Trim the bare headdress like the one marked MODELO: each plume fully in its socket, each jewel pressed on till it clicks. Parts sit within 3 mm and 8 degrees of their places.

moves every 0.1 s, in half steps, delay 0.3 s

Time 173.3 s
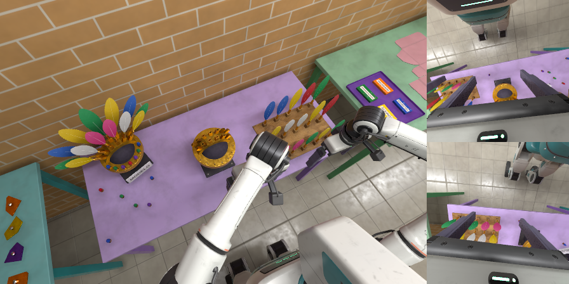C564 R593694327500600500407500464128e655631284 L521668296500600500407500464128e481616234

hold
R500494500 L500494500
R500480500e500482500 L500480500e500482500
R500464500e500464500 L500464500e500464500
R500456500e500456500 L501456498e500456500
R500458500e500458500 L500458500e500458500
R500468500e501462503 L500468500e498460499
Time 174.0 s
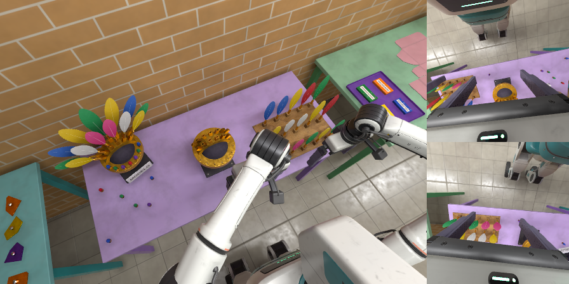C564 R593691327500600500407500464128e655629284 L521664296500600500407500464128e481615234

R500484500e501478503 L500484500e498476499
hold
hold
hold
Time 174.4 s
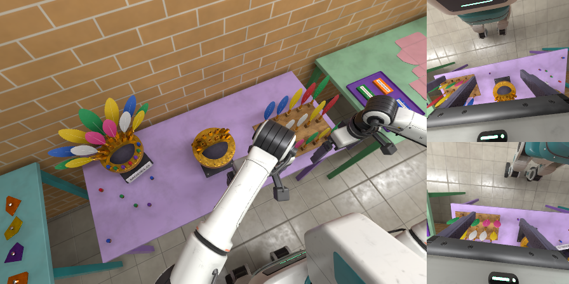C564 R593682327500600500407500464128e655619285 L521656295500600500407500464128e481604233

hold
hold
B502500505
B507500516
B512500529
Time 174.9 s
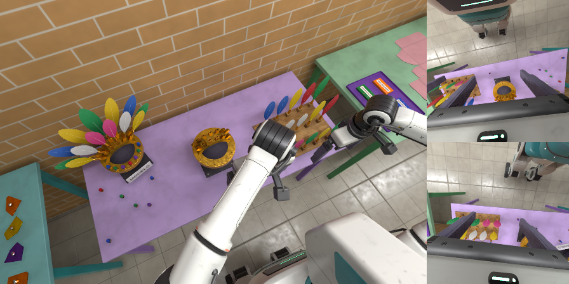C564 R593683327500600500407500464128e655619285 L521656295500600500407500464128e481604233

R495502502 B517501542
B521501553
B525501562
R497500501 L498500499 B528502568
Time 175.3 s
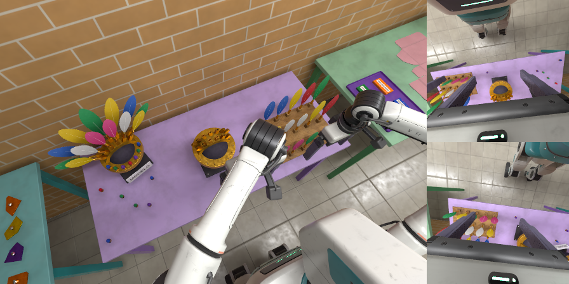C564 R585682332500600500409500458128e651619291 L515656296500600500409500458128e479604232

B530502572
B530502574
L498500499 B529502573
B528502570
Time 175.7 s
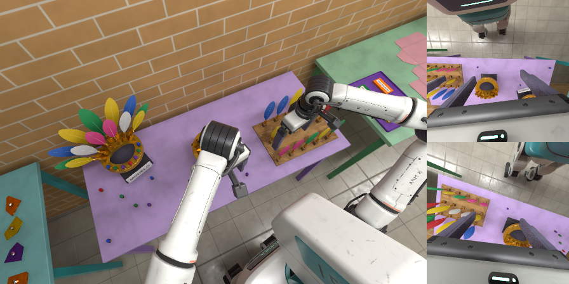C564 R555683344500600500419500441128e630619316 L494656295500600500419500441128e472604226

B526502564
B523501556
B519501546
B514501535
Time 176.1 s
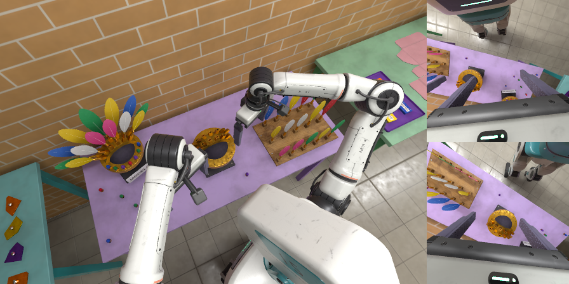C564 R520683351500600500434500425128e598619340 L471656289500600500434500425128e465605217

R504498499 B509500523
hold
L506500502 B501500496
R504500501 B501500485
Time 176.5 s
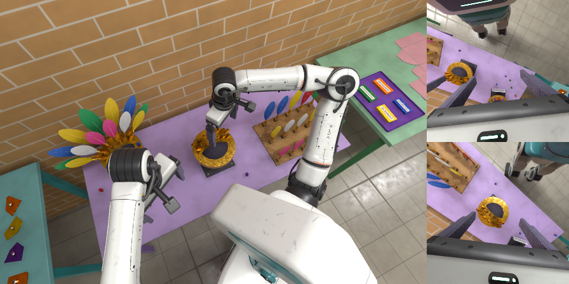C564 R499683351500600500445500417128e575619351 L458656284500600500445500417128e462605210

B502500474
L497500503 B503500464
R502500501 B504500454
L502500501 B504500445
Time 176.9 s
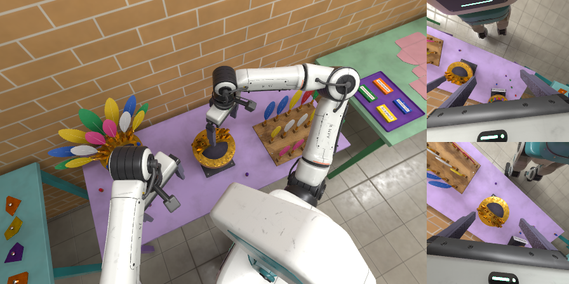C564 R501682352500600500443500418128e575619352 L459656286500600500443500418128e461604211

R502500501 B505500438
L502500501 B505499432
B506499427
R502500501 B506500424
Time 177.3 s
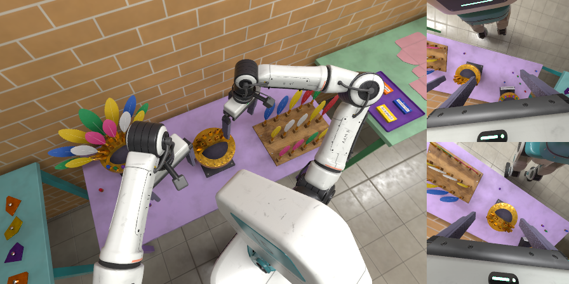C564 R518682358500600500431500427128e589619347 L465656299500600500431500427128e456605224

R502500501 B506500423
B506500424
B506499426
B505499429
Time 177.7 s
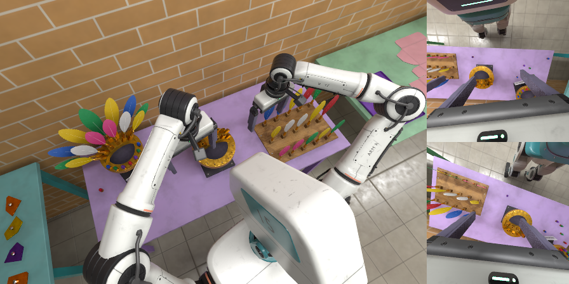C564 R547683362500600500415500447128e615619331 L481656318500600500415500447128e453605250

B505500435
B504500442
B504500449
R498500499 B503500458
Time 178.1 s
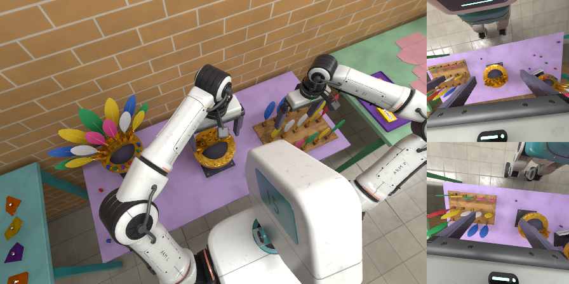C564 R572683359500600500406500467128e632619314 L498656331500600500406500467128e456605270

B502500468
B502500479
R498500499 B501500490
R497500503 L496500501
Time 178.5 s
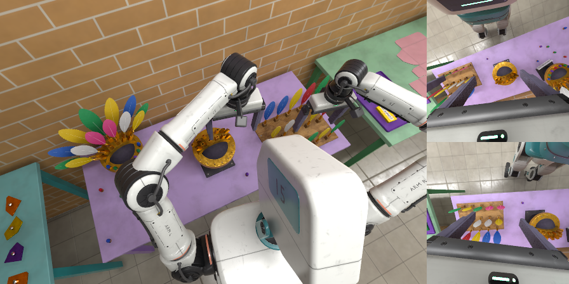C564 R586683355500600500402500480128e639619302 L509656336500600500402500480128e459605282

R497500501
hold
hold
L483520500500498500460
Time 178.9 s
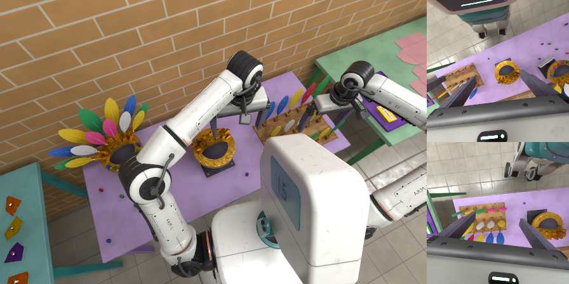C564 R587683354500600500402500482128e640619301 L510656337500600500402500482128e459605284

L462544500502498501460
L444564498504496501460
L435576499504496501500e424526495
L430582499504496501460e423530497
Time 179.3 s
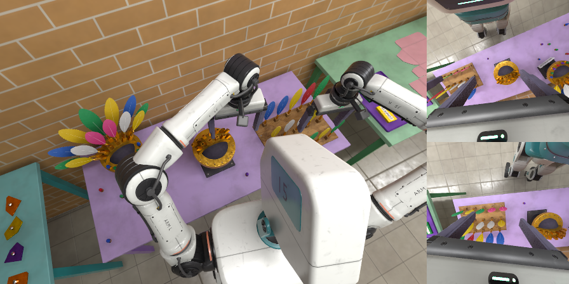C564 R587683354500600500402500482128e640619301 L506661337500600501402500481128e455605283

L430582499504494501460e429530490
L431582497504494501463e428540494
L429582497504496501500e430546495
L429582499504496501500e439540487
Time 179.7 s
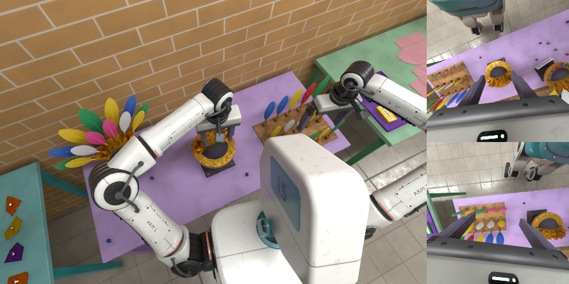C564 R587683354500600500402500482128e640619301 L493676337499600504402500478063e442610281

L429582497504494501500e440548490
L431582497503494503500e437558491
L430582499503496503500e443558489
L429582499504496501500e442566484
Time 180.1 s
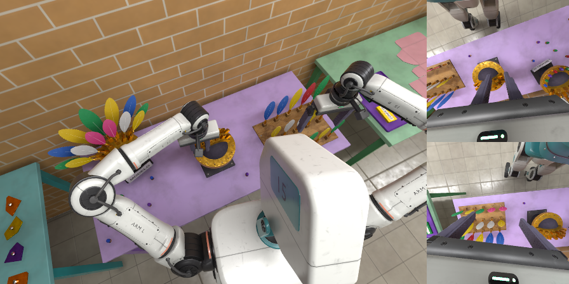C564 R587683354500600500402500482128e640619301 L477695336498600507403500474036e427619279

L431582497506496502500e441576482
L431582497506494502500e446580477
L429580499504494501500e455582476
L429580499503496503500e459582471
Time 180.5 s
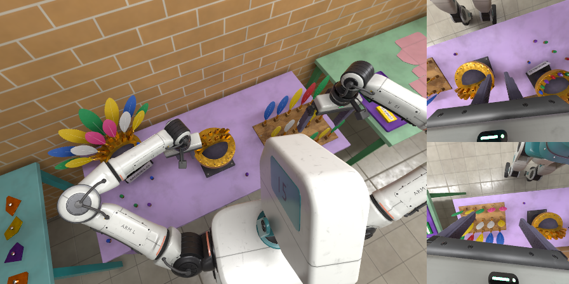C564 R587683354500600500402500482128e640619301 L460716335497599510405500470036e410637276

L429582499505496504500e469572468
L429582499506494502500e476560464
L430582499504494501500e479558463
L431582497504494501500
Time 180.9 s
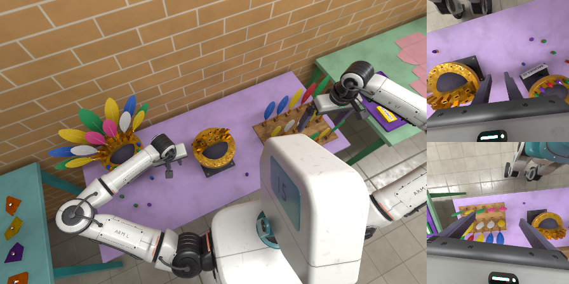C564 R587683354500600500402500482128e640619301 L444734335495599512406500467036e401654269

L431582497506496502500
L429582499506496502500e491540470
L429582499503494503500
L430578499503494503500
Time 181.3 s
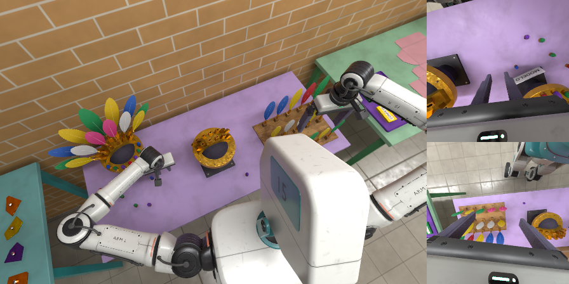C564 R587683354500600500402500482128e640619301 L429752335494599515407500463036e397665261

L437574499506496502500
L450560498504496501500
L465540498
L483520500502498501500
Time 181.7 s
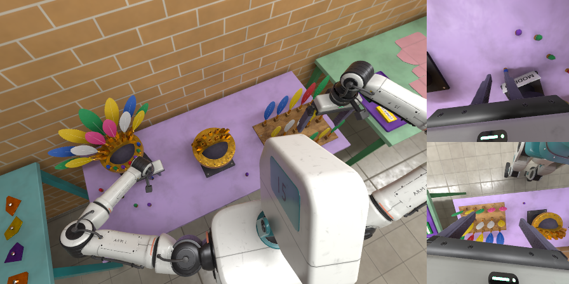C564 R587683354500600500402500482128e640619301 L415768334492598517409500460036e397670259

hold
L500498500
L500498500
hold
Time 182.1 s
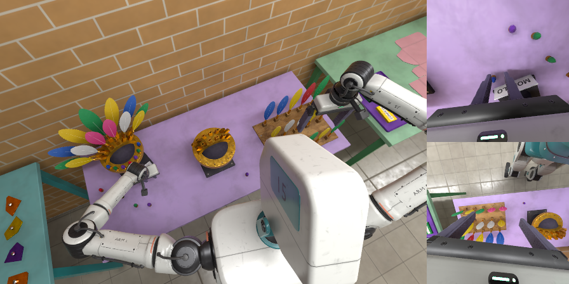C564 R587683354500600500402500482128e640619301 L409776334492598519409500458036e397673258

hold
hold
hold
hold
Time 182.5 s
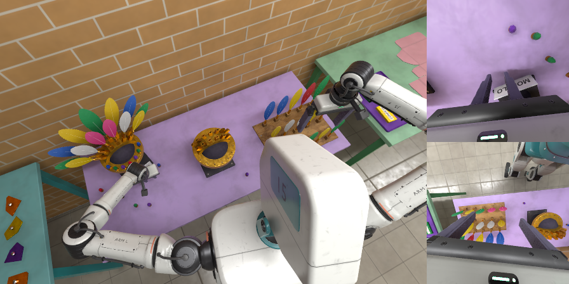C564 R587683354500600500402500482128e640619301 L409776334491598519409500458036e397673258

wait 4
L507490515500492500500
L515482531500482500500
L520478541500472500500e507498542
L522478546500466500500e510500552
L520482545500464500500
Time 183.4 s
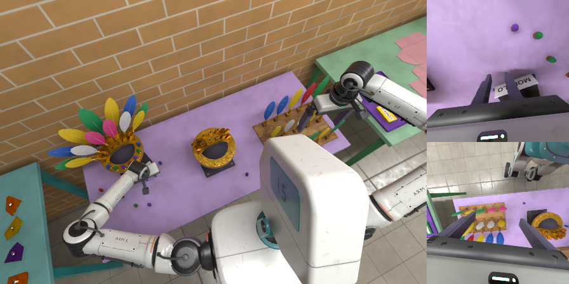C564 R587683354500600500402500482128e640619301 L410774336491598519411500454036e397672259

L519488543500464500500
L517496537500464500500
L514502534500464500500
L511508529500464500500
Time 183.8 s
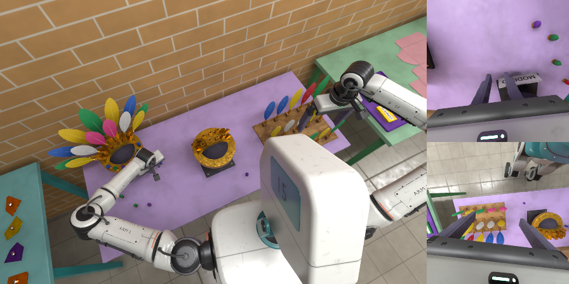C564 R587683354500600500402500482128e640619301 L414770346486598515426500433036e399672270

L508512526500464500500
L505518523502464501500
L505522516502466501500
L502518511500474500500
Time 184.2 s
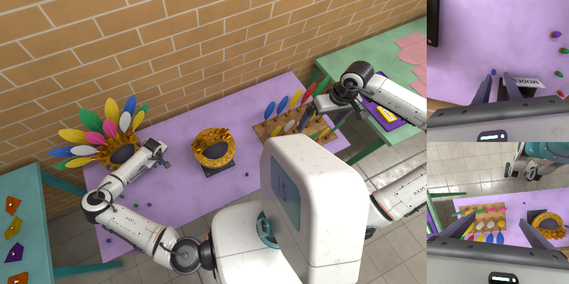C564 R587683354500600500402500482128e640619301 L417771353483598511447500415036e404672281

L500514506500484500500
L501508504500492500500
hold
hold
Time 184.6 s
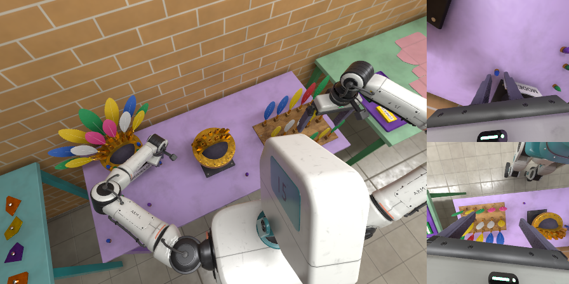C564 R587683354500600500402500482128e640619301 L418775357480598506469500405036e408675289

hold
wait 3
L495522502
L490544505
L490550505
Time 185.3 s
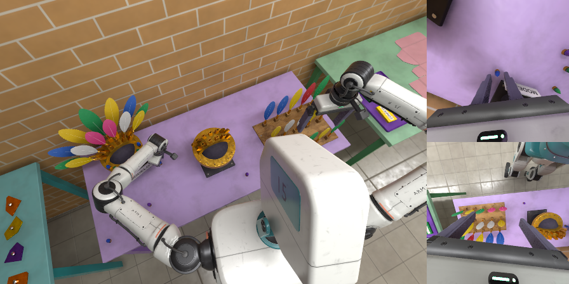C564 R587683354500600500402500482128e640619301 L418775357480598506470500405036e408676290

L490542503
L495524502502500501500
hold
hold
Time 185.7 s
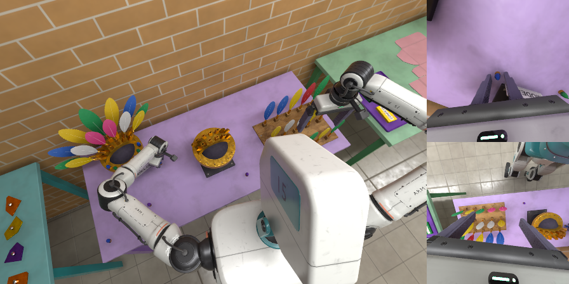C564 R587683354500600500402500482128e640619301 L416784358480598506470500405036e410679292

hold
L500500500500500500464
hold
hold
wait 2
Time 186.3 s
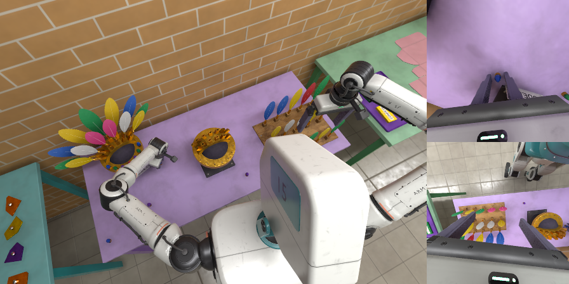C564 R587683354500600500402500482128e640619301 L416786358480598506470500405036e410681292

hold
L503496499
L510474497500502500500e495480496
L519448494500504500500
L541434485500514500500
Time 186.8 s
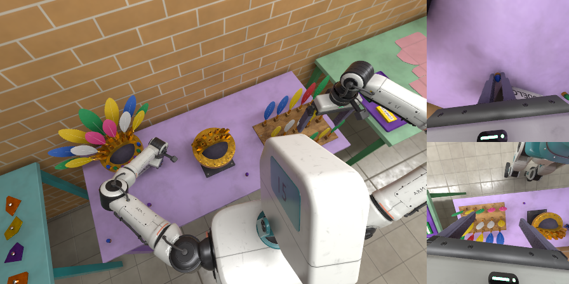C564 R587683354500600500402500482128e640619301 L416786358480598506470500405018e410681292

L564430475498524499500
L574430470498530499500
L580432470498532499500
L584432470498532499500
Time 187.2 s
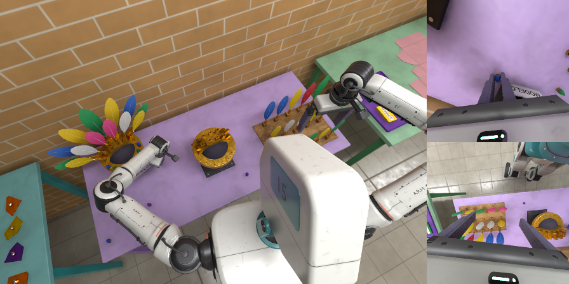C564 R587683354500600500402500482128e640619301 L421776356480598508465501406018e408675290

L584432470498532499500
L584434472500532500500e509464510
L586434472500530500500
L586434472498530499500
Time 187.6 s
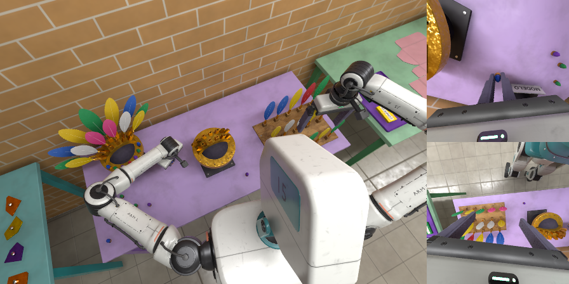C564 R587683354500600500402500482128e640619301 L438761350483598512444500417018e406669286

L587436475498530499500
L592442485498532499500
L598450498498534499500
L602464516498538499500
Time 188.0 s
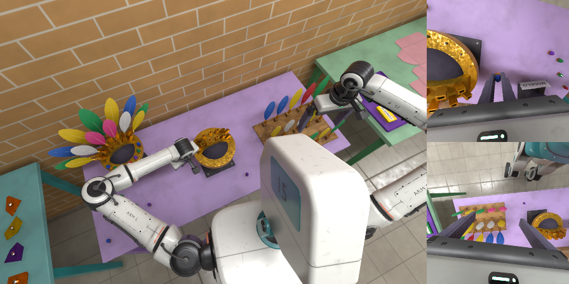C564 R587683354500600500402500482128e640619301 L457746344486598516426500433018e408661289

L603476533500538500500e567478563
L601488545501538498500e572486561
L599496555501538498500
L595506562501536498500
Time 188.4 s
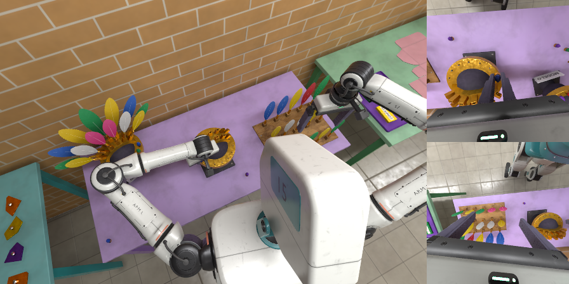C564 R587683354500600500402500482128e640619301 L478735343490598518411499455018e418655300

L587512566501534498500
L572520561503528499500
L551530547503520499500
L529538527503512499500
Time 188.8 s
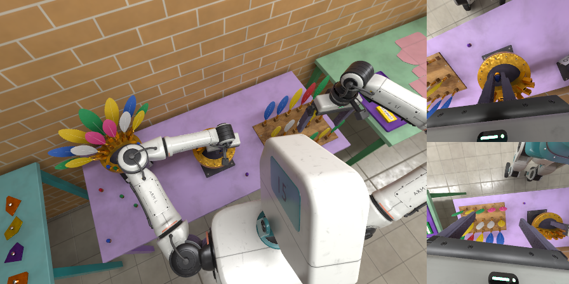C564 R587683354500600500402500482128e640619301 L500734355496598520402499482018e435654313

L511538512
L501526503
L499508502500500500500
hold
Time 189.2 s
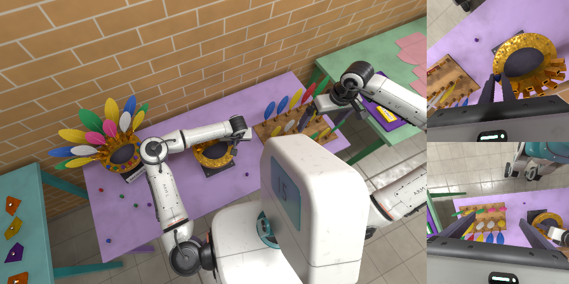C564 R587683354500600500402500482128e640619301 L513741365499598520400500498018e446661320

L498500499
hold
hold
hold
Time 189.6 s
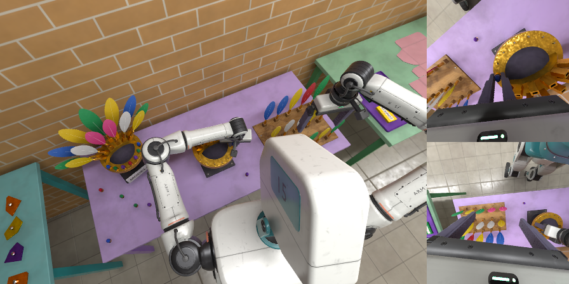C564 R587683354500600500402500482128e640619301 L513743365500598521400500499018e446661320

L501504503
L501508503
L501516503
L501520503
L499526502
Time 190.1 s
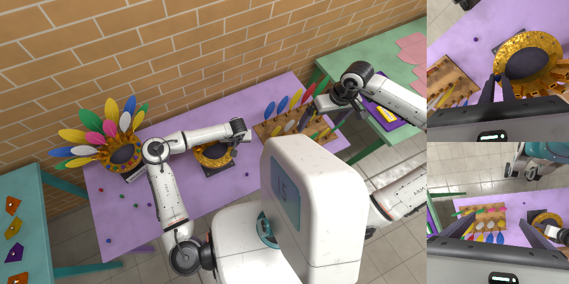C564 R587683354500600500402500482128e640619301 L513744365500598521400500498018e447662320

L497528501
L498530499
L498530499
hold
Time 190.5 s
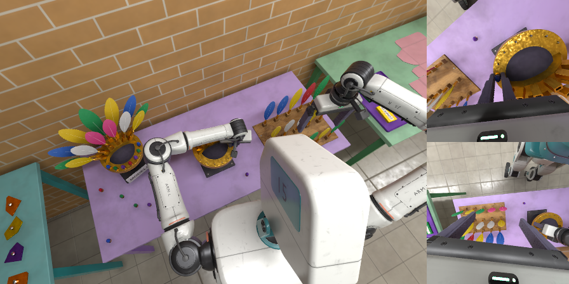C564 R587682354500600500402500482128e640619301 L513746366500598522400500498018e447663321

hold
L497514497
L498504495
L498500495
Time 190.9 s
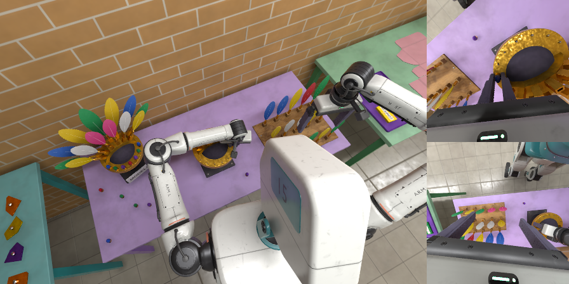C564 R587683354500600500402500482128e640619301 L513746366500598522400500498018e447664321

L499498497
L499498497
L499498497
hold
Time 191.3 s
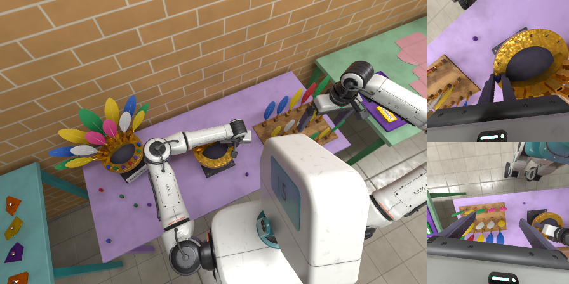C564 R587683354500600500402500482128e640619301 L513746366500598521400500499018e447663321

hold
L499492497
L499486497
L499484497
L500486500
L500490500
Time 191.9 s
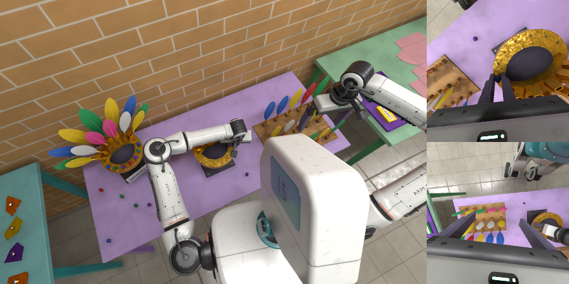C564 R587683354500600500402500482128e640619301 L513745366500598521400500498018e447663320

hold
L500500500
hold
hold
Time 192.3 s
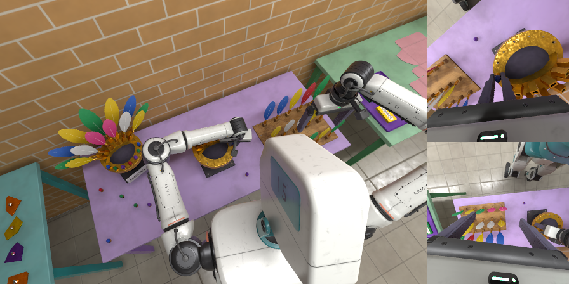C564 R587683354500600500402500482128e640619301 L513743365499598521400500498018e447662320

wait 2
L501510503
L501516503
L501516503
L500512500
L500508500
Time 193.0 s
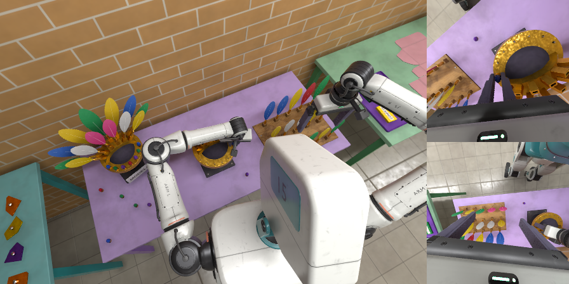C564 R587683354500600500402500482128e640619301 L513743366500598521400500498018e447662320

L500506500
hold
hold
hold
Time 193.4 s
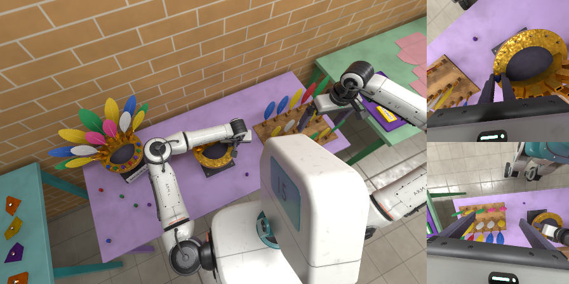C564 R587683354500600500402500482128e640619301 L513746366499598521400500498018e447663321

hold
hold
L500500500
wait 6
L500500500500500500510
L500500500500500500508
hold
hold
hold
hold
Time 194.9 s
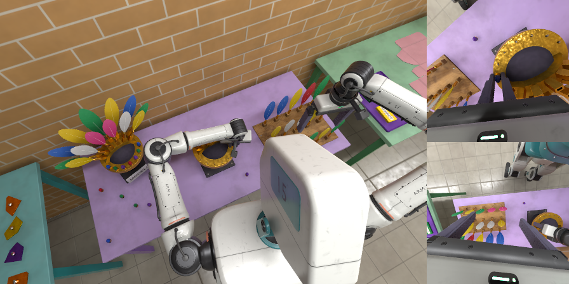C564 R587683354500600500402500482128e640619301 L513746366499598521400500498020e447664321

L501500498496500499500
L501500498489500501500
L501500498483500500500
L501498496479502499500
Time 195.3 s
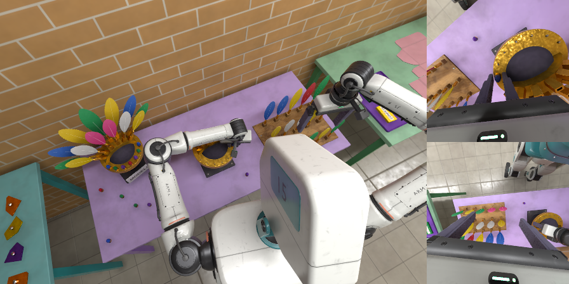C564 R587683354500600500402500482128e640619301 L513746366500598520400500498026e447664321

L499498497479502499500
L499500497483500500500
L501500498489500501500
hold
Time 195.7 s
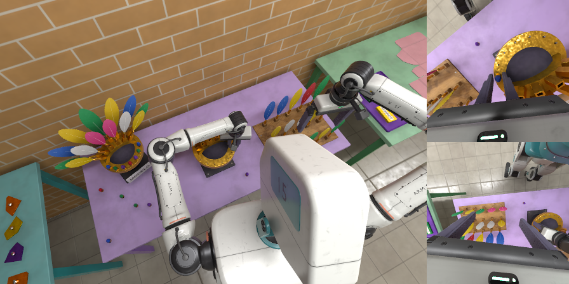C564 R587683354500600500402500482128e640619301 L513746365500600505400500499026e451666322

L500500500
hold
hold
L500500500500500500474
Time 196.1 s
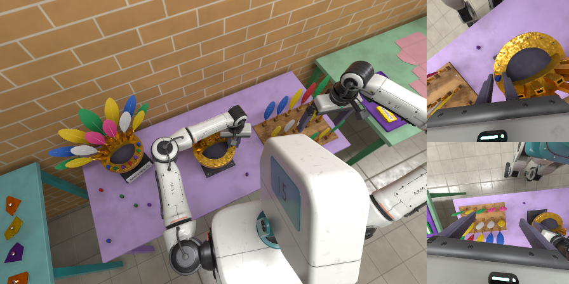C564 R587683354500600500402500482128e640619301 L513746365500600500400500499026e452666323

hold
hold
hold
hold
hold
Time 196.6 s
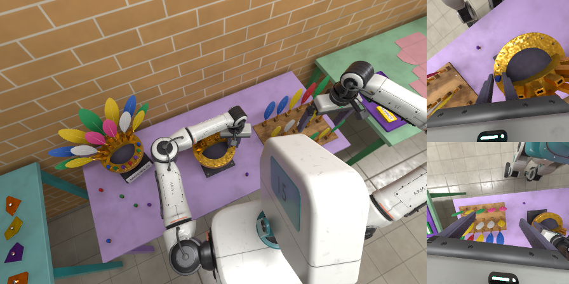C564 R587683354500600500402500482128e640619301 L513746365500600500400500499019e452666323

L500504500
L500510500
L500520500
L500530500e502508501
L500536500
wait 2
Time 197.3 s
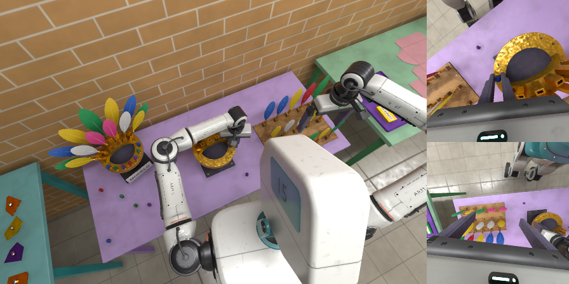C564 R587682354500600500402500482128e640619301 L513746365500600501400500499018e452667323

hold
L500516500
L500504500
L500500500
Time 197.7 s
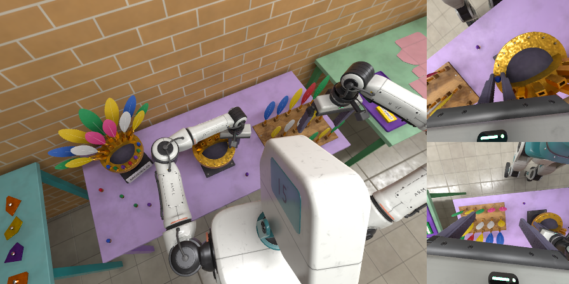C564 R587682354500600500402500482128e640619301 L513747365500600501400500499018e452666323

L500498500
L500496500
hold
hold
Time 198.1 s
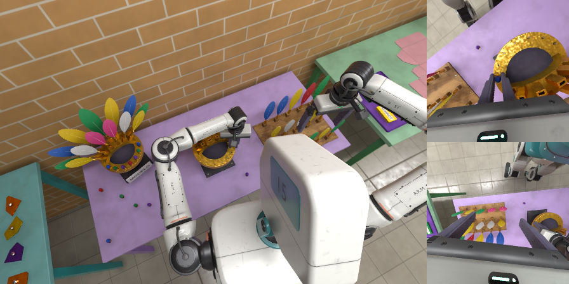C564 R587683354500600500402500482128e640619301 L513747365500600500400500499018e452666323

hold
hold
L500494500
L500492500
hold
hold
L500492500500500500510
L500492500500500500508
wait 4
L498490499
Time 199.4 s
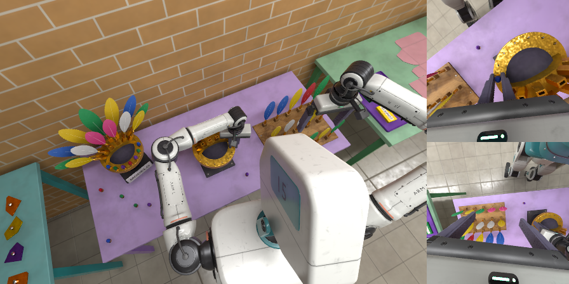C564 R587682354500600500402500482128e640619301 L513746365500600501400500499028e452666323

L498466499
L495450496
L487450489500498500500
L466460476500496500500
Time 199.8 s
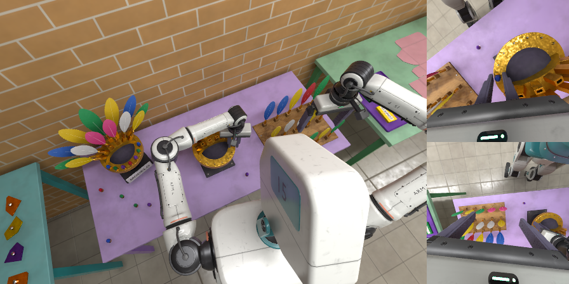C564 R587683354500600500402500482128e640619301 L513744365500600500400500499026e452664322

L442470461500496500500
L424478451498494499500
L415482447498494499500
L411490446497494501500e416486443
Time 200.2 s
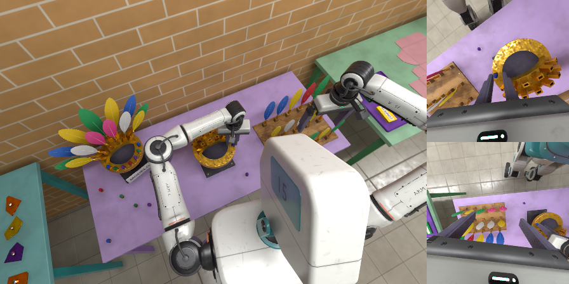C564 R587683354500600500402500482128e640619301 L508734361500600501400500498026e443659318

L409496445499494502500
L409504445499492502500
L408512447497494501500
L407520451498494499500
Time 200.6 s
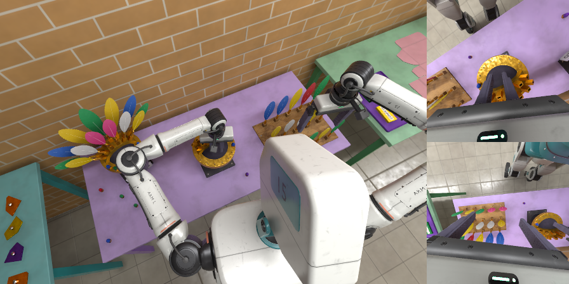C564 R587683354500600500402500482128e640619301 L491731351500600501400500494026e428657309

L408526454498494499500
L410534454497496501500
L411540457499496502500e456522419
L414546462499496502500e463524422
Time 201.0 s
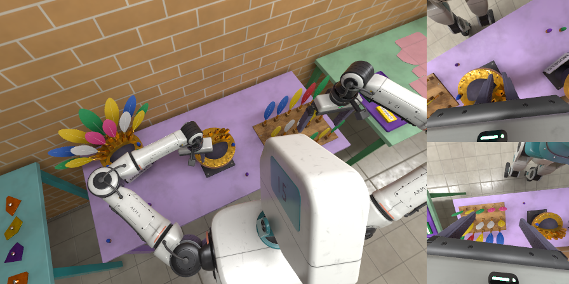C564 R587683354500600500402500482128e640619301 L471733339501600501401501489026e411659293

L415550464499496502500e472526427
L416554462499496502500e474526421
L417552465500494500500e482522424
L416552462500492500500
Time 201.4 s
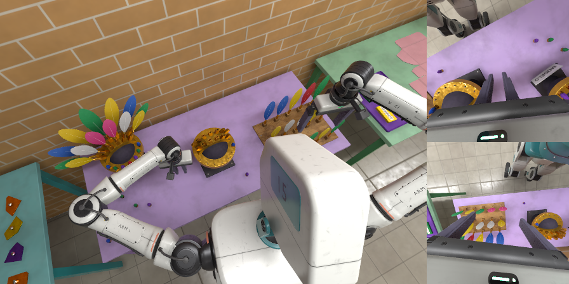C564 R587683354500600500402500482128e640619301 L449743329500600500401500485026e399666270

L416550462499492502500
L416550461499490502500
L414550460500488500500
L413548459500486500500
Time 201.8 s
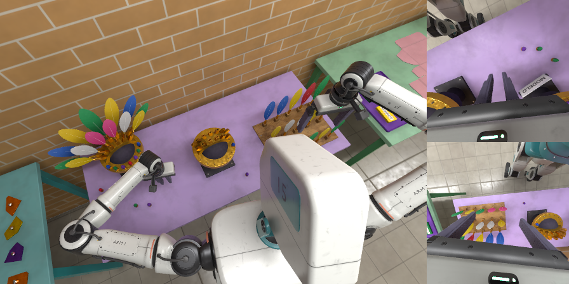C564 R587683354500600500402500482128e640619301 L430755321501600500402501480026e396672253

L415546458499484502500
L417542459499482502500
L417538459499480502500
L428532463500482500500
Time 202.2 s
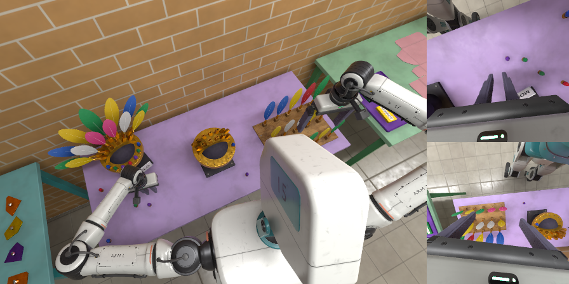C564 R587683354500600500402500482128e640619301 L414764313501600500404501472026e396674243

L447522469502486501500
L469512481501490503500
L487506494
hold
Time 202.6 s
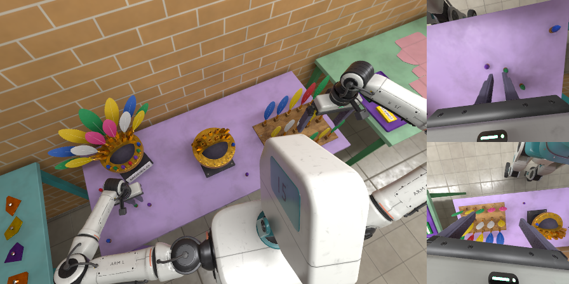C564 R587683354500600500402500482128e640619301 L396773304501600500409501459026e397675235

hold
hold
hold
hold
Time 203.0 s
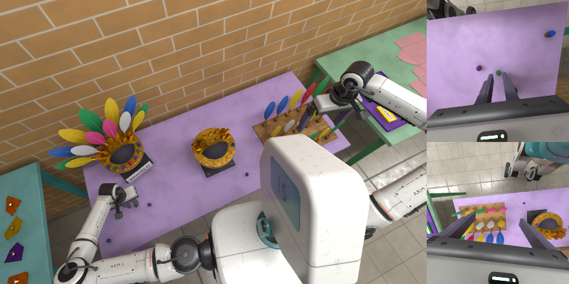C564 R587683354500600500402500482128e640619301 L392775301500600500411500455026e398675234

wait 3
L500502500
hold
L500502500
hold
hold
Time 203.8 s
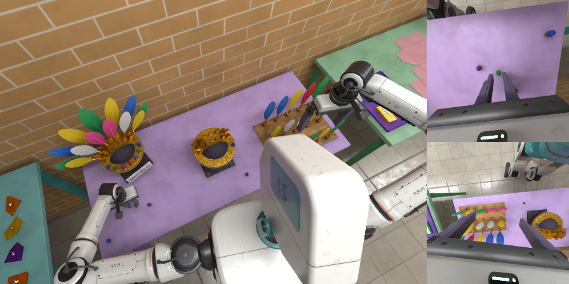C564 R587683354500600500402500482128e640619301 L392775301500600500411500455026e397675234

L498524499500500500510
L494546500
L494552500
L497544501
L500524500500500500500
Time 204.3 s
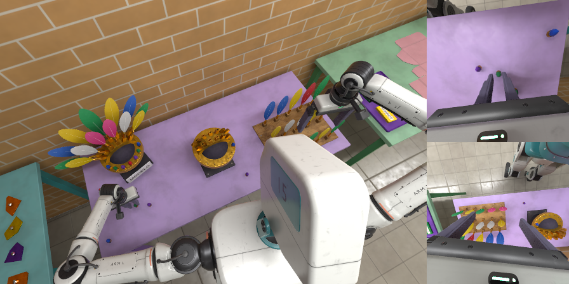C564 R587683354500600500402500482128e640619301 L392780301500600500411500455026e397675236

hold
L500500500
hold
hold
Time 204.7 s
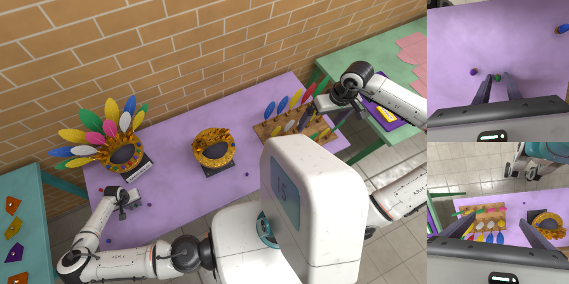C564 R587683354500600500402500482128e640619301 L391786301500600500411500455036e397676240

hold
L500500500500500500464
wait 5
L504486501
L509462503
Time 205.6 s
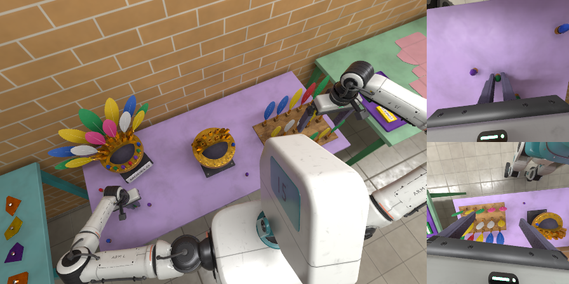C564 R587683354500600500402500482128e640619301 L391786301500600500411500455018e397676240

L526446509500506500500
L552444520500512500500
L575448528500516500500
L588452533498520499500
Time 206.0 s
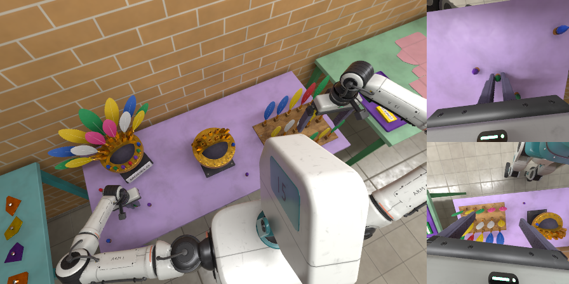C564 R587683354500600500402500482128e640619301 L392782302500600500411500455018e397675238

L594454534498522499500
L594454534501520498500
Re502500501 L594454534501520498500e497488552
L594454534499520497500
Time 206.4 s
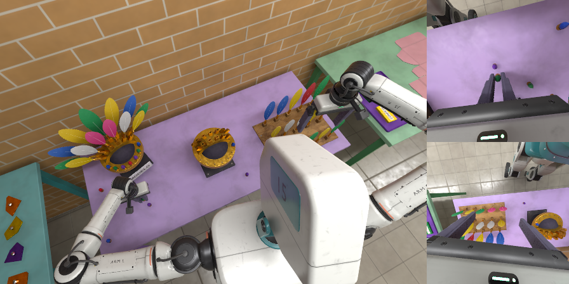C564 R587683354500600500402500482128e640619301 L407771307499600500406500466018e397675239

L591452536498520499500
L594454534500520500500
L594452534501520498500
L592452534499520497500e521472587
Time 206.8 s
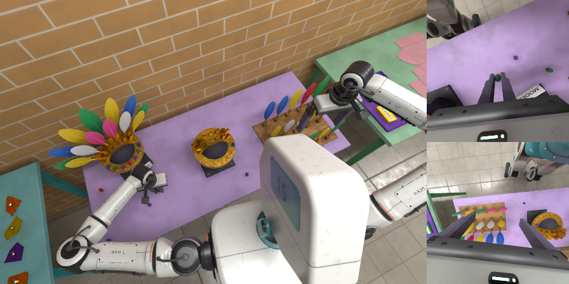C564 R587683354500600500402500482128e640619301 L431759316500600500401500483018e396672254

L591452536501518498500
L593454538501518498500
L594460539501518498500
L593466543500518500500
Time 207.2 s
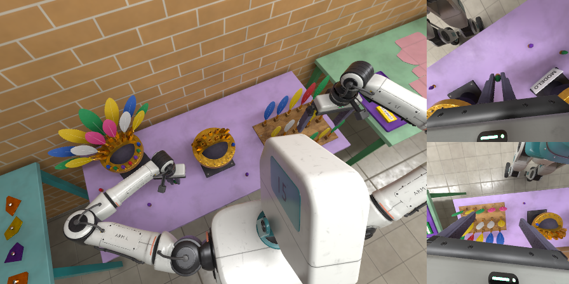C564 R587682354500600500402500482128e640619301 L448750323500600500400500497018e399668269

L593472549500518500500e564474592
L594480552501516498500e570478585
L596484554501516498500e574484579
L596488554501518498500
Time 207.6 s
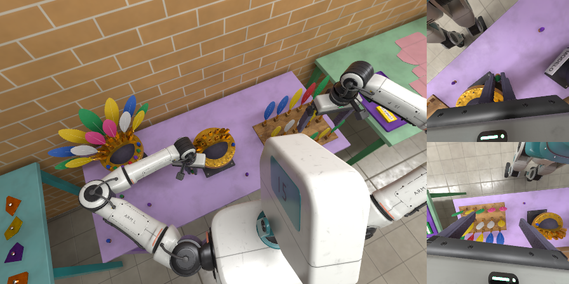C564 R587683354500600500402500482128e640619301 L472740333499600500401499512018e412661294

L595492556501518498500
L592496557503516499500
L584502552503514499500
L568512542503512499500
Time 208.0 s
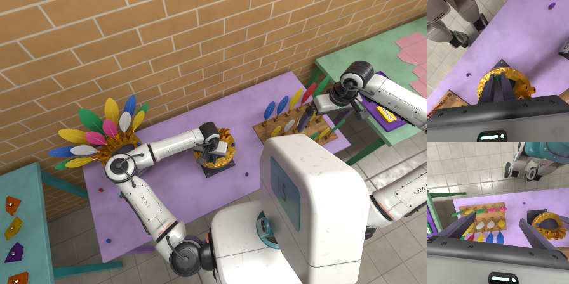C564 R587683354500600500402500482128e640619301 L490737343500600499403500524018e425659308

L545524528503508499500
L520536515
L506532506500502500500
hold
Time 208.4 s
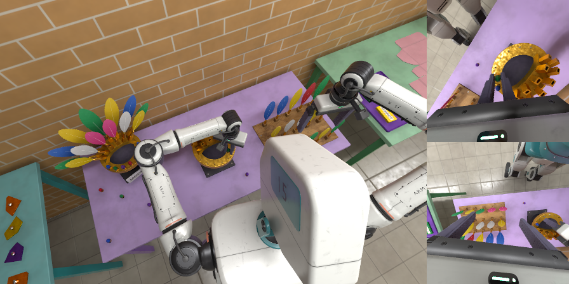C564 R587683354500600500402500482128e640619301 L510738355500600500406500535018e445662320

hold
L498500499
hold
hold
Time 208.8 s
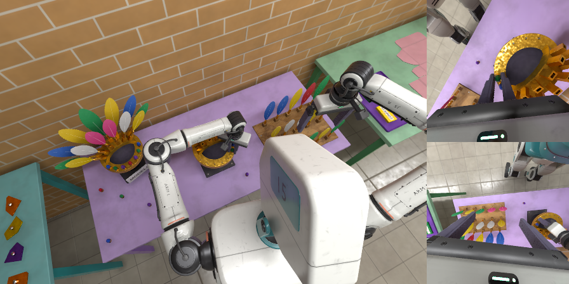C564 R587683354500600500402500482128e640619301 L512743356500600499407500536018e447664321

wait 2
L498506499
L498512499
L500518500
L499522502
L500526500
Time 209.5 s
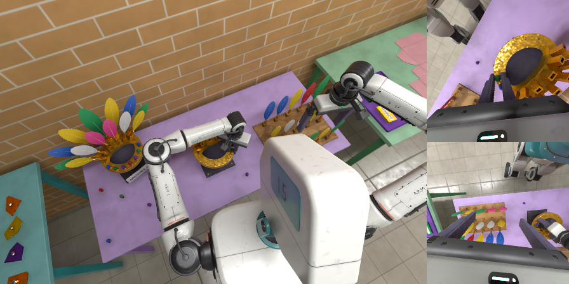C564 R587683354500600500402500482128e640619301 L511744356500600500407500536018e447665321

L500530500
L498530499
hold
L498528499
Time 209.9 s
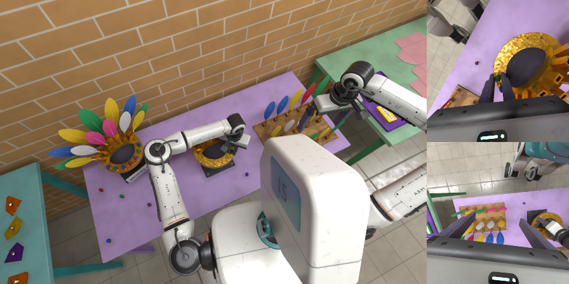C564 R587682354500600500402500482128e640619301 L512746356500600500407500536018e447666321

hold
hold
hold
L498512499
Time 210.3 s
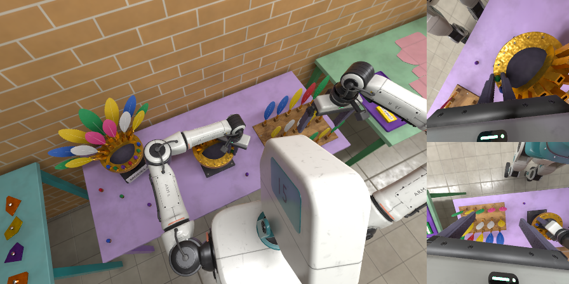C564 R587683354500600500402500482128e640619301 L512747356500600500407500536018e447666321

L498502499
L498498499
L498496499500500500500
L498494499
hold
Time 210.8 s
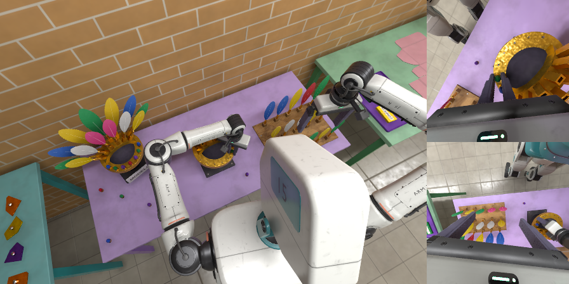C564 R587683354500600500402500482128e640619301 L512747356500600500407500536018e447666321

hold
L498494499500500500510
L498494499500500500508
hold
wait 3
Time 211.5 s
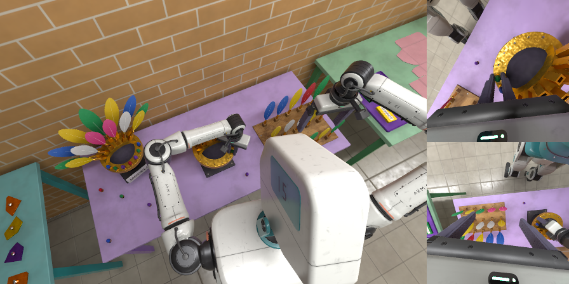C564 R587683354500600500402500482128e640619301 L511747356500600500407500536024e447666321

L502486501
L500462500e503476499
L503452499e501466496
L506460496500502500500e501474496
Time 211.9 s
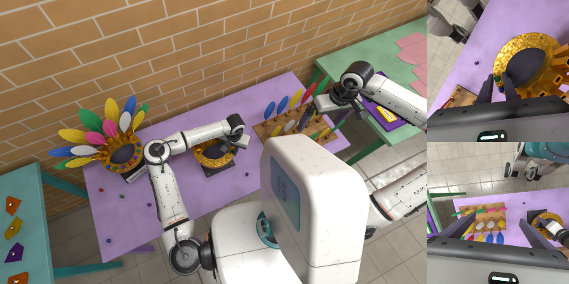C564 R587683354500600500402500482128e640619301 L511746356500600500407500536026e446666321

L519484488500504500500e511494504
L536512476500506500500e524508510
L550540466500510500500e533518514
L560562461500512500500
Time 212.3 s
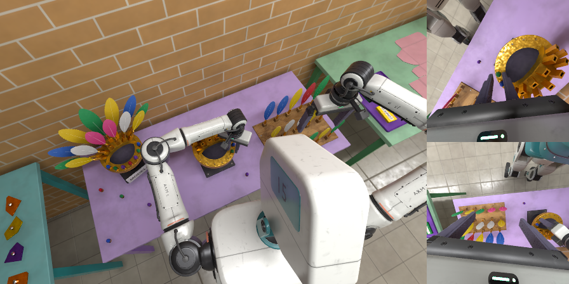C564 R587682354500600500402500482128e640619301 L513737355500600500407500538026e447661320

L577598448496516494500
L503502503498500499500 B500500500
hold
L498502506499500496505
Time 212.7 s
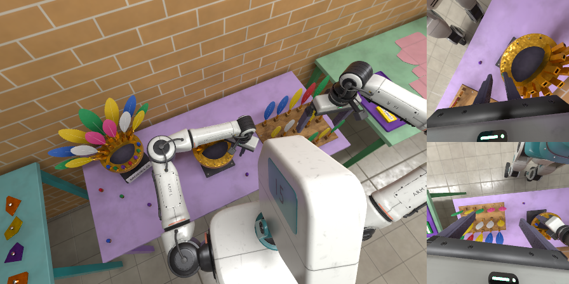C564 R586682354500600500402500482128e640619301 L517739353495600505409494540029e452660322

L500500500498500495500
L500502500
L500500500
L498490499
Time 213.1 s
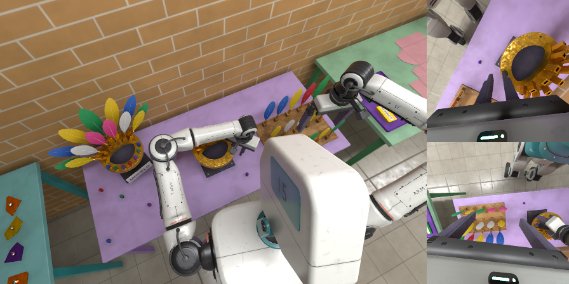C564 R587682354500600500402500482128e640619301 L517739354495600505409493540026e452660322

L495478502
L487480506497496497500
L480492510494494494500
L475500512494494494500
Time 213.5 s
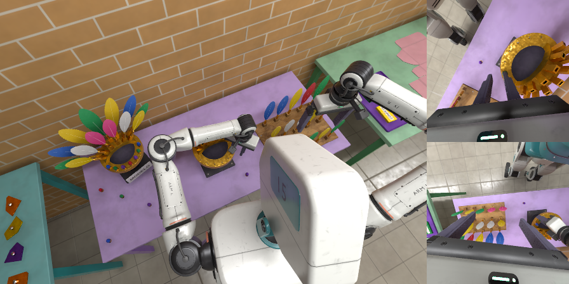C564 R587683354500600500402500482128e640619301 L517738354495600504409494540031e452660322

L477502511494494494500
L487502506
hold
hold
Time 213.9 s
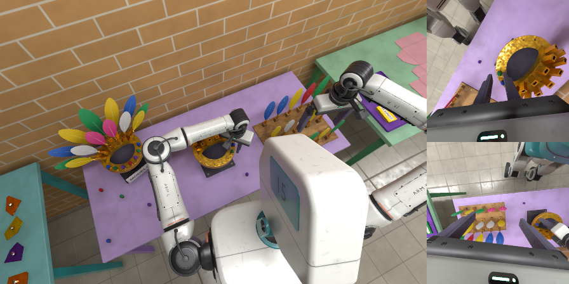C564 R587683354500600500402500482128e640619301 L512736356499600500407499537031e448660320

L500500500
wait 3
L500514500
L500528500
L500534500
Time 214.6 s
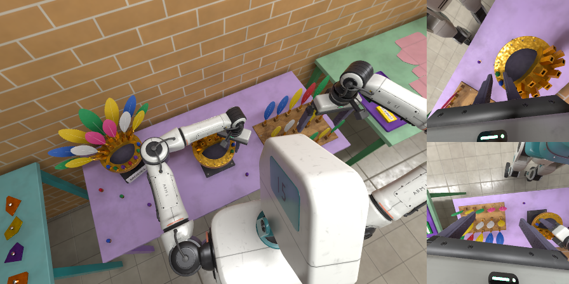C564 R587683354500600500402500482128e640619301 L511736356500600499407501536031e446661320

L500532500
L500530500
L500526500
L500514500
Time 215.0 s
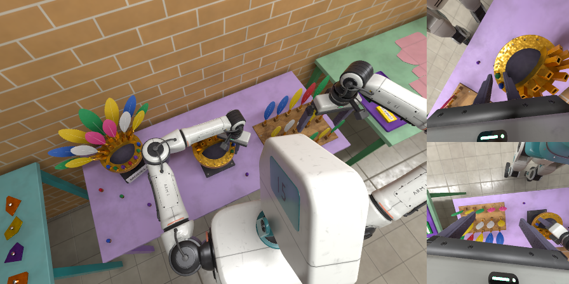C564 R587683354500600500402500482128e640619301 L511743356500600499407501536031e446664321

hold
hold
L500500500501500498469
hold
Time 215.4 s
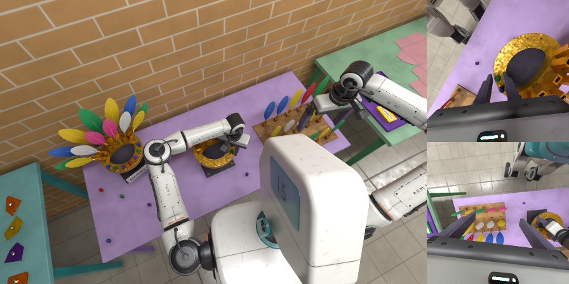C564 R587683354500600500402500482128e640619301 L511746356500600499407501536031e447666321

hold
hold
hold
hold
hold
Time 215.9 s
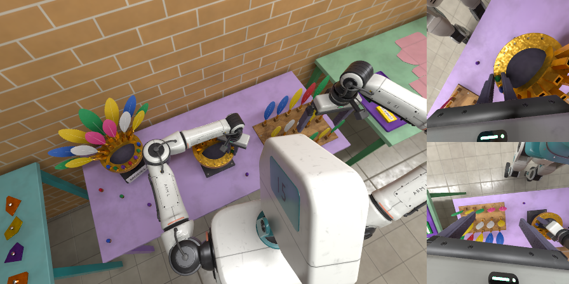C564 R587683354500600500402500482128e640619301 L512746356501600499407502536018e446666321

hold
L498502499
L498506499
L498508499
hold
hold
L498506499
L498504499
L498500499
L498498499
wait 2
L498498499499500502510
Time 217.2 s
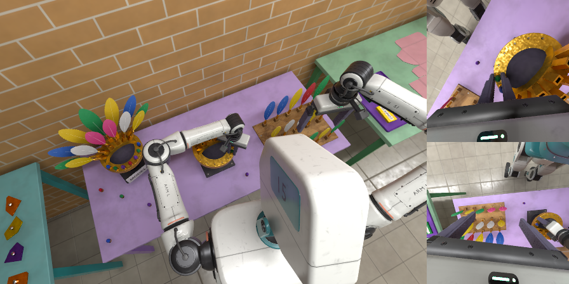C564 R587683354500600500402500482128e640619301 L512746356501600499407502536018e446666321

L498498499499500502508
hold
L500498500
L502484501
L502460501
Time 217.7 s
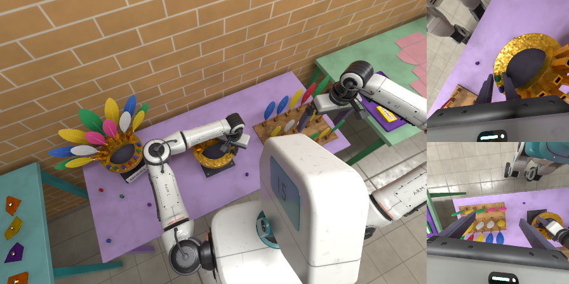C564 R587683354500600500402500482128e640619301 L511746356501600499407501536028e446666321

L503448497502502501500
L507456492500504500500
L523478483500508500500
L543504468500514500500
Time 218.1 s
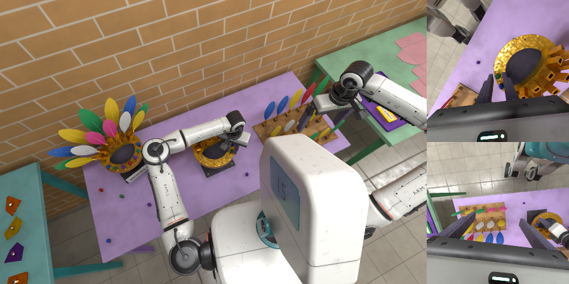C564 R587683354500600500402500482128e640619301 L511740356500600499407501536026e446664320

L555534458500516500500
L557564456500516500500
L553584463500514500500
L544596471500508500500
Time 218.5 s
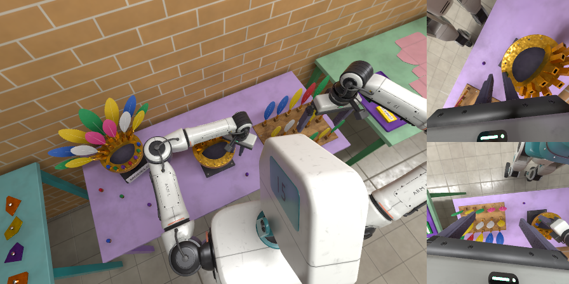C564 R587683354500600500402500482128e640619301 L518738351501600500410501543026e448661321

L535602478501504498500e537548510
L529602483501504498500e536550506
L522588486
L513566492
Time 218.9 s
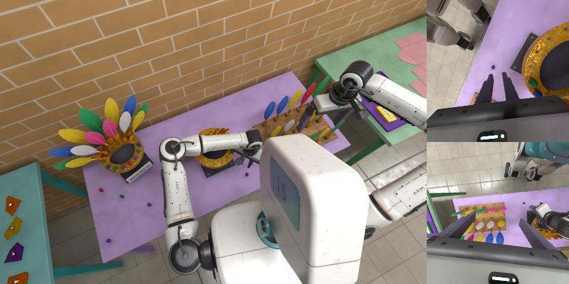C564 R587683354500600500402500482128e640619301 L530760343500600500414500551026e459672325

L508542496
hold
hold
hold
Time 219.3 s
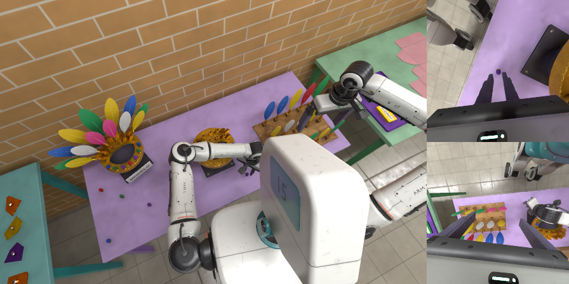C564 R587683354500600500402500482128e640619301 L533775341500600500414501552026e464681325

L500500500
hold
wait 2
L496522501500500500510
L493546502
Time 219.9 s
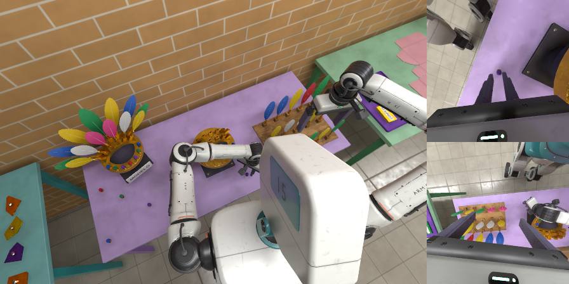C564 R587683354500600500402500482128e640619301 L533775341501600500414501552026e464681325

L496552501
L498544499
L500524500
hold
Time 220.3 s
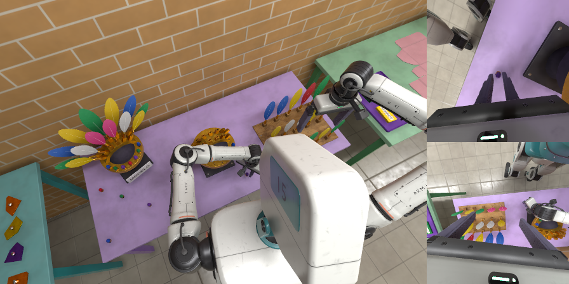C564 R587683354500600500402500482128e640619301 L532783341501600500414501552036e465686324

hold
L500500500
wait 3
L500500500500500500464
hold
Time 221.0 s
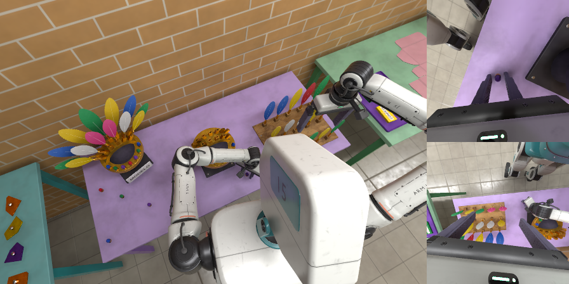C564 R587683354500600500402500482128e640619301 L532786341501600500414501552036e466688324

hold
hold
hold
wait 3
L501486498
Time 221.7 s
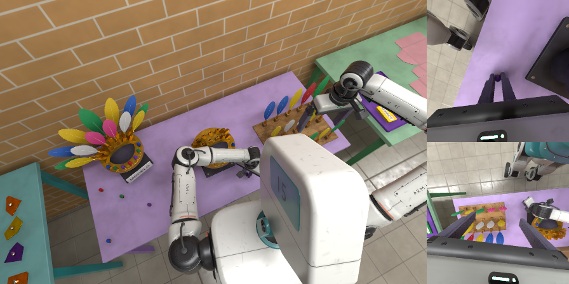C564 R587683354500600500402500482128e640619301 L532786341501600500414501552018e466688324

L501460498
L493432496499504502500
L485412488499510502500
L474402489500512500500
L463400498500514500500
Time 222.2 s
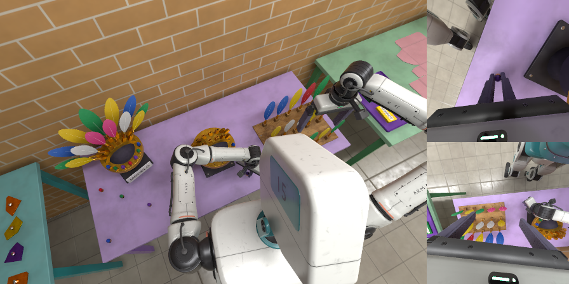C564 R587683354500600500402500482128e640619301 L532780340501600500415500552018e465685324

L450404510497514501500
L442410520497512501500
L437418529500512500500
L436426533499510502500
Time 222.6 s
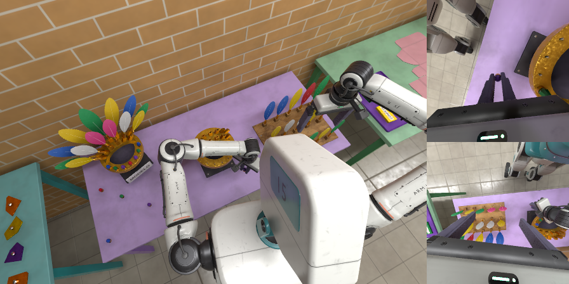C564 R587683354500600500402500482128e640619301 L526759339501600501420500560018e456672324

L443444531499508502500
L457468525499506502500
L473498516500504500500
L487524508
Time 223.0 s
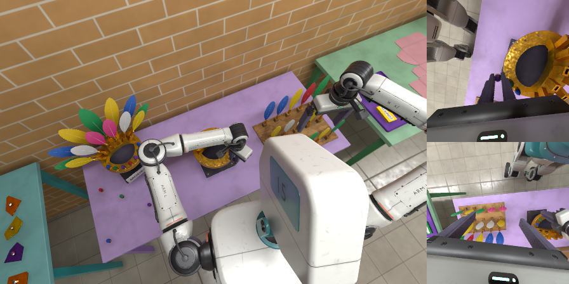C564 R587683354500600500402500482128e640619301 L512741346500600500425500567018e444663319

L494530504
L499516502
hold
hold
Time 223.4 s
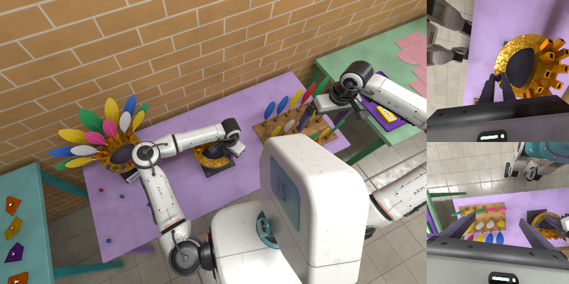C564 R587683354500600500402500482128e640619301 L507742349500600500427500569018e439662317

hold
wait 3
L500504500
L499510502
L499516502
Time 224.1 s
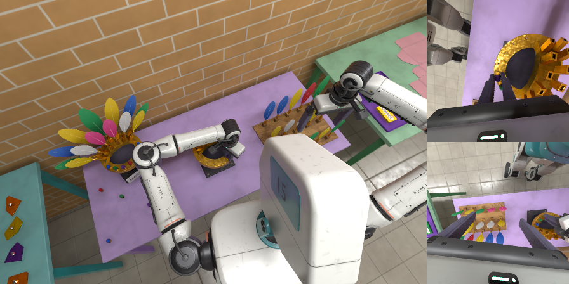C564 R587683354500600500402500482128e640619301 L507743349500600500427500569018e439663317

L500520500
L500524500
L500528500
L500530500
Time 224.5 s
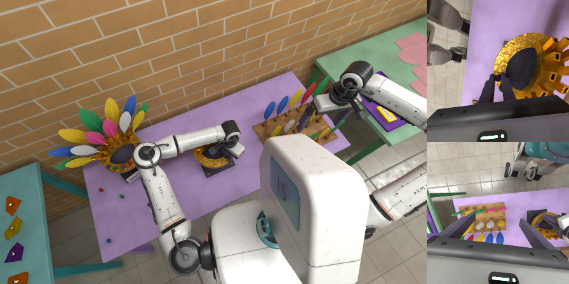C564 R587683354500600500402500482128e640619301 L507746349500600500427500568018e439665318

L498528499
hold
hold
hold
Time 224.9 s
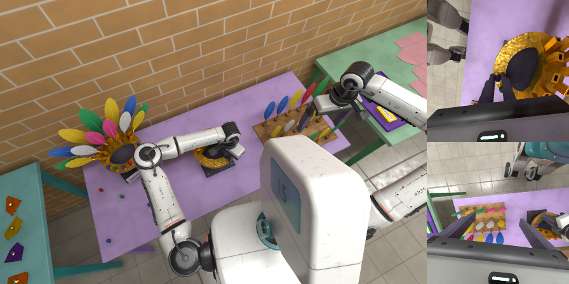C564 R587682354500600500402500482128e640619301 L507747349501600501427500568018e440666318

L498512499
L498504499
L498498499
L498496499
L498494499
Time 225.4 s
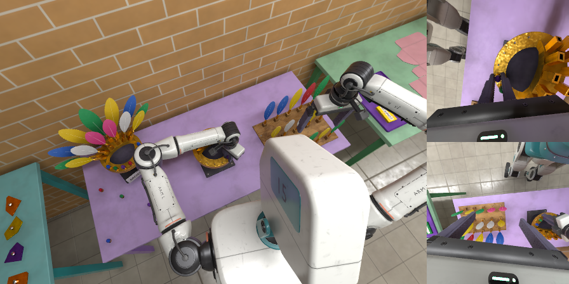C564 R587683354500600500402500482128e640619301 L507747349501600501427500569018e439666318

hold
hold
L498494499499500502510
L498494499499500502508
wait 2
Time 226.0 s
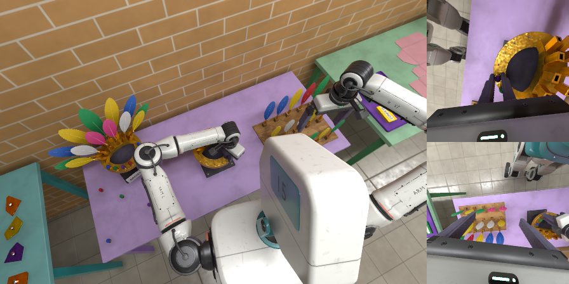C564 R587683354500600500402500482128e640619301 L507747349501600500427500569018e439666318

L500486500e499484497
L500462500
L495450496500498500500
L484458492500494500500
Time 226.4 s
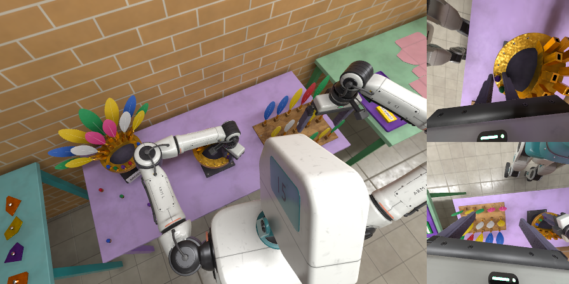C564 R587683354500600500402500482128e640619301 L507745349500600500427500568026e440664318

L461476484503488499500
L434494475506480500500
L414506468508472501500
L402510464508468501500
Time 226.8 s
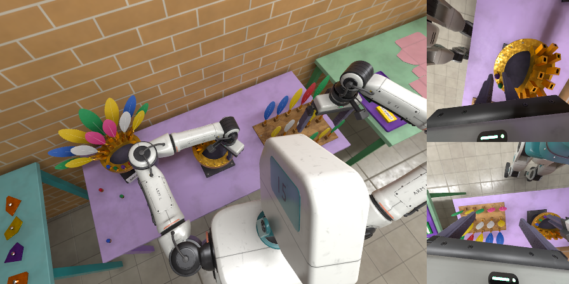C564 R587683354500600500402500482128e640619301 L504737348500600501425500566026e438660316

L395514466508466501500
L395516468508466501500e422506414
L394518470508466501500e430508408
L393518472508468501500
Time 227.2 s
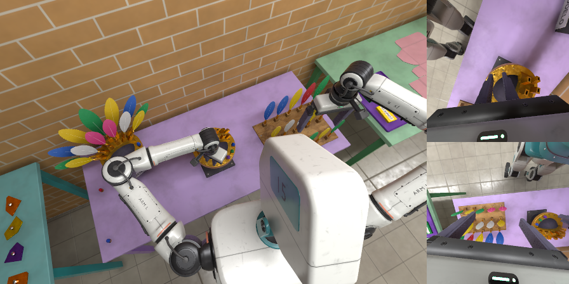C564 R587683354500600500402500482128e640619301 L481738340499600508411495545026e416660299

L395522474508468503500
L393524478508468503500
L393528480506468500500
L394530482506470500500
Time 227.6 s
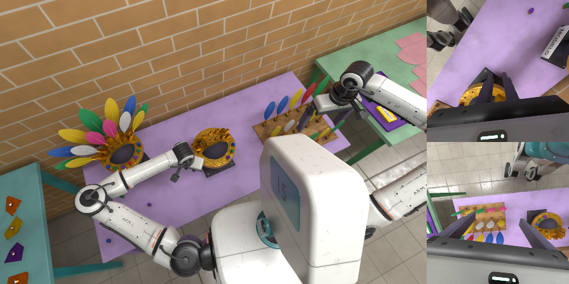C564 R587683354500600500402500482128e640619301 L458743333496599515402493521026e402664278

L393530486508470503500
L394532489508470503500
L393534491508470501500
L393536491508472501500
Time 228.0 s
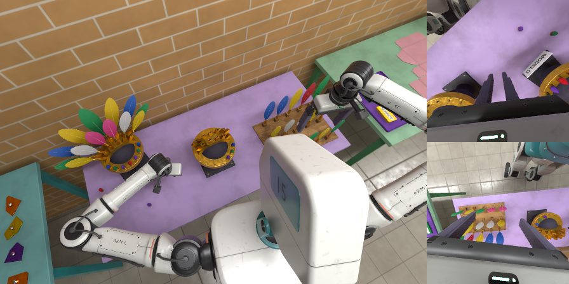C564 R587683354500600500402500482128e640619301 L434749330492598519400493497026e396670257

L393534491508472503500
L393532491508472503500
L394532489508472501500
L393532486508472501500
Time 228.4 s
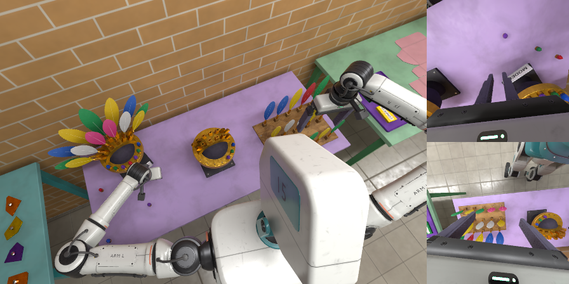C564 R587683354500600500402500482128e640619301 L413756328488597522403493477026e396673245

L393530486508474501500
L393530486508474503500
L393530484508474503500
L393530484508474501500
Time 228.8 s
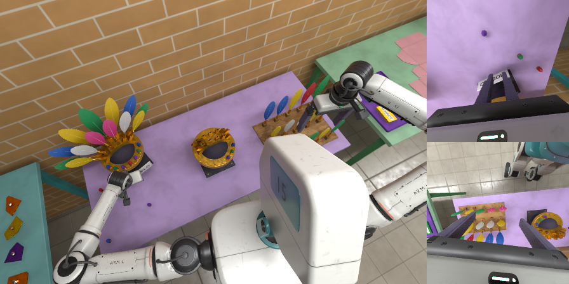C564 R587683354500600500402500482128e640619301 L387764324483595525411495455026e397674237

L395530485508474501500
L397530486506476502500
L411524488506480502500
L434516490504484501500
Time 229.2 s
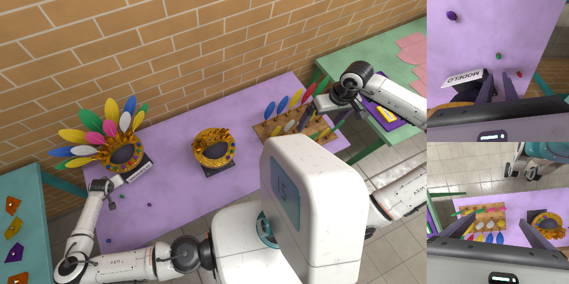C564 R587683354500600500402500482128e640619301 L366770321478594526420498440026e397674237

L460510493502490501500
L484504497
hold
hold
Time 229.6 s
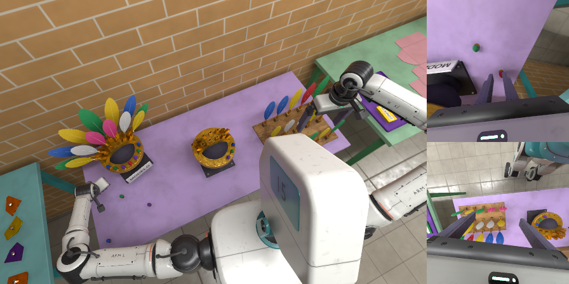C564 R587683354500600500402500482128e640619301 L348775319474593526430500429026e396675242

hold
hold
hold
hold
L490510503500500500510
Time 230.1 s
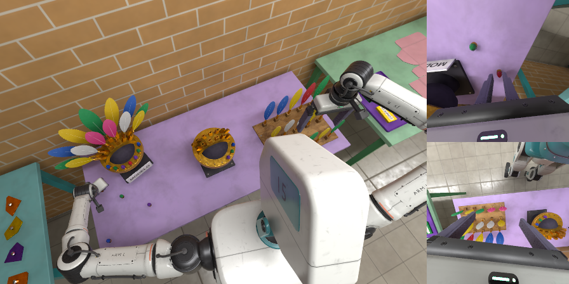C564 R587683354500600500402500482128e640619301 L347775318473593526430500429026e396676243

L480520508
L480532510
L485538512
L489536509
L491528507
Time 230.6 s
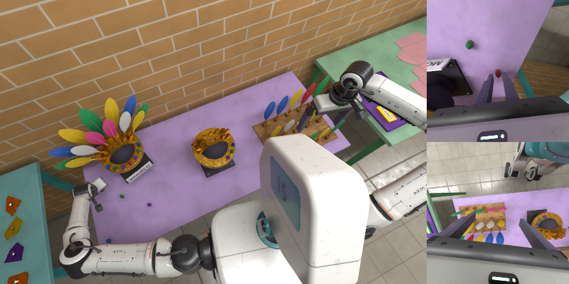C564 R587683354500600500402500482128e640619301 L345778320473593526430500429026e396676246

L496516505
hold
hold
hold
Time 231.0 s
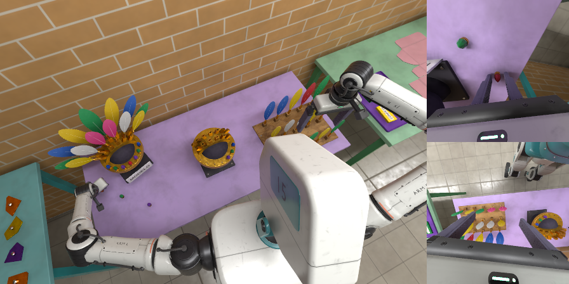C564 R587683354500600500402500482128e640619301 L343785322473593526430500429036e397680254

L498500499502500501464
hold
L501500498500500500500
hold
hold
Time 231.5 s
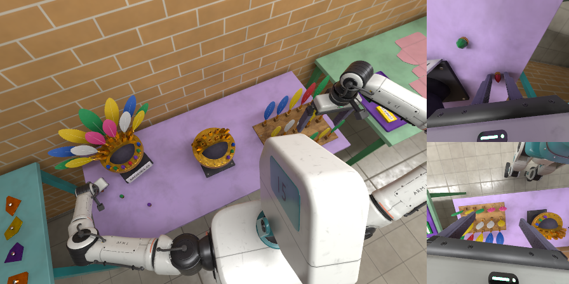C564 R587683354500600500402500482128e640619301 L342785321473593526430500429036e396680253

hold
L505486498
L516464491500498500500
L539448486500494500500
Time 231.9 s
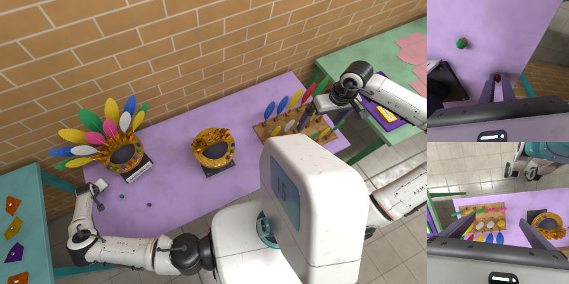C564 R587683354500600500402500482128e640619301 L343785321473593526430500429018e397680253

L566440487501488498500
L584440491501482498500
L591446493498478499500
L594450497498478499500
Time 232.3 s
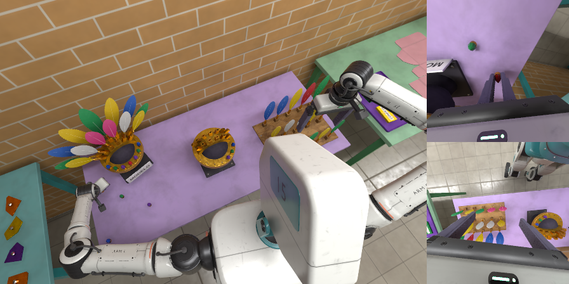C564 R587683354500600500402500482128e640619301 L351775319472593525434500425018e396675242

L597452500500480500500
L601456503501480498500
L602460505499480497500
L602464510499480497500
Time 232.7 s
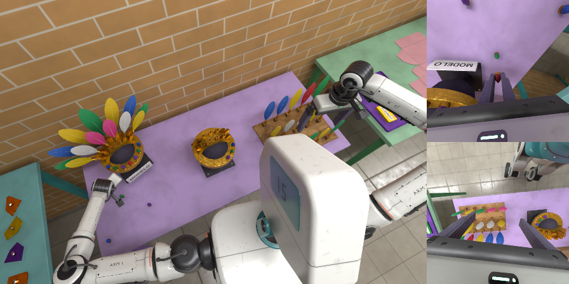C564 R587683354500600500402500482128e640619301 L372763318468592521446500416018e397674234

L604468512498480499500
L606470518498482499500
L605474521499484497500e496498579
L603480525499484497500e500494591
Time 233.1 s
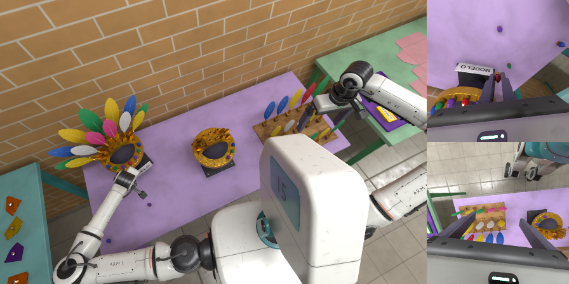C564 R587683354500600500402500482128e640619301 L394755320465592515460500408018e396674240

L603484527500484500500e507496602
L604484530500482500500e517498610
L604482530501480498500e528494615
L605484526499480497500
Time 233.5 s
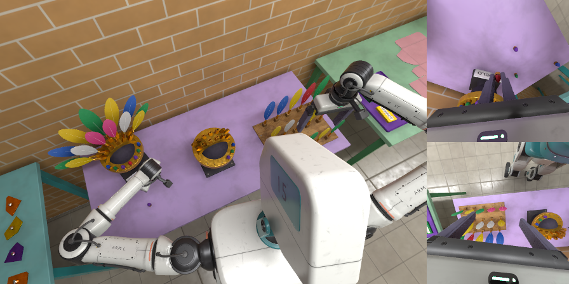C564 R587683354500600500402500482128e640619301 L414750325464593511470500405018e396673254

L603484525500478500500
L603482525500476500500
L606482524501476498500e565494601
Re502498501 L607482522501474498500e576472594
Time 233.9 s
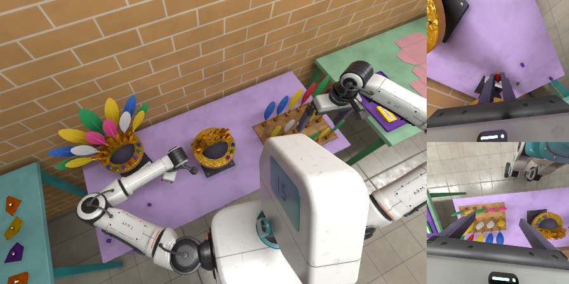C564 R587683354500600500402500482128e640619301 L437746331463593506485500401018e402672279

L605482521501472498500e583454584
L605480521501472498500e591448574
L607480522501470498500e596460565
L605480521500470500500e597478557
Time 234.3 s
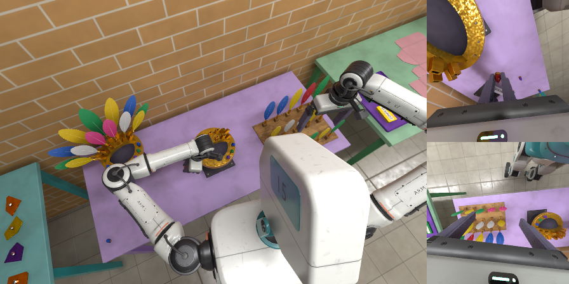C564 R587683354500600500402500482128e640619301 L463742337462593497507500400018e422667306

L605482519500470500500e595472543
L596488516501472498500e588476533
L576498513503478499500e568498523
L550514509503486499500
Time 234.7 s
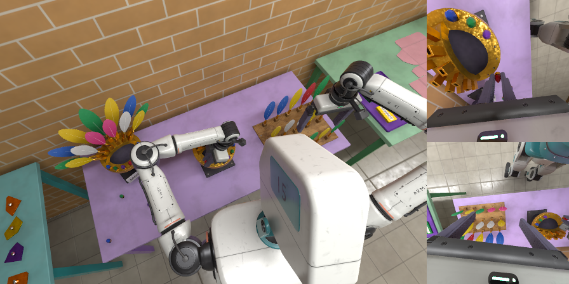C564 R587683354500600500402500482128e640619301 L487737341464592488530499405018e444659319

L523532506501494498500
L508530503501498498500
L502516501
hold
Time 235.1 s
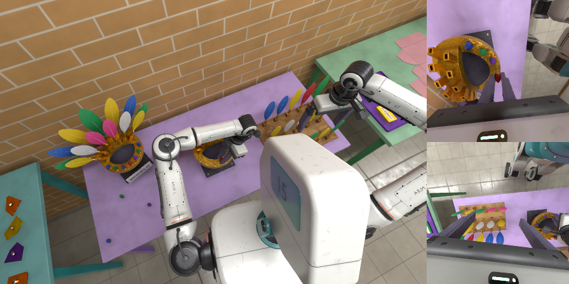C564 R587683354500600500402500482128e640619301 L499739343466593485541500409018e454660323

hold
hold
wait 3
L500504500
L500510500
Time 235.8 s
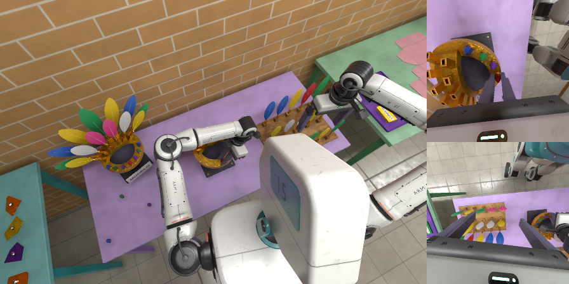C564 R587683354500600500402500482128e640619301 L499742343466593485542500409018e455662323

L500516500
L500520500
L498524499
L496526499
L496528499
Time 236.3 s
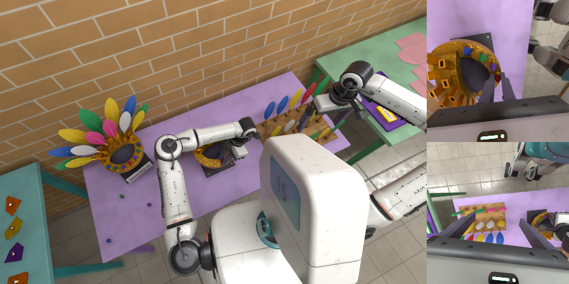C564 R587683354500600500402500482128e640619301 L499744344466593485542500409018e456664323

hold
L496524499
hold
hold
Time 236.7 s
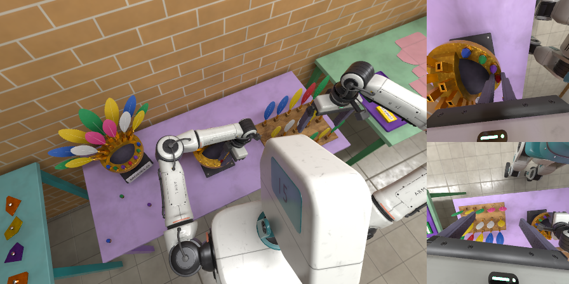C564 R587682354500600500402500482128e640619301 L499746344466593485542501409018e456664324

L498512499
L498504499
L500498500
L500496500
L500494500
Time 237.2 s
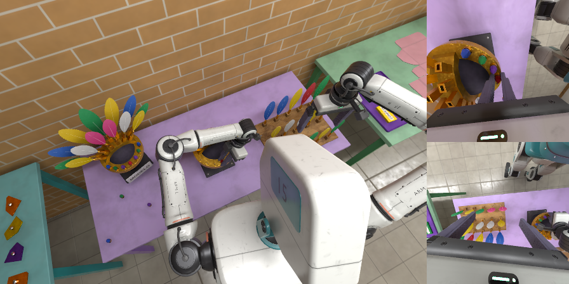C564 R587683354500600500402500482128e640619301 L499746343466593485542501409018e456665324

hold
hold
L500494500499500502510
L500494500499500502508
hold
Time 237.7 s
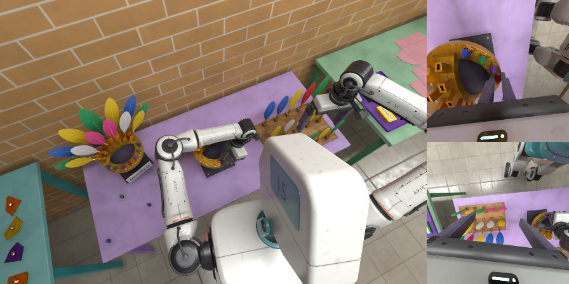C564 R587683354500600500402500482128e640619301 L499746343466593485542500409018e456664323

hold
L500488500
L500466500
L497454497
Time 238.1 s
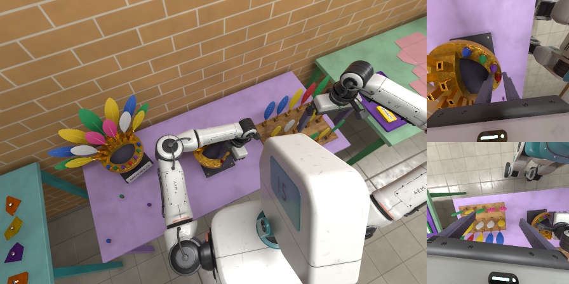C564 R587682354500600500402500482128e640619301 L499745344466593485542501409026e456664323

L489460494501500498500
L473480486501502496500
L451504477500502494500
L431520468501502492500
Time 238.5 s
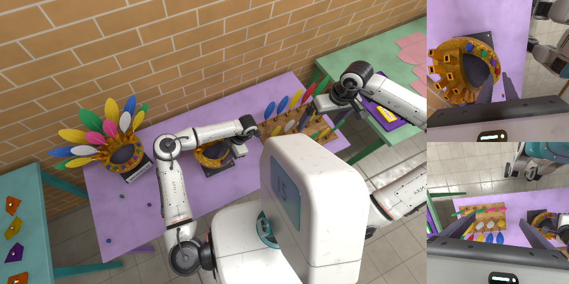C564 R587683354500600500402500482128e640619301 L498738343466593485542501409026e455661323

L418528461503504491500
L413530459503506491500
L411532459503506491500
L411534459503504491500e406512423
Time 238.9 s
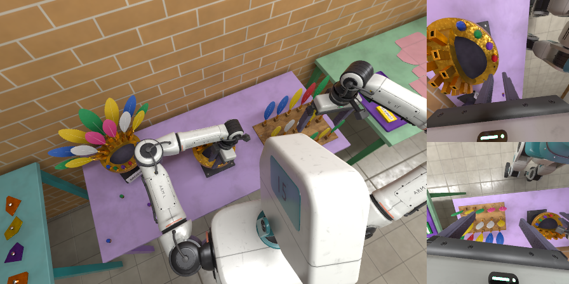C564 R587683354500600500402500482128e640619301 L484740336472595488539500408026e436660315

L413534459503504491500e415512416
L414536460502506488500
L414542460502506488500
L414546462503504491500
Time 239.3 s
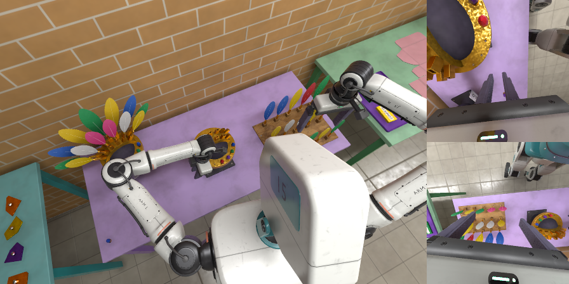C564 R587683354500600500402500482128e640619301 L467746328478597491536500407026e419662303

L416546462503504491500
L416546461503504491500
L414544460503504491500
L414544462503504492500
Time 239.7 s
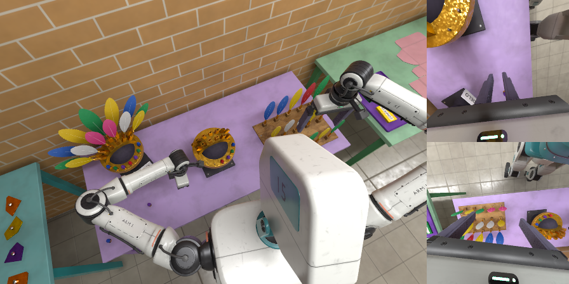C564 R587683354500600500402500482128e640619301 L445757319487599495532499405026e400669274

L414544462503504492500
L416542462503504492500
L418540463504504493500
L431534468504504495500
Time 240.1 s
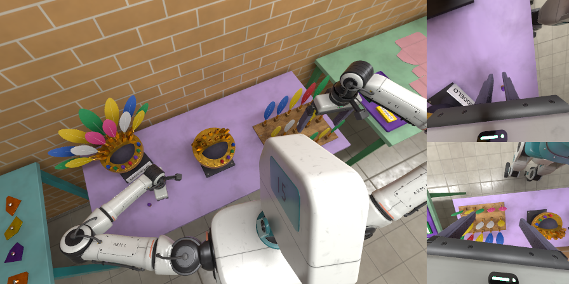C564 R587683354500600500402500482128e640619301 L429766311493600497529499404026e396673255

L449524476501504496500
L469514487501502496500
L485506495
hold
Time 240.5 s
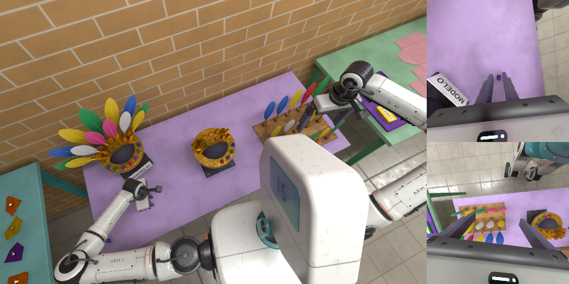C564 R587683354500600500402500482128e640619301 L412774303499600500526500403026e397675238

hold
hold
hold
hold
hold
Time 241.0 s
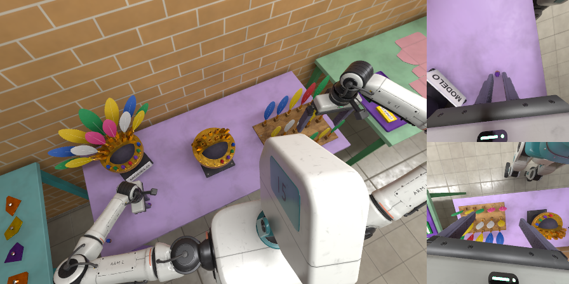C564 R587683354500600500402500482128e640619301 L409775302500600500526500403026e397675235

L496524501500500500510
L492546499
L494550500
L497544501
L500526500499500502500
hold
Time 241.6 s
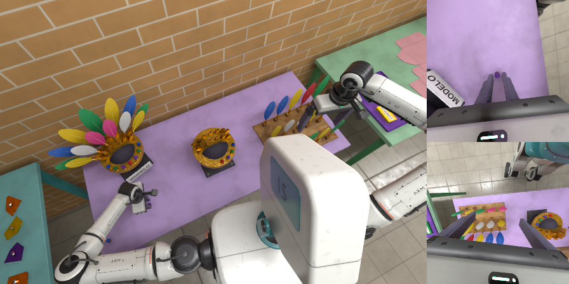C564 R587683354500600500402500482128e640619301 L409780302500600500526500403026e397675238

hold
hold
hold
hold
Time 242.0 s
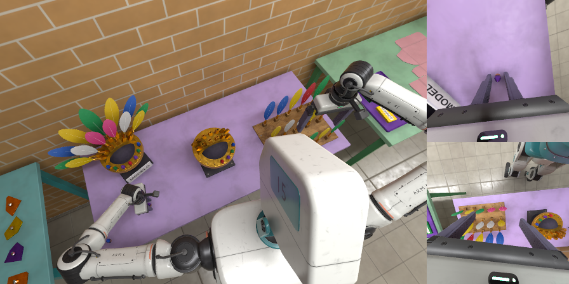C564 R587683354500600500402500482128e640619301 L408786302500600500525500403036e396676242

L500500500500500500464
hold
hold
hold
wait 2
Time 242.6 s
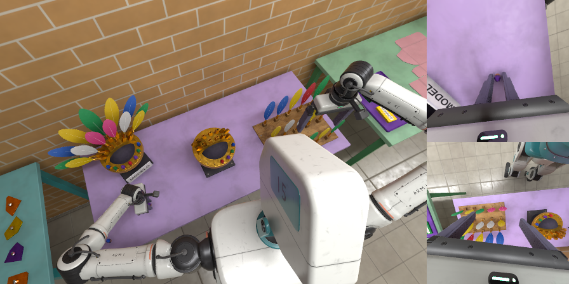C564 R587683354500600500402500482128e640619301 L408786302500600500526500403019e396676242

L502486501
L505462504
L523444512500502500500
L550440521500506500500
L568442530500508500500
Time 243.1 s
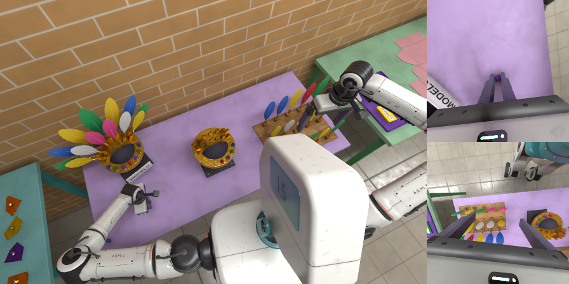C564 R587683354500600500402500482128e640619301 L409784302499600500526500403018e396676241

L580446538498508499500
L586448540499506497500
L586448540501508498500e498490567
L586450540500508500500e504486575
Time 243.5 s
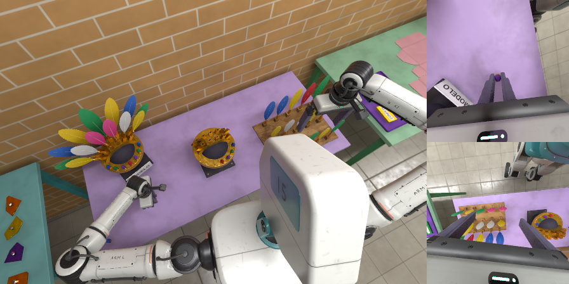C564 R587683354500600500402500482128e640619301 L423769309499600500521500402018e396675244

L586452540500506500500e510486582
L587454541499506497500e515482586
L589454543501506498500e522478590
L589456541500506500500e531478595
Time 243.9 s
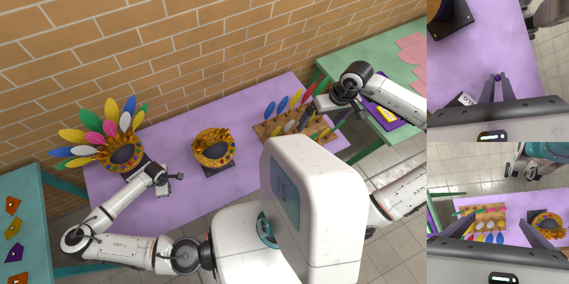C564 R587683354500600500402500482128e640619301 L439759317499600500516500401018e396673256

L589458541500506500500e536476591
L589460543501506498500
L591460544501506498500
L591462544501506498500
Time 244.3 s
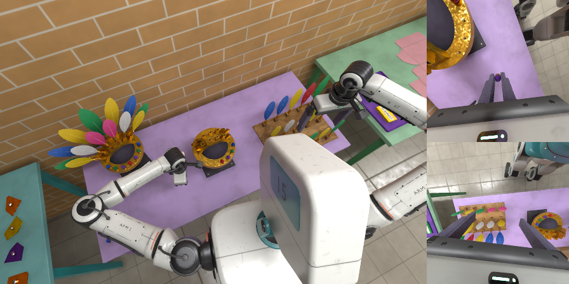C564 R587683354500600500402500482128e640619301 L461748327499600500511500401018e404667282

L589464543501506498500
L577474539
L561490532500502500500
L540508520500502500500
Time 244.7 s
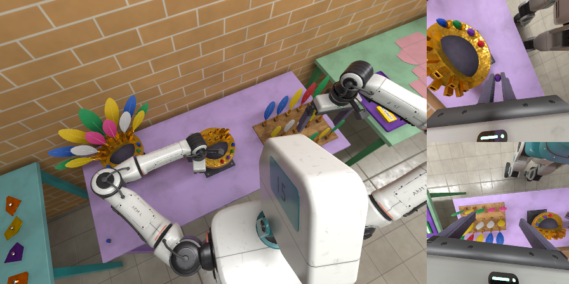C564 R587683354500600500402500482128e640620301 L479741335500600500507500400018e413664296

L520526509
L506530502
L500516500
hold
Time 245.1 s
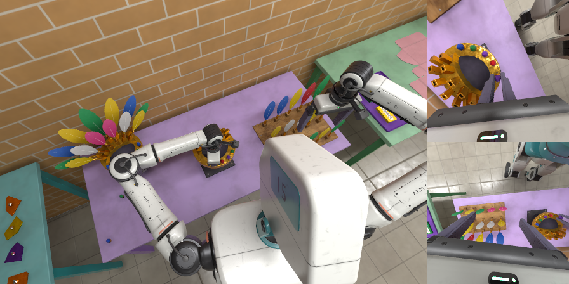C564 R587683354500600500402500482128e640620301 L491740341499600499505499400018e424662307

L500500500
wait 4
L500506500e498496499
L501512503
L501518503
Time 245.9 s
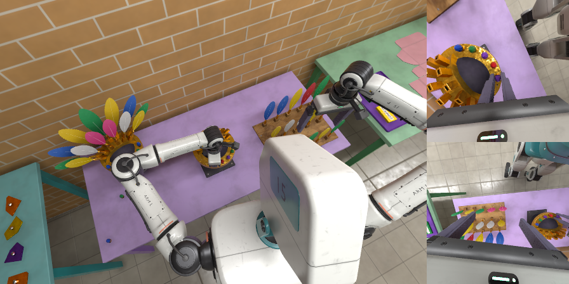C564 R587683354500600500402500482128e640620301 L491743342500600500505500400018e425664308

L500522500
L500524500
L500532500
L498534499
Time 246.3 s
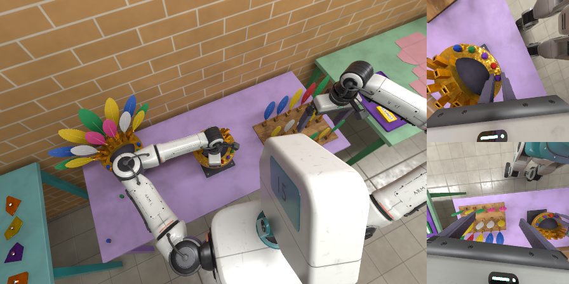C564 R587683354500600500402500482128e640619301 L491745342500600499505499400018e425665309

hold
hold
hold
L498522499500500500500
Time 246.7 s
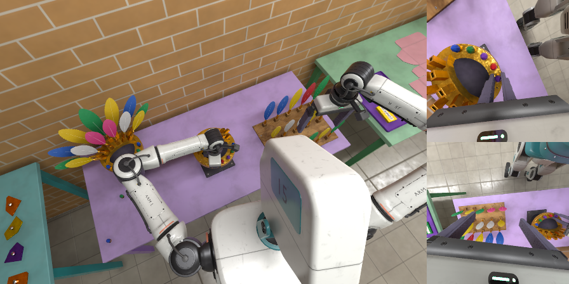C564 R587682354500600500402500482128e640619301 L491747342500600500505500400018e425666309

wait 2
L498512499
L498504499
L498500499
L498496499
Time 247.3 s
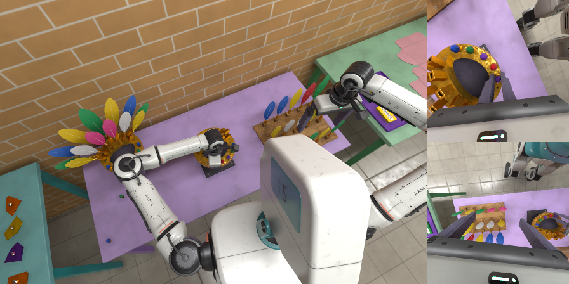C564 R587683354500600500402500482128e640619301 L491747342500600500505500400018e425666309

hold
hold
L500496500500500500510
L498496499500500500508
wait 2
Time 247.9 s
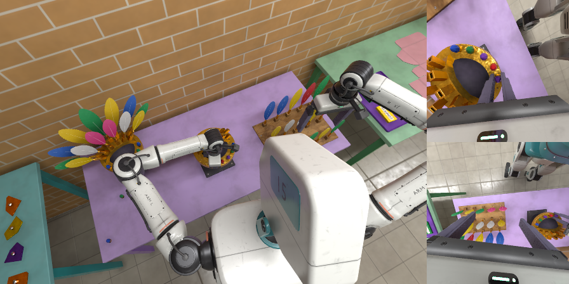C564 R587682354500600500402500482128e640619301 L491747342500600500505500400018e425666309

hold
L500498500
L502486501
L502462501
L494452498
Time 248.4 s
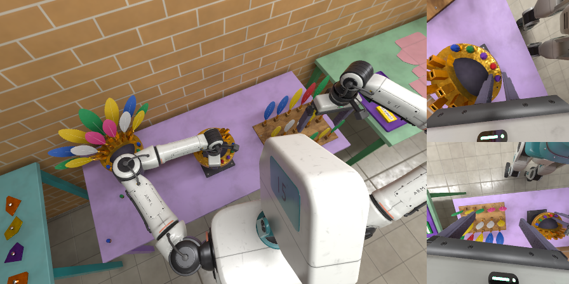C564 R587682354500600500402500482128e640619301 L491747342500600500505500400026e425666308

L484460497500498500500
L463482491500494500500
L436506482498490499500
L416522475498488499500e442508440
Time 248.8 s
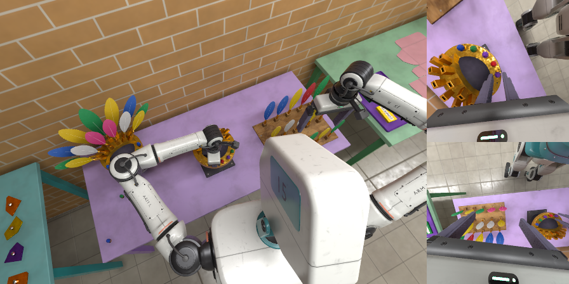C564 R587683354500600500402500482128e640619301 L490739341500600500505500400026e424663307

L404528473500486500500e440510429
L398528471499484502500
L396528470499486502500
L398528471500486500500
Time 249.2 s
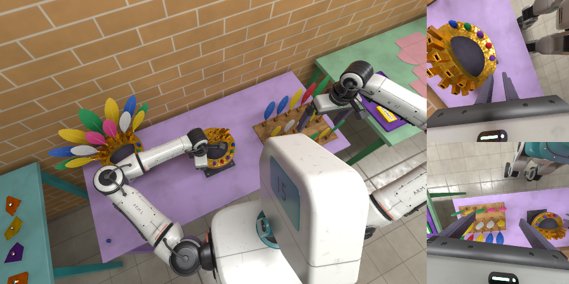C564 R587683354500600500402500482128e640619301 L475741337501600500513500401026e415663298

L398530471500486500500
L396530470499486502500
L395528472499486502500
L397528473499486502500
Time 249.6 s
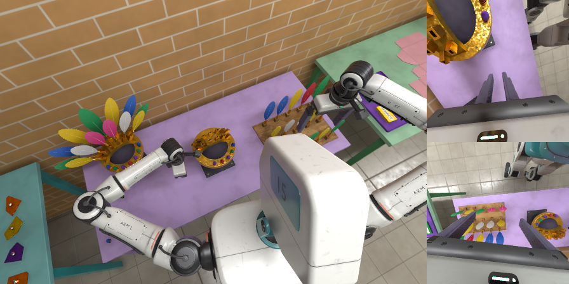C564 R587683354500600500402500482128e640619301 L450748330501600500525500403026e400668274

L397528473499488502500
L398530471499488502500
L395530472500488500500
L397532475500486500500
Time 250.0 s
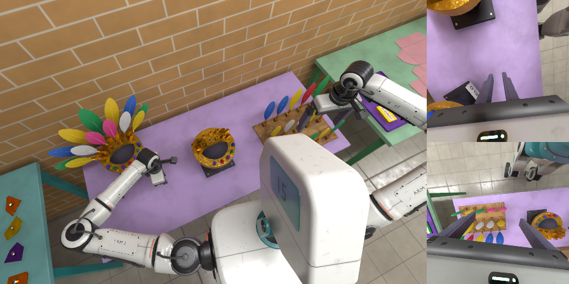C564 R587683354500600500402500482128e640619301 L427754324500600500535500406026e396672256

L398536476499484502500
L400538478499482502500
L398540482501480503500
L400542484501480503500
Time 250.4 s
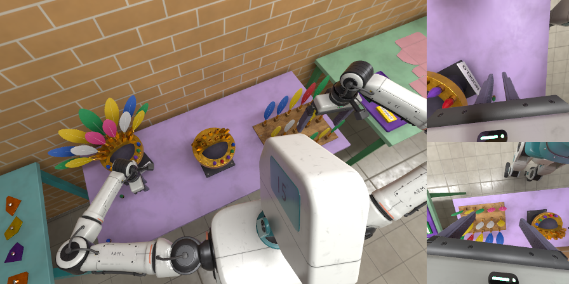C564 R587683354500600500402500482128e640619301 L406760319501600500544500410026e396673248

L403544486500478500500
L419540491500480500500
Re501500498 L439532494501484503500e500500523
L463518496501490503500
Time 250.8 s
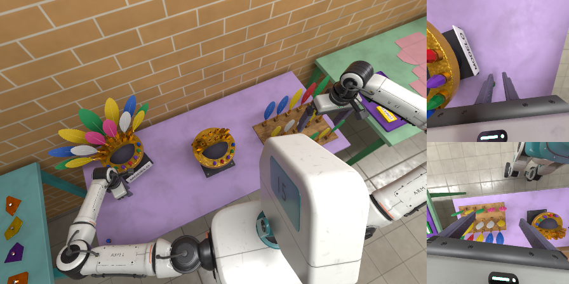C564 R587683354500600500402500482128e640619301 L382771314501600500559499419026e396675246

L485504501
hold
L500500500
hold
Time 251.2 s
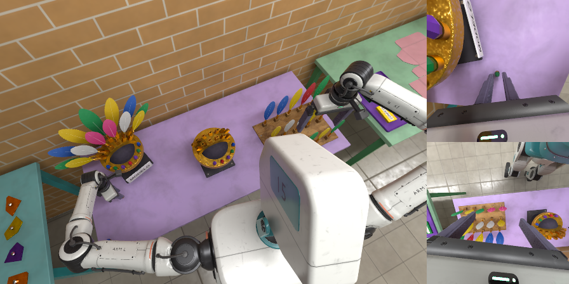C564 R587683354500600500402500482128e640619301 L373775313500600500565500424026e396675249

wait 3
L496524499500500500510
L492546499
L494552500
L497544501
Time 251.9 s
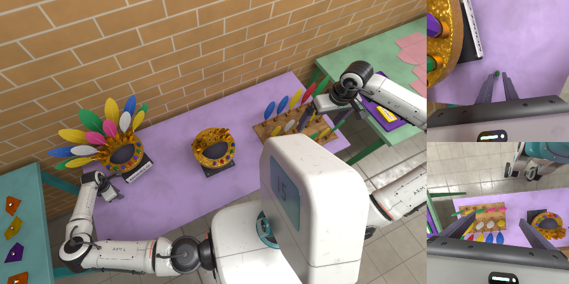C564 R587683354500600500402500482128e640619301 L372776313500600501565500424026e396675250

L500524500
hold
L500500500
hold
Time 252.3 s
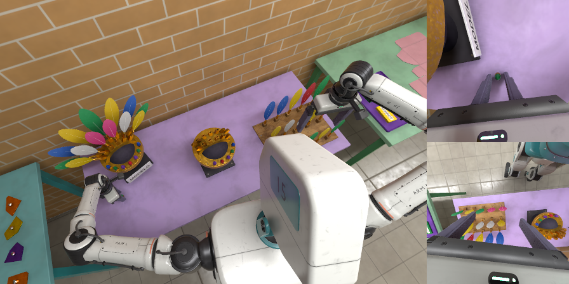C564 R587683354500600500402500482128e640619301 L371786313500600500565500424036e396678255

hold
hold
L500500500500500500464
hold
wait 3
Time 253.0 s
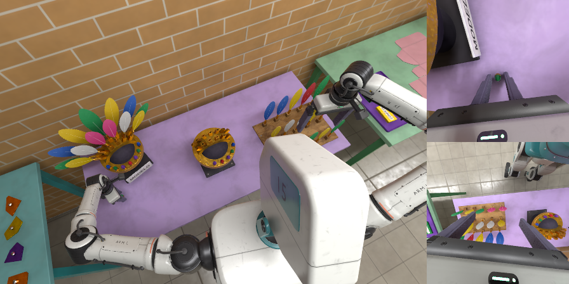C564 R587683354500600500402500482128e640619301 L371786313500600500565500424036e396678255

hold
L503486499
L507462498
L522446497500502500500
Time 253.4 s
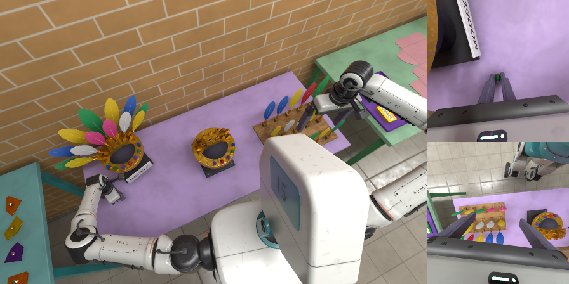C564 R587683354500600500402500482128e640619301 L371786313500600500565500424018e396678255

L549444494498504499500
L571446491498508499500
L585446491500510500500
L593448494500512500500
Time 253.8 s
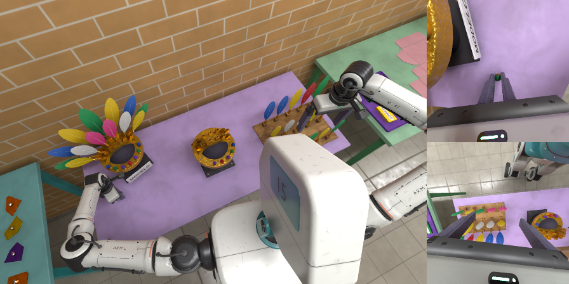C564 R587683354500600500402500482128e640619301 L377776312500600500564500423018e396675247

L597452502499516497500
L598454511499520497500
L598456517499522497500
L596458527498524499500
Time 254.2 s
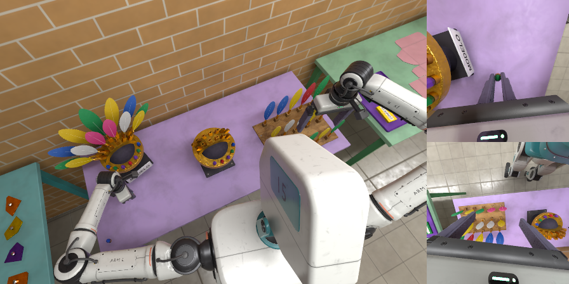C564 R587683354500600500402500482128e640619301 L394766311499600501557501418018e396674240

L594464539498528499500
Re500500500 L593468545499532497500e499486571
L592470546499532497500e503482577
L594468547501532498500e509484584
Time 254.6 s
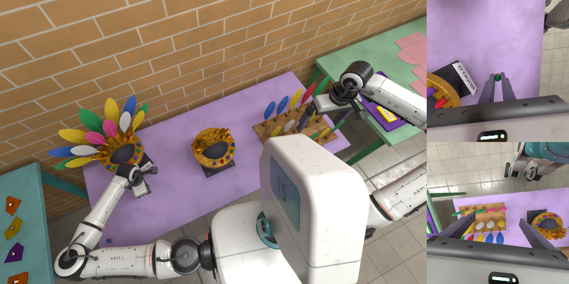C564 R587683354500600500402500482128e640619301 L415756316499600500542500409018e396673243

L597472544501532498500e515484586
L596472541500532500500e519480585
L596472540500532500500e530480591
L599472538501532498500e536480586
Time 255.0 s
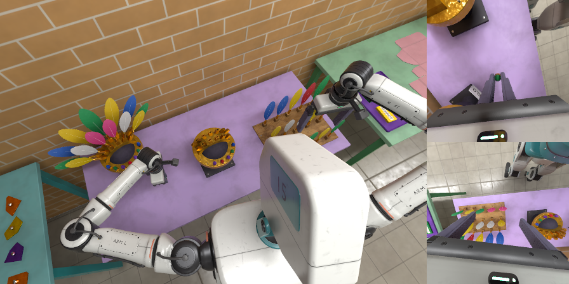C564 R587682354500600500402500482128e640619301 L439749327500600500515500401018e398669266

L597472538501532498500
L598472536501532498500
L598472534501532498500
L588480528501528498500
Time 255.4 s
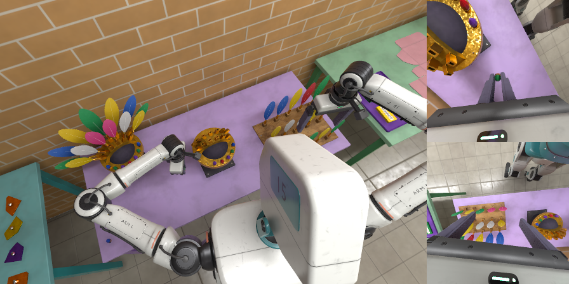C564 R587683354500600500402500482128e640619301 L458743335499600500494499400018e403666281

L568494523501520498500
L545512516501514498500
L521530507
L506530502500502500500
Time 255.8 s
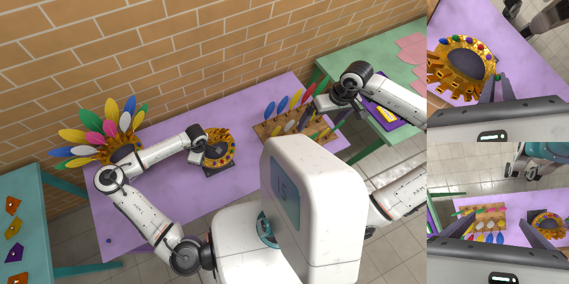C564 R587683354500600500402500482128e640619301 L479738342500600499470499405018e417663301

L502514501
hold
hold
L498500499
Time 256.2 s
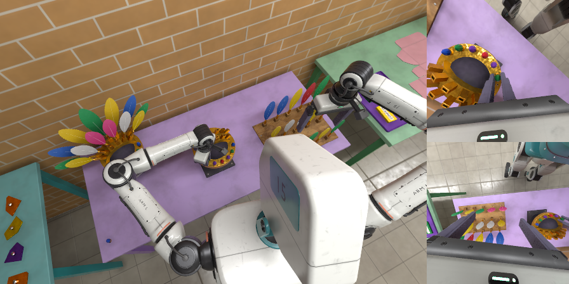C564 R587683354500600500402500482128e640619301 L482743343500600499467499406018e419665303

hold
hold
hold
L500506500
L498512499
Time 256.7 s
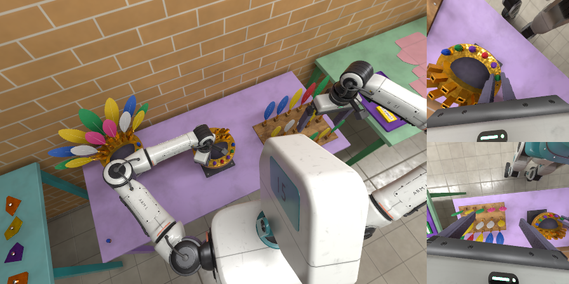C564 R587683354500600500402500482128e640619301 L482743343500600499467499406018e419665303

L498516499
L500518500
L500524500e501506503
L500528500e501508503
L500530500500500500500e501512503
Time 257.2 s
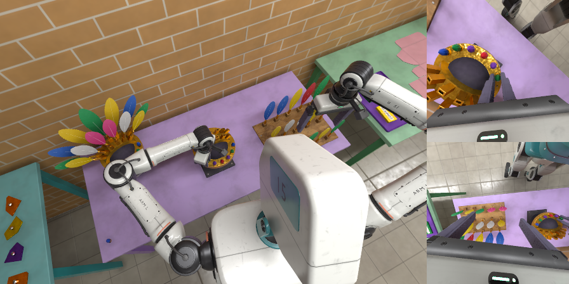C564 R587683354500600500402500482128e640619301 L482745343500600499467499406018e419666303

Le503510503
hold
hold
hold
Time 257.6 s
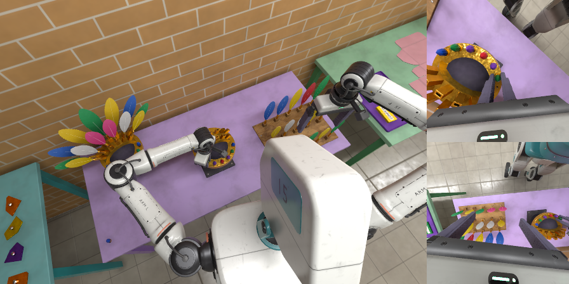C564 R587682354500600500402500482128e640619301 L482747343500600500467500406018e420666304

L498512499
L498504499
L500500500
L500496500
hold
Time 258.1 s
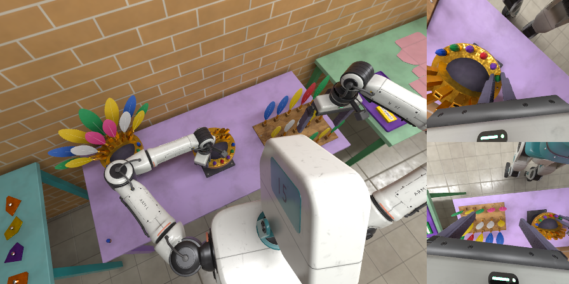C564 R587683354500600500402500482128e640619301 L482747343500600500467500406018e420666304

hold
R500500500500520500460 L500496500500500500510
R500500500500544500460 L500492500500500500508
R501500498500570500460e500500500 L500470500
R501500498500588500500e505506504 L498452499
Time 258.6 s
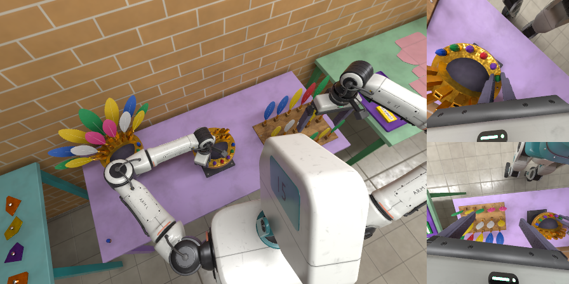C564 R587683354500600500401500484128e639619301 L482747343500600500467500406018e419666304

R502502501500594500460e500502500 L492454493
R500502500500596500460e502502501 L482462483
R498500499500596500460 L461480465498502499500
R500500500500596500460e498498499 L441496450500504500500
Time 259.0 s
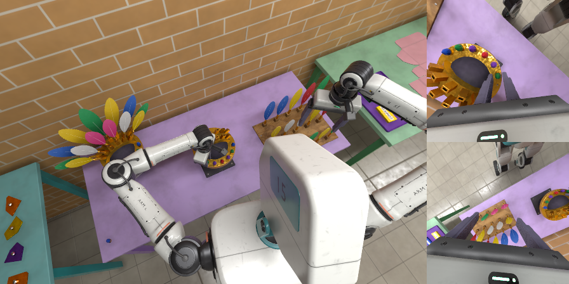C564 R587682354500600500405500531098e639618301 L482741343500600500467500406026e419663303

R498498499500598500460e502502501 L428504439500504500500
R500500500500598500470e502502501 L422506433499504502500
R500500500500598500500e502502501 L420510432497504501500
R500500500500596500500e501500498 L419514434498504499500
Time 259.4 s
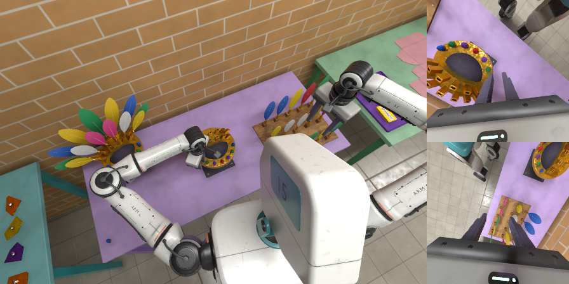C564 R587683354500600500450500587054e639618300 L474736336500600500466500406026e412662294

R500500500500596500500e501500498 L416518437500504500500
R500500500500598500500e501498498 L416522437499504502500
R500500500500598500500e500500500 L418526438497504501500
R500500500500596500500e502502501 L419530440
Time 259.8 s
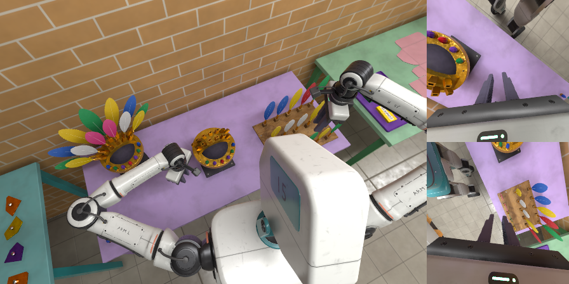C564 R587683354500600500531500595024e639618300 L454739320501600500462501407026e398667264

R500500500500596500500e501500498 L418534444499502502500
R500500500501598498500e500500500 L417536446499502502500
R500500500501598498500e498498499 L419542447499502502500
R500502500500596500500e500500500 L418544449499502502500
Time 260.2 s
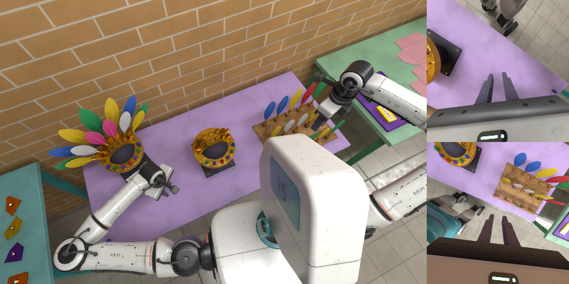C564 R587682354500600500587501550024e639618300 L436745306501600500460500408026e397673239

R500502500500596500500e502502501 L418544449
R500500500500598500500e498498499 L418542449499502502500
R500500500500598500500e500500500 L419540447500504500500
R500500500500594500500e498498499 L417540446500504500500
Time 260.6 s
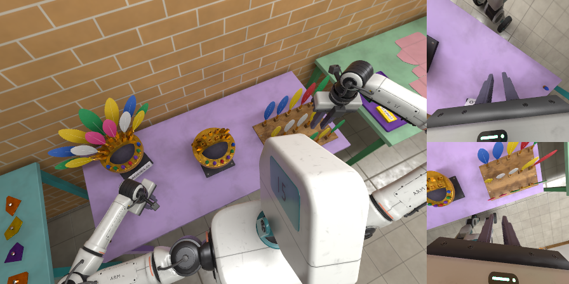C564 R587683354500600500598500478024e639618300 L417754294500600500459500409026e401676220

R500500500500576500500e501502503 L417538446499504502500
R500500500500554500500e501504503 L418536444499504502500
R500500500500530500500 L418534444499504502500
L418534444499504502500
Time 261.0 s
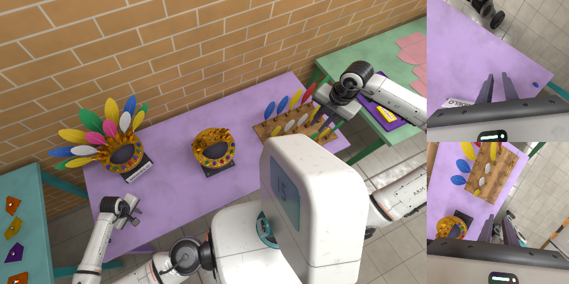C564 R587683354500600500565500424024e639618300 L402762284501600500457501410026e406677211

L420532445500504500500e508506488
L425530447500506500500
L442522459
L459514471499502502500
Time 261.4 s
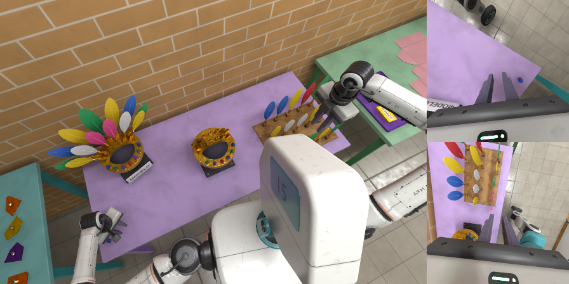C564 R587683354500600500543500410024e639618300 L383770271501600500454500411026e409676206

L479506487
hold
L500500500
hold
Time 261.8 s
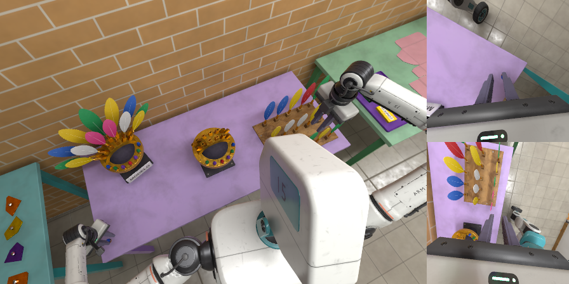C564 R587683354500600500543500410024e639618300 L370775262501600500451500413026e409677206

hold
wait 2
L484504499500500500510
L472512497
L478528497
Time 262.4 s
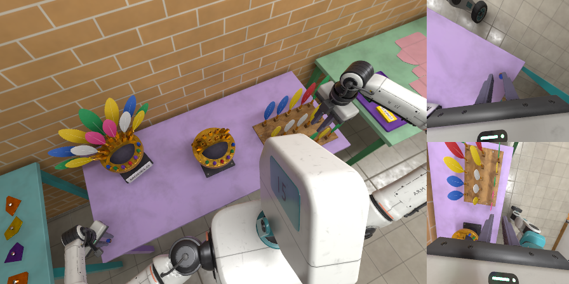C564 R587683354500600500543500410024e639618300 L369775261500600500451500413026e409677206

L490540499e493512514
L498544499
L500538500
L500522500
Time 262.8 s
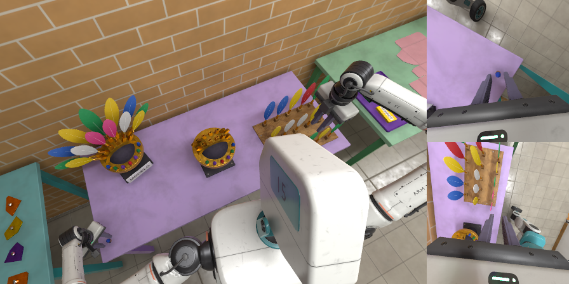C564 R587683354500600500543500410024e639618300 L365780261501600500451500413036e407677209

hold
hold
hold
L500500500499500502464
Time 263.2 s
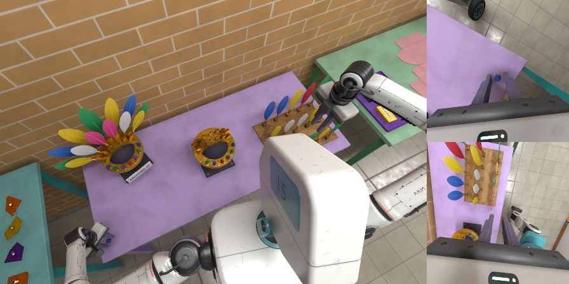C564 R587683354500600500543500410024e639618300 L365786261501600500451500413036e405679212

hold
hold
hold
hold
hold
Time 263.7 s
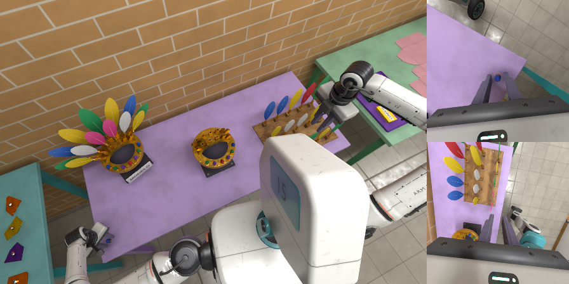C564 R587683354500600500543500410024e639618300 L365786261500600500451499413028e405679212

L502488501
L505464504
L520450515500502500500
L544452532
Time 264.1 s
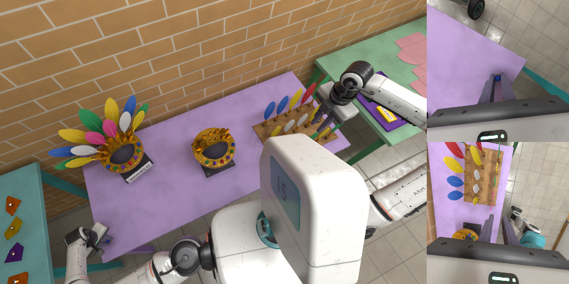C564 R587683354500600500543500410024e639618300 L365786261500600500451499413018e405679212

L562456547501502498500e505500491
L572460555501504498500e501500498
L577464560e496498507
L580466562500504500500e490498516
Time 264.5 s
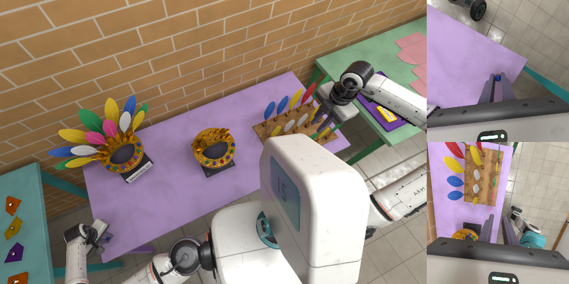C564 R587683354500600500543500410024e639618300 L372776266499600500451499413018e408677208

L580464562501504498500e486496523
L580466562501504498500e483496532
L578466561501504498500e480498540
L578466563501506498500e477494549
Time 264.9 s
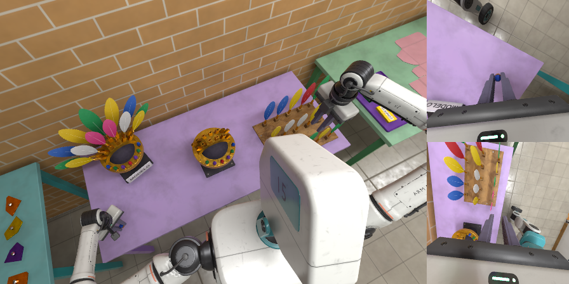C564 R587682354500600500543500410024e639618300 L387769278499600500448500414018e407677209

L580468562e475496559
L580468563500504500500e475494572
L578470563500506500500
L578472563501506498500
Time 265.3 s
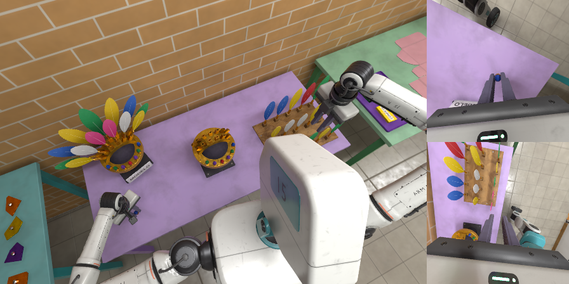C564 R587683354500600500543500410024e639618300 L404761291500600500445500416018e402676218

L580472563501506498500
L580472563
L582472564501504498500
L580472563501506498500e508478604
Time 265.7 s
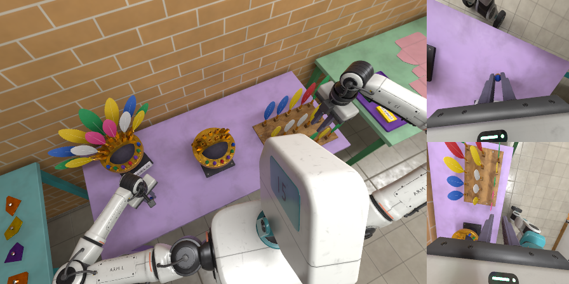C564 R587683354500600500543500410024e639618300 L424753307499600500442500419018e396673241

L580472563500506500500e515472605
L580474563500504500500e524476603
L582474564501504498500e533478600
L582474564501506498500e541480597
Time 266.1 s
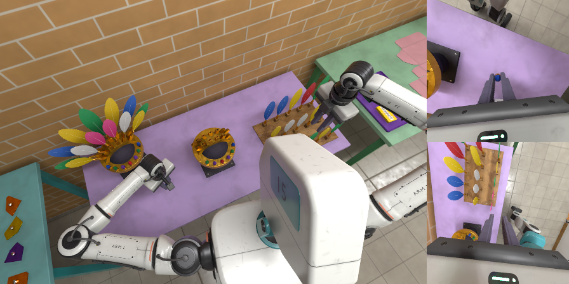C564 R587682354500600500543500410024e639618300 L439748319500600500439499421018e397670259

L580474563e547480590
L578474563503504499500e554482584
L568482553503504499500e549486568
L555496542503504499500
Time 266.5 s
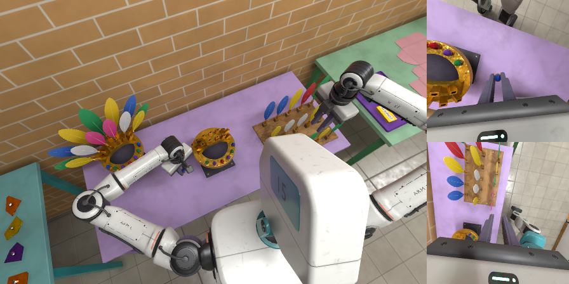C564 R587683354500600500543500410024e639618300 L460741335499600499436499423018e407663287

L534512529
L516528514
L505530504500500500500
L500516500
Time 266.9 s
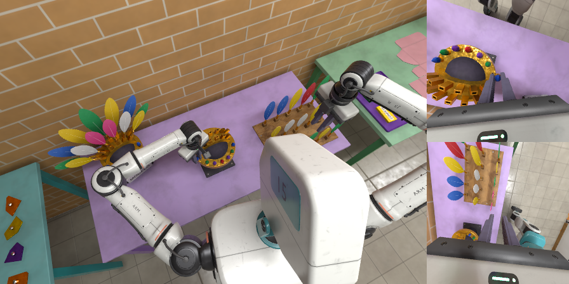C564 R587683354500600500543500410024e639618300 L474739346500600500434500425018e416662300

L500504500
hold
hold
hold
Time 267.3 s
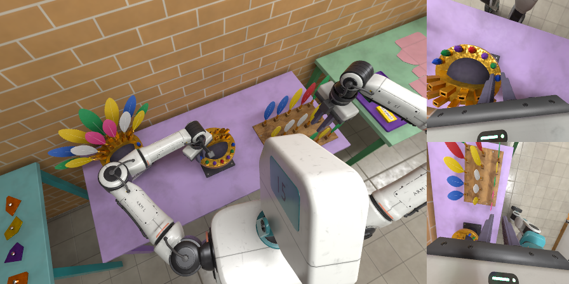C564 R587683354500600500543500410024e639618300 L475743347500600500434500425018e417664301

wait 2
L499504502
L499510502
L499516502
L500520500
L500524500
L500530500
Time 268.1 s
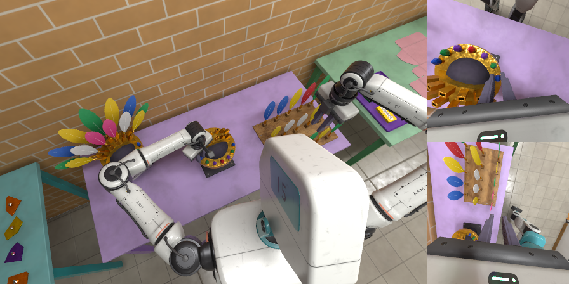C564 R587683354500600500543500410024e639618300 L475744347500600500434500425018e417664301

L500532500
hold
hold
hold
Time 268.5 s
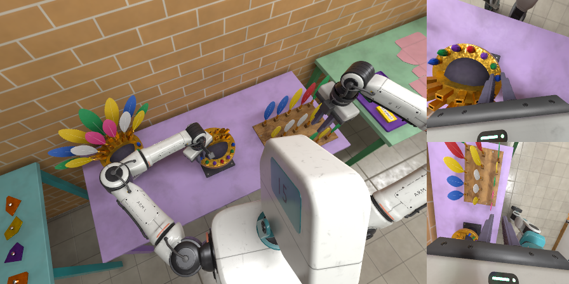C564 R587682354500600500543500410024e639618300 L475746348499600501434500425018e417665301

L499512497
L501502498
L501498498
L500496500
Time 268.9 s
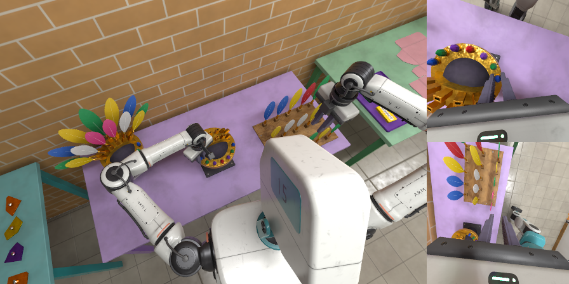C564 R587682354500600500543500410024e639618300 L475747348499600501434500425018e417666301

L500496500
hold
hold
L500492500
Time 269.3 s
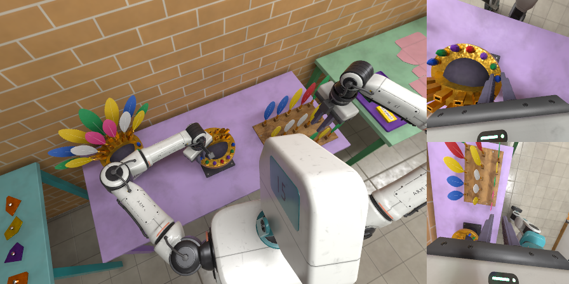C564 R587683354500600500543500410024e639618300 L475747348500600500434500425018e417666301

L500484500
L500484500
L500488500
L500492500
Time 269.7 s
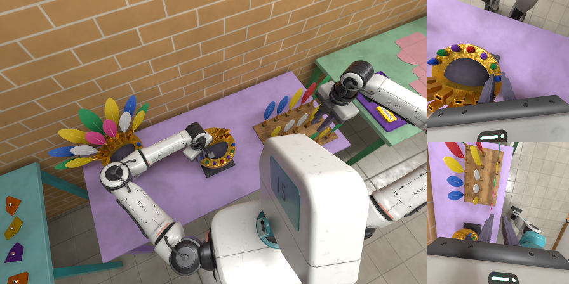C564 R587682354500600500543500410024e639618300 L475746347500600500434500425018e417665301

hold
hold
hold
hold
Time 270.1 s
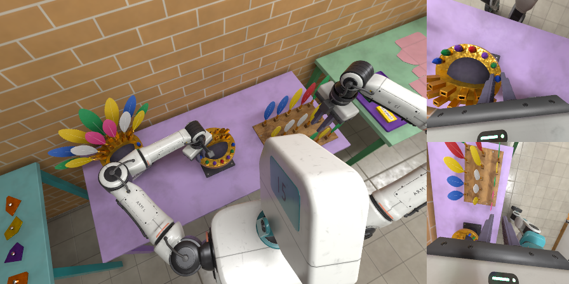C564 R587682354500600500543500410024e639618300 L475743347500600500434500425018e417664301

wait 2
L500510500
L500518500
L500518500
L500512500
L500508500
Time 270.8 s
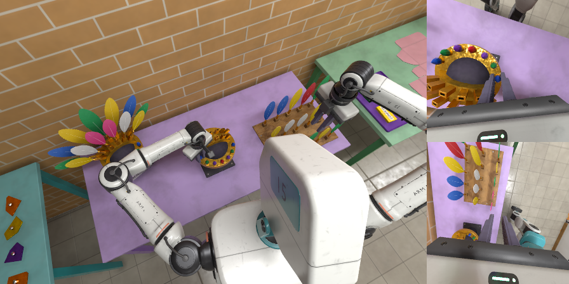C564 R587683354500600500543500410024e639618300 L475745347500600500434500425018e417665301

L500506500
hold
hold
hold
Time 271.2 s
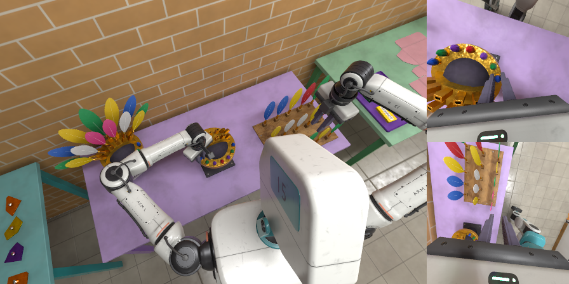C564 R587683354500600500543500410024e639618300 L475747347500600500434500425018e417666301

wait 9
L500500500500500500510
L500500500500500500508
hold
hold
hold
hold
L500498500
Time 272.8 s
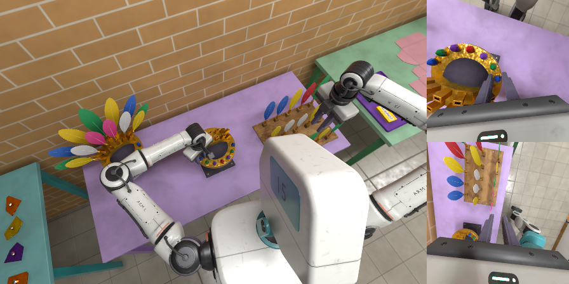C564 R587683354500600500543500410024e639618300 L475747347500600500434500425028e417666301

L503496499
L503494499
hold
hold
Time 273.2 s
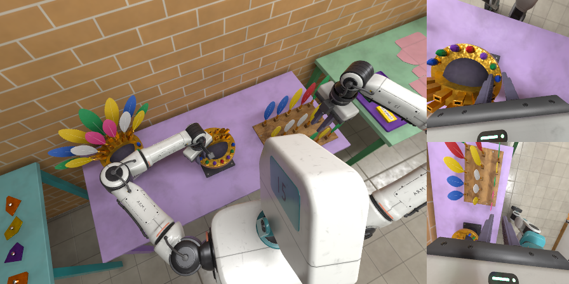C564 R587683354500600500543500410024e639618300 L475747347500600500434500425026e417666301

hold
L500500500500500500474
hold
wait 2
L500504500
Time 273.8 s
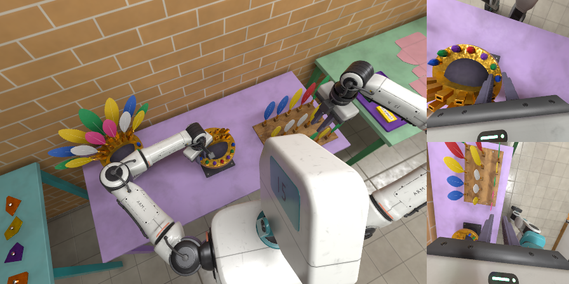C564 R587683354500600500543500410024e639618300 L475746347500600500434500425026e417666301

L500512500
L500520500
L500532500
L499536497
L499532497
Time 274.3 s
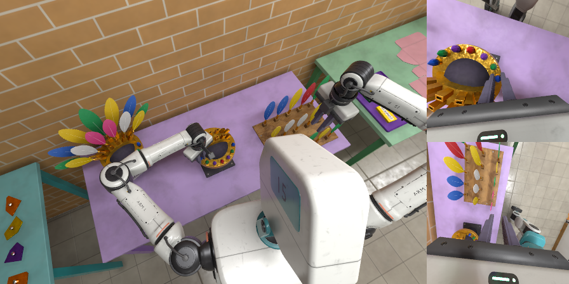C564 R587682354500600500543500410024e639618300 L475746347499600500434500425018e417666301

hold
hold
L501516498
L501504498e500496500
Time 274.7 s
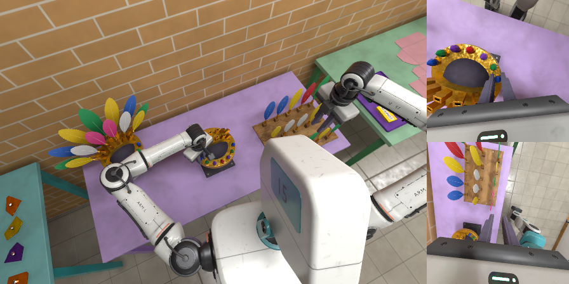C564 R587682354500600500543500410024e639618300 L475747347500600501434501425018e417666301

L501500498e502492501
L500498500498500499500
hold
L500496500
hold
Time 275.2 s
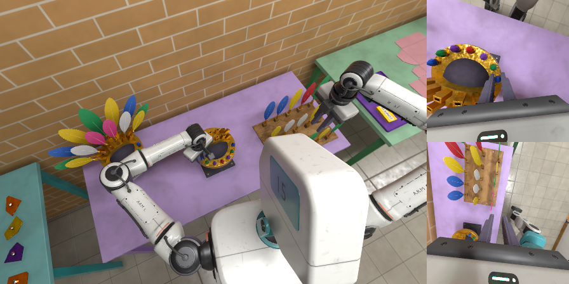C564 R587683354500600500543500410024e639618300 L475747347500600501434500425018e417665301

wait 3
L500494500
hold
hold
L501492498500500500510
L501492498500500500509
hold
L499498497
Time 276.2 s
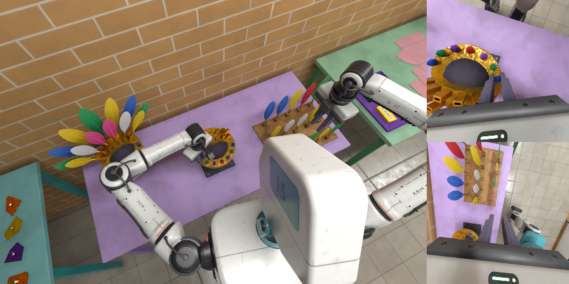C564 R587683354500600500543500410024e639618300 L475747347500600500434500425018e417665301

L498488499
L498462499
L493442489
L480440472
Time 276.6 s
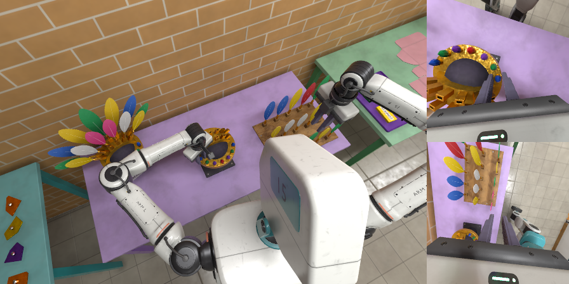C564 R587682354500600500543500410024e639618300 L475746347500600500434500425027e417665301

L464444452
L449446434
L441450425
L439452420e454490408
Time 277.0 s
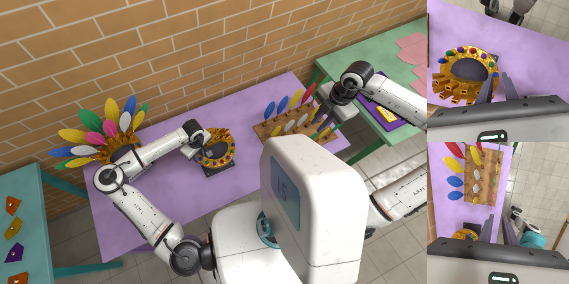C564 R587683354500600500543500410024e639618300 L472734343500600501434500425027e412660294

L439454420
L437456419
L437460419
R500500500 L436462421
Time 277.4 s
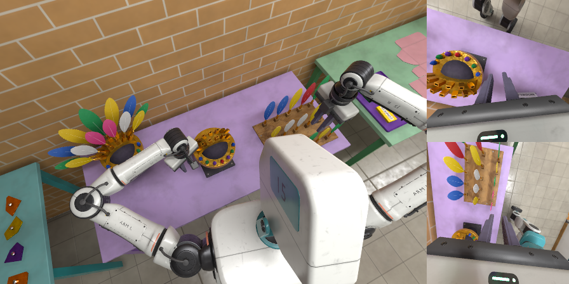C564 R587682354500600500543500410024e639618300 L461724329500600501434501425027e404658279

L446470430
L459482448
L473490467
hold
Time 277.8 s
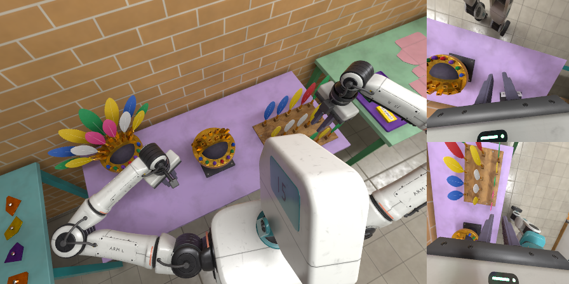C564 R587683354500600500543500410024e639618300 L447714311501600501434501425027e397662256

hold
hold
hold
hold
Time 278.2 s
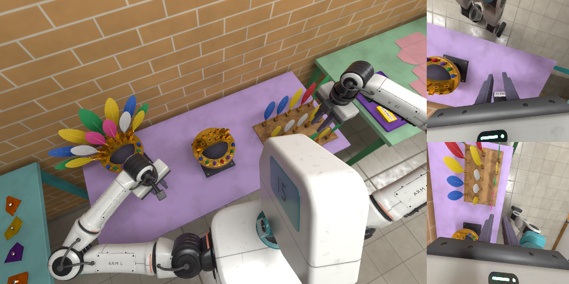C564 R587683354500600500543500410024e639618300 L441712303500600501434501425027e396666246

L498504499
hold
hold
hold
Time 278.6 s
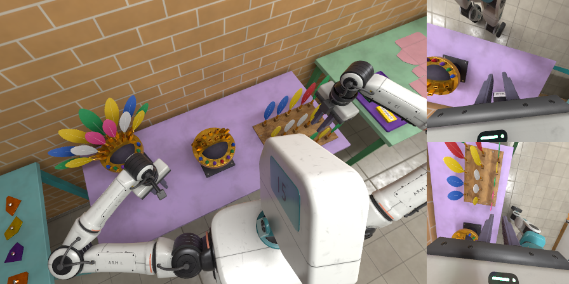C564 R587683354500600500543500410024e639618300 L441712303500600500434500425027e396666247

B500500503
B502500512
L499500502 B504500525
R497500501 B506500538
L498502499 B507500549
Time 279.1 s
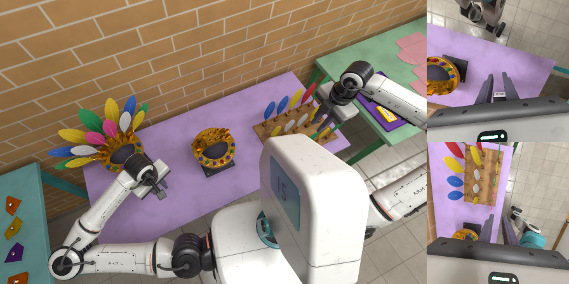C564 R587683354500600500543500410024e639618300 L441712303500600500434500425027e396666246

R497500501 B509501558
B510501565
B510501570
L500500500 B511500574
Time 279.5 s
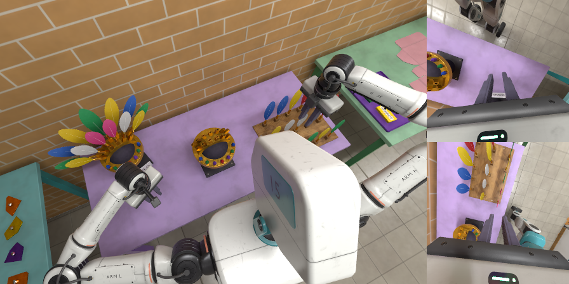C564 R574683362500600500553500415024e632618314 L435712295500600500443500418027e397666233

B511500574
B511501572
B510501568
B509501562
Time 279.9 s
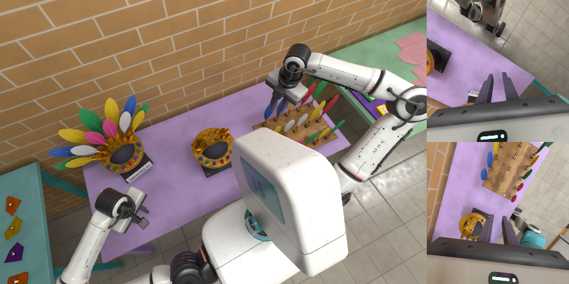C564 R547683372500600500570500428024e614618337 L425712276500600500462500408027e401666208

B508500553
B506500542
B504500531
R503500499 B503500518
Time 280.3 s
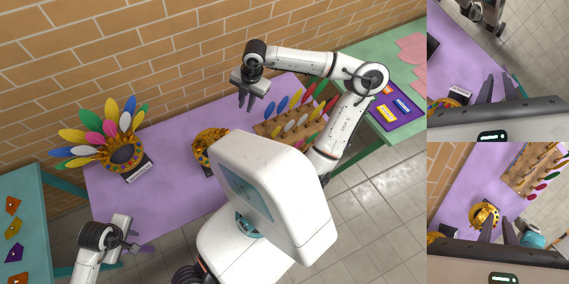C564 R517683376500600500584500446024e587618359 L420712255500600500484500401027e414666181

hold
R504500501 L501500504
hold
R500500500 L500500500
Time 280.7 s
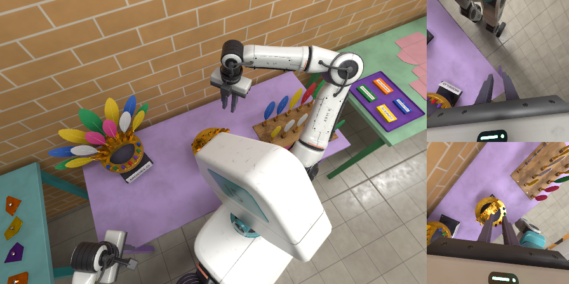C564 R506683375500600500588500453024e580618363 L419712247500600500492500400027e418666175

hold
hold
hold
hold
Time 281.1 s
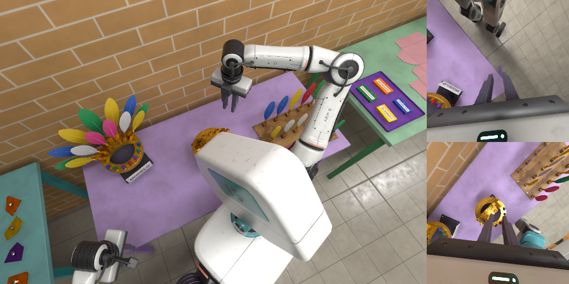C564 R507683376500600500588500453024e581618363 L419712248500600500492500400027e417666176

R502500501
R505498504500502500500
R511496506503504499500
R518492510504504499500e512494489
R525490513504506499500e520494486
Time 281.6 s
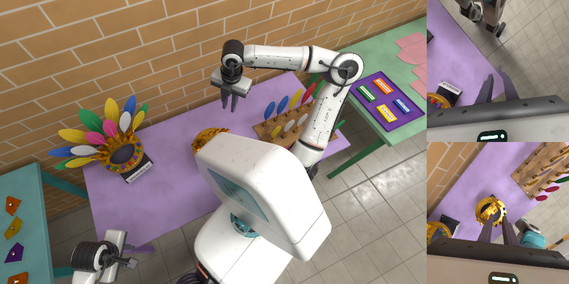C564 R507682376500600500588500453024e581618363 L419712248500600500492500400027e417666176

R534488518505510498500e523494483
R542488521507512498500e528496480
R545486522509514499500e534496476
R554484523509514499500e537496473
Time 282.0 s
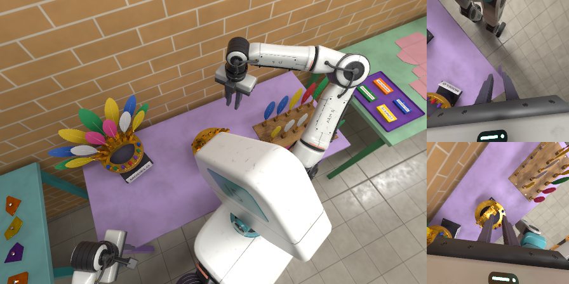C564 R511681378500600503586501449024e584617361 L419712248500600500492500400027e417666176

R560482523507516498500e540498469
R565482520507518498500e543502468
R570484518506520500500e548506466
R575488515504520499500e550510464
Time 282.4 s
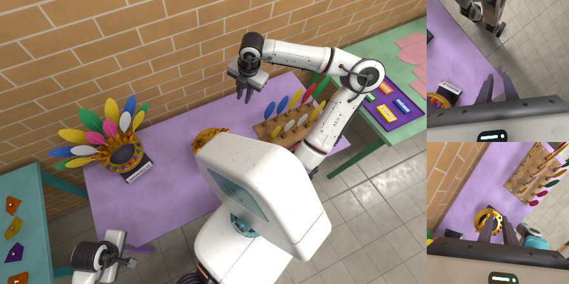C564 R522677383501600509580504440024e591617356 L419712248500600500492500400027e417666176

R578492512504522501500e550514464
R578496508503522503500e553520463
R577500503501522503500e551526463
R577506499499520502500e548530464
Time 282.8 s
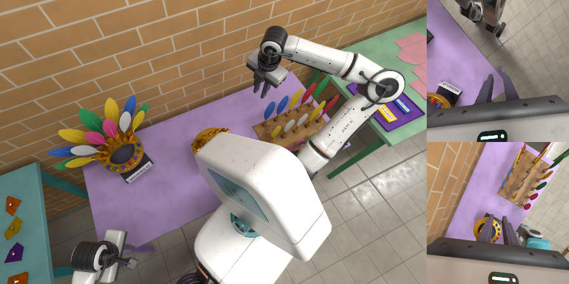C564 R538674387502599512570507429024e602618349 L419712248500600500492500400027e417666176

R573512496499520504500
R569518490496518505500
R563524488494516506500
R556528485493516508500e542550476
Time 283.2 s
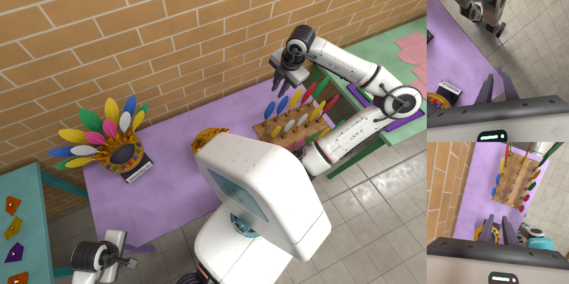C564 R555675388501599512557510419024e614625341 L419712248500600500492500400027e417666176

R548532483493514508500e541558480
R542536483491510507500e533556484
R534538480491508507500e528556486
R525538481491508507500e525556490
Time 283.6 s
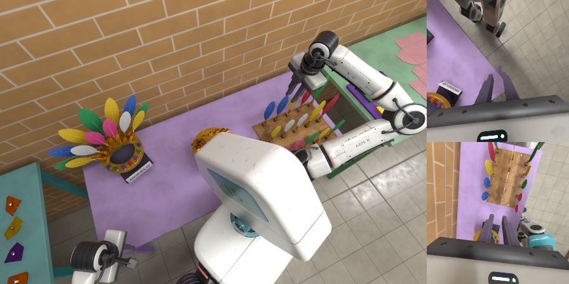C564 R568681385495600508546510412024e625635334 L419712248500600500492500400027e417666176

R519538481491506507500e519554494
R513538481491502507500e516556497
R506536483491500507500e512554502
R501532484491500507500e509550503
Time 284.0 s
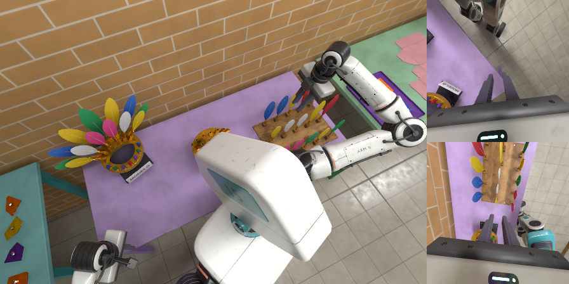C564 R576690380488599501539506408024e633651330 L419712248500600500492500400027e417666176

R499530485494500506500e508548501
R496528488494498506500e505544504
R493524489494498506500e502538505
R493520489494498504500e500530506
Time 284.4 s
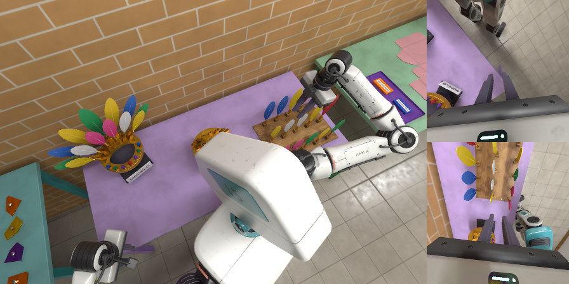C564 R576697377482598495539503408024e635660330 L419712248500600500492500400027e417666176

R494518492497496503500e501528504
R494514494497498503500e500524506
R495510496497498503500e500514506
R497508497e496510505
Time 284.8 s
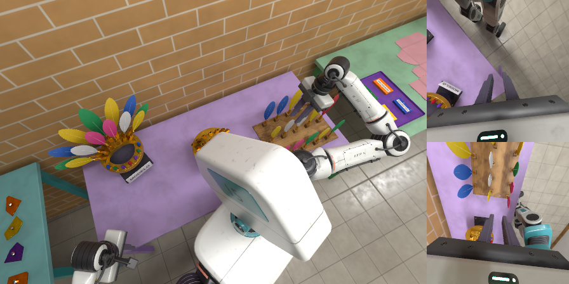C564 R575702374478597491540501408024e636669331 L419712248500600500492500400027e417666176

hold
hold
hold
R519516500499500504500e509492469
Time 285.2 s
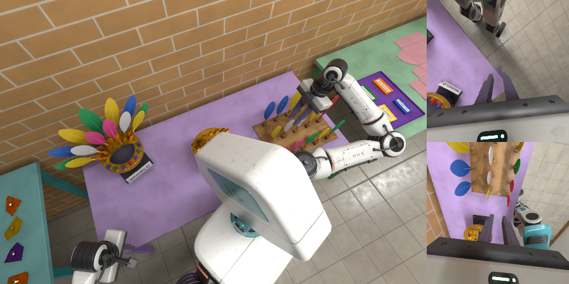C564 R574704374476597489542500409024e636673332 L419712248500600500492500400027e417666176

R542534502497500508500e513478437
R564546503494500511500e511478430
R578552506494500513500e508500439
R583554510495500513500
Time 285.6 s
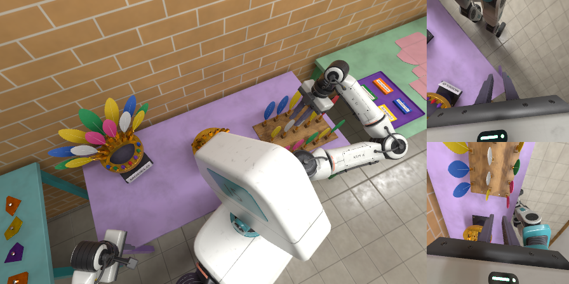C564 R577707374475596488542500409024e636673329 L419712248500600500492500400027e417666176

R585552512495500513500e502498469
R588548514494500513500e501486485
R590546514494500511500e499482502
R583554518496500511500e499486516
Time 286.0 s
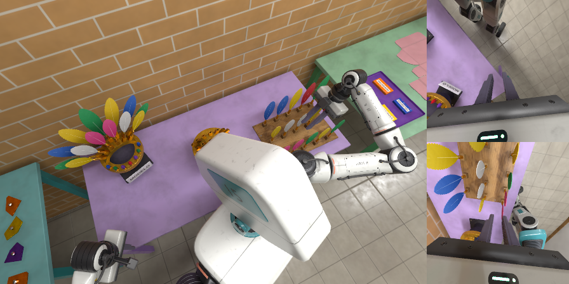C564 R594718375465592484542500409024e638672316 L419712248500600500492500400027e417666176

R574566519497500509500e498492531
R558580516497500508500e498508537
R544590513498500506500e498524537
R530588512499500504500e494534536
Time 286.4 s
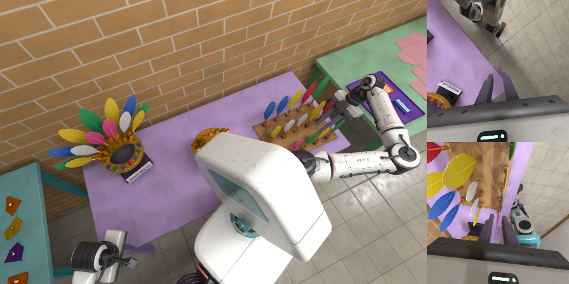C564 R613730379455587480541500409024e638669316 L419712248500600500492500400027e417666176

R521580512499498502500e493532532
R518564508e495528528
R518544508501500498500
R513522506
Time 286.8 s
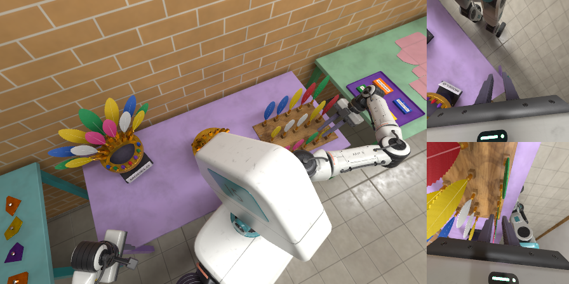C564 R622749381451584478541500409024e637674324 L419712248500600500492500400027e417666176

hold
hold
hold
R500500500500500500476
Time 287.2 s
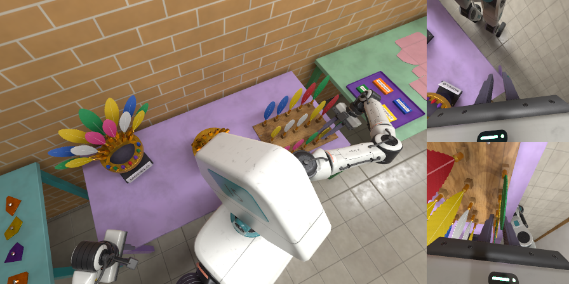C564 R625757383451584478542500409024e636678329 L419712248500600500492500400027e417666176

hold
hold
hold
hold
hold
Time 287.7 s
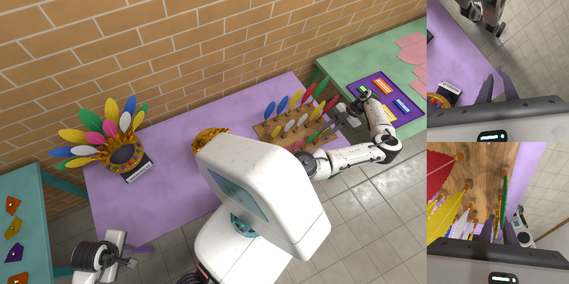C564 R625757383451584478542500409024e636678329 L419712248500600500492500400027e417666176

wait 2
R500476500
R500452500
R499440504501500496500
R492434510503500492500
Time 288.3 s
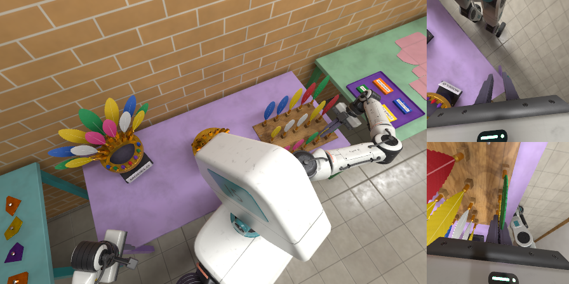C564 R625757383451584478542500409002e636678329 L419712248500600500492500400027e417666176

R471430511503500492500e503472480
R446428509504500495500e503480478
R425436502
R409450494
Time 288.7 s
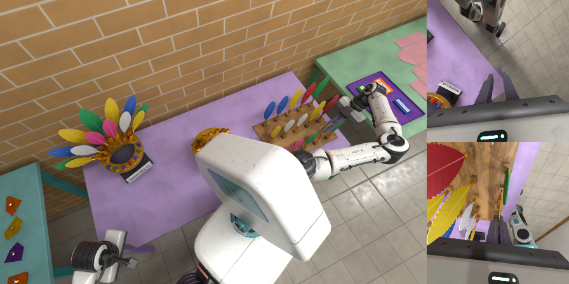C564 R623743384455587479542500409002e637670326 L419712248500600500492500400027e417666176

R401460491
R398466488497500503500
R395472485496500507500e499500502
R393478484497500508500e499508508
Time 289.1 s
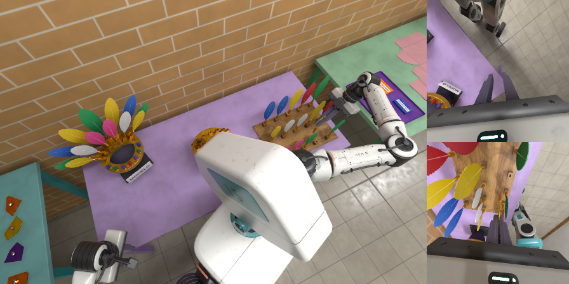C564 R609731384457588480542500409002e637667323 L419712248500600500492500400027e417666176

R395478485497500508500e499508516
R395476487e497498522
R395478487e493498532
R395476487e490498541
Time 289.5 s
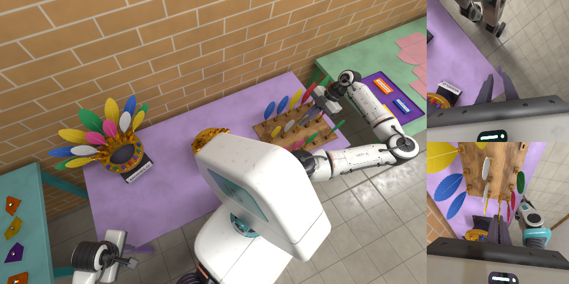C564 R586725381455587479542500409002e637666323 L419712248500600500492500400027e417666176

R396474489e487498550
R398474490e482500559
R400472491503502499500e475502567
R399472493503502497500e467506577
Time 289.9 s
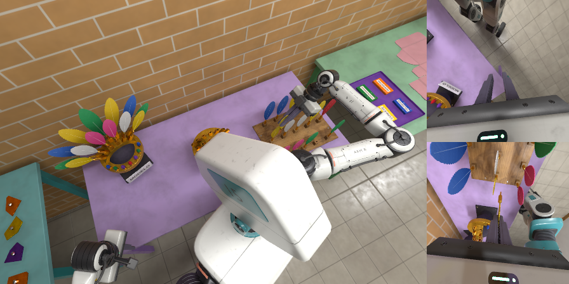C564 R560719378454586478542500409002e635665333 L419712248500600500492500400027e417666176

R399470493502500494500
R400470495503500492500
R400470495504500493500
R402468496505500491500
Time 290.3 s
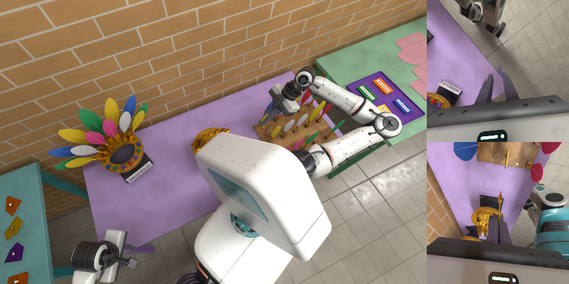C564 R540713376455587479542500409002e630666346 L419712248500600500492500400027e417666176

R403466498506502489500
R401466500506502487500
R401466498506500487500e356506579
R402468496507500486500e353490557 Le501500498
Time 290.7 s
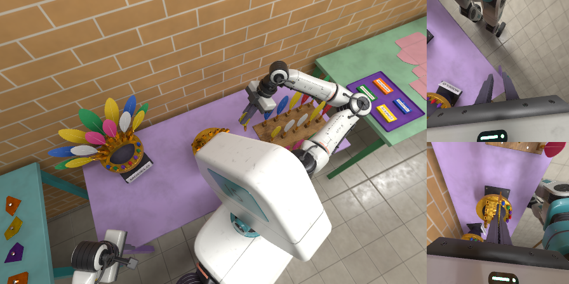C564 R515705375463591483542500409002e606671375 L419712248500600500492500400027e417666176

R401472491507500486500e360470536
R401478487508500484500e371448519
R402484479508500482500e379432503
R402494471510500482500e384426487
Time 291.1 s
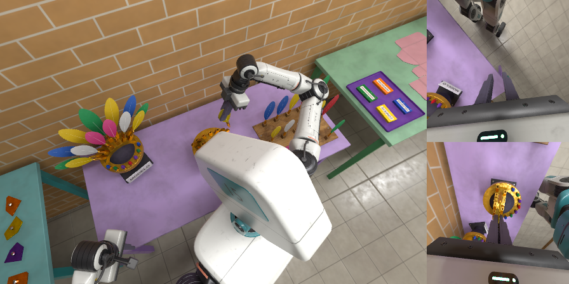C564 R494698374473595487542499409002e574669388 L419712248500600500492500400027e417666176

R407506464510498482500e389424472
R411516457511498481500e387430459
R418528450512500479500e387440446
R427538443512500479500e389450436
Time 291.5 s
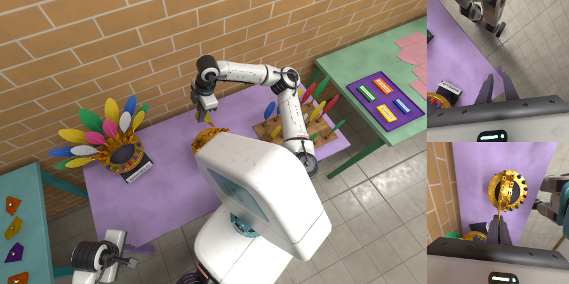C564 R475695370486599493541499409002e553658387 L419712248500600500492500400027e417666176

R435548437510500478500e395456424
R444554436509500480500e401474419
R458552443508500484500e419492430
R475548455507498486500e438498441
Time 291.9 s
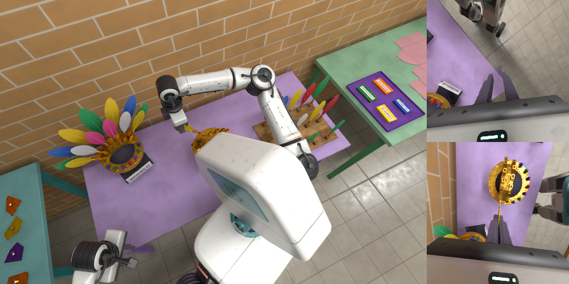C564 R457701359503600502541500409002e527644376 L419712248500600500492500400027e417666176

R497544478503500491500e471494467
R513536494e498490493
R513520500e508492503
Re504498501
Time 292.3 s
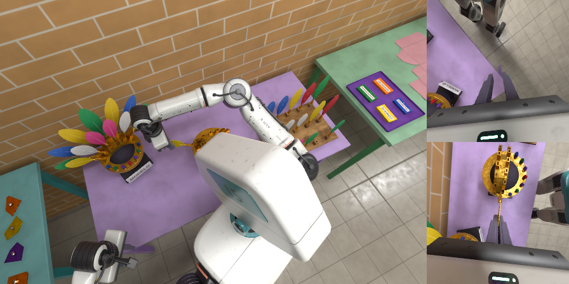C564 R447712347518598508542500409002e508640359 L419712248500600500492500400027e417666176

hold
hold
hold
hold
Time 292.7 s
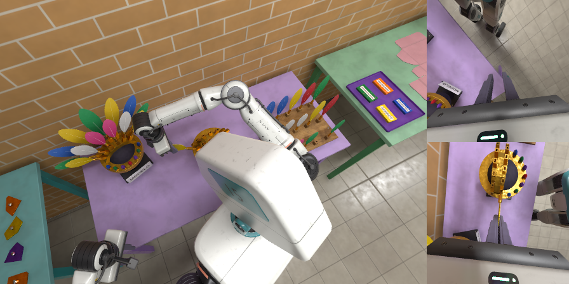C564 R449717347519598508541500409002e509639358 L419712248500600500492500400027e417666176

hold
R504500501
R508504503
R513512506e508490503
R516520508e510486501
R520522509e513488505
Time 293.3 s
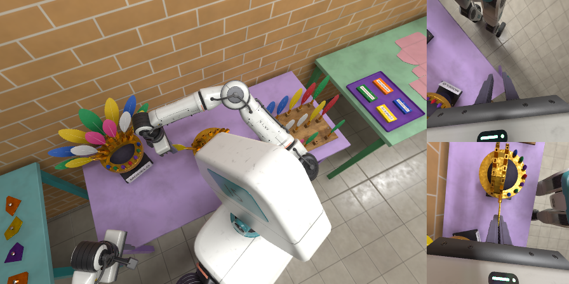C564 R450717347519598508541500409002e509639359 L419712248500600500492500400027e417666176

R524526510e514492509
R523530512e512494508
R519530511e508498507
R513522506
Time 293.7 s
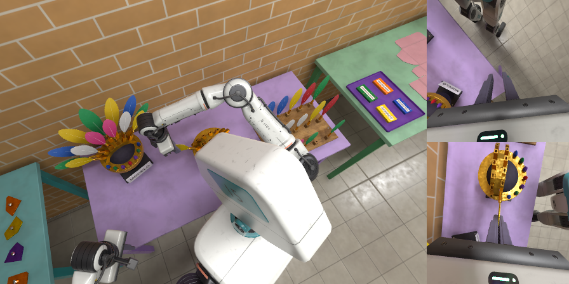C564 R453720348519598509541500409002e512636359 L419712248500600500492500400027e417666176

R511520506
R507510504
R501500503
R499498502
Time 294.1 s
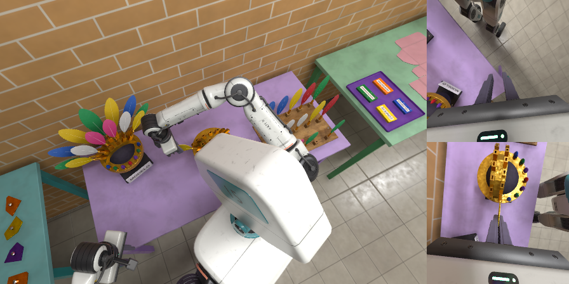C564 R454722349519598509541500409002e512635359 L419712248500600500492500400027e417666176

hold
hold
R502498501503498499522
hold
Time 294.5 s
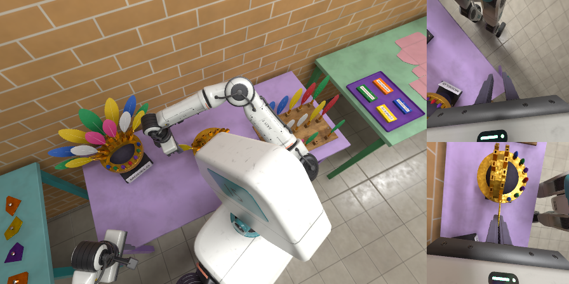C564 R454722349519598508541499409002e512635359 L419712248500600500492500400027e417666176

hold
hold
hold
hold
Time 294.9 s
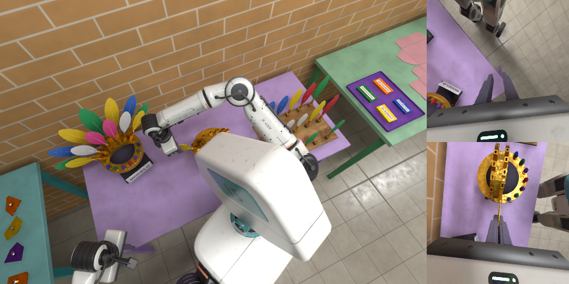C564 R454722349519598509542500409002e512635359 L419712248500600500492500400027e417666176

R500498500500500500500
R506480502499500502500
R514462507497500503500
R536464519494500511500
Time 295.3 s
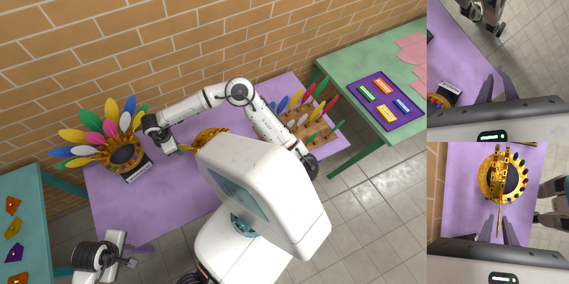C564 R455722349519598509542500409024e512635359 L419712248500600500492500400027e417666176

R557476530492500516500
R574482538490500522500
R584486539488500523500
R588488539488500523500
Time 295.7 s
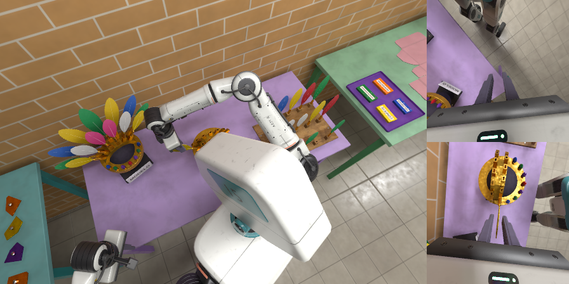C564 R460715352513599506542500409024e525629366 L419712248500600500492500400027e417666176

R591490538490500522500
R594494534491500520500
R595496531490500518500
R596498529490500516500
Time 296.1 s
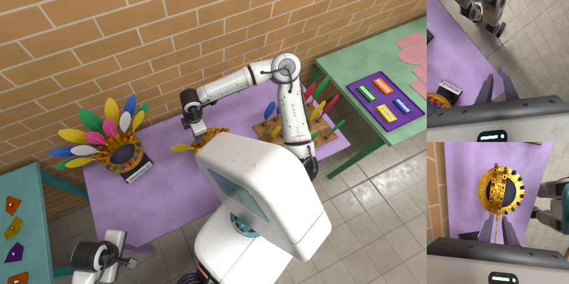C564 R476712360497600499542500409024e550630376 L419712248500600500492500400027e417666176

R597500525493500514500
R600502522494500513500
R603504521493500508500
R602508518496500507500
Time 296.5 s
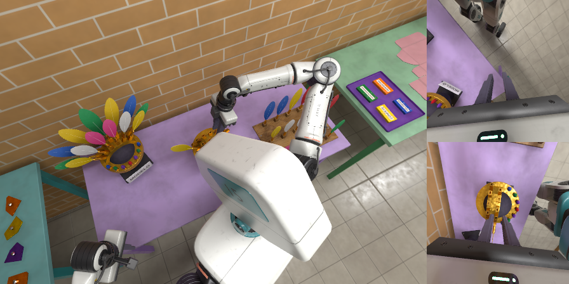C564 R499711367479597491542500409024e592648378 L419712248500600500492500400027e417666176

R603510514496500505500e576622446
R607514509497500503500
R609516508497500501500
R606516507497500501500e546568423
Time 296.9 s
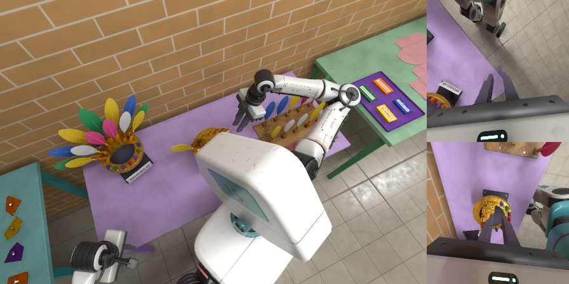C564 R521712371470595487542501409024e613676368 L419712248500600500492500400027e417666176

R606516505e548538417
R609518504498500499500e546520410
R607520503497500501500e545506406
R605524502495500502500e541492406
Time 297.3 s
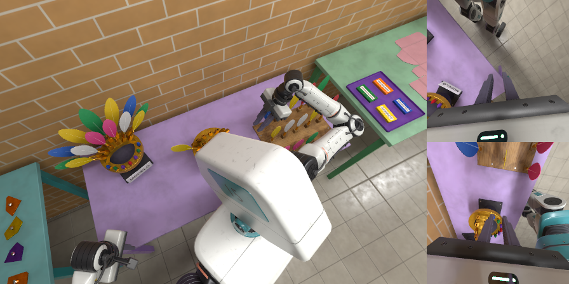C564 R541715372466593486542501409024e622692355 L419712248500600500492500400027e417666176

R605526502495500502500e536478409
R601532503496500505500e530464413
R597538502495500509500e525454420
R592546502494500511500e519450433
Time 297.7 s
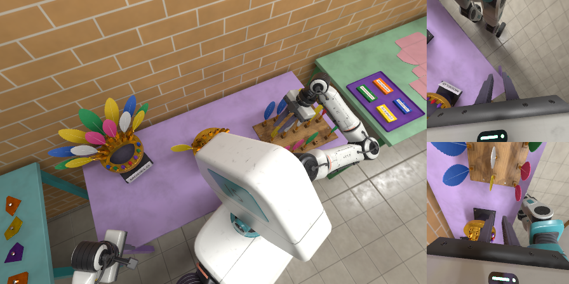C564 R567720373463591483542500409024e633693329 L419712248500600500492500400027e417666176

R586552502495500513500e512448453
R578560501494498517500e508448477
R571566501492500518500e505452498
R561568502492500518500e501476515
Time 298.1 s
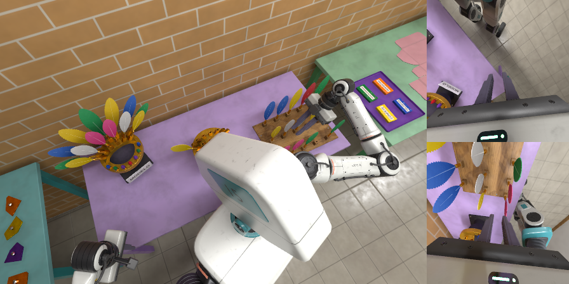C564 R585728373457588480542499409024e637686317 L419712248500600500492500400027e417666176

R547566504495500515500
R534554505497500508500
R523540506
R511522504
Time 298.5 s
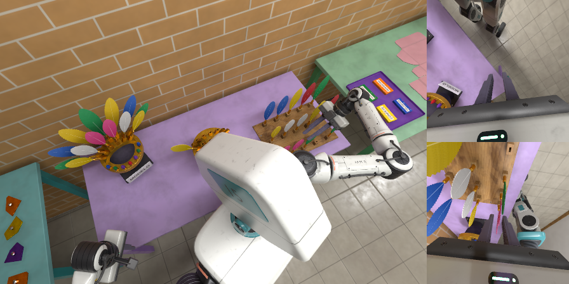C564 R602744373443578474542500409024e638678318 L419712248500600500492500400027e417666176

R503506503500500500500
R500500500
hold
hold
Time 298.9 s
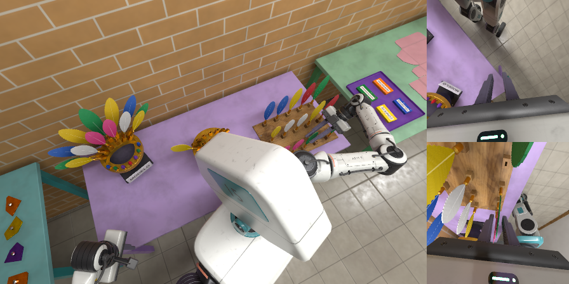C564 R607751374442577473542500409024e637680320 L419712248500600500492500400027e417666176

hold
R500500500500500500476
hold
hold
hold
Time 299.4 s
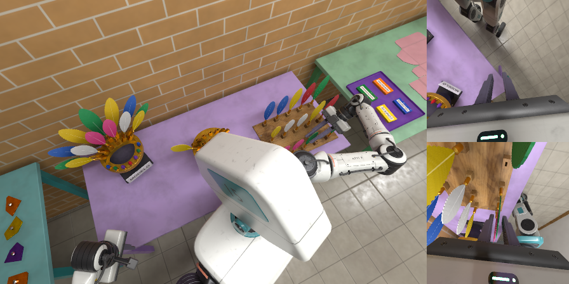C564 R606751374441576473542500409024e637680320 L419712248500600500492500400027e417666176

hold
hold
hold
hold
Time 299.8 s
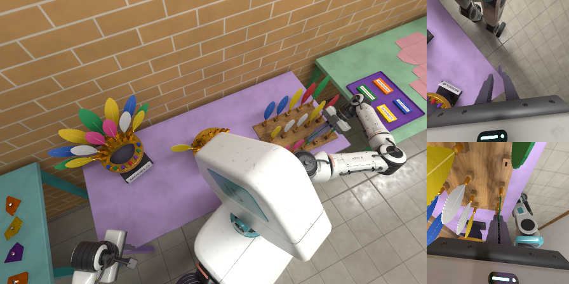C564 R606751374441576473542500409002e637680320 L419712248500600500492500400027e417666176

R500476500
R499450502501500498500
R494442504502500494500e504454495
R483444507504500493500
R458444507505500491500
R430446506504500489500
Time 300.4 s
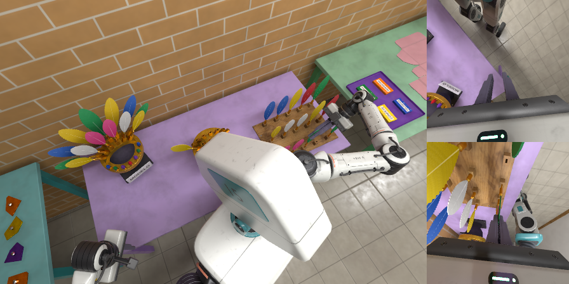C564 R606743375443578474542500409002e638674319 L419712248500600500492500400027e417666176

R410458503503500492500e499482502
R398474501e499500515
R393488497e497504520
R392496494e497502528 Le500504500
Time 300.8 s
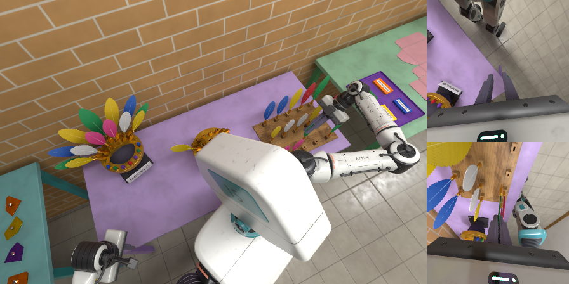C564 R592731376450583476542500409002e638668318 L419712248500600500492500400027e417666176

R390494494499500504500e496506535
R391492496
R393490497500500500500
R393482497504500495500
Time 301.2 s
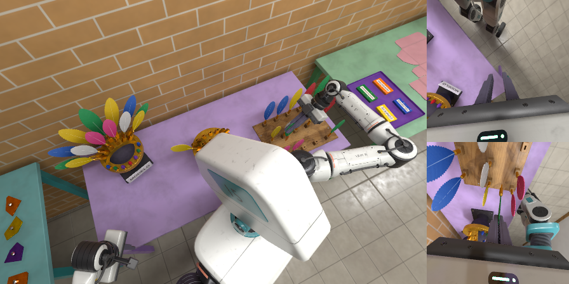C564 R571729375449583476542500409002e637668322 L419712248500600500492500400027e417667176

R396478500504500493500e476504574
R398472501505500491500
R400466501506502489500
R404464503507502486500
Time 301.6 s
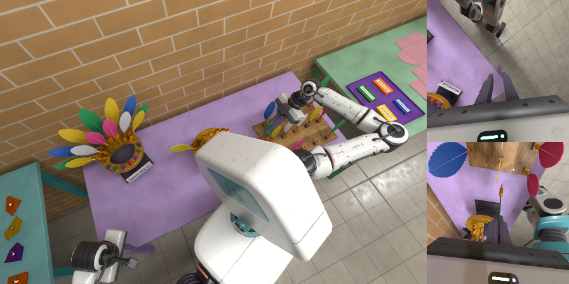C564 R547726374452584477542500409002e635667335 L419712248500600500492500400027e417666176

R405460505508500484500
R406456508508500484500
R407454506508502482500
R409452507509502480500e359504595 Le500502500
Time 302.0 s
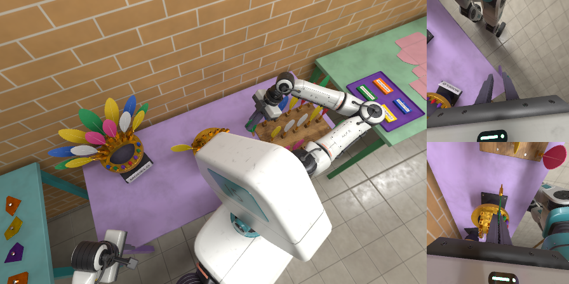C564 R526719374461590482542500409002e624668356 L419712248500600500492500400027e417666176

R409452507510500478500e349484577
R408452504512500479500e345472557
R406458497512500479500e350462535
R403466492509500480500e360440513
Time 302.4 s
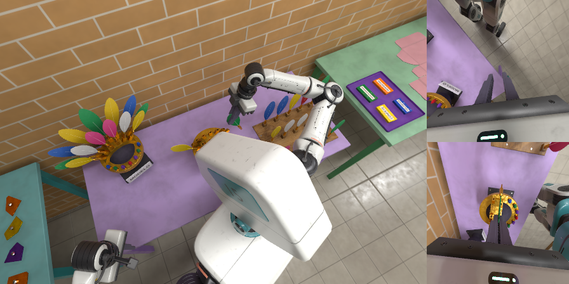C564 R503707376477597489542499409002e588670384 L419712248500600500492500400027e417666176

R401476485509498480500e369422493
R402484479511498481500e373420475
R402496472510500482500e378424460
R402508466510500484500e384430445
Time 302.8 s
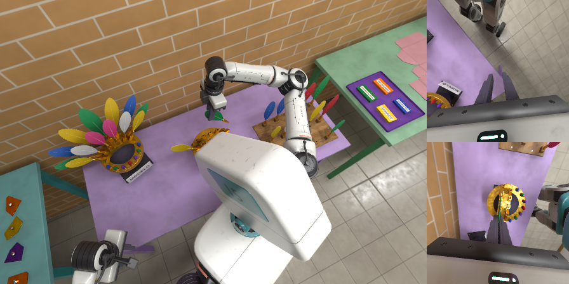C564 R482699375494600496542499409002e556657388 L419712248500600500492500400027e417666176

R406520459509498486500e387444436
R410530454506498487500e389464428
R416540450506500489500e395492430
R419548447505500491500e399518431
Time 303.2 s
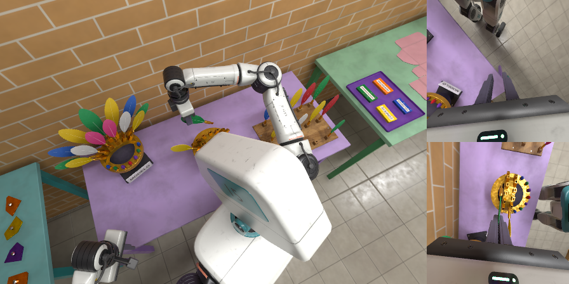C564 R463700369507600503542500409002e536645380 L419712248500600500492500400027e417666176

R424554444505498491500
R430556444503498492500
R442552453502498494500
R459546465502498494500
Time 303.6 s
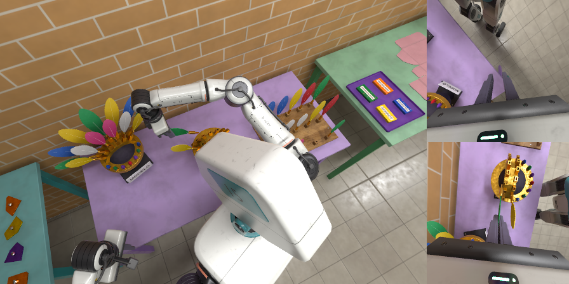C564 R445708358517598507541500409002e512642364 L419712248500600500492500400027e417666176

R489540483
R509534499500500500500
R511518504
hold
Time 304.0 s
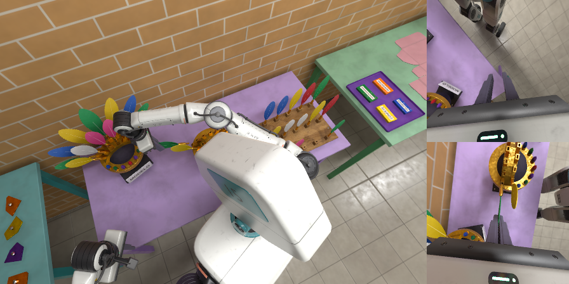C564 R435718349522597510542500409002e495651348 L419712248500600500492500400027e417666176

R501500498
hold
hold
hold
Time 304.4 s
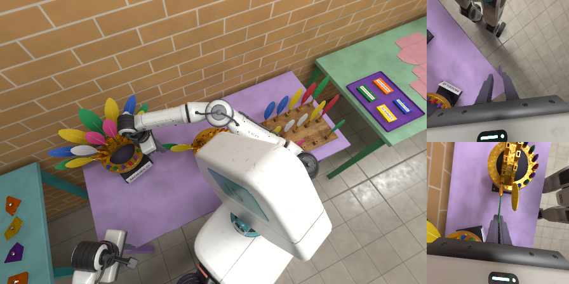C564 R436721349522597510542500409002e496652350 L419712248500600500492500400027e417666176

hold
R503500503
R506502506
R514510509
R520518509
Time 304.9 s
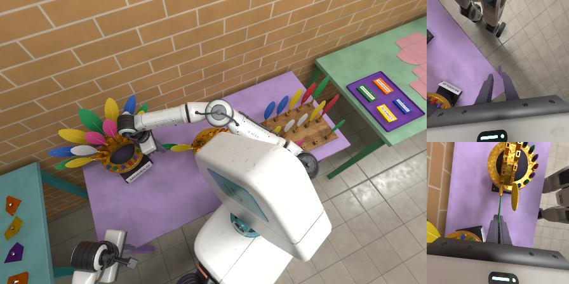C564 R437721349522597510542500409002e496652350 L419712248500600500492500400027e417666176

R524520510
R527522514
R527528514
R523528512
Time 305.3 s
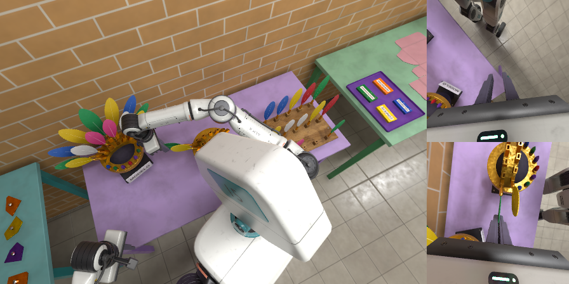C564 R439723351522597510542500409002e499652354 L419712248500600500492500400027e417666176

R516522510
R514518509
R508510507
R503500503
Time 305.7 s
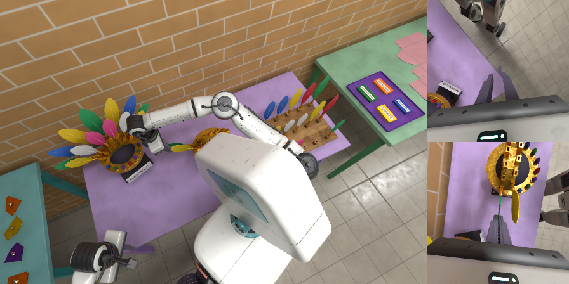C564 R442726352521597510542500409002e502652358 L419712248500600500492500400027e417666176

R501498503
hold
hold
R501500503501500498522
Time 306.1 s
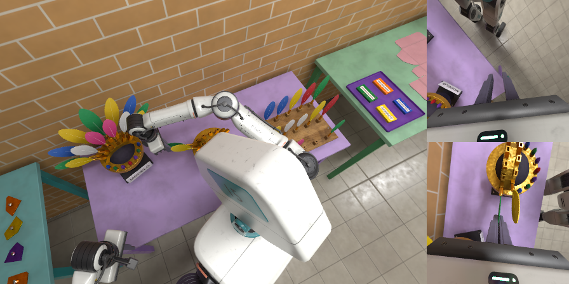C564 R442726352521597509542500409002e502652358 L419712248500600500492500400027e417666176

hold
R502500501
hold
hold
hold
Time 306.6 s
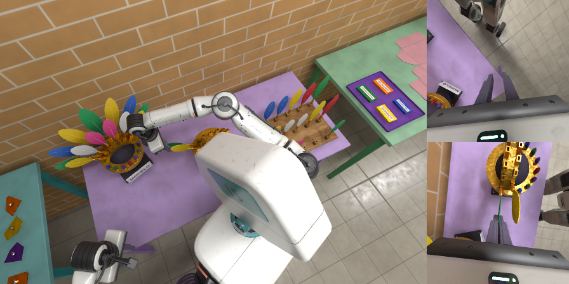C564 R442726352521597509541499409002e502652358 L419712248500600500492500400027e417666176

R500496500
R501474503499500502500
R506450506498500506500
R526438517495500515500
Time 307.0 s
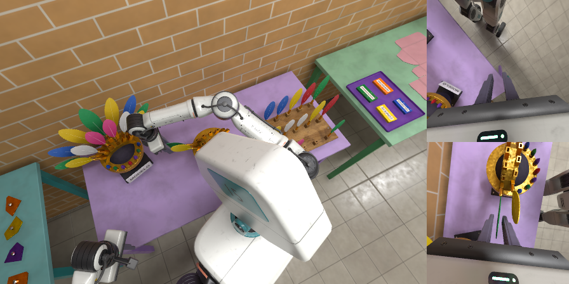C564 R442726352522597510542500409024e501652357 L419712248500600500492500400027e417666176

R546436531490500522500
R565440539487500525500
R575448541487500525500
R584456539488500523500
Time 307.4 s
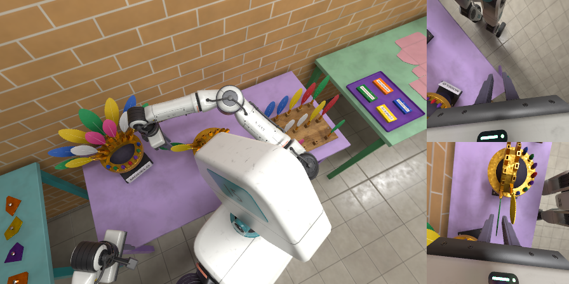C564 R445716354516598508542500409024e508646362 L419712248500600500492500400027e417666176

R593466538489500519500
R598480536492500512500
R600492535496500507500
R603504533497500503500
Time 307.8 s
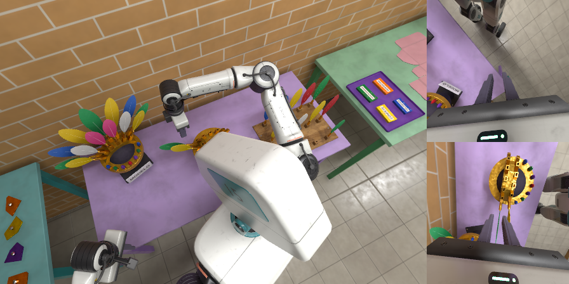C564 R463704364495600498542501409024e544641381 L419712248500600500492500400027e417666176

R606512530
R609520527499500496500
R608528525502500494500
R606532524503500492500
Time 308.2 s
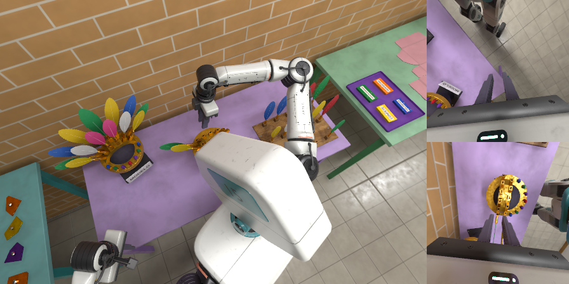C564 R483702371488599495542501409024e564646384 L419712248500600500492500400027e417666176

R606534524503500491500
R606534524503500491500
R606534524503500491500
R607534522503500491500
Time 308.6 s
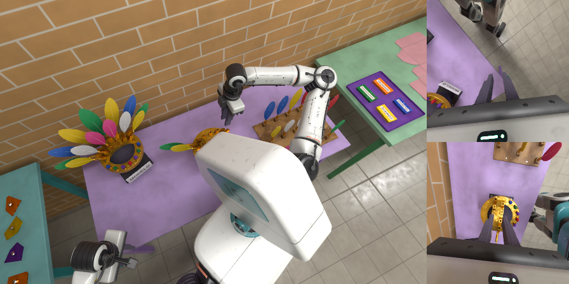C564 R509709377491600496542500409024e591658381 L419712248500600500492500400027e417666176

R607534522503500491500
R604536523503500491500
R604540523503500491500e560556442
R602544523503500492500e556558437
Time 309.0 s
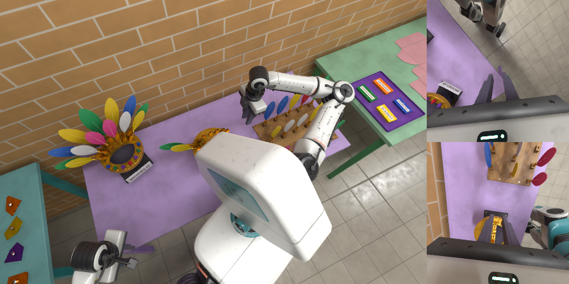C564 R533716382497600499542500409024e609670372 L419712248500600500492500400027e417666176

R598548521502500494500e554546430
R596554523502500494500e551518427
R593558524502500494500e549498426
R587564524
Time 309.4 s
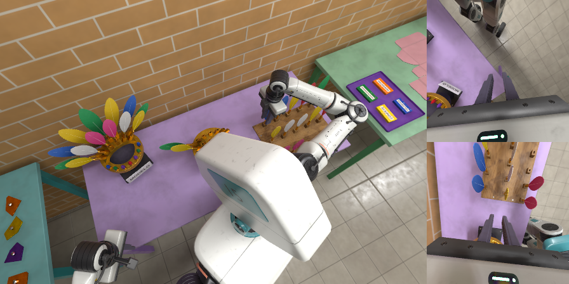C564 R553724387501600501542500409024e619680362 L419712248500600500492500400027e417666176

R579570521503500497500
R566574518
R554572516500500500500e510506470
R540560514e507506479
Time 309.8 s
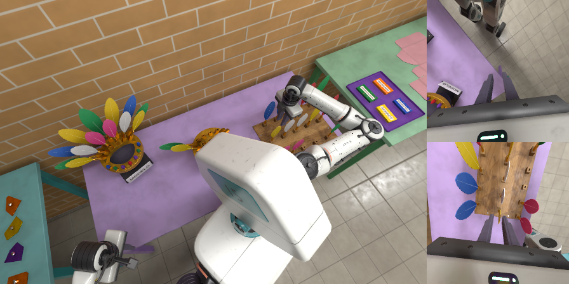C564 R573737391504600501542499409024e630682346 L419712248500600500492500400027e417667176

R526544511e504504489
R513522506
R503506503
R498500499
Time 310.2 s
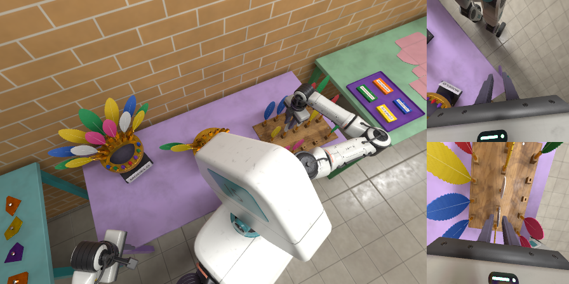C564 R586753395504600501542499409024e633683338 L419712248500600500492500400027e417666176

hold
hold
hold
R500500500500500500476
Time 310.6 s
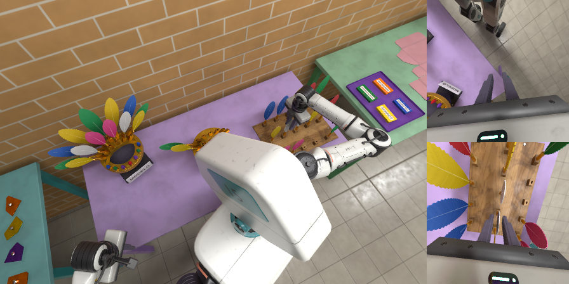C564 R587756396504600502542500409024e633683338 L419712248500600500492500400027e417666176

hold
hold
hold
hold
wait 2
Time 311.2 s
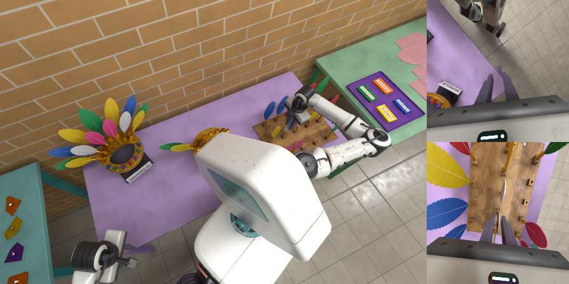C564 R587755396504600502542500409003e633683338 L419712248500600500492500400027e417666176

hold
R500476500
R500454500
R498456506503500499500
R494470513504500495500
R473474516503500491500
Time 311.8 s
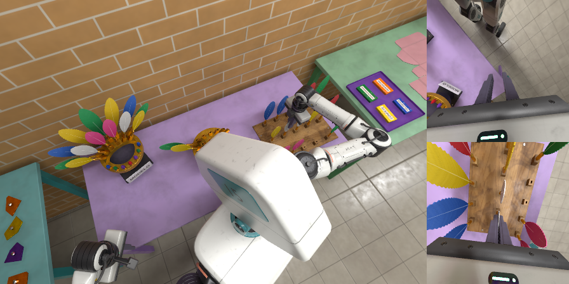C564 R587753396504600502542500409002e633683337 L419712248500600500492500400027e417666176

R449472512504500489500e476492557
R424466499503500491500e469494565
R409460488
R403458479501500498500
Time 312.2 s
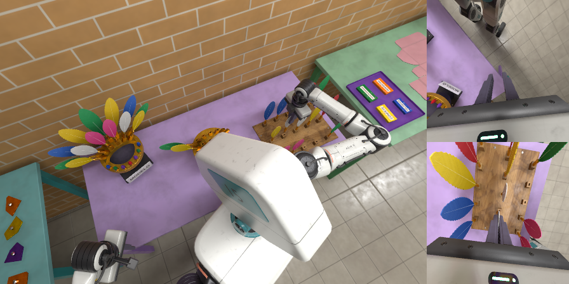C564 R583745398509600504542500409002e630681345 L419712248500600500492500400027e417666176

R401458474
R402458471501500498500
R404456471
R406454472501500498500
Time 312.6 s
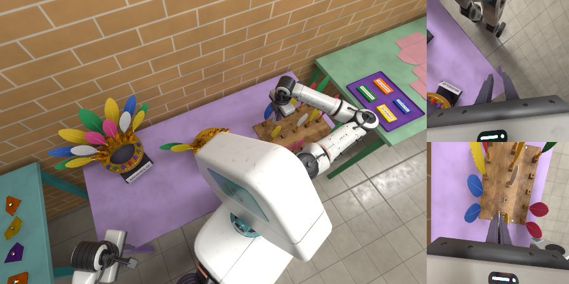C564 R566737396513599506542500409002e623678357 L419712248500600500492500400027e417666176

R409450471501500496500
R410448471502500494500
R412446472503500492500
R415444471503500491500e390440538
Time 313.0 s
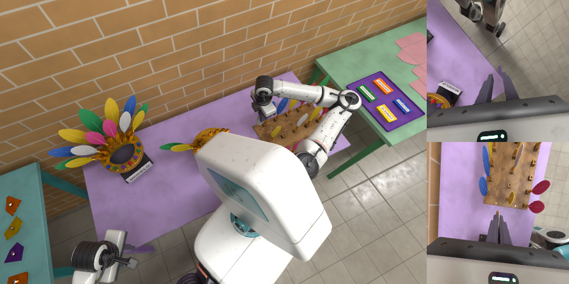C564 R542726389515599507542500409002e603668376 L419712248500600500492500400027e417666176

R417442471504500489500e389418521
R419438472506500487500e387402501
R419438470506500487500e387400484
R418442468506500487500e385402467
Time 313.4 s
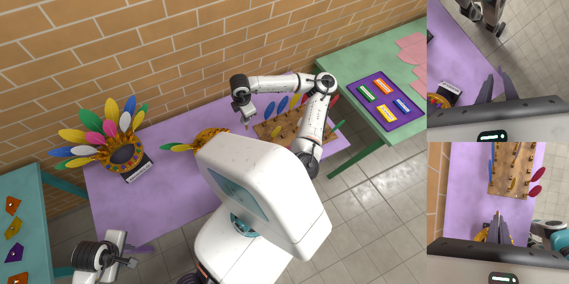C564 R525715383521597509542500409002e585660384 L419712248500600500492500400027e417666176

R415448464506500487500e384406449
R410458460506498487500e383414434
R409468458506498489500e385428422
R408480454505500491500e388446415
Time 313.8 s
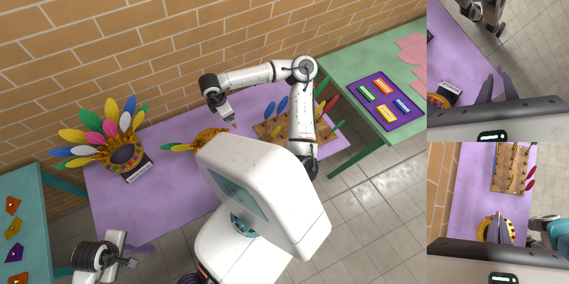C564 R507702376532594514541499409002e560638381 L419712248500600500492500400027e417666176

R408488449504500493500e391472418
R408498447504498493500e395504430
R412508448504498495500e401526443
R426516457503500497500e421530454
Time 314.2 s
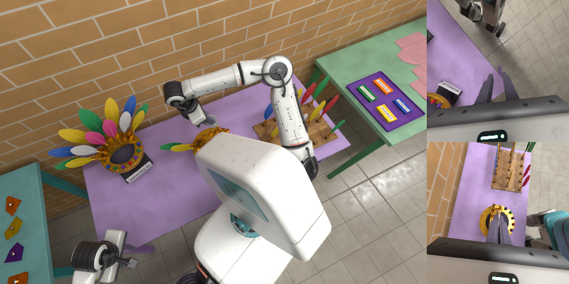C564 R487694367540590518541499409002e534622365 L419712248500600500492500400027e417666176

R448522467
R478530484500500500500
R499532497
R506522502500500500500
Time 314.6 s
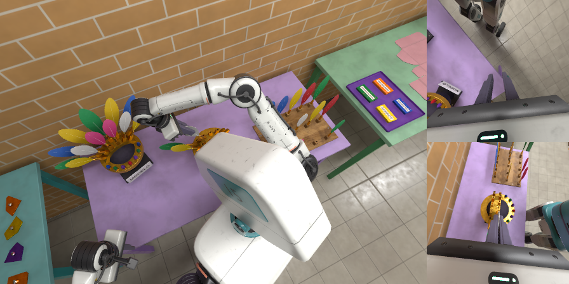C564 R467696355545587520541500409002e510627349 L419712248500600500492500400027e417666176

hold
R500500500
hold
hold
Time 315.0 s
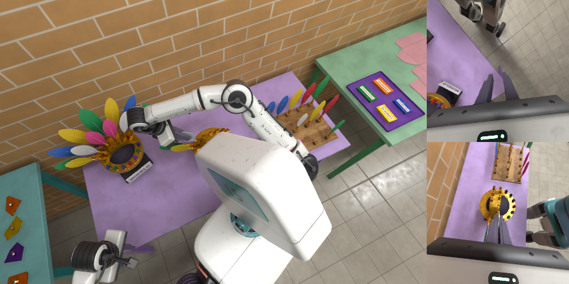C564 R466701354545587520542500409002e509629350 L419712248500600500492500400027e417666176

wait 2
R502502501
R504508501
R507516504
R511524506
R514530507
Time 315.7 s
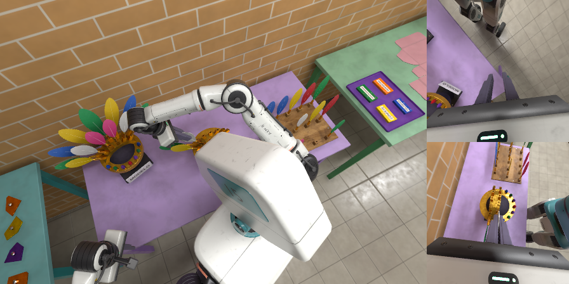C564 R466701354545587521542500409002e509629350 L419712248500600500492500400027e417666176

R516534508
R519540511
R519540511
R514530507
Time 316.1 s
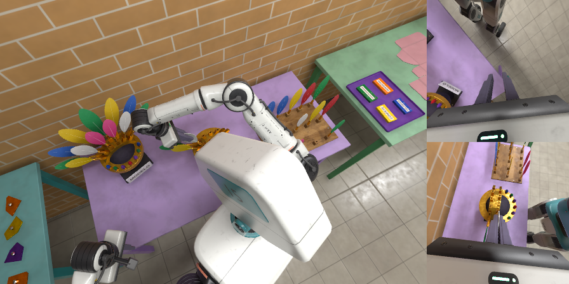C564 R468705355545587521542500409002e510629352 L419712248500600500492500400027e417666176

R513524506
R507514504
R501502503
R499500502
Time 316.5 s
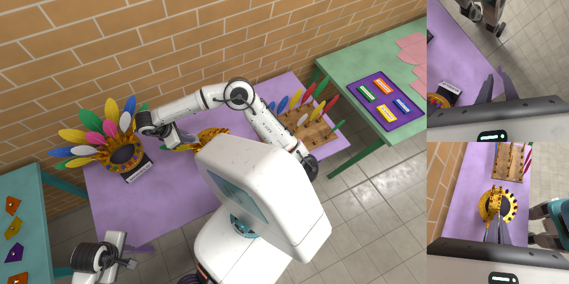C564 R469708355544587521542501409002e511630354 L419712247500600500492500400027e417666176

hold
hold
R502500501500500500522
hold
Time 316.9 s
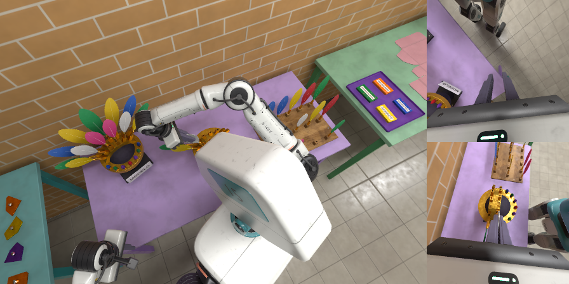C564 R469708355545587520541500409002e511630353 L419712248500600500492500400027e417666176

hold
hold
hold
hold
R502496501
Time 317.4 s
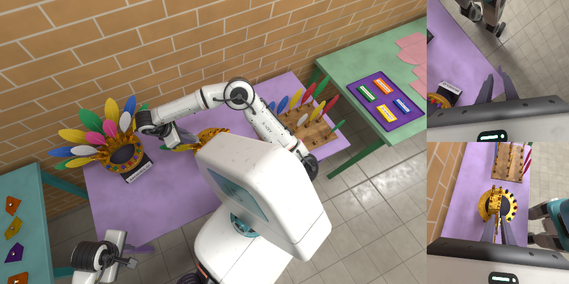C564 R469708355545587520541500409024e511630353 L419712248500600500492500400027e417666176

R511482506
R525468513499500504500
R544480526497500509500
R564500537493500514500
R577514546492500518500
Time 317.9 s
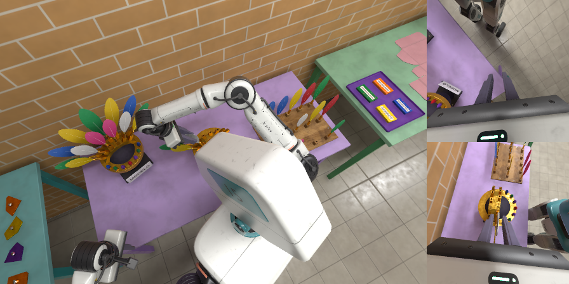C564 R470706356545587520541500409024e512629354 L419712248500600500492500400027e417666176

R582518550490500522500
R584520550488500521500
R585520553488500521500
R585518553490500522500
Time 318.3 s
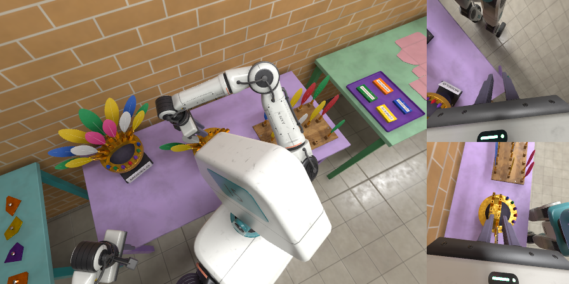C564 R483705364535592517542501409024e531623364 L419712248500600500492500400027e417666176

R584516552490500522500
R584516552488500521500e645596529
R583514554488500521500e638620518
R586514557491500520500e626622497
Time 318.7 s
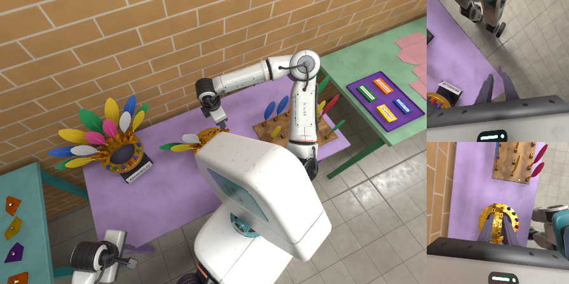C564 R504710376516598508542501409024e572632377 L419712248500600500492500400027e417666176

R586512557491500520500
R586510557491502520500
R584508558491502520500
R584508558490500518500
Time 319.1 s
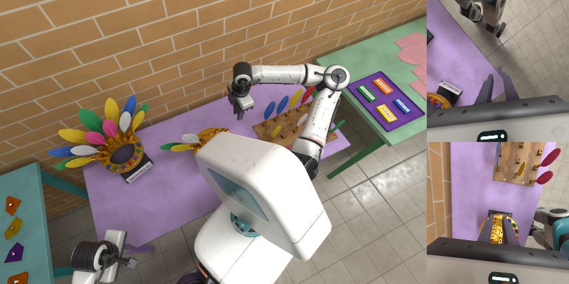C564 R520712387500600501542500409024e594652378 L419712248500600500492500400027e417666176

R585508559490500518500
R586512557491500520500
R584518557491500520500
R582526556492500518500
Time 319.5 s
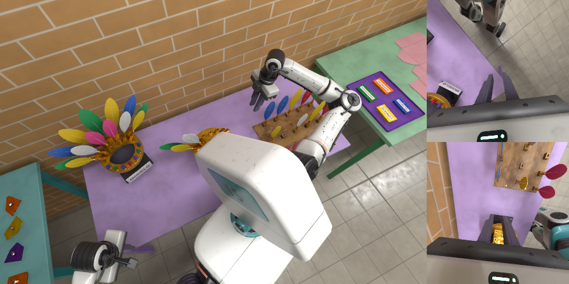C564 R541715401482598492542500409024e614677368 L419712248500600500492500400027e417666176

R582536551492500518500
R576550543492500518500
R568564536492502516500e512492489
R552572526494502513500e509488493
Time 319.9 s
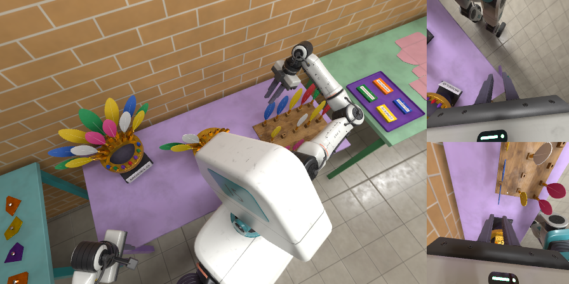C564 R557718412468594485542500409024e617683363 L419712248500600500492500400027e417666176

R537572517497500508500e503498497
R528560512e501502498
R522544510e500500500
R513522506e500500500
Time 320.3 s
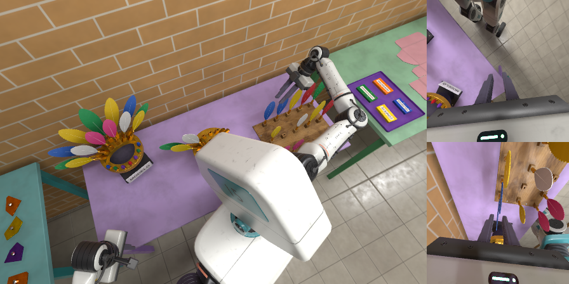C564 R571732419456587479542500409024e620683361 L419712248500600500492500400027e417667176

Re500502500
hold
hold
R500500500500500500476
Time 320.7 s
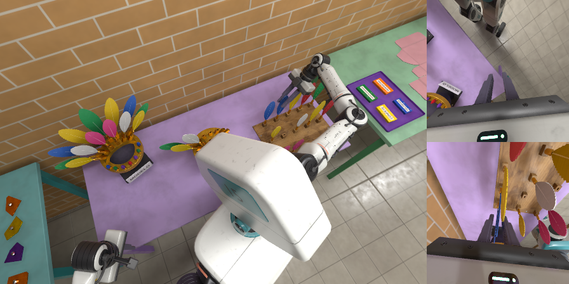C564 R576742421455587479542500409024e620683361 L419712248500600500492500400027e417667176

hold
hold
hold
hold
hold
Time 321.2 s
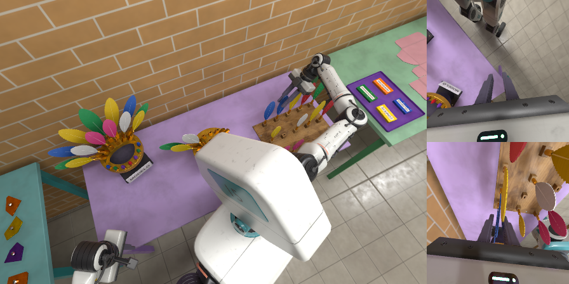C564 R576742421455587479542500409021e620683361 L419712248500600500492500400027e417667176

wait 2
R500476500
R497452501
R490448503
R480454508501500498500
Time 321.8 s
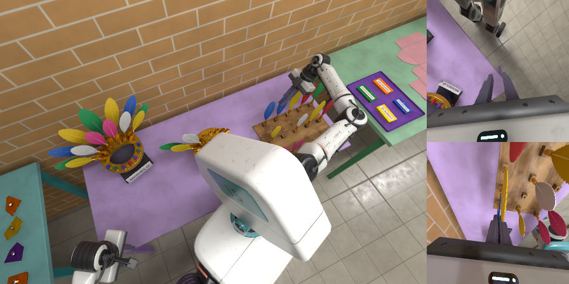C564 R576741421455587479542500409002e620683361 L419712248500600500492500400027e417667176

R461450510502500494500
R438444508503500491500
R419446495506500489500
R408454483505500491500
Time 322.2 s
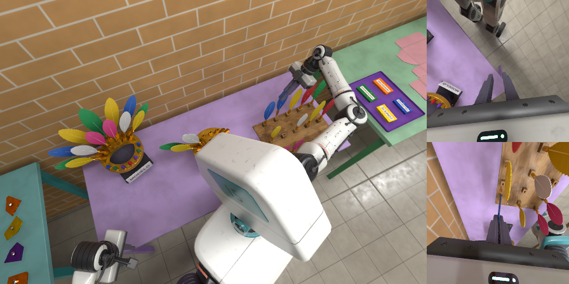C564 R571729422457588480542500409002e618680363 L419712248500600500492500400027e417667176

R406464472503500492500
R405470463502500494500
R402476460504500495500
R402478458502500494500
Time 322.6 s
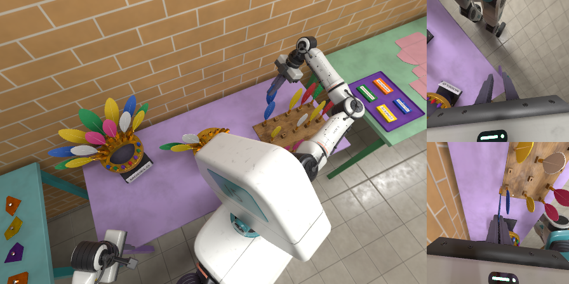C564 R555719420463592483542500409002e615676367 L419712248500600500492500400027e417667176

R403478456502500494500
R402478458501500496500e459458526
R402478458501500496500e455450527
R404476459503500497500e447446526
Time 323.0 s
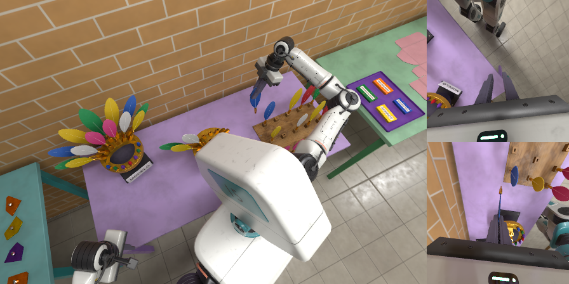C564 R533714411469594485542500409002e610671372 L419712248500600500492500400027e417667176

R402478458501500496500e440454526
R402478460501500498500e430452525
R402480458501500498500
R404476459503500497500
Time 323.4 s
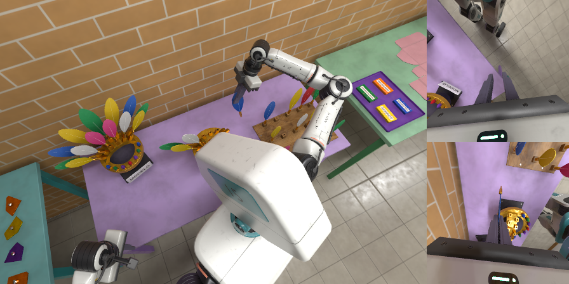C564 R512709402472595488542500409002e599661378 L419712248500600500492500400027e417666176

R405476457504500495500
R407480451502500494500
R408480447503500492500
R411480446506500489500
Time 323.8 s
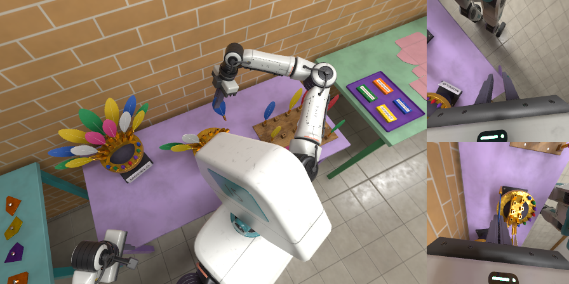C564 R490704392476596489542500409002e582650383 L419712248500600500492500400027e417666176

R415480441506500487500e392454475
R418482438506500487500
R421482435509500486500
R424482432510500482500
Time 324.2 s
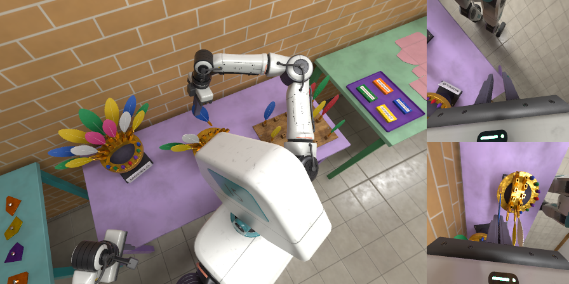C564 R468699379485599492542499409002e553638380 L419712248500600500492500400027e417666176

R427482428509500480500
R433486430509500480500
R448492442508500484500
R466498457506500487500
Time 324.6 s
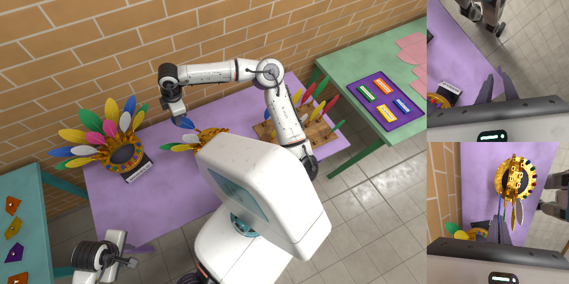C564 R453696366497600498542500409002e534632372 L419712248500600500492500400027e417666176

R489512477504500493500
R506524494
R510518501500500500500
hold
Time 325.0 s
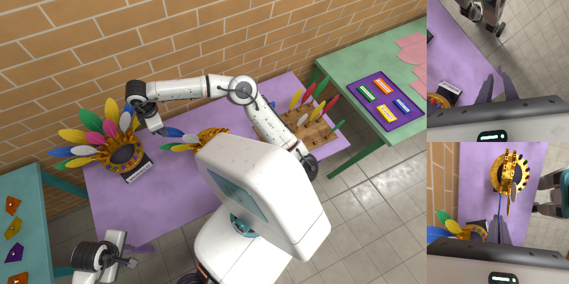C564 R443694354509600504541500409002e513632358 L419712248500600500492500400027e417666176

hold
R500500500501500498500
R499500502
hold
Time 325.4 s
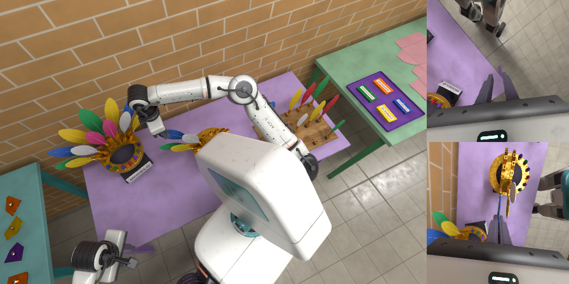C564 R444697354509599504541500409002e513633358 L419712248500600500492500400027e417667176

hold
hold
R503502499
R506508500
R509516503
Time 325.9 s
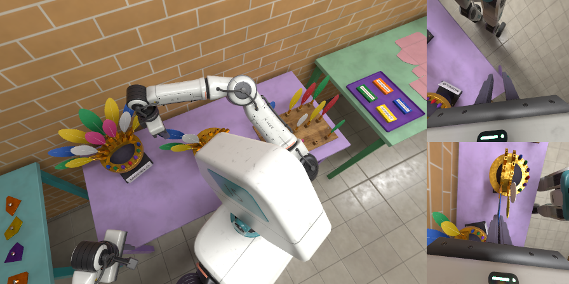C564 R444697354510599505541500409002e512633358 L419712248500600500492500400027e417667176

R515524505
R517528506
R520532509
R519538511
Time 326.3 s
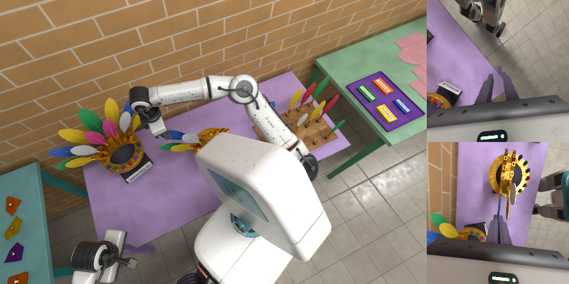C564 R446700354510599504541500409002e514633359 L419712248500600500492500400027e417667176

R518536510
R511526506
R511524506
R506514506
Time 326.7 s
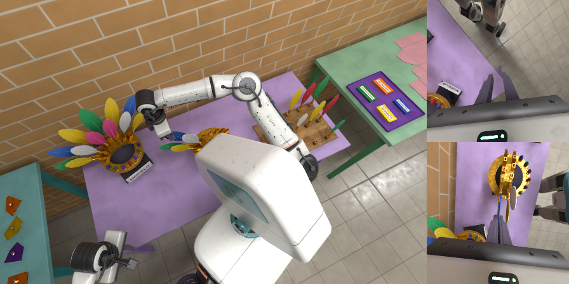C564 R448704355509599505541501409002e516634362 L419712248500600500492500400027e417666176

R502502505
R503500503
hold
hold
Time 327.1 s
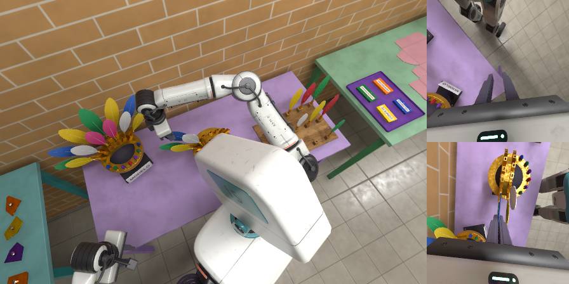C564 R448704355510599505541500409002e516634362 L419713248500600500492500400027e417667176

R502502501501500498522
hold
hold
hold
R502496501
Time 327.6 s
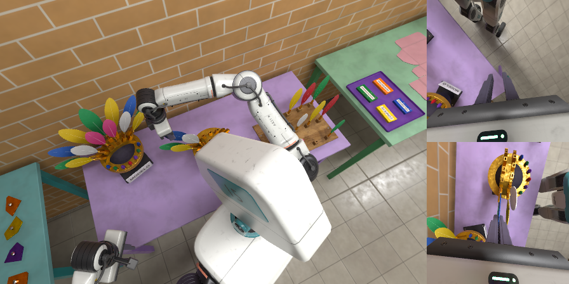C564 R448704355509599504541500409002e517634363 L419712248500600500492500400027e417667176

R509474505499500502500
R518450510499500504500
R536434519494500511500
R553426529492500516500
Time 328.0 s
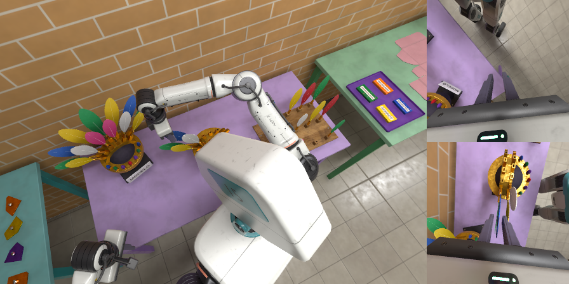C564 R449704355510599505541500409024e517634362 L419712248500600500492500400027e417667176

R562424536491500520500
R564426537491500520500
R566430535489500519500
R573436534489500519500e607500522
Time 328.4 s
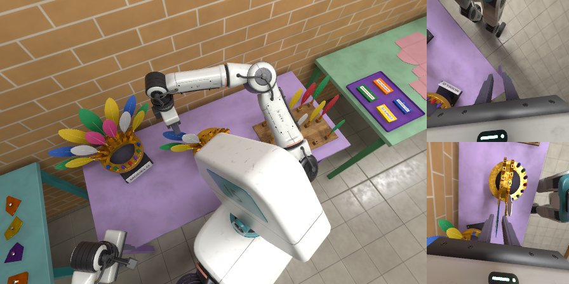C564 R458688361500600500541500409024e536627370 L419712248500600500492500400027e417667176

R582446532492500518500
R588456528492500518500
R595474526492500516500
R600492522493500514500
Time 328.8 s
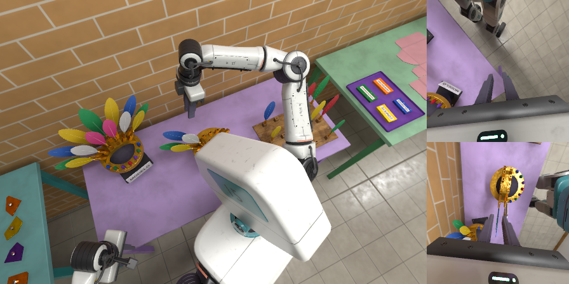C564 R471674368486599494541500409024e554627374 L419712248500600500492500400027e417667176

R601510514494500511500
R600526509496500507500
R598540504496498505500
R593552500497498503500
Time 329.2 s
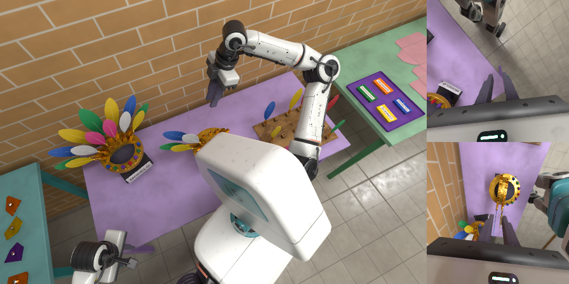C564 R495669374471595488541501409024e585639378 L419712248500600500492500400027e417667176

R590560497
R589564495498500499500
R587564492
R587566494
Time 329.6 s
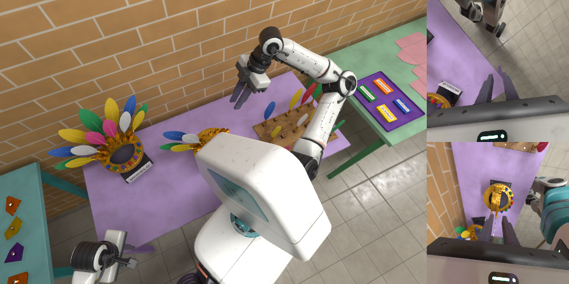C564 R514676374466593485542501409024e600653376 L419712248500600500492500400027e417667176

R587566494498500499500
R587564494e549586437
R587564494500500500500e553566419
R587566494500500500500e553548406
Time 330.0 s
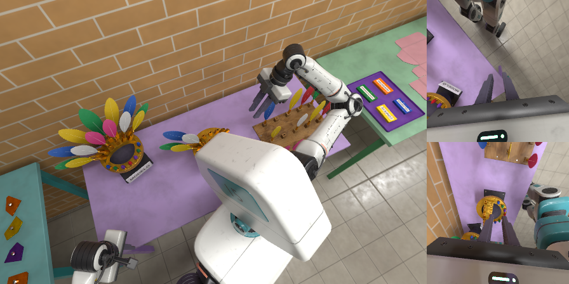C564 R535693373465593485542501409024e616680365 L419712248500600500492500400027e417667176

R585566493497500501500e550534399
R583568493497500501500e546516391
R581570492499500504500e542500383
R577572491498500506500e535484385
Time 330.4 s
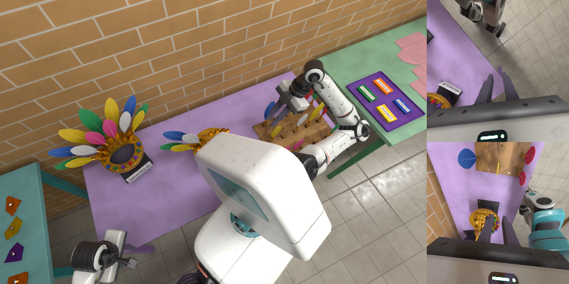C564 R555707371464592484541500409024e628692345 L419712248500600500492500400027e417666176

R572576489495500509500e524474398
R565580489494498513500e517464413
R557586488494498517500e512456434
R549588485493500519500e508456458
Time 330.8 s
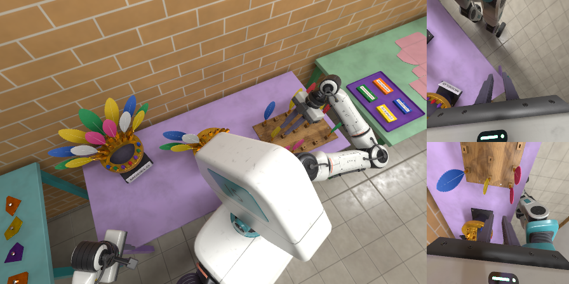C564 R570721370460590482541500409024e635692325 L419712248500600500492500400027e417666176

R539582486491500520500e505470480
R527572490492500518500e502480505
R522560499496500511500e502480518
R520544505e502482520
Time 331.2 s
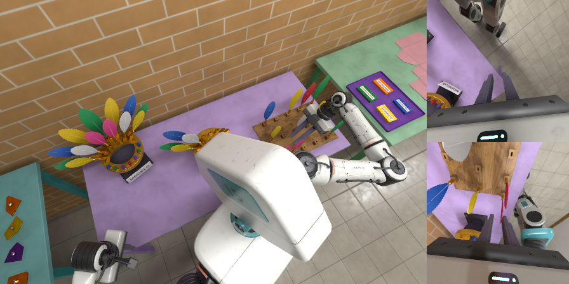C564 R584742366448582476542500409024e638682310 L419712248500600500492500400027e417666176

R511522506500500500500e501488515
hold
R500500500
hold
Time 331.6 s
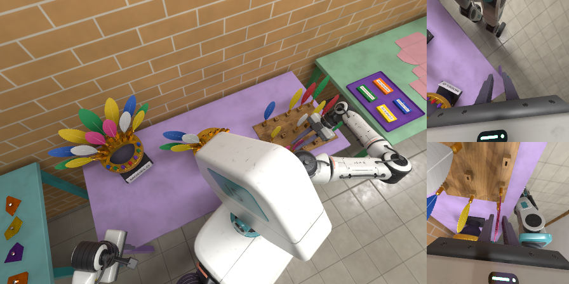C564 R589753366441576473542500409024e638679313 L419712248500600500492500400027e417666176

R500500500500500500476
hold
hold
hold
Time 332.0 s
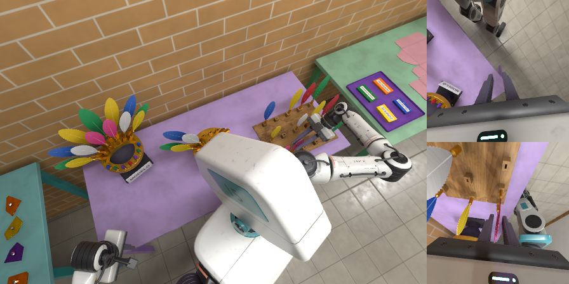C564 R589754366441576473542500409024e638678314 L419712248500600500492500400027e417666176

hold
hold
hold
hold
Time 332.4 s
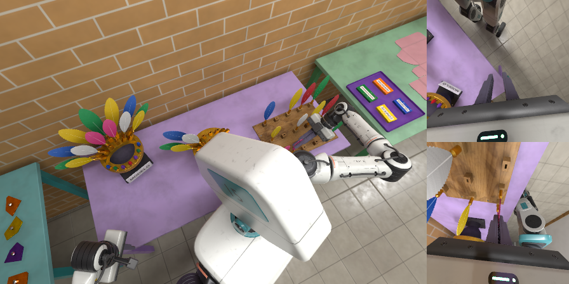C564 R589754366441576473542500409002e638678314 L419712248500600500492500400027e417666176

R500476500
R498452499
R493448502
R483452507502500501500e500490500
R463446510501500498500e501490504
R442440514501500496500e501484515
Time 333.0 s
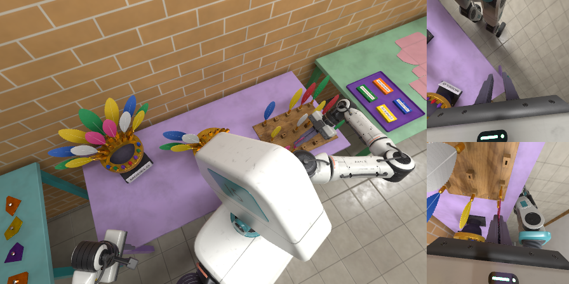C564 R589747366442577473542500409002e638676313 L419712248500600500492500400027e417666176

R425440510501500496500e500486523
R411444505501500498500
R404452503503500499500
R401458498503500497500
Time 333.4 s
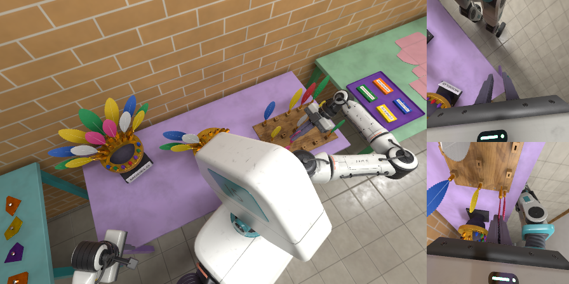C564 R579735369444579474542500409002e638673314 L419712248500600500492500400027e417666176

R401460493e491496552
R401460491501500498500e489500557 Le500500500
R402460489e486500565
R403458488503502499500e477494572
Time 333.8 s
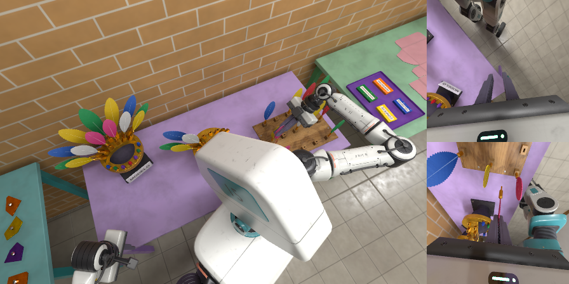C564 R558725369447581475542500409002e637669323 L419712248500600500492500400027e417666176

R402458483e471500579
R403456481500500500500
R404456484
R404456484500500500500
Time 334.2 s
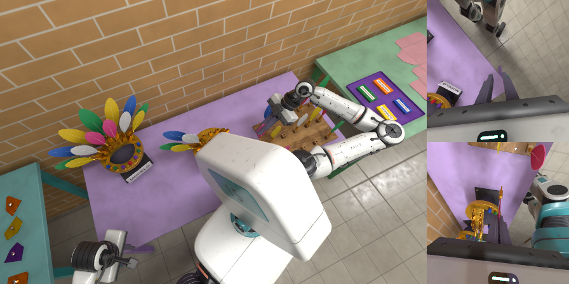C564 R536716366448582477542500409002e634668338 L419712248500600500492500400027e417666176

R403456486501500498500
R403458488
R400458489501502498500
R401458491
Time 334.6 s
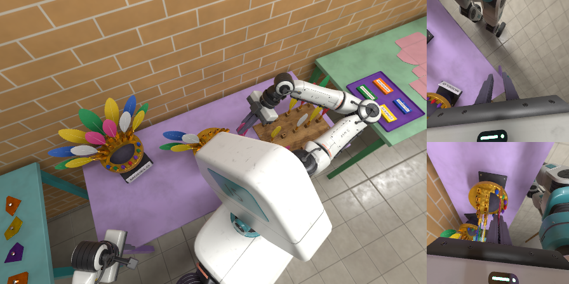C564 R515706362449583477542500409002e622669359 L419712248500600500492500400027e417666176

R403458492503500499500e379490562
R407460493503500499500
R424470495503500499500
R444486496
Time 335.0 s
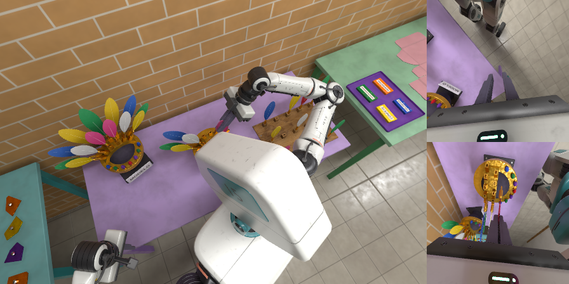C564 R493696360451584477542500409002e598671380 L419712248500600500492500400027e417666176

R468508500500500500500
R489526502
R497520501
R500506500
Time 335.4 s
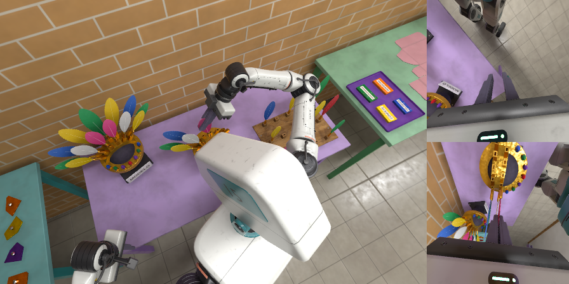C564 R478691359453585478542500409002e577667387 L419712248500600500492500400027e417666176

hold
hold
hold
hold
hold
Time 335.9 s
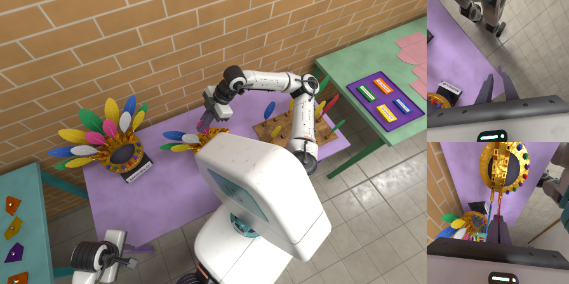C564 R477695359452585478542500409002e576669388 L419712248500600500492500400027e417666176

R502504501
R503508499
R503518499
R502526501
R503532503
R506538502
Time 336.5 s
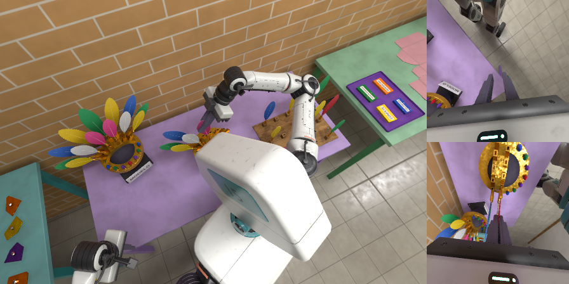C564 R478697359453585478542500409002e577670387 L419712248500600500492500400027e417666176

R504542501
R500538500
R498528499
R500524500
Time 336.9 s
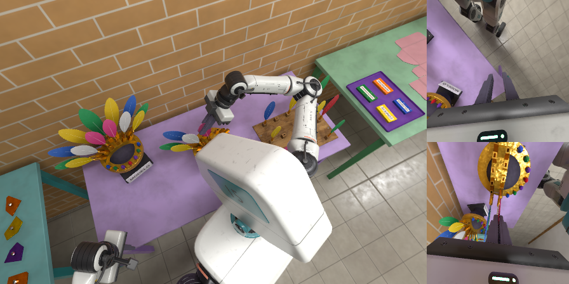C564 R478701359452585479542501409002e579671387 L419712248500600500492500400027e417666176

R501514503
R501504503
R501502503
R502502501
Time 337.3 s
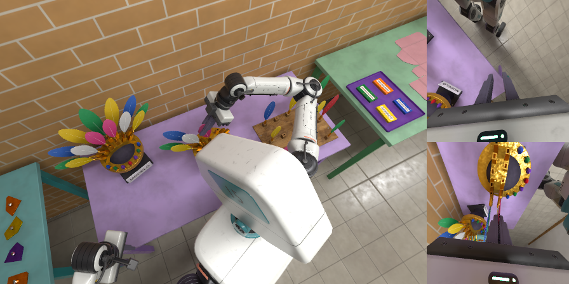C564 R478702359452585479542501409002e579672387 L419712248500600500492500400027e417666176

hold
hold
R502502501501500498522
hold
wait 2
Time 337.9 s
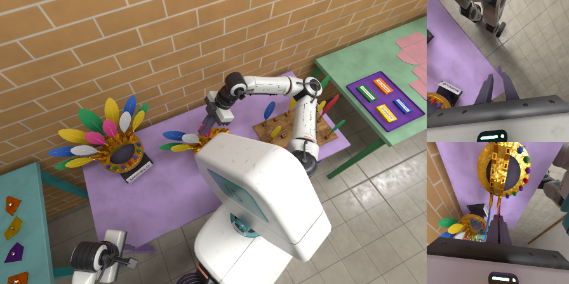C564 R478702359452585478542500409002e580672387 L419712248500600500492500400027e417666176

hold
hold
R509490505
R529474514
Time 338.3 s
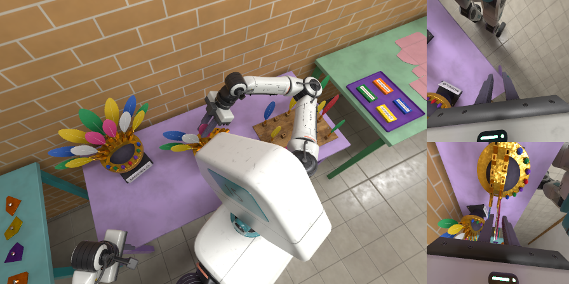C564 R479703359453585478542500409024e580672387 L419712248500600500492500400027e417666176

R552474526501500498500
R574488536502500494500
R588502545503500492500
R595510550504500493500
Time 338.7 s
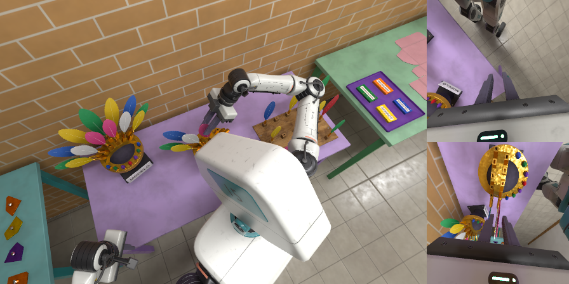C564 R483699362453586478542500409024e582671386 L419712248500600500492500400027e417666176

R598514553505500491500
R600516554503500491500
R597518555503500491500
R595522556503500491500
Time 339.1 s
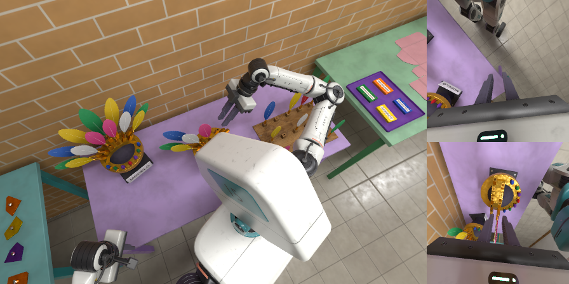C564 R505700373458589481542501409024e602671377 L419712248500600500492500400027e417666176

R595526556503500491500
R594530558506500489500
R592532559506500489500
R589536560503500491500e526500473
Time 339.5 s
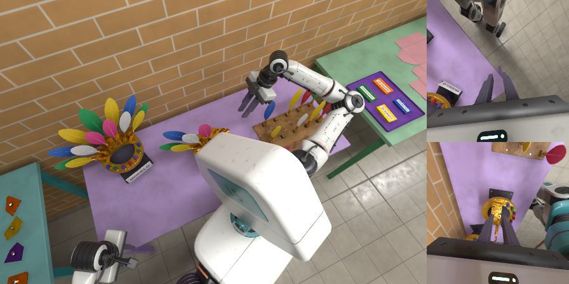C564 R527705386463591483542500409024e615670367 L419712248500600500492500400027e417666176

R589538560505500491500e521502476
R590538558505500491500
R590540558506500489500
R588540558506500489500
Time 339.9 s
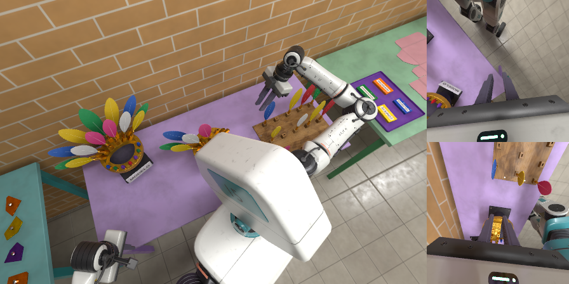C564 R544711397468594485542500409024e620669361 L419712248500600500492500400027e417666176

R588540558505502491500
R588540558505502491500
R590542557505500491500
R589542556505500491500e495506509
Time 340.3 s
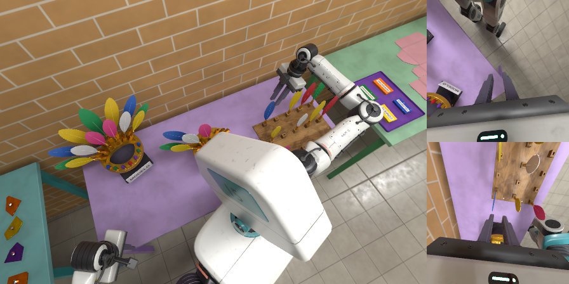C564 R564720410475596488542500409024e623668357 L419712248500600500492500400027e417666176

R585542555505500491500
R578542550505500491500
R563542539503500492500
R542540525
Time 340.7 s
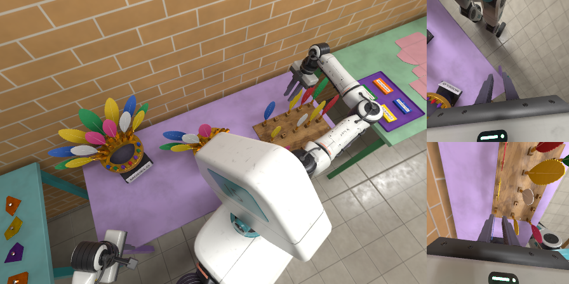C564 R584729423480598491542500409024e623668358 L419712248500600500492500400027e417666176

R521530513
R509514505503500499500
hold
hold
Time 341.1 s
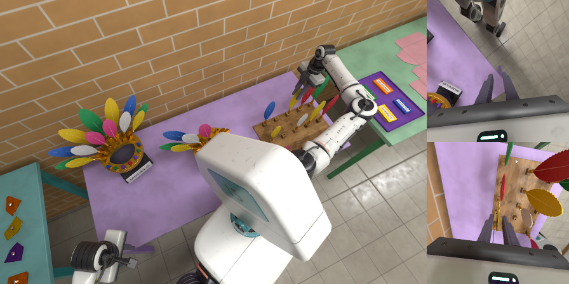C564 R596738430484598492542500409024e620669361 L419712248500600500492500400027e417666176

hold
R497500501500500500476
hold
hold
hold
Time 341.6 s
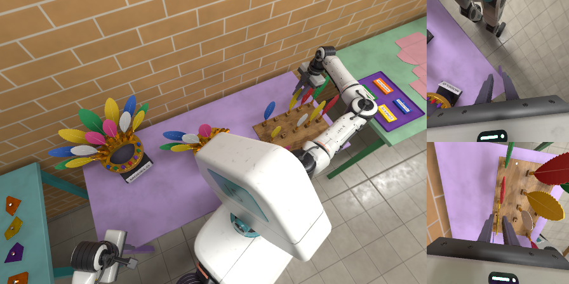C564 R597739430484599493542500409024e621669361 L419712248500600500492500400027e417666176

hold
hold
hold
hold
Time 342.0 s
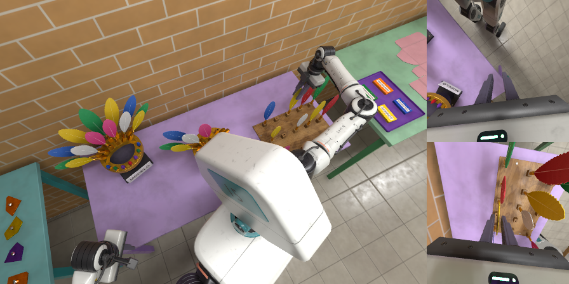C564 R596739430484598493542500409007e620669361 L419712248500600500492500400027e417666176

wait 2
R500476500
R498452499
R484448497499500502500
R466452495498500506500
R442452491495500509500
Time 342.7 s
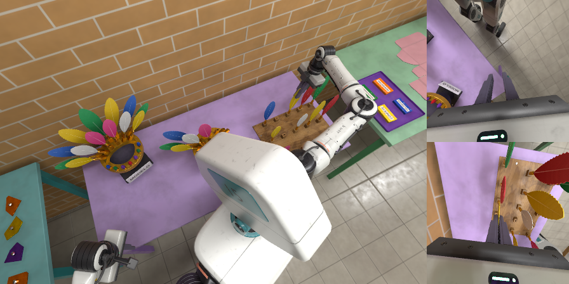C564 R596737430484598493542500409002e620669361 L419712248500600500492500400027e417666176

R420448487494500511500
R408446483495500509500
R407446481497500509500
R405448480497500508500
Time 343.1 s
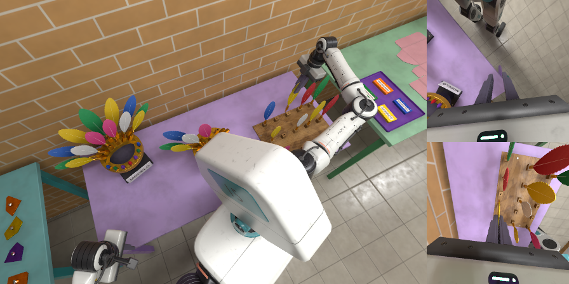C564 R587725429480597491542500409002e619669363 L419712248500600500492500400027e417666176

R406450478
R407456474500500500500
R409460471501500496500
R411464465504500489500
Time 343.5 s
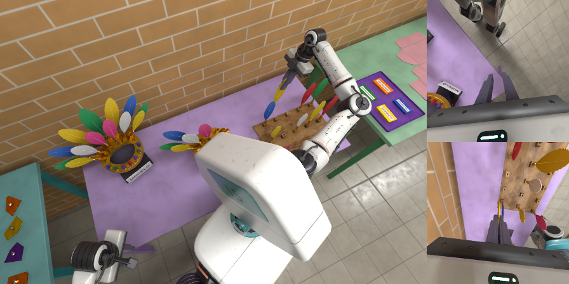C564 R566713424475596489542501409002e614670368 L419712248500600500492500400027e417666176

R412470461506500483500
R411472457508500484500e445494538 Le502500501
R412474455506500487500
R412472455504500489500e433484534
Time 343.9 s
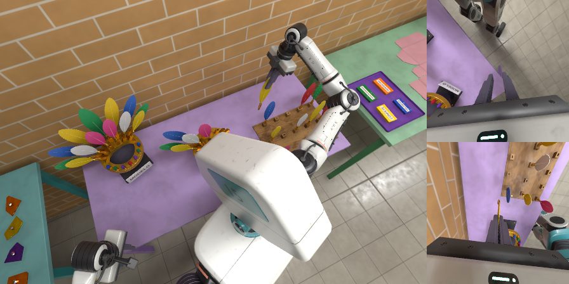C564 R549705418479597491542500409002e608671373 L419712248500600500492500400027e417666176

R412472455503500491500e430472531
R412470455503500492500e428462526
R411470452502500494500e425460521
R411470452502500494500e423458516
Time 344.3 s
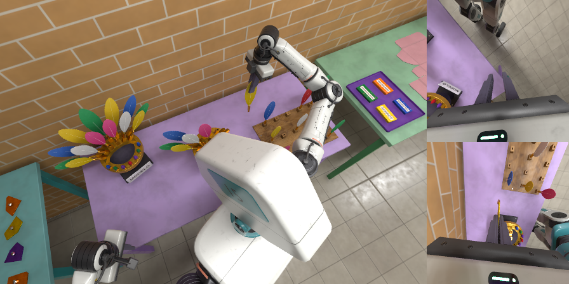C564 R529699408491599496542500409002e594669382 L419712248500600500492500400027e417666176

R411472452501500496500e423450507
R414472449501500496500e427440498
R415472445504500495500e425432489
R416472442504500493500e422426480
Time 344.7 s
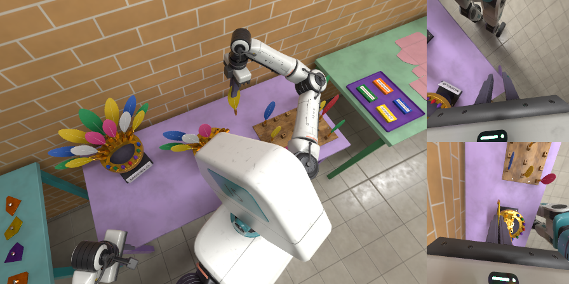C564 R507691397497600499541500409002e573657387 L419712248500600500492500400027e417666176

R417474440503500492500e422424469
R420476438502500494500e423424459
R423476435504500493500e421426447
R425478434504500493500e418430436
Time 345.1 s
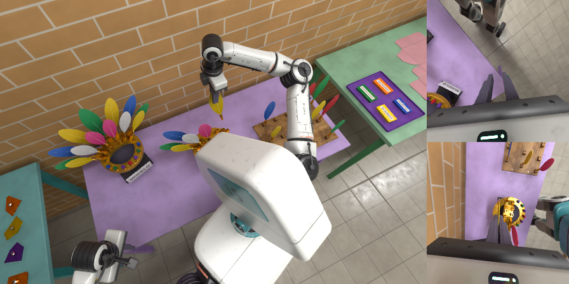C564 R490686386502600501541500409002e559645384 L419712248500600500492500400027e417666176

R429480435504500493500e421438428
R444486447502498494500e435456437
R461496461501498496500e455472453
R482514479501500498500e479484474
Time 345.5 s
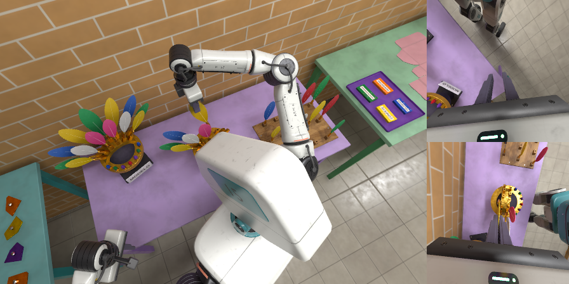C564 R473681372509600504541500409002e541628372 L419712248500600500492500400027e417666176

R498526493e498490489
R503520499500500500500e503494497
hold
hold
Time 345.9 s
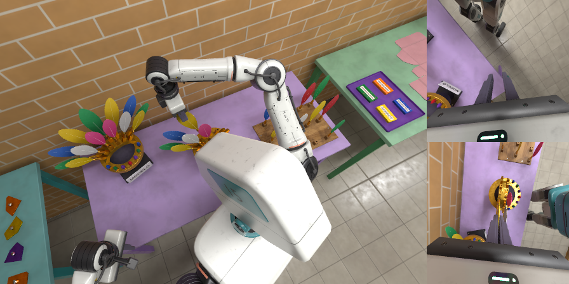C564 R464680363512599506542500409002e530621361 L419712248500600500492500400027e417666176

hold
hold
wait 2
R502504501
R504510501
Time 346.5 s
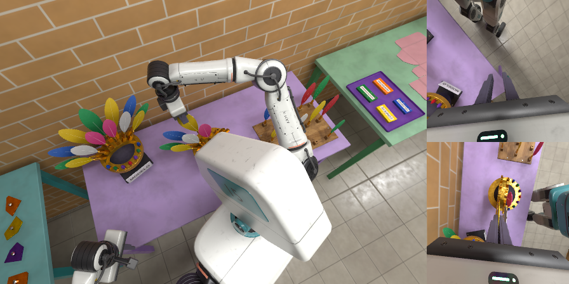C564 R464683363513599506542500409002e531620361 L419712248500600500492500400027e417666176

R506520502
R508526503
R509532503
R511538506
R511542506
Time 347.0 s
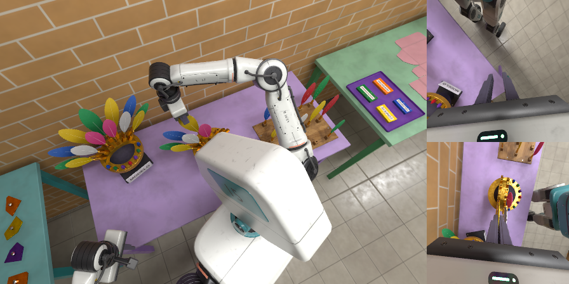C564 R465685363512599506542500409002e532621362 L419712248500600500492500400027e417666176

R509540505
R507532504
hold
R504518506
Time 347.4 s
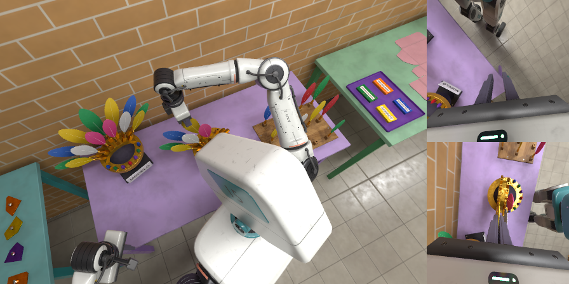C564 R467690363512599506542501409002e533622364 L419712248500600500492500400027e417666176

R502506505
R501504503
hold
R502504501
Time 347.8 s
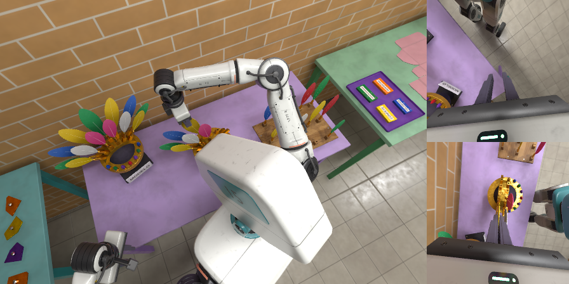C564 R466690363512599506542501409002e533622364 L419713248500600500492500400027e417666176

hold
R502504501501500498522
hold
hold
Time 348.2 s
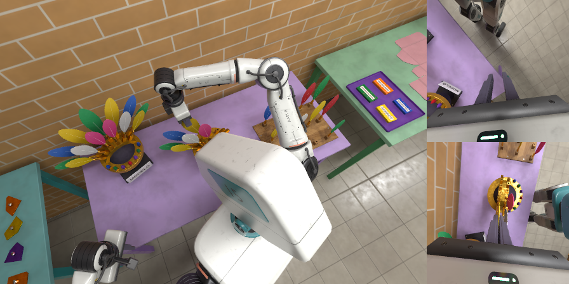C564 R466690363512599506542500409002e533622364 L419712248500600500492500400027e417666176

hold
hold
hold
R502496501
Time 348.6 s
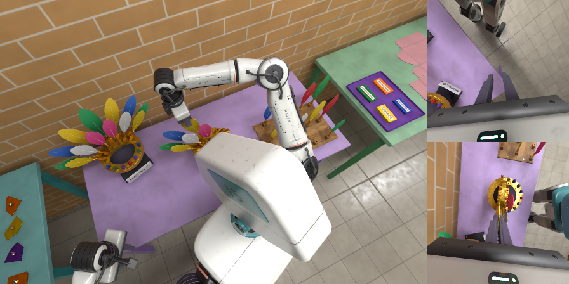C564 R467690363513599506542500409015e533622364 L419712248500600500492500400027e417666176

R513480506499500502500
R530462512498500506500
R552458514493500514500
R571464516490500522500
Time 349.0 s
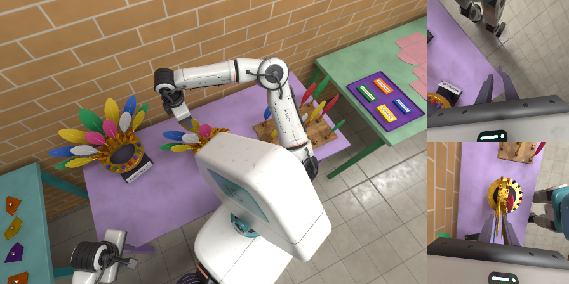C564 R467690364513599506542500409024e533622364 L419712248500600500492500400027e417666176

R585474517486500527500
R593486511486500527500
R595502505487500525500
R596516499488500521500
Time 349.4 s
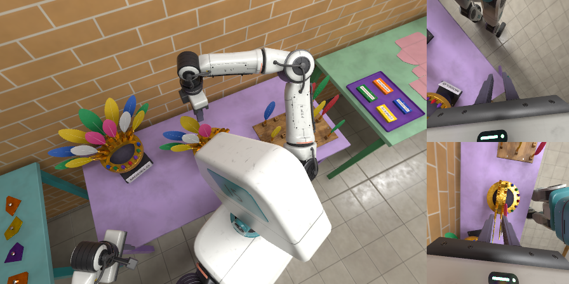C564 R482681367497600499541500409024e559622371 L419712248500600500492500400027e417666176

R591530493490500518500
R589542488494500513500
R584554484495500509500
R580564483496500505500
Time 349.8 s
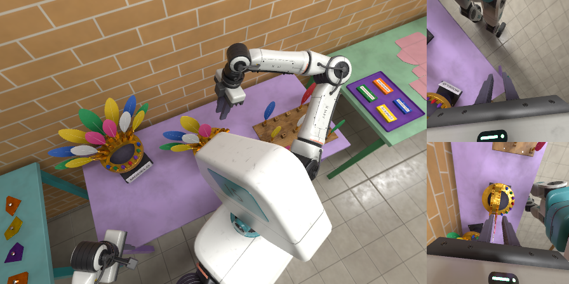C564 R501683368480598491541501409024e583634375 L419712248500600500492500400027e417666176

R574570481497500501500
R573572479498500499500
R571574478498500499500
R570574482e554606442
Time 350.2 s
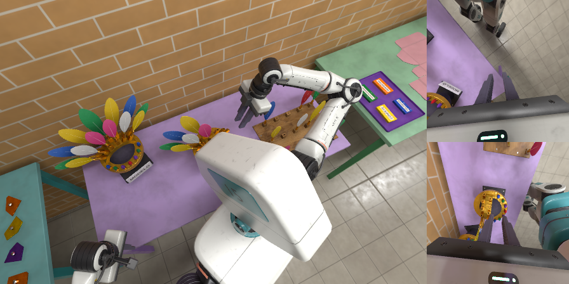C564 R519695364472595488541501409024e605657374 L419712248500600500492500400027e417666176

R571574484498500499500e555590422
R572576487e557574403
R571576491e557552389
R572574495e557528378
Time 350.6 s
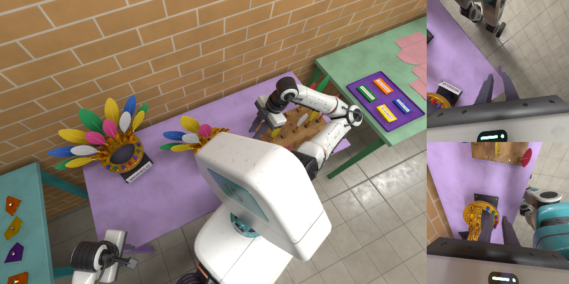C564 R536714359471595487541500409024e620688359 L419712248500600500492500400027e417666176

R571574497e549502375
R572574495e543476375
R573576496e532468382
R572574499e519464403
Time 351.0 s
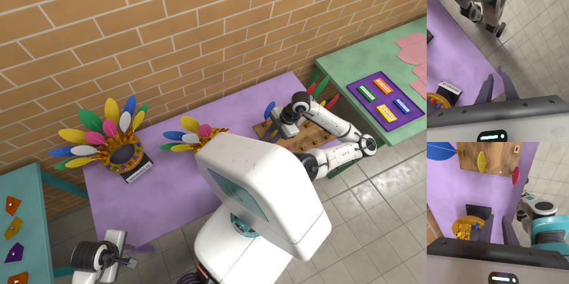C564 R552730358471595487541500409024e632695333 L419712248500600500492500400027e417666176

R564570503503500497500e510464429
R555564506e507458456
R540552507e507454479
R527538507e503466497
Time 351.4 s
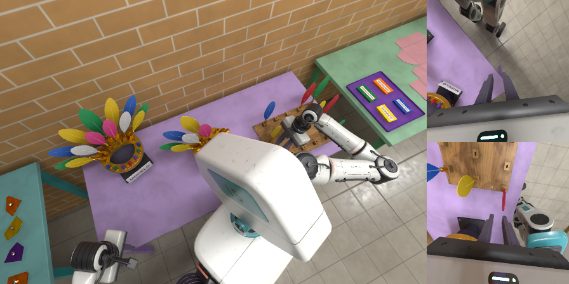C564 R566745358471595487541500409024e636690314 L419712248500600500492500400027e417666176

R513520505e501480504
hold
hold
R500498500
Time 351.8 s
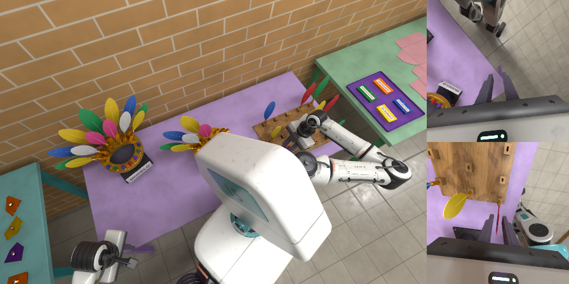C564 R574755359472595488541500409024e638681308 L419712248500600500492500400027e417666176

R502500501500500500476
R500500500
hold
hold
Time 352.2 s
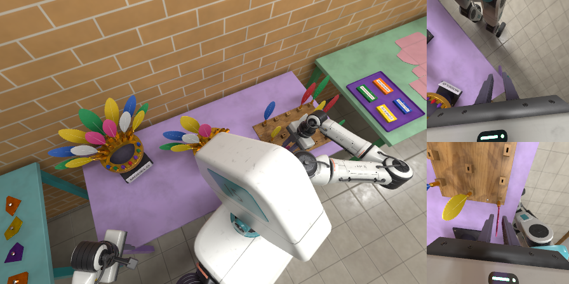C564 R574755359472595488541500409024e638680308 L419712248500600500492500400027e417666176

R500500500
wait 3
R500476500e501480503
R498454499e504460501
R485444499e501472511
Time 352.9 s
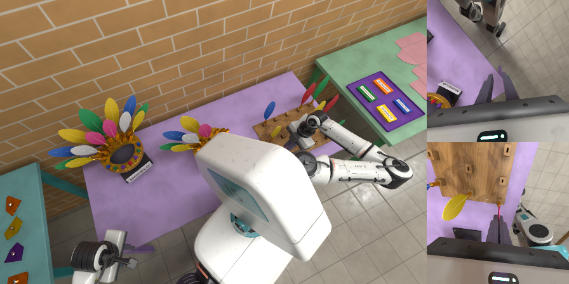C564 R574755359472595488541500409002e638680308 L419712248500600500492500400027e417666176

R468440502499500502500
R448436503498500506500
R433430504496498507500
R424426506496498505500e496502579
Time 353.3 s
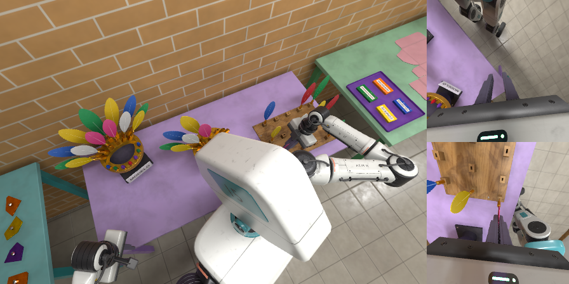C564 R573747359473595488541500409002e638675309 L419712248500600500492500400027e417666176

R422428505496500505500e489506587
R418430505497500508500
R416430509497500508500
R416434509496500507500
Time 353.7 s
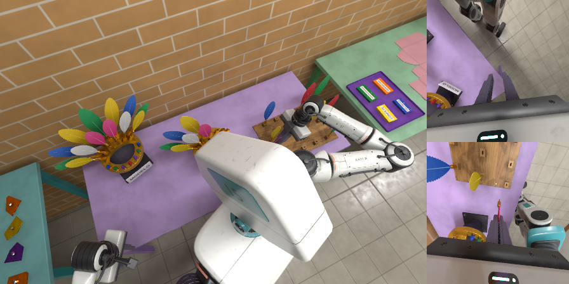C564 R557730360470594486542500409002e637674327 L419713248500600500492500400027e417666176

R414436510496500507500
R411438512498500506500
R411440512498500506500
R411442514498500506500
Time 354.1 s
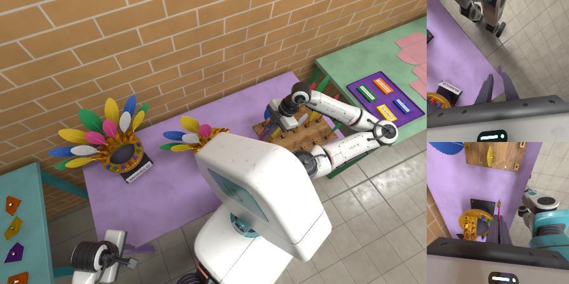C564 R539715362466593484542500409002e628672350 L419712248500600500492500400027e417666176

R411444514498502506500
R410448516498502506500
R410452516500500506500e414484559
R423464514e428482543
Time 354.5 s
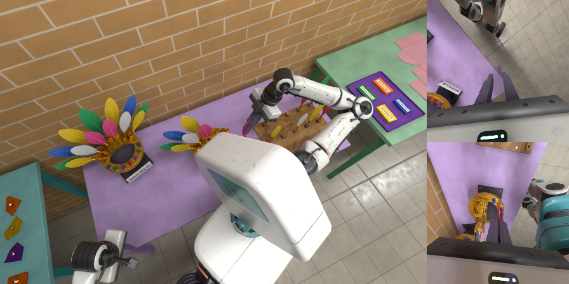C564 R519701365463591482542499409002e610670371 L419712248500600500492500400027e417666176

R440480509499500504500e446488528
R460506505e470494513
R478524503e492502504
R492518499
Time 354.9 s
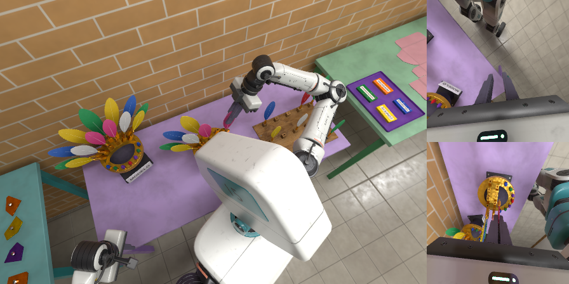C564 R503693367460590482542500409002e596667380 L419712248500600500492500400027e417666176

hold
hold
hold
hold
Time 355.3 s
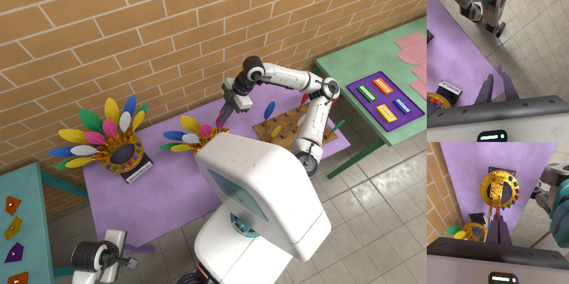C564 R497695368459589481542500409002e592667382 L419712248500600500492500400027e417666176

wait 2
R499504502
R499508502
R496518501
R494526498
R495532496
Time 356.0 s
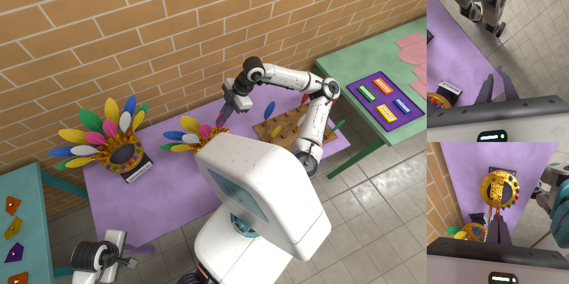C564 R497696368459589481542500409002e593667382 L419712248500600500492500400027e417666176

R494538498
R494540498
R492536497
R494530498
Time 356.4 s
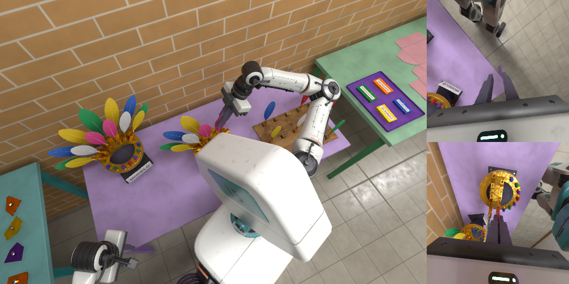C564 R496701368459589481542500409002e593668382 L419712248500600500492500400027e417666176

R494528498
R497516501
R501504503
R501502503
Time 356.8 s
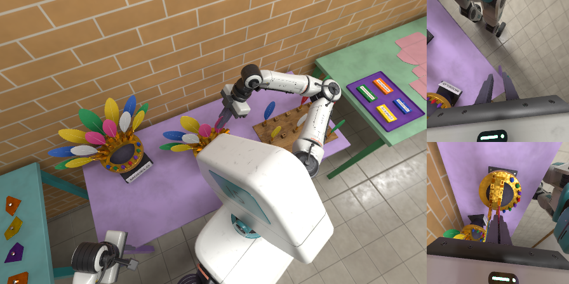C564 R496703367459589481541500409002e594669382 L420712248500600500492500400027e417666176

hold
hold
hold
R502502501503500499522
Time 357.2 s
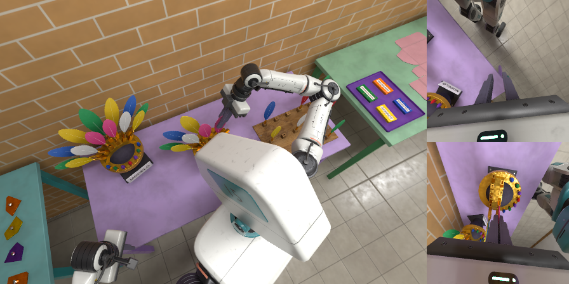C564 R496703368459589481542499409002e594669382 L419712248500600500492500400027e417666176

hold
hold
hold
hold
R498498499500500500500
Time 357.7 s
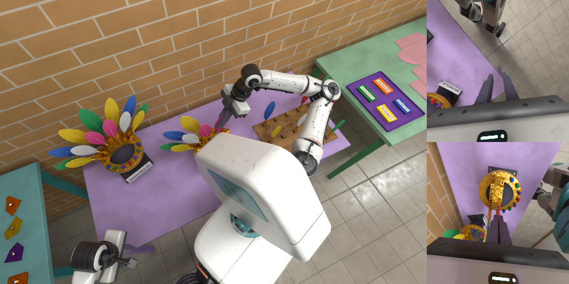C564 R496703367459589481542500409002e594669382 L419712248500600500492500400027e417666176

R502498501
R521490512
R545486524501500498500
R567498538502500494500
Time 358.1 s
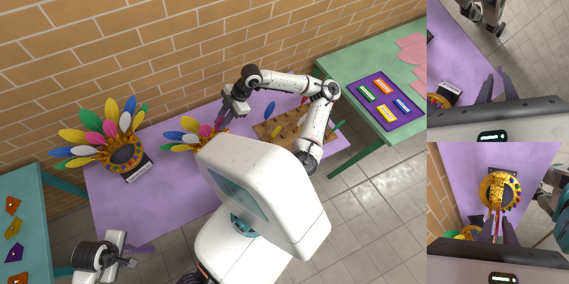C564 R496703368459589481542500409024e594669382 L419712248500600500492500400027e417666176

R580514551505500491500
R589524556506500489500
R592528557505500487500
R592526559505500487500
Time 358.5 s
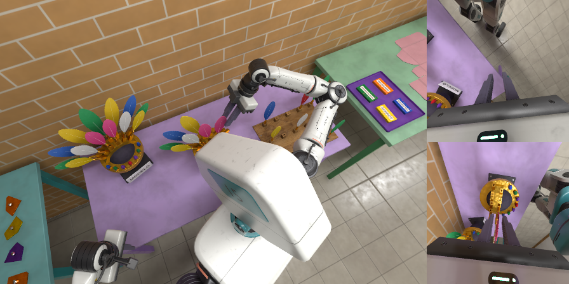C564 R507702374462591482542500409024e604670376 L419712248500600500492500400027e417666176

R592524559506500489500
R592522557506500489500
R592520557506500487500
R594518558506500487500
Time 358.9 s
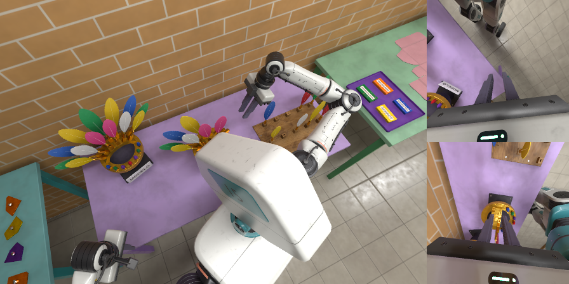C564 R525707386468594485542500409024e612671370 L419712248500600500492500400027e417666176

R594516558506500489500
R595514556503500491500e517504482
R595512556504502489500e513506487
R594510558506502489500e508502490
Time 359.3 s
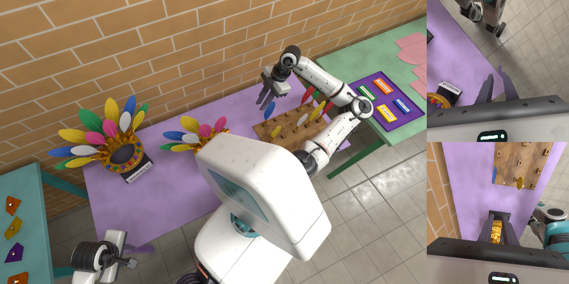C564 R548712400477597489542500409024e620670362 L419712248500600500492500400027e417666176

R594508558505500491500e507500492
R595506556505500491500
R595506556506500489500
R595506556506500489500
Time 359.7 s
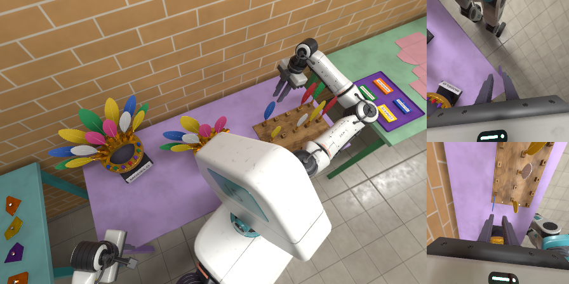C564 R567714411482598492541500409024e622671360 L419712248500600500492500400027e417666176

R595506556506500489500
R595506556506500489500
R595508556506500487500
R594508558507500486500
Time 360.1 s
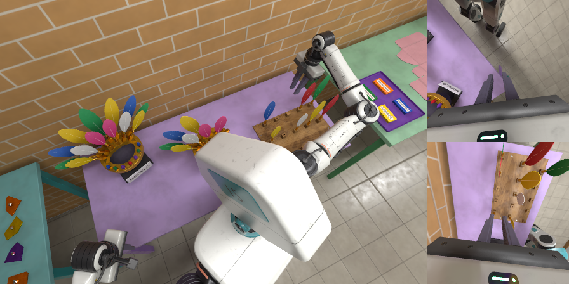C564 R588716423489599494541500409024e622670360 L419712248500600500492500400027e417666176

R597512557509500486500
R594528552510500482500
R588542545511500481500
R572556537508500482500
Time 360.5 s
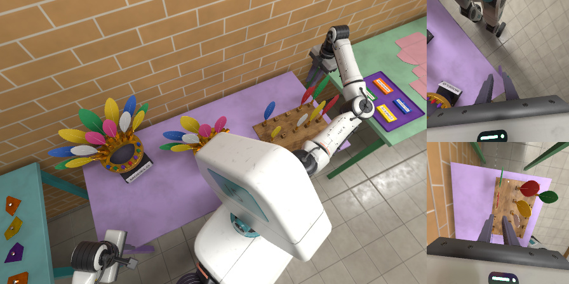C564 R612718436498600498541499409024e616670366 L419712248500600500492500400027e417666176

R553564529506500487500
R535556522505500491500
R522542516
R512522508
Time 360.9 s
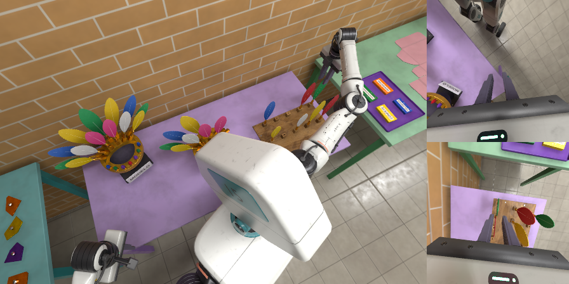C564 R630728445510599503541499409024e613671369 L419712248500600500492500400027e417666176

R505506504502500501500
R499500502
hold
R500500500500500500476
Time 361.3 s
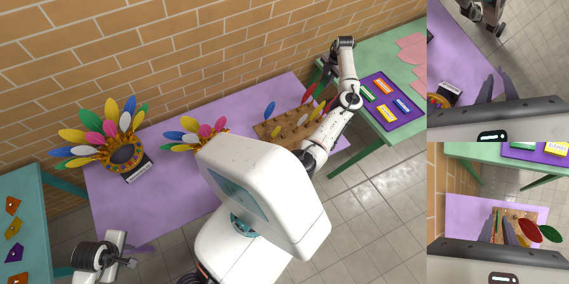C564 R635736447512599505541499409024e612671370 L419712248500600500492500400027e417666176

hold
hold
hold
hold
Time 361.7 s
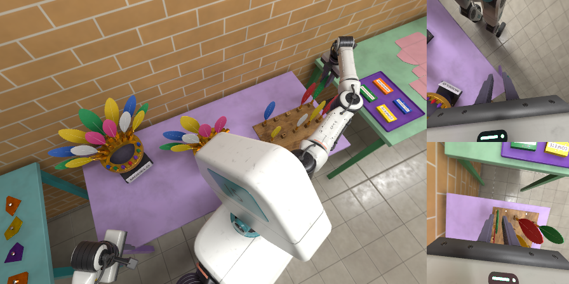C564 R635736447512599505541500409024e612671370 L419712248500600500492500400027e417666176

hold
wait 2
R498476499
R498454499
R492452506
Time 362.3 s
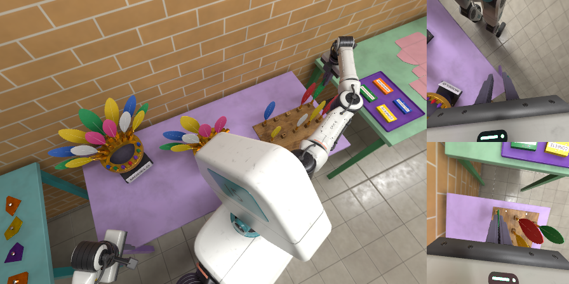C564 R634736447512599506541500409002e612671370 L419712248500600500492500400027e417666176

R480462510
R456466517499500502500
R431464516499500504500
R412464504496500505500
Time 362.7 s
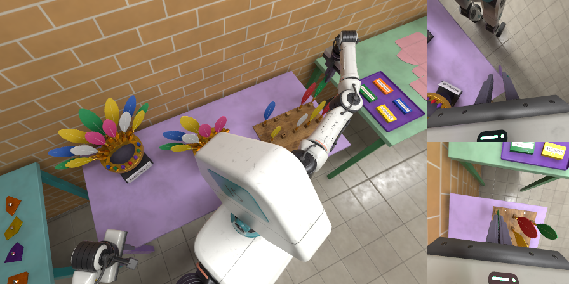C564 R634728448511599506541500409002e610671371 L419712248500600500492500400027e417666176

R400464489496500507500
R396468477495500509500
R397472469495500509500
R397474462496500511500
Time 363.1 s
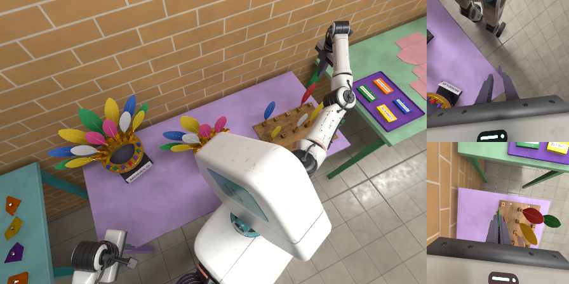C564 R620720450509599504541500409002e606671374 L419712248500600500492500400027e417666176

R398476458494500513500
R397478454494500513500
R397478454494500511500
R398478452495500509500
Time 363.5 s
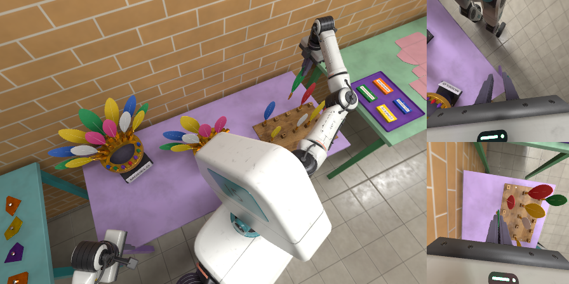C564 R597713444504600502541501409002e608671373 L419712248500600500492500400027e417666176

R398478452495500509500
R401476451495500509500
R402474452e481492512 Le502500501
R405472450e478484516 Le502500501
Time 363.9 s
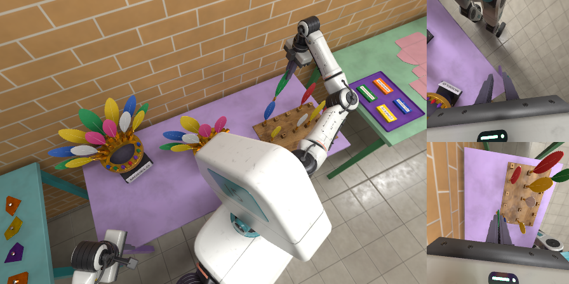C564 R572707433496600499541500409002e607671374 L419712248500600500492500400027e417666176

R406470448e473478516 Le502500501
R410468448501500498500e466472518
R413464447502500494500e460460518
R418462444504498489500e452446517
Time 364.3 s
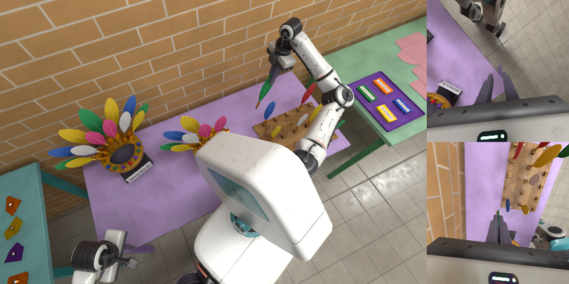C564 R553702423494600497541500409002e604669376 L419712248500600500492500400027e417666176

R423456442506500487500e446440515
R426456439506500487500e441436511
R426458439504500489500e436438508
R423458440503500492500e432432500
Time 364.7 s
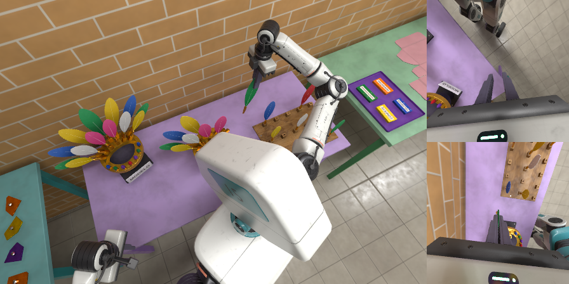C564 R534695411499600500542500409002e595660380 L419712248500600500492500400027e417667176

R422460437502500494500e434422488
R423460435501500496500e434414475
R423458435501500498500e434414465
R422458437501500498500e433416456
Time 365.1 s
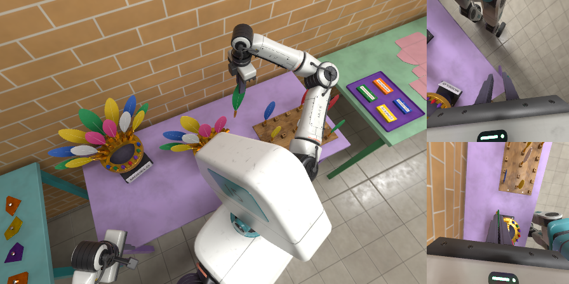C564 R517685398508600504542500409002e581646382 L419712248500600500492500400027e417667176

R424462438e431424449
R434472446e440448458
R449484457500500500500
R469506474
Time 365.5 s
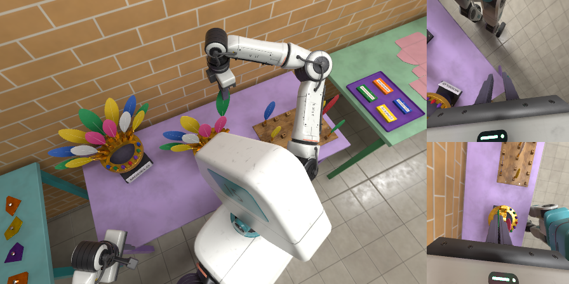C564 R498675382512599505541500409002e562622371 L419712248500600500492500400027e417667176

R485524488
R495520496
hold
hold
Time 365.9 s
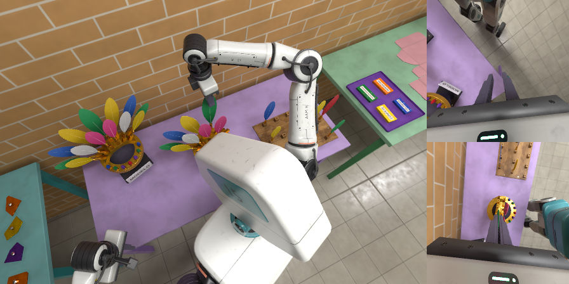C564 R488674373512599505541500409002e554619368 L419712248500600500492500400027e417667176

hold
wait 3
R500504500
R499508502
R501518503
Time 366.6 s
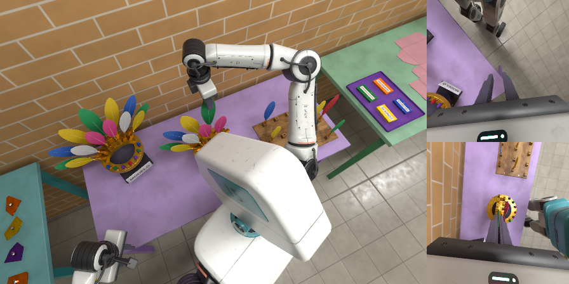C564 R488675373512599505541500409002e554620368 L419712248500600500492500400027e417667176

R502528501
R500534500
R500540500
R501544503
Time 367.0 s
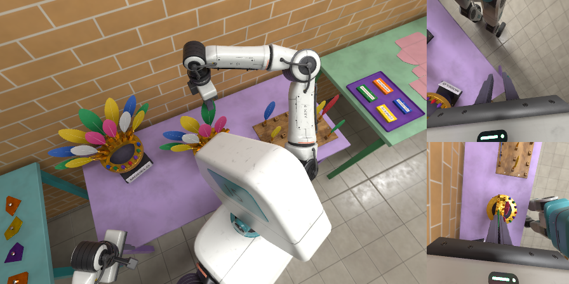C564 R488679373512599505542500409002e555621369 L419712248500600500492500400027e417667176

R501542503
R501534503
R501532503
R501518504
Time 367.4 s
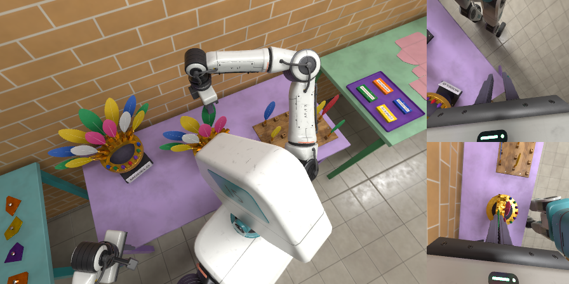C564 R488683373511599506542501409002e555622370 L419712248500600500492500400027e417667176

R499506504
R499504502
hold
hold
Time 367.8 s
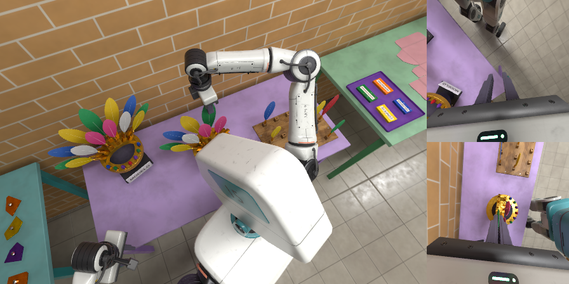C564 R488683373512599505541500409002e555622370 L419713248500600500492500400027e417667176

hold
R499504502500500500522
hold
hold
R500502500
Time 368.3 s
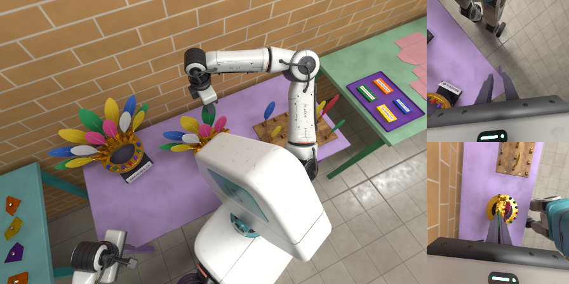C564 R488683373512599506541500409002e555622370 L419712248500600500492500400027e417667176

R504498501
R521488507
R539482516
R556498521499500504500
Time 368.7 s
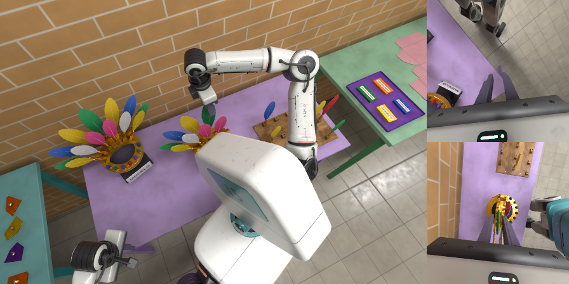C564 R488683373512599506541500409024e555622371 L419712248500600500492500400027e417667176

R571522522496500505500
R579540523496500507500
R583548524497500508500e597552514
R585550523498500506500e597560508
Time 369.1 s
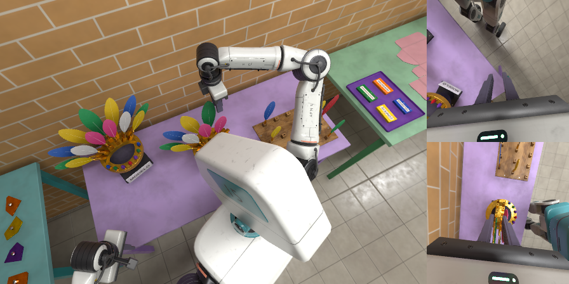C564 R498682377510599505541500409024e564624372 L419712248500600500492500400027e417667176

R586552521496500505500
R583554522496500505500e587596507
R583556522496500505500e578606500
R581558522496500505500e572610489
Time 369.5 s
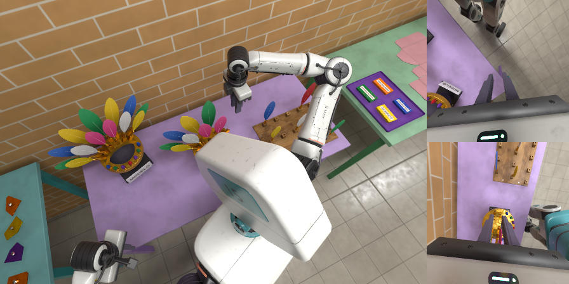C564 R519694383503600502542500409024e590640376 L419712248500600500492500400027e417667176

R581560522499500504500
R580564519499500502500
R577564516499500502500
R576566518497500501500e552578448
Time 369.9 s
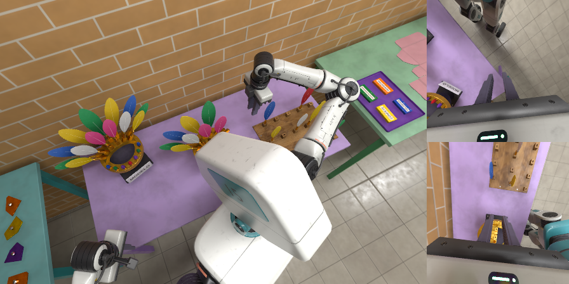C564 R537707388498600500542500409024e607665373 L419712248500600500492500400027e417667176

R576566518497500501500e553556438
R581564517499500502500e551540431
R581560517499500504500e551524427
R583558518498500506500e544508428
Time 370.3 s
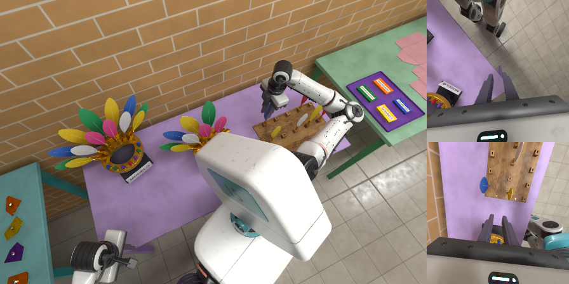C564 R552720391496600498542500409024e616680365 L419712248500600500492500400027e417667176

R583556518498500506500e537492435
R585552519499500504500
R586550519498500506500
R586550519497500508500
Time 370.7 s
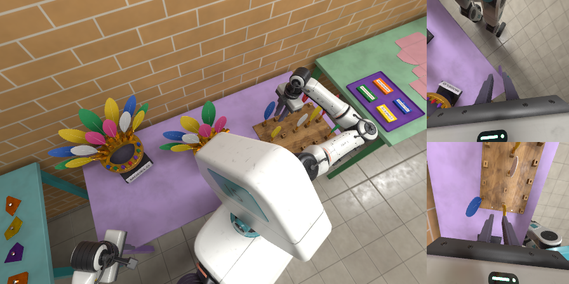C564 R572735395491600496542500409024e629685346 L419712248500600500492500400027e417667176

R586550519498500506500
R578546519499500504500e505512479
R568544517499500504500e501512490
R548540514e499508496
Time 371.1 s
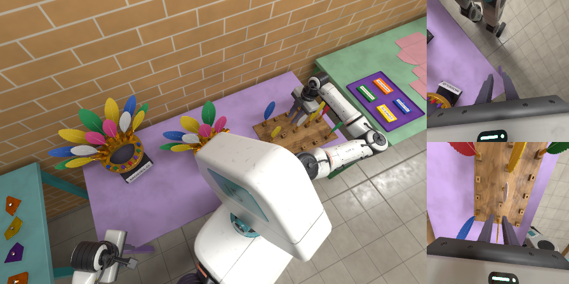C564 R589745399487599494542500409024e632686338 L419712248500600500492500400027e417667176

R530534510
R513520506
hold
R500500500
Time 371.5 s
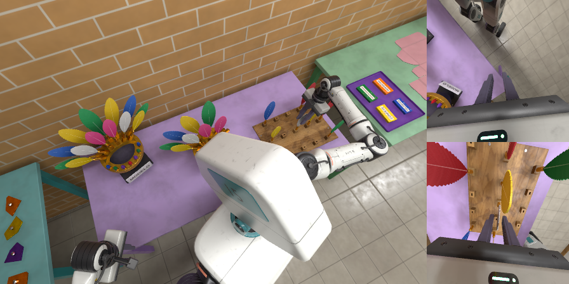C564 R603755403484598493542500409024e633689335 L419712248500600500492500400027e417667176

R500500500500500500500
hold
R498500499500500500476
hold
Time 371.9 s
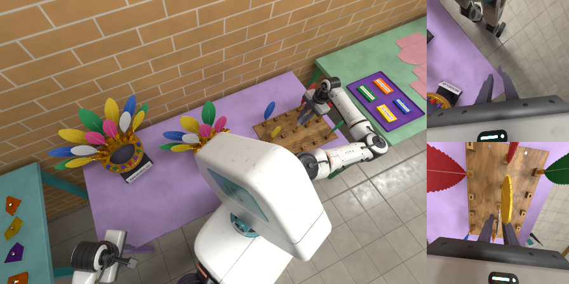C564 R603756403484599493542500409024e633689335 L419712248500600500492500400027e417667176

hold
hold
hold
hold
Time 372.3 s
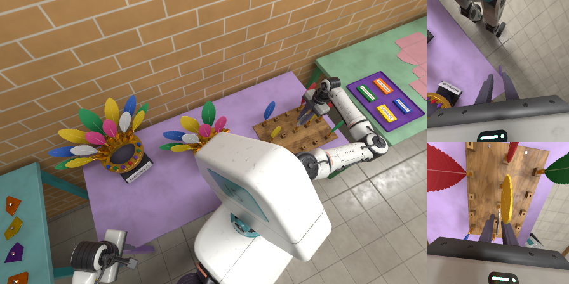C564 R603756403484599493542500409010e633689335 L419712248500600500492500400027e417667176

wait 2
R500476500
R498452499
R482446496e500494506
R464448494499500502500e497500509
R441444488499500504500e497486516
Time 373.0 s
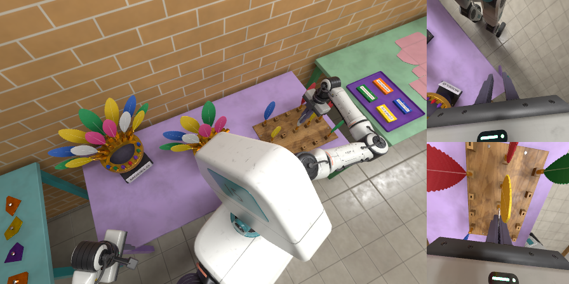C564 R603752403484599493542500409002e633687335 L419712248500600500492500400027e417667176

R421440483e497472522
R414438481497500503500e498464525
R409438481496500505500e493466533 Le503496499
R407440481496500507500
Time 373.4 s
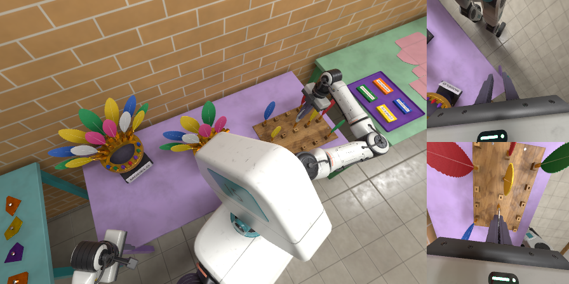C564 R596741402483598493542501409002e633686337 L419712248500600500492500400027e417666176

R407440481497500508500
R406444478497500508500
R403448475494498511500
R402450471492498516500
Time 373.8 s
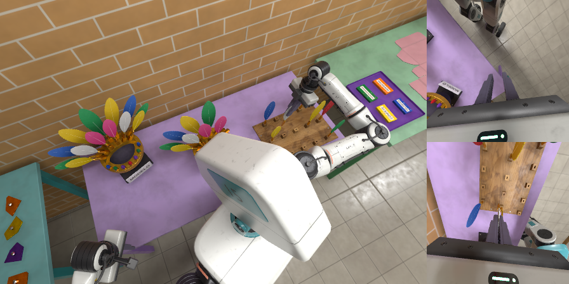C564 R576728397481598491542500409002e631679344 L419712248500600500492500400027e417666176

R402452466491500520500e477498536
R400452464490500522500e475498536
R399450463488500523500e478494533
R401450462487500525500
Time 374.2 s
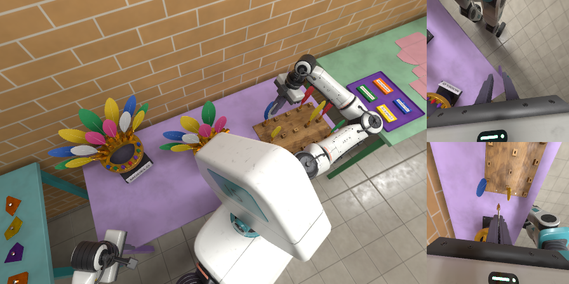C564 R554716392473596488542500409002e626677353 L419712248500600500492500400027e417666176

R403452462489500526500
R412458466490500524500
R424470469491500520500
R445496477495500513500
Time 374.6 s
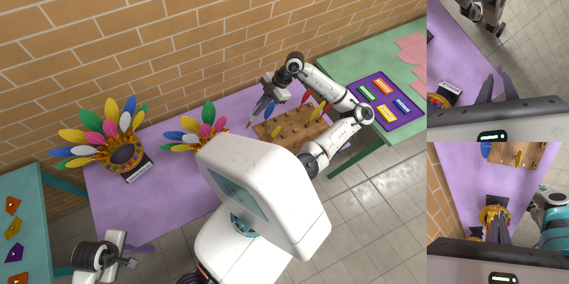C564 R530704382456587479542500409002e619674363 L419712248500600500492500400027e417666176

R465518486498500506500
R485516495
hold
hold
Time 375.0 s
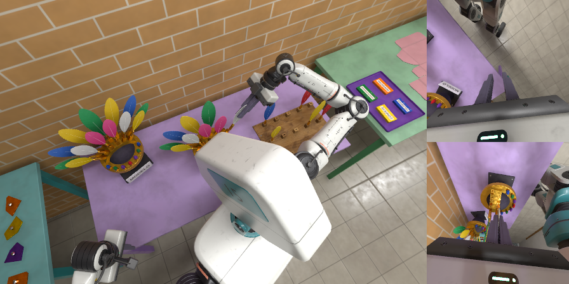C564 R515700376446580475542500409002e616673366 L419712248500600500492500400027e417666176

hold
hold
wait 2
R498504499
R496508499
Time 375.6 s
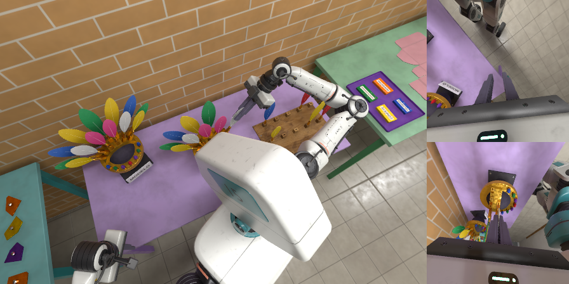C564 R514701376446580475542500409002e616673366 L419712248500600500492500400027e417666176

R491516497
R487524495
R485530495
R486534493
R484536492
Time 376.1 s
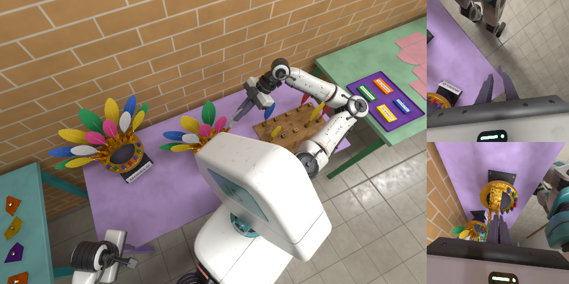C564 R512704375446580475542500409002e616673366 L419712248500600500492500400027e417666176

R484534492500500500500
R487528494
R487526494
R492516497
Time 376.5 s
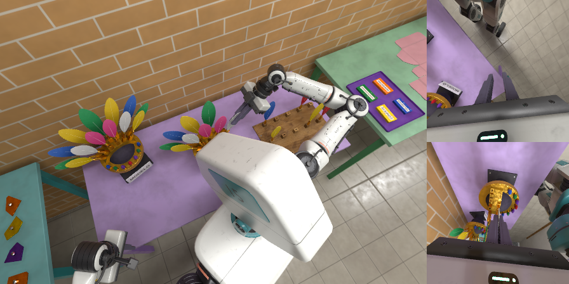C564 R510708374445580475542500409002e616672367 L420712248500600500492500400027e417666176

R500506500
R500502500
hold
hold
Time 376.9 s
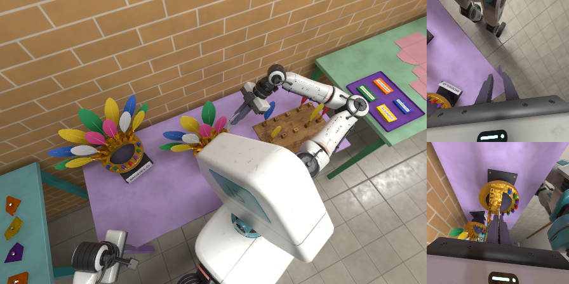C564 R510708374445580475542500409002e616673366 L420712248500600500492500400027e417666176

hold
R500502500500500500522
hold
hold
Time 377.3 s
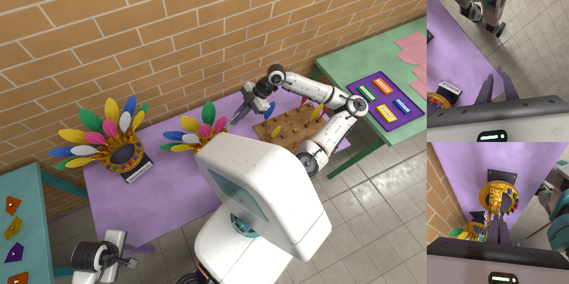C564 R510708374445580475542500409002e616673366 L419712248500600500492500400027e417666176

hold
hold
hold
R504500501
R524496510
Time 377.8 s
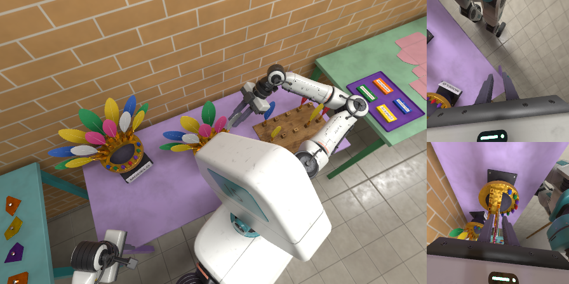C564 R511708374445580475542500409024e616673366 L419712248500600500492500400027e417666176

R550496521501500498500
R576504531502500494500e529518464
R595514533503500491500e533522459
R600522535506500489500e532520456
R603524533506500489500
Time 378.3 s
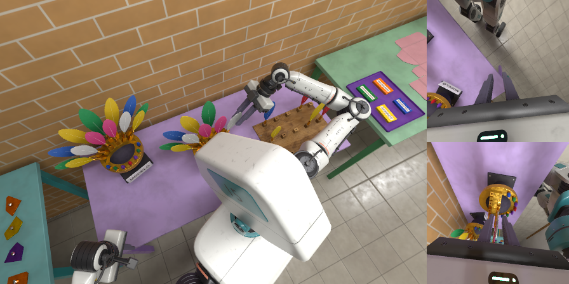C564 R518708377446581475542500409024e620675361 L419712248500600500492500400027e417666176

R605524534504500489500
R605526534505500487500
R604526536506500487500e514510471
R604524536504500489500
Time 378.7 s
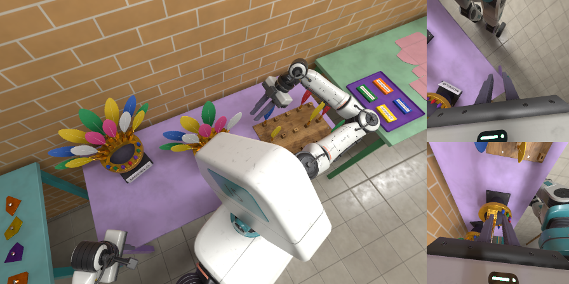C564 R538712384451584478542501409024e626678353 L419712248500600500492500400027e417666176

R605526534504500489500
R603528533506500489500
R603528533506500489500e512478477
R603530533505500487500e511464481
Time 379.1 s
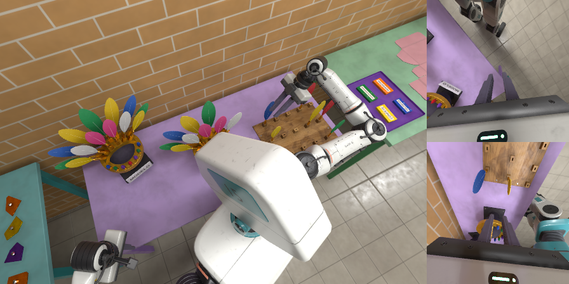C564 R561717392458589481542500409024e630680346 L419712248500600500492500400027e417666176

R603532533505500487500
R601532533506500489500
R602534531506500489500
R602536531506500487500e498498506
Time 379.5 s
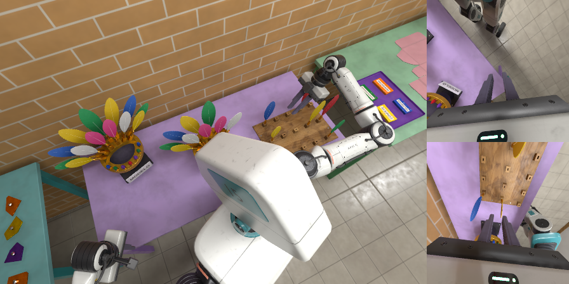C564 R584723399465592484542500409024e633675341 L419712248500600500492500400027e417666176

R593536530506500489500e496500511
R579536527505500491500e495502509
R559538520e495504509
R535534514501500496500
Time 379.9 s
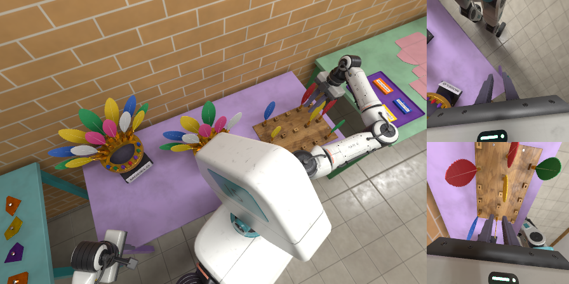C564 R607731406472595487542500409024e633673340 L419712248500600500492500400027e417666176

R514522509
hold
R500500500
hold
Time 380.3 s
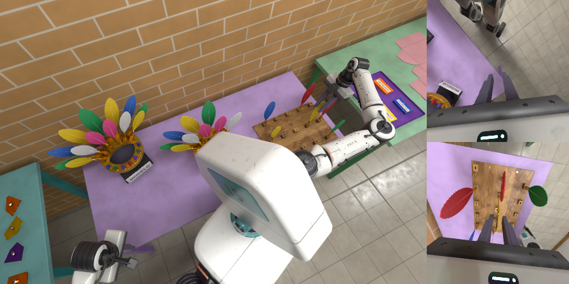C564 R620739410476596489542500409024e632674343 L419712248500600500492500400027e417665176

R500500500500500500476
hold
hold
hold
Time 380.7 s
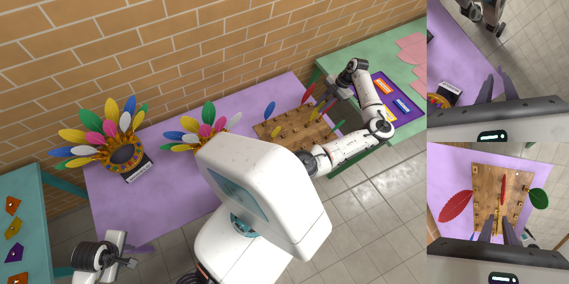C564 R620740411476596489542500409024e632674343 L419712248500600500492500400027e417666176

hold
hold
hold
hold
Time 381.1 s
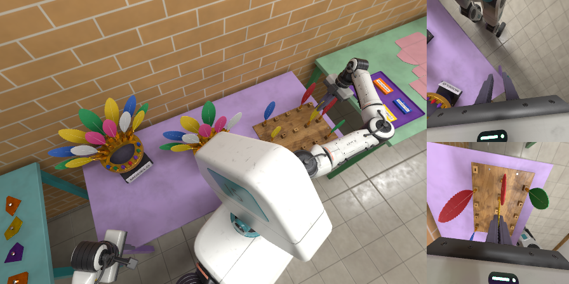C564 R620740411476596489542500409002e632674343 L419712248500600500492500400027e417666176

R500474500
R496452499
R480450495
R461458491499500504500
R435460486495500509500e501486496 Le500502500
R411458482494500511500e500486500
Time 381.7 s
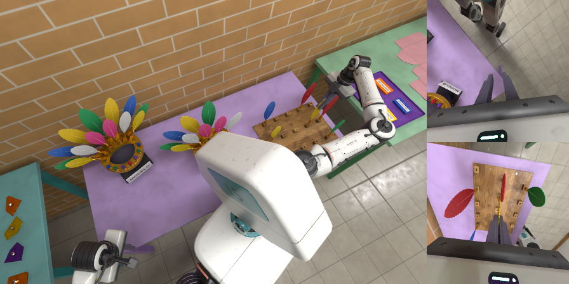C564 R620733411476597489542500409002e632672343 L419712248500600500492500400027e417666176

R400456478494500511500e499478497
R398454477495500513500
R398454477495500513500
R396452477494500511500
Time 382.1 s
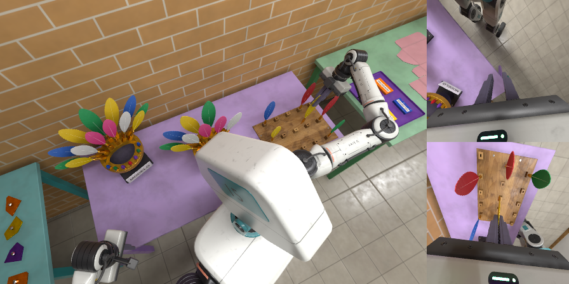C564 R604724407471595487542500409002e632669342 L419712248500600500492500400027e417666176

R398454476494500511500
R398454476496500511500
R400452476497500509500e485506531
R400452476495500509500e481510538
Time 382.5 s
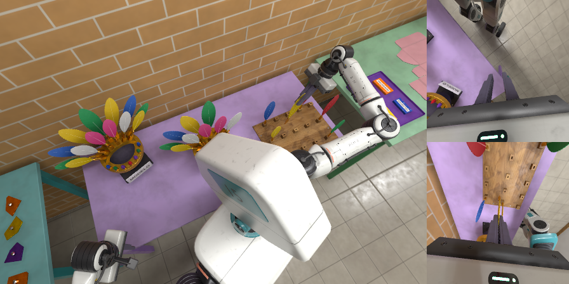C564 R581713402464592483542500409002e631667345 L419712248500600500492500400027e417666176

R398452476495500509500e478508539
R401452474497500508500
R401452474497500508500
R401452474496500507500
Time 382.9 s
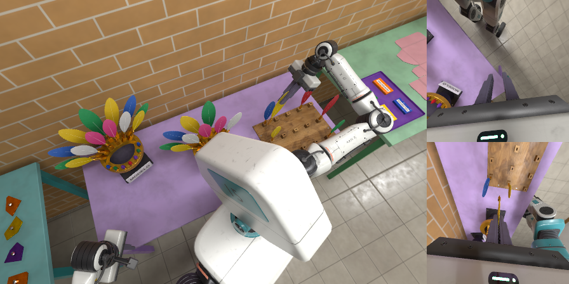C564 R562704397459589481542500409002e628668350 L419712248500600500492500400027e417666176

R403452475496500507500
R404450473498500506500
R404450473498500506500
R404452473498500506500
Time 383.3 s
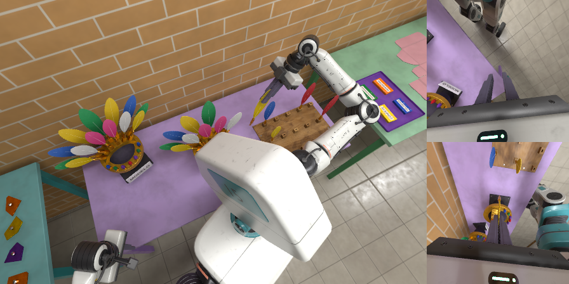C564 R540693391455587479542500409002e620669361 L419712248500600500492500400027e417666176

R415462477498500506500
R429474480498502506500e450490529
R450498485
R472520490
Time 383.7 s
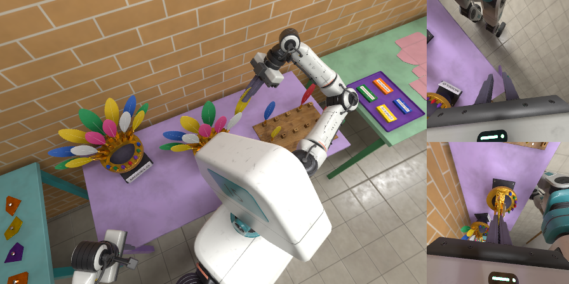C564 R518683385452585478542500409002e606669375 L419712248500600500492500400027e417666176

R489520496
hold
R500500500
hold
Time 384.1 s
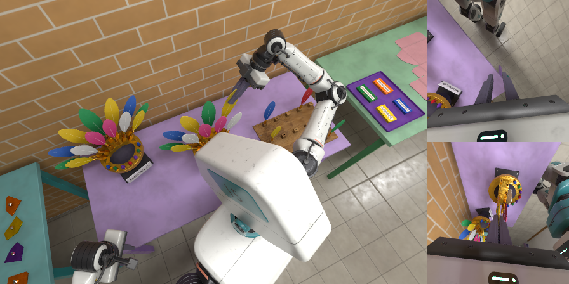C564 R506682382450584477541500409002e599669379 L419712248500600500492500400027e417666176

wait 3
R498504499
R498508499
R497516497
R493526496
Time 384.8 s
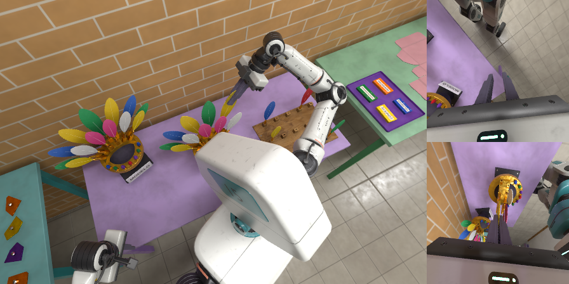C564 R506682382450584477541500409002e599669379 L419712248500600500492500400027e417666176

R489532496
R489538496
R485544495
R483542494
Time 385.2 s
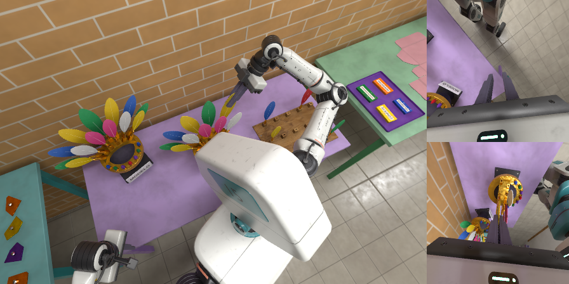C564 R505686381450583477541500409002e600669378 L419712248500600500492500400027e417666176

R487532495
R489526496
R494516498
R499506502
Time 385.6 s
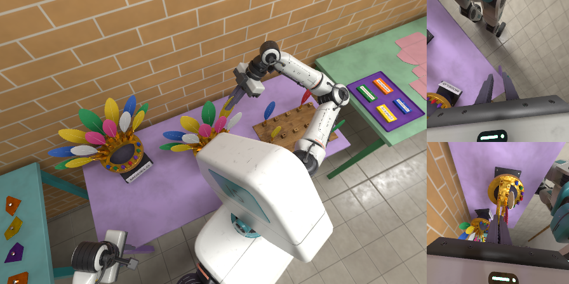C564 R504689380449583478541501409002e601670378 L420712248500600500492500400027e417666176

R499502502
hold
hold
R500502500
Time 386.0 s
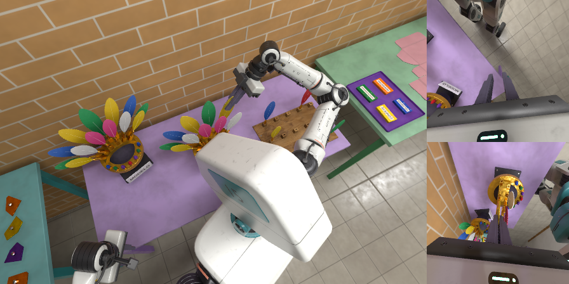C564 R504689381450583477541500409002e601670378 L419712248500600500492500400027e417666176

R500502500500500500522
hold
hold
hold
hold
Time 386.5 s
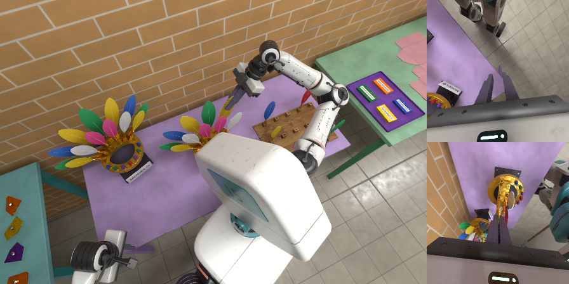C564 R504689381450583477541500409002e601670378 L419712248500600500492500400027e417666176

hold
R504498501
R522492510
R542486519501500498500
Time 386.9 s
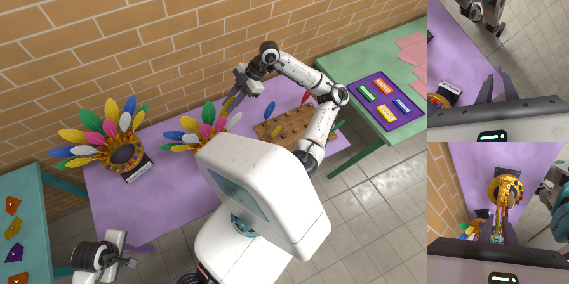C564 R504690381450583477541500409024e601670378 L419712248500600500492500400027e417666176

R559492525504500495500
R572506525506500489500
R581532517505500485500
R585554510506500483500
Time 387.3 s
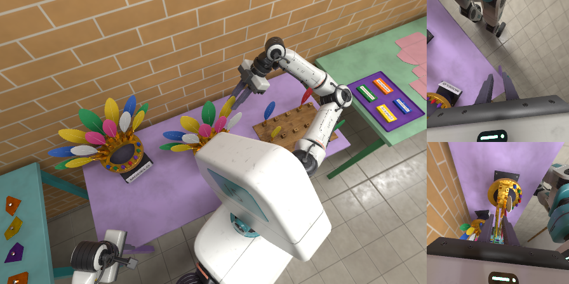C564 R510688383451584478541500409024e603670376 L419712248500600500492500400027e417666176

R580572500507498486500
R571582491507498486500
R562588485505500485500e549496445
R558590486505500487500e542494445
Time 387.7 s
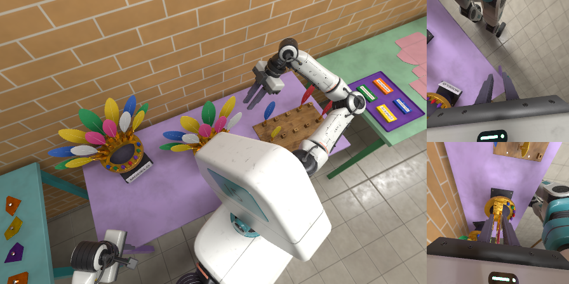C564 R528696387460590482541500409024e613670369 L419712248500600500492500400027e417666176

R558590490506500489500e538496445
R557592494506500489500e530490451
R556592498505500491500e524486455
R557592501503500491500e519492464
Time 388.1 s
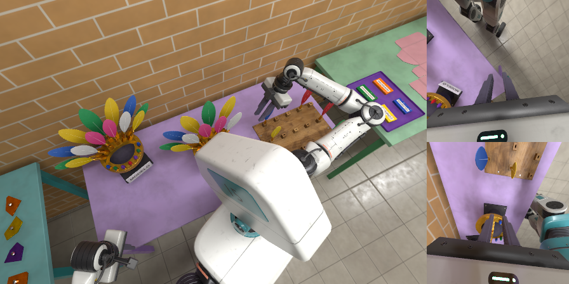C564 R542716384469594485542500409024e624668356 L419712248500600500492500400027e417666176

R556590504503500491500
R554590508505500491500
R552584509504500493500
R545574509504502495500
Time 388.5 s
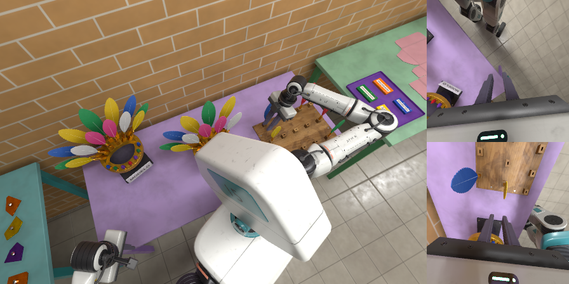C564 R554737384475596488542500409024e630666346 L419712248500600500492500400027e417666176

R535558508
R525540508501500496500
R513522506
hold
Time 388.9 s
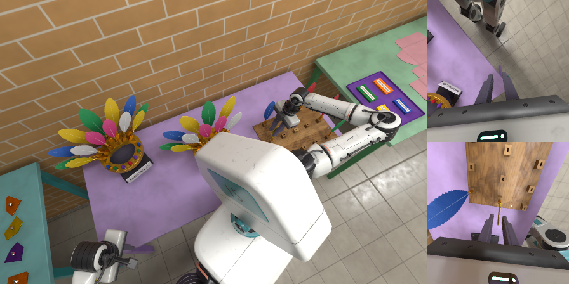C564 R566756386479597491541500409024e631664343 L419712248500600500492500400027e417666176

hold
hold
hold
R500500500500500500476
hold
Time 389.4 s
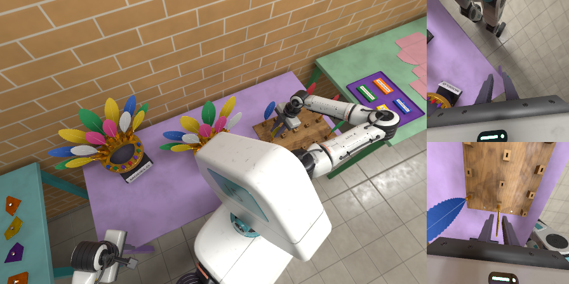C564 R567758387481598491542500409024e630664344 L419712248500600500492500400027e417666176

hold
hold
hold
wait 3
R500474500e506506487
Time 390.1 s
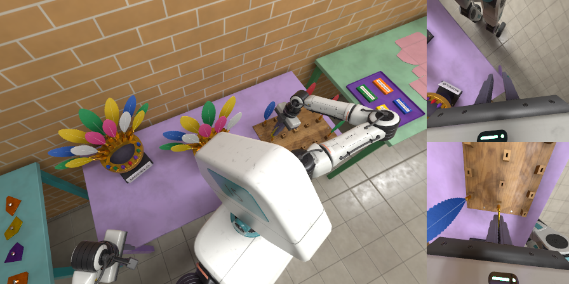C564 R567758387481598491542500409002e630664344 L419712248500600500492500400027e417666176

R498448499499500502500
R489430501497500509500
R479420505492500518500
R470410509486500527500e504512493
R460406505484500533500e503518499
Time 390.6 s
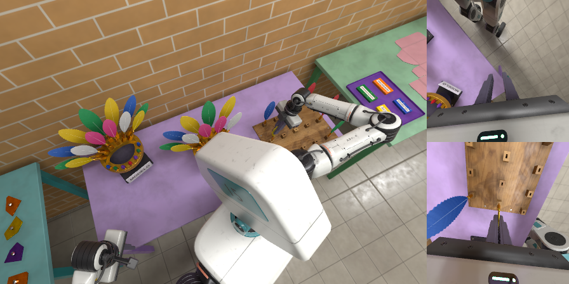C564 R567751386479597491542500409002e632664341 L419712248500600500492500400027e417666176

R453408503483500537500e500520506
R447414501483500537500e495518515
R439422498483500537500
R434432494484500535500
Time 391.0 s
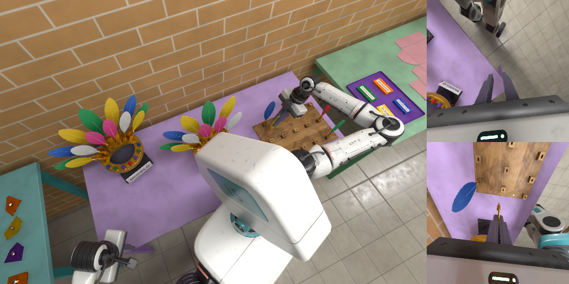C564 R561733388463591483541500409002e633666340 L419712248500600500492500400027e417666176

R425444489484500535500
R418460486484500535500
R419480483487500531500
R428496482490500524500e495514515
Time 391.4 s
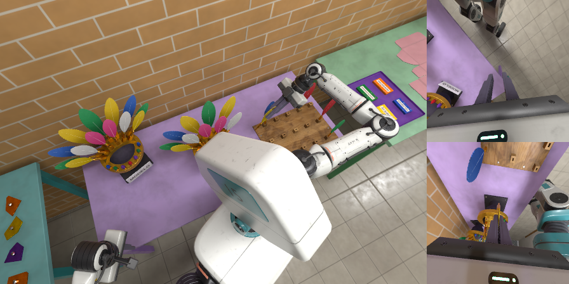C564 R548716387440575472542500409002e631669344 L419712248500600500492500400027e417666176

R445512481493502514500
R461520484497502508500
R480516491
hold
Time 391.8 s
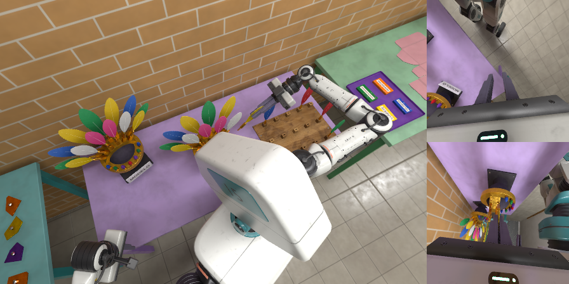C564 R531711383425557465542500409002e629671348 L419712248500600500492500400027e417666176

hold
hold
hold
hold
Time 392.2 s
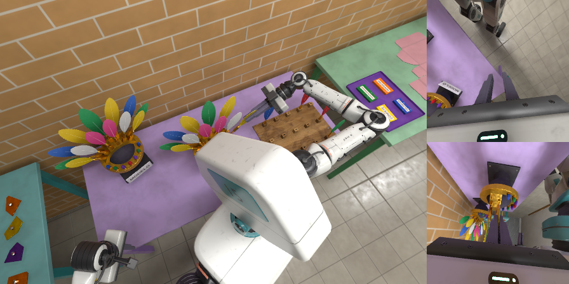C564 R526714381423554465541500409002e628672349 L419712248500600500492500400027e417666176

hold
R500504500
R496508499
R489512496
R482518492
R479524488
R477528488
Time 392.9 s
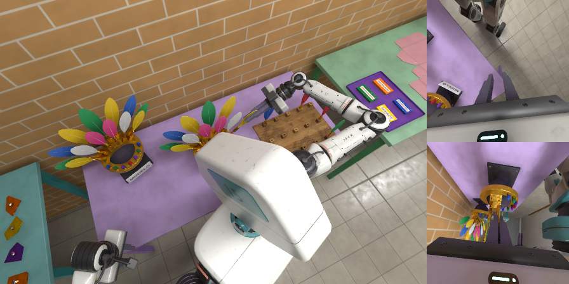C564 R525714381423554465541500409002e628672350 L419712248500600500492500400027e417666176

R470530488
R470528488
R480520491
hold
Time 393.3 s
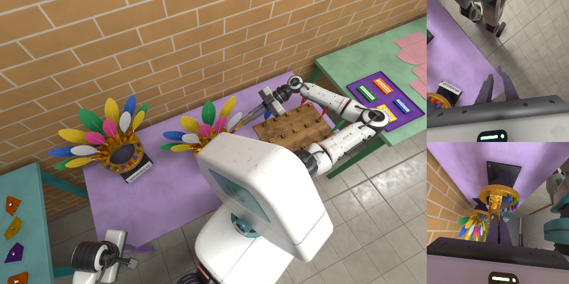C564 R522718379422553465541500409002e628672351 L420712248500600500492500400027e417666176

R491510495
R500504500
R500502500
R500502500
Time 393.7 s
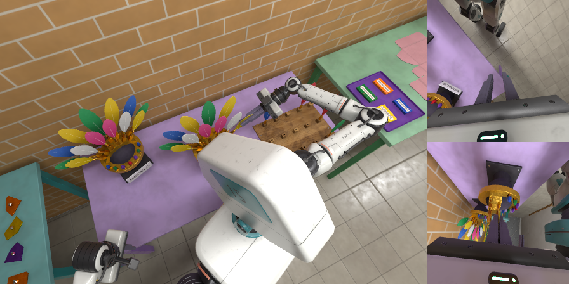C564 R521719379423553465541500409002e627671352 L420712248500600500492500400027e417666176

hold
hold
R500502500501500498522
hold
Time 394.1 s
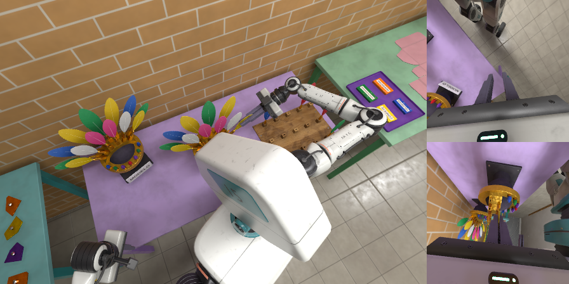C564 R521719379423553465541500409002e627671352 L419712248500600500492500400027e417666176

hold
hold
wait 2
R504500501
R522500510
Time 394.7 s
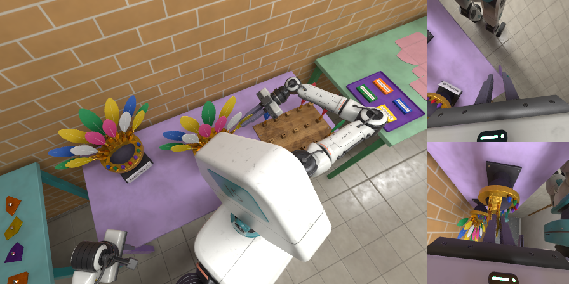C564 R521719379423554465541500409024e627671352 L419712248500600500492500400027e417666176

R543502521501500498500e508504488
R557502532506500489500e506504489
R562500540509500480500e502498494
R562502547511500474500
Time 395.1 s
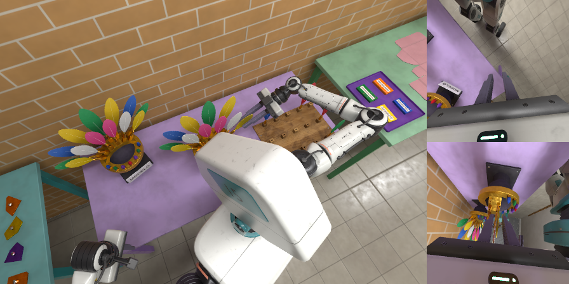C564 R523719380423554465541500409024e628671351 L419712248500600500492500400027e417666176

R558508547513500469500
R549512547516498467500
R541514546516498467500
R536520544514500467500
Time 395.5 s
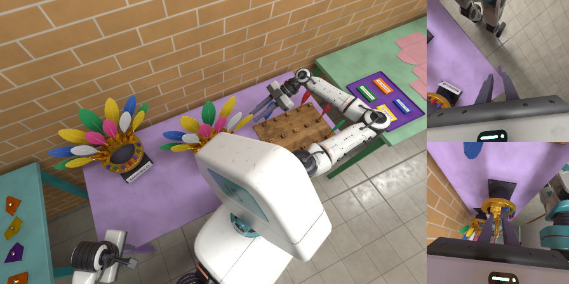C564 R536720388431565469541500409024e628671350 L419712248500600500492500400027e417666176

R532524543514500467500
R531530540516500467500
R532536541515500469500
R535544540515500469500
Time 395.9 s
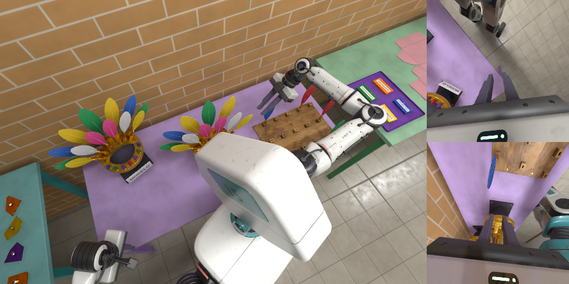C564 R546723399450583477542500409024e625669354 L419712248500600500492500400027e417666176

R536550538514500471500
R532548530512500479500
R528544522508500484500
R524540517
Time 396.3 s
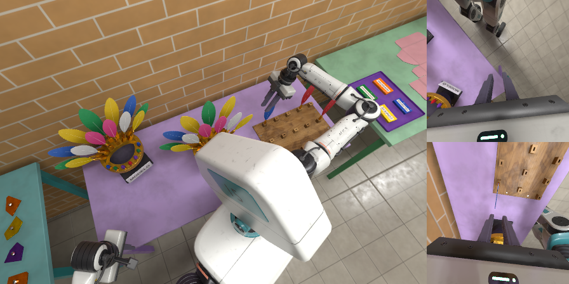C564 R554732409474596488542500409024e621669361 L419712248500600500492500400027e417666176

R518534510
R511520504
R504506501503500499500
hold
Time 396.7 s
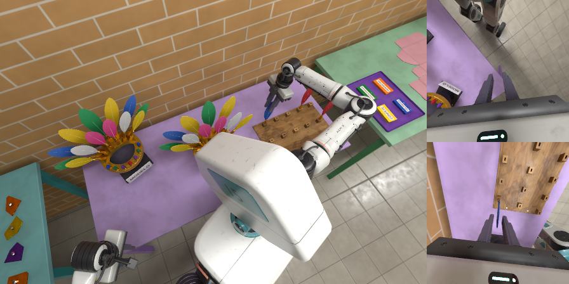C564 R560741413484598492542500409024e620669362 L419712248500600500492500400027e417666176

hold
R500500500500500500476
hold
hold
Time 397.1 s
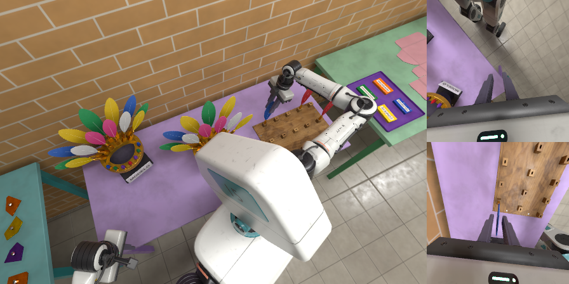C564 R561743414484599493542500409024e620668362 L419712248500600500492500400027e417666176

hold
hold
hold
hold
hold
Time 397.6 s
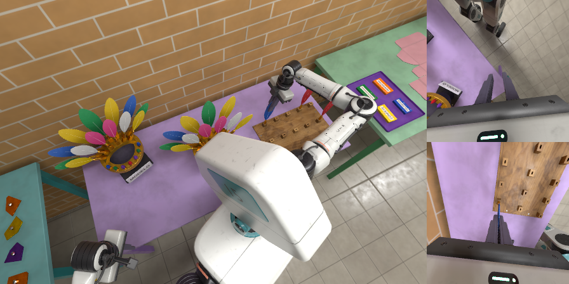C564 R561743414484599493542500409002e620668362 L419712248500600500492500400027e417666176

R500478500e503506499
R498454499499500502500e503510499
R494440494496500505500e501504498
R484434486494500513500
R472424476491500520500
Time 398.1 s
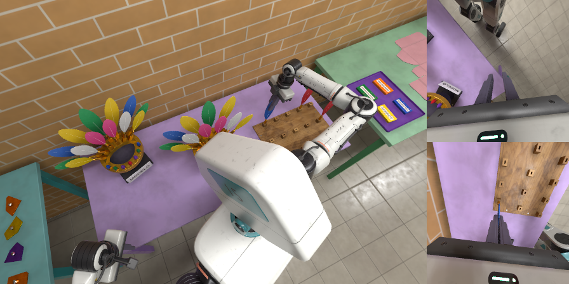C564 R561740414484598493542500409002e620669361 L419712248500600500492500400027e417666176

R461414465486500527500
R452412460485500531500
R444416460485500531500
R438420460485500531500
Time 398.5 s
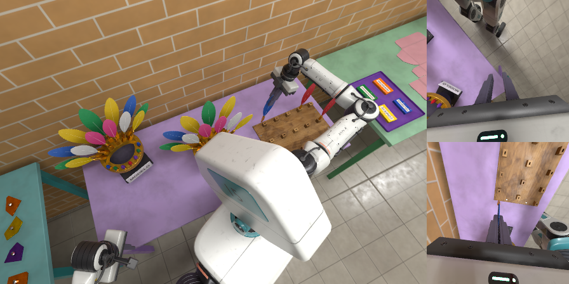C564 R555722409470595487542500409002e622669360 L419712248500600500492500400027e417666176

R432422458485500531500
R428428458485500531500
R427438460486500529500
R438456466490500524500e498508506
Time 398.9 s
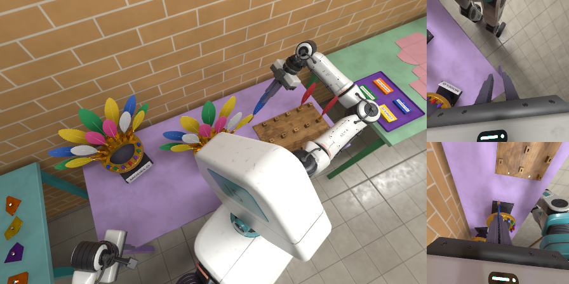C564 R544705401452585478541500409002e622669359 L419712248500600500492500400027e417666176

R450476474492500516500
R462500483494500511500
R472518488
R486516493
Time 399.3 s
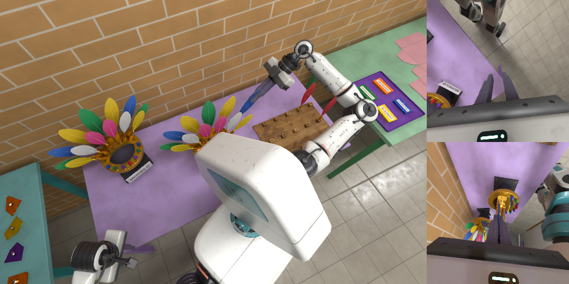C564 R528693392436571471541500409002e621671361 L419712248500600500492500400027e417666176

hold
hold
hold
hold
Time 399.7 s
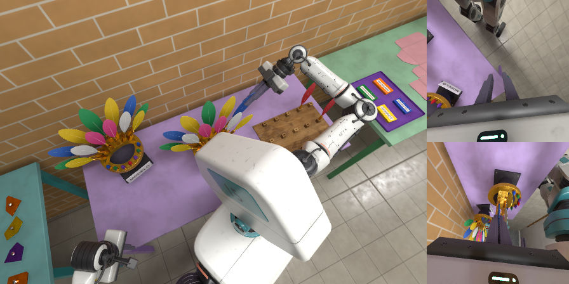C564 R524696390435569470542500409002e621670361 L419712248500600500492500400027e417666176

hold
R500500500
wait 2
R498504499
R495508496
R489514494
R484520492
R482526492
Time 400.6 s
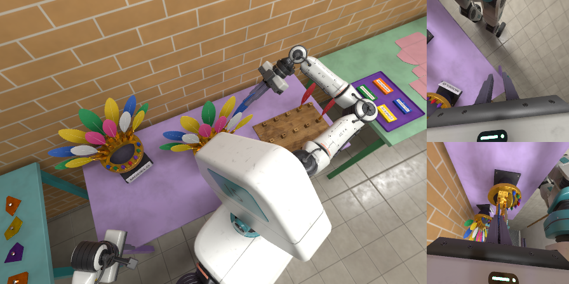C564 R524697390435570470541500409002e621670361 L419712248500600500492500400027e417666176

R478534490
R474538489
R472536488
R480526491
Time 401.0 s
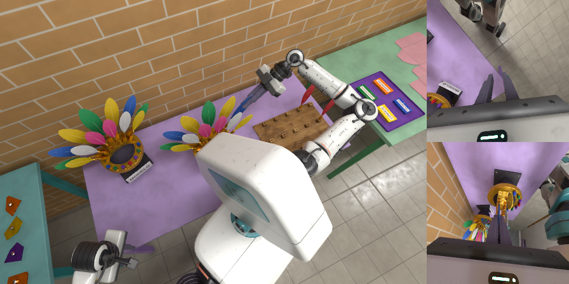C564 R522699389435569470541500409002e621670361 L420712248500600500492500400027e417666176

hold
R491514497
R498504499
R498502499
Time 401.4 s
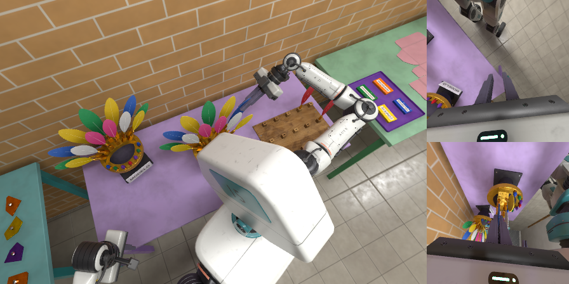C564 R520702388434569470541500409002e620670361 L420712248500600500492500400027e417666176

R498502499
hold
hold
R498502499500500500522
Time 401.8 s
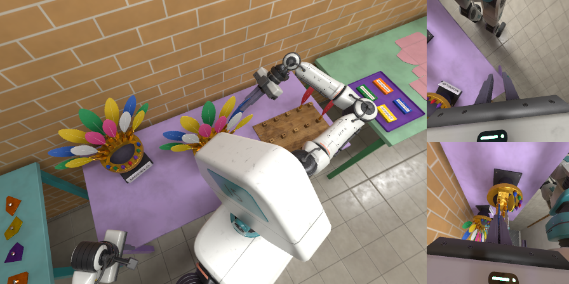C564 R520702388435570470541500409002e620670361 L419712248500600500492500400027e417666176

hold
hold
hold
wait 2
R504500501
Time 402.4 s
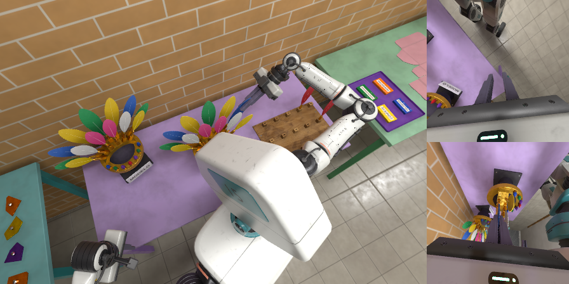C564 R520702388435570470541499409012e621670361 L419712248500600500492500400027e417666176

R524500510
R549502519
R569512520501500496500
R583524518504500493500e524502468
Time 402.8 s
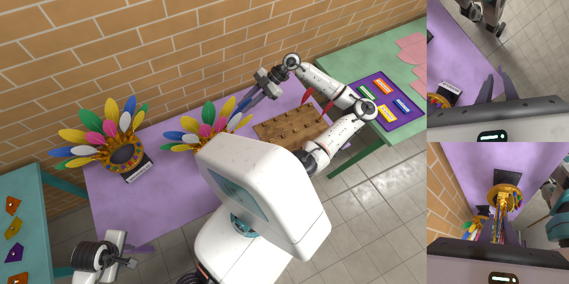C564 R521702388435570470542500409024e621670361 L419712248500600500492500400027e417666176

R595532514506500489500e526504460
R600532509504500489500e524498460
R602534505504500489500e526496456
R601536503506500489500e524500455
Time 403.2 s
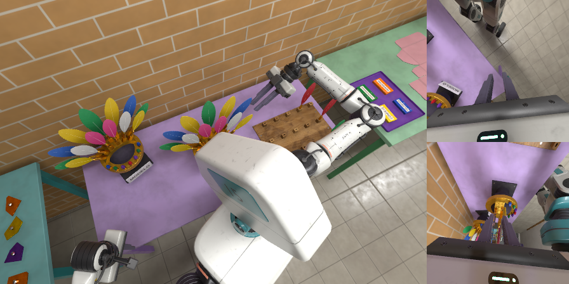C564 R537706393437572472541500409024e625670355 L419712248500600500492500400027e417666176

R602536499506500487500
R601534497505500487500
R601534495505498487500
R602534493505498487500
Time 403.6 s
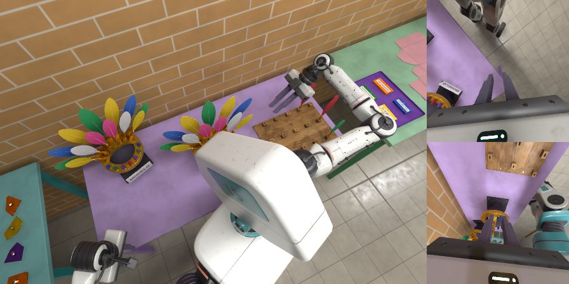C564 R559713394443578475541500409024e631670345 L419712248500600500492500400027e417665176

R603534491505500487500e512498460
R601536490506500487500e511502462
R601534490506500489500e509502467
R601536490504500489500e507498475
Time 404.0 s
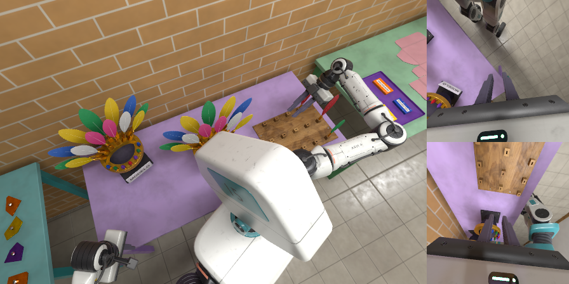C564 R582721392450584477542500409024e634668336 L419712248500600500492500400027e417665176

R600540492505500487500
R599538494505500487500
R599540494505500487500
R599544496506500487500e502504494
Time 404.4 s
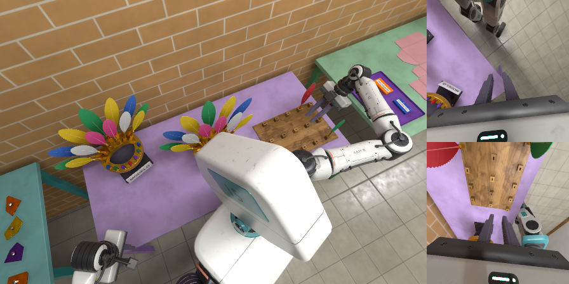C564 R605729390457588481541500409024e636668328 L419712248500600500492500400027e417666176

R596548499506500487500e501514496
R590552503506500487500
R578552508504500489500
R561548508503500491500
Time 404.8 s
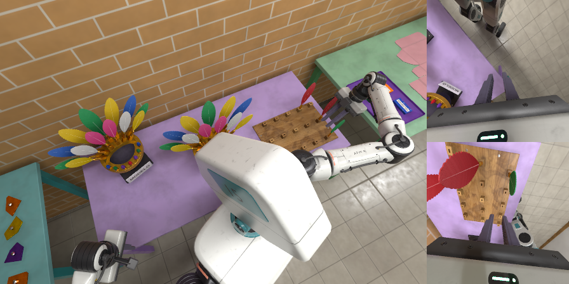C564 R627738389465592484541500409024e637668326 L419712248500600500492500400027e417666176

R541542510
R526536509501500496500
R513522506
hold
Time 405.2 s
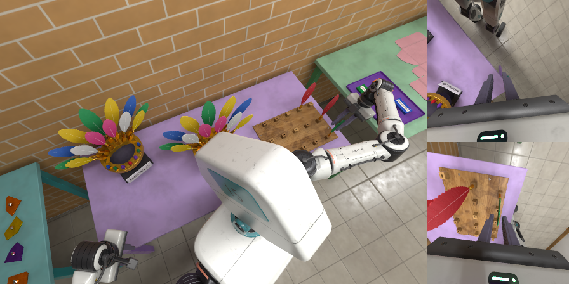C564 R643750391471595487541500409024e636672330 L419712248500600500492500400027e417666176

R500500500
hold
R500500500500500500476
hold
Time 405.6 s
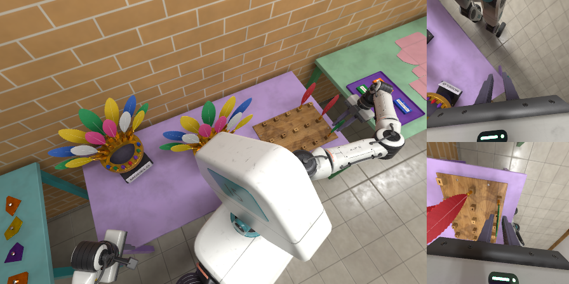C564 R645753391472595487541500409024e636673332 L419712248500600500492500400027e417666176

hold
hold
hold
hold
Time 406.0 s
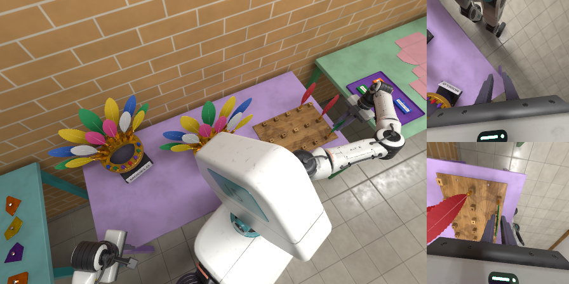C564 R645753391472595487541500409005e636673332 L419712248500600500492500400027e417666176

hold
hold
R501500496
hold
hold
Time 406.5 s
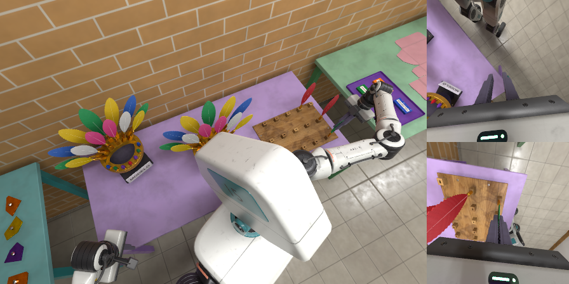C564 R645753391472595488541501409002e636674331 L419712248500600500492500400027e417666176

hold
R501476498
R499454497
R484454497497500503500e501490496
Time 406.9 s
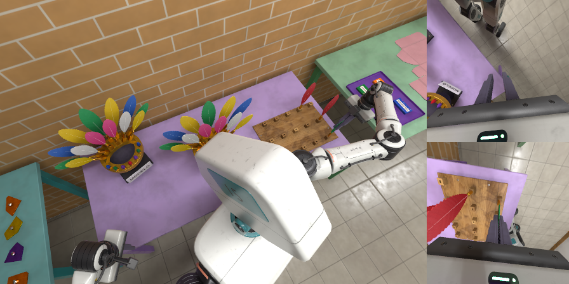C564 R645753391472595488542501409002e636674331 L419712248500600500492500400027e417666176

R465462498496500507500
R435468505493500514500
R410470503491500520500
R397468505490500524500
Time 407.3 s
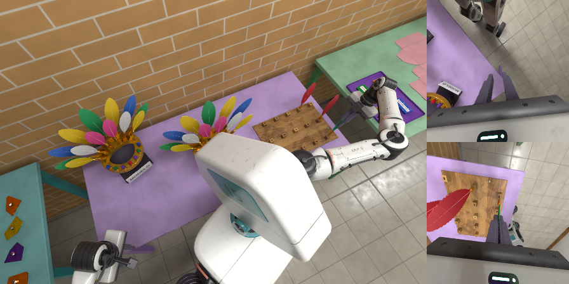C564 R642745391471595487541500409002e636671330 L419712248500600500492500400027e417666176

R391466503489500526500e497512514
R391468505489500526500
R391468505489500526500
R391468503489500526500
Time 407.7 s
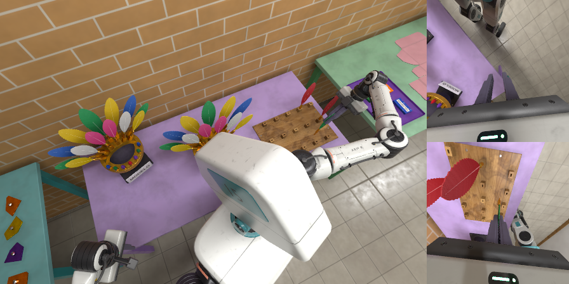C564 R623738392457588480541500409002e636670331 L419712248500600500492500400027e417666176

R391468505489500526500e493516521
R391468505489500526500e492518523
R391468505489500526500e492512525
R391470503489502526500e491512526
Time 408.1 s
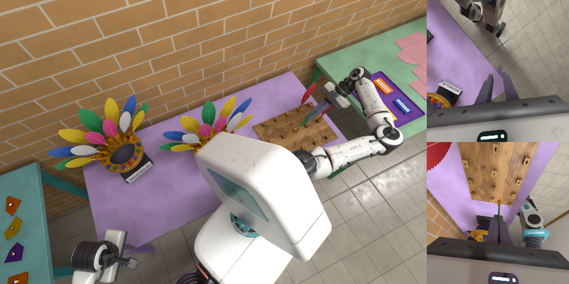C564 R595730392440575472542500409002e634674336 L419712248500600500492500400027e417666176

R391468505489502526500e489512526
R392468505489500526500e486512527
R392472505489500526500
R392472505489502526500
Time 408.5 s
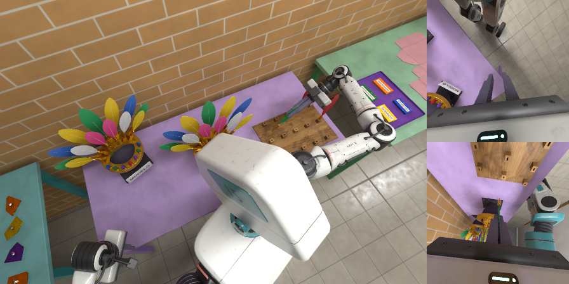C564 R574724393429562467541500409002e633676340 L419712248500600500492500400027e417667176

R395474504489502526500
R402478502490500522500
R411486501492500518500e481506530
R434500496496502511500
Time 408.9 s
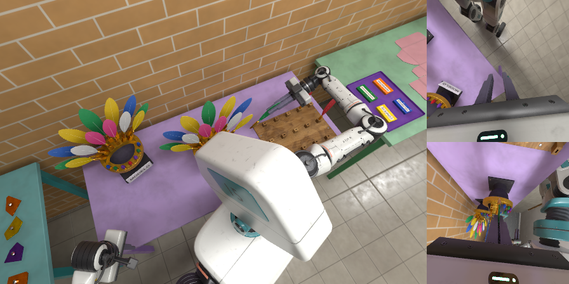C564 R550717394418544462542500409002e629677348 L419712248500600500492500400027e417666176

R456512491498502506500
R479510493
hold
R502502501
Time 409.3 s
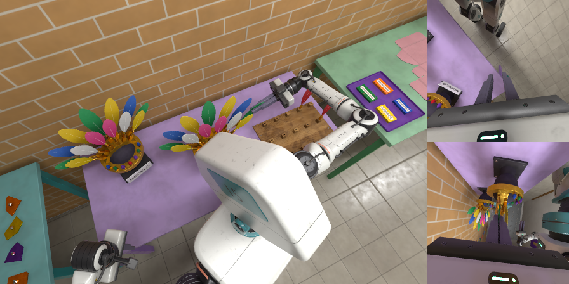C564 R532716393414532460542499409002e625678355 L419712248500600500492500400027e417666176

hold
hold
hold
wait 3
R499500502
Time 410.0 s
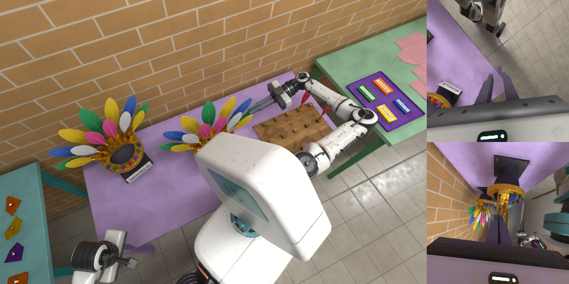C564 R531717393414532461541500409002e625678355 L419712248500600500492500400027e417666176

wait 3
R498500499
R494502498
R487508494
R480514491
R474520489
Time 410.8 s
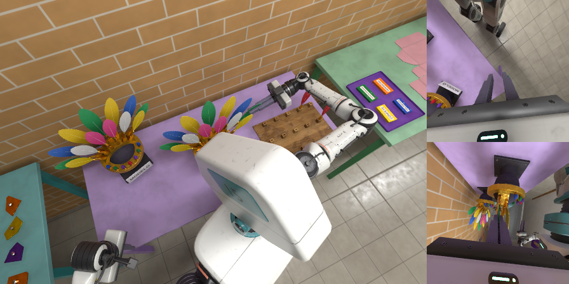C564 R530717393414532461541500409002e624678356 L419712248500600500492500400027e417666176

R470522488
R467524484
R469520485
R476514490
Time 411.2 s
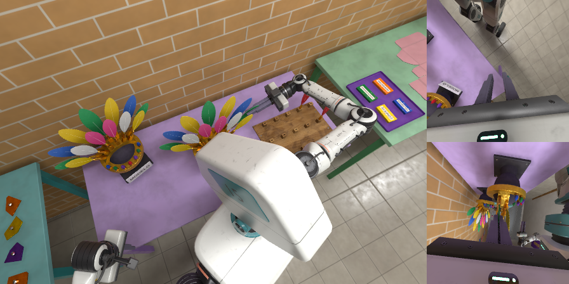C564 R528719392414531461541499409002e624677357 L420712248500600500492500400027e417666176

R480512491
R489508494
R498502499
R500500500
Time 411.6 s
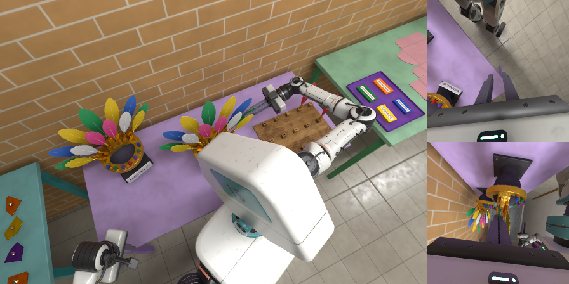C564 R525721390413531461541499409002e623677358 L420712248500600500492500400027e417666176

hold
hold
R500500500502500501522 L499500502
hold
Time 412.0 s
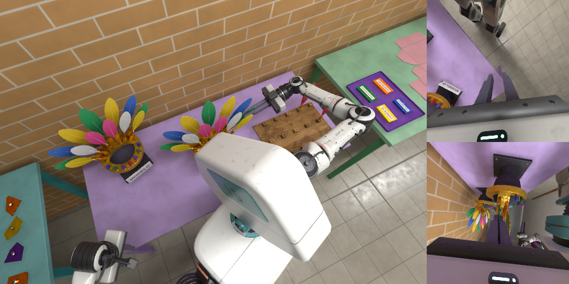C564 R525721390414531460541499409002e623677357 L419712248500600500492500400027e417666176

R500500500500500500500 L500500500
L501500498
hold
hold
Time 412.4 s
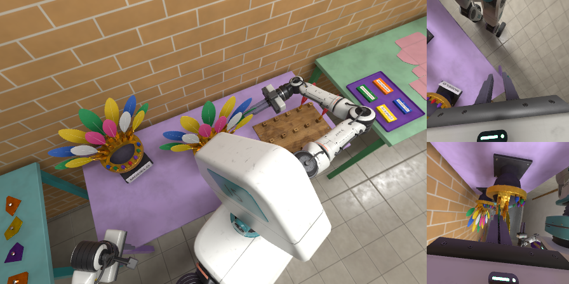C564 R525721390414531461542500409021e623677357 L419712248500600500492500400027e417666176

R507494504
R524482510
R539466516
R547452518e510510484
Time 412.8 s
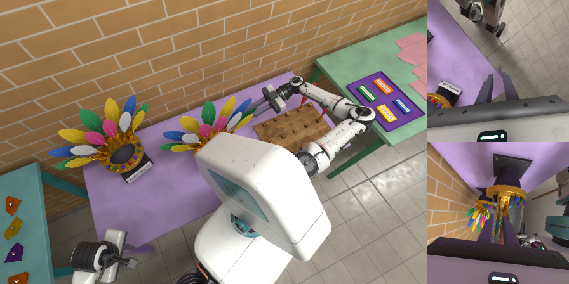C564 R525721390414531460542500409024e623677357 L419712248500600500492500400027e417666176

R552440516
R555430513
R555428506
R554432502
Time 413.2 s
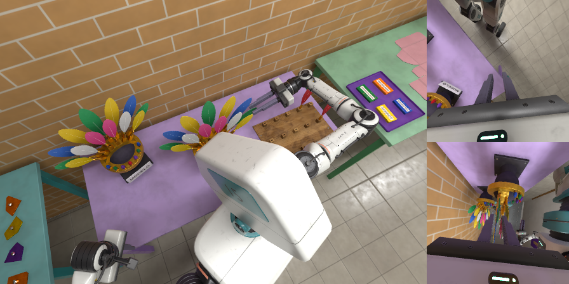C564 R536710394414532461541500409024e626678353 L419712248500600500492500400027e417666176

R547442499
R533458497
R518474498
R507490498
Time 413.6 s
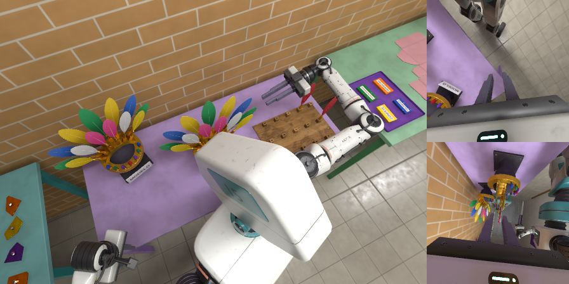C564 R548695395414532461541500409024e628678350 L419712248500600500492500400027e417666176

hold
hold
hold
hold
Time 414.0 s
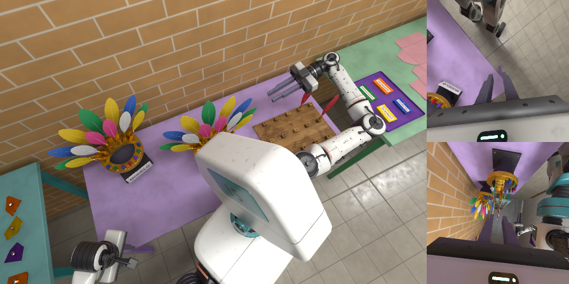C564 R550692395414532461541500409024e628677349 L419712248500600500492500400027e417666176

hold
hold
hold
hold
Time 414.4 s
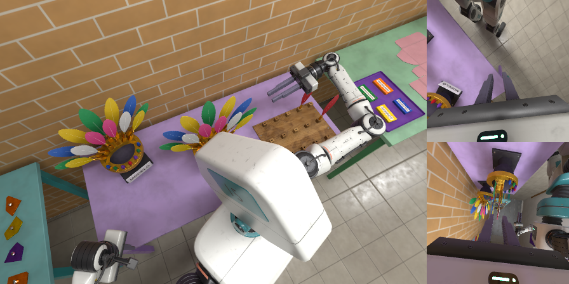C564 R550692395414531461541500409024e628678349 L419712248500600500492500400027e417666176

hold
hold
hold
hold
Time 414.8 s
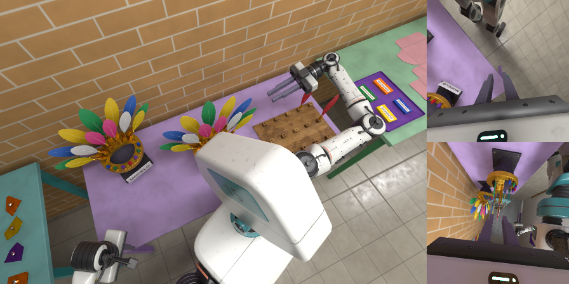C564 R550692395414531461541500409024e628678349 L419712248500600500492500400027e417666176

done
